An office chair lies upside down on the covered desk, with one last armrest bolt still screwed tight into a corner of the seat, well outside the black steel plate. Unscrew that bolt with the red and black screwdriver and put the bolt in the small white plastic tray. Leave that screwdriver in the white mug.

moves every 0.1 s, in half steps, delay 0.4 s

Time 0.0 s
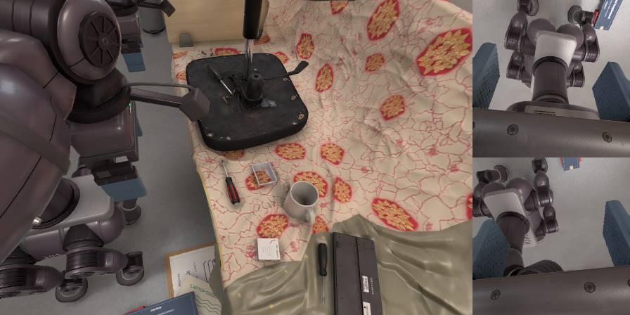C554 R465570296501600500526500403094e433544218 L442590389500600500526500403094e448569471

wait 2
R504504500500504500500
R513508500502508501500e512510499
R521514502504514500500e522520500
R532520503504518500500e530528498
R538526504504524500500e537534499
R545532508505530503500
R551540511507534504500
R558550514506538505500e553550507
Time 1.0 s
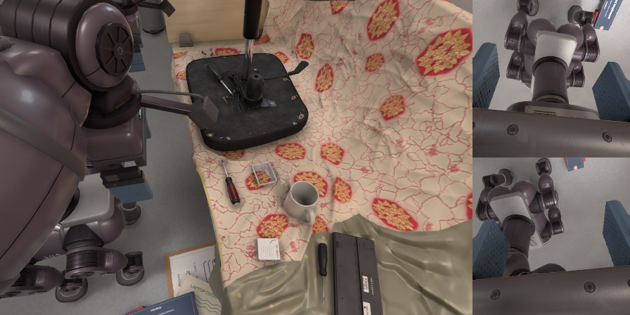C554 R469572296500600502517502402094e436548218 L442590389500600500526500403094e448569471

R561556518504542505500e558558510
R561564525504544505500e563562517
R561574530502546505500
R558582537502548505500
R556588545499548506500
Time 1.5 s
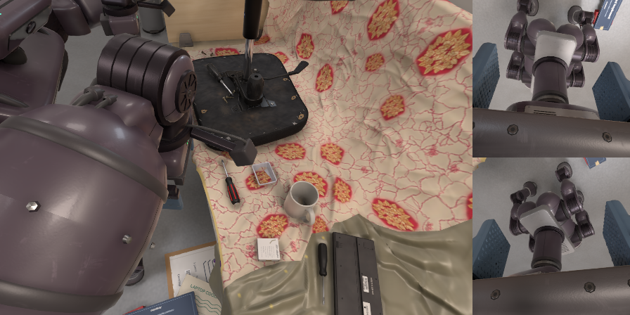C554 R483583299498600507486507401094e450560219 L442590389500600500526500403094e448569471

R552592552499548506500
R545592557497548505500
R537596562495546504500e556566552
R529596565494544503500
R523594568495542502500
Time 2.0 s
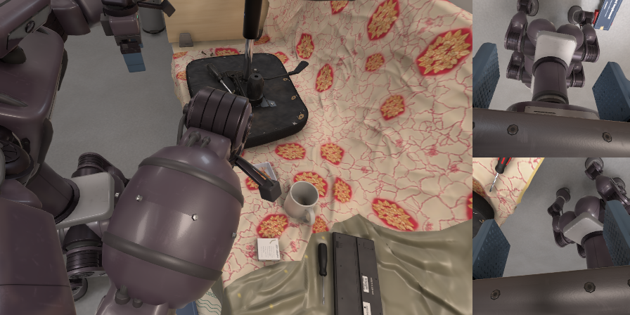C554 R498604309496599509447506416094e466579227 L442590389500600500526500403094e448569471

R514588568493540501500
R507584569494536499500
R502580566494532499500e530550559
R497572562495528497500e525542556
R494562555495526497500e521538551
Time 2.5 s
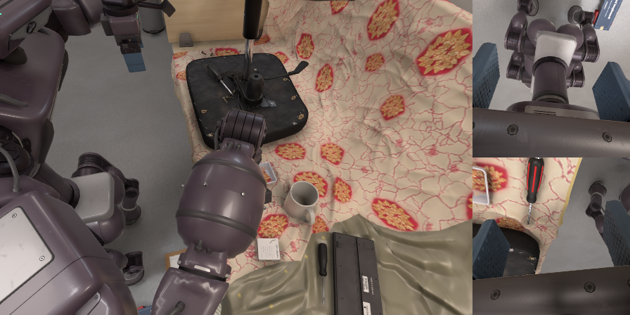C554 R505628325495600506418500442094e479596242 L442590388500600500526500403094e448569471

R492552550496522495500e516536547
R491544543496518495500e513530540
R491534534497512496500e510522532
R492526525499510497500e506516523
R496516516
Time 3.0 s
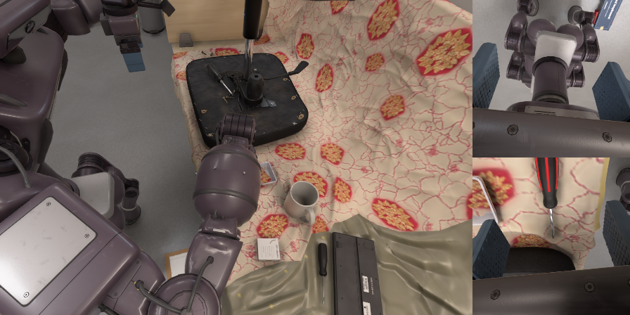C554 R505644339497600502407498463094e485606254 L442590389500600500526500403094e448569471

R498508508
R499502502500500500500
hold
hold
R500502500500500500462
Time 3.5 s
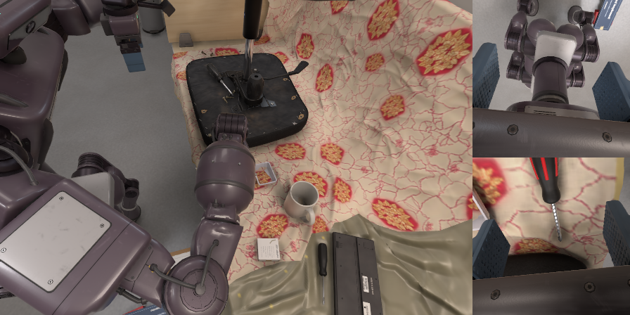C554 R503651347500600500404500472094e487612261 L442590389500600500526500403094e448569471

R500508500
R500516500
R499524502
R497530501500502500500
R497536501
R500538500
R500540500
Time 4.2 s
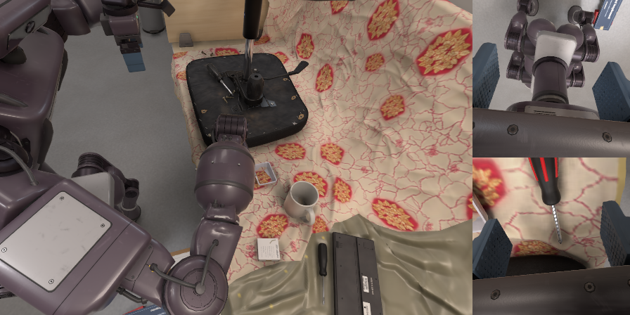C554 R503654347500600500404500472074e487613262 L442590389500600500526500403094e448569471

R500534500
R498528499
R500518500
R500522500498500499460
R500522500498500499460
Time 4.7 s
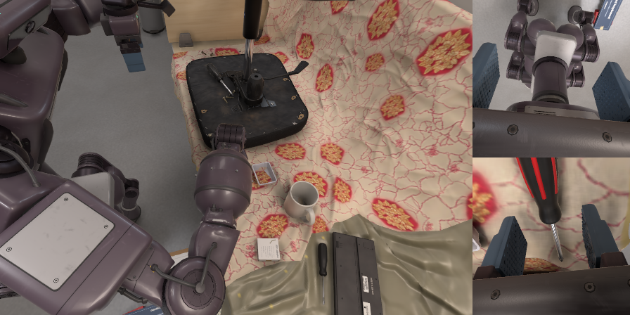C554 R503663347500600500404500473056e485618262 L442590389500600500526500403094e448569471

R500522500498500499460
R502520501500502496460
R514520503499504493461
hold
R506520501
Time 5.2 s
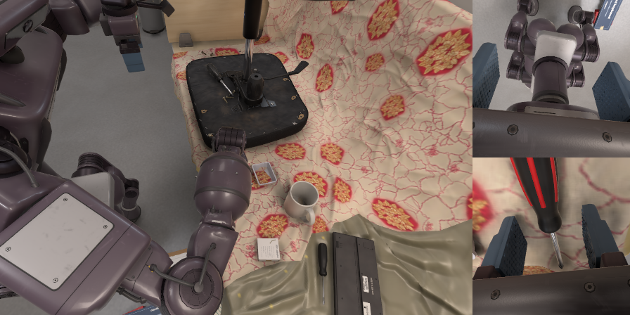C554 R502664347497600500404497472046e485618262 L442590388500600500526500403094e448569471

hold
hold
hold
R503518499499502497517
hold
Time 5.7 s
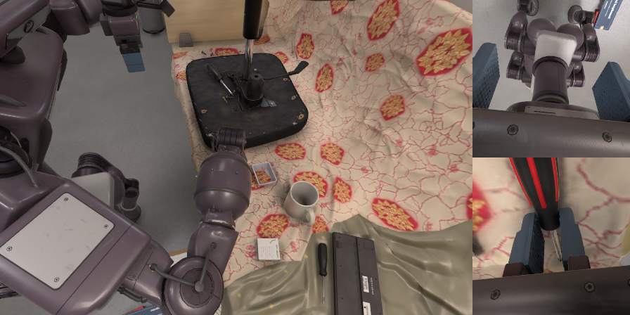C554 R502664347499600500404499472019e485618262 L442590388500600500526500403094e448569471

hold
hold
hold
hold
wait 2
R495508497498498504500
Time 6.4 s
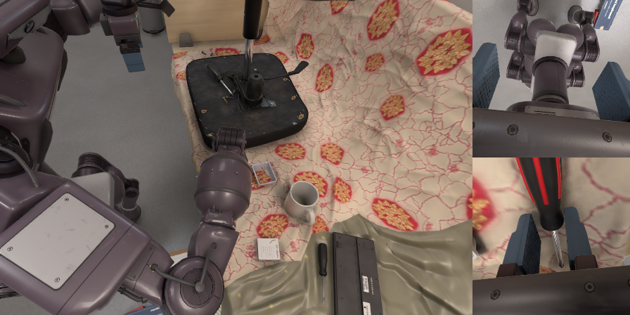C554 R504664347500600501404500473034e485618262 L442590389500600500526500403094e448569471

R496500498500498509500
R496498498502498514497
R495494497506498519497
R495496497507500522500
R495502497505500521500
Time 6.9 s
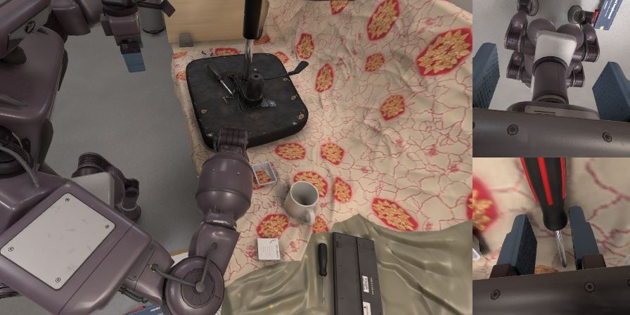C554 R504664347498600501404498473035e485618262 L442590389500600500526500403094e448569471

R496510500503500515500
R497512501
R500512500501500503500
R500512500
hold
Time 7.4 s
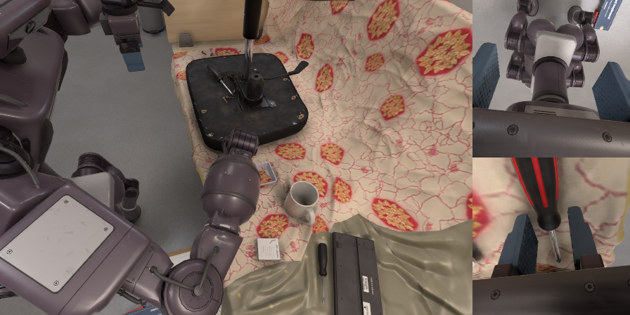C554 R503664347481598505405483472033e485619262 L442590389500600500526500403094e448569471

R498512499499500502468
hold
hold
R498512499497500501500
hold
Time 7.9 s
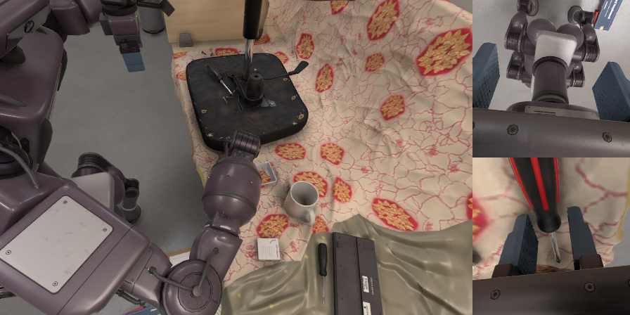C554 R503664347480598507406483472033e484619261 L442590388500600500526500403094e448569471

hold
hold
hold
hold
hold
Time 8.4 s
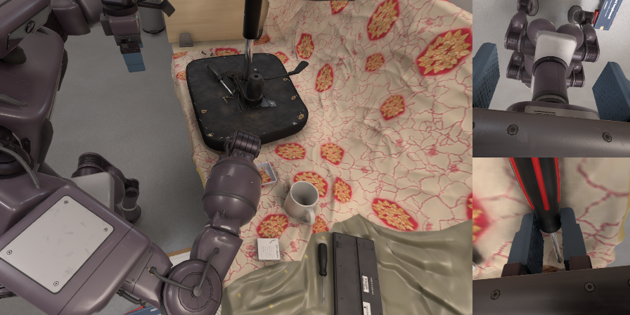C554 R503664347480598506405483472021e484619262 L442590389500600500526500403094e448569471

R500502500
R503494499
R511490501
R520492501
R526494502
R530500502
R528506503
R521510502
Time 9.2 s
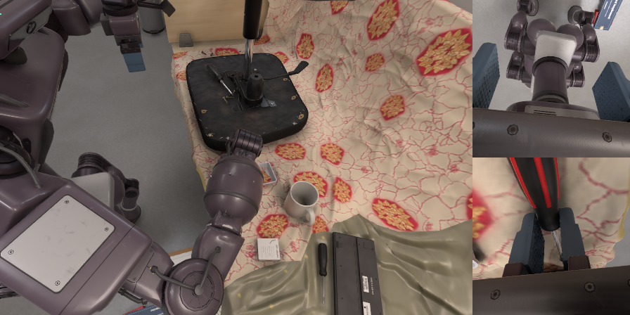C554 R504663347480598506406482472019e485619262 L442590389500600500526500403094e448569471

R511510501
R504508500500500500521
hold
hold
hold
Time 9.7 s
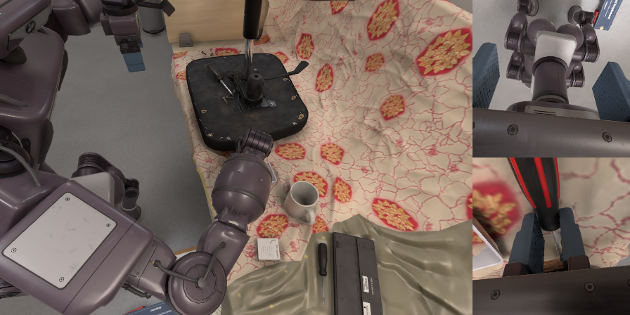C554 R511663347480598506406482472019e486618265 L442590389500600500526500403094e448569471

hold
hold
hold
R500502500500500496500
R500504500498500490500
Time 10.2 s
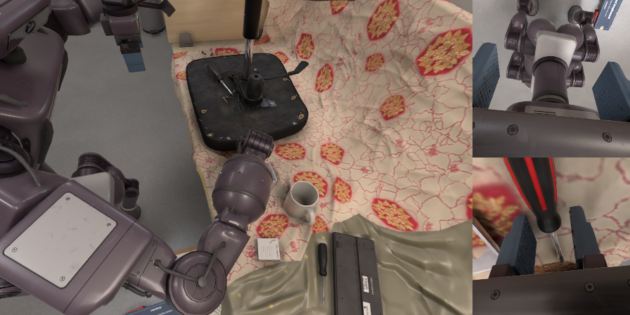C554 R511664347479598506406482472040e486618265 L442590389500600500526500403094e448569471

R497504501498500483500
R499504502496500478500
R500508500496498478500
R500508500498498483500
R500508500498500490500
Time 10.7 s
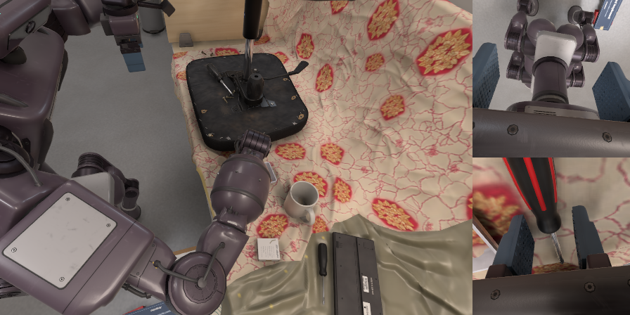C554 R511664348486599505405488472040e486618264 L442590389500600500526500403094e448569471

R500510500
R500512500
R500512500500500500460
hold
hold
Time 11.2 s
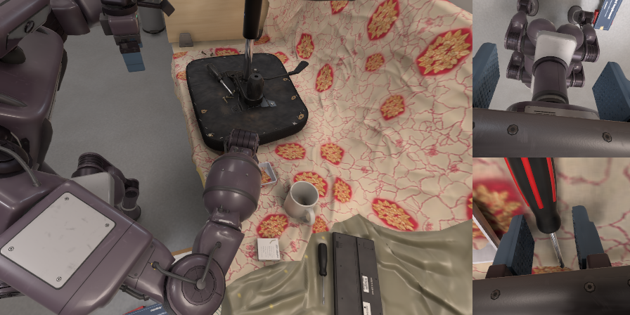C554 R511665348499600503404500472040e486617263 L442590388500600500526500403094e448569471

hold
hold
hold
hold
hold
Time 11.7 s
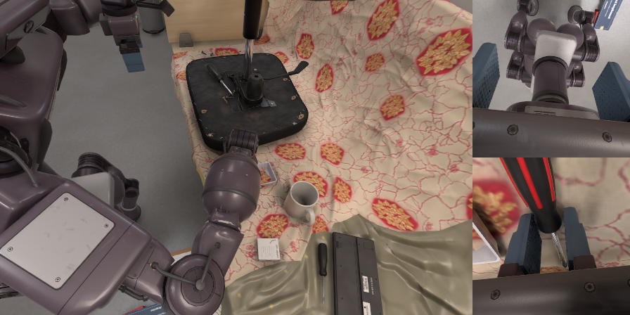C554 R510665347497600503404498471022e486618263 L442590388500600500526500403094e448569471

R503500499 L506510501e495498504
R501488498 L512524502500500500460e493498510
R500474500 L519540503500500500460e485494517
R499460502500504500500 L522552500498500499460e487504516
R500454500502512501500 L529556497496502498500e494522511
R500458500505522503500 L536556492495504497460
R503462499512538504500 L539544486493504496500
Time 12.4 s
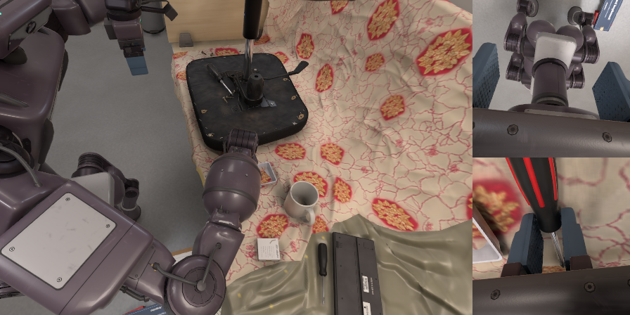C554 R510663347499600503404500472021e486617263 L444595389500600500526500403094e446569473

R500462500516552504500 L533532481492504494500
R499468497520562506500 L530526477492504494500
R499476497520566508500 L534526477491506495500
R501478498521568511500 L534526477491506495500
R500478500520568513500 L534522477491506495500
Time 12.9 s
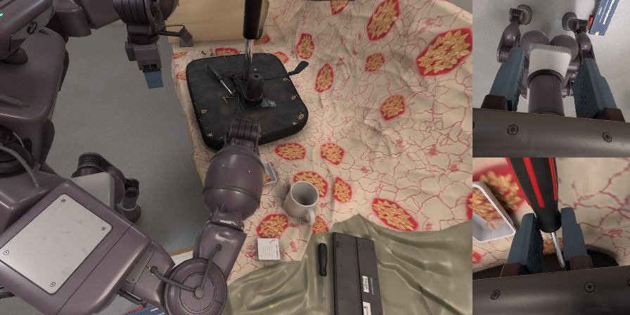C554 R510653347498600509400499492021e486614261 L452606387502600496523496403050e446574474

R500478500521568516500 L534520475492506494500
R499482497522568518500 L536520474492506494500
R499482497523566521500 L537520476492504494500
R499482497524564524500 L537518476490504493500
R500484500525564526500 L535516476490506493500
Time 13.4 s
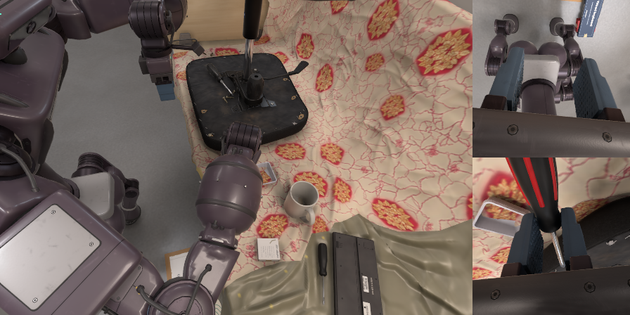C554 R510645347501596529416485552021e481616253 L461612380507599488517487402050e449582471

R501488498525564529500e476512476 L536516474490506493500e508532484
R501488498524562533500 L536516474492506494500e508532484
R501488498524560535500 L538514475492506494500
R498490499526558536500 L538508475490506493500
R499494497525556538500 L539508473490506493500
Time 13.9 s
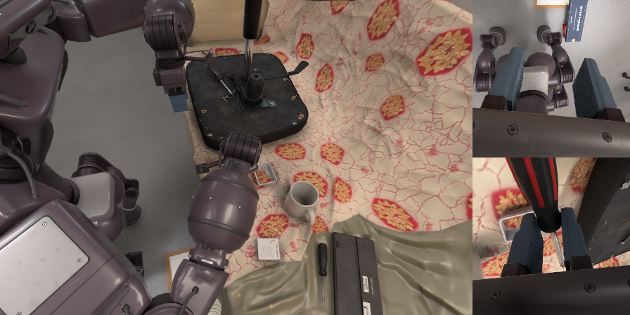C554 R510641347504588548463457582021e475620246 L470617374512597480512478403050e452588467

R499494497526554541500 L541506474490506493500
R501496498527554543500 L539506473490506493500
R499498497526552545500 L538504475490504493500
R498498499528550546500 L538502475491504491500
R499500497529546549500 L539500473491506491500
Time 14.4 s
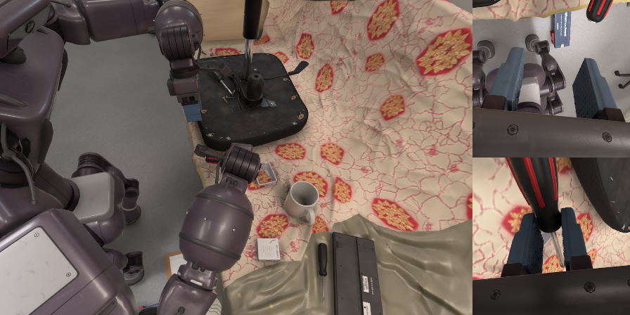C554 R510638346505576564522436574021e469625241 L480619367516595472505471405050e454593463

R499502497528544551500 L539498473491506491500
R501502498527542552500 L539496473490506493500
R501504498527540552500 L538494475490506493500
R499504497527536548500 L533494476492504494500
R499506497523530542500 L529496479495504493500
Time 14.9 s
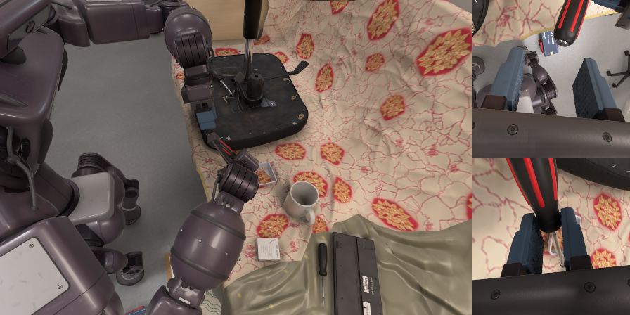C554 R510638345507561579573443538021e460633239 L490620361521591463498463407050e456596459

R500504500516520531500 L521498486496502495500
R501502498510512519500 L514498491497502496500
hold
hold
R499500502500500500500
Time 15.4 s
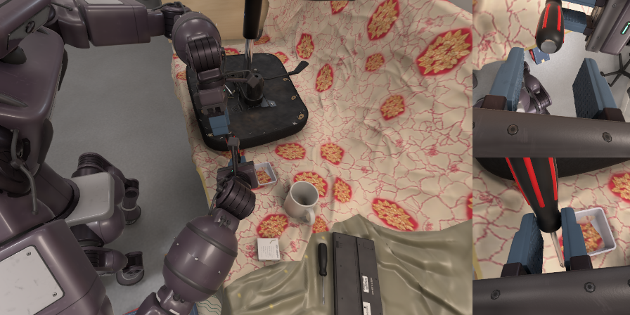C554 R510639345509547588596473504021e453640238 L498618355525587457492458410050e458598454

hold
hold
L503504499
L505506498499500502500
L511514497
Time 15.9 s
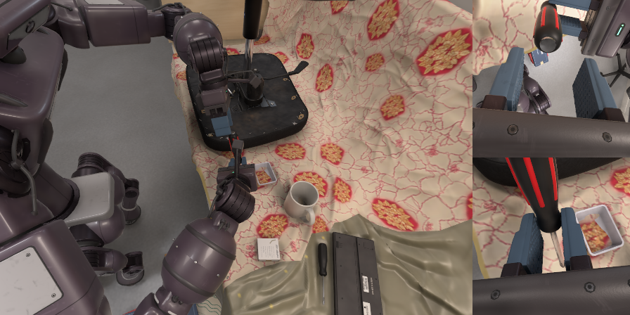C554 R510639345510545589597477501021e452641238 L499618355525587457491458410050e458598454

L516518495498500504500
L520524492500500504500
L521528491500502504500
L520532488e506510485
L519532485
L515532483
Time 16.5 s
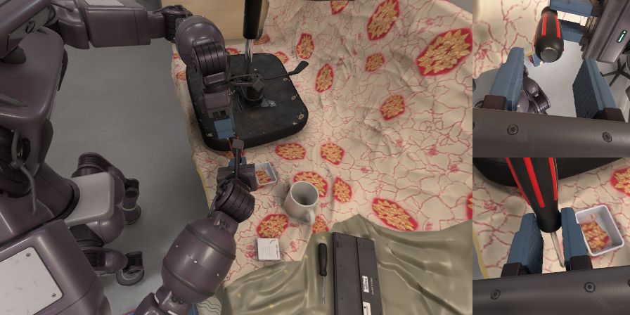C554 R510639345510546588597477501021e452641238 L501621354523587456492457410050e459600452

L514532482
L512530486
L509526487
L507518490
L505510494
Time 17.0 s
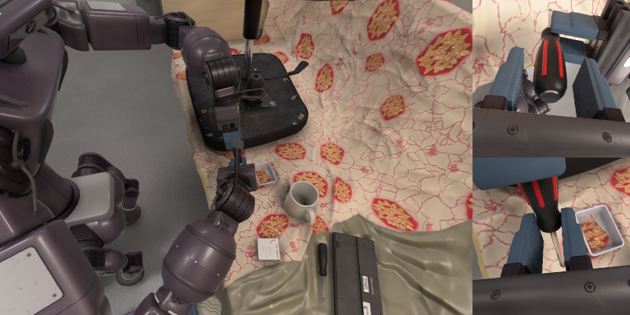C554 R510639345510545589597477501021e453641238 L506629350522587456492457410050e460604448

hold
L501504498
L501504498500500500460
L501504498499500502460
L499502497499500502460
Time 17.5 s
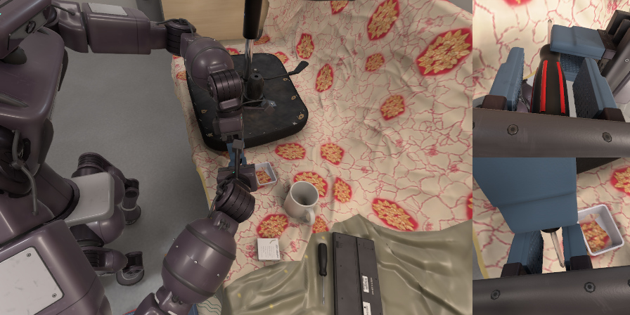C554 R510639345510546588597477501021e452641238 L508634348522587456492457410050e460606446

hold
hold
L501502498500500500462
hold
hold
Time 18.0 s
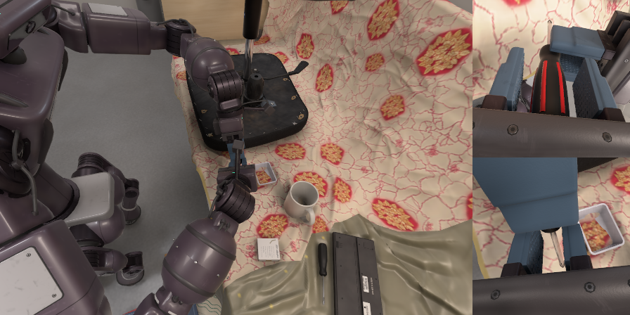C554 R510640344510546588597477501021e452641238 L508634348522587456492456410045e460606445

hold
hold
hold
hold
R499498502500500500534
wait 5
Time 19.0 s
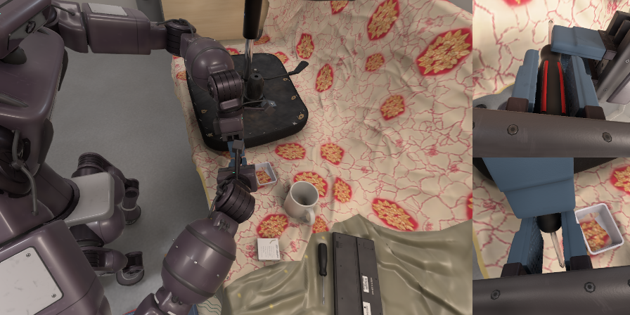C554 R510639344510546588597477501028e452641238 L508634348521587456492456410026e460606445

L499498502
R500500496
R500498491 L501500503
R498496486
R498492483 L498498504503502499500
R498488478 L495494506504506497500
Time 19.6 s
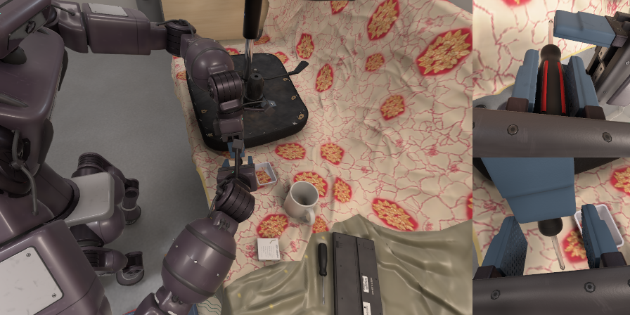C554 R510639345510546588597477501055e452641238 L508634348522587456492456410026e460606445

R498486474500498500520 L492486511508512497500
R497486471 L486480522513522496500
R496484473499498502500 L482472531520532492500
R492484480495498502500 L475468539523540491500
R489486490492494503500 L474466541524544492500e500450522
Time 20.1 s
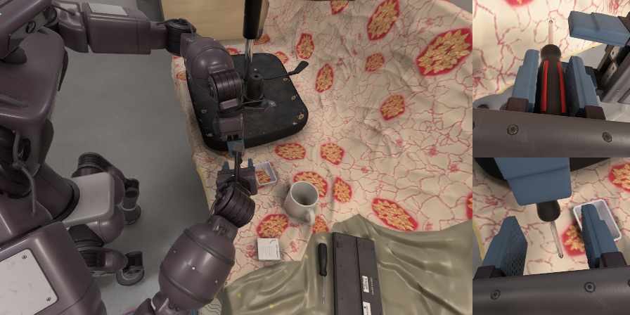C554 R510637340510546588597477501055e451639235 L508634349521588457489458410026e460605446

R489492499489492503500 L473470542526546493500e498450521
R488494510484490505500 L473472542525546495500
R484496521481488506500 L472474542522546496500
R482496531478484507500 L473476542522548496500
R480500539476482508500 L473478542522548498500
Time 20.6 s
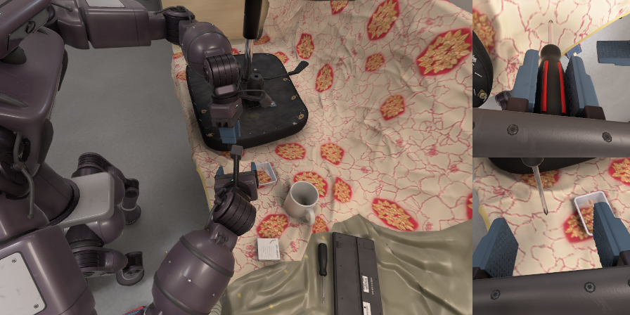C554 R508634335506549587597478505075e451634231 L502626358515593468459476412026e460594451

R481500540473482508500 L475480543522548500500
R480500542473482508500 L472482544521548502500
R482500538476484508500 L473486542521548504500
R484500535480486508500 L474490541519546503500e492474516
R486500527483488507500 L477494535516540504500
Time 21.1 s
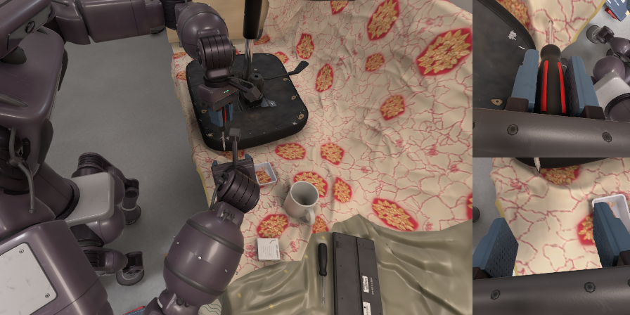C554 R503633342493564576597486521075e463627238 L495620368508598482425494434026e459586456

R489498521487490504500 L483496527512532504500
R492498516490492502500 L488502519507522504500
R494500511495494502500 L495504509504512500500
R497500505496498503500 L498504504
hold
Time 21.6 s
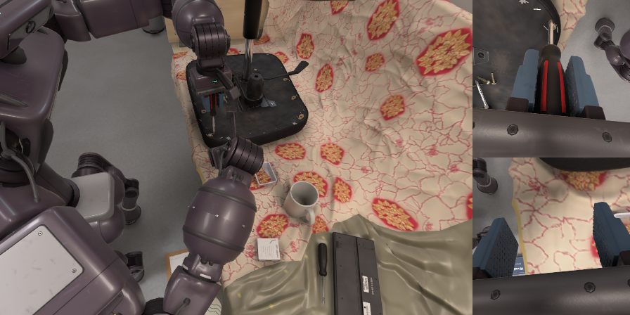C554 R499633351480577561594498534075e474624248 L489618378501600497406500467026e457581460

R500500500500500500500
hold
hold
R494502495502502501500 L498502499
R486504488506504501500 L498504499
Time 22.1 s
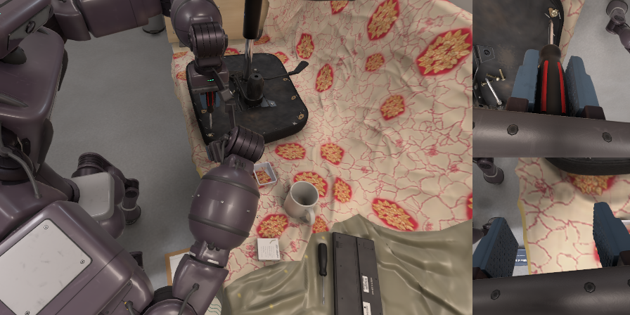C554 R498633353477579557593500537075e476624250 L488618380501600500403500474026e456581461

R474506477513510505500 L496510500
R467508469518514505500 L494514499
R460512464521514507500 L494518499
R462510464520514506500 L496514498
R469508473515510506500 L498510499
R480504483510508503500 L500506500
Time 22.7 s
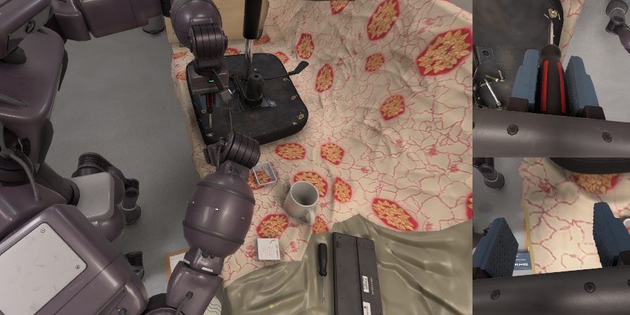C554 R495634350478574563594500533075e469626243 L487620380500600500403500474026e456582461

R490504493
hold
R500500500
hold
hold
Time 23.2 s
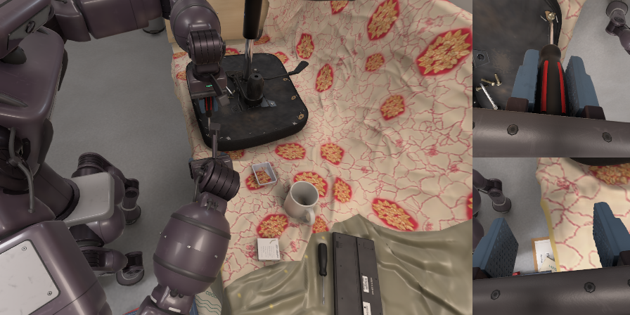C554 R487636343482565574597500524075e459628233 L487623380501600500403500474026e456584461

L499500497
hold
L499504497
R500500500502500501500 L499510497
L498514499
L500512500
hold
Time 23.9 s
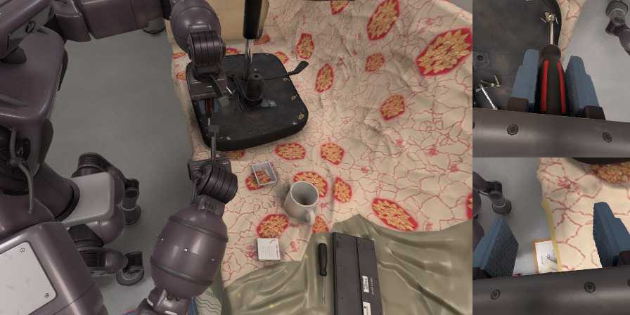C554 R487636343482565574597500524075e458628233 L487623380501600500403500474026e456584461

L500506500
hold
hold
R503496506504498500500 L500510500501498503500
R505488516510496503500 L500512500501496503500
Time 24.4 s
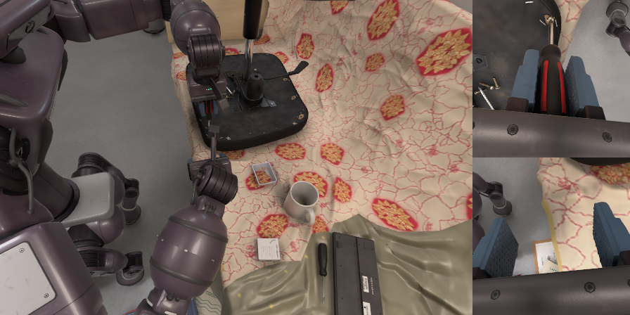C554 R487636343482564575597500524075e458628233 L486625379501600500403501474026e456585461

R508478531520494506500 L499514502500496500500
R513470545528492510500 L499518502500494500500
R519460559540490514500 L499520502
R523452568546490515500 L502524501501494503500
R518452573546490515500e512568585 L502526501501494503500
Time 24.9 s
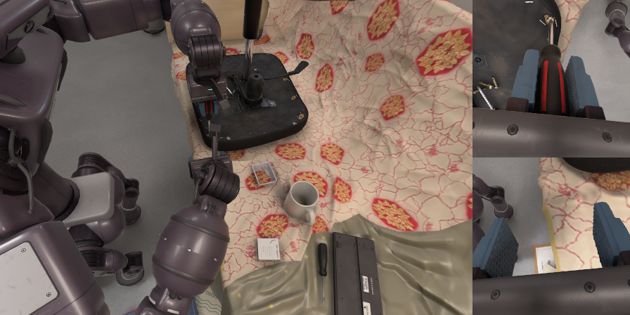C554 R488634346479558578596500526075e458631236 L486625379501600500404501472026e456585460

R512458572541490512500e512560585 L501530503499494502500
R503470567529492509500e513544574 L499532502499494502500
R497478562520496506500e513528561 L499536502499494502500
R490488558 L500538500499494502500
R486494553 L499540502499494502500
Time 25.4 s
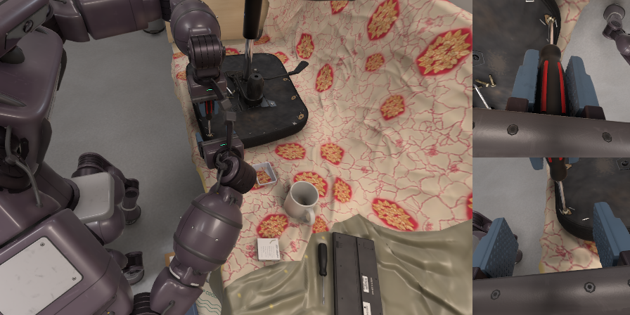C554 R491624362465523591593501536075e461646254 L487625379501600500405501468026e456585460

R484498548500500500500 L501544503499494502500
R487498543 L501546503499494502500
R490500536
R494500529
R497498519
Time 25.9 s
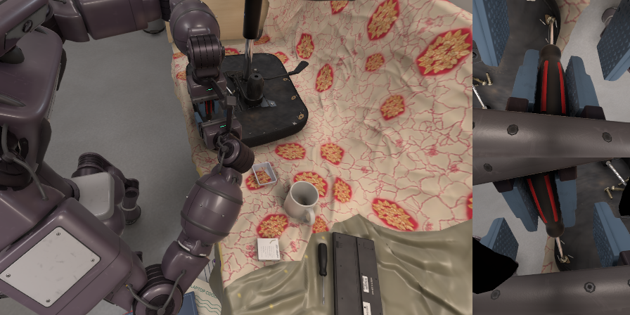C554 R489621375463515592593500537075e464650265 L486625379501600500406501465026e456585460

R500496513
hold
hold
hold
R504500500
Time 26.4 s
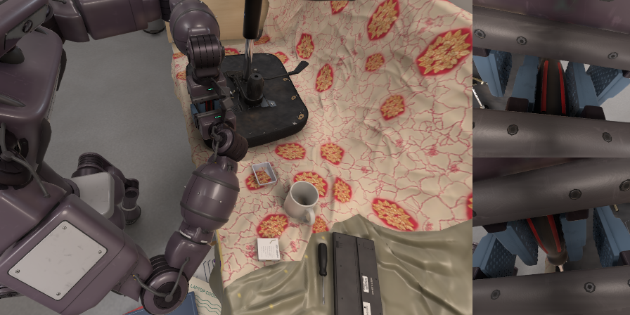C554 R485621383463514592593500538075e466651270 L486625379502600500407501463026e456586460

hold
R508502502
hold
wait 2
R506500501500500500460
R506502501500500500460
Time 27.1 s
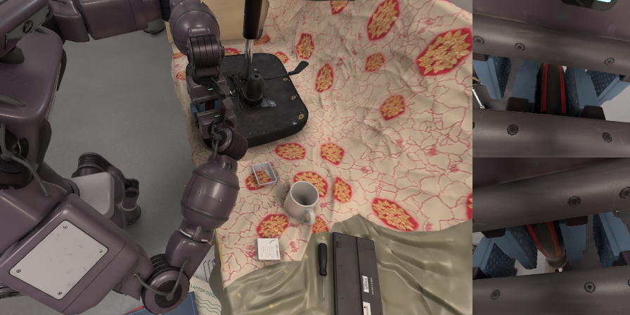C554 R486621383463514592593500537075e467651271 L486625379502600500407501463026e456586460

R504502500500500500460
R504502500
hold
R506502501500500500460
R508504502502502501460
R508504502502502501460 L500546500
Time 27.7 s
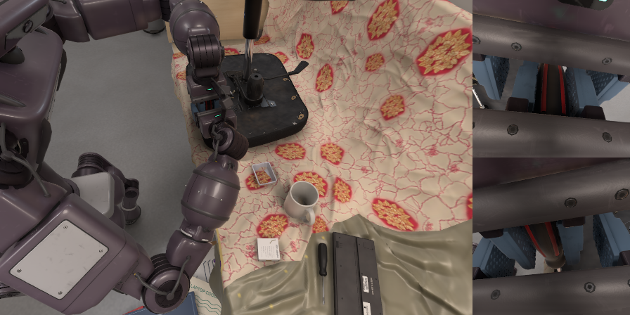C554 R486620383463515592593500538066e467650271 L486625379502600500407502463026e456586460

R508504502500500500460
R508504502499500502460
hold
L500546500501500503500
hold
R508504502500502500500
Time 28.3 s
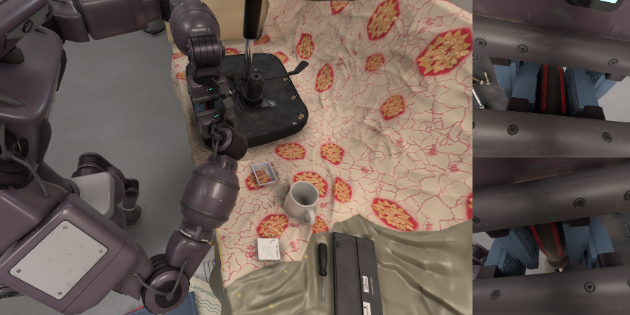C554 R485620383462514592592499538052e467651271 L487625379501600500407501463026e456586460

hold
L499546502
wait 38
R506504501500486500500 L499546502499484502500
R504504500500470500500 L499546502499468502500
R504504500499460502500e525490542 L499546502501458503500e499518502
R504504500499460502500 L500546500501458503500e499518502
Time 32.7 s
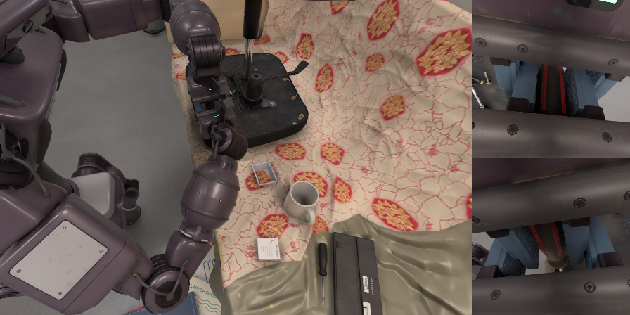C554 R485620383463514592593499538052e466651271 L487625379501600500407501463026e456586460

R504504500500460500500 L500546500501458503500e499520502
R504504500500456500500 L497546501499454502500
R504506500500454500500 L497546501499452502500
R504506500500454500500 L497546501501452503500
R504506500500454500500 L497546501501454503500
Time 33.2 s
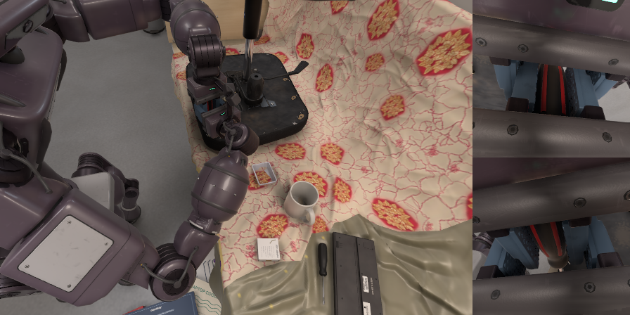C554 R485620382443514581582500558052e470649277 L487625379501600500418501443026e456585460

R506506501500456500500 L497546501501454503500
R506506501500458500500 L497546501501456503500
R507506499500462500500 L498546499501460503500
R508506502500476500500 L498546499501474503500
R510506503500490500500
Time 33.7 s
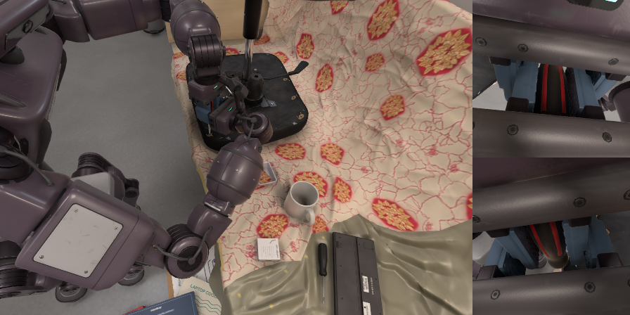C554 R484620381416514552553500585052e478643290 L487625380501600499447500415026e456586461

L496546498
hold
hold
hold
hold
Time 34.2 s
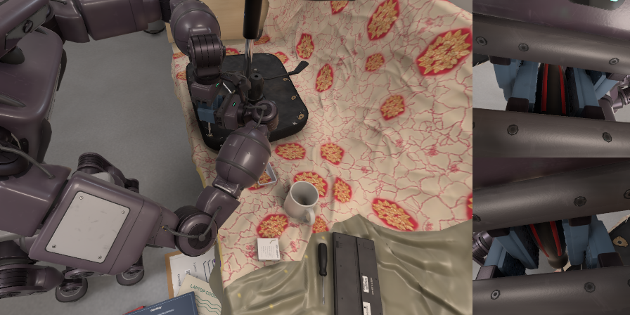C554 R483620381406514532532500595052e481639296 L487625380501600499468500405026e456587461

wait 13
R504504500500500500500
hold
hold
hold
R504504500500500500500
hold
hold
hold
hold
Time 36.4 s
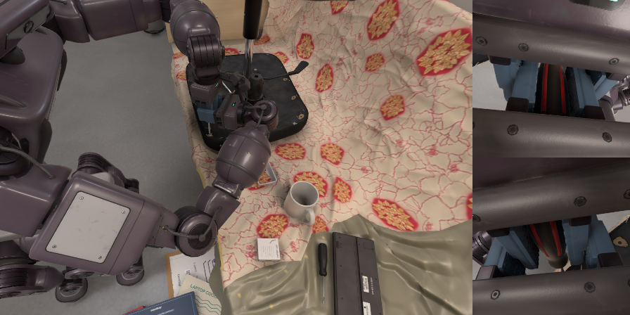C554 R483620380406514532532499595052e481640296 L487625380502600500468501405026e456586460

R505504503499500502523
hold
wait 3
R504504500
hold
hold
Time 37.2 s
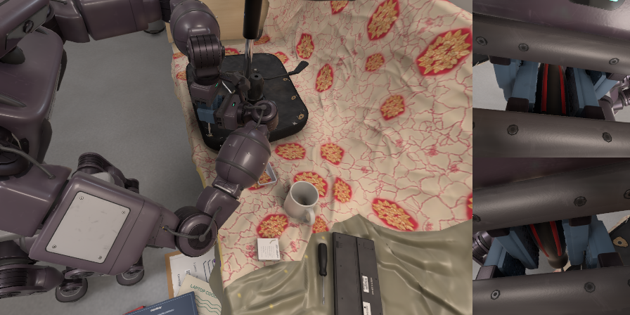C554 R483620380406514532532499595057e481639296 L487625380502600500468501405026e456586460

R509504500
R517506502 L499540502
R530506500497500501500 L499536502
R539506494 L499532502
R551504484e521464491 L497528501
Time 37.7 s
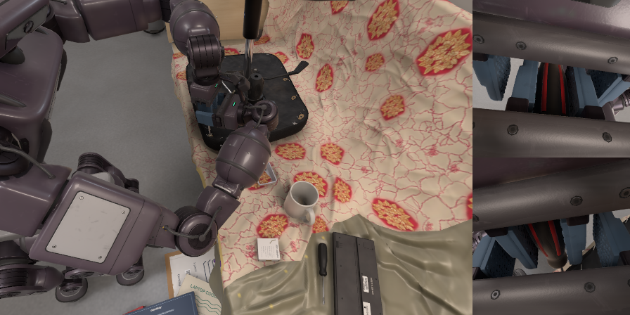C554 R483620380406514532532499595075e481639296 L487625379502600500467501405026e456586460

R560504480e527454487 L498524499
R566506478498502495500e530446486 L498520499
R561514478496502491500e528446485 L497516501
R556518475491504482500e529438479 L497512501
R549526476486506470500e524444476 L497508501
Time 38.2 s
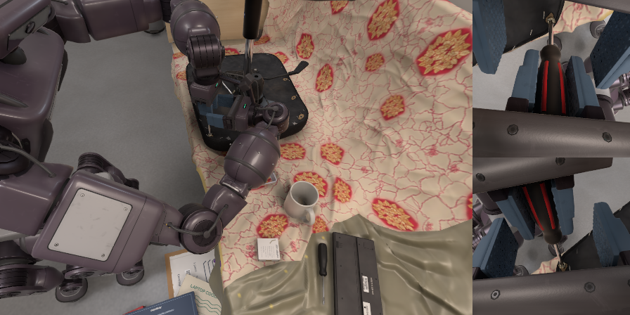C554 R492620378406514532532500595075e484636296 L487625379502600500467501405026e456586461

R543532477482508461500e516452474 L498506499
R537538476478508455500e509462473
R536538474478510452500
R536536474478510450500
R534536477481510454500
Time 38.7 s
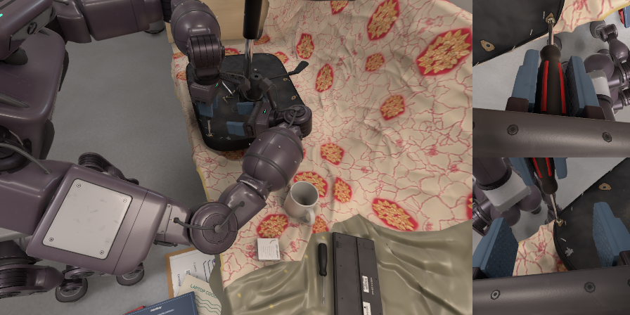C554 R506623373411531534536501593075e492621292 L487625380502600500467501405026e456586461

R531532480483508459500
R524526483486508470500
R517518489492506480500
R509514496497502489500
R503508499497500496500
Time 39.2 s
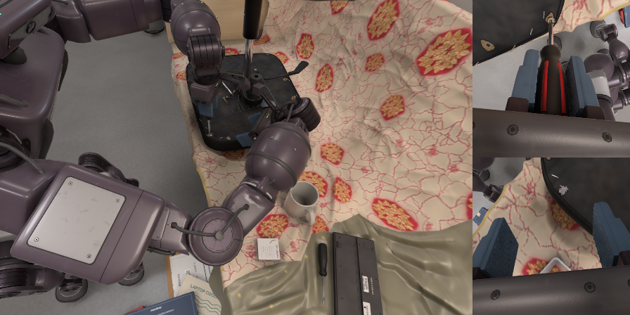C554 R515631367435570531544501590075e494612284 L487624379502600500468501405026e456586460

hold
hold
hold
hold
R498506499
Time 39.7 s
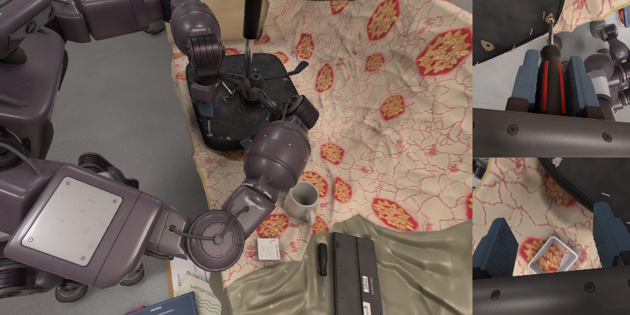C554 R518633365446579529547500588075e494609281 L487625379502600500467501405026e456586460

R496508498
R496508500
hold
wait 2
L497506501500458504500
L497506501500418504500
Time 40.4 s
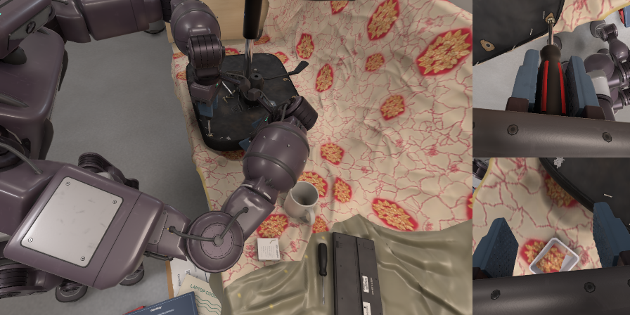C554 R518634365446579529547500588075e494609281 L487625379502600500467501405026e456586460

L497506501500396504500
L498506499501394503500
L498506499498392504500
L498506499498392504500e500502500
L498506499498392504500
L496506498499400502500
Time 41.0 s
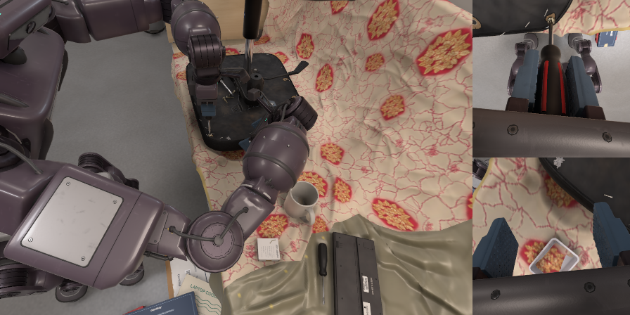C554 R518634365446579529547500588075e494609281 L487625380501600500521500402026e456587460

L496506498499434502500
hold
L499506497498494504500
hold
L498504499
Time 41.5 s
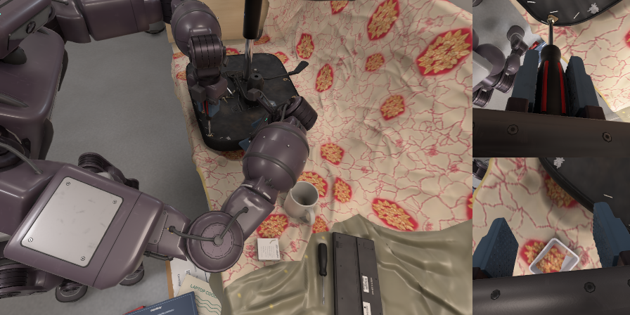C554 R518634365446579529547500588075e494610281 L487624380501600501589500455026e456587460

L497502501
L496498503
L496496500499500502500
hold
hold
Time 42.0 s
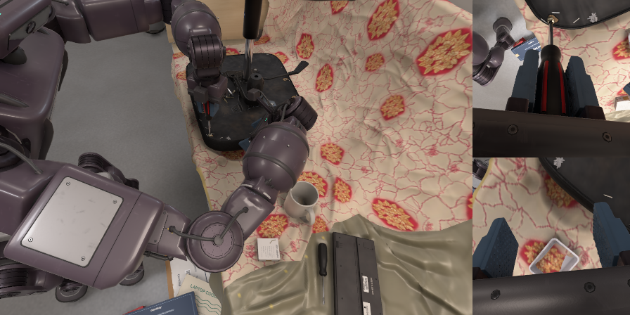C554 R518634365446579529547500588075e494610281 L487624380501600501592500460026e457587460

hold
L500502500499546502500
L500502500499590502500
L500502500499614502500e500498500
L501502498499616502500
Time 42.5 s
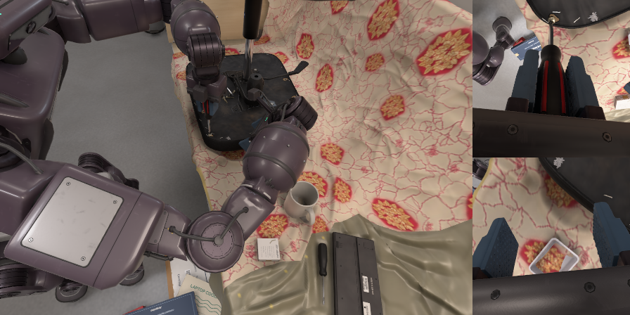C554 R518634365446579529547500588075e494609281 L486624380501600501592499460026e456587461

L499502497501616503500
L498502499501616503500e502498496
L498502499499616502500
L498502499499618502500
L498502499502618501500e501496498
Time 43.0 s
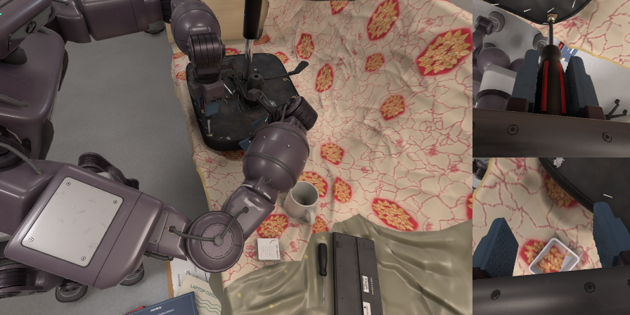C554 R518634365446579529547500588075e494610281 L487624380501600500535499406026e456587460

L498502499502616501500
L497502501500616500500
L497502501499616502500
L497502501502616501500e501496498
L498502499502616501500
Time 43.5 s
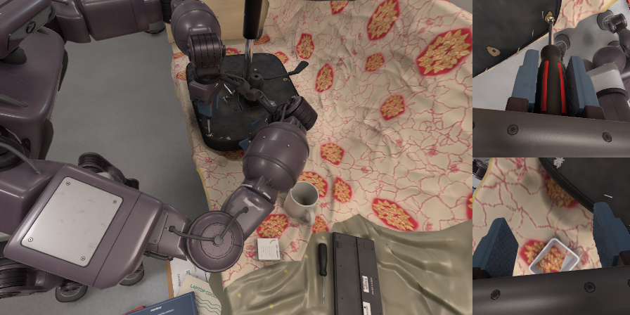C554 R518634365446579529547500588075e494609281 L487624379501600500438500422026e456586460

L497502501500616500500
L497502501499616502500
L497502501500618500500e502496501
L497502501502618501500
L497502501499616502500
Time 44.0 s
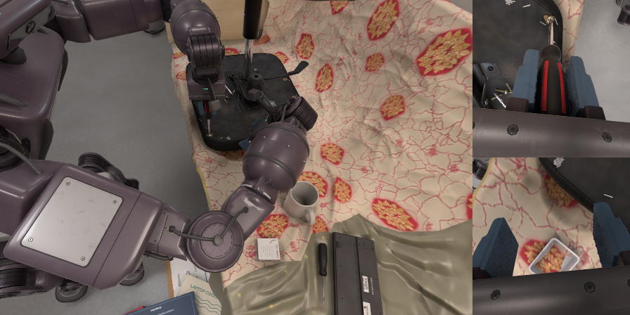C554 R518634365446579529547500588075e494609281 L486624379501600500401501511026e456586460

L499502502499616502500
L499502502499616502500e497496501
L499500502499616502500
L499500502499616502500
L499502502499614502500
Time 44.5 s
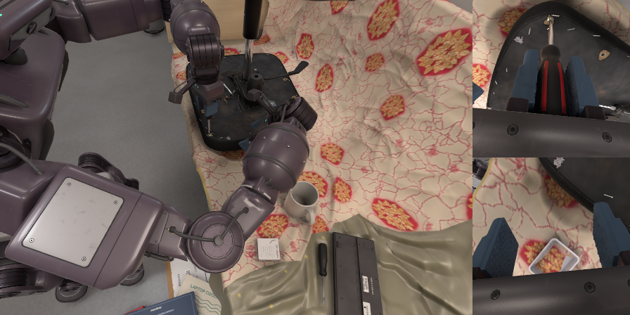C554 R518634365446579529547500588075e494610281 L486624380501600500449500586026e456586461

L500506500499580502500
L498510499
L498512499499472502500e500502500
L499512497499420502500e502502501
L499512497499390502500e503506499
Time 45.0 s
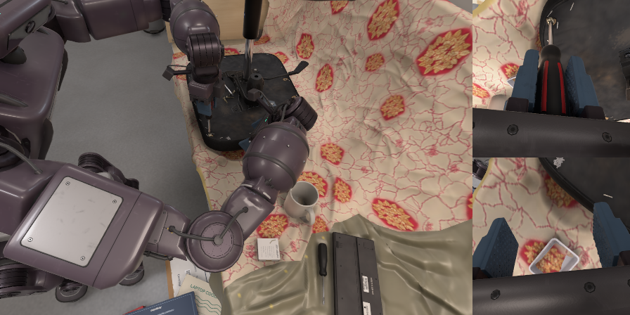C554 R518634365446579529547500588075e494609281 L486624380500600500553500585026e456586461

L499512497499382502500e501510498
L500512500499402502500e500508500
L500512500499444502500
hold
hold
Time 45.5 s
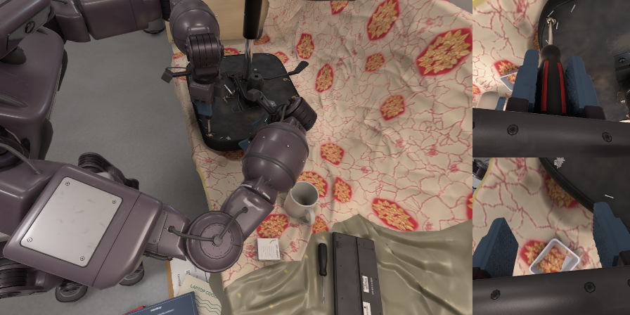C554 R517635365446579529547500588075e494610281 L486624380501600500519499598026e456585461

hold
L500512500499452502500
L498510499499406502500
L498510499501382503500
L500510500501382503500
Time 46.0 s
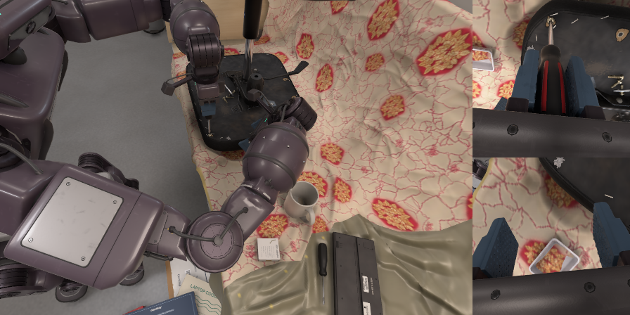C554 R518634365446579529547500588075e494610281 L486624380501600500476500597026e456586461

L500510500500382504500e501504498
L500510500500380504500e501502498
L500510500501380503500e501502498
L500508500501382503500e499506497
L499506502500382504500e498506499
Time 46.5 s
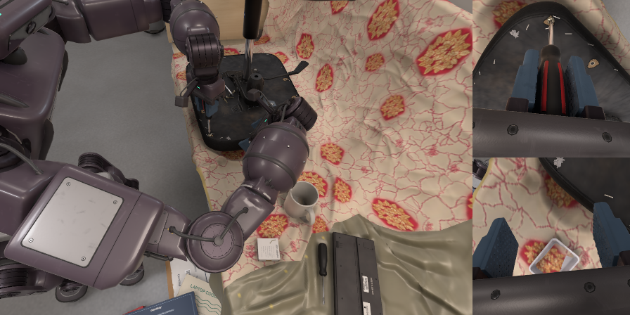C554 R518634365446579529547500588075e494610281 L486624379501600500413501550026e456587461

L499506502500380504500
L499506502500380504500
L497506501500380504500
L497506501500382504500
L497506501500382504500e500502500
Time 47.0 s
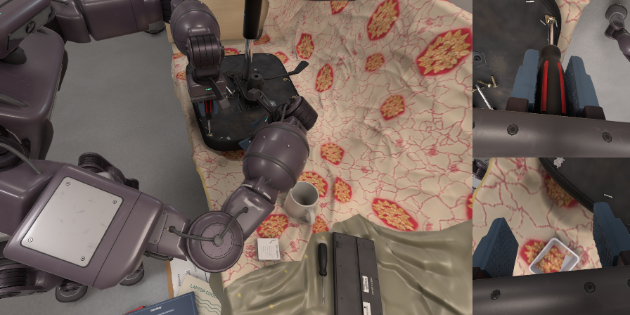C554 R518634365446579529547500588075e494609281 L486624379502600500412501452026e456587460

L497506501500382504500
L496506503500380504500
L496506503500380504500
L496506503500380504500
L496506500500382504500
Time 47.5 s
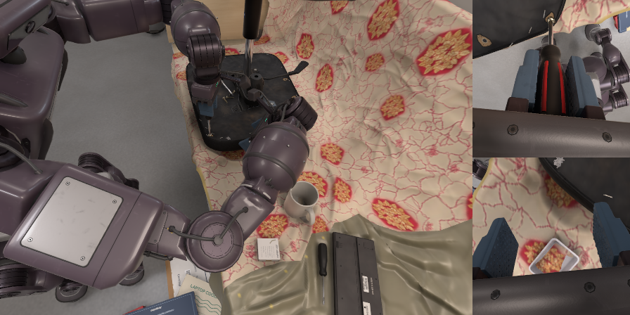C554 R518634365446579529547500588075e494609281 L487624380502600500495500400026e456587460

L496506500500396504500e500502500
L496500500500436504500
L496496500500488504500
L496496498501548503500
L498498499501590503500
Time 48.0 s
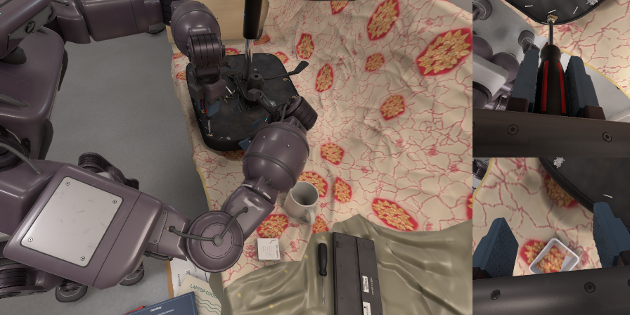C554 R518634365446579529547500588075e494609281 L487624380501600500582499443026e456589461

L501500498499612502500
L501500498499616502500e500496500
L501500498500616500500
L501500498498616499500
L500502500498616499500e500496500
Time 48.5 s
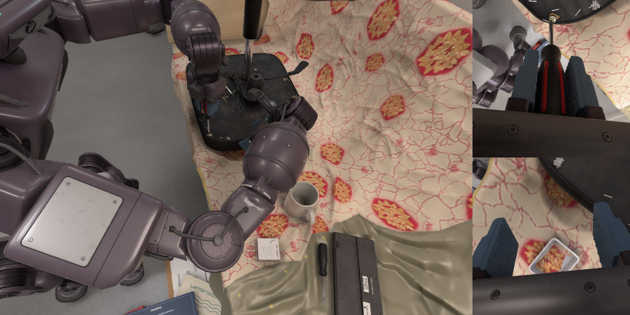C554 R518634365446579529547500588075e494609281 L486624380500600500566500425026e456588460

L500502500500616500500
L498500499500616500500
L499500497500616500500
L498500499498616499500e500496500
L498500499500616500500
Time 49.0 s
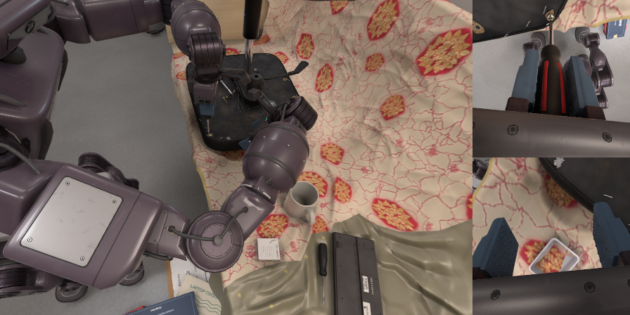C554 R518634365446579529547500588075e494610281 L486624380500600500471500404026e456587460

L498500499500616500500
L498500499500616500500
L499500502498616499500e499496502
L499500502498618499500
L499500502500618500500
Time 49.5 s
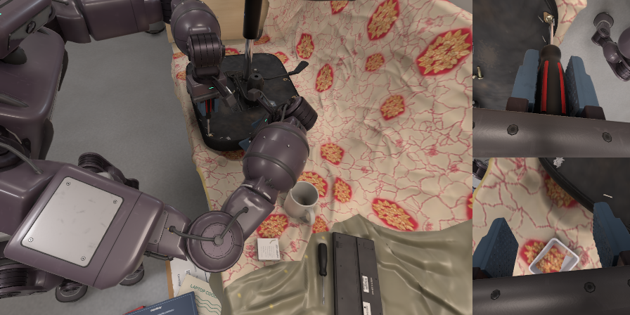C554 R518634365446579529547500588075e494610281 L486624379500600500406500465026e456587460

L500500500500616500500e500498500
L500500500500616500500
L499500502498616499500
L499500502500616500500e498498504
L501500503500616500500
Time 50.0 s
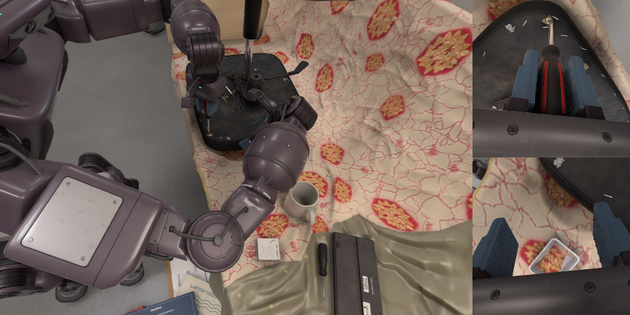C554 R518634365446579529547500588075e494610281 L486624379500600500428500570026e456587460

L502500501500616500500
L499502502498610499500e499498502
L499506502498572499500
L500510500500522500500
L500510500502460501500
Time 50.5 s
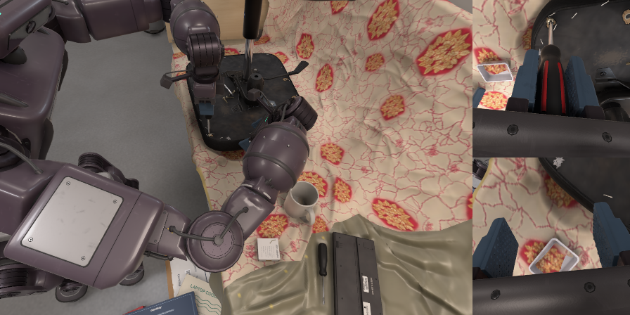C554 R518634365446579529547500588075e494609281 L486624380500600500511500599026e456586461

L500510500499412502500
L500510500499386502500
L500510500502382501500
L500510500502410501500
L499510502502452501500e500500500
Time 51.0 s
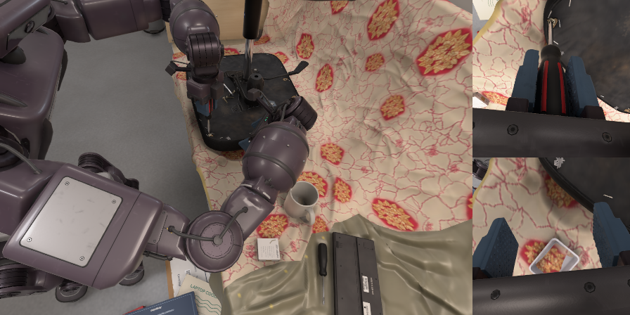C554 R518634365446579529547500588075e494610281 L486624380500600500543500590026e456586461

hold
hold
L499510502503504504500
L501502503503538504500
L500496504502574501500
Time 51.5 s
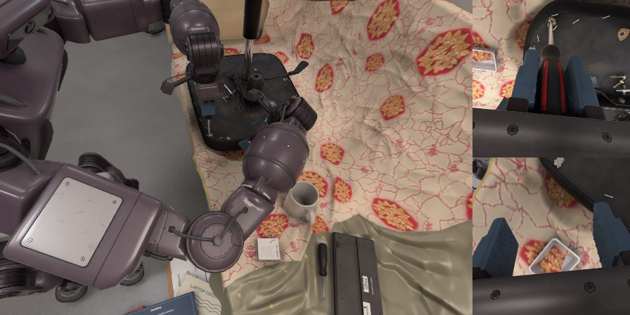C554 R518634365446579529547500588075e494610281 L486624379501600499475502597026e456587461

L498494504502594501500
L499494502500592500500e500492500
L500498500500560500500
L500500500500524500500
L500502500
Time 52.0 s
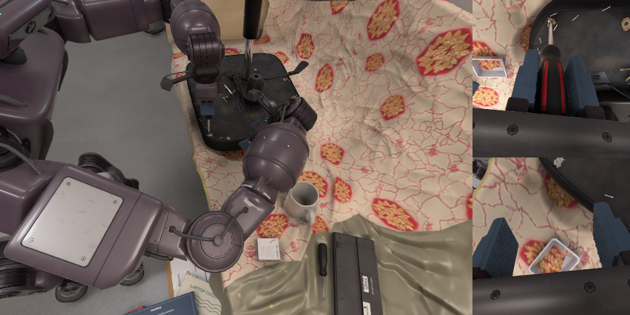C554 R518635365446579529547500588075e494610281 L486623380500600500508500600026e456587461

hold
hold
L503500499
L506500501
hold
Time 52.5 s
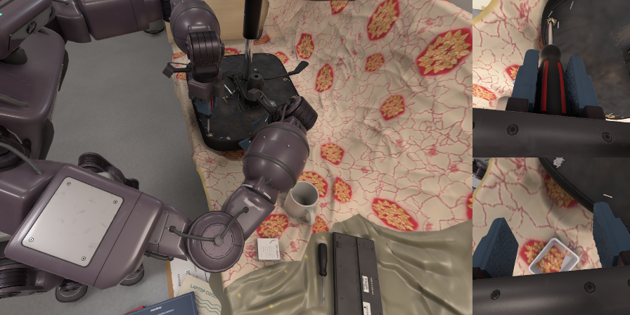C554 R518634365446579529547500588075e494610281 L486623380500600500542500591026e456586461

hold
hold
L501500498
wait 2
L498500499
hold
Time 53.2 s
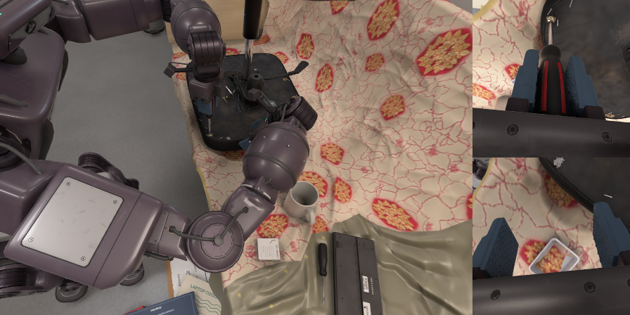C554 R518634365446579529547500588075e494610281 L486623380500600500542500591026e456586461

hold
hold
L499504502
L499510502
L500514500500494500500
L501510498500462500500
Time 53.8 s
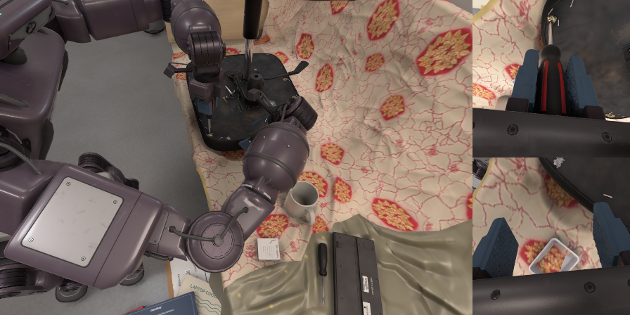C554 R518634365446579529547500588075e494610281 L486623380500600500542500591026e457586460

L501508498500426500500
L500508500500406500500
L500508500500408500500e499502502
L500506500500438500500
L500506500
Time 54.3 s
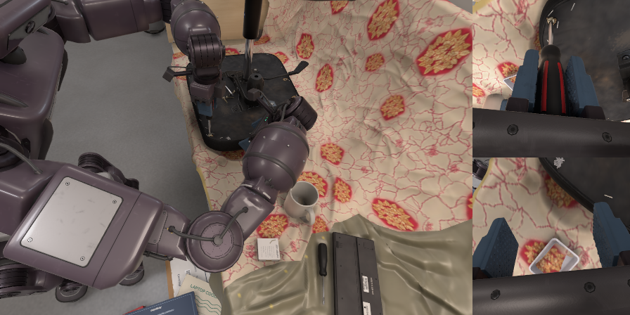C554 R518634365446579529547500588075e494610281 L486624380500600500519500598026e456587460

hold
hold
hold
hold
L500506500500454500500
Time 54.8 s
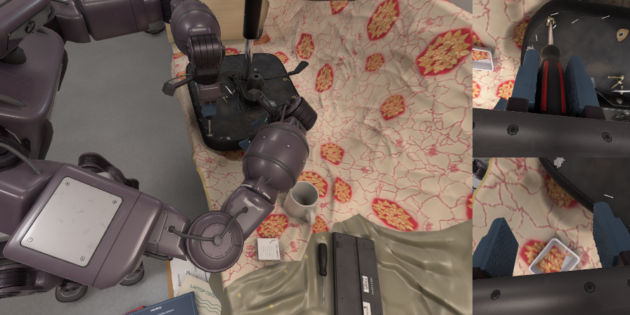C554 R518634365446579529547500588075e494610281 L486624380500600500475500597026e456587460

L501506498500408500500
L501506498500384500500
L501506498499382502500
L503506499499382502500e500502500
L503506499499382502500
L500506500500382500500
L500506500500382500500
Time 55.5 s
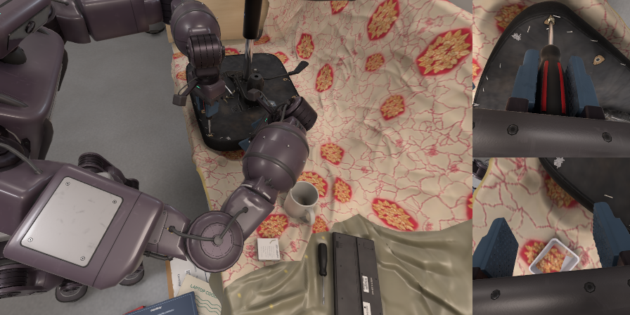C554 R518634365446579529547500588075e494610281 L486624379501600500418500557026e456588460

L502506501499384502500
L502506501501384503500
L502506501501382503500e500502500
L500506500499382502500
L499506502499382502500
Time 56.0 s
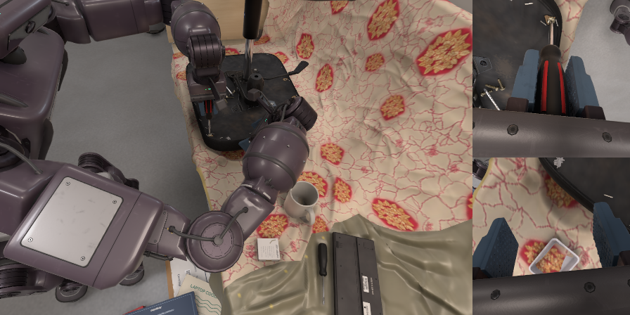C554 R518634365446579529547500588075e494610281 L487624379501600500408501460026e457589460

L499506502499382502500
L499506502499382502500
L499506502499382502500e499504502
L499506502499382502500
L499506502499382502500
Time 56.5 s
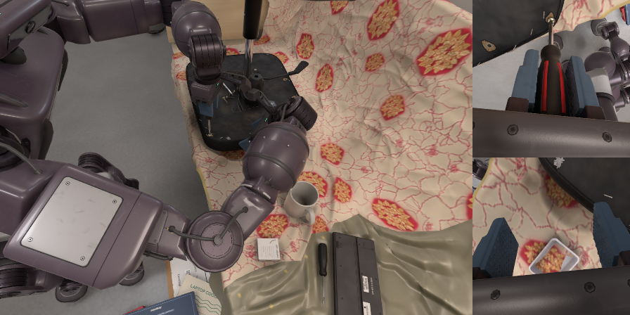C554 R518634365446579529547500588075e494610281 L487624380501600500486500401026e457589460

L497506501499382502500
L498504499499396502500
L498500499499436502500
L500496500499490502500
L500496500499550502500e500490500
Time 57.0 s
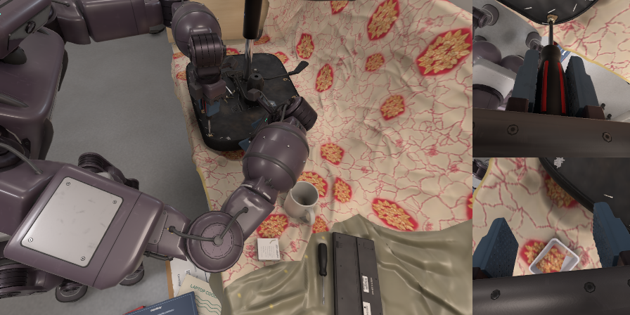C554 R518634365446579529547500588075e494610281 L487624380501600500577500436026e456590460

L501496498500592500500
L501500498500612500500
L501502498500616500500
L501502498500616500500e500494500
L501498498498616499500
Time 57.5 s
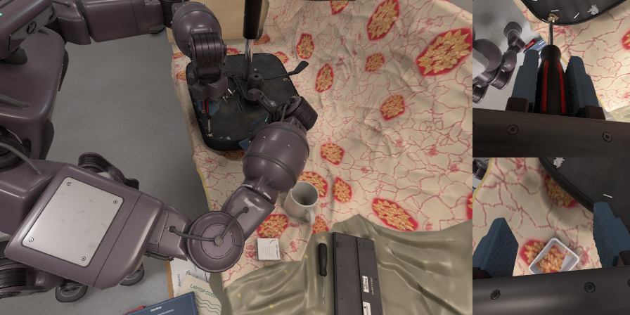C554 R518634365446579529547500588075e494610281 L487623380500600500580500439026e456590460

L499498497500616500500
L500500500500616500500
L500502500500616500500e502496501
L498500499500616500500
L498500499500616500500
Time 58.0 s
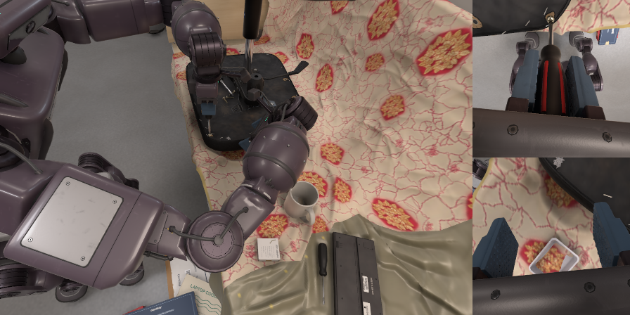C554 R518634365446579529547500588075e494609281 L487623379501600500491500400026e457589460

L498500499500616500500
L498500499500616500500e499494502
L498500499500616500500
L497500501500616500500
L499502502500616500500
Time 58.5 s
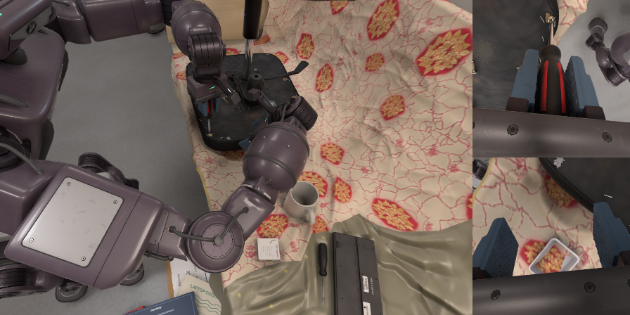C554 R518634365446579529547500588075e494610281 L487623379500600500410500456026e457588460

L499502502500618500500e499496502
L500500500500618500500
L499498502500616500500
L499500502500616500500
L499500502498616499500e498496504
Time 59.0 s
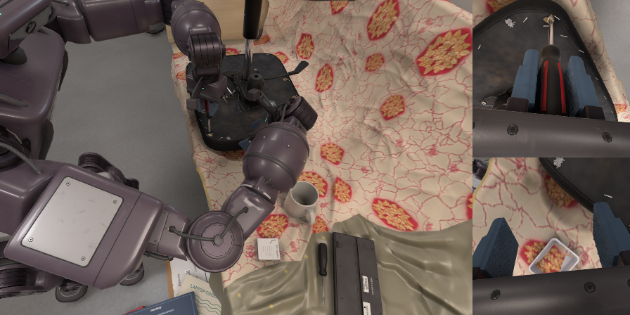C554 R518634365446579529547500588075e494610281 L486624379500600500421500562026e457588460

L500500500498616499500
L501498503500616500500
L502502501500610500500
L500506500500572500500
L500510500500522500500e499500502
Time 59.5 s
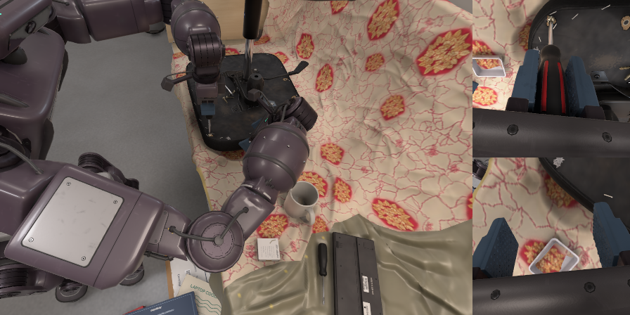C554 R518634365446579529547500588075e494610281 L486624380500600500501500600026e456588460

L500508500500460500500e500498500
L500506500499412502500e500502500
L501506498499388502500
L499506497500382500500
L499506497500410500500
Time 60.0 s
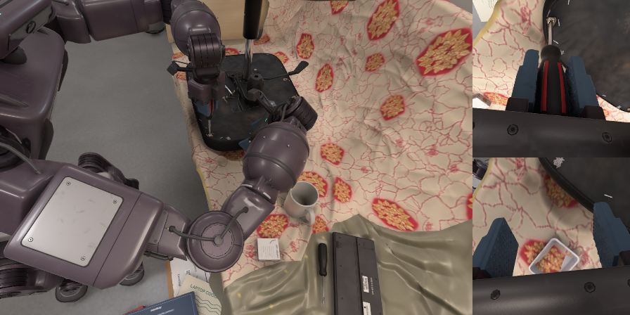C554 R518634365446579529547500588075e494609281 L486624380500600500550500586026e456587461

L500506500500454500500
L500506500
L500506500500496500500
hold
hold
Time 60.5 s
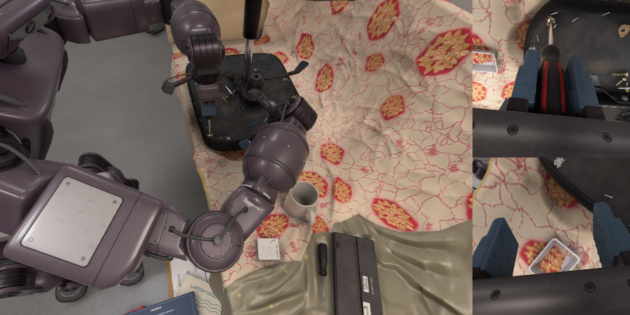C554 R518634365446579529547500588075e494610281 L486624380500600500476500597026e456588460

L500506500500470500500
L500506500500426500500
L501506498500394500500e500502500
L501506498499384502500
L503506499499382502500
L503506499500380500500
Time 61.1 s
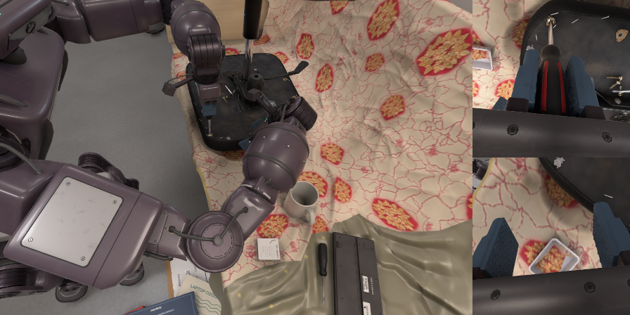C554 R518634365446579529547500588075e494610281 L486624379500600500462500593026e456588460

L501506498500380500500
L500506500500382500500e500502500
L502506501499382502500
L502506501499380502500
L502506501499380502500
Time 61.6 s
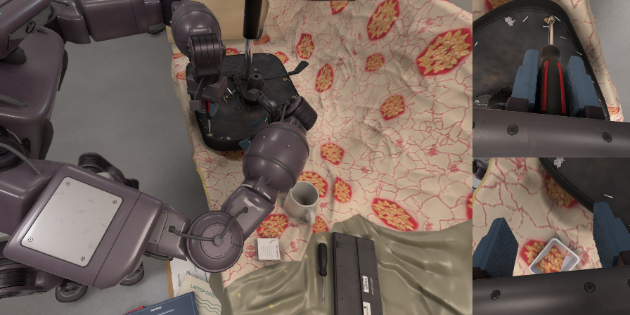C554 R518634365446579529547500588075e494610281 L487624379500600500404500528026e457589460

L502506501500382500500
L501506503499382502500e499504502
L499506502499380502500
L499506502499380502500
L499506502500382500500
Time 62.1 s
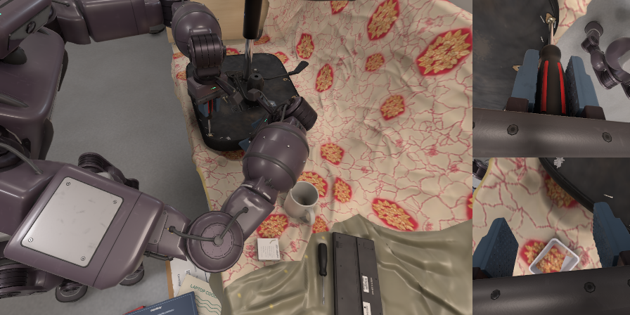C554 R518634365446579529547500588075e494610281 L487624379501600500433501426026e457590459

L499506502499382502500
L499506502499380502500
L499506502499380502500e497504501
L498506499499384502500
L498502499500418500500
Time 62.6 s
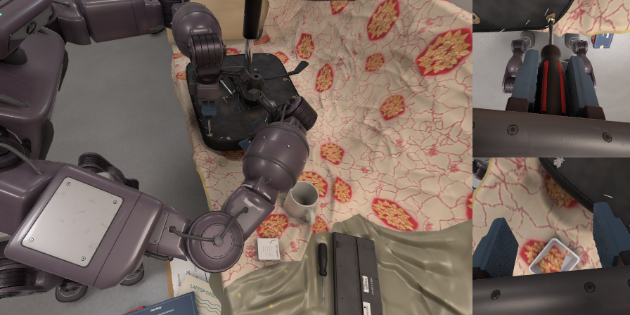C554 R518634365446579529547500588075e494610281 L487624380501600500528500404026e457591460

L500496500
L500494500499526502500e500470504
L500496500497578501500e499462506
L501496498498608499500
L501502498500616500500
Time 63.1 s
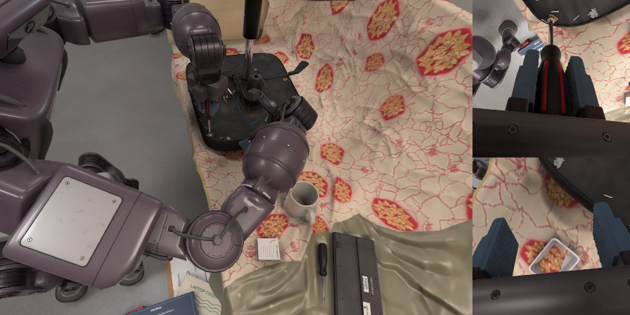C554 R518634365446579529547500588075e494609281 L487624380501600501590500456026e456591460

L503502499500616500500
L501500498500616500500e501496498
L499498497500616500500
L499500497500616500500
L498502499500616500500
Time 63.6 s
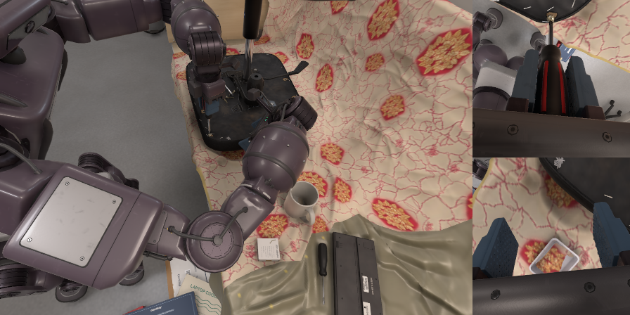C554 R518634365446579529547500588075e494610281 L487623380500600500539500408026e457587460

L500502500500616500500e501496503
L498500499500616500500
L498498499500616500500
L498500499500616500500
L498500499500616500500e499496502
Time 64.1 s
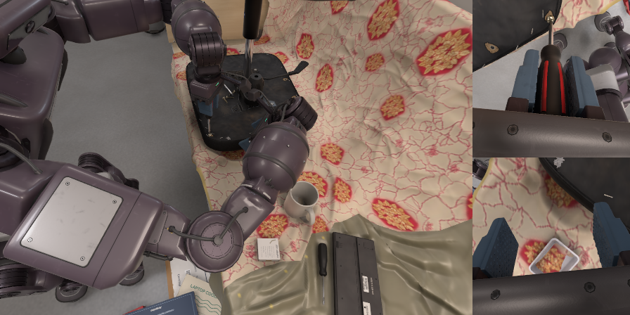C554 R518634365446579529547500588075e494610281 L487623379500600500442500419026e457587460

L498500499500618500500
L499500502498618499500
L499502502499616502500e498500504
L499502502500616500500
L500498500500616500500
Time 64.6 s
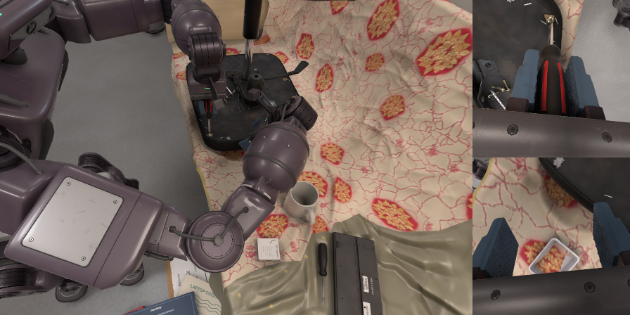C554 R518634365446579529547500588075e494610281 L487623379500600500400500507026e457586460

L497500501500616500500e499498502
L499500502498616499500
L499500502498616499500
L501500503500616500500e499498502
L501500503500616500500
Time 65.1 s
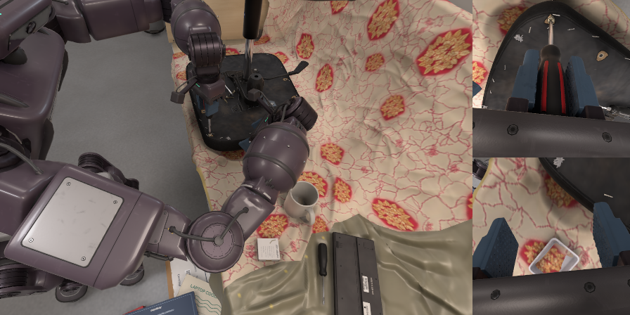C554 R518634365446579529547500588075e494610281 L486623379500600500445500584026e457586460

L502502501500588500500
L500508500500544500500
L500510500500484500500
L498506499500430500500
L498506499500396500500e500500500
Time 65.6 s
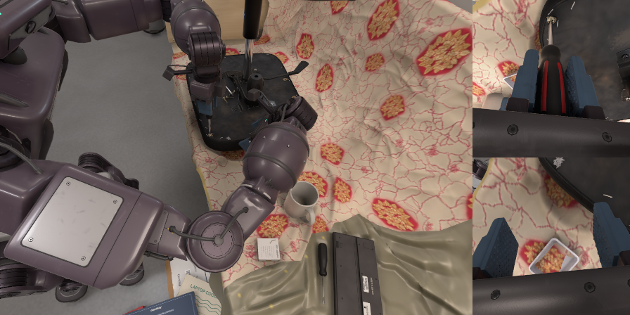C554 R518634365446579529547500588075e494610281 L486623380500600500550500586026e456586461

L501506498499384502500
L501506498499394502500
L501506498500434500500
hold
hold
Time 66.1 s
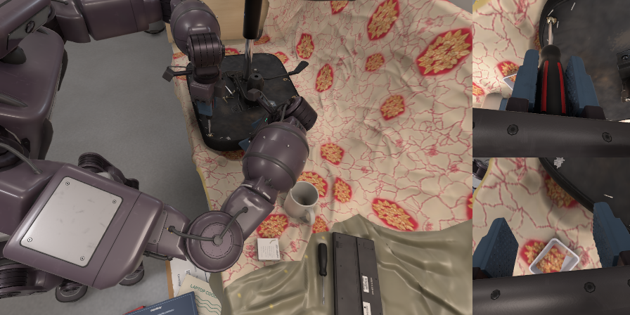C554 R518634365446579529547500588075e494610281 L486624380500600500513500599026e456586461

L500506500500452500500
L501506498500408500500
L501506498500384500500e501500498
L501506498500382500500
L501506498500380500500
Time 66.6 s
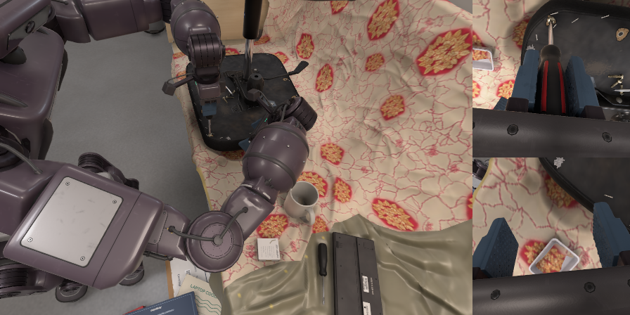C554 R518634365446579529547500588075e494610281 L486624380500600500473500596026e456587460

L501506498499382502500
L503506499499382502500
L502506501499382502500e500502500
L500506500500380500500
L500504500500380500500
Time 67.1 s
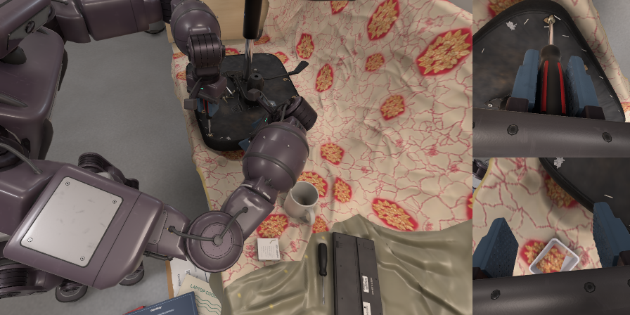C554 R518634365446579529547500588075e494610281 L486624379501600500408501540026e457587460

L502504501499380502500
L502504501499382502500
L500504500499382502500e500502500
L500504500500382500500
L499504502499380502500
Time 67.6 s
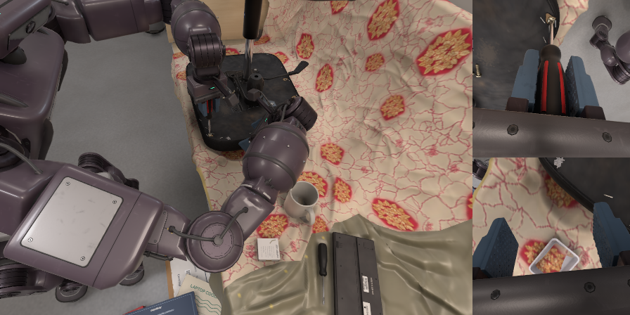C554 R518634365446579529547500588075e494610281 L487624379501600500424501435026e457588460

L499504502499380502500
L499504502499382502500
L498504499500382500500e499502502
L498504499500382500500
L500504500499394502500
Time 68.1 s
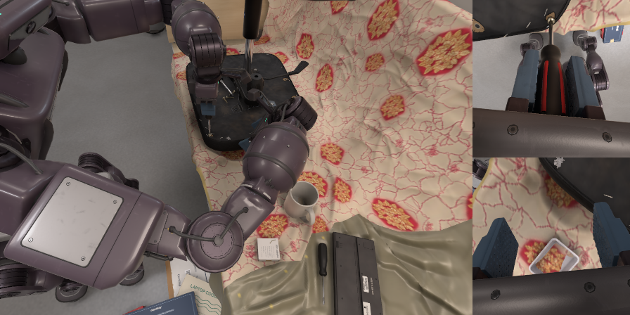C554 R518634365446579529547500588075e494610281 L487624380500600500516500401026e457588460

L500498500499436502500
L500494500497488501500
L498494499498550499500
L500496500498592499500e500492500
L501500498500612500500
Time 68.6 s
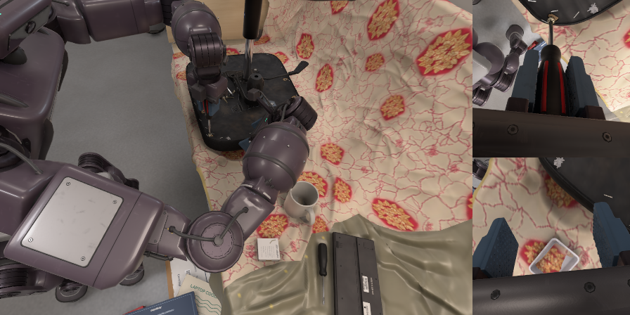C554 R518634365446579529547500588075e494610281 L487624380500600501590500456026e457589460

L503500499500616500500
L501502498500616500500
L500500500500616500500e500494500
L499500497500616500500
L499500497500616500500
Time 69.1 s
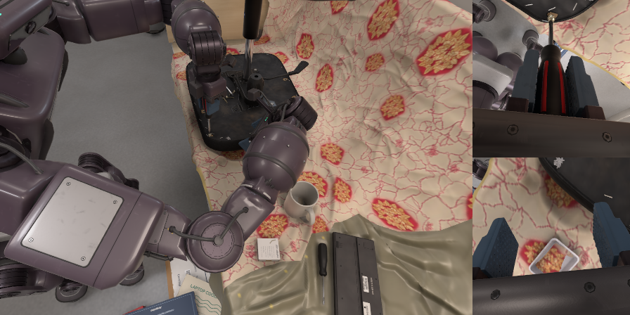C554 R518634365446579529547500588075e494610281 L487623380500600500550500413026e457588460

L499502497500616500500
L500500500500616500500e499494502
L500500500500616500500
L497498501498616499500
L498502499498616499500
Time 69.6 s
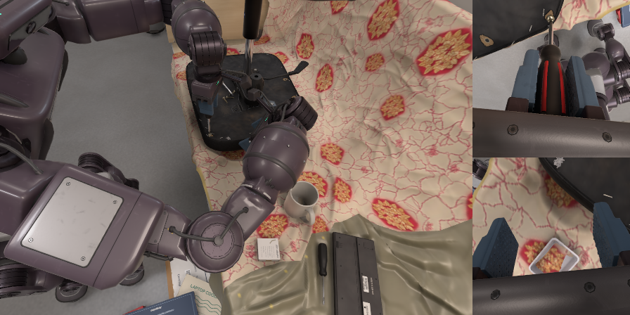C554 R518634365446579529547500588075e494610281 L487623379500600500461500408026e457588460

L500500500500618500500e499496502
L498500499500618500500
L497498501500616500500
L497502501500616500500e499498502
L499502502500616500500
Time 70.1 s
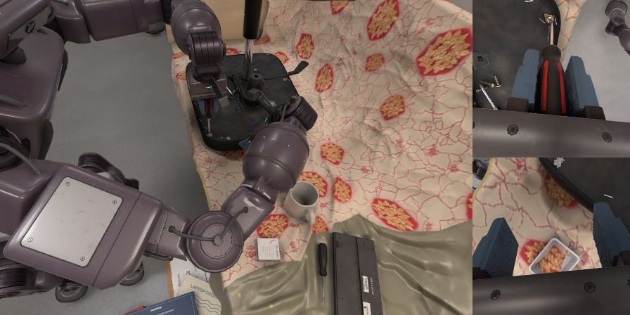C554 R518634365446579529547500588075e494610281 L487623379500600500401500484026e457588460

L500500500498616499500
L499498502498616499500
L499500502500616500500e499494502
L499500502500616500500
L502498501500616500500
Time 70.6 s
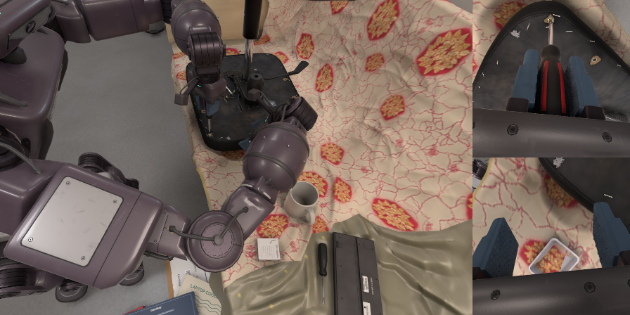C554 R518634365446579529547500588075e494609281 L486623379500600500443500582026e456587460

L502500501498610499500
L500506500500572500500
L500510500500522500500
L500508500500460500500e502498501
L498504499500414500500e501498503
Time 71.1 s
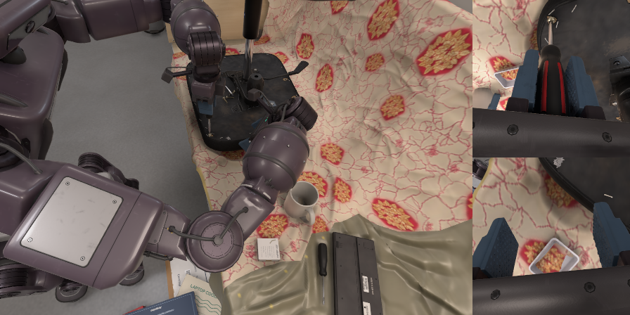C554 R518634365446579529547500588075e494609281 L486623380500600500531500595026e456586460

L499504497500388500500
L501504498500382500500
L501504498500410500500
L500504500499454502500
hold
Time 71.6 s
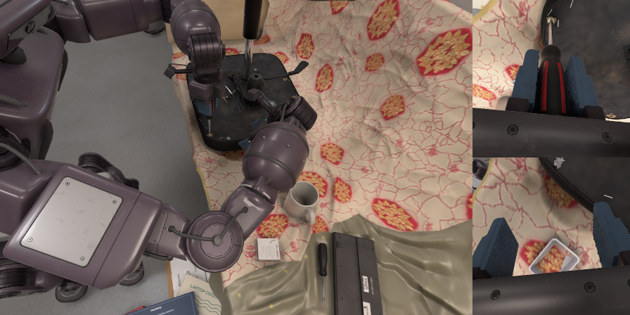C554 R518634365446579529547500588075e494610281 L486624380500600500525500597026e456587460

L500504500500496500500
L500504500500498500500
hold
L500504500500470500500
L500506500500426500500e500500500
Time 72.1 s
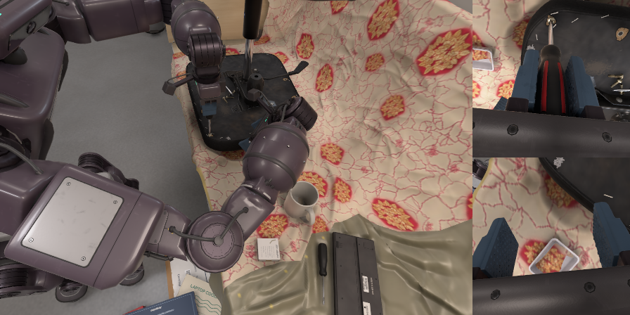C554 R518634365446579529547500588075e494610281 L486624380500600500475500597026e457588460

L501506498500394500500
L501506498500384500500
L501506498500382500500
L501506498499382502500
L503506499499382502500e500502500
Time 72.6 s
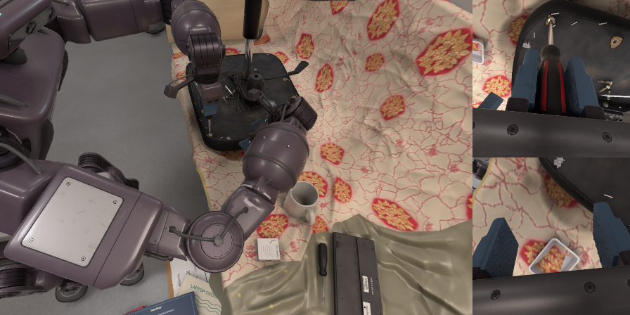C554 R518634365446579529547500588075e494610281 L486624379500600500446500584026e457587460

L502506501499382502500
L500506500500380500500
L500506500500380500500
L502506501499382502500
L502506501499382502500
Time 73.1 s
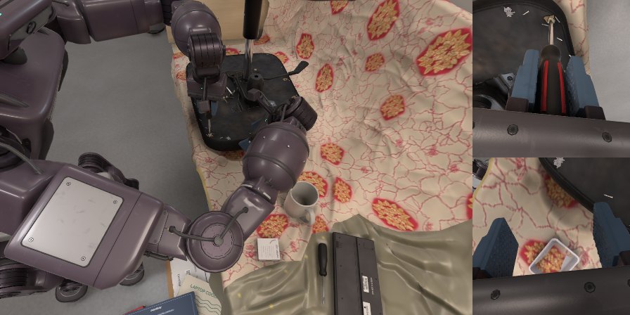C554 R518634365446579529547500588075e494610281 L487624379500600500400500508026e457588460

L502506501499382502500e499502502
L500504500500382500500
L499504502500380500500
L499504502499380502500
L499504502497382501500
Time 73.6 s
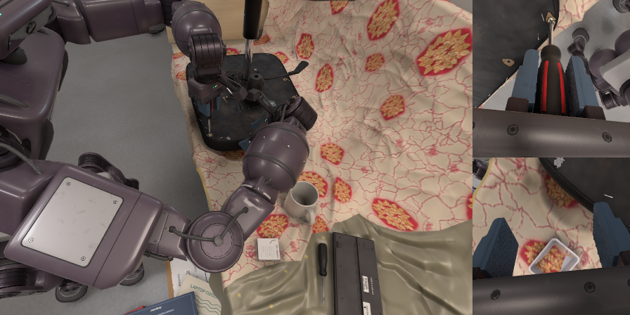C554 R518634365446579529547500588075e494610281 L487624379500600501449501414026e457589459

L499504502499382502500
L499504502500382500500e497502501
L500504500499384502500
L498500499500418500500
L498496499
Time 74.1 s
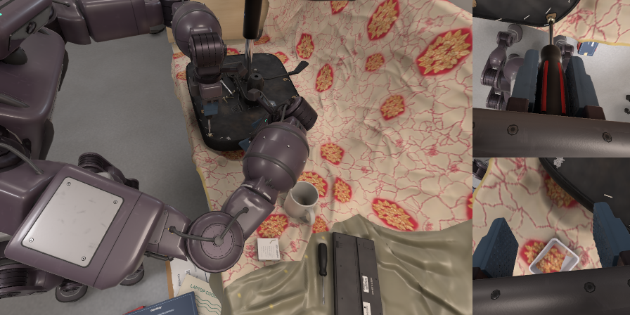C554 R518634365446579529547500588075e494610281 L487623380501600500547500412026e457590460

L500494500497526501500e499468506
L500494500497578501500
L501496498498608499500e499476502
L500502496500616500500
L503500499500616500500
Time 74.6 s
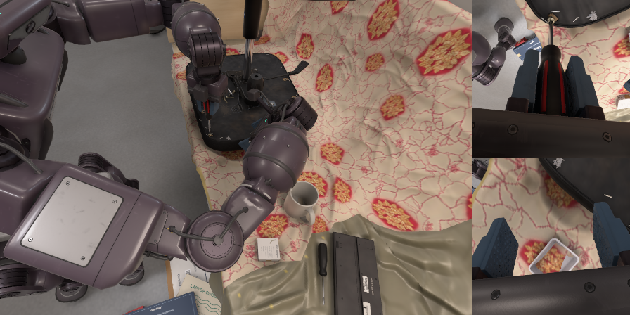C554 R518635365446579529547500588075e494610281 L487623380500600501591500458026e457588460

L500500500500616500500
L500500500500616500500e500496500
L499500497500616500500
L499500497500616500500
L498502499500616500500
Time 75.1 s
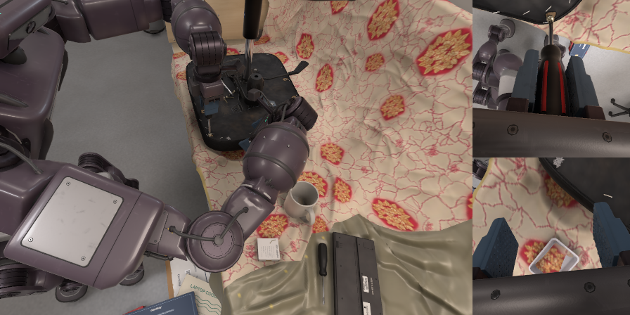C554 R518634365446579529547500588075e494609281 L487623380500600500520500402026e457586460

L500500500500616500500e500496500
L498500499500618500500
L498498499500618500500
L497502501500616500500e499500502
L500500500500616500500
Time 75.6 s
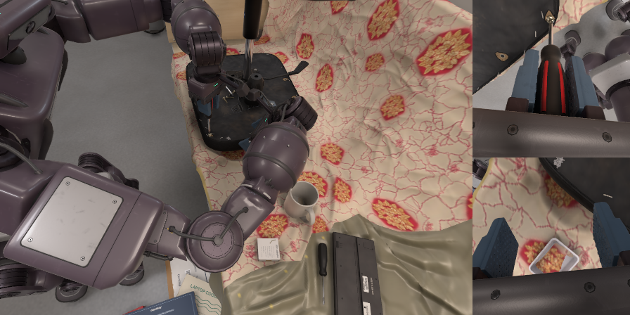C554 R518634365446579529547500588075e494609281 L487623379500600500434500425026e457586460

L498500499500616500500
L497500501500616500500e499498502
L499500502498616499500
L499500502498616499500
L499500502500616500500
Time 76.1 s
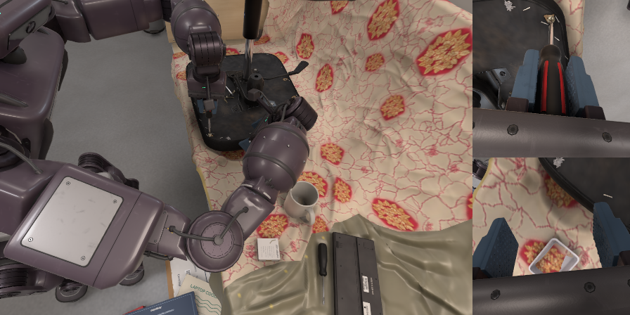C554 R518634365446579529547500588075e494609281 L487623379500600500404500527026e457585460

L499500502500616500500e500496500
L502498501500618500500
L502500501500618500500
L501500503500616500500
L499504502500588500500e499498502
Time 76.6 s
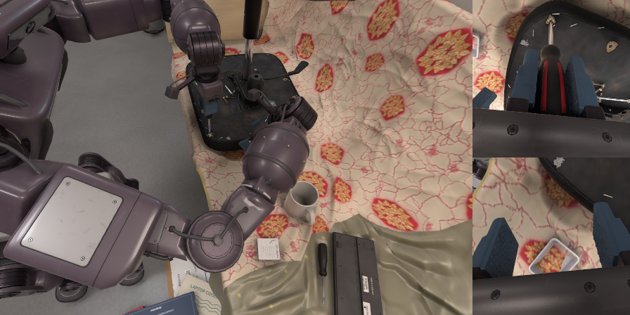C554 R518634365446579529547500588075e494609281 L486623379500600500463500593026e456586460

L500508500500544500500
L500508500500484500500
L500506500500428500500
L498504499500394500500
L499504497500384500500
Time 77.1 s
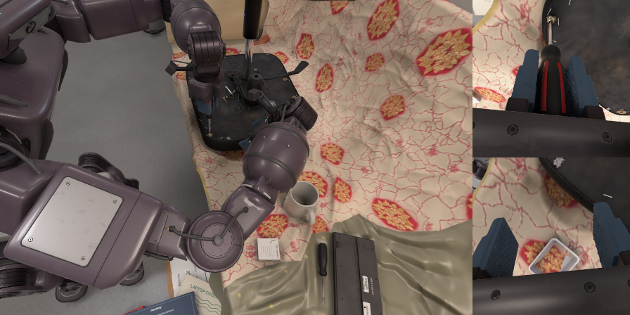C554 R518634365446579529547500588075e494610281 L486623380500600500555500583026e456585461

L499504497500396500500e500500500
L501504498499436502500
L500504500499474502500
hold
hold
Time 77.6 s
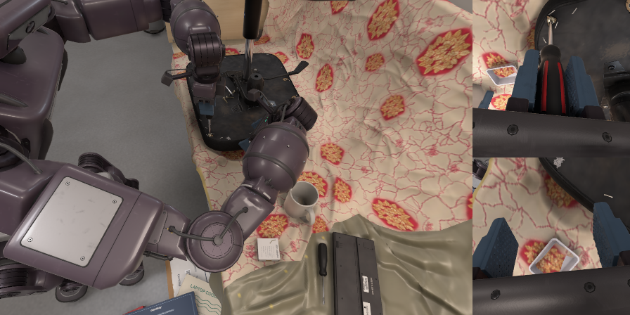C554 R518634365446579529547500588075e494610281 L486623380500600500493500600026e456586460

L500504500500454500500
L501506498500408500500
L501506498500384500500
L501506498500382500500e503502499
L501506498500382500500
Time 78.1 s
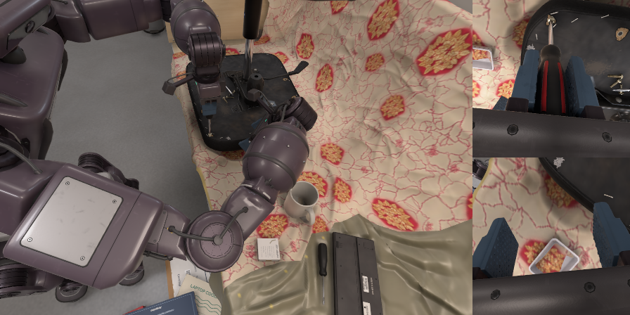C554 R518634365446579529547500588075e494609281 L486623380500600500473500596026e456586460

L501506498499382502500
L503506499499382502500
L503506499500380500500
L501506498500380500500e500500500
L500504500500382500500
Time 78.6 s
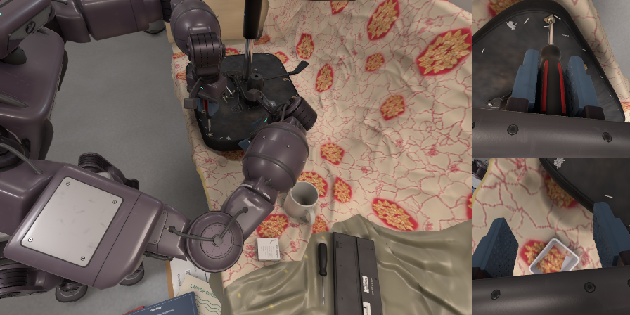C554 R518635365446579529547500588075e494610281 L487623379500600500405500531026e457586460

L502504501499382502500
L502504501499382502500
L502504501499380502500
L500504500500380500500e497500501
L499504502500382500500
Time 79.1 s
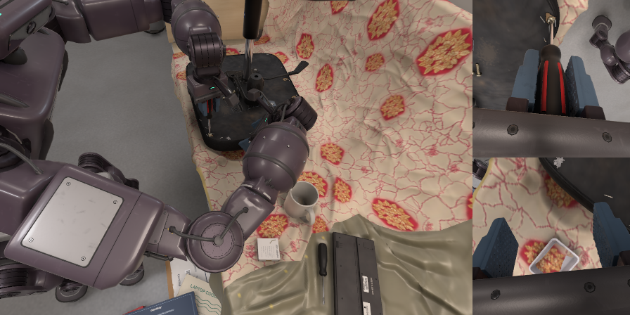C554 R518634365446579529547500588075e494610281 L487623379501600500424501435026e457586460

L499504502500382500500
L499504502499382502500
L500504500499382502500
L498504499500382500500e499502502
L498504499500394500500
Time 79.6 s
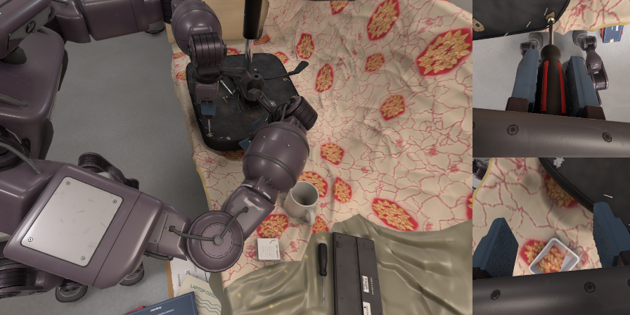C554 R518634365446579529547500588075e494609281 L487623380501600501516500401026e456587460

L500498500497436501500
L500494500497488501500
L500494500498550499500
L501496498500592500500
L501500498500612500500e503494499
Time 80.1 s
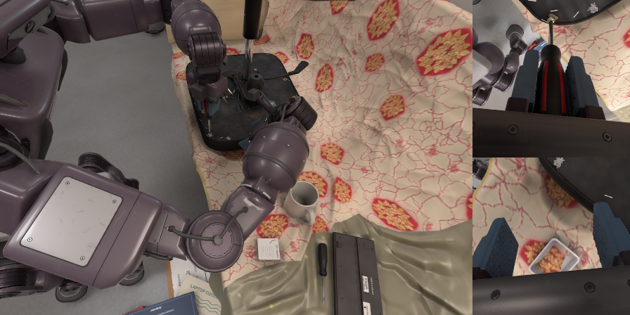C554 R518634365446579529547500588075e494609281 L487623380500600501590500457026e456587460

L501502498500616500500
L500500500500616500500
L501498498500616500500
L499498497500616500500e499494497
L499502497500616500500
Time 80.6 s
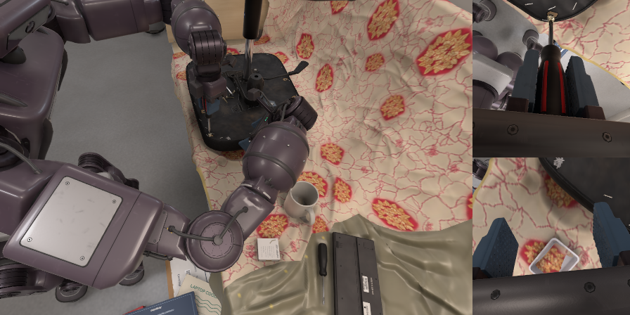C554 R518634365446579529547500588075e494610281 L487623380500600500550500413026e457587460

L500500500500616500500
L498502499500618500500
L500500500500618500500e501496503
L498500499500616500500
L498498499498616499500
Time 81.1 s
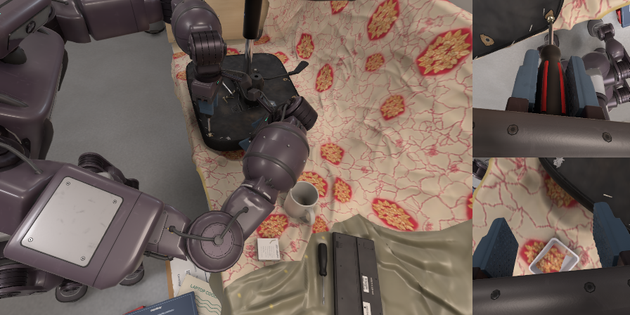C554 R518634365446579529547500588075e494609281 L487622379500600500452500412026e457587460

L498500499498616499500e499498502
L499500502500616500500
L499500502500616500500
L498500499500616500500
L497500501500616500500e499496502
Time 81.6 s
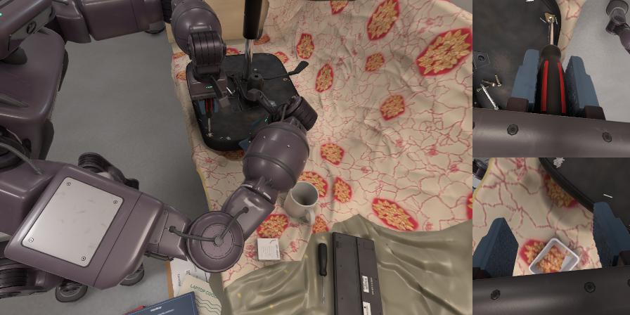C554 R518634365446579529547500588075e494610281 L487622379500600500400500495026e457586460

L499500502500616500500
L499500502500616500500
L500500500500618500500e499498502
L500500500498618499500
L501498503498616499500
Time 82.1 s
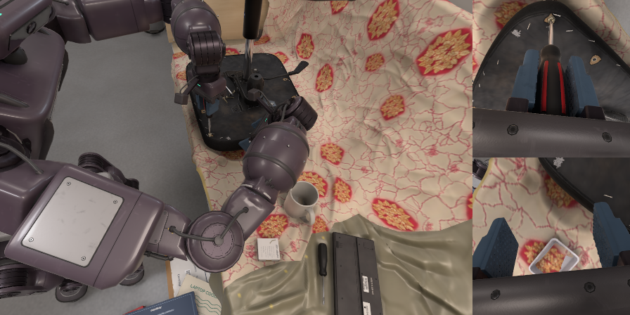C554 R518634365446579529547500588075e494610281 L486623379500600500443500582026e457586460

L501502503500608500500
L502506501500570500500
L500510500500522500500
L498508499500460500500e500498500
L499504497500414500500e500496500
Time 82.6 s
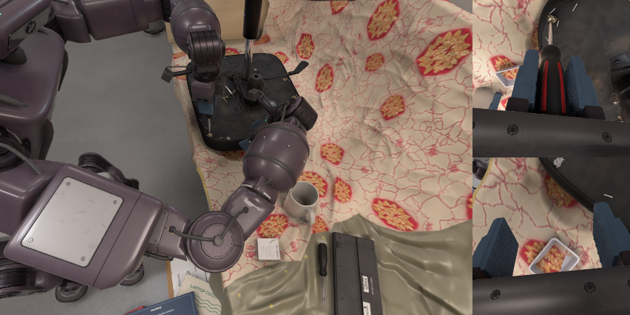C554 R518634365446579529547500588075e494610281 L486622380500600500541500591026e456586461

L499504497499388502500
L501504498499382502500
L500504500500410500500
L499504497500454500500
L500504500
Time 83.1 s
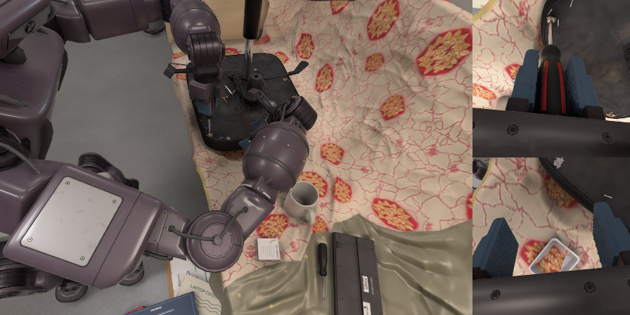C554 R518634365446579529547500588075e494610281 L486623380500600500525499597026e456586460

hold
L500504500
L500504500500470500500
L501506498500426500500
L501506498500394500500e501500498
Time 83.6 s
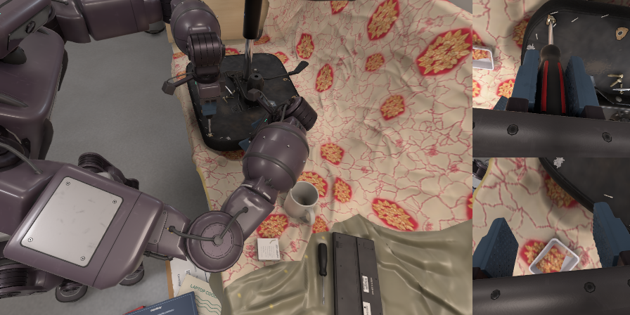C554 R518634365446579529547500588075e494610281 L486623380500600500475500597026e456587460

L501506498500384500500
L501506498500382500500
L503506499499382502500
L503506499499380502500
L503506499500380500500e500502500
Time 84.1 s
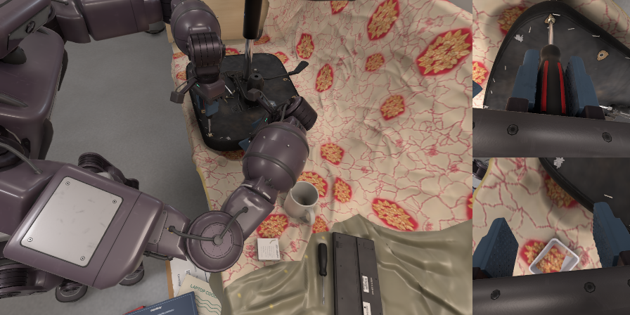C554 R518634365446579529547500588075e494609281 L486623379500600500423500564026e457587460

L500506500500382500500
L502506501500382500500
L502506501497380501500
L502506501499380502500
L500506500500382500500e499502502
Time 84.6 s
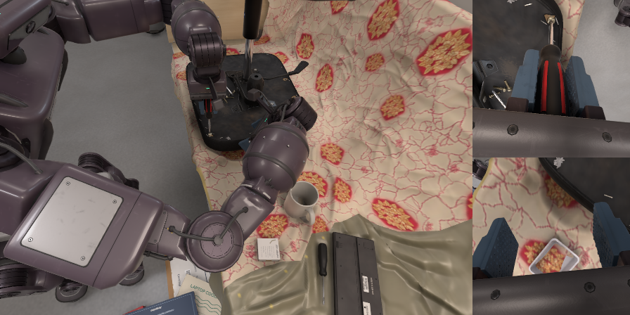C554 R518634365446579529547500588075e494610281 L487623379500600501405501468026e457587460

L500506500500382500500
L499506502498382499500
L501506503497380501500
L501506503497380501500e498504504
L500506500499380502500
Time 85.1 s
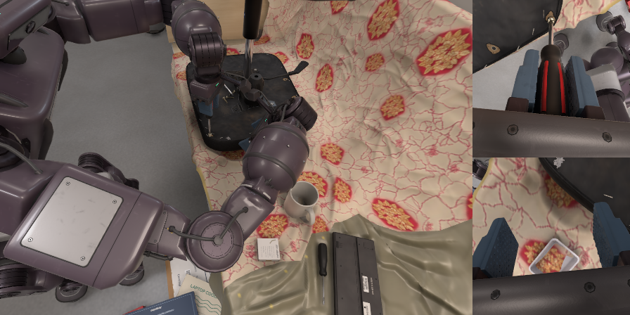C554 R518634365446579529547500588075e494610281 L487623379501600501477501403026e457588459

L500506500500382500500
L500504500500384500500
L500500500498418499500
L500496500
L500494500498526499500
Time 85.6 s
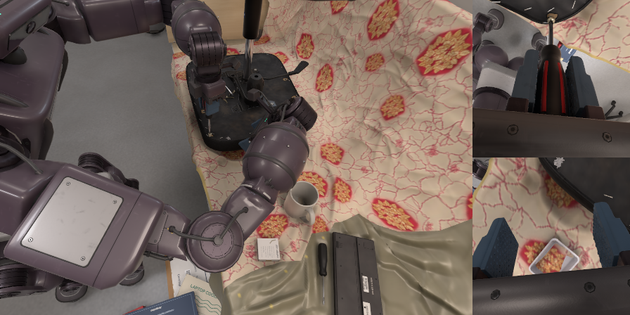C554 R518634365446579529547500588075e494610281 L487623380500600501564500423026e457588460

L501494498498578499500e499490502
L501500498500608500500
L501502498500616500500
L500502500500616500500
L500500500500616500500e500494500
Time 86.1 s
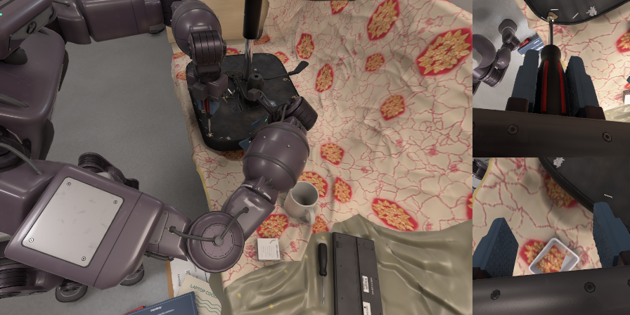C554 R518634365446579529547500588075e494610281 L487622380501600500584500446026e457589460

L501500498500616500500
L499500497500616500500
L498500499500616500500
L500500500500616500500e500496500
L500500500500618500500
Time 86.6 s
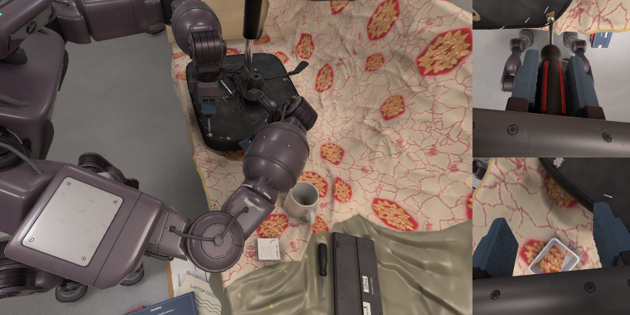C554 R518634365446579529547500588075e494609281 L487622379500600500489500401026e457587460

L498500499500618500500
L498502499500616500500
L498500499500616500500e500496500
L498500499500616500500
L497498501498616499500
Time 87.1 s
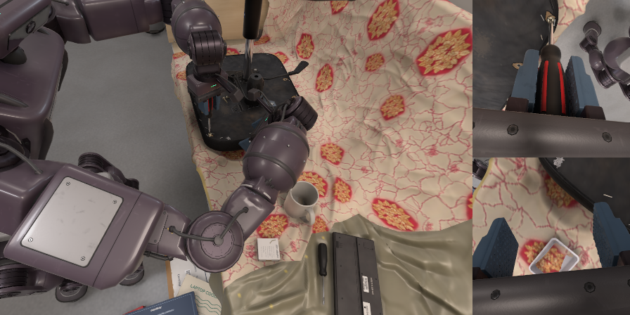C554 R518634365446579529547500588075e494609281 L487622379500600500409500458026e457587460

L499500502498616499500e498496504
L501500503500616500500
L499500502500616500500
L498500499500616500500
L499500502498616499500e499496502
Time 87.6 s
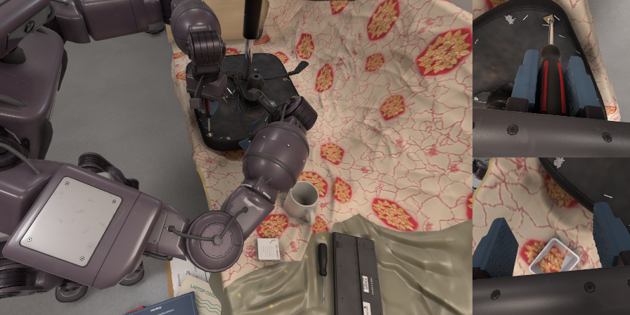C554 R518634365446579529547500588075e494609281 L486622379500600500411500546026e457587460

L500500500500618500500
L499500502500618500500
L500500500500616500500
L501504503498588499500
L502508501500544500500
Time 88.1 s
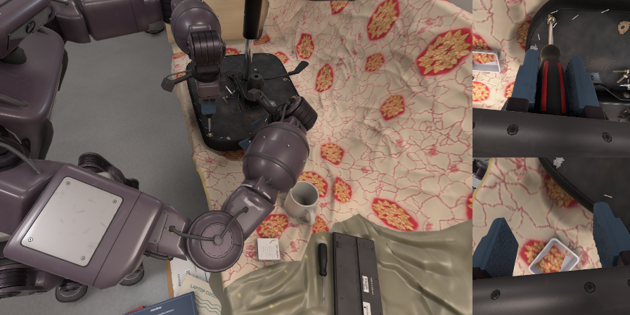C554 R518634365446579529547500588075e494610281 L486622380500600500503500600026e456586460

L500508500500484500500e499498502
L499506497500428500500e500496500
L498504499500394500500
L501504498500384500500
L501504498499396502500
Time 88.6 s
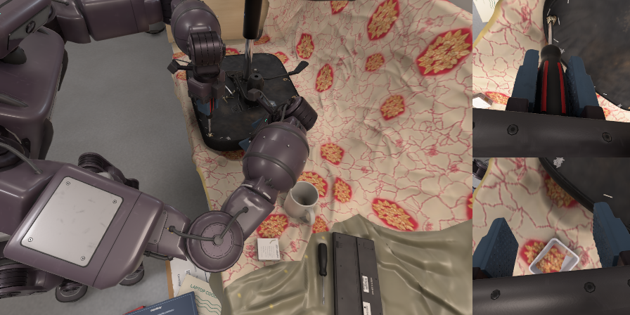C554 R518634365446579529547500588075e494609281 L486623380500600500555500584026e456587460

L501504498500436500500
L500504500500474500500
hold
L500506500
L500506500500484500500
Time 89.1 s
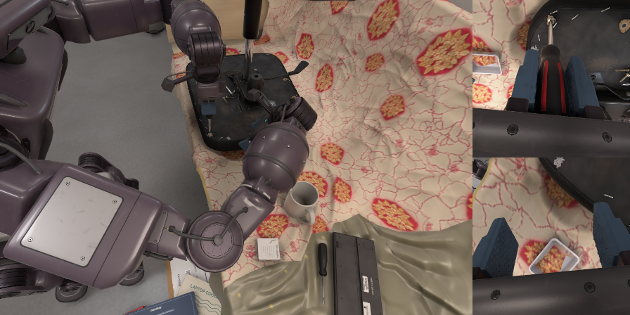C554 R518634365446579529547500588075e494610281 L486623380500600500477500597026e457587460

L500506500500444500500
L501506498500406500500
L501506498500386500500e500502500
L501506498500382500500
L501506498500380500500
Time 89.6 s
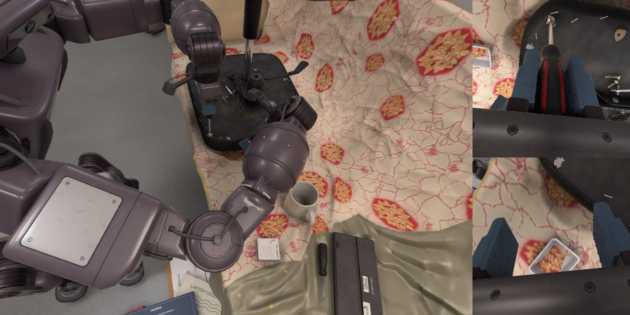C554 R518634365446579529547500588075e494609281 L486623379500600500461500592026e457588460

L503506499499380502500
L502506501499382502500e499504502
L502506501498382499500
L500506500500380500500
L502506501500380500500
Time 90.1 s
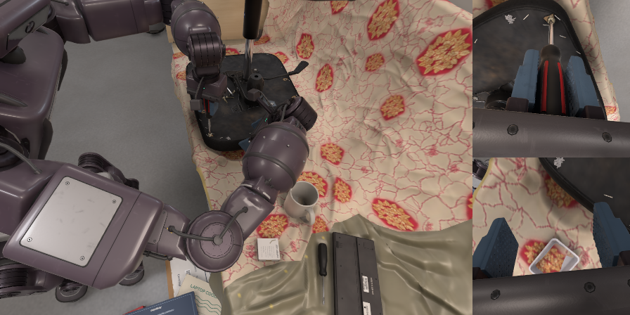C554 R518634365446579529547500588075e494609281 L487623379500600501404500526026e457588459

L502506501499382502500
L502506501499382502500e499504502
L502506501500380500500
L500506500500380500500
L499506502500380500500
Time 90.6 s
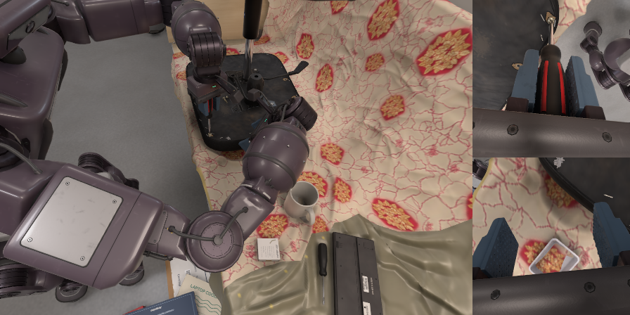C554 R518634365446579529547500588075e494609281 L487623379500600500434501425026e457589459

L499506502497382501500
L499506502497382501500e498504504
L500506500499380502500
L500506500499380502500
L500502500500402500500
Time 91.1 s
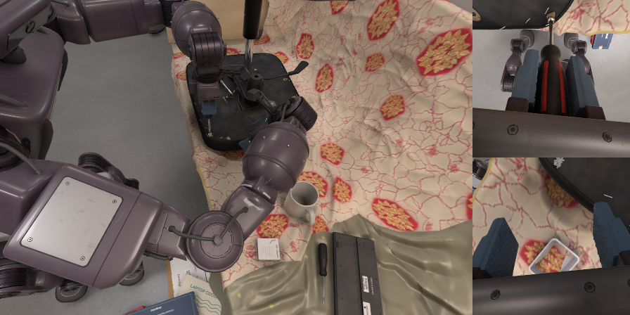C554 R518634365446579529547500588075e494609281 L487623380500600501530500405026e457590459

L500498500498444499500
L500494500498500499500e500474504
L501494498498560499500e499462506
L501496498498598499500
L499500497500614500500
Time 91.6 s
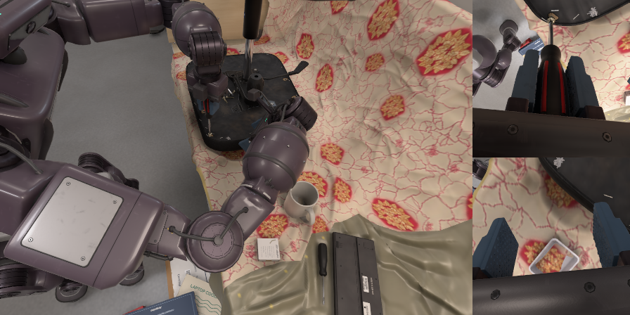C554 R518634365446579529547500588075e494610281 L487623380500600501591500459026e457590460

L500502500500616500500e501498498
L501500498500616500500
L501498498500616500500
L499500497500616500500e501498498
L500502500500616500500
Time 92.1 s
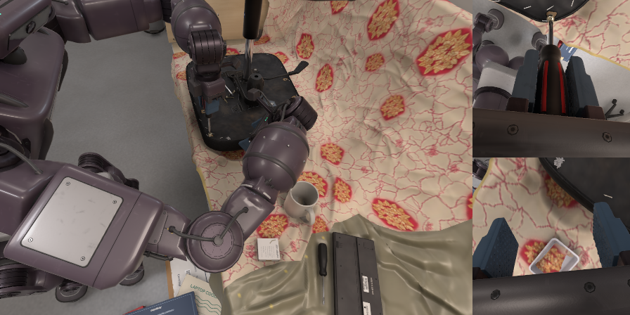C554 R518634365446579529547500588075e494610281 L487622380500600500537500407026e457586460

L500502500500616500500
L498500499500616500500
L498500499500616500500e500496500
L498500499500616500500
L498500499500616500500
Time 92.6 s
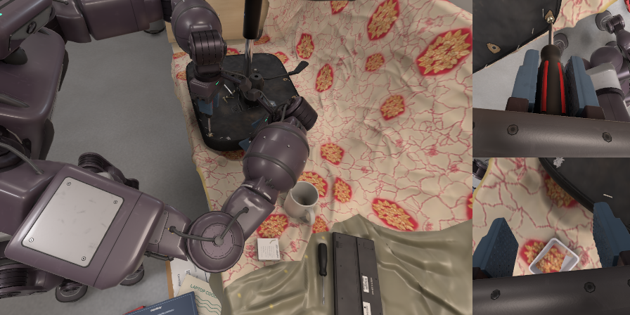C554 R518634365446579529547500588075e494610281 L487622379500600500440500420026e457586460

L498500499500618500500e500500500
L500500500500618500500
L499500502498616499500
L497500501498616499500e498498504
L499500502500616500500
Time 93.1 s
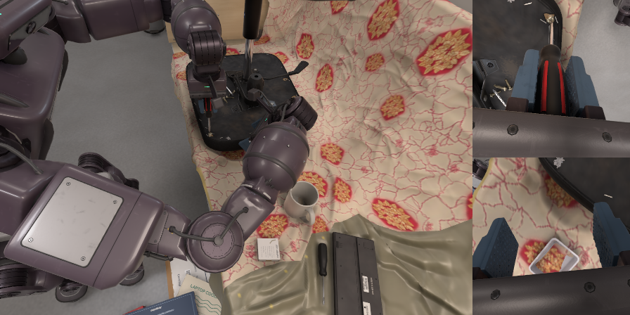C554 R518634365446579529547500588075e494610281 L487622379500600500400500509026e457586460

L499500502500616500500
L499500502500616500500
L499500502500616500500e499496502
L500500500500616500500
L500500500500616500500
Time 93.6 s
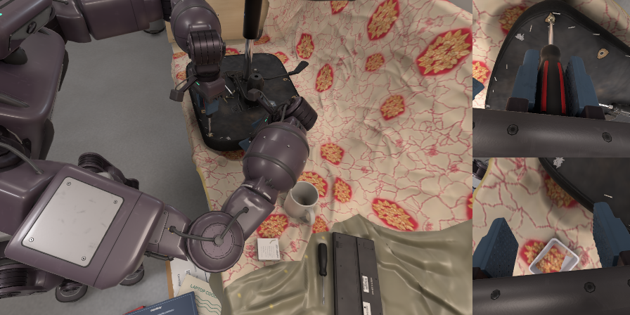C554 R518634365446579529547500588075e494610281 L486622379500600500456500590026e457585460

L501502503498604499500
L502506501498564499500
L500510500500510500500e499500502
L499506497500448500500e500496500
L499504497500406500500
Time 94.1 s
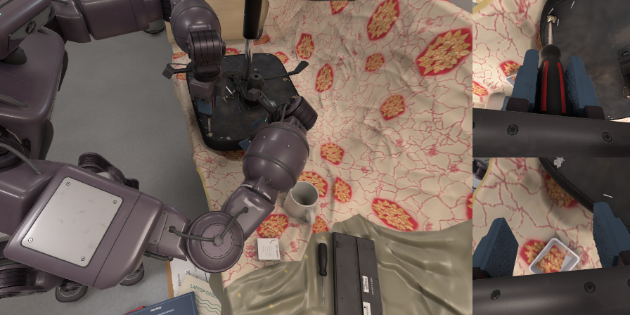C554 R518634365446579529547500588075e494610281 L486622380500600500551500586026e456586460

L501504498499386502500
L501504498499386502500
L500506500500418500500
L498506499500462500500
L500506500500490500500
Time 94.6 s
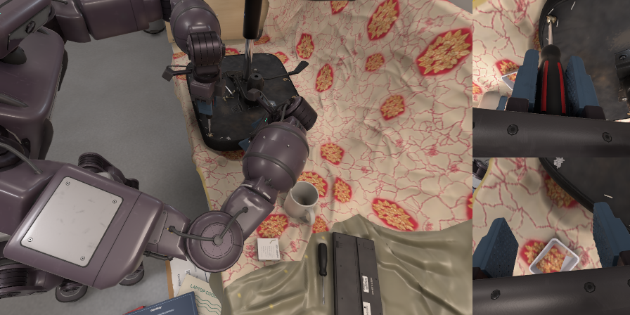C554 R518634365446579529547500588075e494610281 L486623380500600500511500599026e457586460

hold
L500506500500496500500
L500504500500462500500
L501504498500418500500e500498500
L501504498500390500500
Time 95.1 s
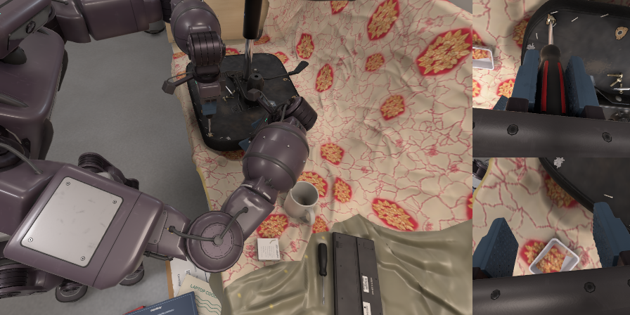C554 R518634365446579529547500588075e494610281 L486623380500600500475500597026e457586460

L501504498500382500500
L501504498500382500500
L501504498500382500500
L501504498500382500500e500500500
L503504499500382500500
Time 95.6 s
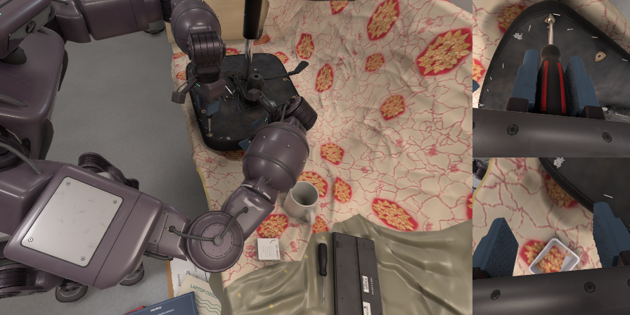C554 R518634365446579529547500588075e494610281 L486623379500600500427500569026e457586460

L502504501499382502500
L502504501499380502500
L502504501500380500500e499502502
L500504500500382500500
L502504501500382500500
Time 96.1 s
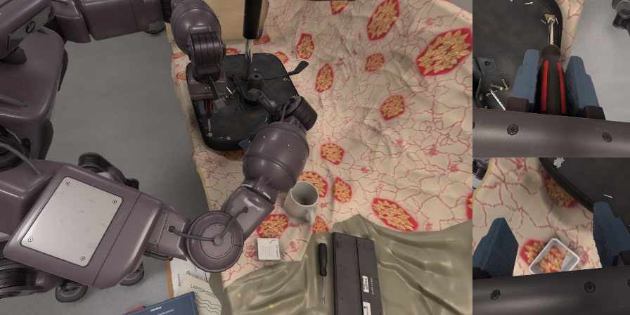C554 R518634365446579529547500588075e494610281 L487623379500600500407500464026e457586460

L502504501499382502500
L502504501499380502500e499502502
L499504502500382500500
L499504502498382499500
L499504502500382500500
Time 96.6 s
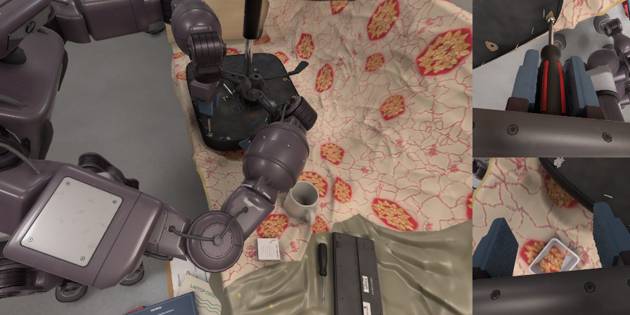C554 R518634365446579529547500588075e494610281 L487623379500600500482500402026e457587460

L500504500500380500500
L500504500500388500500e499500502
L500498500498426499500
L500494500498476499500
L501494498500538500500
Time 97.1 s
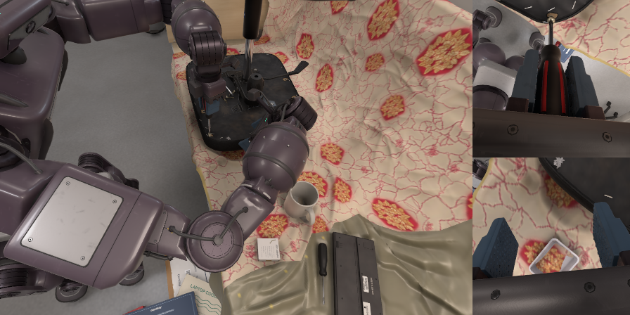C554 R518634365446579529547500588075e494610281 L487623380500600501574500433026e457588460

L501496498500586500500
L500498500500612500500
L500500500500616500500e500496500
L501500498500616500500
L501500498500616500500
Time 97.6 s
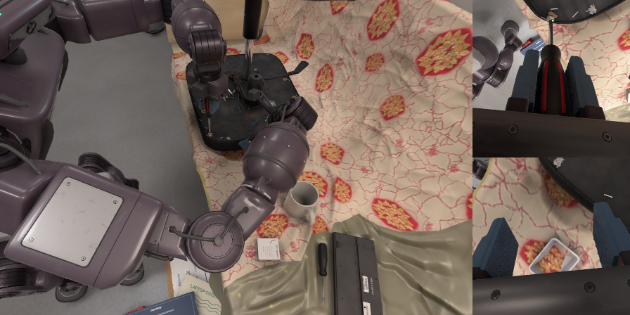C554 R518634365446579529547500588075e494610281 L487622380500600500582500443026e457587460

L501500498500616500500e500498500
L500500500500616500500
L498500499500616500500
L498500499499616502500e500498500
L498502499500616500500
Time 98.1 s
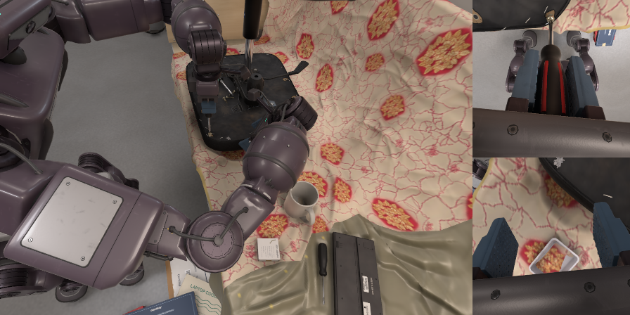C554 R518634365446579529547500588075e494609281 L487622379500600500485500401026e457587460

L500500500500616500500
L498500499500616500500
L498500499500616500500e500494500
L498500499500616500500
L499498502500618500500
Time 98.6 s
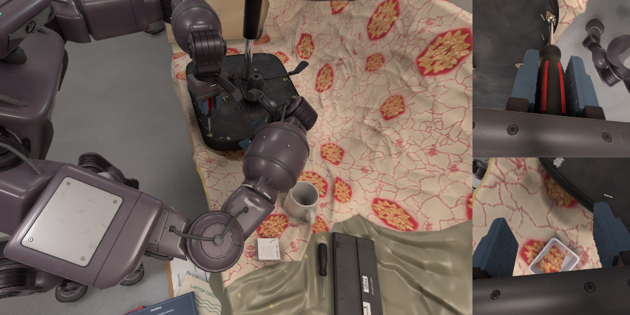C554 R518634365446579529547500588075e494609281 L487622379500600500408500461026e457587460

L499500502498618499500
L499502502498616499500e498498504
L497500501500616500500
L498498499500616500500
L500500500500616500500
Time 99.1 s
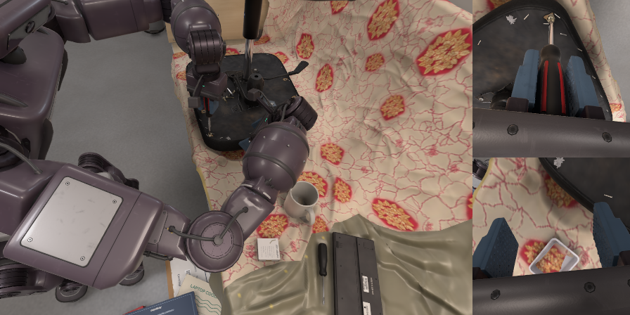C554 R518634365446579529547500588075e494609281 L487622379500600500419500559026e457586460

L501502503500616500500e499498502
L501500503500616500500
L499498502500614500500
L500504500500580500500
L500510500
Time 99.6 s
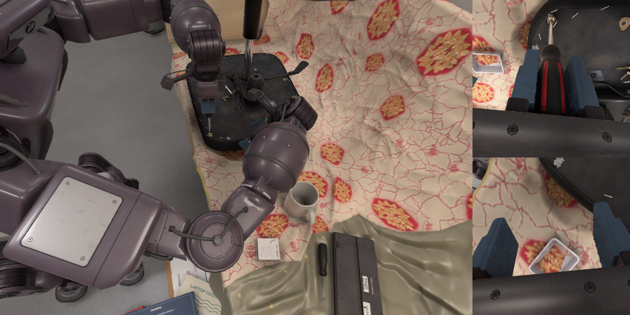C554 R518634365446579529547500588075e494609281 L486622380500600500507500600026e457586460

L500510500500472500500
L500504500500420500500e499498502
L501504498500390500500
L501504498499382502500
L501504498500402500500
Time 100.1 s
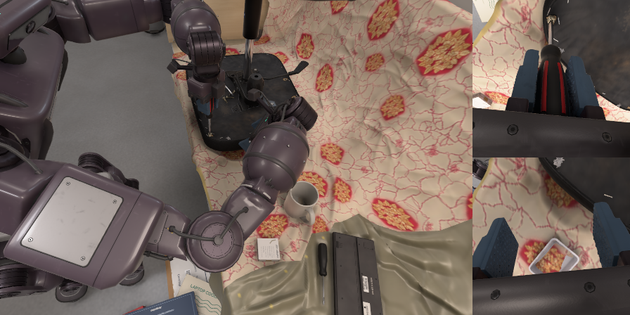C554 R518634365446579529547500588075e494609281 L486623380500600500553500585026e456587460

L500504500500444500500
hold
L500504500
hold
L500504500500478500500
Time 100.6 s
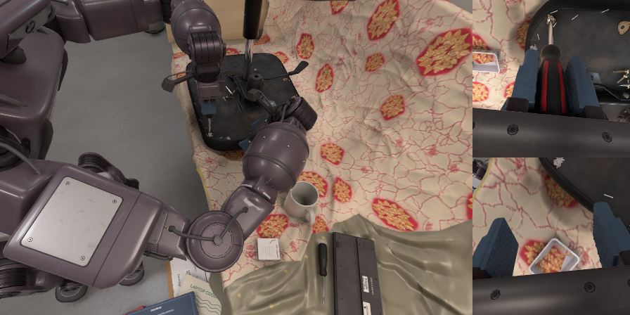C554 R518634365446579529547500588075e494610281 L486623379500600500476500597026e457587460

L500504500500436500500
L501504498500400500500e500500500
L501504498500384500500
L501504498500382500500
L501504498500380500500
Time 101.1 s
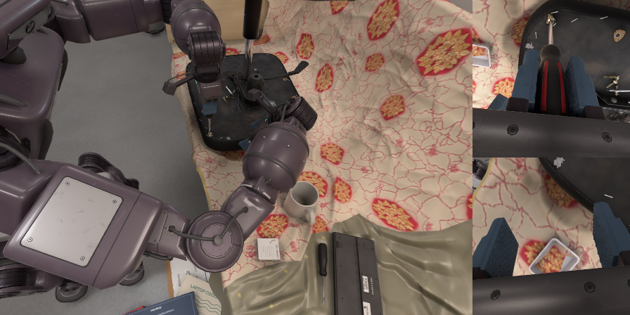C554 R518634365446579529547500588075e494609281 L486623379500600500465500594026e457587460

L503504499499380502500e500502500
L503504499499380502500
L502504501500382500500
L500504500500382500500
L502504501500382500500
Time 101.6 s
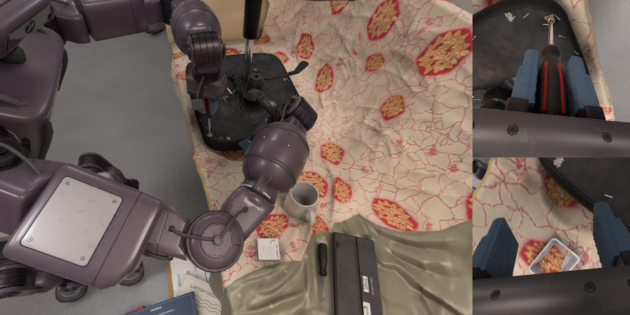C554 R518634365446579529547500588075e494609281 L487623379500600500401500512026e457587459

L502504501500380500500e499502502
L502504501499380502500
L501504503498380499500
L499504502498382499500
L499504502500382500500e498502504
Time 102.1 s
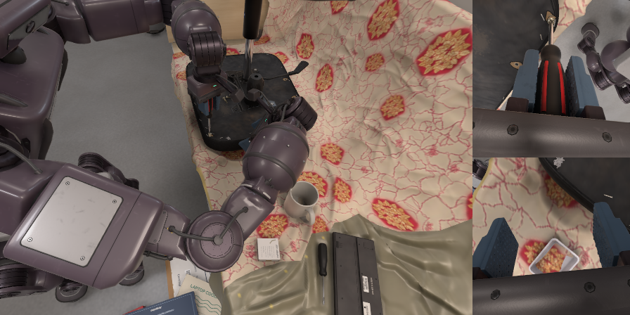C554 R518634365446579529547500588075e494609281 L487623379500600501437501422026e457588459

L502504501499382502500
L500504500499380502500
L499504502500380500500
L499504502500382500500
L499500502497410501500
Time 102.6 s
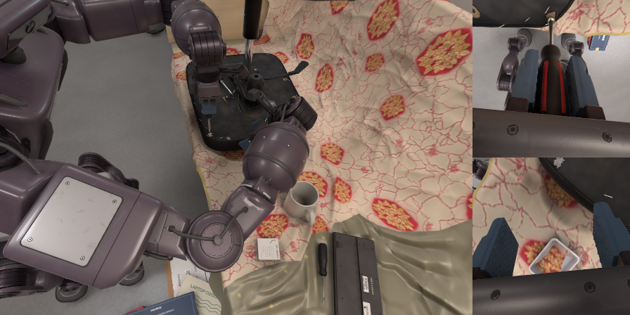C554 R518634365446579529547500588075e494609281 L487623380500600501534501406026e457588460

L500496500497454501500e501494503
L500494500500514500500
L501494498500568500500
L501498498500604500500
L501500498500614500500
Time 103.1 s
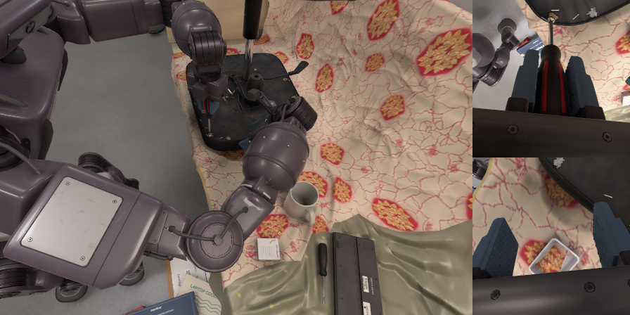C554 R518634365446579529547500588075e494610281 L487622380500600500591500459026e457589460

L501500498500616500500e500494500
L501500498500616500500
L500500500500616500500
L498502499500616500500
L500500500500616500500e499496502
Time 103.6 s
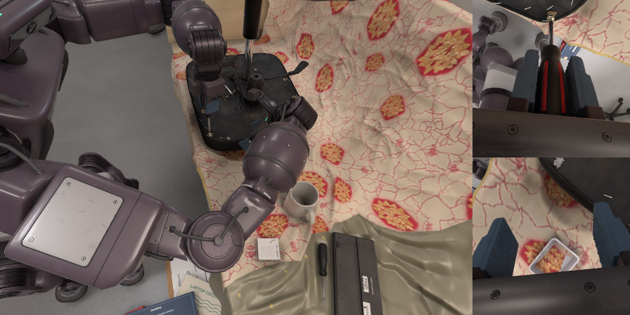C554 R518634365446579529547500588075e494610281 L487622379500600500533500406026e457588460

L499500497500616500500
L499498497500616500500
L498500499499616502500e499498502
L499500502499616502500
L499500502498616499500
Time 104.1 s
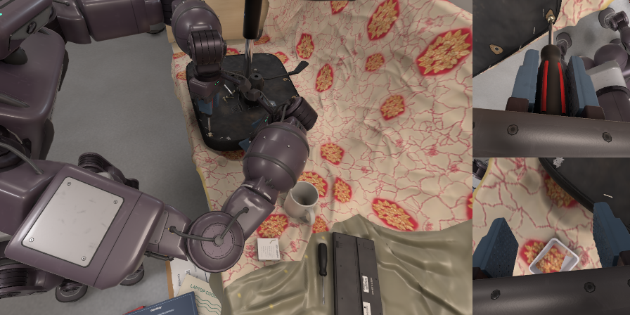C554 R518634365446579529547500588075e494609281 L487622379500600500437501422026e457587459

L498500499498618499500e499498502
L498500499500618500500
L498500499500616500500
L497500501500616500500
L499500502500616500500e498496504
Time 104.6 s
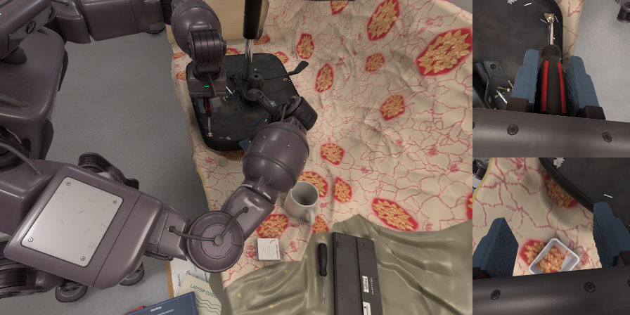C554 R518634365446579529547500588075e494610281 L487622379500600500401500513026e457587460

L499500502498616499500
L499498502498616499500
L499500502500616500500e499498502
L502500501500616500500
L502500501500616500500
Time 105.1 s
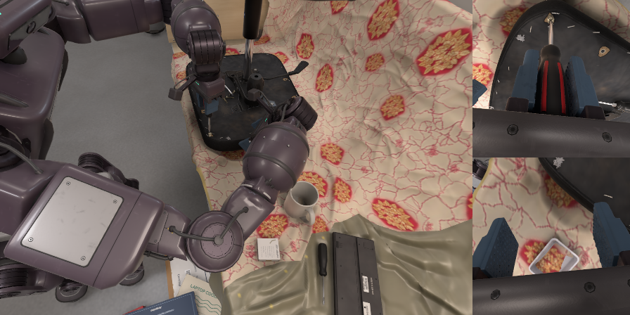C554 R518634365446579529547500588075e494609281 L486622379500600500459500591026e457587460

L499502502500596500500
L500508500500554500500
L500510500500498500500e499500502
L500506500500440500500e499498502
L498504499500400500500
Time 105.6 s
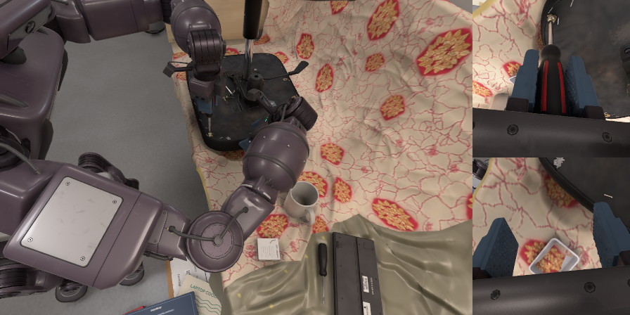C554 R518634365446579529547500588075e494609281 L486622380500600500553500585026e456587460

L499504497500384500500
L501504498500390500500
L501504498500428500500
L500504500500468500500
hold
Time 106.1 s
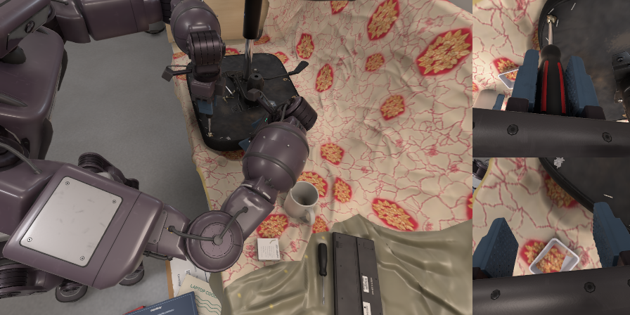C554 R518634365446579529547500588075e494609281 L486623380500600500506500600026e456587460

hold
L500504500499454502500
L501504498499408502500e500500500
L501504498500384500500
L501504498500382500500
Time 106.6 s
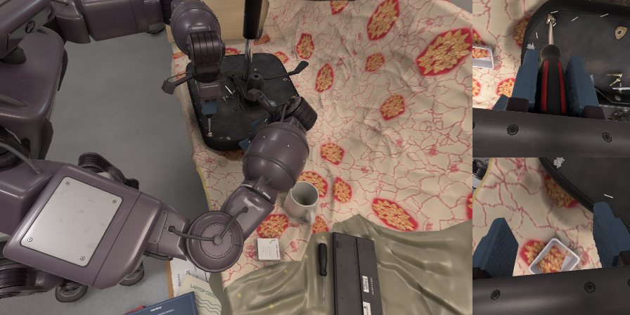C554 R518634365446579529547500588075e494609281 L486623379500600500474500597026e457588460

L501504498500382500500
L503504499499382502500
L503504499499382502500e500502500
L502504501500382500500
L500504500500382500500
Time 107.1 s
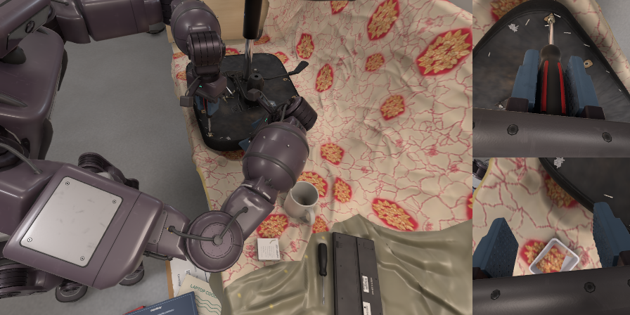C554 R518634365446579529547500588075e494609281 L487622379500600500408500540026e457588459

L500504500500382500500
L502504501499382502500
L502504501499380502500e499502502
L502504501500380500500
L500504500500382500500
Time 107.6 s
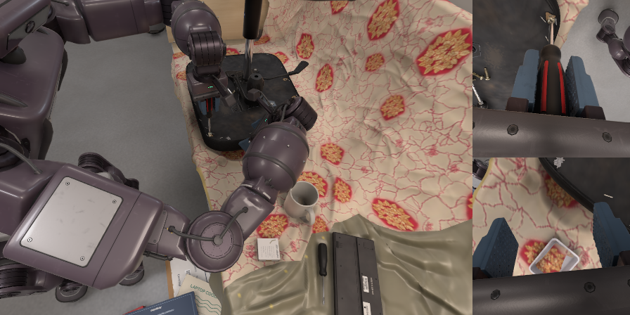C554 R518634365446579529547500588075e494609281 L487622379501600501418501443026e457589459

L500504500500382500500
L499504502498382499500
L499504502498382499500e498504504
L499504502497382501500
L500504500499382502500
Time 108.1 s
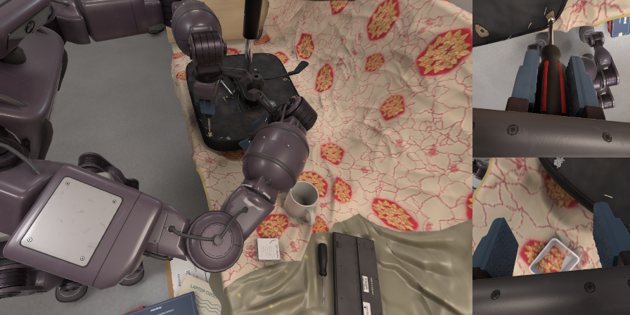C554 R518634365446579529547500588075e494609281 L487622379500600501496501400026e457589459

L500502500499394502500
L500498500500434500500
L500494500498488499500e500478504
L501494498498550499500e499460506
L501494498498594499500
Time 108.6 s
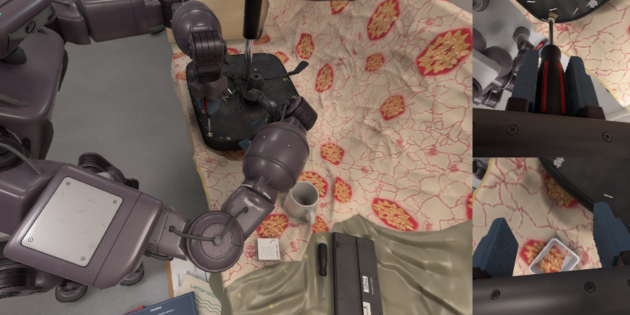C554 R518634365446579529547500588075e494610281 L487622380500600501587500451026e457590459

L501498498500612500500
L500502500500616500500e501498498
L501502498500616500500
L499498497500616500500
L499498497500616500500
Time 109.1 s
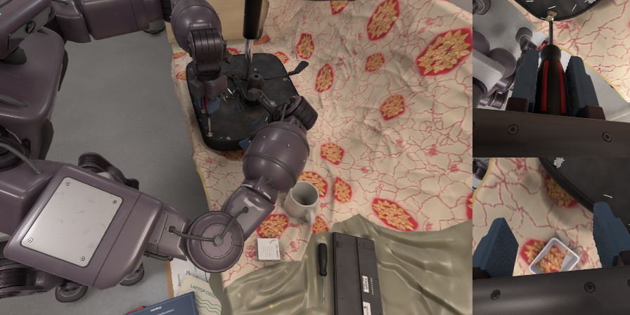C554 R518634365446579529547500588075e494609281 L487621380500600500558500419026e457586460

L500502500500616500500e500496500
L500502500500616500500
L498500499500616500500
L498500499500616500500
L498500499500616500500e500498500
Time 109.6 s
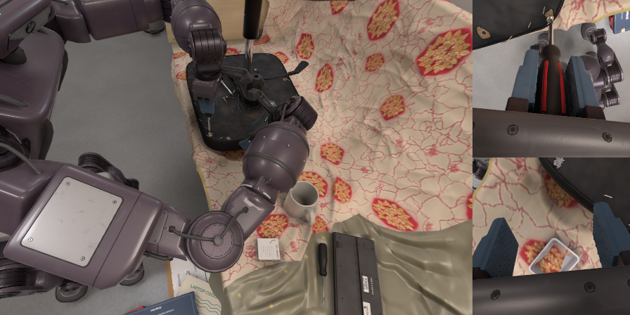C554 R518634365446579529547500588075e494610281 L487622379500600500461500408026e457586460

L498500499500618500500
L498498499500618500500
L497500501500616500500e499498502
L499500502498616499500
L499500502498616499500
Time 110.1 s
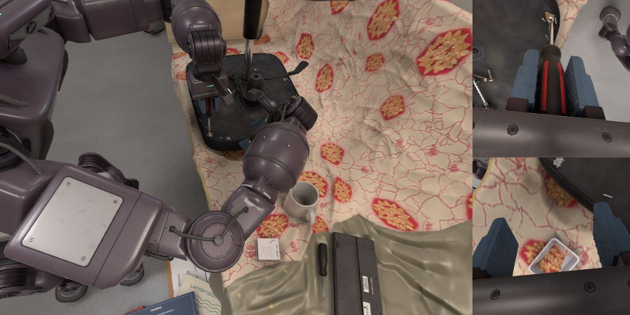C554 R518634365446579529547500588075e494610281 L487622379500600500403500474026e457586460

L500500500500616500500
L500500500500616500500e500496500
L500500500500616500500
L499500502500616500500
L499500502500616500500
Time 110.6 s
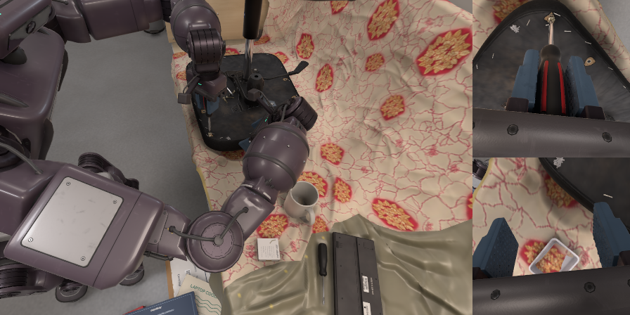C554 R518634365446579529547500588075e494610281 L486621379500600500435500576026e457586460

L501500503500618500500e498496504
L501500503498610499500
L500504500498572499500
L500510500500522500500
L500508500502460501500
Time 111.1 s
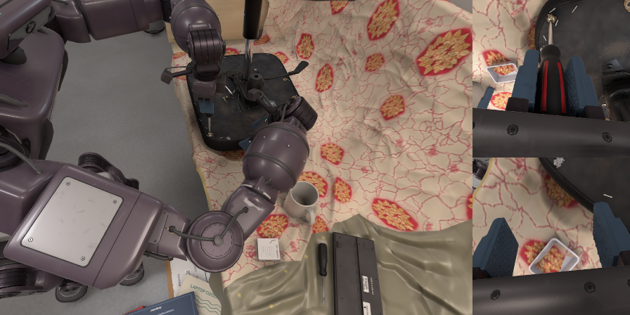C554 R518634365446579529547500588075e494610281 L486622380500600500531500595026e457586460

L500506500502412501500
L500506500500388500500e500500500
L500506500500382500500
L500506500500408500500
L501504498500452500500
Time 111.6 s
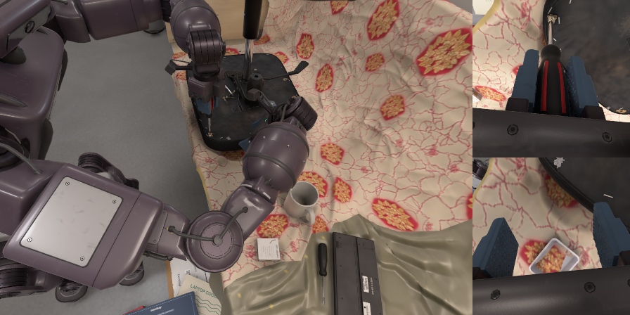C554 R518634365446579529547500588075e494609281 L486622380500600500534500594026e456586460

hold
hold
L500502500500492500500
L501504498500454500500
L501504498500412500500
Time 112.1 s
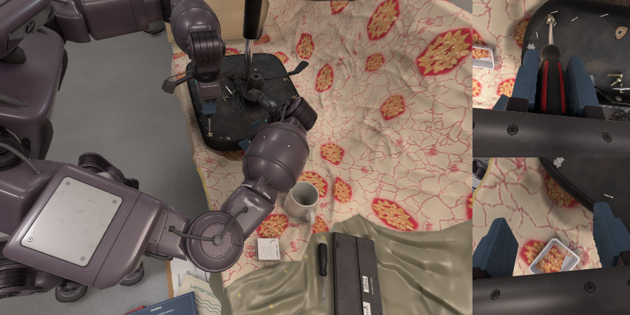C554 R518634365446579529547500588075e494610281 L486623380500600500474500597026e456586460

L501504498500388500500e501500498
L501504498500384500500
L501504498500382500500
L501504498499382502500
L503504499499382502500
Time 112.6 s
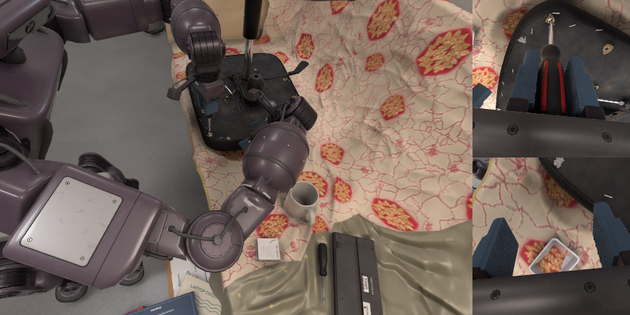C554 R518634365446579529547500588075e494609281 L486622379500600500439500579026e457587460

L503504499499382502500e500500500
L501504498500382500500
L500504500498382499500
L502504501498382499500
L502504501497380501500
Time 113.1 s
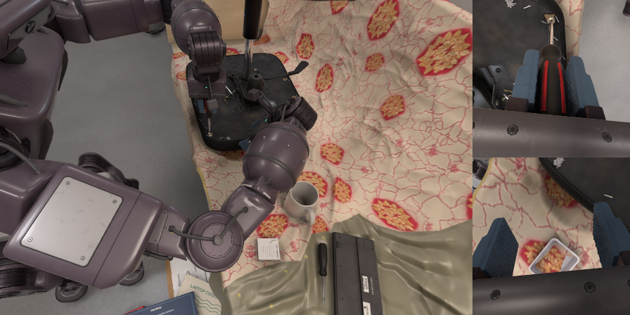C554 R518634365446579529547500588075e494609281 L487622379500600501402500480026e457587459

L502504501499380502500e499502502
L500504500500382500500
L500504500500382500500
L500504500498382499500
L501504503497382501500
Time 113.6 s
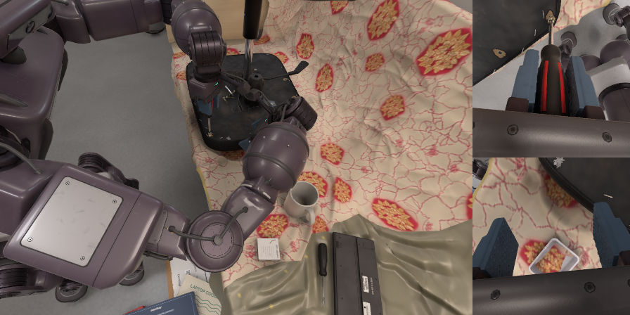C554 R518634365446579529547500588075e494609281 L487622379500600501466501406026e457587459

L499504502497382501500e498502504
L500504500500380500500
L500502500500394500500
L500498500500436500500
L500494500497488501500
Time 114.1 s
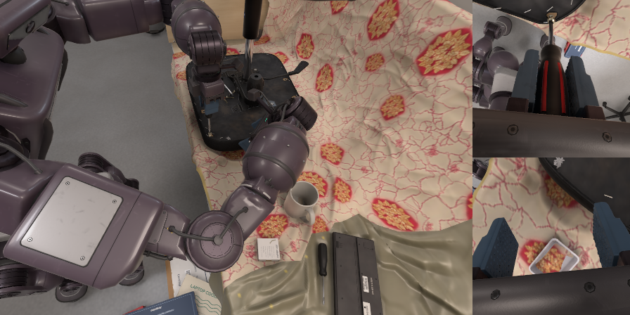C554 R518634365446579529547500588075e494609281 L487622380500600500554500416026e457588460

L501492498498550499500
L501494498498592499500
L501500498500612500500e500494500
L500502500500616500500
L501500498500616500500
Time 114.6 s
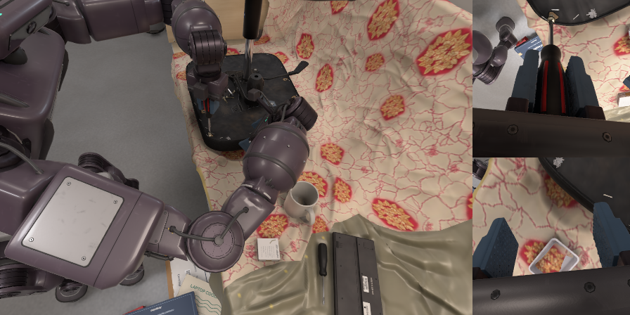C554 R518634365446579529547500588075e494610281 L487621380500600500585500447026e457588460

L501500498500616500500
L501500498500616500500e501496498
L500500500500616500500
L498500499500616500500
L498500499500618500500e500498500
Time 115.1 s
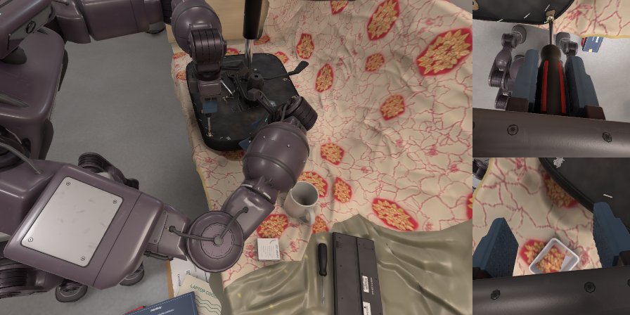C554 R518634365446579529547500588075e494609281 L487621379500600500501500400026e457587459

L498500499500618500500
L500500500500616500500
L498500499500616500500e499498502
L498500499498616499500
L497500501498616499500
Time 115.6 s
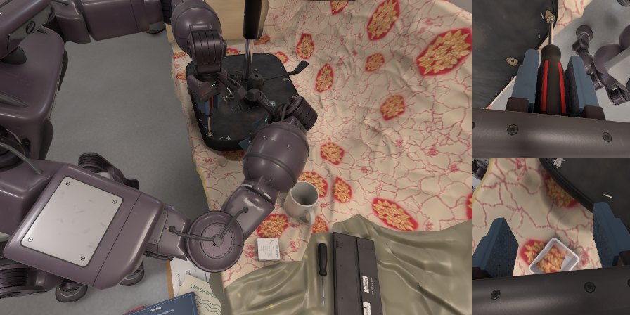C554 R518634365446579529547500588075e494609281 L487621379500600500415500447026e457587459

L497500501500616500500
L499500502500616500500e502494501
L500500500500616500500
L499500502500616500500
L499500502500618500500
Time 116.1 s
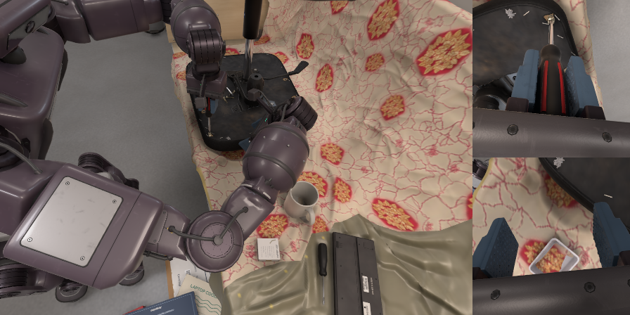C554 R518634365446579529547500588075e494609281 L486621379500600500410500544026e457587460

L499500502500618500500e497496501
L500500500500616500500
L500498500498616499500
L499502502498608499500
L501506503500570500500
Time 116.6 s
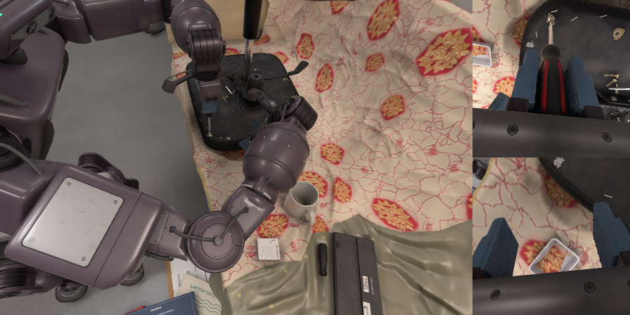C554 R518634365446579529547500588075e494610281 L486622380500600500491500600026e457587460

L502508501500522500500
L501506498500460500500e500498500
L498504499500414500500
L499504497500390500500
L499504497499384502500
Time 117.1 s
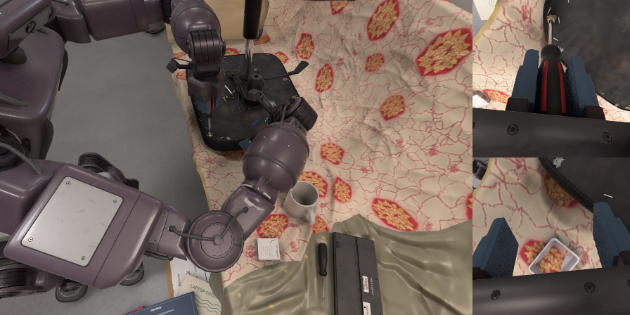C554 R518634365446579529547500588075e494610281 L486622380500600500559500581026e456587460

L501504498499410502500
L501504498499454502500
hold
hold
L498504499498494499500
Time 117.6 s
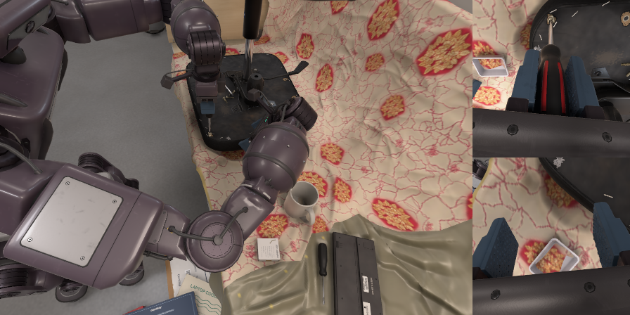C554 R518634365446579529547500588075e494609281 L486622380500600500479500598026e456587460

L498504499498456499500e499496502
L501504498500414500500
L501504498499388502500
L501504498499382502500
L501504498498382499500
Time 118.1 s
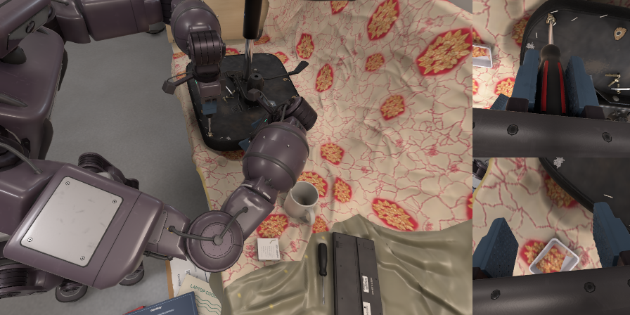C554 R518634365446579529547500588075e494609281 L486622379500600500470500595026e457587460

L501504498500384500500
L501504498499384502500e500500500
L503504499497382501500
L502504501497382501500
L503504499500382500500
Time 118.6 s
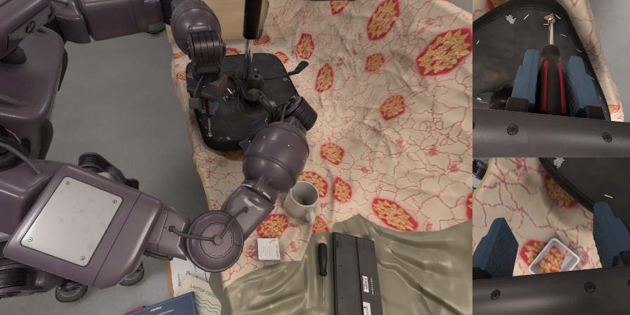C554 R518634365446579529547500588075e494609281 L487622379501600501404500530026e457588460

L503504499499382502500
L502504501500382500500
L500504500498384499500e498502504
L500504500498384499500
L500504500498382499500
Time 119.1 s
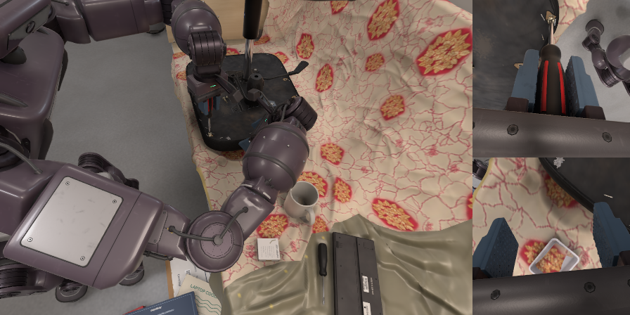C554 R518634365446579529547500588075e494609281 L487622379500600501432501427026e457588459

L502504501497382501500
L500504500497382501500
L500504500500382500500e498502504
L500504500500382500500
L500502500498396499500
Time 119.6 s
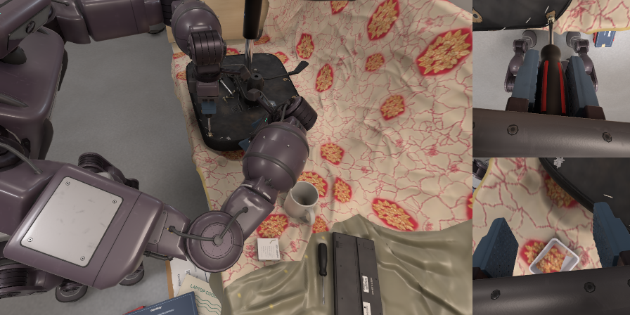C554 R518634365446579529547500588075e494609281 L487622380500600501517501401026e457588459

L500498500498438499500
L500494500498490499500
L501492498498550499500
L501494498498592499500
L501500498500612500500e500492500
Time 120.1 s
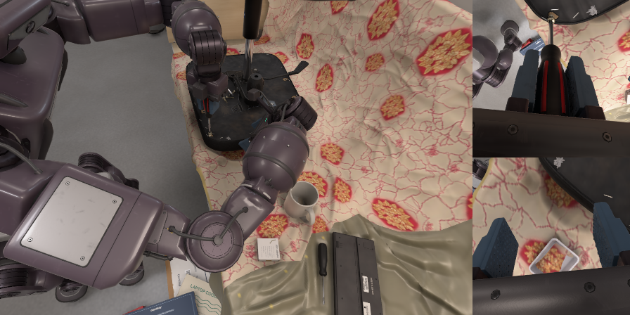C554 R518634365446579529547500588075e494610281 L487622380500600501591500459026e457589460

L500502500500616500500
L500500500500616500500
L500500500500616500500
L501500498500616500500
L501500498500616500500e503494499
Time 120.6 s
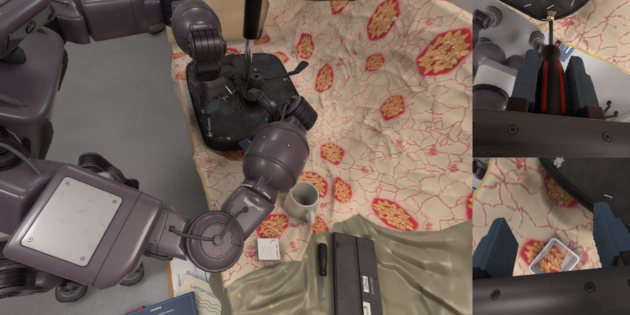C554 R518634365446579529547500588075e494609281 L487621379500600500541500409026e457588460

L499500497500616500500
L498500499500618500500
L498500499500618500500
L498500499500616500500e499494502
L498500499500616500500
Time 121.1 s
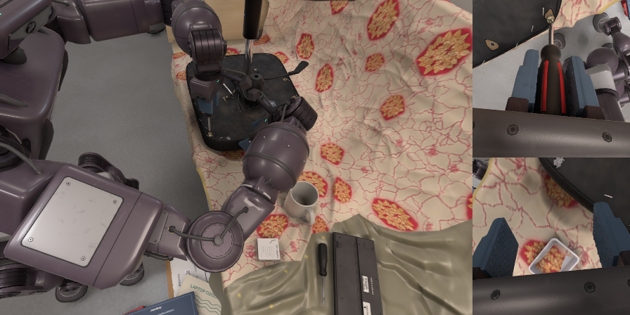C554 R518634365446579529547500588075e494610281 L487621379500600500444500417026e457588459

L500500500500616500500
L499500502500616500500
L499500502498616499500e498496504
L497500501498616499500
L497500501500616500500
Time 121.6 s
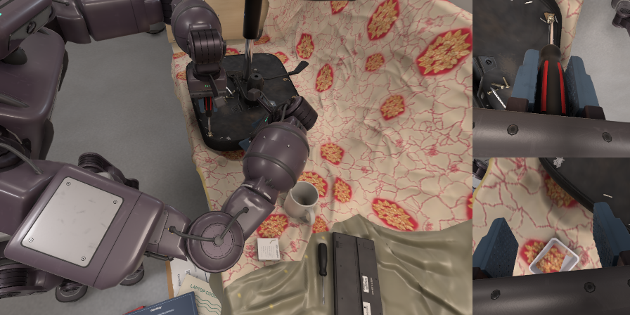C554 R518634365446579529547500588075e494609281 L487621379500600500400500495026e457587459

L498500499500618500500
L500500500500618500500e499496502
L501500503500616500500
L501498503500616500500
L499500502500616500500
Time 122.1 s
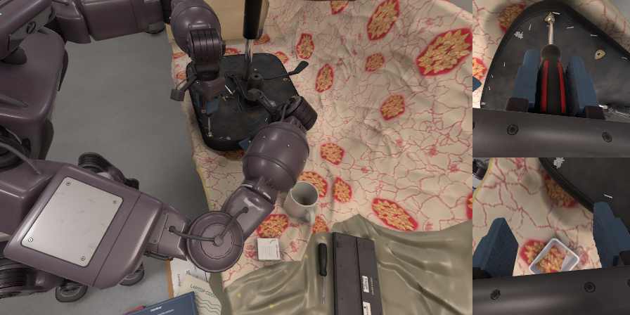C554 R518634365446579529547500588075e494610281 L486621379500600500452500588026e457587460

L500502500498608499500e499498502
L500506500498570499500
L502508501500522500500
L500508500500460500500
L501508498500414500500
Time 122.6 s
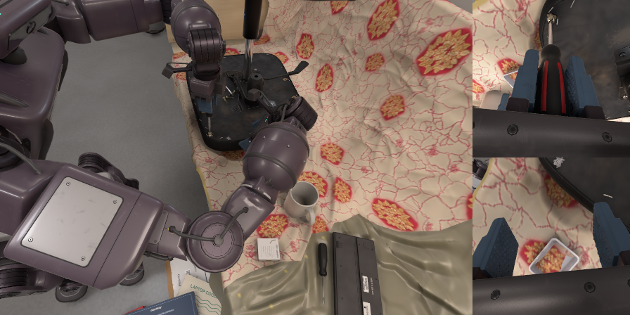C554 R518634365446579529547500588075e494610281 L486622380500600500548500587026e457587460

L501506498500388500500
L501506498500382500500
L498506499500410500500e499500502
L500506500500454500500
hold
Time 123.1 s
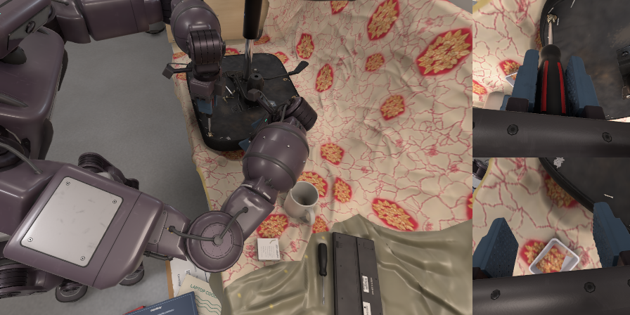C554 R518634365446579529547500588075e494610281 L486622380500600500515500599026e457588460

hold
L500506500500492500500
L500506500500454500500
L501506498500412500500
L501506498499388502500
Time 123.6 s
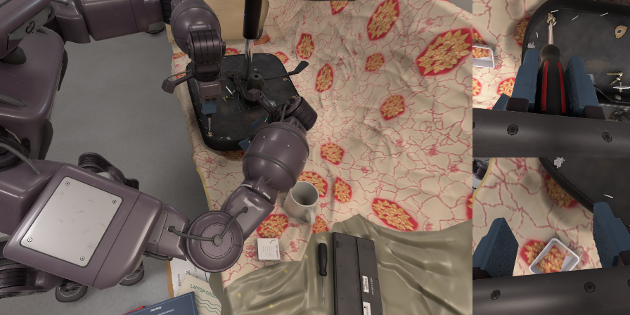C554 R518634365446579529547500588075e494610281 L486622379500600500475500597026e457587460

L501506498499382502500
L501506498500380500500
L501506498500380500500e500502500
L501506498499382502500
L503506499497382501500
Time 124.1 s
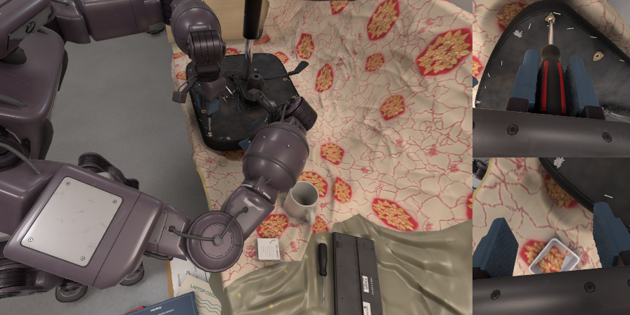C554 R518634365446579529547500588075e494610281 L487622379500600500425500566026e457588460

L501506498497382501500
L501506498497382501500
L501506498498382499500e499502502
L502506501497380501500
L502506501497380501500
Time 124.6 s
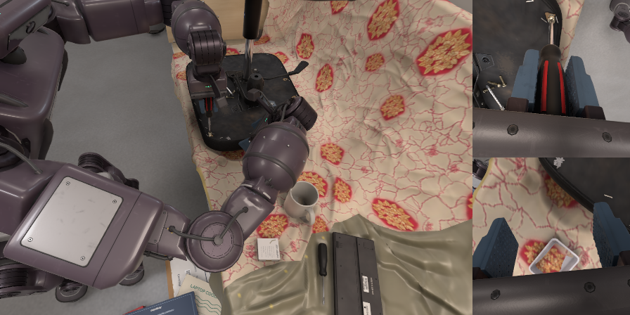C554 R518634365446579529547500588075e494610281 L487622379500600501405500470026e457588459

L502504501497382501500
L500504500500382500500
L500504500500382500500
L500504500500382500500e499502502
L500504500498382499500
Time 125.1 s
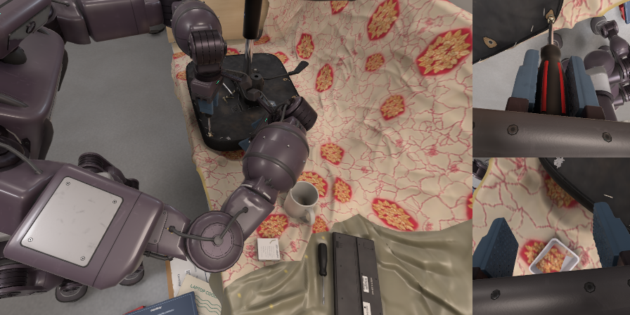C554 R518634365446579529547500588075e494610281 L487622379500600500486500401026e457590459

L500504500498382499500
L500502500498394499500
L500498500499436502500
L500494500498488499500e498480504
L501494498498550499500e499462506
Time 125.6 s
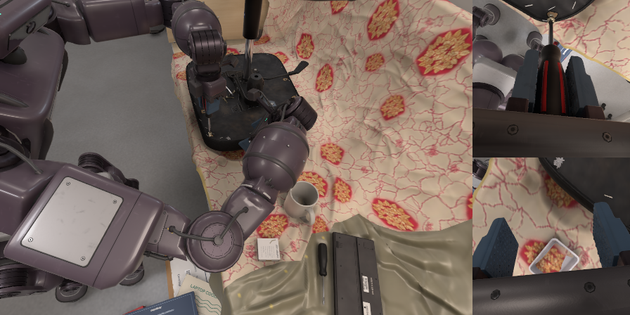C554 R518634365446579529547500588075e494610281 L487622380500600501577500436026e457590459

L501494498498592499500
L501500498500612500500
L501502498500616500500e501496498
L501500498500616500500
L500498500500616500500
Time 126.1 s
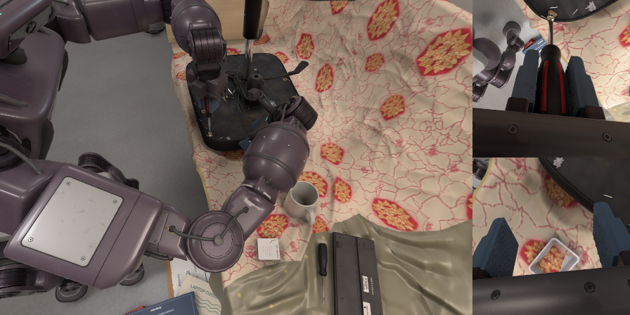C554 R518634365446579529547500588075e494609281 L487621380501600500573499432026e457586460

L498502499500616500500
L500502500500616500500e501498498
L499500497500616500500
L498498499500616500500
L498502499500618500500
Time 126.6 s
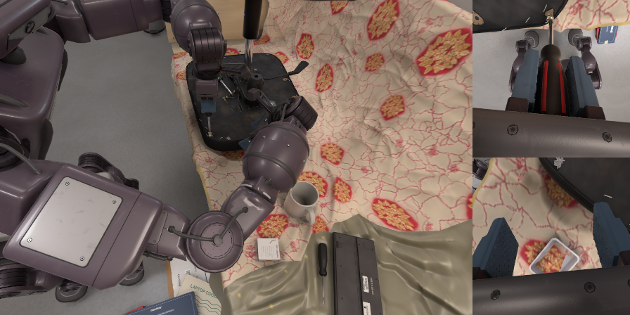C554 R518634365446579529547500588075e494609281 L487621379500600500491500400026e457586460

L500502500500618500500e500496500
L498500499500616500500
L498496499500616500500
L497500501498616499500
L499502502498616499500e498498504
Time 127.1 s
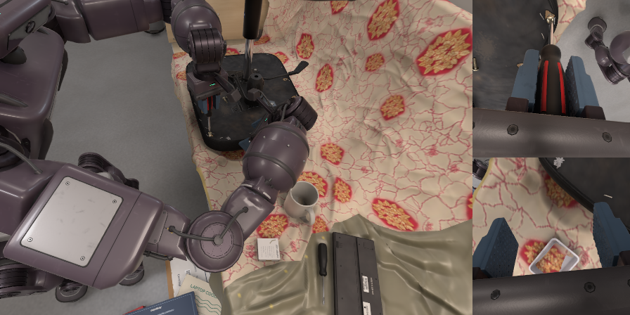C554 R518634365446579529547500588075e494610281 L487621379500600500406500465026e457586459

L499502502500616500500
L500498500500616500500
L500500500500616500500
L499500502500616500500e499498502
L499500502500618500500
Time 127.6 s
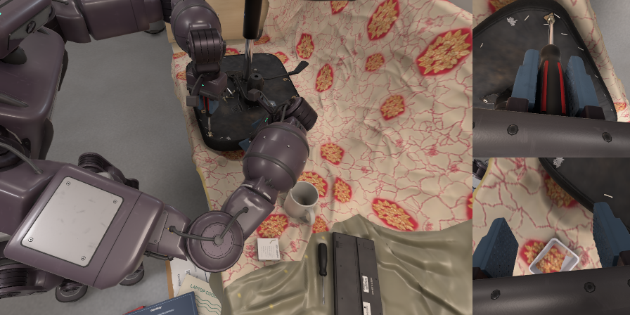C554 R518634365446579529547500588075e494609281 L487621379500600500421500562026e457585460

L499498502498618499500
L501500503498616499500e498498504
L501502503500608500500
L500504500500570500500
L498508499500522500500
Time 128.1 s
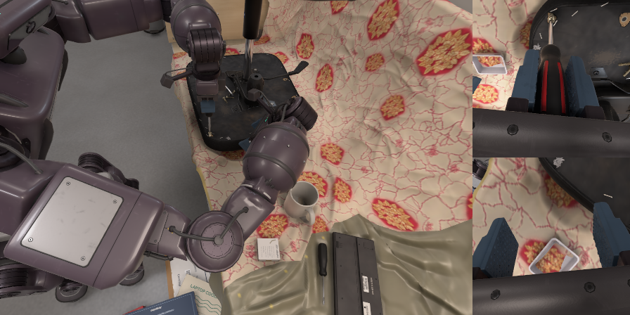C554 R518634365446579529547500588075e494609281 L486621379500600500512500599026e457586460

L500508500500460500500
L499504497500414500500
L499504497499388502500
L499504497499384502500e500500500
L501504498499410502500
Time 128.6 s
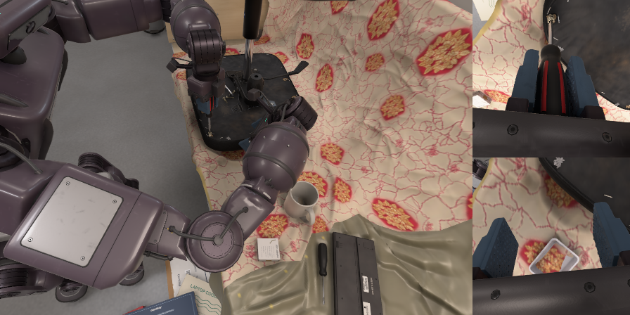C554 R518634365446579529547500588075e494609281 L486622380500600500550499587026e456586460

L499504497500454500500
hold
L500504500
L500504500497498501500
L500504500497470501500
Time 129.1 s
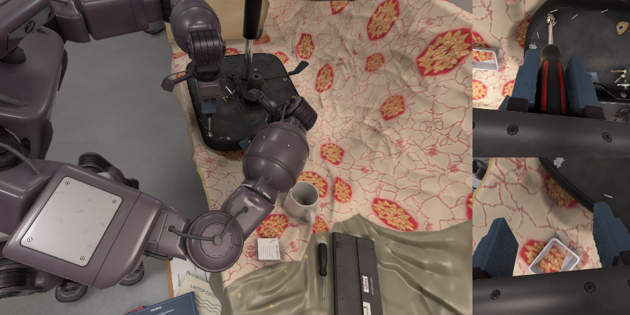C554 R518634365446579529547500588075e494609281 L486622379500600501475499597026e457586460

L501504498500426500500
L501504498500394500500
L501504498500384500500
L501504498497382501500e500502500
L501504498499382502500
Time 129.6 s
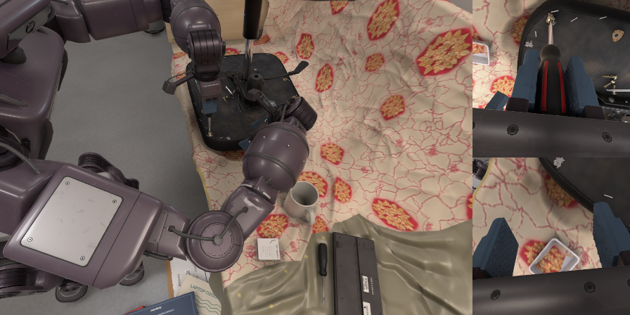C554 R518634365446579529547500588075e494609281 L486622379500600500454500589026e457586460

L501504498500382500500
L501504498500382500500
L503504499497382501500
L503504499497382501500e499502502
L503504499499382502500
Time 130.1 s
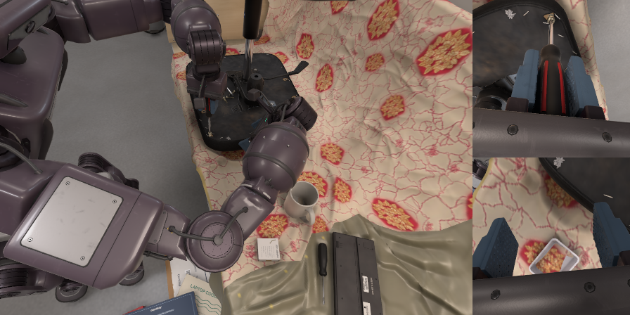C554 R518634365446579529547500588075e494609281 L487622379500600501402500518026e457586460

L502504501500380500500
L502504501498380499500
L500504500498382499500
L502504501500382500500e499502502
L500504500500382500500
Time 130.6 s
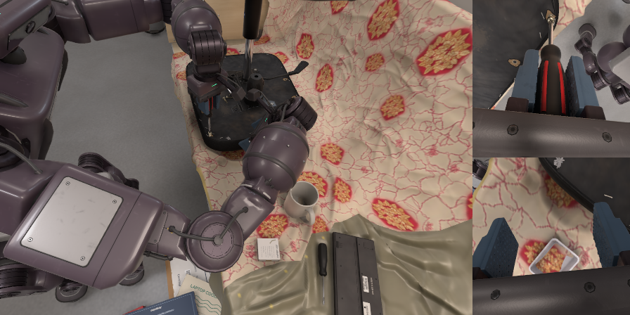C554 R518634365446579529547500588075e494610281 L487622379500600501433501426026e457587459

L499504502498380499500
L499504502498380499500
L499504502497382501500e498502504
L500504500499386502500
L500500500499418502500
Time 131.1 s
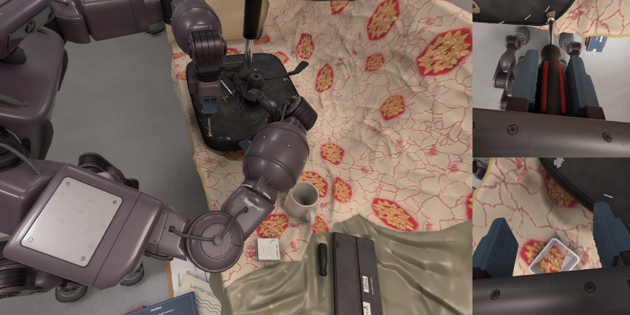C554 R518634365446579529547500588075e494609281 L487622379501600501538501407026e457587459

L500494500
L500494500498526499500
L501494498498580499500
L501500498500608500500e500496500
L501500498500614500500
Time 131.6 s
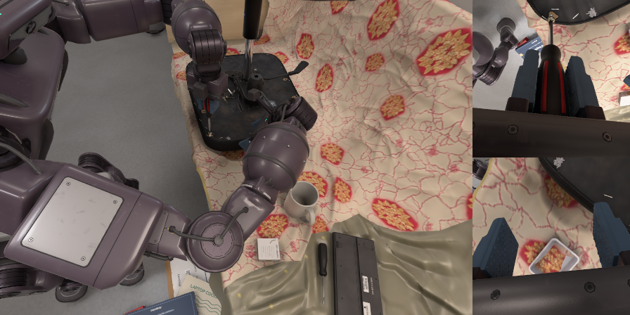C554 R518634365446579529547500588075e494610281 L487622380500600501591500459026e457588460

L500500500500616500500
L501500498500616500500
L501500498500616500500e501496498
L501500498500616500500
L500500500500616500500
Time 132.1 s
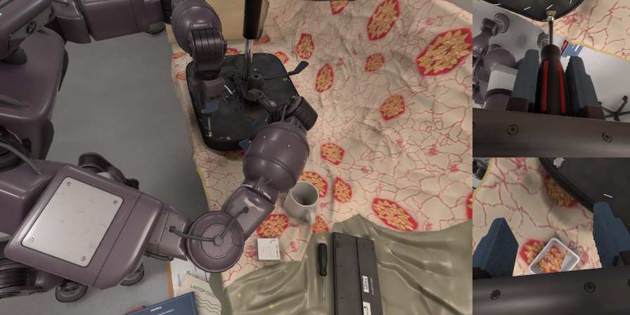C554 R518634365446579529547500588075e494610281 L487621380500600500529500404026e457587460

L498500499500616500500e500498500
L498500499500618500500
L498500499500618500500
L498500499500616500500e500498500
L498500499500616500500
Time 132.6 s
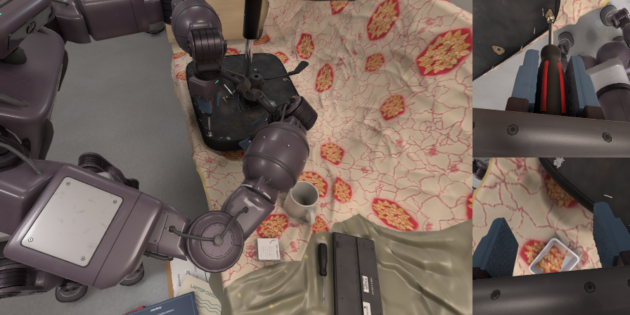C554 R518634365446579529547500588075e494610281 L487621379500600500434500425026e457587459

L497500501500616500500
L497500501500616500500
L499500502500616500500e498496504
L500500500499616502500
L500498500499616502500
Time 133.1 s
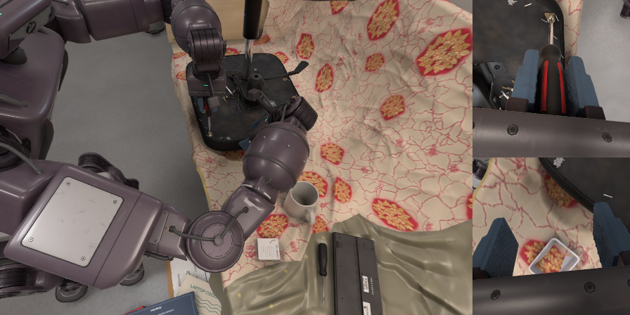C554 R518634365446579529547500588075e494609281 L486621379500600500402500517026e457587459

L499500502498616499500e499498502
L499500502498616499500
L499500502498618499500
L500500500500618500500
L501500503500616500500e499496502
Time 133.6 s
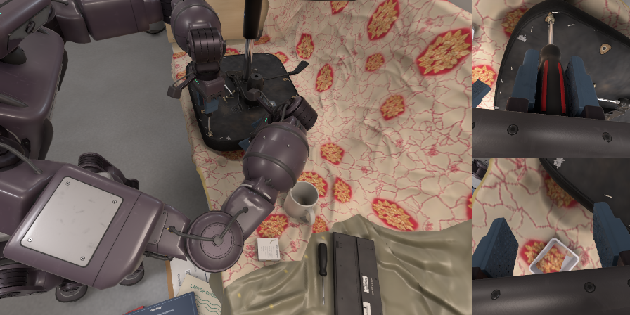C554 R518634365446579529547500588075e494609281 L486621379500600500454500589026e457587459

L502504501500588500500
L500508500500544500500
L498510499500484500500
L498506499500428500500
L500506500500394500500
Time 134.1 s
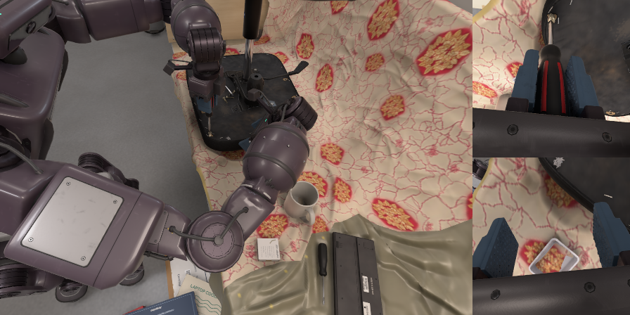C554 R518634365446579529547500588075e494609281 L487621380500600500555500583026e457586460

L501506498499384502500
L500506500499394502500e500502500
L498506499500434500500
hold
hold
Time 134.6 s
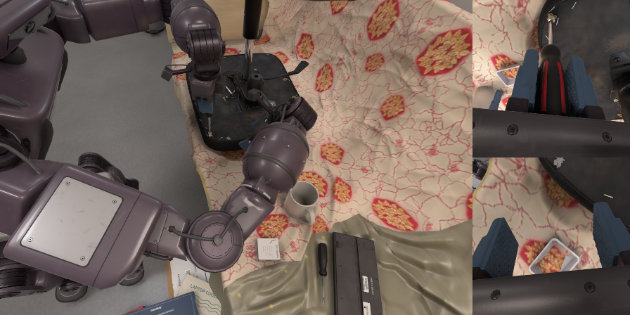C554 R518634365446579529547500588075e494610281 L486621379500600500513500599026e457587460

L500506500
L500506500499484502500
L501506498499444502500
L501506498499406502500
L501506498499386502500
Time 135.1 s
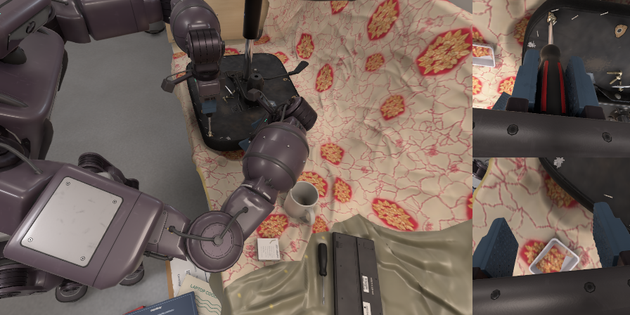C554 R518634365446579529547500588075e494610281 L486621379501600500475500597026e457587460

L501504498500382500500
L501504498500382500500e501500498
L501502498500382500500
L503502499497382501500
L503502499497382501500
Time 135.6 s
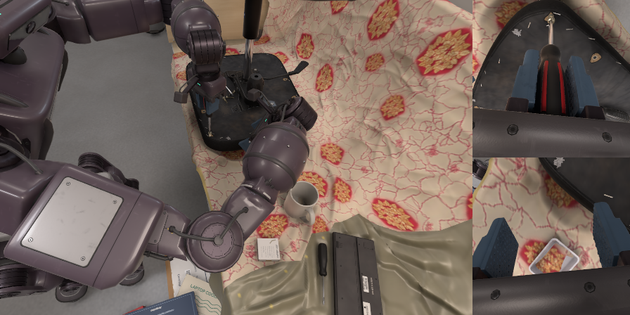C554 R518634365446579529547500588075e494610281 L487622379500600500422500562026e457588460

L503502499500384500500
L501502498500384500500e500498500
L503502499498384499500
L502502501498382499500
L502502501498382499500
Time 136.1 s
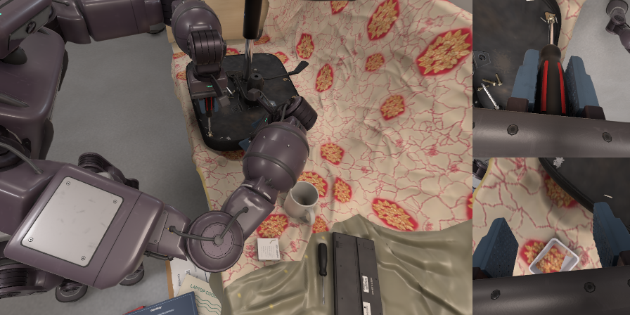C554 R518634365446579529547500588075e494610281 L487622379500600501410500456026e457588459

L500502500498384499500
L500502500498384499500e499502502
L500502500498384499500
L500502500497384501500
L500502500498384499500
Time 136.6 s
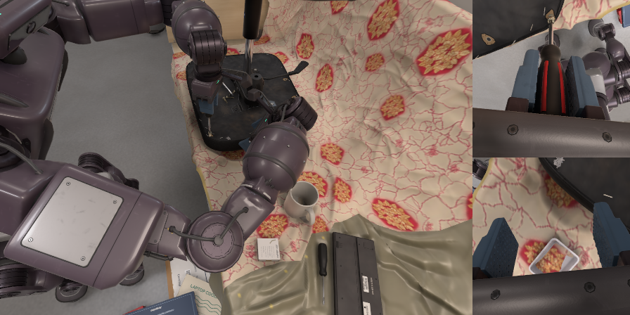C554 R518634365446579529547500588075e494610281 L487622379500600501491501400026e457589459

L500502500500382500500
L500500500500404500500e499500502
L500494500498446499500
L500492500498504499500e497472505
L501492498498562499500e498464504
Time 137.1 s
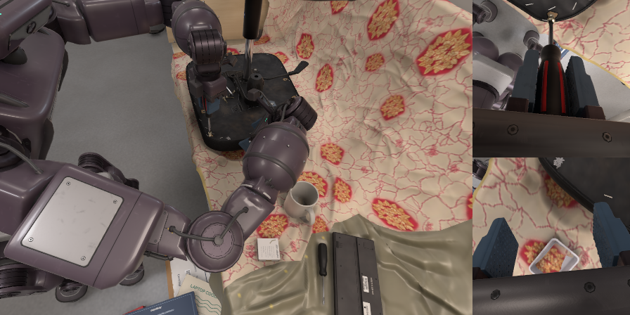C554 R518634365446579529547500588075e494610281 L487622380500600501573500432026e457589459

L501494498498600499500e499474502
L501500498499614502500
L503502499499616502500
L501500498500616500500e501498498
L496498498501616498500
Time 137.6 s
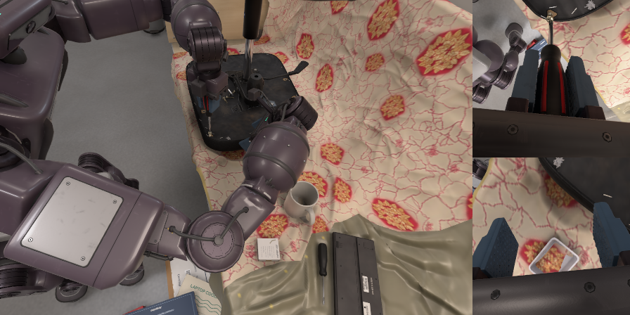C554 R518634365446579529547500588075e494609281 L487620379501600500570500429026e457584460

L498500499500616500500
L501502498500616500500
L501502498500616500500e500500500
L498498499500616500500
L498498499500616500500
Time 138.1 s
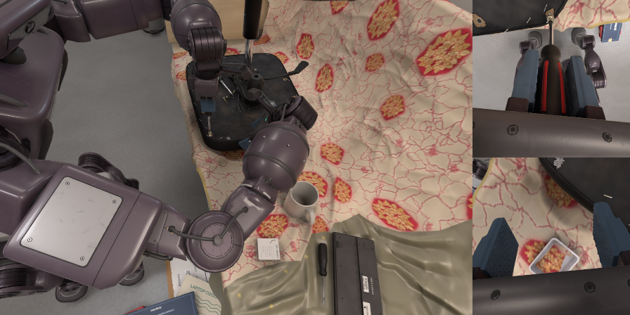C554 R518634365446579529547500588075e494609281 L487620379500600500477500403026e457585460

L498502499500616500500e499500502
L500502500500616500500
L497498501500616500500
L497498501498616499500
L497502501500618500500e499498502
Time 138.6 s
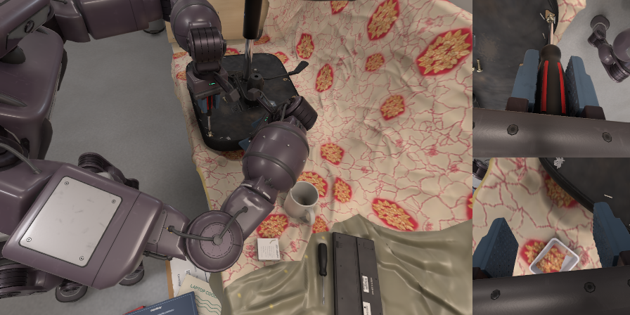C554 R518634365446579529547500588075e494609281 L487620379500600500409500459026e457585459

L500502500500618500500
L500498500500616500500
L499498502500616500500
L499500502500616500500e499496502
L499500502500616500500
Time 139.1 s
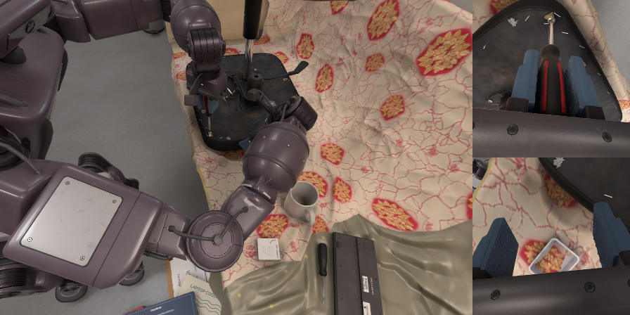C554 R518634365446579529547500588075e494609281 L487621379500600500424500565026e457585460

L499498502500616500500
L501500503498616499500
L502502501500604500500e499500502
L500506500500562500500
L500508500500510500500
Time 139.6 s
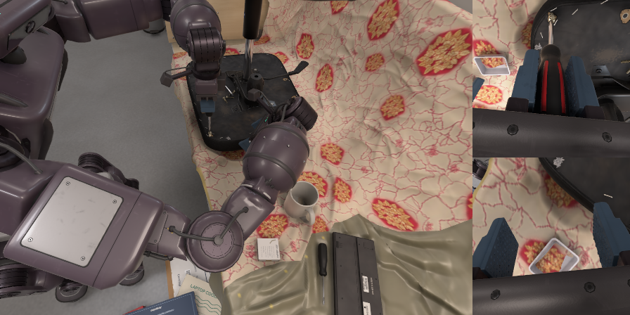C554 R518634365446579529547500588075e494609281 L486620379500600500505500600026e457585460

L498508499499450502500
L500508500499406502500
L499508497501386503500e503502499
L499508497499384502500e503500499
L499508497499418502500
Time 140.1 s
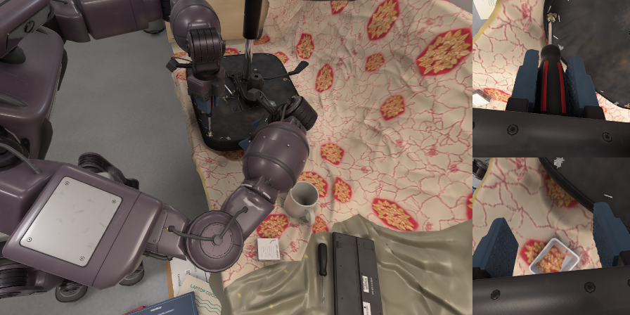C554 R518634365446579529547500588075e494609281 L486621380501600500548500588026e456585460

L498508499499462502500
L498508499499490502500
hold
L498506499499500502500
L500500500499530502500
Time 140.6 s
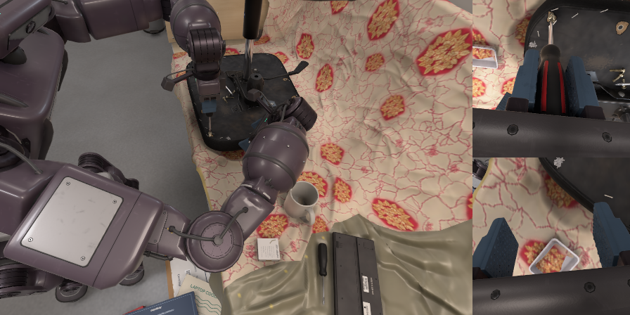C554 R518634365446579529547500588075e494610281 L487621379501600500475500597026e457585460

L500494500499568502500
L500492500499592502500
L500492500500596500500
L499498502500568500500
L499500502500530500500
hold
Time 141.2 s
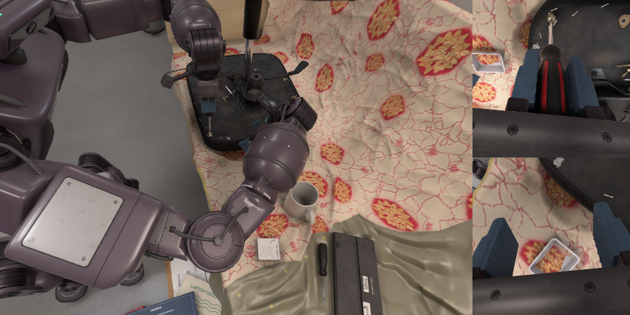C554 R518634365446579529547500588075e494610281 L487620379500600500505500600026e457585460

hold
L503500499
L503504499e499494502
hold
hold
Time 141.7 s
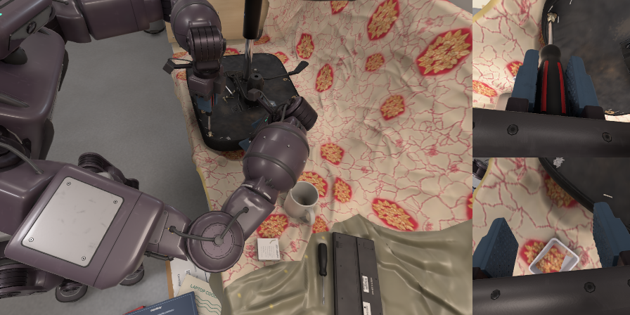C554 R518634365446579529547500588075e494610281 L486620380500600500542500591026e457585460

hold
L499500502
hold
hold
hold
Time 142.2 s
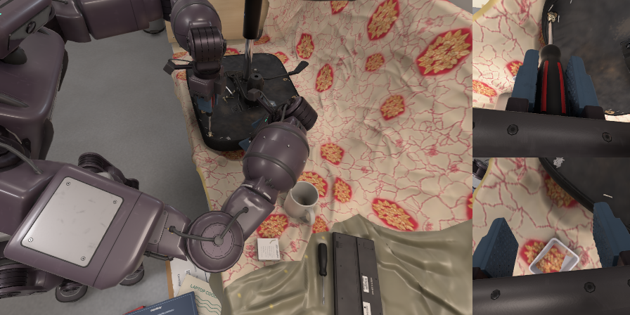C554 R518634365446579529547500588075e494609281 L487620379500600500542500591026e457585460

L502500501
L502502501
L502508501
L500514500500494500500
L500512500500462500500
L498508499500426500500
L500508500500406500500
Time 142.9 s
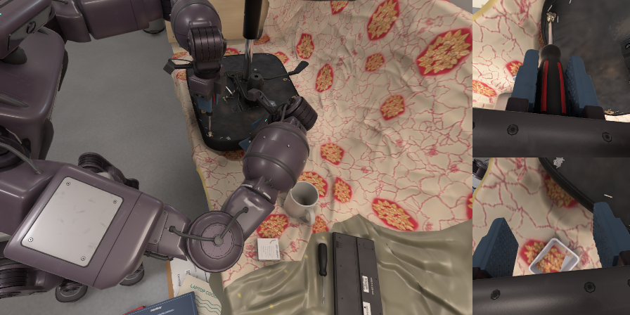C554 R518634365446579529547500588075e494610281 L487620380500600500542500591026e457585460

L500508500500408500500
L500508500500438500500
hold
L501508498500494500500
hold
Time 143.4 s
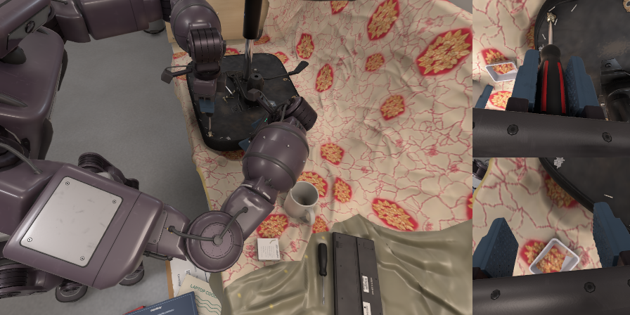C554 R518634365446579529547500588075e494610281 L487621380500600500493500600026e456586460

hold
L500508500500454500500
L501508498500410500500e499500502
L501508498500386500500e499498502
L501508498500382500500
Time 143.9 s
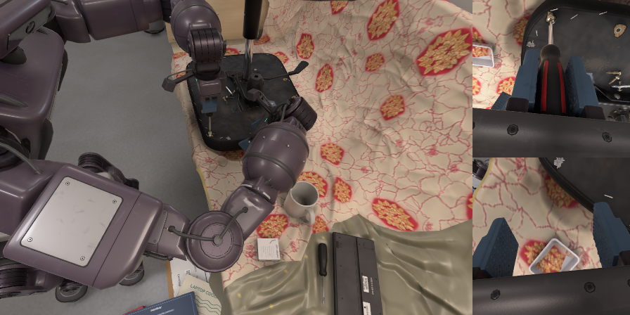C554 R518634365446579529547500588075e494610281 L487621380500600500474500597026e457586460

L501508498500382500500
L503508499500382500500
L503508499500382500500
L503508499498382499500
L503508499498382499500e499500502
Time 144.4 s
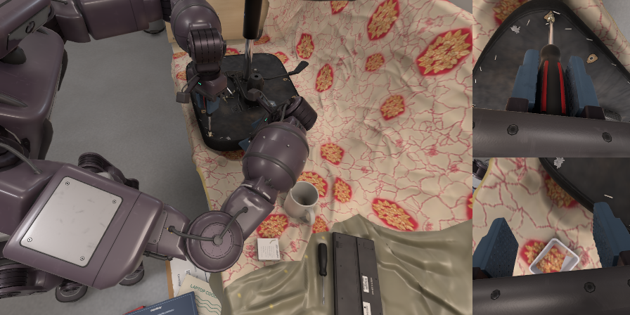C554 R518634365446579529547500588075e494609281 L487621379500600500418500558026e457585460

L503508499500382500500
L504508500500382500500
L502506501501382498500
L501504503501382498500
L501504503500384500500
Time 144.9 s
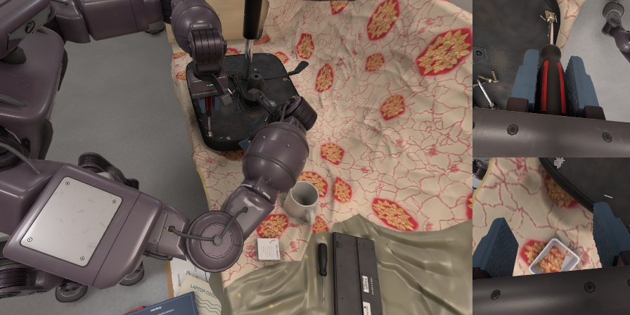C554 R518634365446579529547500588075e494610281 L487621379499600500413500451026e457586460

L501502503500384500500e499500502
L501502503500382500500
L500502500500382500500
L500502500500382500500
L500502500500382500500e499498502
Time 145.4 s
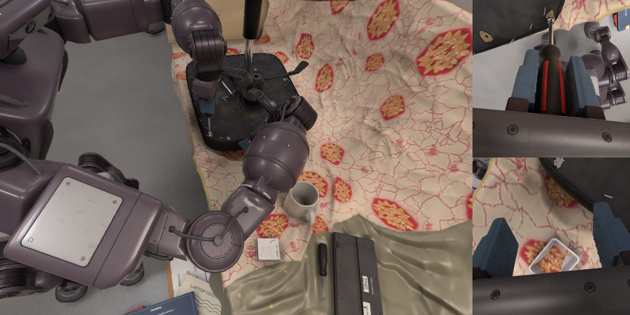C554 R518634365446579529547500588075e494610281 L487622380500600500496500400026e457587460

L500502500500396500500
L500496500500438500500
L500492500500490500500
L500492500498550499500
L501494498498594499500
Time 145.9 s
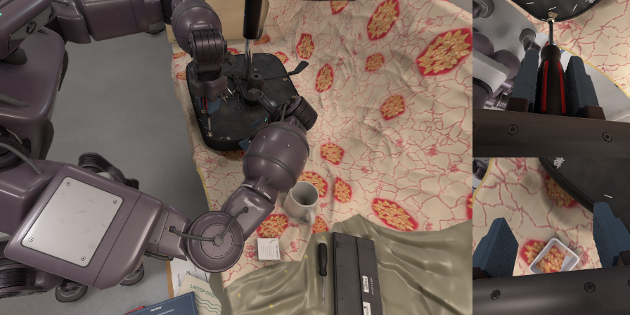C554 R518634365446579529547500588075e494610281 L487621380500600500583500445026e457587460

L501500498500614500500e501498498
L503502499500616500500
L501502498500616500500
L500500500500616500500e500498500
L499500497500616500500
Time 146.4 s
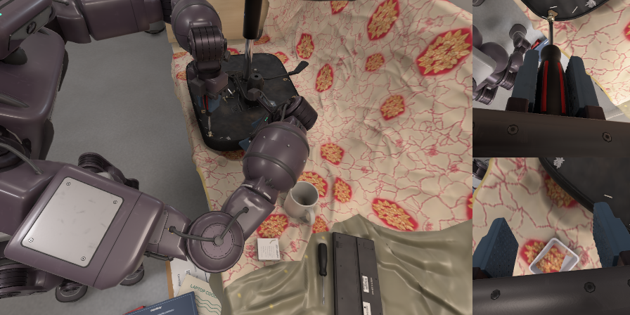C554 R518634365446579529547500588075e494609280 L487620380500600500573500432026e457587460

L501500498500616500500
L499500497500616500500e500498500
L500500500500616500500
L498500499498616499500
L498502499500616500500
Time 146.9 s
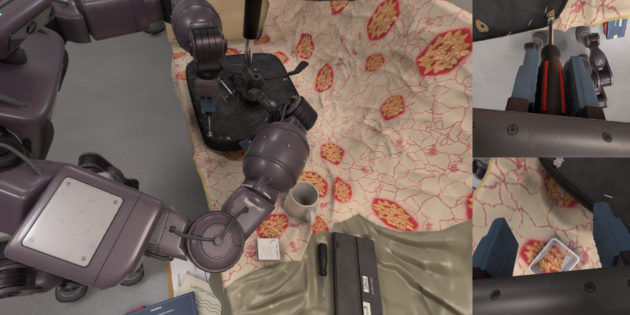C554 R518634365446579529547500588075e494610281 L487620379500600500471500404026e457586459

L498502499500616500500e499496502
L497500501500616500500
L497498501500616500500
L499500502500618500500
L500500500500618500500e499498502
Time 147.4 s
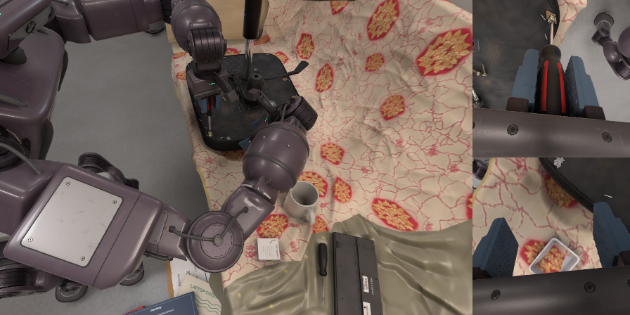C554 R518634365446579529547500588075e494610281 L487621379500600500403500475026e457586459

L499500502500616500500
L497498501500616500500
L499500502500616500500
L502502501500616500500e499498502
L501500503498616499500
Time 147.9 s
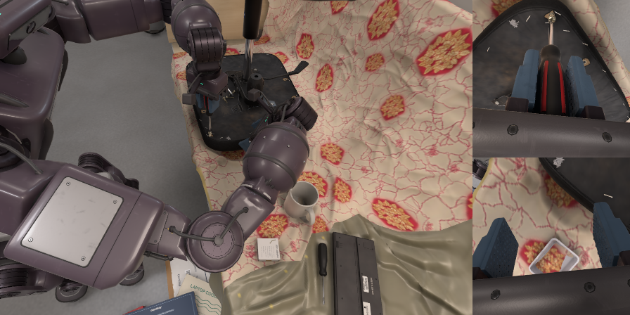C554 R518634365446579529547500588075e494609281 L487621379500600500428500570026e457586460

L499498502498616499500
L499500502500610500500
L500506500500572500500e503498499
L501510498500522500500
L500508500500460500500
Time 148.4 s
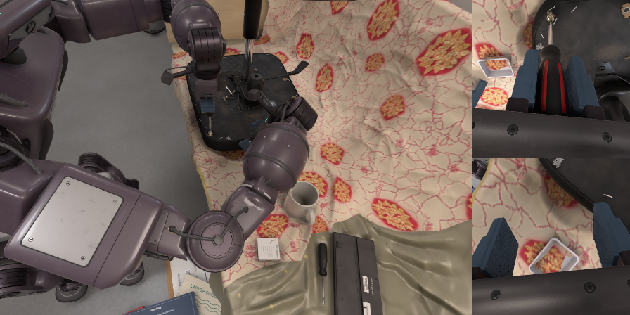C554 R518634365446579529547500588075e494609281 L487620380500600500521500598026e456586460

L500508500499412502500
L500508500499388502500
L501508498500382500500
L499508497502410501500
L501508498500452500500
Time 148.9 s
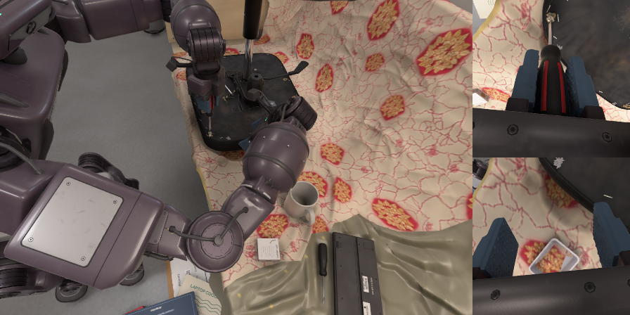C554 R518634365446579529547500588075e494610281 L487621380501600500543500590026e456586460

hold
hold
hold
L498504499
L498502499500492500500
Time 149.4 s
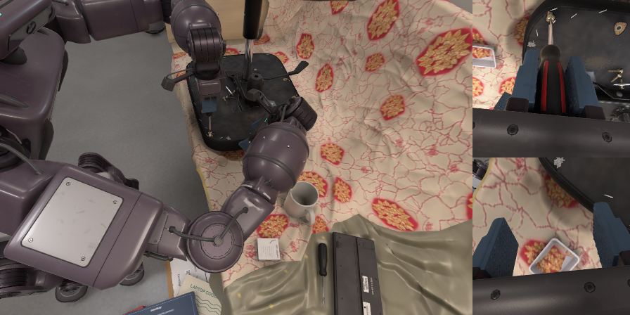C554 R518634365446579529547500588075e494610281 L487621380500600500475500597026e457587460

L499502497500454500500e500496500
L499504497499412502500
L499506497499386502500
L501506498500384500500
L501504498500384500500e498500499
L500504500500384500500
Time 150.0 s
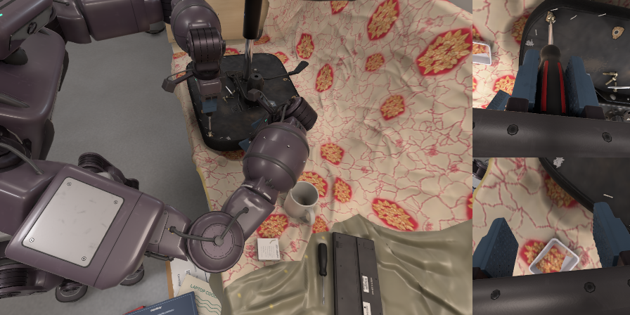C554 R518634365446579529547500588075e494610281 L486621379500600500456500590026e457587460

L502504501499384502500
L502504501499384502500
L502504501499396502500
L500504500500436500500
hold
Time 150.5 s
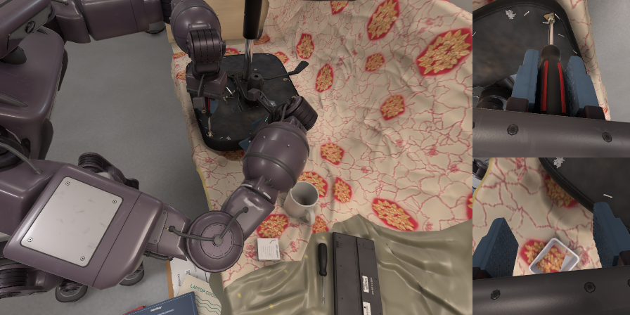C554 R518634365446579529547500588075e494609281 L486621379501600500400501510026e457587460

hold
L500504500499456502500e502496501
L502504501499410502500
L502504501499386502500
L500504500499384502500
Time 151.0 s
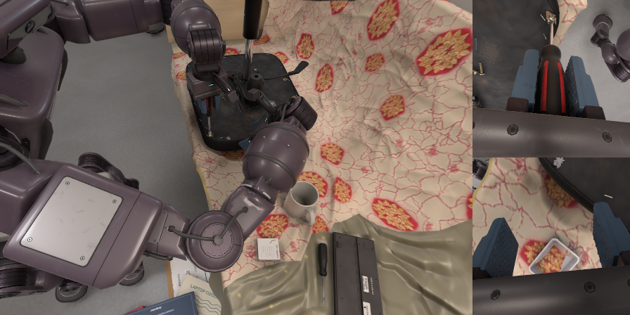C554 R518634365446579529547500588075e494609281 L487621379501600500412501453026e457588459

L500504500500384500500
L500504500499384502500e497502501
L499504502499384502500
L499504502499382502500
L499504502499382502500
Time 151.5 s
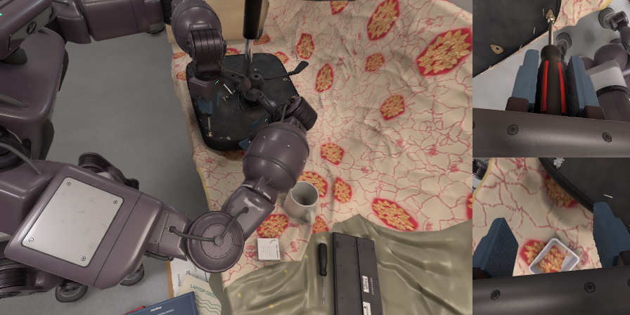C554 R518634365446579529547500588075e494610281 L487621379501600500473500404026e457588459

L499504502499384502500
L497504501499392502500e499500502
L498498499500428500500
L498494499499478502500
L500494500499540502500
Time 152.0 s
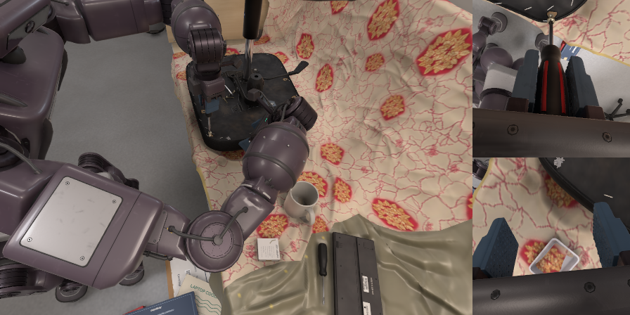C554 R518634365446579529547500588075e494609281 L487621380500600500568500427026e457588460

L500496500498588499500
L501500498498612499500
L501500498500616500500
L503500499500616500500e503494499
L501498498500616500500
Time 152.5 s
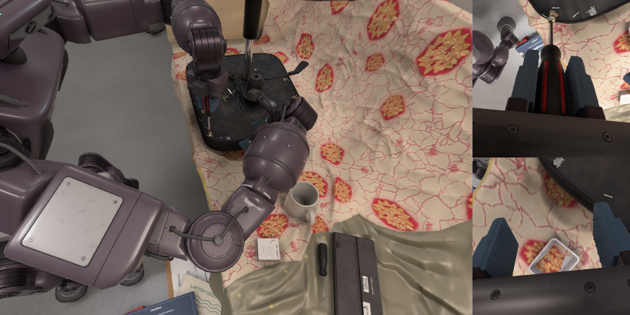C554 R518634365446579529547500588075e494609281 L487620380500600500587500450026e457588460

L501500498500616500500
L499500497500616500500
L498500499500616500500e499496502
L498500499500616500500
L500500500500616500500
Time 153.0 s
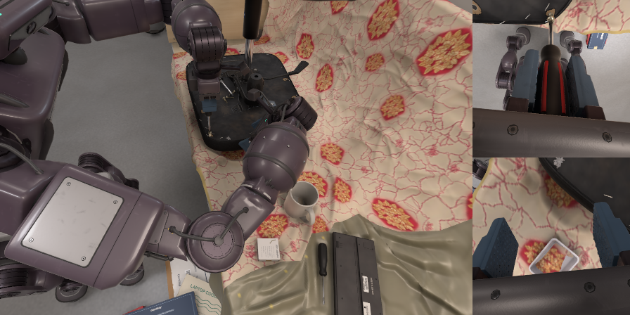C554 R518634365446579529547500588075e494610281 L487620379500600500495500400026e457588459

L498502499500616500500e499498502
L500500500498616499500
L498500499498616499500
L497500501500616500500
L497502501500616500500e499496502
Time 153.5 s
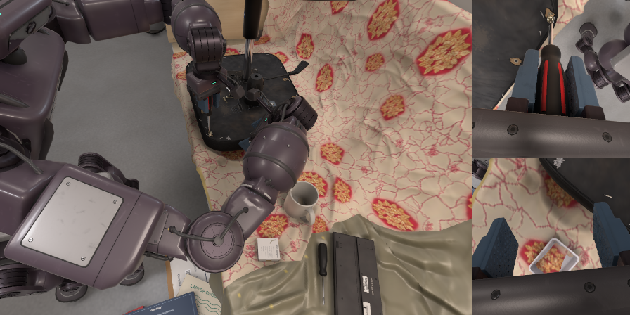C554 R518634365446579529547500588075e494610281 L487620379500600500412500452026e457587459

L499500502500616500500
L499498502500618500500
L499498502500618500500
L500500500498616499500e499498502
L500500500498616499500
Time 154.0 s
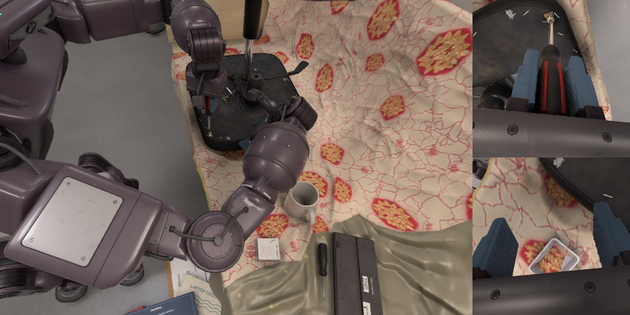C554 R518634365446579529547500588075e494610281 L486621379500600500413500549026e457587460

L499500502500616500500
L499500502500616500500
L502500501500614500500e499496502
L502504501500580500500
L500508500
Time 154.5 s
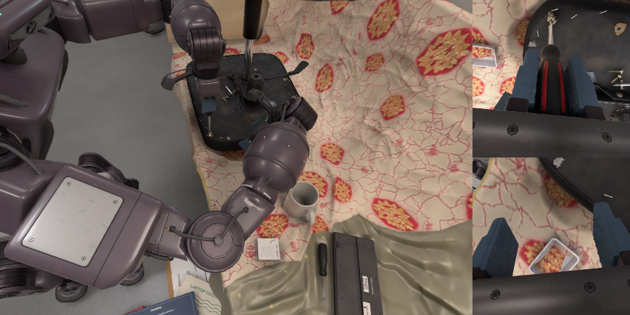C554 R518634365446579529547500588075e494610281 L486620380500600500497500600026e457587460

L498510499500472500500
L498504499500420500500
L498504499500390500500
L499504497499382502500
L501504498499402502500e500500500
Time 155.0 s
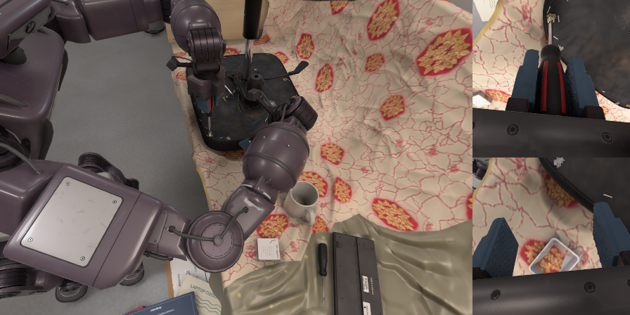C554 R518634365446579529547500588075e494609281 L486621380500600500558500582026e456587460

L500504500499446502500
L500504500500482500500
hold
hold
L500504500500454500500
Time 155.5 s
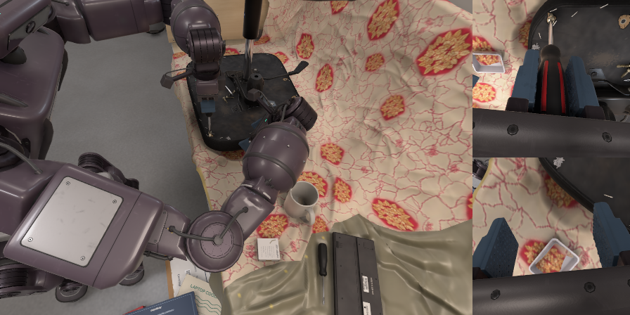C554 R518634365446579529547500588075e494609281 L486621380500600500477500597026e457587460

L500504500500408500500
L501504498500384500500
L501504498499382502500
L501504498499380502500e501502498
L500504500499380502500
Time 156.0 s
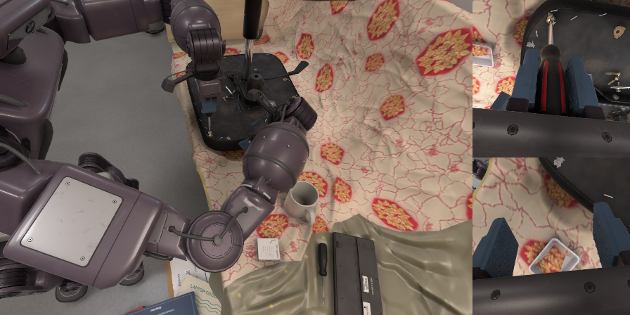C554 R518634365446579529547500588075e494610281 L486621379500600500466500594026e457587460

L500504500499382502500
L500504500499382502500
L500504500501382503500
L500504500501382503500e501500498
L502504501499382502500
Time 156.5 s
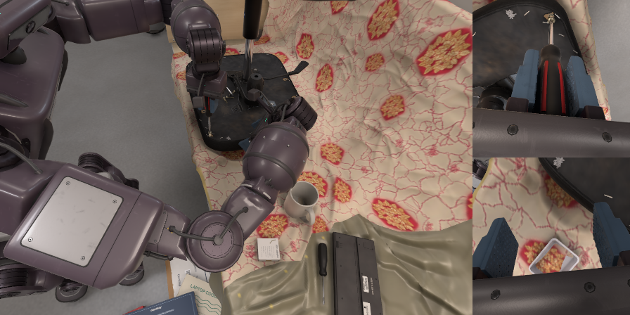C554 R518634365446579529547500588075e494609281 L487621379501600500401501510026e457588460

L502502501499382502500
L502502501499382502500
L500502500500382500500
L499502502500382500500
L499502502500382500500e498500504
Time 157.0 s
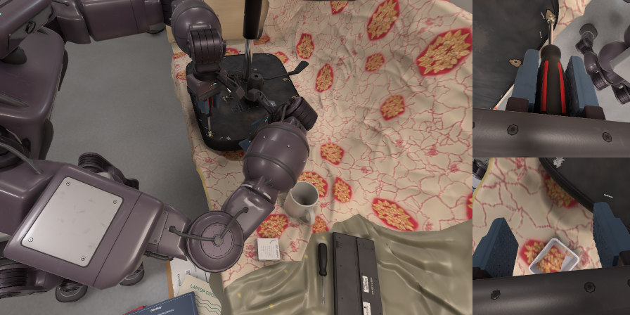C554 R518634365446579529547500588075e494609281 L487621379501600500439500421026e457589459

L499502502499384502500
L499502502499384502500
L499502502499384502500
L497500501500396500500
L498496499500436500500
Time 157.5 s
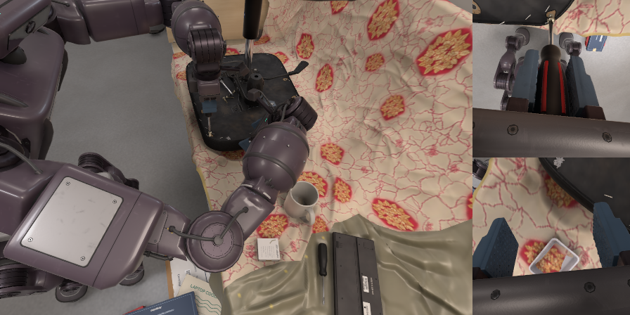C554 R518634365446579529547500588075e494609281 L487621380501600500527500404026e457589459

L498492499500490500500e501476503
L501492498499552502500e500460504
L501492498499594502500e498468504
L501500498500612500500e500490500
L502502501500616500500
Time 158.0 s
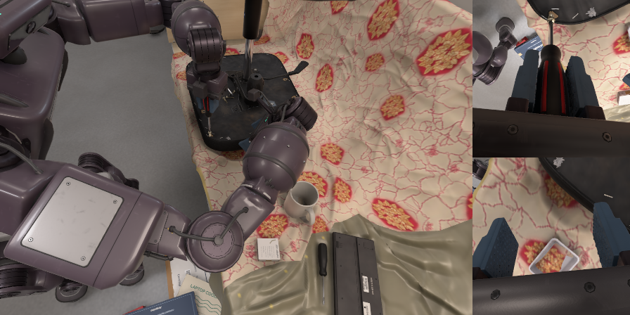C554 R518634365446579529547500588075e494610281 L487621380500600500592500460026e457589460

L500502500500616500500
L501498498500616500500
L499500497500616500500e500496500
L501500498500616500500
L500500500500616500500
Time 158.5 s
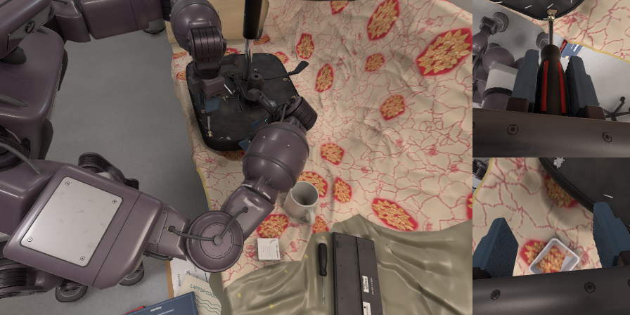C554 R518635365446579529547500588075e494610281 L487620380500600500531500405026e457585460

L498500499500616500500
L498500499500616500500e500498500
L498500499500618500500
L498500499500618500500
L498500499499616502500
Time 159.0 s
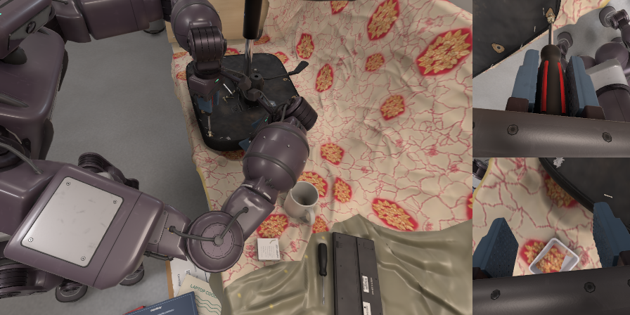C554 R518634365446579529547500588075e494610281 L487620379500600500436500424026e457585460

L498500499499616502500e499498502
L499500502498616499500
L499498502498616499500
L499500502500616500500e499498502
L500500500500616500500
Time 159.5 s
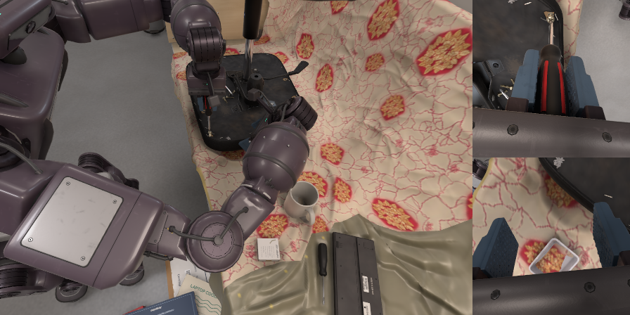C554 R518634365446579529547500588075e494609281 L487620379500600500401500515026e457586460

L499500502498616499500
L499500502498616499500
L499500502500616500500e499496502
L500500500500618500500
L500500500500610500500
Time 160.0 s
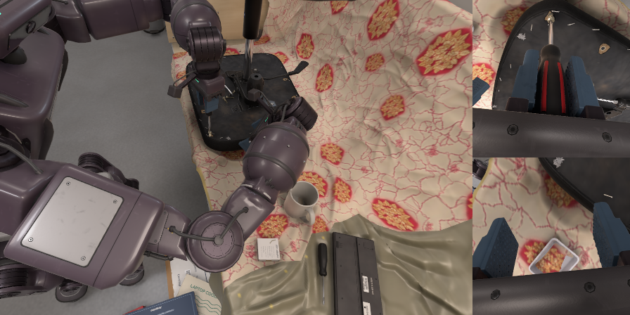C554 R518634365446579529547500588075e494609281 L486620379500600500452500588026e457585460

L501506503498572499500
L502510501498522499500
L500508500500460500500
L499508497502412501500e503498499
L501508498500386500500
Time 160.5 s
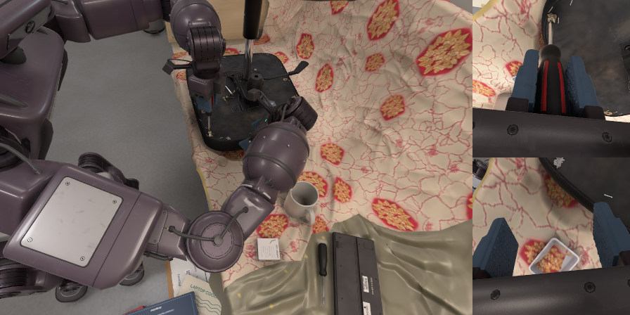C554 R518634365446579529547500588075e494609281 L486620380500600500555500583026e456586460

L500508500500382500500
L500508500500410500500
L500508500502454501500
L500508500502484501500
hold
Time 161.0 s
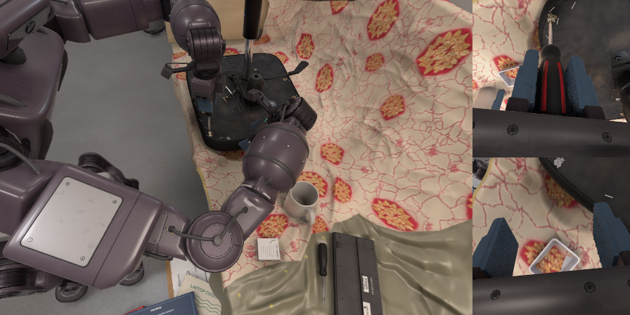C554 R518635365446579529547500588075e494610281 L486620380500600500515500599026e457585460

hold
L499508502500492500500
L499508502500454500500
L499508502502412501500
L502508501501388503500
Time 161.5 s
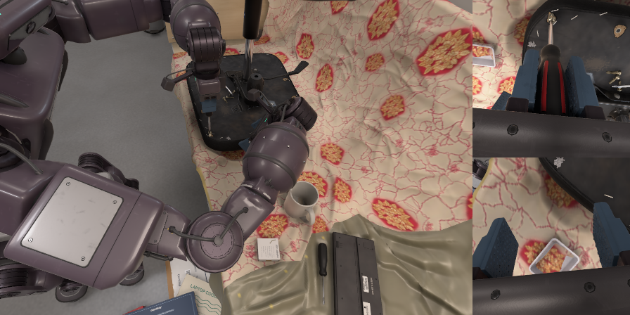C554 R518634365446579529547500588075e494610281 L486620379500600500474500597026e457586460

L502508501501382503500e501498498
L499508502501380503500
L500508500502380501500
L500508500503380504500
L502508501501382503500
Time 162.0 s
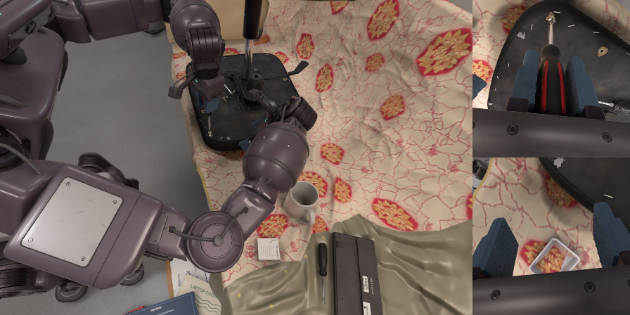C554 R518634365446579529547500588075e494610281 L486620379501600499432501573026e457587460

L499508502501382503500
L499508502501380503500e500500500
L499508502501380503500e500498500
L499508502501382503500
L499508502501382503500
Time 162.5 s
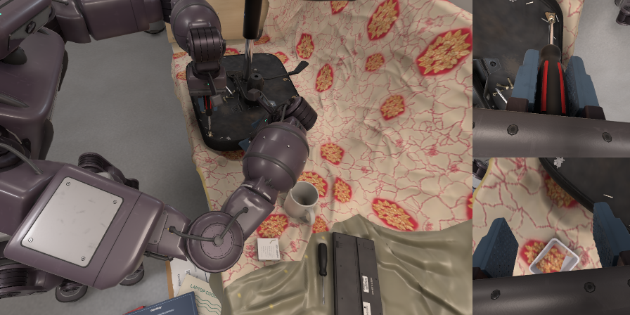C554 R518634365446579529547500588075e494610281 L487620379501600500404501470026e457587460

L499508502498380504500
L499508502499380502500
L499508502499382502500e499500502
L499508502499382502500
L499508502499380502500
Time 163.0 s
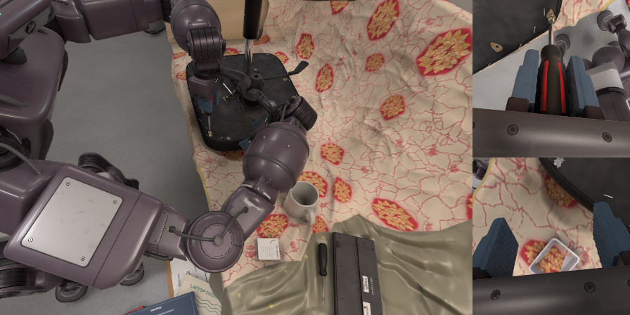C554 R518634365446579529547500588075e494610281 L487620380501600500466501406026e457586460

L499508502499380502500
L498506499499394502500
L498500499500436500500
L500498500500488500500
L500496500500548500500
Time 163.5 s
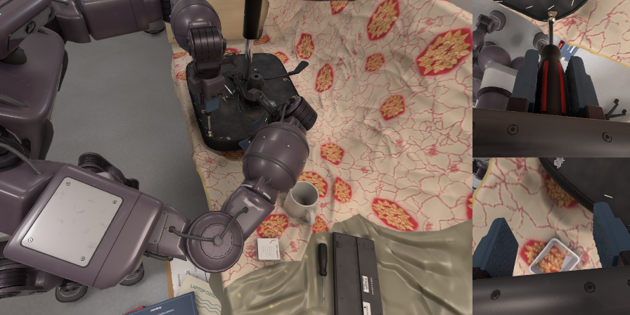C554 R518634365446579529547500588075e494610281 L487620380501600500570500429026e457587460

L500496500500592500500e498492499
L501500498500612500500
L501500498500616500500
L501502498499616502500
L501502498499616502500e503496499
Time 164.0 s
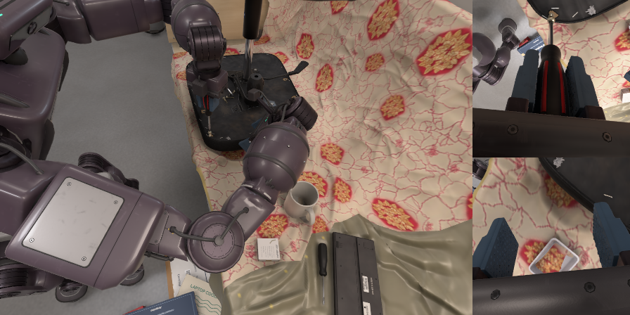C554 R518634365446579529547500588075e494609281 L487620380500600500580500440026e457587460

L499502497500616500500
L499500497500616500500
L500500500500616500500
L500500500500616500500e499498502
L498500499498616499500
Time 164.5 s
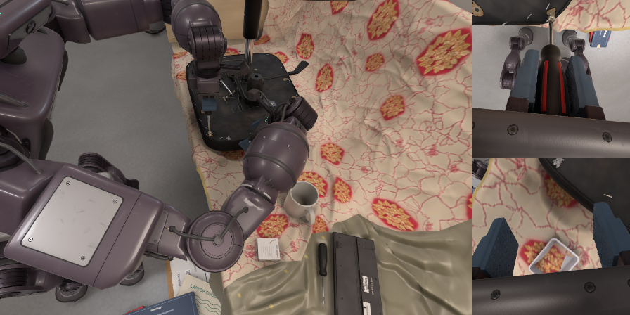C554 R518634365446579529547500588075e494610281 L487620380500600500491500400026e457586460

L498500499498616499500
L498500499500618500500
L500500500500618500500e500496500
L498500499500616500500
L497500501500616500500
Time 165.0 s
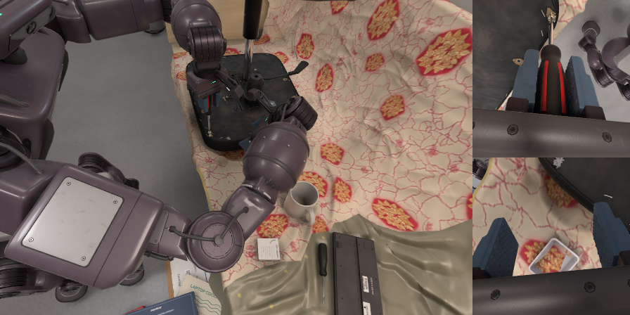C554 R518634365446579529547500588075e494609281 L487620379500600500411500455026e457586460

L497502501500616500500
L499502502500616500500e498496504
L499500502498616499500
L499498502498616499500
L499500502500616500500
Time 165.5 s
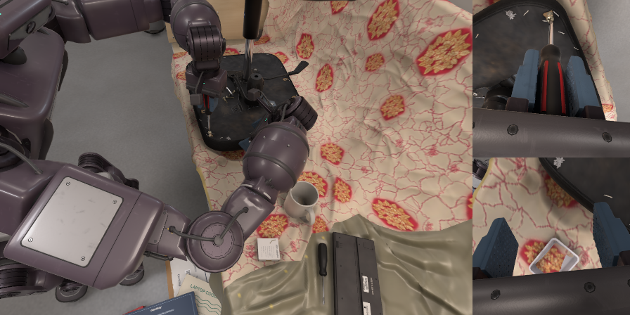C554 R518634365446579529547500588075e494609281 L486620379500600500415500553026e457587460

L502502501500616500500e500498500
L502500501500618500500
L501498503500610500500
L499504502500572500500
L500510500500522500500
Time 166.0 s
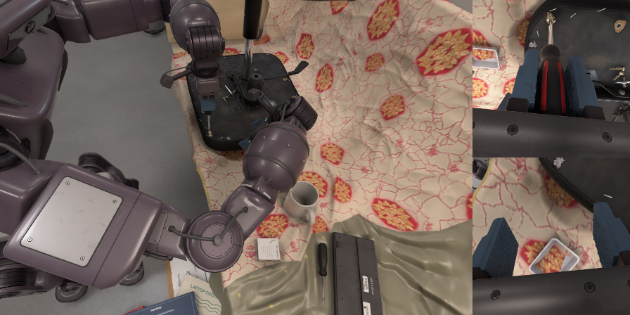C554 R518634365446579529547500588075e494609281 L486620380500600500491500600026e456586460

L501510498500460500500
L499508497500412500500e500500500
L501508498500386500500e499500502
L501508498500382500500e499502502
L501508498500410500500
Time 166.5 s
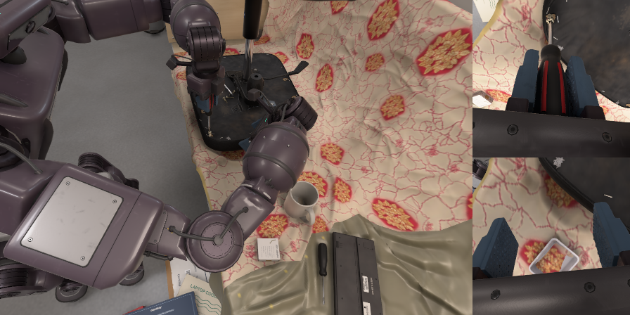C554 R518634365446579529547500588075e494609281 L486620380500600501556499583026e456587460

L500508500500454500500
hold
L502508501500496500500
hold
hold
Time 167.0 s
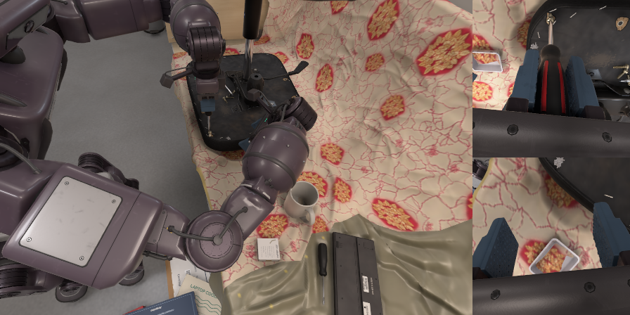C554 R518634365446579529547500588075e494609281 L486620380500600500477500597026e456586460

L502508501501470498500
L502508501501426498500
L503508499500394500500
L503508499500382500500
L503508499503382499500
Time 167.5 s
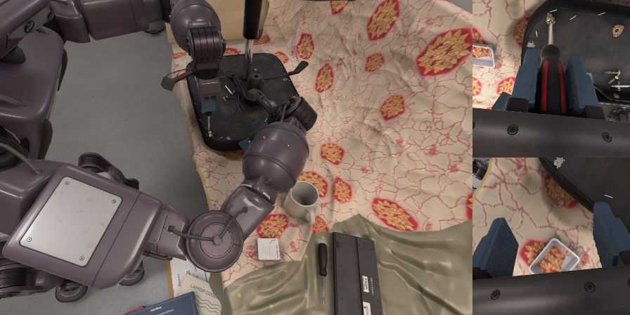C554 R518634365446579529547500588075e494609281 L486620380500600500469500595026e456586460

L502508501503382499500e502500501
L504508502502380501500e501498503
L503508504500380500500
L503508504502380501500
L501508503502380501500
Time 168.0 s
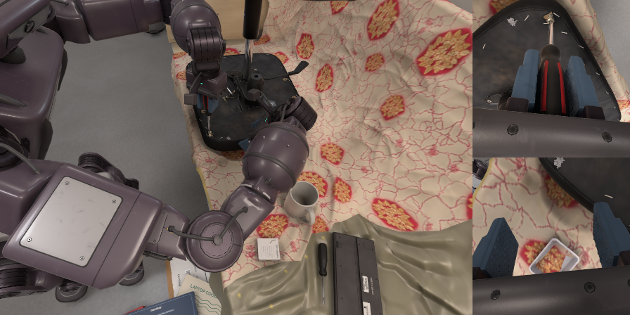C554 R518634365446579529547500588075e494609281 L486620379500600500404500529026e457587459

L503508504502380501500
L501508503502382501500
L501508503503382504500e500500500
L501508503501380503500e500498500
L500508504501380503500
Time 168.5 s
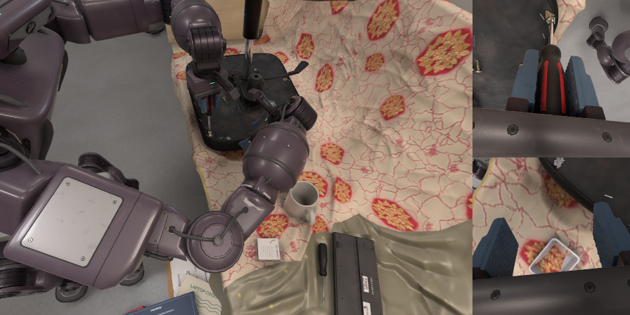C554 R518634365446579529547500588075e494610281 L487620379501600499426500433026e457588460

L500508504501382503500
L498508504501382503500
L499508502501380503500
L499508502501380503500
L499508502501384503500e500502500
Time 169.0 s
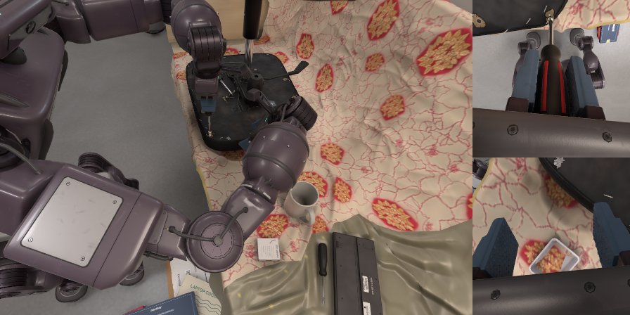C554 R518634365446579529547500588075e494610281 L487620380501600499518499402026e457588460

L497504501501418503500
L497498501
L499498502499526502500
L502496501500578500500
L501498498500608500500
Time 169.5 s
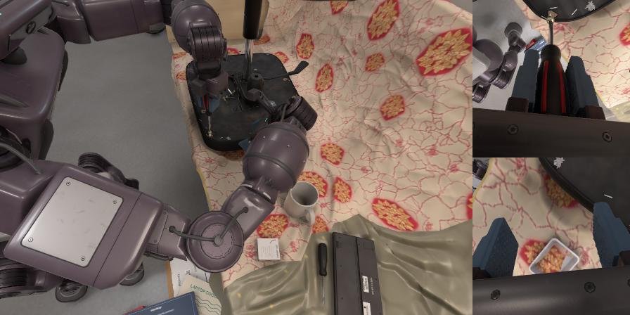C554 R518634365446579529547500588075e494610281 L487620380500600500590500456026e457588460

L501500498500614500500e500494500
L501502498498616499500
L500500500498616499500
L499500497500616500500
L501500498500616500500e501496498
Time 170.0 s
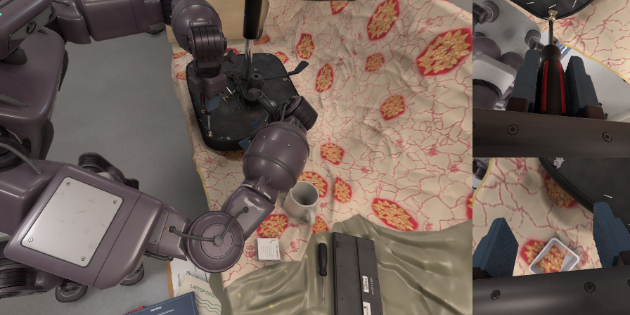C554 R518634365446579529547500588075e494610281 L487620380500600500548500412026e457588460

L501502498500616500500
L500500500500616500500
L498500499500616500500
L498500499500618500500e499496502
L497502501500618500500
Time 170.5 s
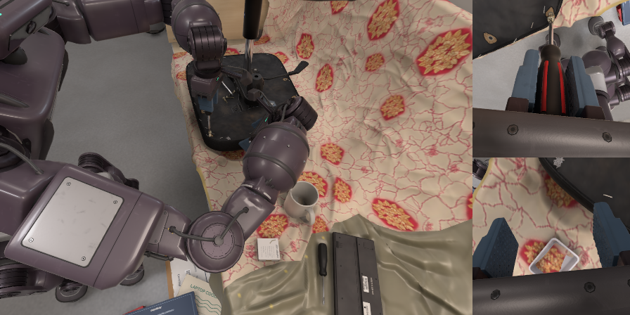C554 R518634365446579529547500588075e494609281 L487620380500600500451500413026e457587460

L497500501500616500500
L498500499500616500500
L500500500500616500500e499496502
L499500502500616500500
L499500502498616499500
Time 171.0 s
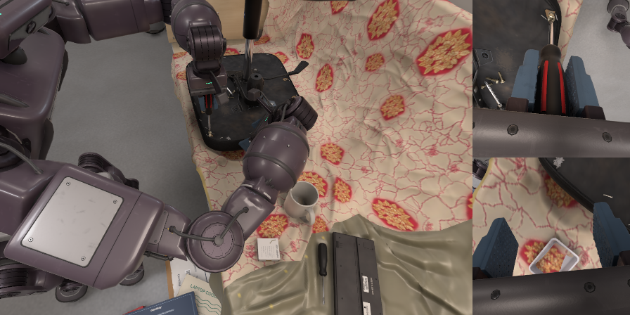C554 R518634365446579529547500588075e494609281 L487620380500600500400500497026e457587460

L497502501498616499500
L499502502500616500500e499496502
L499500502500616500500
L500498500500618500500
L500500500500618500500
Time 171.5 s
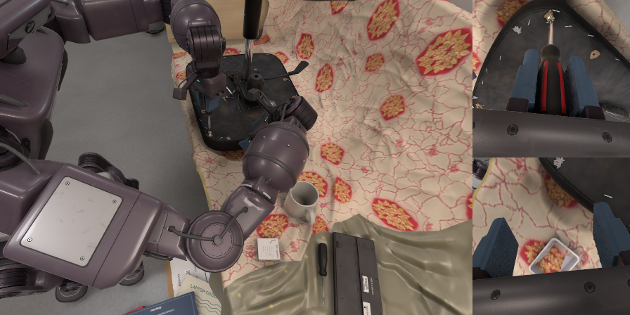C554 R518634365446579529547500588075e494609281 L486620380500600500445500584026e457588460

L502500501500616500500e499496502
L501504503500588500500
L499508502500544500500
L498510499500484500500
L501508498499428502500
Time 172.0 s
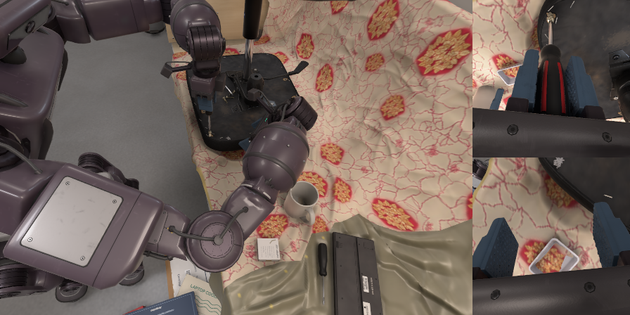C554 R518634365446579529547500588075e494609281 L486620380500600500543500590026e456587460

L501508498499394502500
L501508498500382500500
L499508497500394500500e502502501
L501508498500436500500
hold
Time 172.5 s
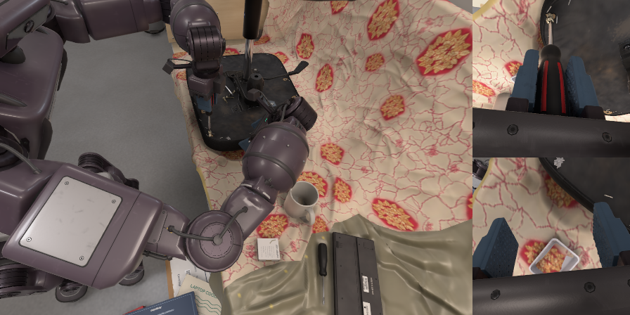C554 R518634365446579529547500588075e494609281 L486620380500600500523500597026e456587460

L502508501498494499500
L500508500
hold
L501508498501486498500
L503508499500444500500
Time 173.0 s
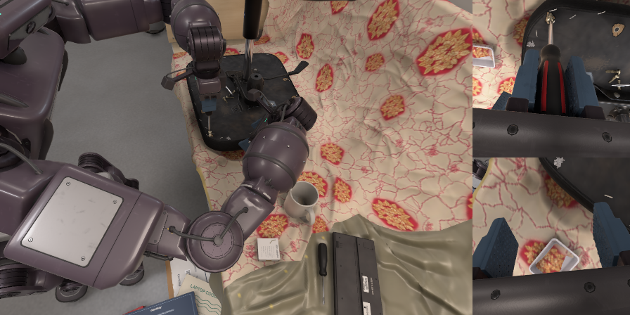C554 R518634365446579529547500588075e494610281 L486620380499600500475500597026e457587460

L503508499500404500500
L503508499500384500500
L503508499501382498500
L503508499501382498500
L504508500503382499500e500500500
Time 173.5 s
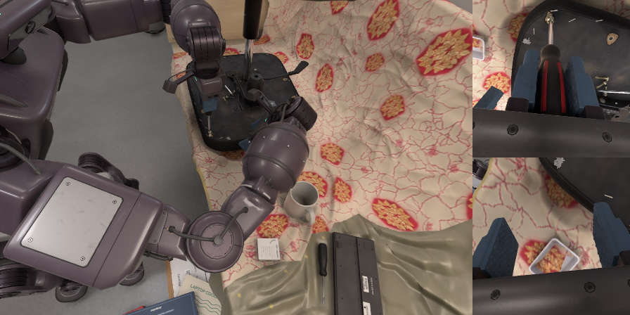C554 R518634365446579529547500588075e494610281 L486620380499600500444500583026e457588460

L504508500502380501500e500498500
L504508502502380501500
L503508504501380498500
L503508504503380499500
L503508504502380501500
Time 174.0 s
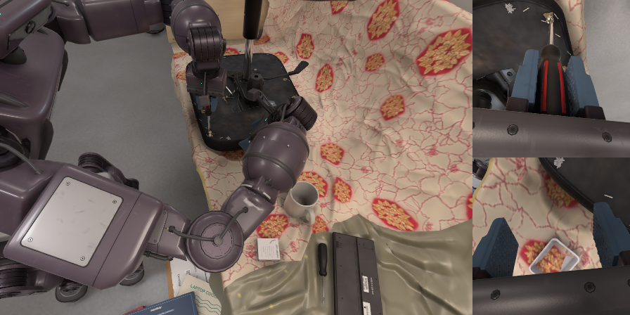C554 R518634365446579529547500588075e494609281 L487620379500600500400500496026e457588459

L503508504502382501500
L503508504502382501500e500502500
L501508503502380501500
L501508503501380503500
L500508504501380503500
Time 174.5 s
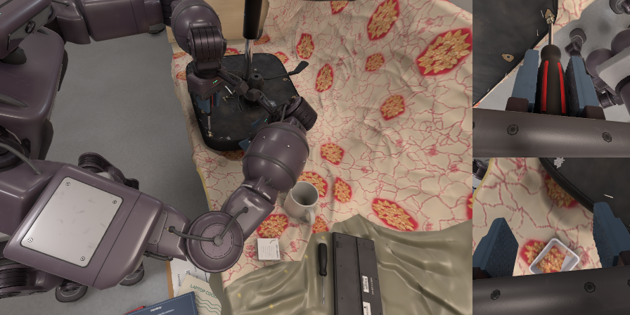C554 R518634365446579529547500588075e494610281 L487620379500600499442500418026e457589459

L498508504501382503500
L499508502502382501500e499502502
L497508501501380503500
L499506502501400503500
L499500502499444502500e499490502
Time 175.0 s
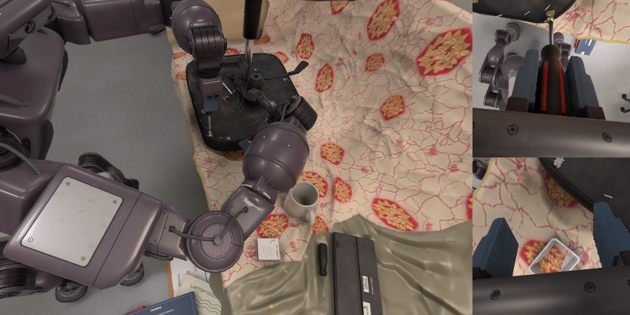C554 R518634365446579529547500588075e494610281 L487620380501600500549499413026e457590460

L498498499499502502500e499470506
L500496500500558500500e498470504
L501496498500598500500
L501498498500614500500
L501502498500616500500e500498500
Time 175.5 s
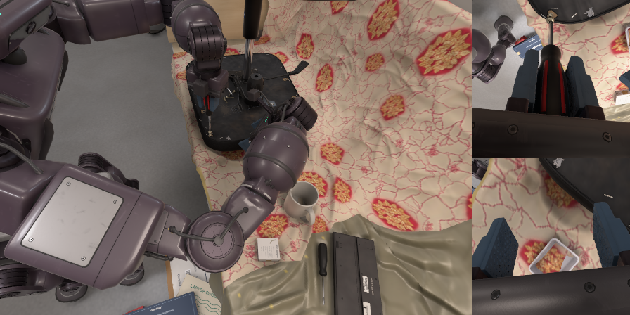C554 R518634365446579529547500588075e494610281 L487620380500600500590500456026e457587460

L501502498500616500500
L501500498500616500500
L498500499500616500500
L500502500500616500500e500498500
L498502499500616500500
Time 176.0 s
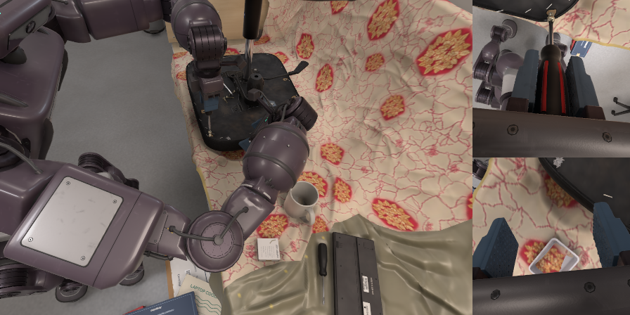C554 R518634365446579529547500588075e494609281 L487619380500600500517500402026e457585460

L499500497500616500500
L498500499499616502500
L500500500500616500500e502498501
L500500500500616500500
L498500499500618500500
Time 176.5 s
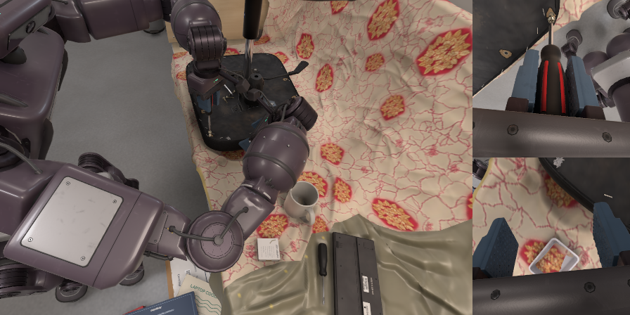C554 R518634365446579529547500588075e494609281 L487619379500600500425500434026e457585460

L497500501500618500500e497500501
L497500501498616499500
L499500502498616499500
L499502502500616500500e499500502
L499502502500616500500
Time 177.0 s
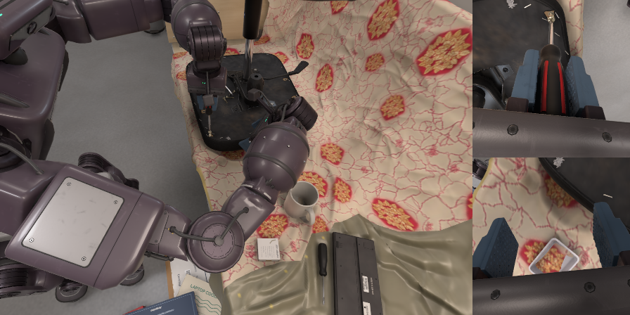C554 R518634365446579529547500588075e494609281 L487620379500600500404500530026e457586460

L499498502500616500500
L499498502500616500500e500498500
L502500501500616500500
L502502501500616500500
L500502500498604499500
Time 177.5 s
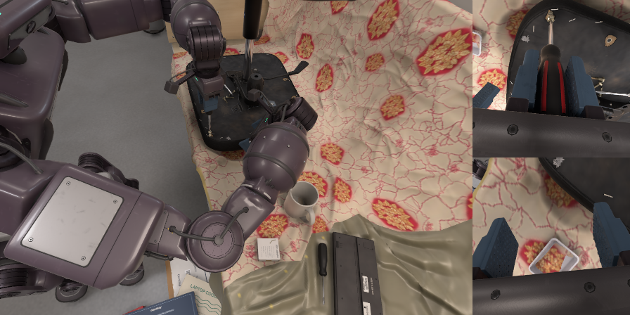C554 R518634365446579529547500588075e494609281 L486619380500600500475500597026e456586460

L500506500498564499500
L500510500500510500500e499498502
L500508500502448501500
L500504500500406500500
L500502500500386500500
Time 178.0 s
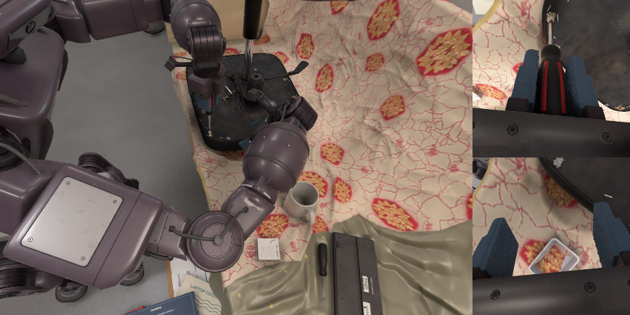C554 R518634365446579529547500588075e494609281 L486620380500600500556500583026e456586460

L500502500500386500500
L501502498502420501500
L500502500500464500500
L500502500500490500500
L500502500500498500500
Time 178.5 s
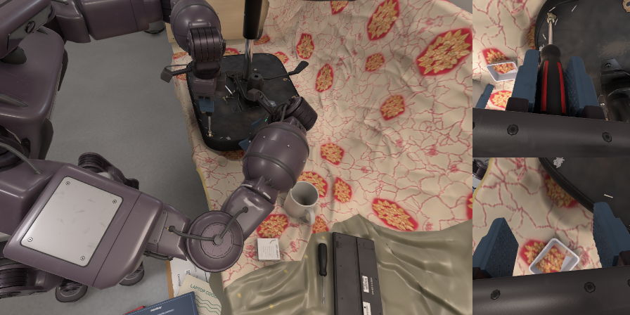C554 R518634365446579529547500588075e494609281 L486621380500600500490500600026e456587460

L500502500
L500502500500498500500
L500502500500464500500e499496502
L500504500500420500500
L500504500500392500500
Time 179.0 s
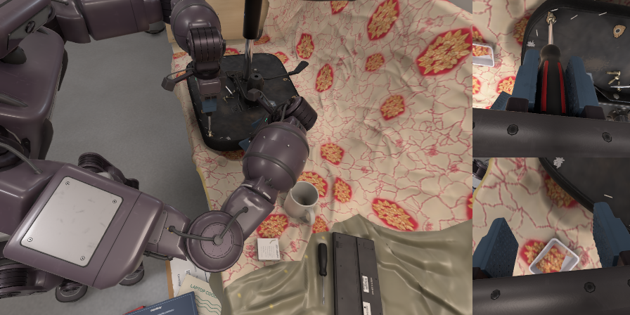C554 R518634365446579529547500588075e494609281 L486621380500600500474500597026e457587460

L501504498502384501500
L503504499501384503500e504498497
L503504499502382501500
L502504501500382500500
L500504500500382500500
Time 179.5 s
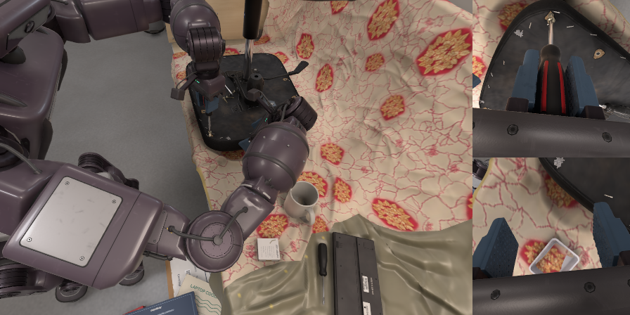C554 R518634365446579529547500588075e494609281 L486621379500600500420501560026e457587460

L502504501500382500500
L502504501500384500500
L502502501499384502500e500498500
L502502501500382500500
L502502501500382500500
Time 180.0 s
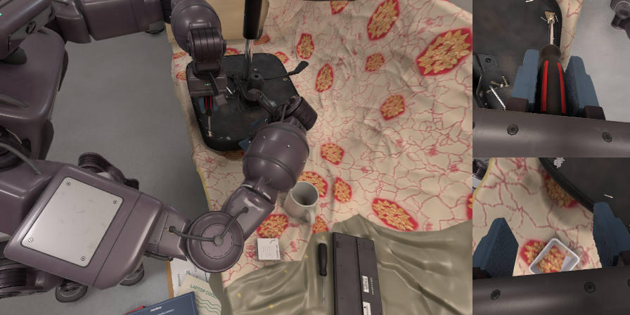C554 R518634365446579529547500588075e494610281 L487621379501600500407500463026e457587460

L501502503500382500500
L501502503500382500500
L501502503500382500500e497500501
L499502502502384501500
L499502502500384500500
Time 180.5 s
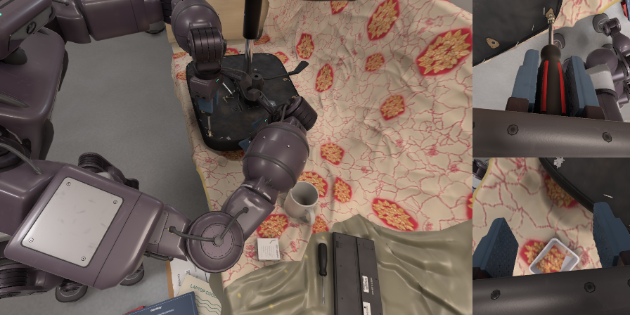C554 R518634365446579529547500588075e494610281 L487620380500600500482500402026e457587460

L499502502500384500500
L499502502499390502500e501498503
L500498500500428500500
L500492500500478500500
L500492500500540500500
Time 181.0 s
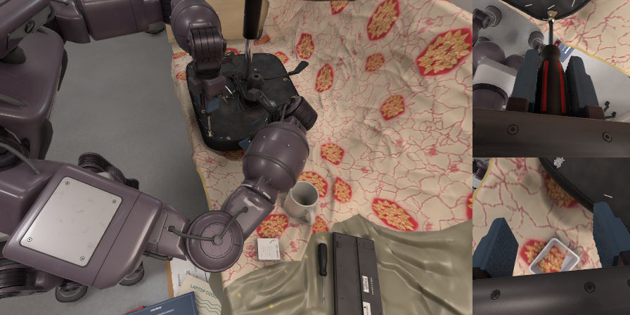C554 R518634365446579529547500588075e494609281 L487620380500600500575500434026e456588460

L500494500500588500500
L501500498500612500500
L501500498500616500500e501498498
L501500498500616500500
L501498498500616500500
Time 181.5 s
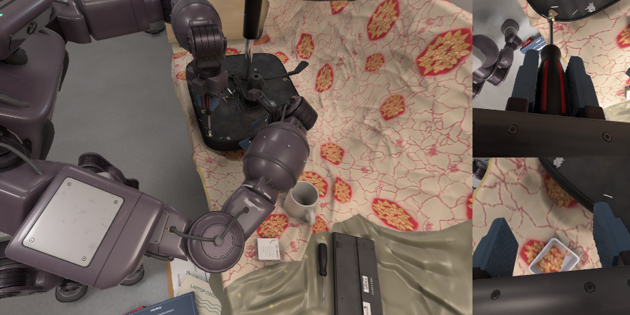C554 R518634365446579529547500588075e494610281 L487619380500600500582500443026e457587460

L501500498500616500500e501498498
L500502500500616500500
L498500499500616500500
L498500499500616500500e500498500
L499500497500616500500
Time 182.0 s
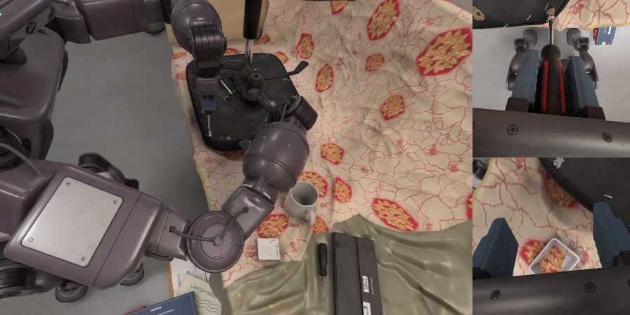C554 R518634365446579529547500588075e494610281 L487619380500600500485500401026e457587460

L500500500500616500500
L498500499498616499500
L497500501498616499500e498496504
L497500501500616500500
L500498500500618500500
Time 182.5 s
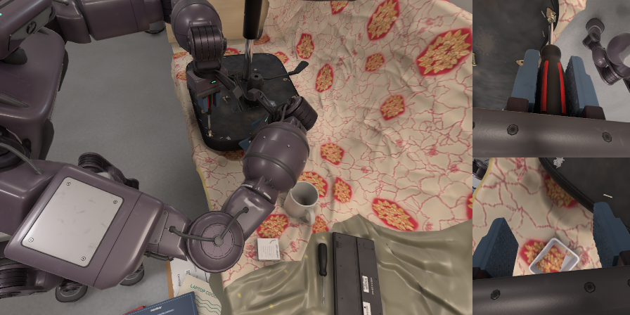C554 R518634365446579529547500588075e494610281 L487619379500600500408500461026e457587459

L500500500500618500500
L499500502500616500500e499498502
L497500501500616500500
L499498502500616500500
L499500502500616500500e499498502
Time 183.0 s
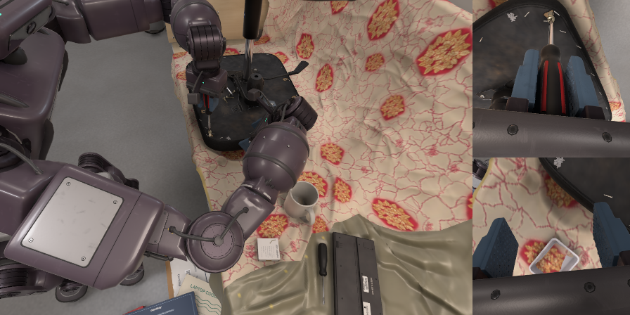C554 R518634365446579529547500588075e494610281 L487619379500600500419500559026e457587460

L501500503498616499500
L500500500498616499500
L500500500500614500500
L500504500500580500500e500498500
L502510501
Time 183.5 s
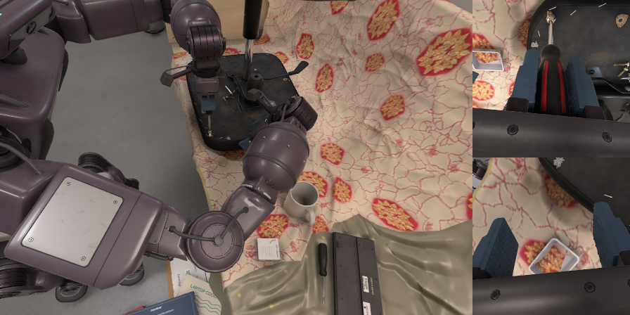C554 R518634365446579529547500588075e494610281 L486619380500600500507500600026e457586460

L499508502500472500500
L498504499500420500500
L498502499502390501500
L501502498501384503500
L500502500501404503500
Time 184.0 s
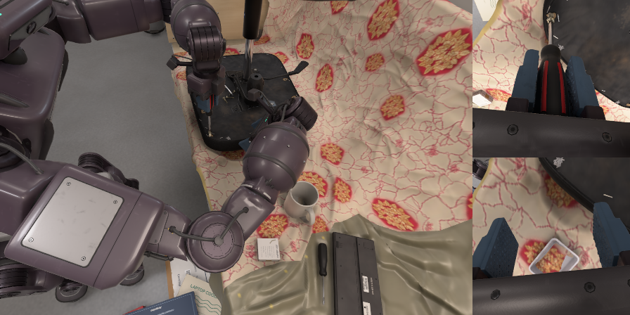C554 R518634365446579529547500588075e494610281 L486620380500600500553500585026e456587460

L500502500500446500500
hold
hold
hold
L500504500502456501500e500494500
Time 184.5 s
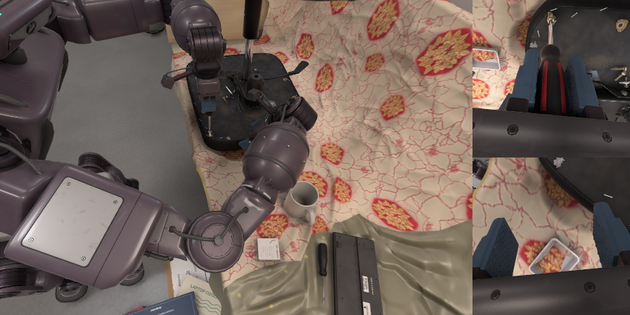C554 R518634365446579529547500588075e494610281 L486620380500600500475500597026e457588460

L500504500502410501500
L500504500502386501500
L500504500500384500500
L501504498502382501500
L501504498501382503500
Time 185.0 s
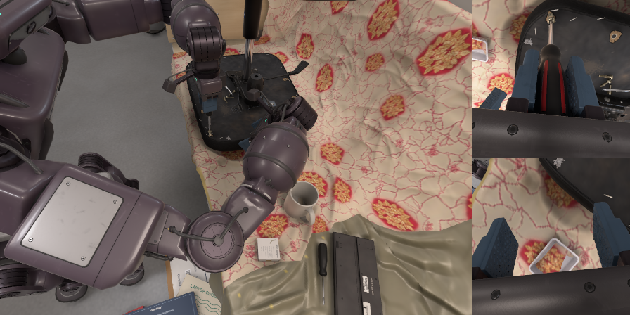C554 R518634365446579529547500588075e494609281 L486620380500600500447500585026e457587460

L502504501501384503500e500498500
L502504501499384502500
L502504501500382500500
L502504501502382501500
L502504501499384502500
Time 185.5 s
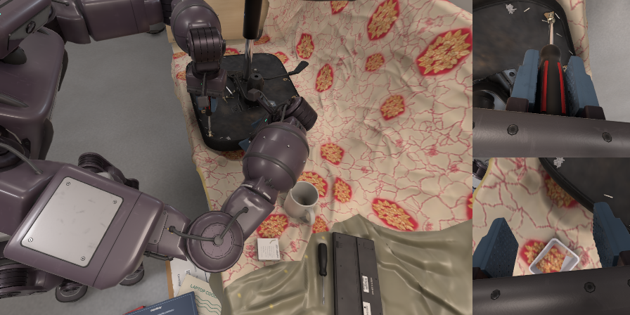C554 R518634365446579529547500588075e494610281 L487620379500600500400500500026e457588459

L501504503499384502500
L501504503500382500500e499500502
L499504502500382500500
L499504502500382500500
L501504503499384502500
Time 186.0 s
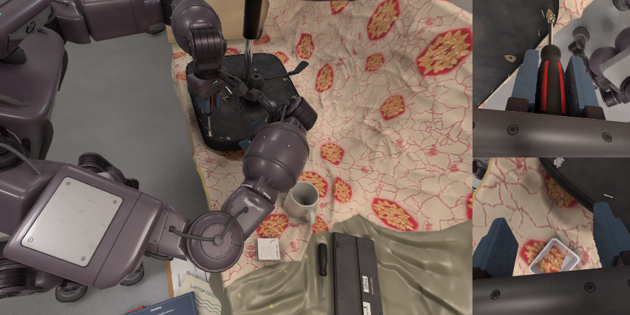C554 R518634365446579529547500588075e494610281 L487620379500600500448500415026e457588459

L501504503499384502500
L499504502501382503500e499500502
L499504502502382501500
L499502502502396501500
L499496502500438500500
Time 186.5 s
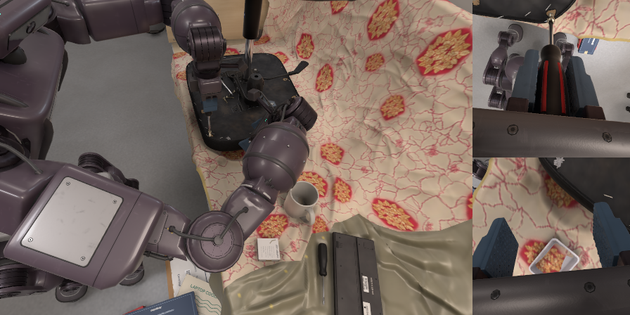C554 R518634365446579529547500588075e494610281 L487620380500600500546500411026e457589460

L500494500500490500500e499480502
L500492500500550500500e500464504
L500492500500594500500e499470502
L501500498500614500500e500490500
L503502499500616500500
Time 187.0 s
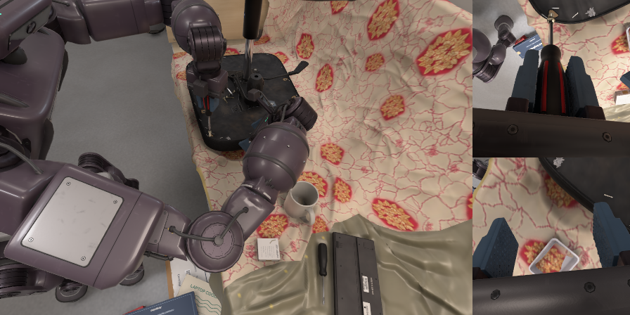C554 R518635365446579529547500588075e494610281 L487620380500600500591500458026e457588460

L501500498500616500500
L499500497500616500500
L499502497500616500500e501498498
L500500500500616500500
L500498500500616500500
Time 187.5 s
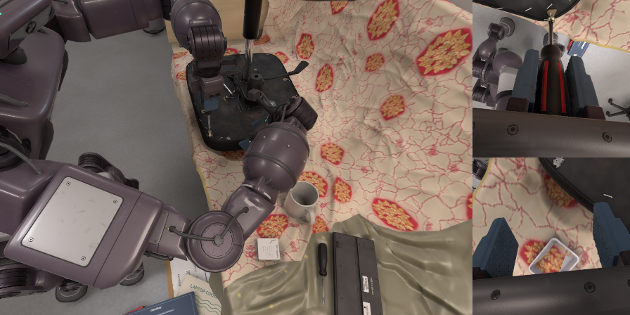C554 R518634365446579529547500588075e494609281 L487619380500600500521500402026e457584460

L498500499500616500500
L498502499500616500500e500500500
L498500499500616500500
L498498499500616500500
L498500499500616500500
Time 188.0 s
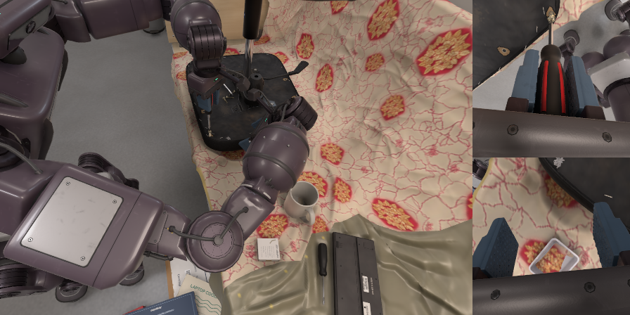C554 R518634365446579529547500588075e494609281 L487619379500600500428500431026e457585460

L499502502500616500500e499498502
L499500502500618500500
L497498501498618499500
L498500499499616502500
L499502502500616500500e499498502
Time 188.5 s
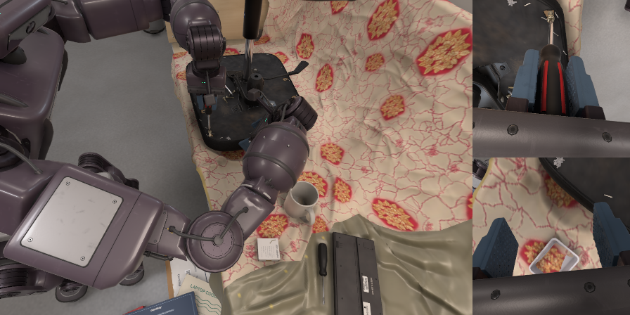C554 R518634365446579529547500588075e494609281 L487619379500600500403500525026e457585460

L502500501500616500500
L499498502498616499500
L499500502500616500500
L501500503500616500500e499498502
L502500501500610500500
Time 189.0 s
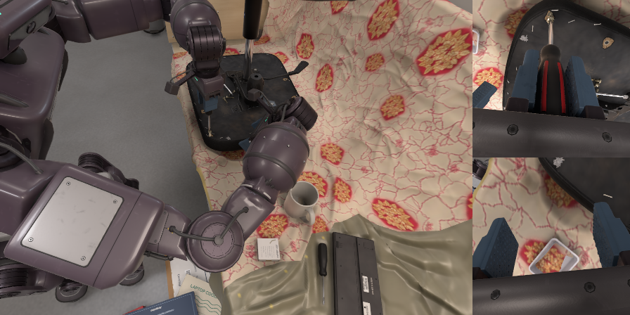C554 R518634365446579529547500588075e494609281 L486620380500600500462500592026e457585460

L500504500498572499500
L500510500500522500500
L500508500500460500500
L500504500500412500500
L498504499500388500500e500498500
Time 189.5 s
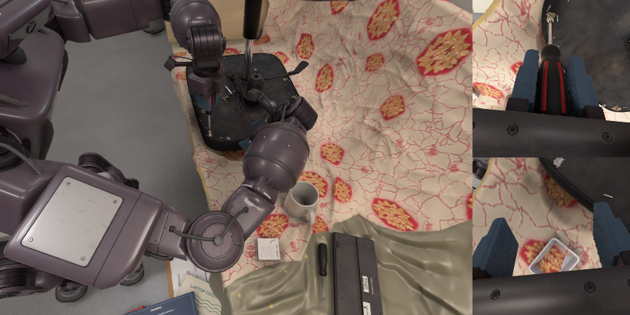C554 R518634365446579529547500588075e494609281 L486619380500600500555500583026e456585460

L500504500501382503500
L501504498502410501500
L500504500502454501500
hold
hold
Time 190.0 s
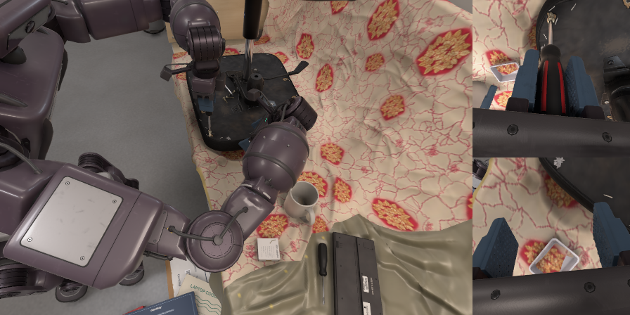C554 R518634365446579529547500588075e494609281 L486620380500600500504500600026e456586460

L500504500500490500500
L500504500500452500500
L500504500500412500500
L500504500502388501500e501498498
L501502498502382501500
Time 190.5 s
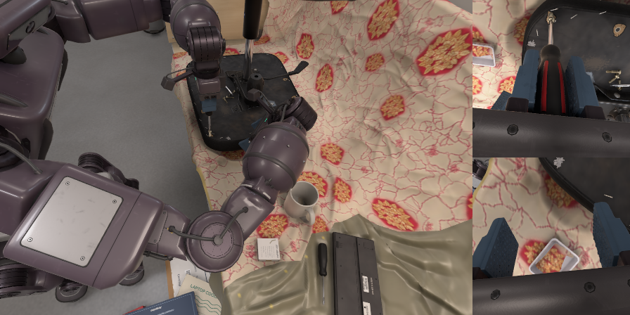C554 R518634365446579529547500588075e494609281 L486620380500600500475500597026e456586460

L501502498502382501500
L500502500500382500500
L502502501499382502500e500500500
L502502501499382502500
L502502501501382503500
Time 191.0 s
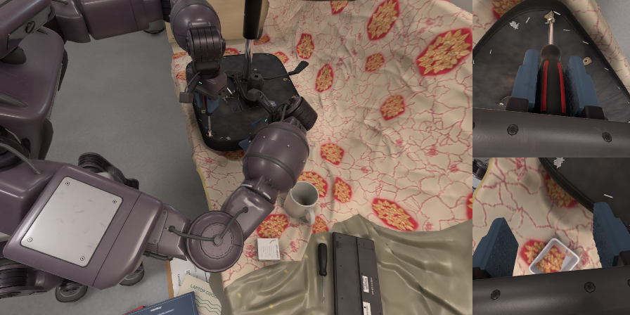C554 R518634365446579529547500588075e494609281 L486620379500600500408500540026e457586460

L500502500502382501500
L500502500502382501500
L499502502500382500500e499496502
L501502503499384502500
L501502503499384502500
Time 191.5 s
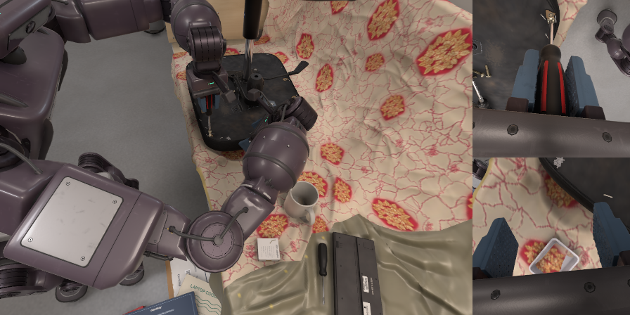C554 R518634365446579529547500588075e494609281 L487620379500600500418500442026e457586460

L500502500501384503500
L499502502502382501500
L499502502500384500500e499498502
L499502502500384500500
L499502502499384502500
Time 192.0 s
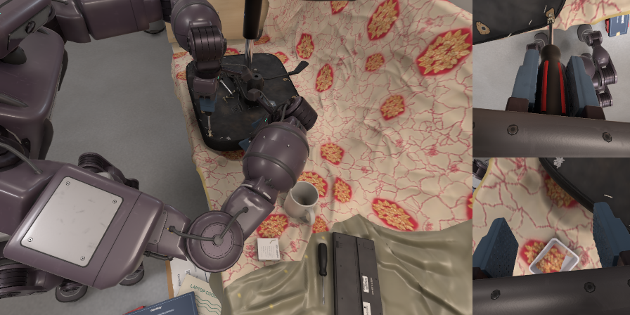C554 R518634365446579529547500588075e494609281 L487620380500600500507500400026e457586460

L499500502501396503500
L499496502500438500500
L498492499500490500500
L498492499500550500500
L501494498500594500500e501490498
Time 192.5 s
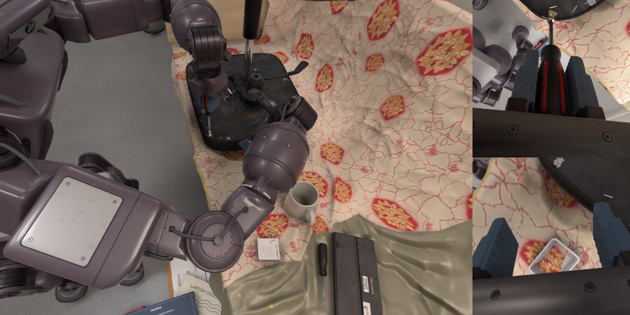C554 R518634365446579529547500588075e494609281 L487620380500600500587500451026e456586460

L501500498500614500500
L503500499500616500500
L501500498500616500500
L501500498500616500500e501498498
L501500498500616500500
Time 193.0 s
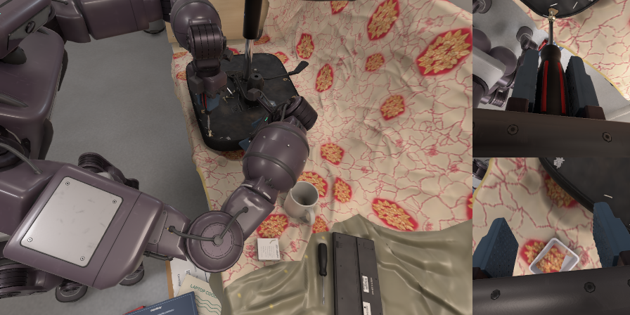C554 R518634365446579529547500588075e494609281 L487619380500600500558500419026e457585460

L500500500500616500500
L498500499498616499500
L498502499498616499500e499498502
L498500499500616500500
L498498499500616500500
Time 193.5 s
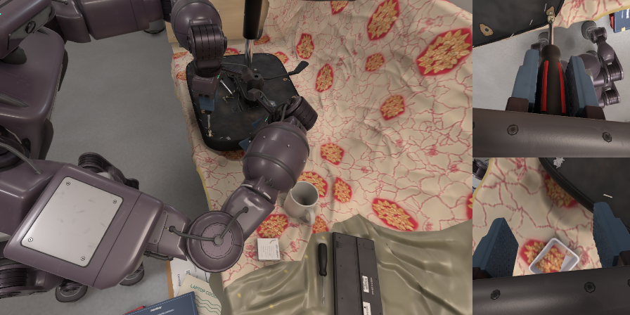C554 R518634365446579529547500588075e494609281 L487619380500600500461500408026e457586460

L498500499500616500500
L500502500500616500500e499498502
L498500499500618500500
L497498501498618499500
L497500501498616499500
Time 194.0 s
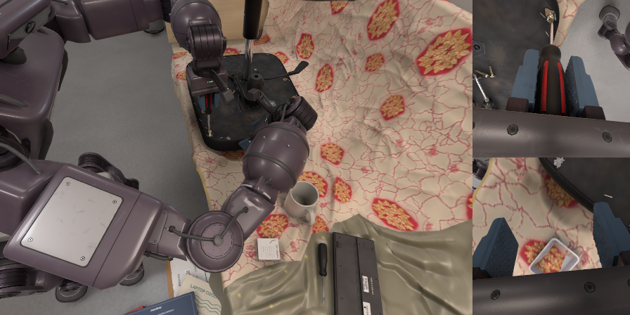C554 R518634365446579529547500588075e494609281 L487619379500600500401500484026e457586460

L501502503500616500500e499498502
L500500500500616500500
L499498502500616500500
L499498502498616499500
L501500503498616499500e501498503
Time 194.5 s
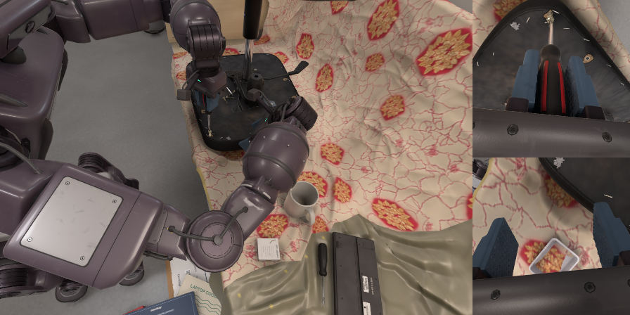C554 R518634365446579529547500588075e494609281 L486619380500600500428500569026e457586460

L500500500500616500500
L499500502500610500500
L500504500500572500500
L499510502500522500500
L500510500500460500500
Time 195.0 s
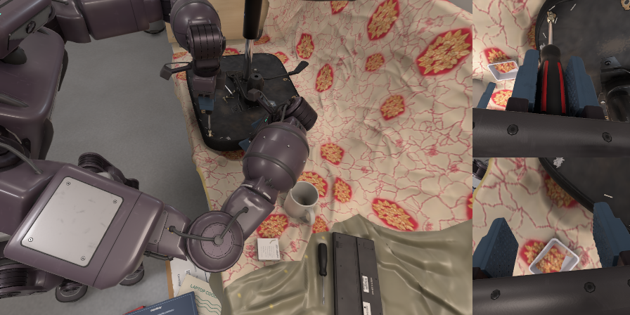C554 R518635365446579529547500588075e494610281 L486619380500600500531500595026e457586460

L501508498500412500500e499500502
L501508498500388500500e500498500
L501508498500382500500
L500508500500410500500
L500508500500452500500
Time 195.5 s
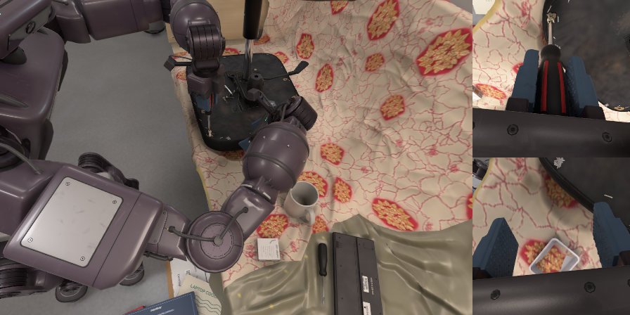C554 R518634365446579529547500588075e494610281 L486619380500600500534500594026e457586460

hold
hold
L502508501502492501500
L502508501502454501500
L503508499502412501500
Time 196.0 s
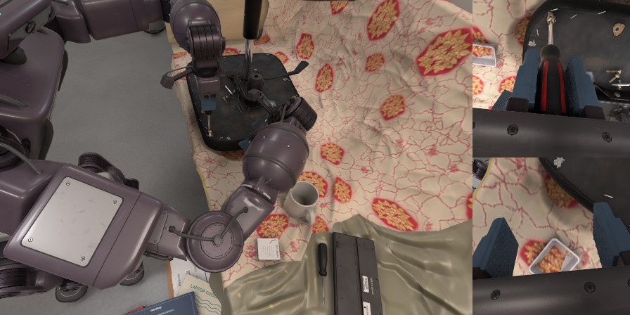C554 R518634365446579529547500588075e494610281 L486619380500600499475501597026e457586460

L502508501502386501500
L502508501502382501500e500500500
L502508501502380501500e500498500
L502508501502380501500
L502508501502380501500
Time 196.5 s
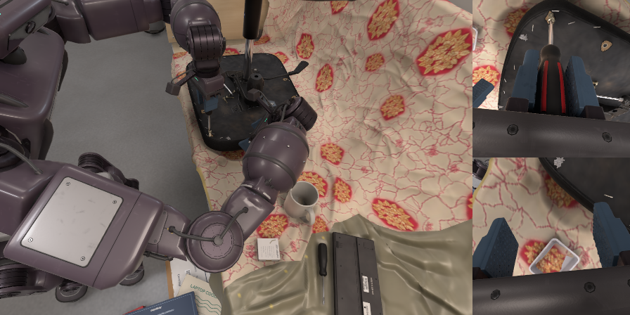C554 R518634365446579529547500588075e494610281 L486619379500600499432500573026e457587460

L502508501502382501500
L502508501502382501500
L501508503501380503500
L501508503501380503500e500500500
L501508503501382503500e499498502
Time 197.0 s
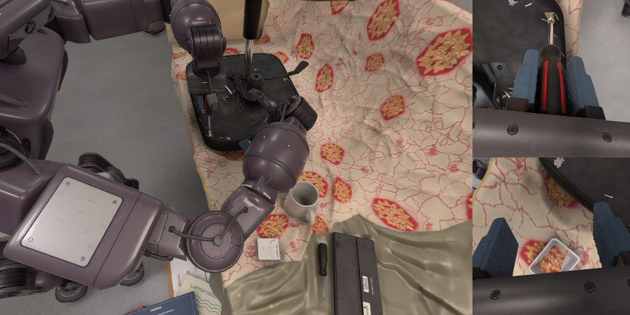C554 R518634365446579529547500588075e494610281 L487619379501600499402501480026e457587460

L501508503501382503500
L501508503501380503500
L499508502501380503500
L499508502501380503500
L499508502499382502500
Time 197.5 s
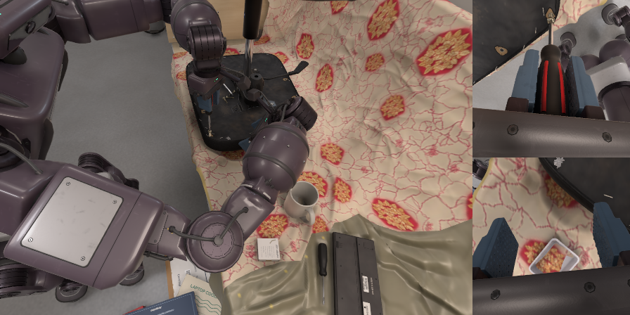C554 R518634365446579529547500588075e494609281 L487619379501600500465500406026e457586460

L499508502499382502500e498502504
L497508501499380502500e498500504
L497506501499394502500
L498502499499434502500
L500498500499488502500
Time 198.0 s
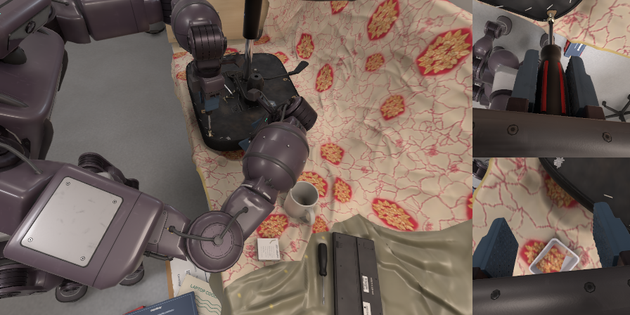C554 R518634365446579529547500588075e494610281 L487619380500600501562500422026e457587460

L500498500500548500500
L500496500498592499500
L501498498498612499500
L501500498500616500500e501496498
L501502498500616500500
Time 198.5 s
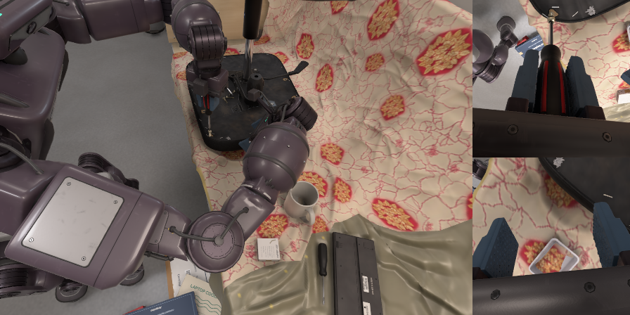C554 R518634365446579529547500588075e494610281 L487619380500600500585500447026e457587460

L501500498500616500500
L501500498500616500500e501498498
L500502500500616500500
L498502499500616500500
L498502499500616500500e500498500
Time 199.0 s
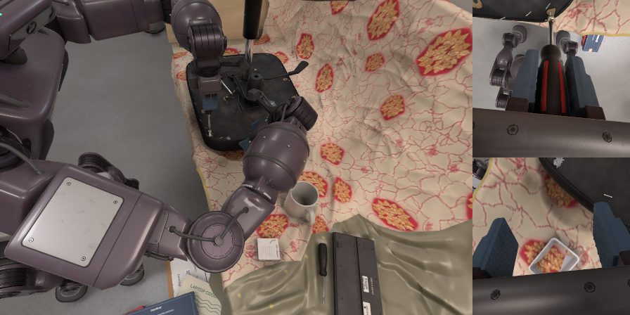C554 R518634365446579529547500588075e494610281 L487619380500600500511500401026e457587460

L498500499500618500500
L498498499500616500500
L498500499500616500500
L500502500500616500500e499498502
L499502502500616500500
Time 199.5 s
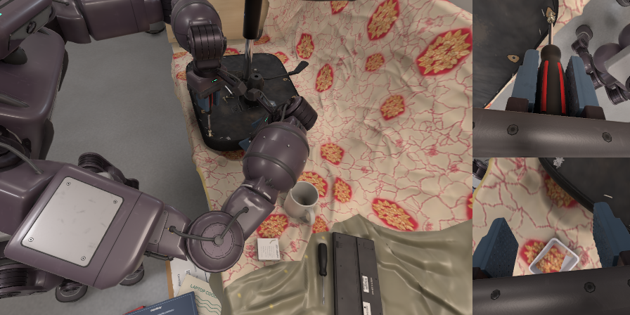C554 R518634365446579529547500588075e494609281 L487619379500600500415500447026e457586459

L497498501500616500500
L497500501500618500500
L500500500500618500500e499498502
L499500502498616499500
L499498502498616499500
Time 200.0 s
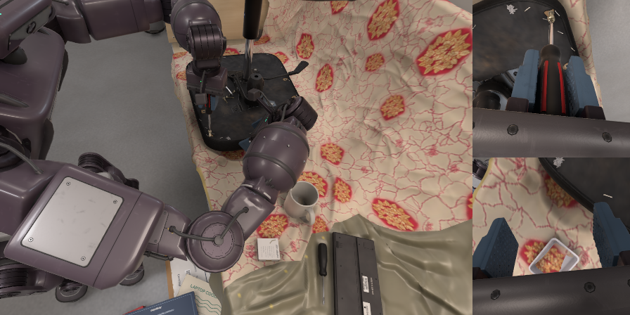C554 R518634365446579529547500588075e494609281 L487619380500600500406500535026e457586460

L499502502500616500500
L502502501500616500500e500496500
L502500501500616500500
L501498503500610500500
L499506502500572500500
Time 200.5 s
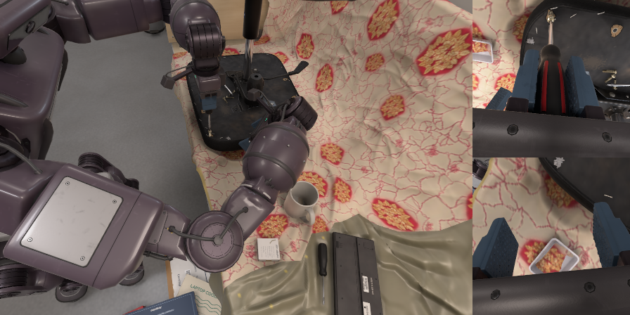C554 R518634365446579529547500588075e494609281 L486619380500600500491500600026e457587460

L500512500500522500500
L498508499500460500500
L499508497500412500500
L501508498499388502500e500502500
L501508498499382502500e502500501
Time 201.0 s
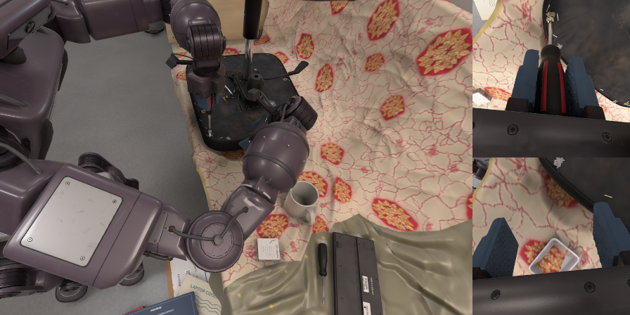C554 R518634365446579529547500588075e494609281 L486619380500600500559500581026e456587460

L501508498500408500500
L501508498500452500500
hold
L500508500
hold
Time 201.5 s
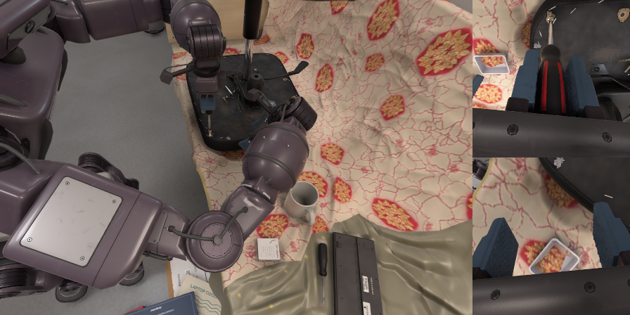C554 R518634365446579529547500588075e494609281 L486619380500600500486500599026e457587460

L500508500498470499500
L501508498500426500500
L501508498500394500500
L504508497500384500500
L503508499500382500500
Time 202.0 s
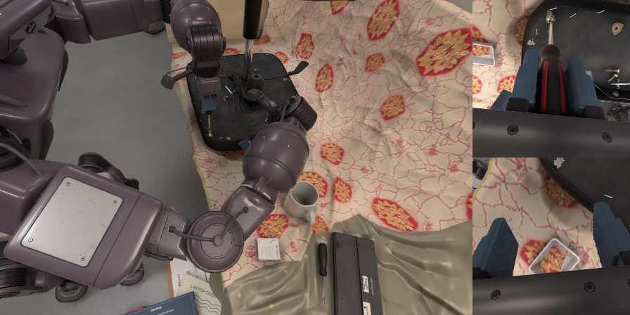C554 R518634365446579529547500588075e494610281 L486619380500600500474500596026e457587460

L503508499500380500500e497502501
L503508499501380498500e497500501
L502508501501380498500e499502502
L504508502500380500500e499506502
L504508502500380500500e499506502
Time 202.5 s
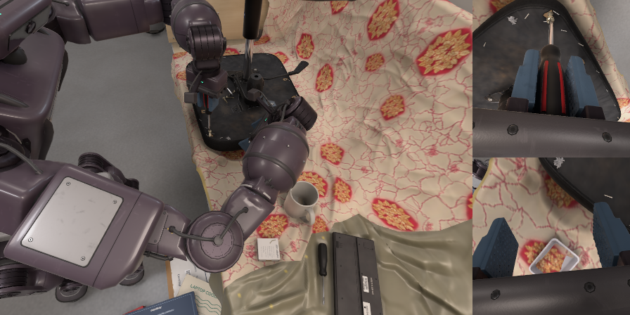C554 R518634365446579529547500588075e494610281 L486619379500600500408500539026e457588459

L504508502500382500500e500504500
L502508501502382501500e500504500
L503508504500380500500
L501508503500380500500
L501508503500380500500
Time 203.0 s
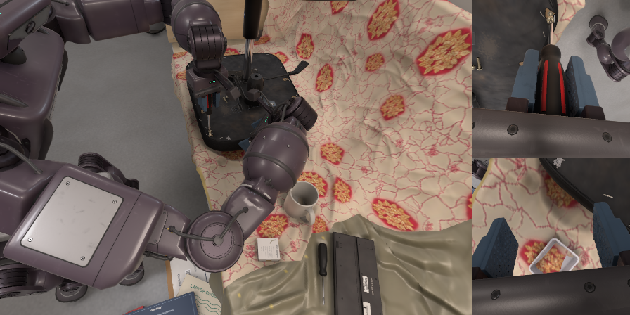C554 R518634365446579529547500588075e494609281 L487619379500600500425500433026e457587459

L501508503501380503500
L501508503501380503500
L499508502502382501500e499500502
L499508502502382501500e499500502
L499508502499384502500e499502502
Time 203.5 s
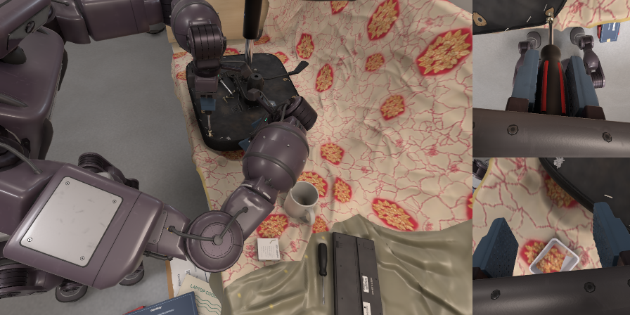C554 R518634365446579529547500588075e494609281 L487619380500600500518500402026e457588459

L499504502499416502500e498498504
L499500502499464502500e500482504
L500498500500526500500e500470504
L500494500500578500500
L501496498500608500500
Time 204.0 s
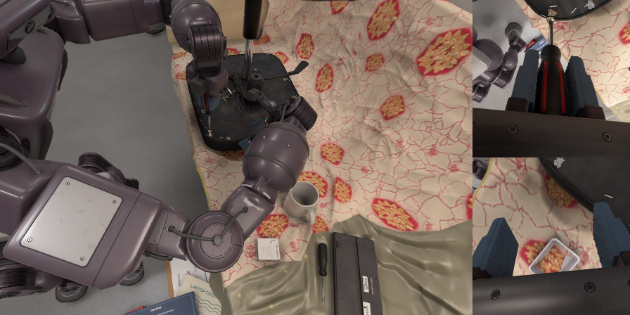C554 R518634365446579529547500588075e494610281 L487619380500600500590500456026e457588460

L501500498500616500500e499498497
L501502498500616500500
L501500498500616500500
L501502498500616500500
L501502498500616500500e500500500
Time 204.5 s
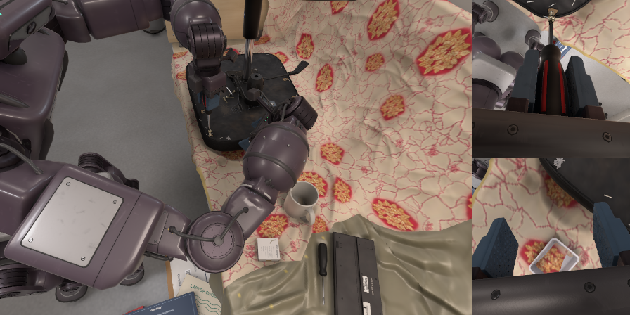C554 R518634365446579529547500588075e494609281 L487619380500600500548500412026e457584460

L498502499500616500500
L498498499500616500500
L498500499499616502500
L500502500499616502500e502498501
L498502499500616500500
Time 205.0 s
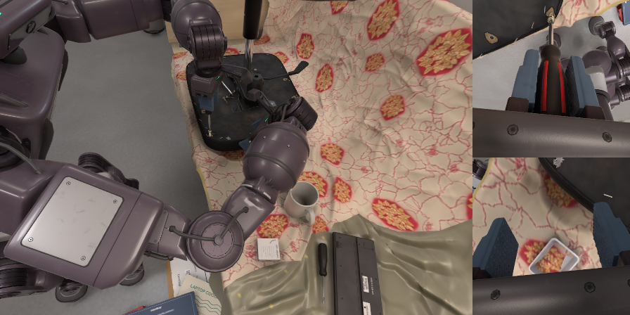C554 R518634365446579529547500588075e494609281 L487619379500600500450501413026e457584460

L498498499498616499500
L498498499498616499500
L499500502500616500500e497498501
L499502502500618500500
L499500502500618500500
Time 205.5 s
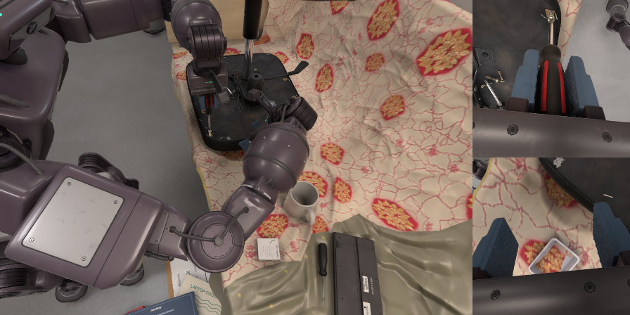C554 R518634365446579529547500588075e494610281 L487619379500600500400500497026e457585460

L497502501498616499500e499500502
L500502500498616499500
L500500500500616500500
L499498502500616500500
L501500503500616500500e499498502
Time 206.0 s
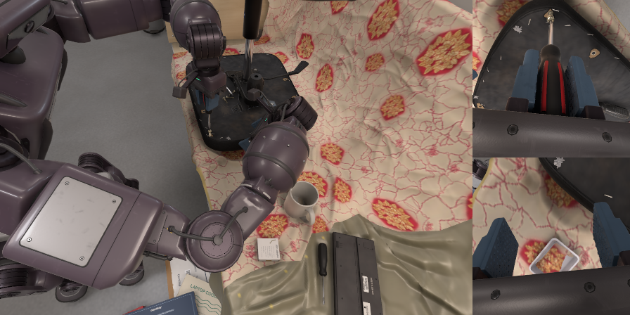C554 R518634365446579529547500588075e494609281 L486619380500600500445500584026e457585460

L501500503498616499500
L502502501498588499500
L500508500500544500500
L500510500500484500500
L498506499500430500500
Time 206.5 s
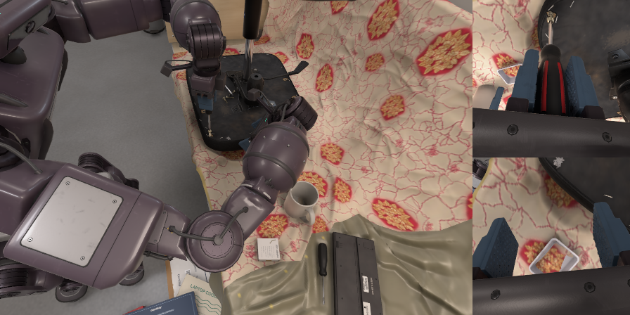C554 R518634365446579529547500588075e494609281 L486619380500600500533500594026e457585460

L498504499500396500500e500498500
L501502498502384501500
L501502498502394501500
L500502500500436500500
L500502500500476500500
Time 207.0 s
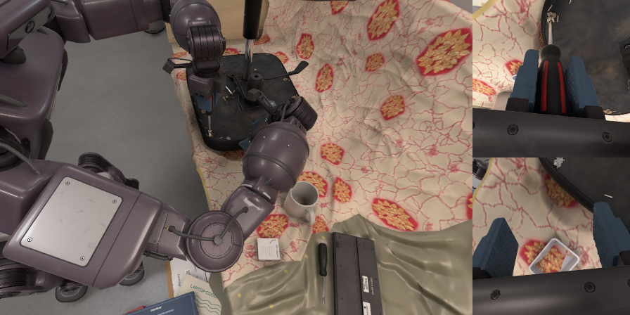C554 R518634365446579529547500588075e494609281 L486620380500600500523500597026e456586460

hold
hold
L500504500500454500500
L500504500500408500500
L501504498500384500500e500498500
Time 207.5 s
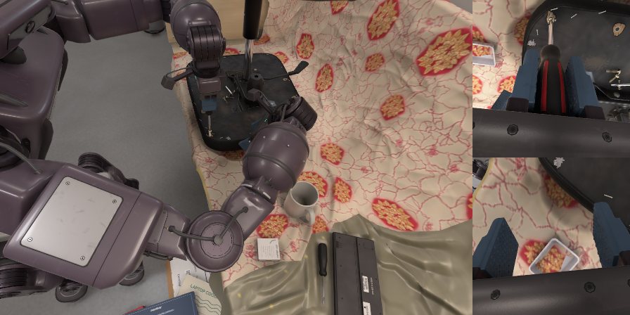C554 R518634365446579529547500588075e494609281 L486620380500600500475500597026e457586460

L501504498500382500500
L503504499500382500500
L503504499500382500500
L503504499500382500500
L502504501500382500500e502498501
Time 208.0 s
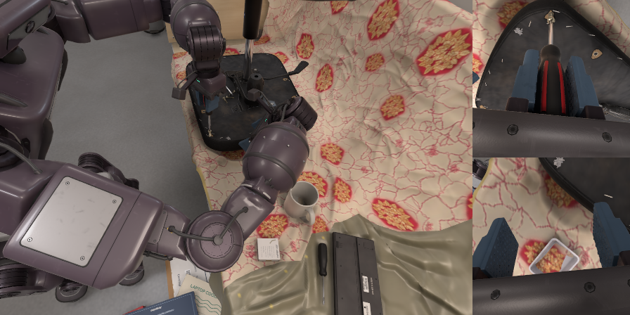C554 R518634365446579529547500588075e494609281 L486620379500600500418500557026e457586460

L502504501500382500500
L502504501500382500500
L502504501500382500500
L502504501500382500500
L502504501500382500500e497498501
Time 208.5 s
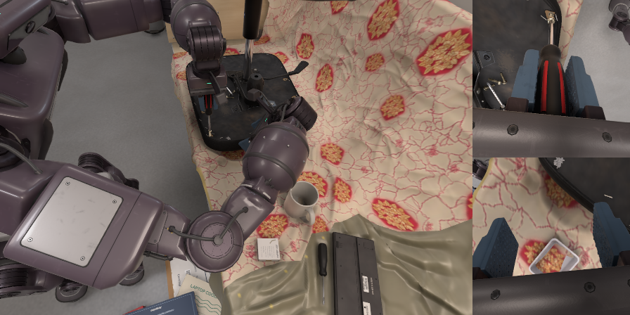C554 R518634365446579529547500588075e494610281 L487620379500600500408500460026e457586460

L502504501500382500500
L501504503500382500500
L501504503500382500500
L501504503499382502500
L499504502500382500500e499498502
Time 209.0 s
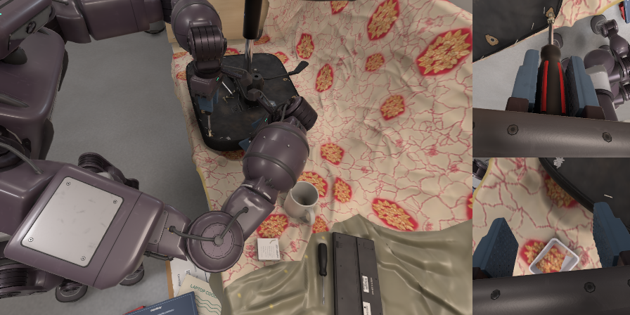C554 R518634365446579529547500588075e494609281 L487620379500600501486501401026e457586459

L499504502500382500500
L499502502500396500500
L500496500500436500500
L500492500500488500500
L501492498500550500500
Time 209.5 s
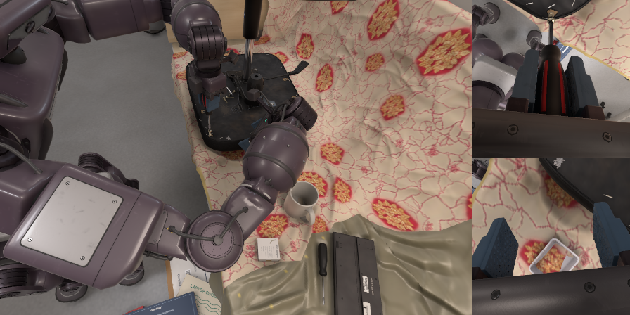C554 R518634365446579529547500588075e494609281 L487620380500600500577500436026e457586460

L501494498500592500500
L501502498500612500500e500498500
L502502501500616500500
L500500500500616500500
L499498497500616500500
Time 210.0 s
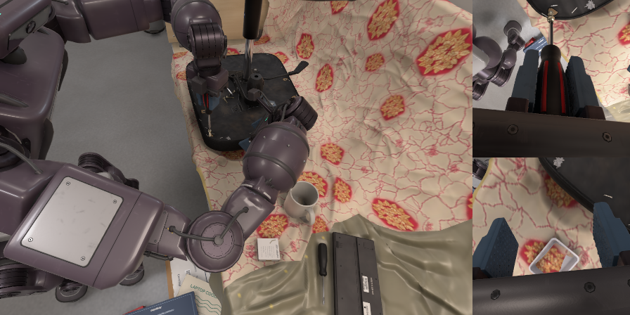C554 R518634365446579529547500588075e494609281 L487618380500600500573500432026e457586460

L499500497500616500500e500498500
L500500500500616500500
L500500500500616500500
L498500499500618500500e500500500
L498502499500618500500
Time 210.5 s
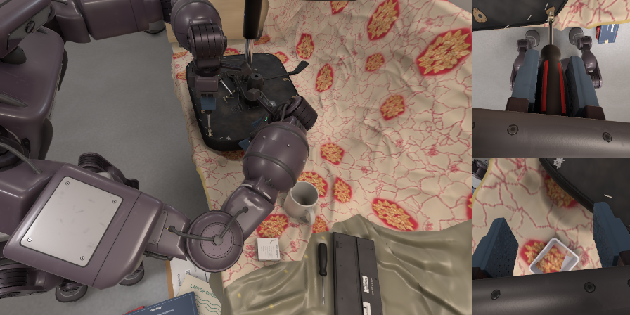C554 R518634365446579529547500588075e494609281 L487618379500600500491500400026e457586459

L498500499500616500500
L498500499499616502500e502498501
L500500500499616502500
L499500502498616499500
L497500501498616499500
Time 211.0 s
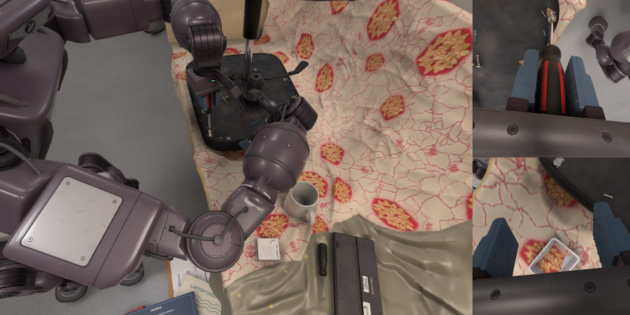C554 R518634365446579529547500588075e494609281 L487619379500600500406500465026e457586459

L497498501500616500500e497496501
L500500500500616500500
L500500500498616499500
L499502502498616499500
L501500503500618500500e501496503
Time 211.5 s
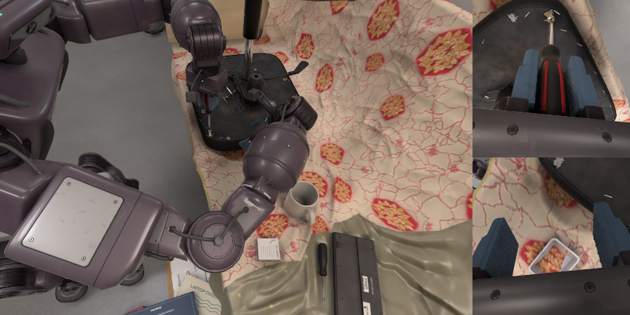C554 R518634365446579529547500588075e494610281 L486619379500600500415500553026e457586460

L499498502500618500500
L500498500500616500500
L500502500498608499500
L502506501498570499500
L499510502500522500500
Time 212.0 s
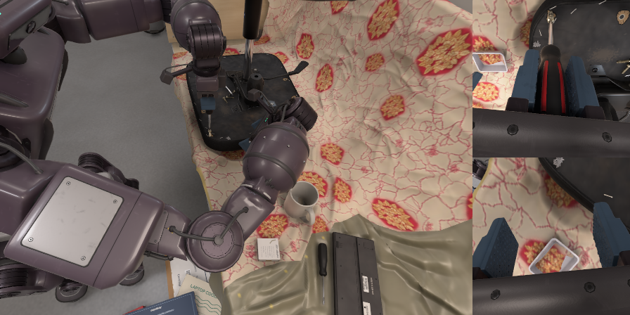C554 R518634365446579529547500588075e494610281 L486618380500600500512500599026e457586460

L500506500500460500500e499496502
L499504497500414500500
L501504498500388500500
L501504498500384500500
L501504498500412500500
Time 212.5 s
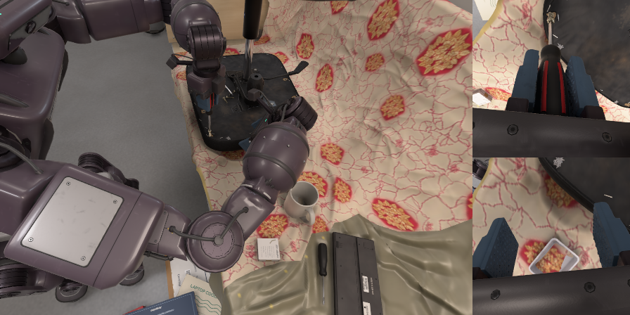C554 R518634365446579529547500588075e494609281 L486619380500600500550500587026e457587460

L500504500500456500500
hold
L500504500500498500500
hold
hold
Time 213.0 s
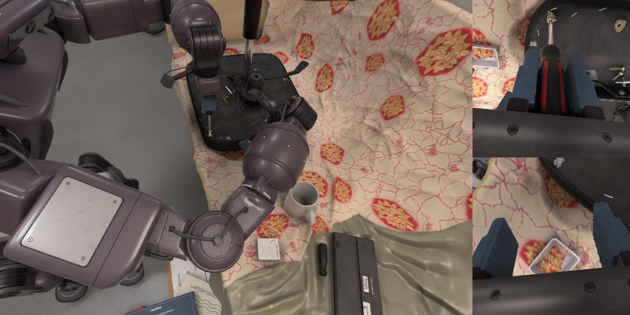C554 R518634365446579529547500588075e494610281 L486619380500600500475500597026e457587460

L500504500500472500500
L500504500500428500500
L501504498500396500500e500496500
L501504498500384500500
L503504499500382500500
L503504499500382500500
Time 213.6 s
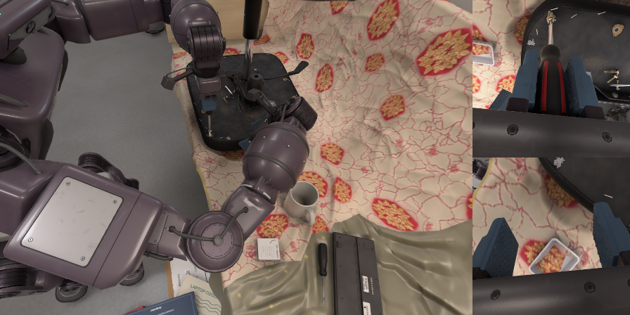C554 R518634365446579529547500588075e494610281 L486619380500600500462500593026e457587460

L503504499500382500500
L502504501500382500500
L502504501500384500500e499498502
L502504501500384500500
L502504501500382500500
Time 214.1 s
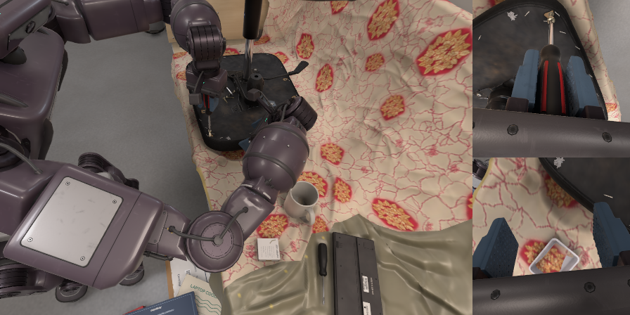C554 R518634365446579529547500588075e494610281 L487619379500600500402500518026e457587459

L502504501499382502500
L502504501499382502500
L502504501500382500500
L501504503500382500500e499498502
L501504503500382500500
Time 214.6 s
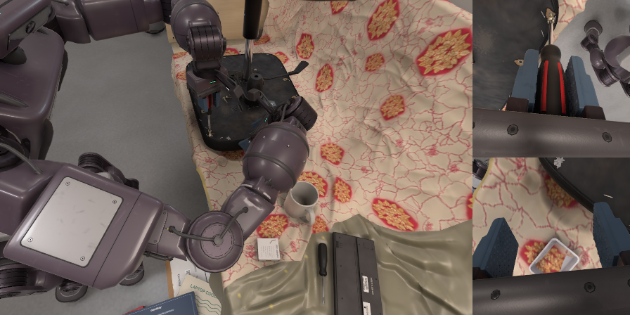C554 R518634365446579529547500588075e494609281 L487619379501600500433501425026e457587459

L501502503500382500500
L499502502500384500500
L499502502500384500500
L499502502500386500500
L500498500500418500500e499496502
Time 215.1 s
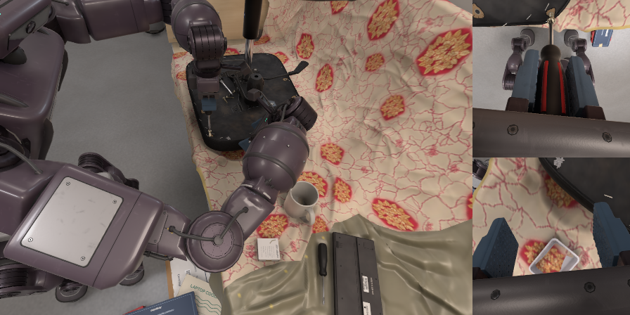C554 R518634365446579529547500588075e494610281 L487619380500600500529500404026e457587460

L500494500500466500500
L500492500500528500500
L500492500500580500500
L501498498500610500500
L501502498500616500500e501498498
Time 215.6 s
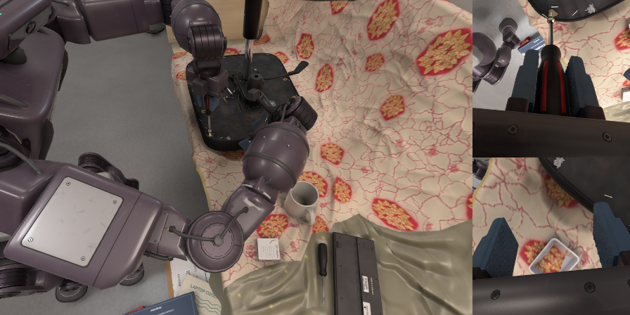C554 R518634365446579529547500588075e494609281 L487619380500600500590500457026e457588460

L501502498500616500500
L500500500500616500500
L501500498500616500500
L501500498500616500500e500496500
L499500497499616502500
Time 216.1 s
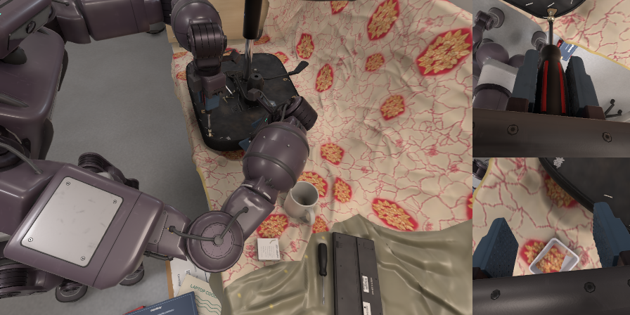C554 R518634365446579529547500588075e494609281 L487618380500600500548500412026e457587459

L498498499500616500500
L498500499500616500500
L500500500500616500500e499496502
L498500499500616500500
L498498499498616499500
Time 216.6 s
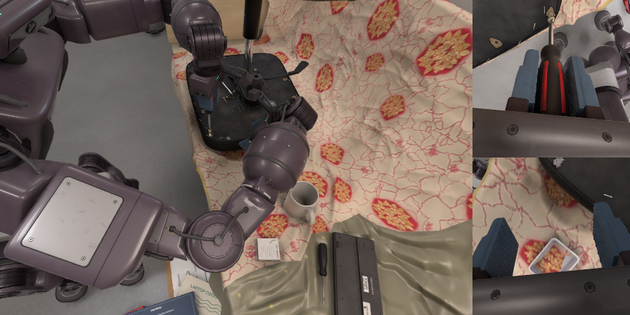C554 R518634365446579529547500588075e494609281 L487618379500600500442500419026e457587459

L497500501500618500500
L499502502500616500500e501498503
L499502502500616500500
L499500502500616500500
L499498502500618500500
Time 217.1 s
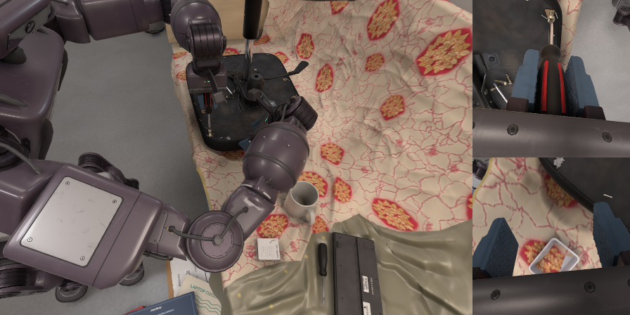C554 R518634365446579529547500588075e494609281 L487618379500600500400500507026e457587459

L498498499500616500500e497496501
L500500500500616500500
L499500502498616499500
L499500502497616501500
L501500503500616500500e501496503
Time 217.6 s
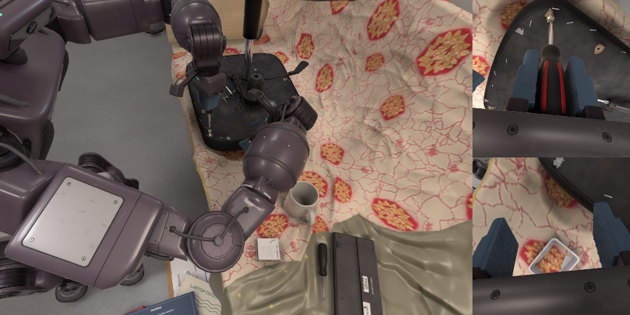C554 R518634365446579529547500588075e494609281 L486618380500600500454500589026e457587460

L502504501500588500500
L500508500500544500500
L500508500500484500500
L498504499500430500500
L499502497500396500500
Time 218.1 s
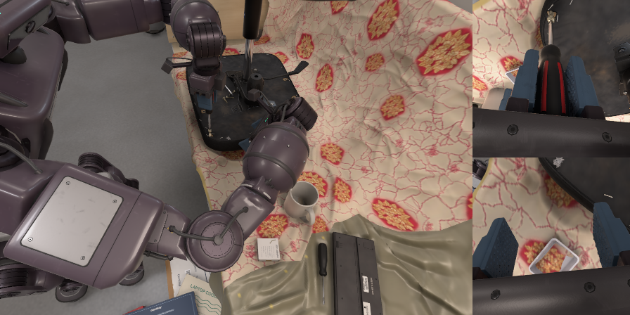C554 R518634365446579529547500588075e494610281 L486618380500600500551500586026e457587460

L501502498500384500500
L501502498500396500500e501498498
L500502500500436500500
hold
hold
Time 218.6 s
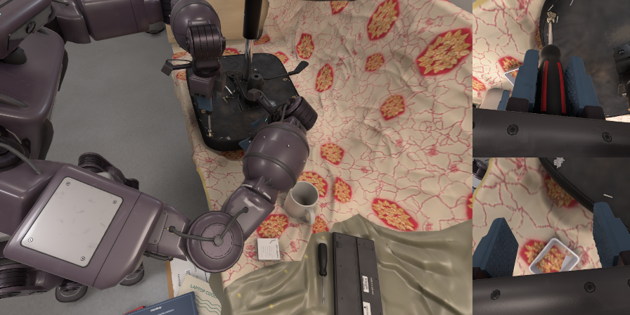C554 R518634365446579529547500588075e494610281 L486619380500600500512500599026e457588460

L500504500500454500500
L501504498500410500500
L501504498502386501500
L503504499501384503500
L502504501499382502500e500500500
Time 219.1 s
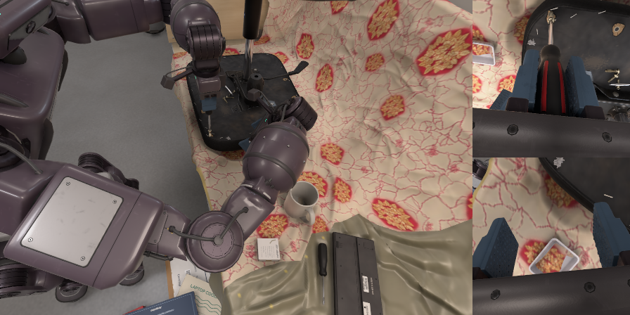C554 R518634365446579529547500588075e494610281 L486619380500600500472500596026e457587460

L502504501500382500500
L502504501502384501500
L503504499502384501500
L502504501500382500500
L502504501500382500500
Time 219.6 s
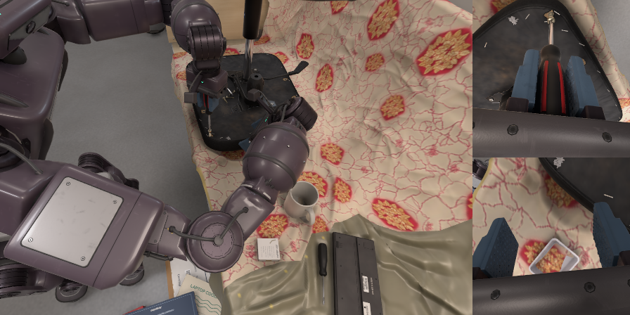C554 R518634365446579529547500588075e494610281 L487619379500600499404500529026e457588460

L502504501500382500500e499498502
L502504501500384500500
L502504501500384500500
L501504503499382502500
L501504503499382502500
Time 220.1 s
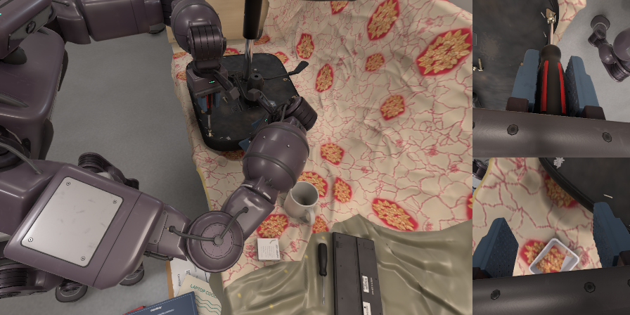C554 R518634365446579529547500588075e494610281 L487619379500600500425500434026e457588459

L501504503500382500500
L499504502502384501500e499500502
L499504502500384500500
L499504502500382500500
L499502502500396500500
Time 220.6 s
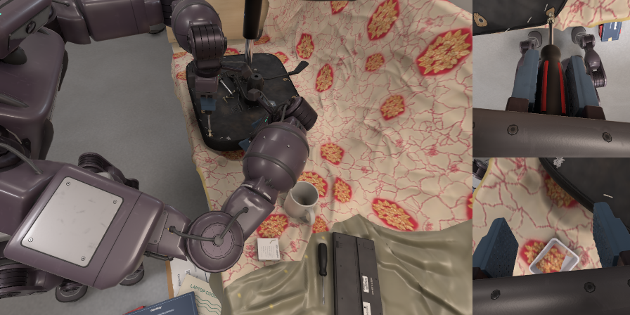C554 R518634365446579529547500588075e494610281 L487619380500600500517500401026e457589459

L500498500499436502500e499488502
L500494500500490500500e500468504
L501492498500550500500e501466503
L501494498500594500500e500482500
L503500499500612500500
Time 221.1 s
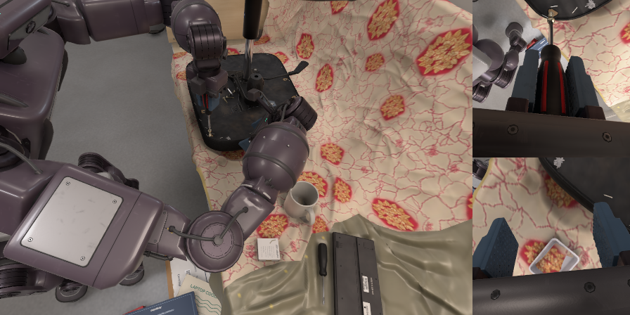C554 R518634365446579529547500588075e494610281 L487619380500600500590500457026e457589460

L500500500500616500500
L501500498500616500500
L501500498500616500500e501498498
L501500498500616500500
L498500499500616500500
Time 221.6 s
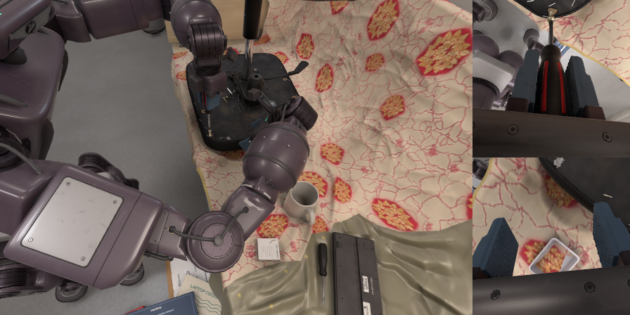C554 R518634365446579529547500588075e494609281 L487618380500600500550500413026e457585460

L499500497500616500500e500500500
L498502499500616500500
L500500500500616500500
L498500499500616500500
L500500500500618500500e499498502
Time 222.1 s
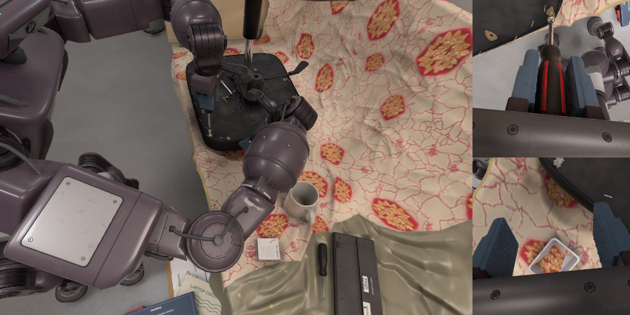C554 R518634365446579529547500588075e494609281 L487618379500600500452500412026e457585459

L498500499500618500500
L497498501500616500500
L497500501500616500500
L499502502500616500500e498498504
L499500502500616500500
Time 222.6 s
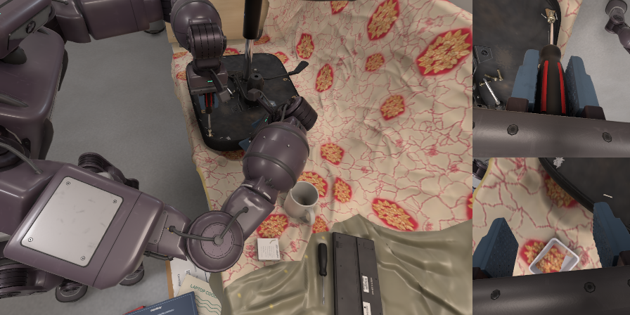C554 R518634365446579529547500588075e494609281 L487618379500600500400500495026e457585459

L499498502500616500500
L499500502499616502500
L500502500499616502500e499500502
L500500500498616499500
L499498502498618499500
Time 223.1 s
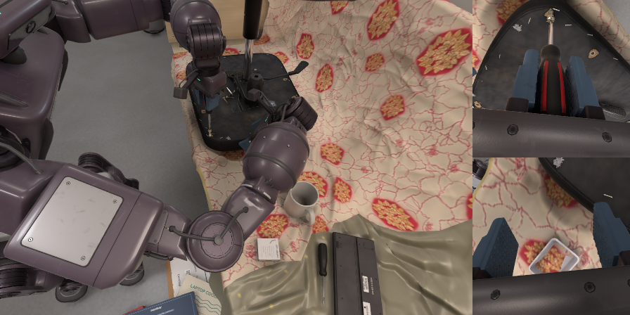C554 R518634365446579529547500588075e494609281 L486618380500600500443500582026e457585460

L501500503500610500500
L502506501500572500500
L501510498500522500500
L498508499500460500500e501498503
L500504500500412500500e501494503
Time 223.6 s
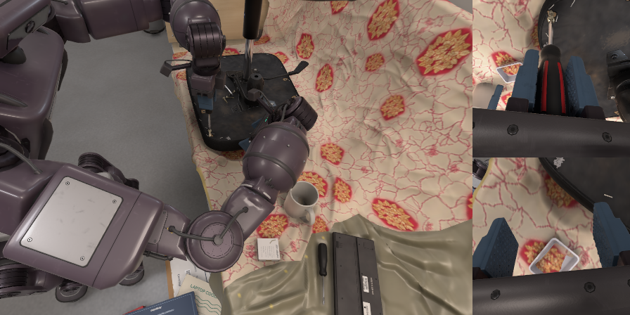C554 R518634365446579529547500588075e494609281 L486618380500600500541500591026e456586460

L500504500500388500500
L500504500500384500500
L500504500500410500500
L500504500500454500500
L500504500502486501500
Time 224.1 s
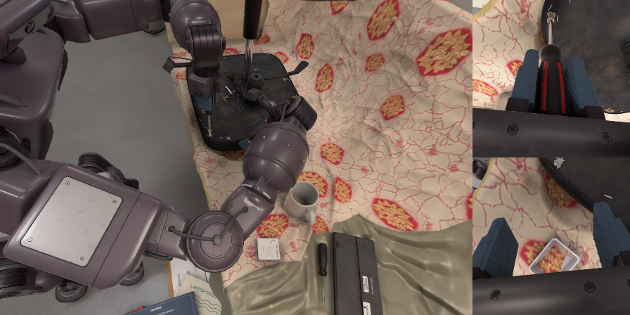C554 R518634365446579529547500588075e494610281 L486619380500600500524500597026e457586460

hold
hold
L500504500500472500500
L500504500500428500500
L501504498502394501500
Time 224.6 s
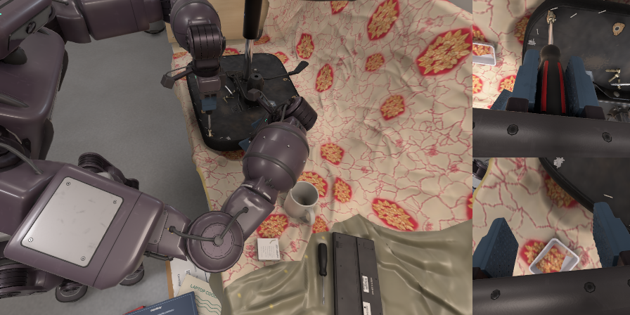C554 R518634365446579529547500588075e494610281 L486619380500600500475500597026e457586460

L501504498502384501500e501498498
L503504499502382501500
L502504501500382500500
L502504501500382500500
L502504501500382500500e500498500
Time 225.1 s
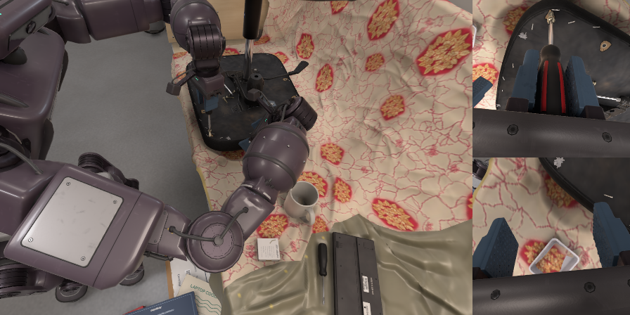C554 R518634365446579529547500588075e494610281 L486619379500600500438500578026e457587460

L502504501502382501500
L502504501502382501500
L502504501500382500500
L502504501500380500500
L501504503500380500500e499498502
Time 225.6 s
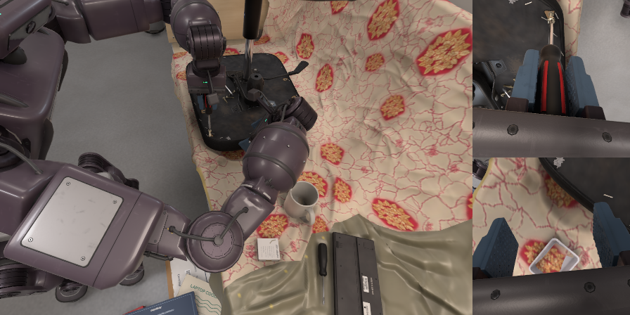C554 R518634365446579529547500588075e494610281 L487619379500600500402500478026e457586460

L502504501500382500500
L501504503500382500500
L501504503500382500500
L501504503500382500500
L501504503500382500500e499500502
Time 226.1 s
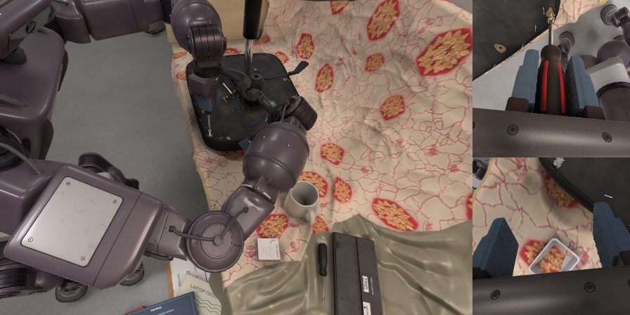C554 R518634365446579529547500588075e494610281 L487619379500600500459500409026e457586459

L499504502500382500500
L499502502500384500500
L499498502500418500500
L500494500
L500492500500528500500
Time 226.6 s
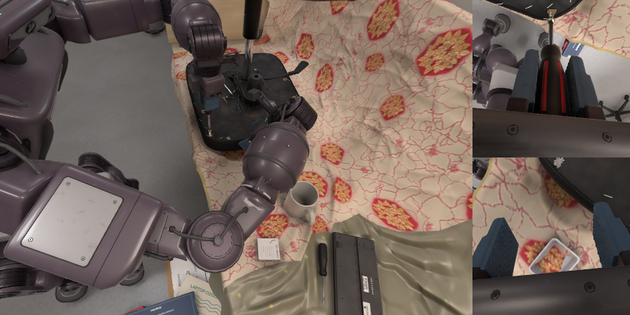C554 R518634365446579529547500588075e494610281 L487619380500600500564500423026e457586460

L501492498500580500500e501490498
L501498498500608500500e501492498
L503502499500614500500
L502502501500616500500
L501500498500616500500
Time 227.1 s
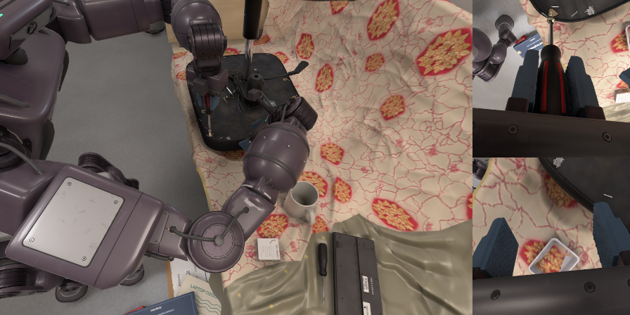C554 R518634365446579529547500588075e494609281 L487618380500600500584500446026e457586460

L499500497500616500500e501498498
L499500497500616500500
L500500500500618500500
L498500499500618500500
L498500499500616500500e499498502
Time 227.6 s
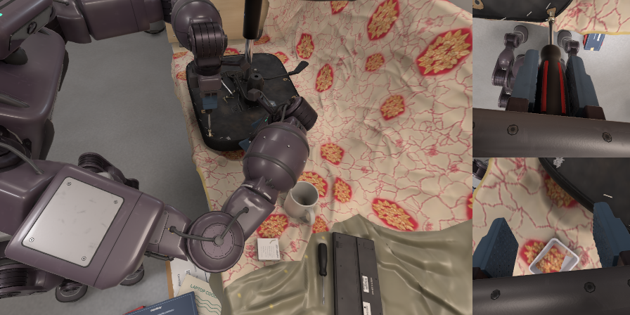C554 R518634365446579529547500588075e494610281 L487618380500600500499500400026e457586459

L498500499498616499500
L498500499498616499500
L498500499500616500500e500498500
L500500500500616500500
L499498502500616500500
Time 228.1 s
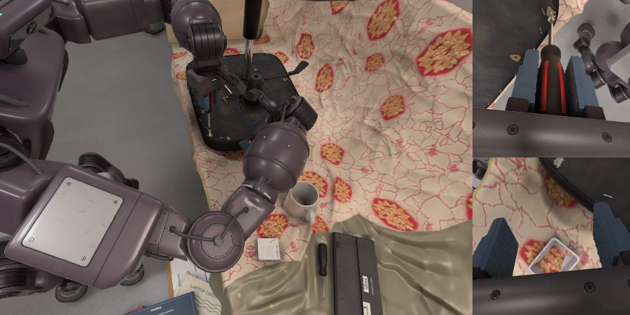C554 R518634365446579529547500588075e494609281 L487618379500600500414500448026e457586459

L496500503500616500500
L499500502500616500500e499496502
L500500500500618500500
L500498500500618500500
L499500502498616499500
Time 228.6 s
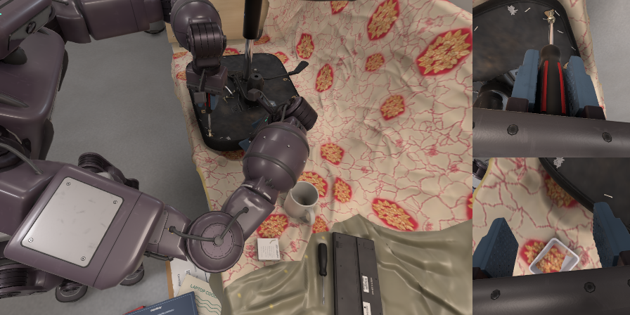C554 R518634365446579529547500588075e494609281 L487618380500600500411500546026e457586460

L499502502498616499500e498498504
L501500503500616500500
L500498500500616500500
L500502500500588500500
L500510500500544500500
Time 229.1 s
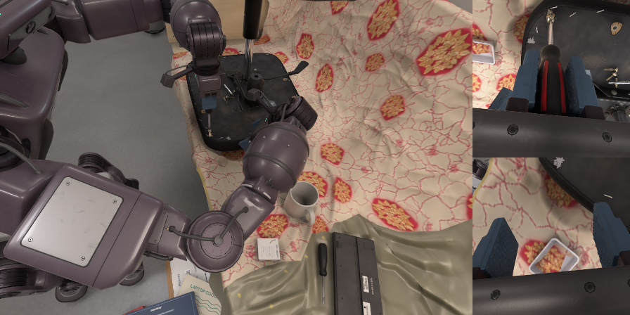C554 R518634365446579529547500588075e494610281 L486618380500600500493500600026e457586460

L500510500500484500500
L500506500500428500500
L500504500500394500500e499498502
L500504500500384500500
L500504500500396500500
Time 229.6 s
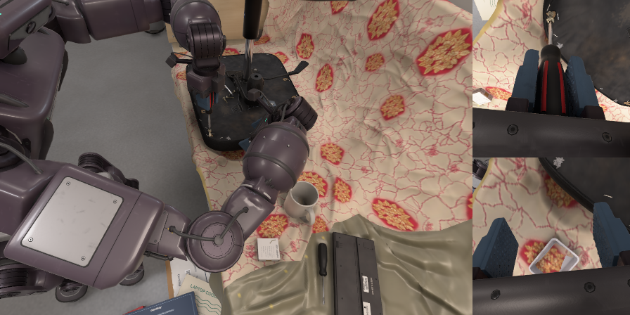C554 R518634365446579529547500588075e494609281 L486619380500600500559500581026e457587460

L500504500500436500500
hold
L500504500502494501500
hold
hold
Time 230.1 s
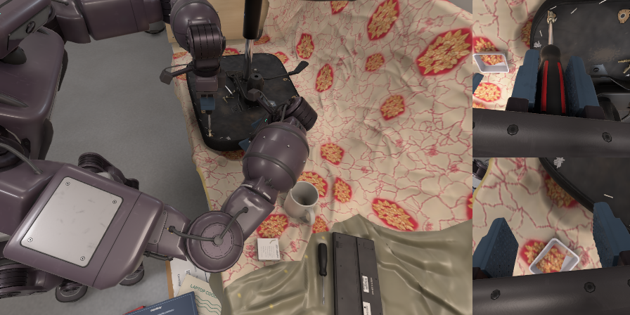C554 R518634365446579529547500588075e494610281 L486619380500600499479501598026e457587460

L500504500500454500500
L500504500500408500500
L501504498502384501500
L501504498502382501500e501498498
L503504499500382500500
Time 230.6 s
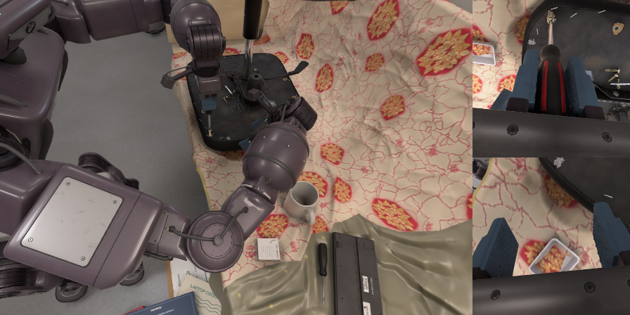C554 R518634365446579529547500588075e494610281 L486619380500600500473500596026e457587460

L502504501500382500500
L502504501500382500500
L502504501500380500500
L502504501500380500500e499498502
L502504501499382502500
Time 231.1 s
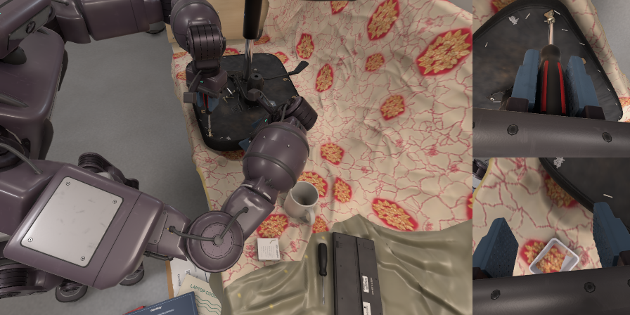C554 R518634365446579529547500588075e494609281 L487619379500600500405500531026e457587459

L502504501499382502500
L502504501500382500500
L501504503500380500500
L501504503500380500500
L501504503499380502500e498498504
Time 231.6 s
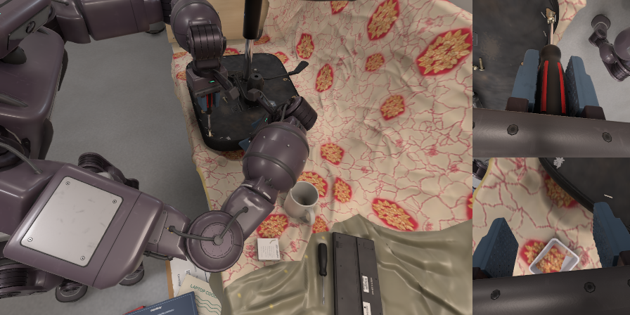C554 R518634365446579529547500588075e494609281 L487619379500600500418500443026e457587459

L501504503499382502500
L499504502500382500500
L499504502502382501500
L499504502500382500500
L499502502500394500500
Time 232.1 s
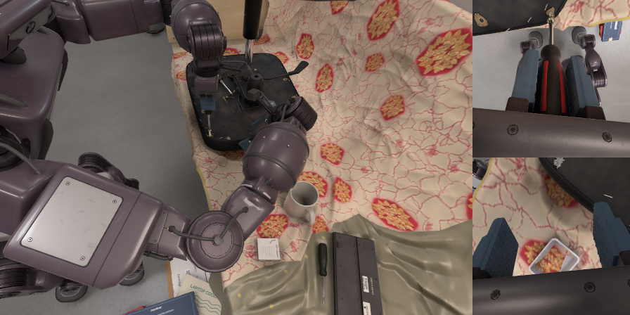C554 R518634365446579529547500588075e494609281 L487619380500600500517500401026e457587460

L499496502500434500500
L500494500500488500500
L500492500500550500500
L500494500500594500500e500490500
L501500498500612500500
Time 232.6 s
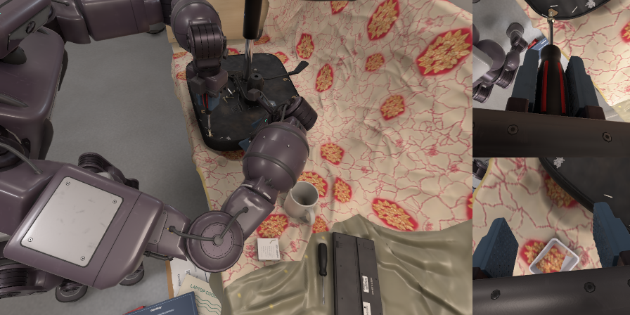C554 R518634365446579529547500588075e494609281 L487619380500600500590500456026e457588460

L503502499500616500500
L501502498500616500500
L501500498500616500500e501496498
L499500497500616500500
L500500500500616500500
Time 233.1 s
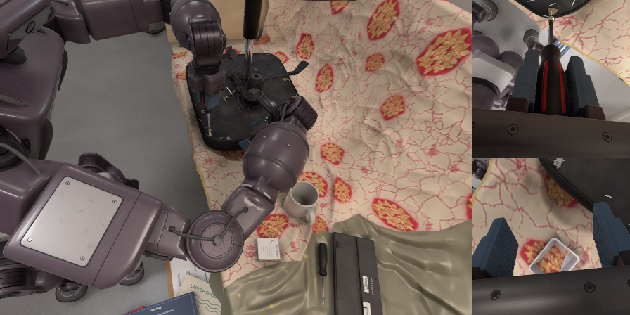C554 R518634365446579529547500588075e494609281 L487618380500600500550500413026e457587459

L498500499500616500500
L498500499500616500500e500496500
L499500497500616500500
L500500500500616500500
L498500499500616500500
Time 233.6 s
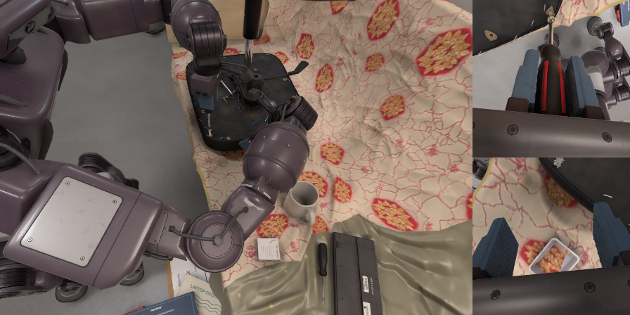C554 R518634365446579529547500588075e494609281 L487618380500600500452500412026e457587459

L497500501500616500500
L497500501500618500500e501496503
L499500502500618500500
L500500500500616500500
L500498500500616500500
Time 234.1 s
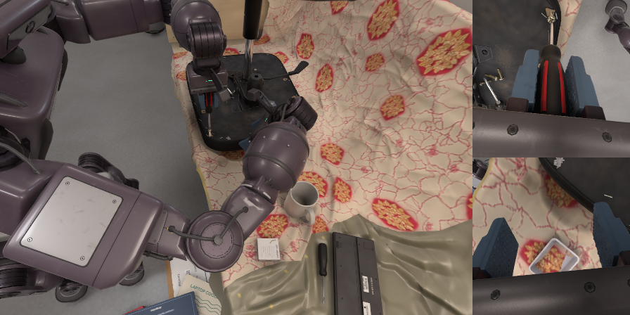C554 R518634365446579529547500588075e494609281 L487618379500600500400500495026e457588459

L497498501498616499500e496496503
L499500502498616499500
L499500502500616500500
L501502503500616500500
L501500503500616500500e501498503
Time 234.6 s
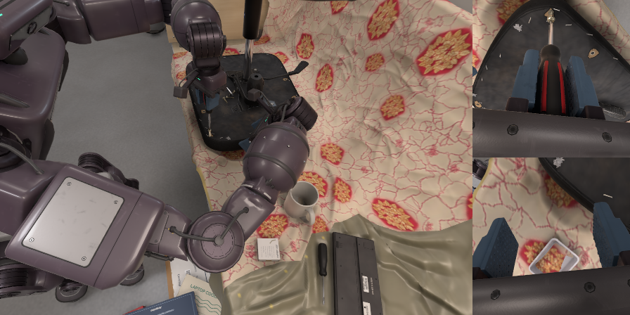C554 R518634365446579529547500588075e494609281 L486618379500600500444500583026e457587459

L501500503500610500500
L500504500500572500500
L501510498500522500500
L498508499500460500500
L499508497500412500500
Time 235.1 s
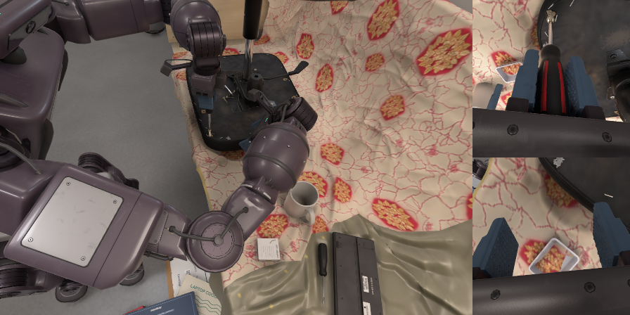C554 R518634365446579529547500588075e494610281 L486618380500600500540500591026e457587460

L501508498499388502500e500502500
L501508498499382502500
L500508500500408500500
L500508500500452500500
hold
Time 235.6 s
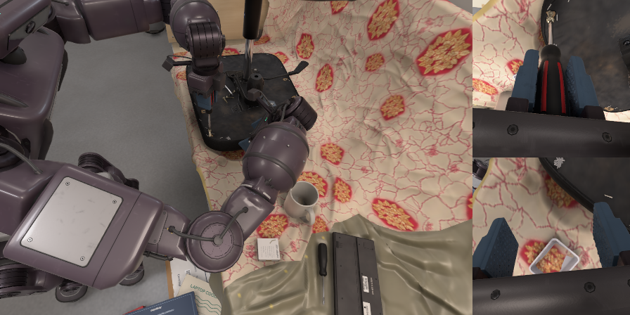C554 R518634365446579529547500588075e494610281 L486618380500600501525499597026e457587460

hold
L500508500500490500500
L501508498500454500500
L501510498500412500500
L501510498500388500500
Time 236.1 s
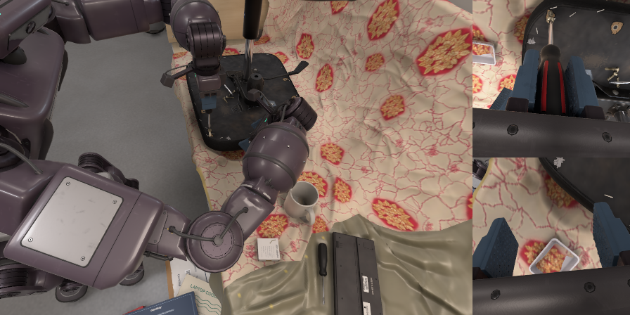C554 R518634365446579529547500588075e494610281 L486618380500600500475500597026e457587460

L503510499500382500500
L503510499500380500500e500502500
L503510499500380500500
L503510499500380500500
L504510502500380500500
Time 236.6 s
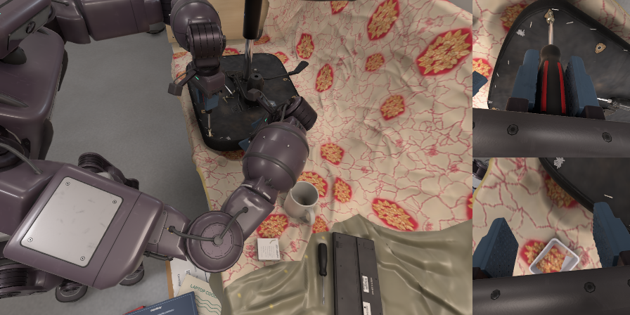C554 R518634365446579529547500588075e494610281 L486618379500600500425500566026e457588459

L504510502500380500500
L504508502502380501500
L502508501502382501500e500500500
L502508501502382501500
L501508503502380501500
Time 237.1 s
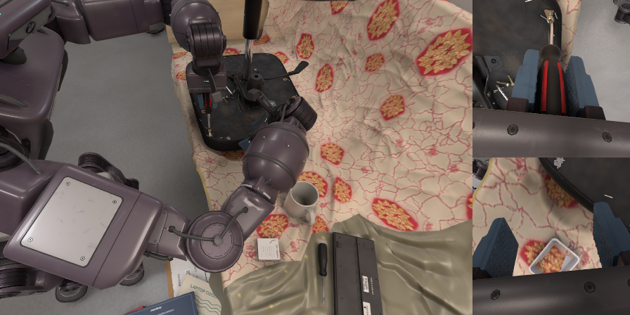C554 R518634365446579529547500588075e494610281 L487618379500600499405500470026e457588459

L501508503502380501500
L501508503500380500500
L501508503500382500500
L501508503499380502500e498502504
L499508502501380503500
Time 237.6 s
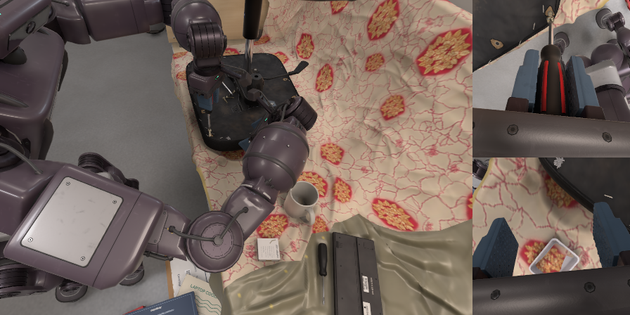C554 R518634365446579529547500588075e494610281 L487618379500600500476500403026e457588459

L499508502502380501500
L499508502502396501500
L499508502499436502500
L499508502499474502500
hold
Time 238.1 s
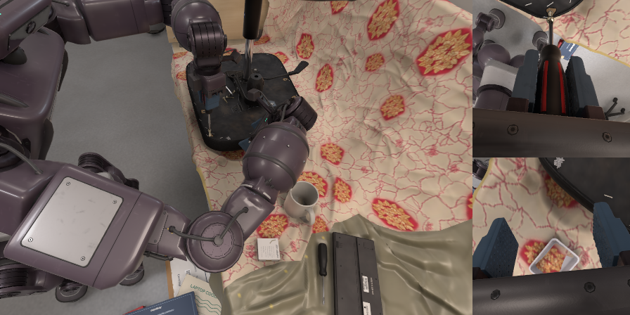C554 R518634365446579529547500588075e494610281 L487618380500600500563500422026e457588459

hold
Le499494502
Le497468505
Le495442509
Le496430507
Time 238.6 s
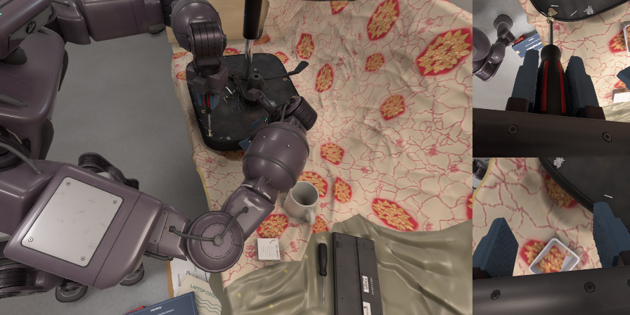C554 R518634365446579529547500588075e494610281 L487618380501600500592499460026e457589459

Le495428504
Le494426499
L500504500e491426495
Le491428491
R500500500 L500500500
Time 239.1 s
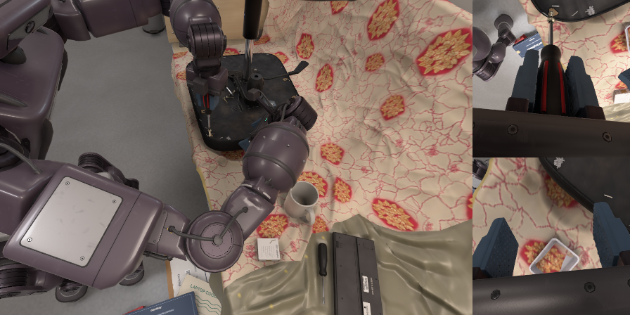C554 R518634365446579529547500588075e494610281 L487619380500600500592500460026e456576461

L498502499500498500500
hold
hold
hold
hold
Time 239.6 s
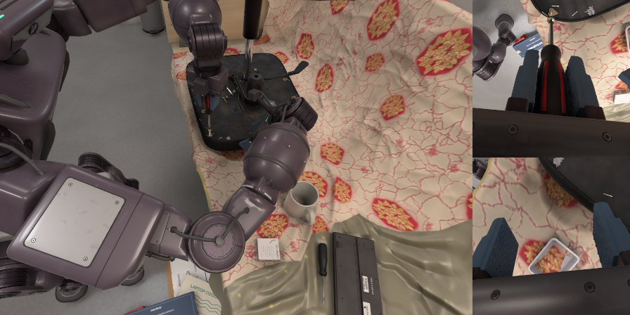C554 R518634365446579529547500588075e494609280 L487619380499600500592501460026e455569461

hold
Le502514501
Le504534502
Le506552501
Le507558499
Le505544498
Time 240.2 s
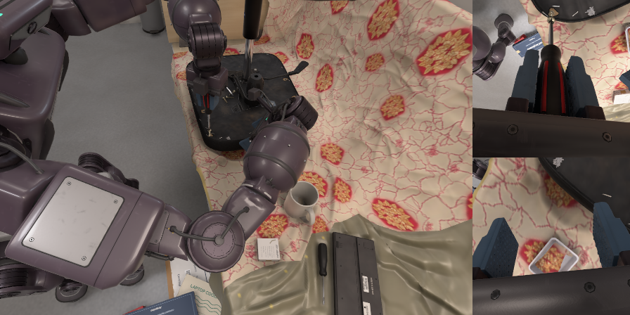C554 R518634365446579529547500588075e494609281 L487619380499600500592500461026e455569461

L502504501
hold
hold
hold
L500500500
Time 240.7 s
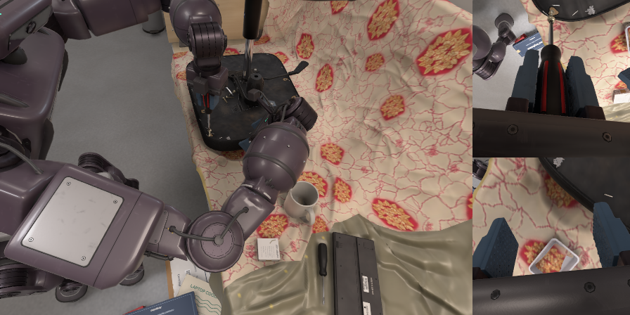C554 R518634365446579529547500588075e494610281 L487618380499600500592501461026e456579461

L500496500
L500490500
L500486500
L495486497
L488492494
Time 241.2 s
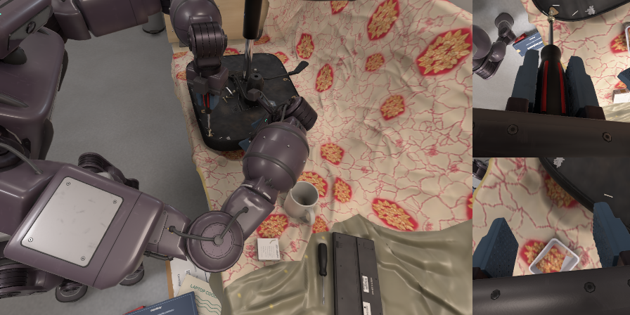C554 R518634365446579529547500588075e494610281 L487618380499600500592501461026e456579461

L472498488500502500500
L459500483500508500500
L456504481500524500500
R500498500500500500460 L457508480500540500500
R495500502500500500460 L460514481500558500500
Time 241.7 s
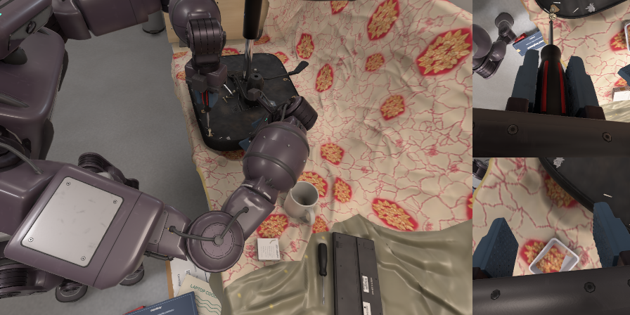C554 R518634365446579529547500588075e494609281 L486616380500600500592500461026e456578461

R487500507500500500460 L462514482500570500500
R470500514499500497500 L462516482500576500500
R455498522498500495463 L462516482500576500500e506508489
R443500527498500495500 L462516482500576500500e506508489
R439498531498500495500 L464514483500578500500e506508489
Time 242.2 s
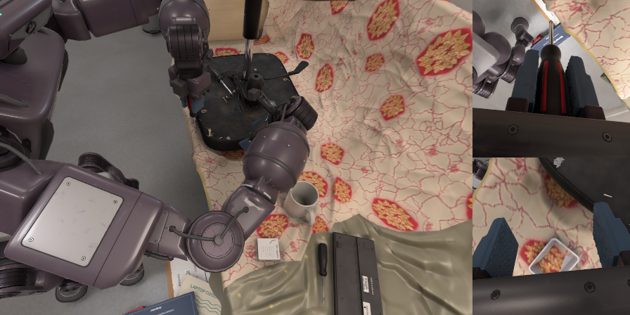C554 R517634365446579529547500588074e494610280 L475618375500600500574500433026e457581459

R436500532497500496500 L464516483500578500500e506512488
R439498531497500496500 L464516483500578500500e507512486
R440498529497500496500 L464516483499574502500e507512486
R443498527497500496500 L465514484499568502500
R457500523499500497500 L474510489500552500500
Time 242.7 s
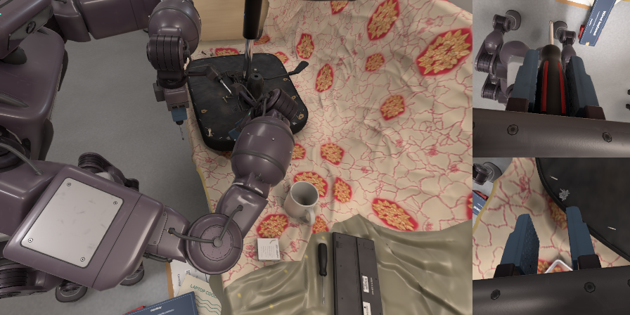C554 R504634371449582528547500588030e493611280 L465622370500600500515500401026e459583456

R475500514499500497500 L484506492500536500500
R488498505 L493504496
L498502499500506500500
hold
R500500500
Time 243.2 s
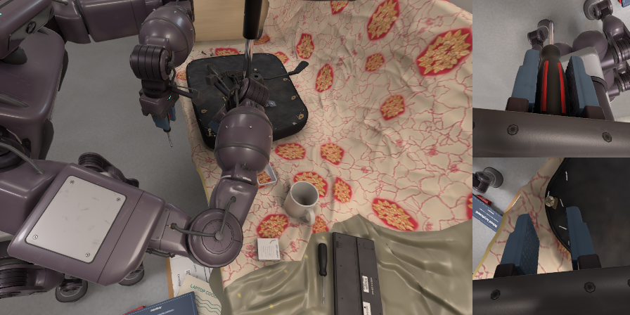C554 R491634378452584526547500588030e494612283 L457625366500600500460500408026e461586453

hold
hold
R500498500
R502496501
hold
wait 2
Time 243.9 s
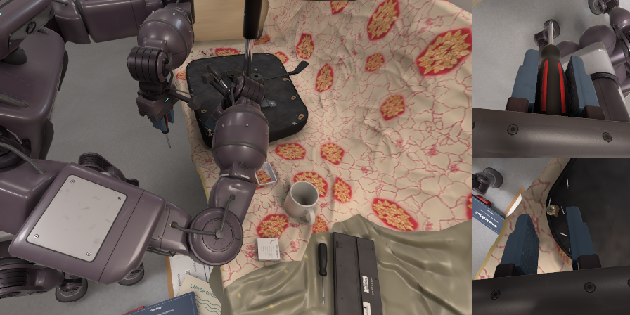C554 R490634378452584526547500588030e494612283 L456626366500600500455500411026e461586452

R497504501
R495508502
R489514503
R487518504
R483524507500498500500
R483526507
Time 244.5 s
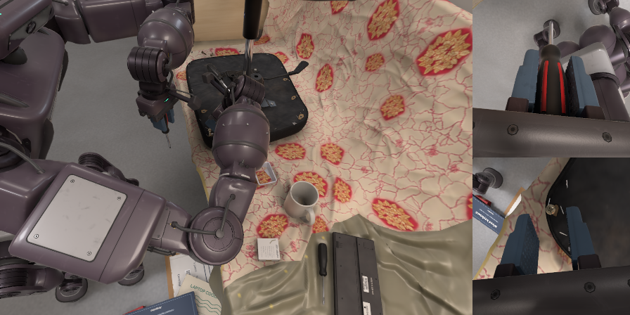C554 R490634379452584526547500588030e494612284 L456626366500600500455500411026e461586452

R483526507
R487522504
R488518505
R491514504
R494510503
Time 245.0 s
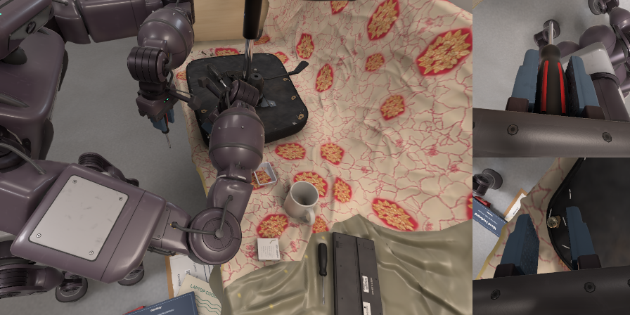C554 R486639380452584525547500589030e493616284 L456626366500600500455500411026e461586452

R497506501
hold
R500502500502500501470
hold
R500500500500500500500
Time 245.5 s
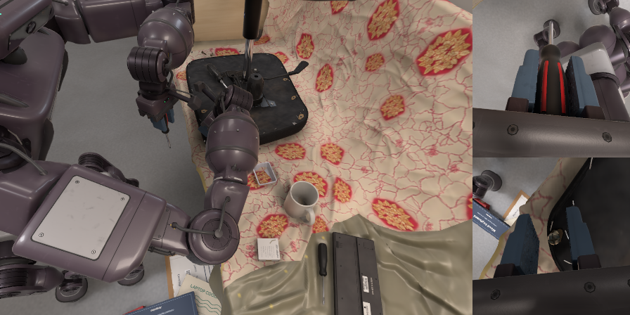C554 R484643381452584525547500588030e492618285 L456626366500600500455500411026e461586452

hold
hold
hold
hold
hold
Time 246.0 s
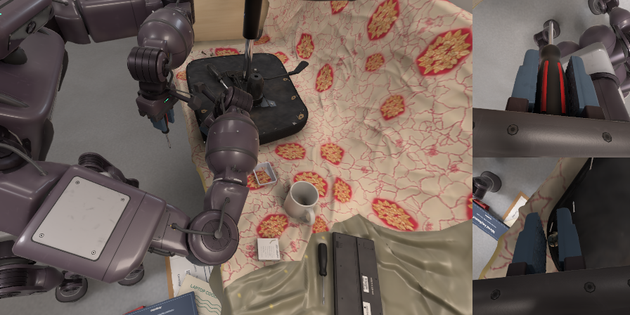C554 R484643381452584526547500588011e492618285 L456626366500600500455500411026e461586452

R500498500
R500494500
R500488500
R500482500
R505474496499498497500
R514468491500496496500
R530470482499492488500
R545478469499486481500
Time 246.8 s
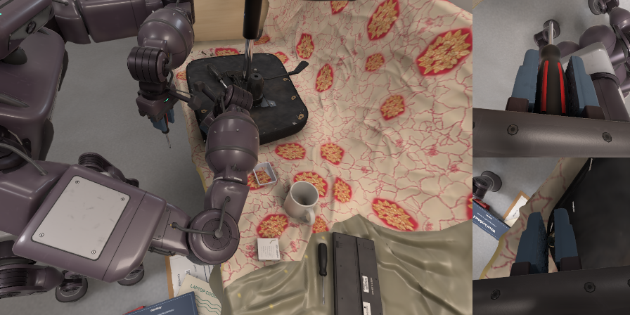C554 R484642381452584526547500588010e492617285 L456626366500600500455500411026e461586452

R562488458498480474500
R573498450495478470500
R580510447493476469500
R580520447493474469500
R579530449493474469500
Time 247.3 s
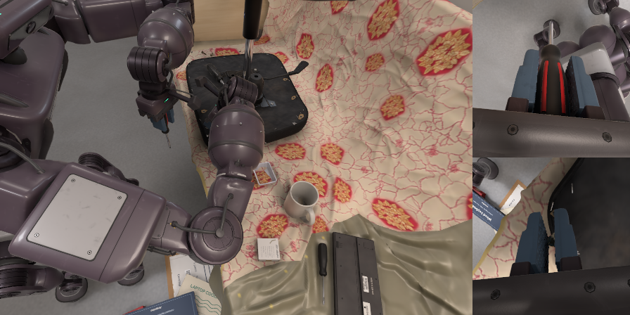C554 R491635376459588522540496592010e494610282 L456626366500600500455500411026e461586452

R576538449492476471500
R573542450492476473500
R568546452491476475500
R560546459491480477500
R549542467493484483500
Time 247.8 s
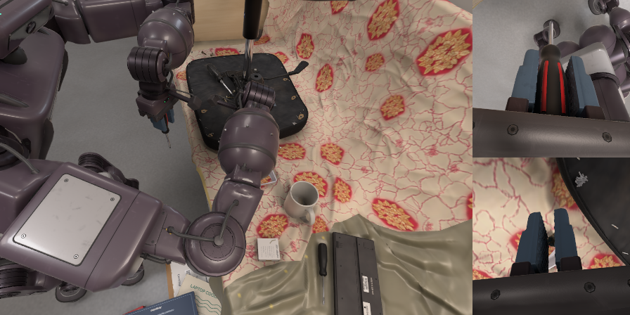C554 R509639365478597511520493598010e494605277 L456626366500600500455500411026e461586452

R534530477495488488500
R521518486496492491500
R510508494
hold
hold
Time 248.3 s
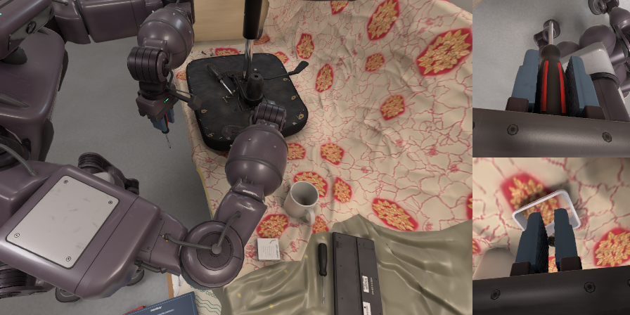C554 R526651353497600501499499600010e493605273 L456626366500600500455500411026e461586452

hold
R500502500
R502508501
R504518502
R506526501
R506530501
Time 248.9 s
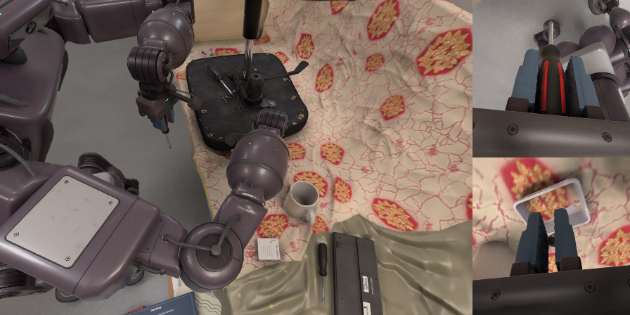C554 R528652352500600500497500600010e493605272 L456626366500600500455500411026e461586452

R504530500
R503528499
R500522500
R500514500
R499508502502500501512
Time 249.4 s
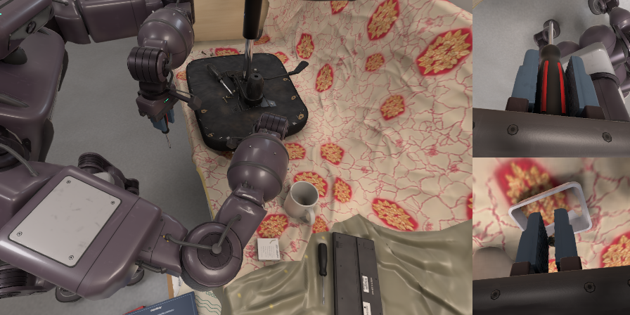C554 R529658352500600500497500600010e493608274 L456626366500600500455500411026e461586452

hold
hold
hold
hold
hold
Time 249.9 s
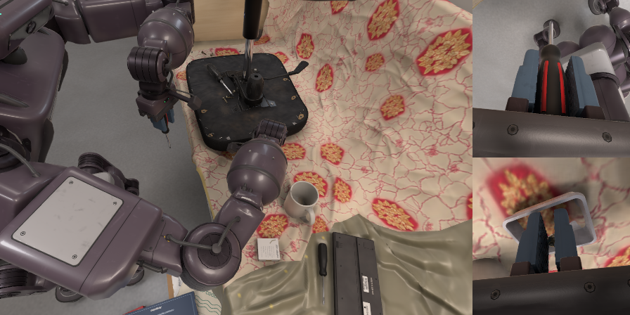C554 R529662352500600500497500600010e492610274 L456626366500600500455500411026e461586452

hold
hold
hold
R501496498
R501488498
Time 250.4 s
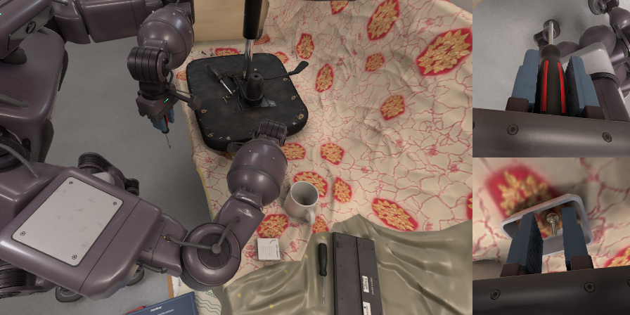C554 R529662352499600500497500600022e492610274 L456626366500600500455500411026e461586452

R502474501
R500460500
R498448490
R496442473 L501500498
R492436451 L509498496499500497500
R489432431 L523496490497500494500
R485432411 L546490481493500487500
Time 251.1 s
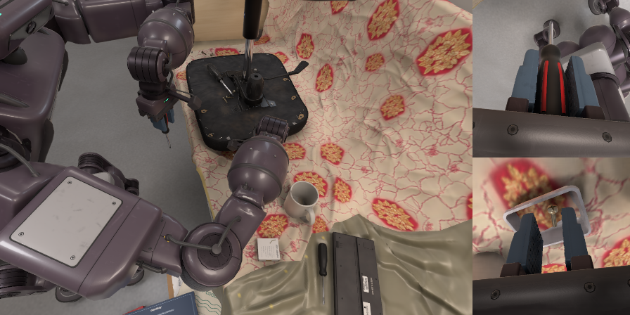C554 R529656352500600501497499600022e493606272 L456626366500600500455500411026e461586452

R483436399 L567488472491500482500
R480444391 L587486464488500476500
R481452386 L598484459487500473500
R480462383 L604484457486498470500
R479470381 L605486455486498470500e510494476
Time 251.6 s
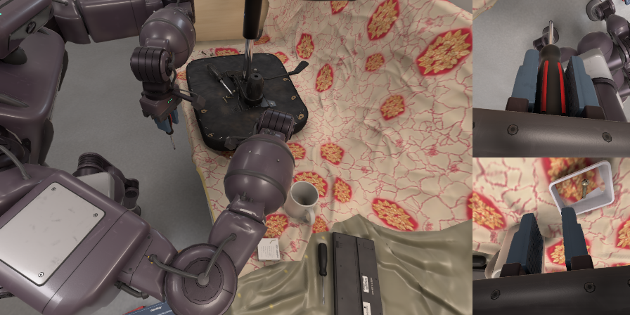C554 R527639336500600501497499600022e488596255 L463624363506600497455500411026e461585451

R478482378 L605488458484500469500e510498476
R480492379 L605488458484500469500e509502473
R480502391 L605492458484500471500e509510471
R484504406 L606492456485500472500e509510466
R488506433 L605494458484500469500e510514464
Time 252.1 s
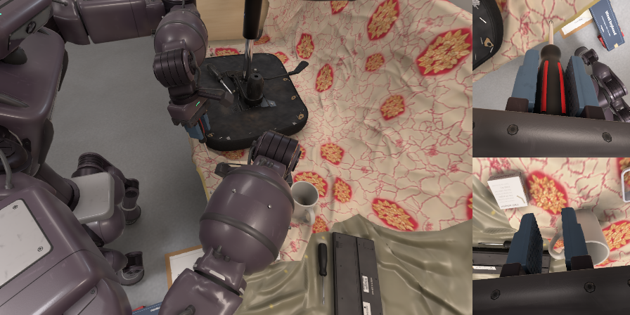C554 R521629306500600501496499600022e471583232 L488621353529595486456500410026e464584445

R494506456 L604496457484500469500e510518463
R497504480 L596500462487500473500e510518464
L583500467490500477500e507516465
L558498476491500482500
R500500500 L535498485493500487500
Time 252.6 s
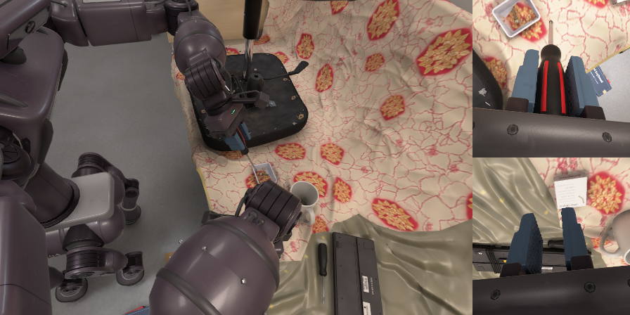C554 R517629283500600501496499600022e457572221 L515619342552582475456500410026e466587436

L517500493
hold
hold
hold
hold
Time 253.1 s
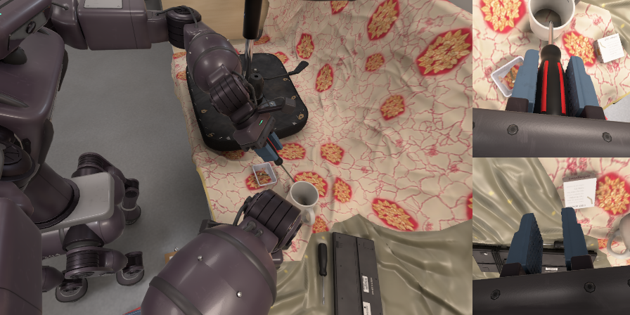C554 R517629281500600500496500600022e456571221 L530619336563571469456500410026e468590430

hold
Le499514497
Le497530496
Le497540494
L503502499e497536492
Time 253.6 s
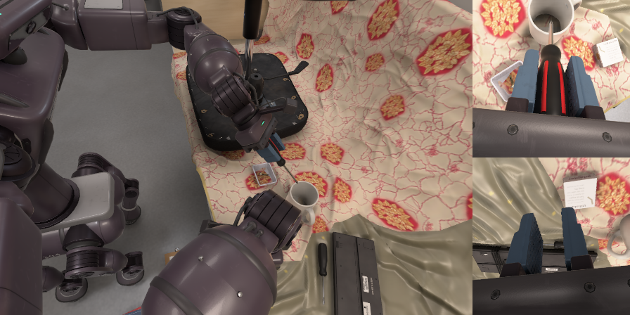C554 R517630281500600500496500600022e456571221 L531619336564570469456500410026e468590430

L508506497
L513512493
L523522487499500502500
L532532483500500504500
L538538479503498508500
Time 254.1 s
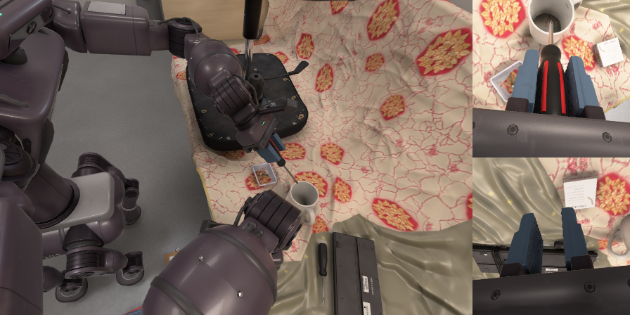C554 R517630281500600500496500600022e456571221 L532619336564570469456500410026e467598428

L539540477507500513500
L538538479510500516500
L533538484510500519500
L525536486509500521500
L520534488509500518500
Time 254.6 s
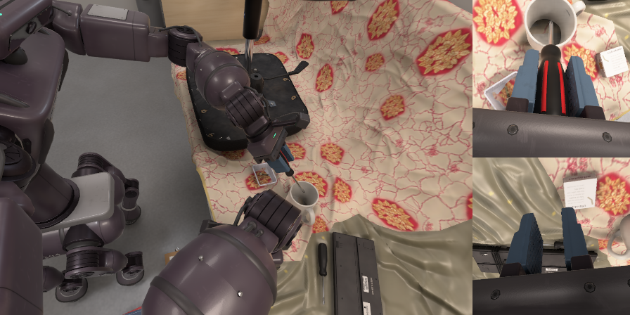C554 R517630281500600500496500600022e456571221 L539627332561573470456499410026e468600422

L515532492506500514500
L512530495506500510500
L509528496504500509500
L507522495503500506500
L504514497503500504500
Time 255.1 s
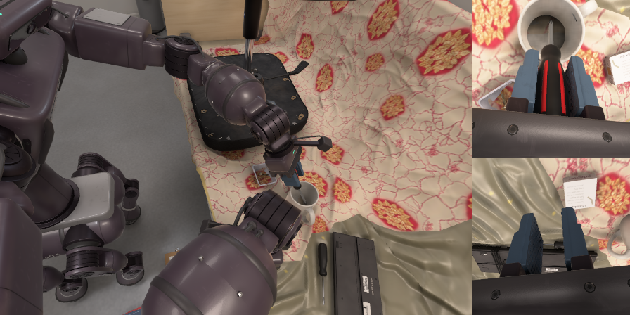C554 R517630281500600500496500600022e456571221 L546637328547585477456500410026e468599404

L503506499
hold
hold
hold
L499500502499500502524
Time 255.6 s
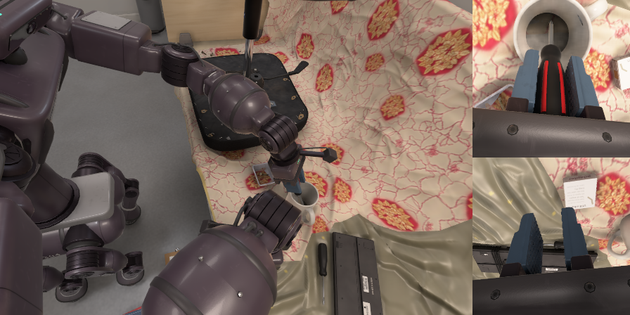C554 R517630281500600500496500600022e456571221 L548642327542588479456500410026e467600398

hold
hold
hold
hold
hold
hold
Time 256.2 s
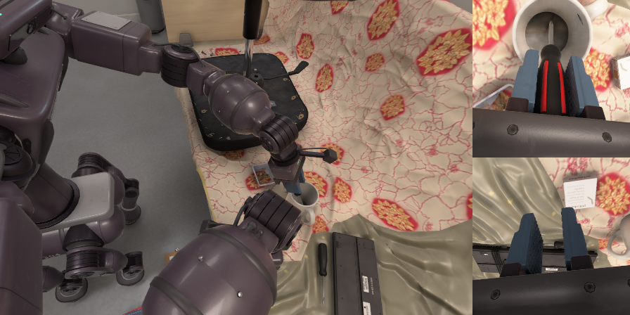C554 R517630281500600500496500600022e456571221 L548642327542588479456499410026e467600398

L497496501
L494488503
L487474507
L482462509e507478531
L476450512e509472539
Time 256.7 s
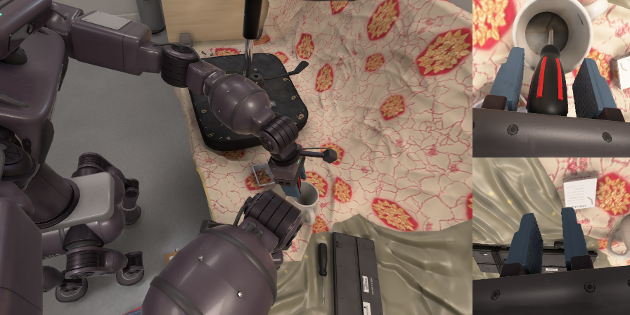C554 R517630281500600500496500600022e456571221 L548642327542588479456499410050e467600398

L470444514e507474542
L461448518502500501500
L454452523
L440462532
L429470537
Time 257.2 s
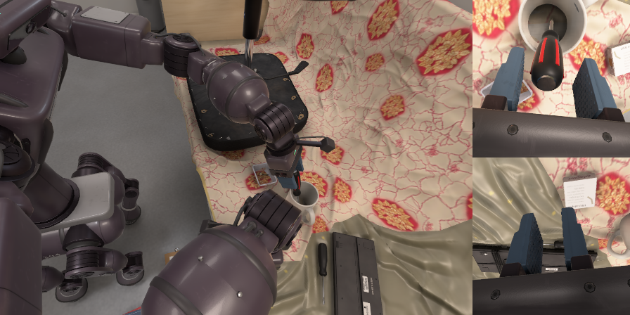C554 R517630281500600500496500600022e456571221 L542632330542588479456499410050e468595406

L429478537
L435482534
L451488524
L467494516
hold
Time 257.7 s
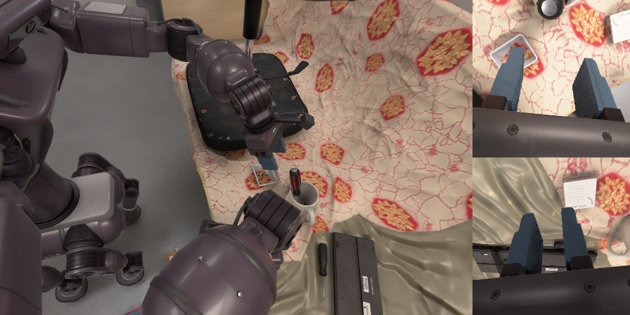C554 R517630281500600500496500600022e456571221 L527622337542588479456500410050e468594423

L495500502
L500500500
hold
hold
hold
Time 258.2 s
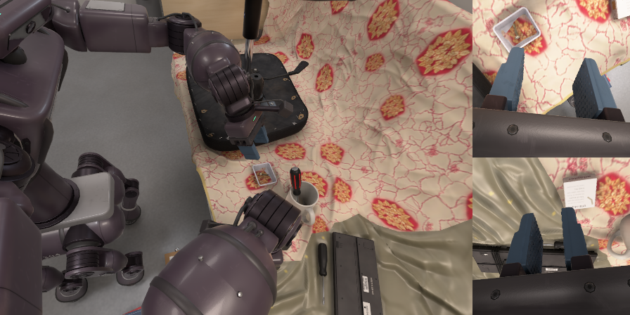C554 R517630281500600500496500600022e456571221 L520621341542589479456500410050e467594429

hold
hold
hold
hold
hold
hold
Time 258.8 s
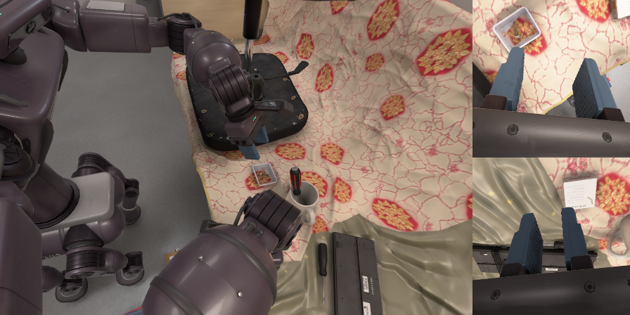C554 R517630281500600500496500600022e456571221 L520621341542589479456500410050e467594429

hold
hold
hold
hold
hold
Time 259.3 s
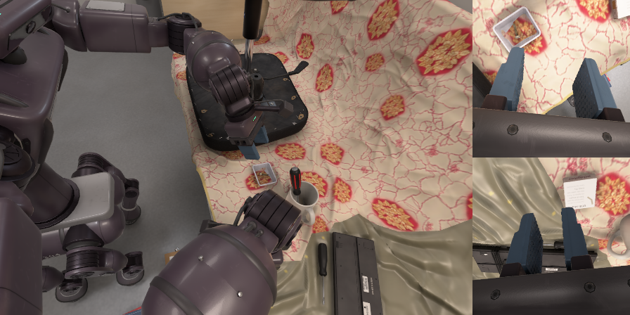C554 R517630281500600500496500600022e456571221 L520621341542589479456500410050e467594429

hold
hold
hold
hold
hold
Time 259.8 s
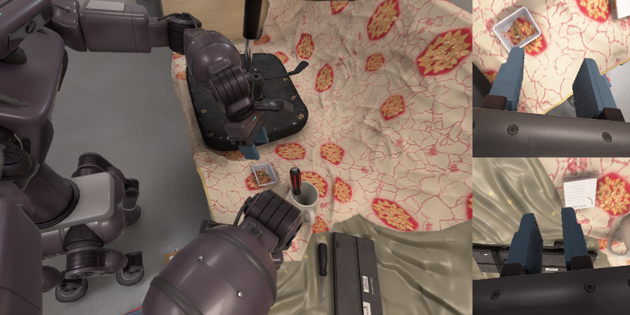C554 R517630281500600500496500600022e456571221 L520621341542589479456500410050e467594429

done
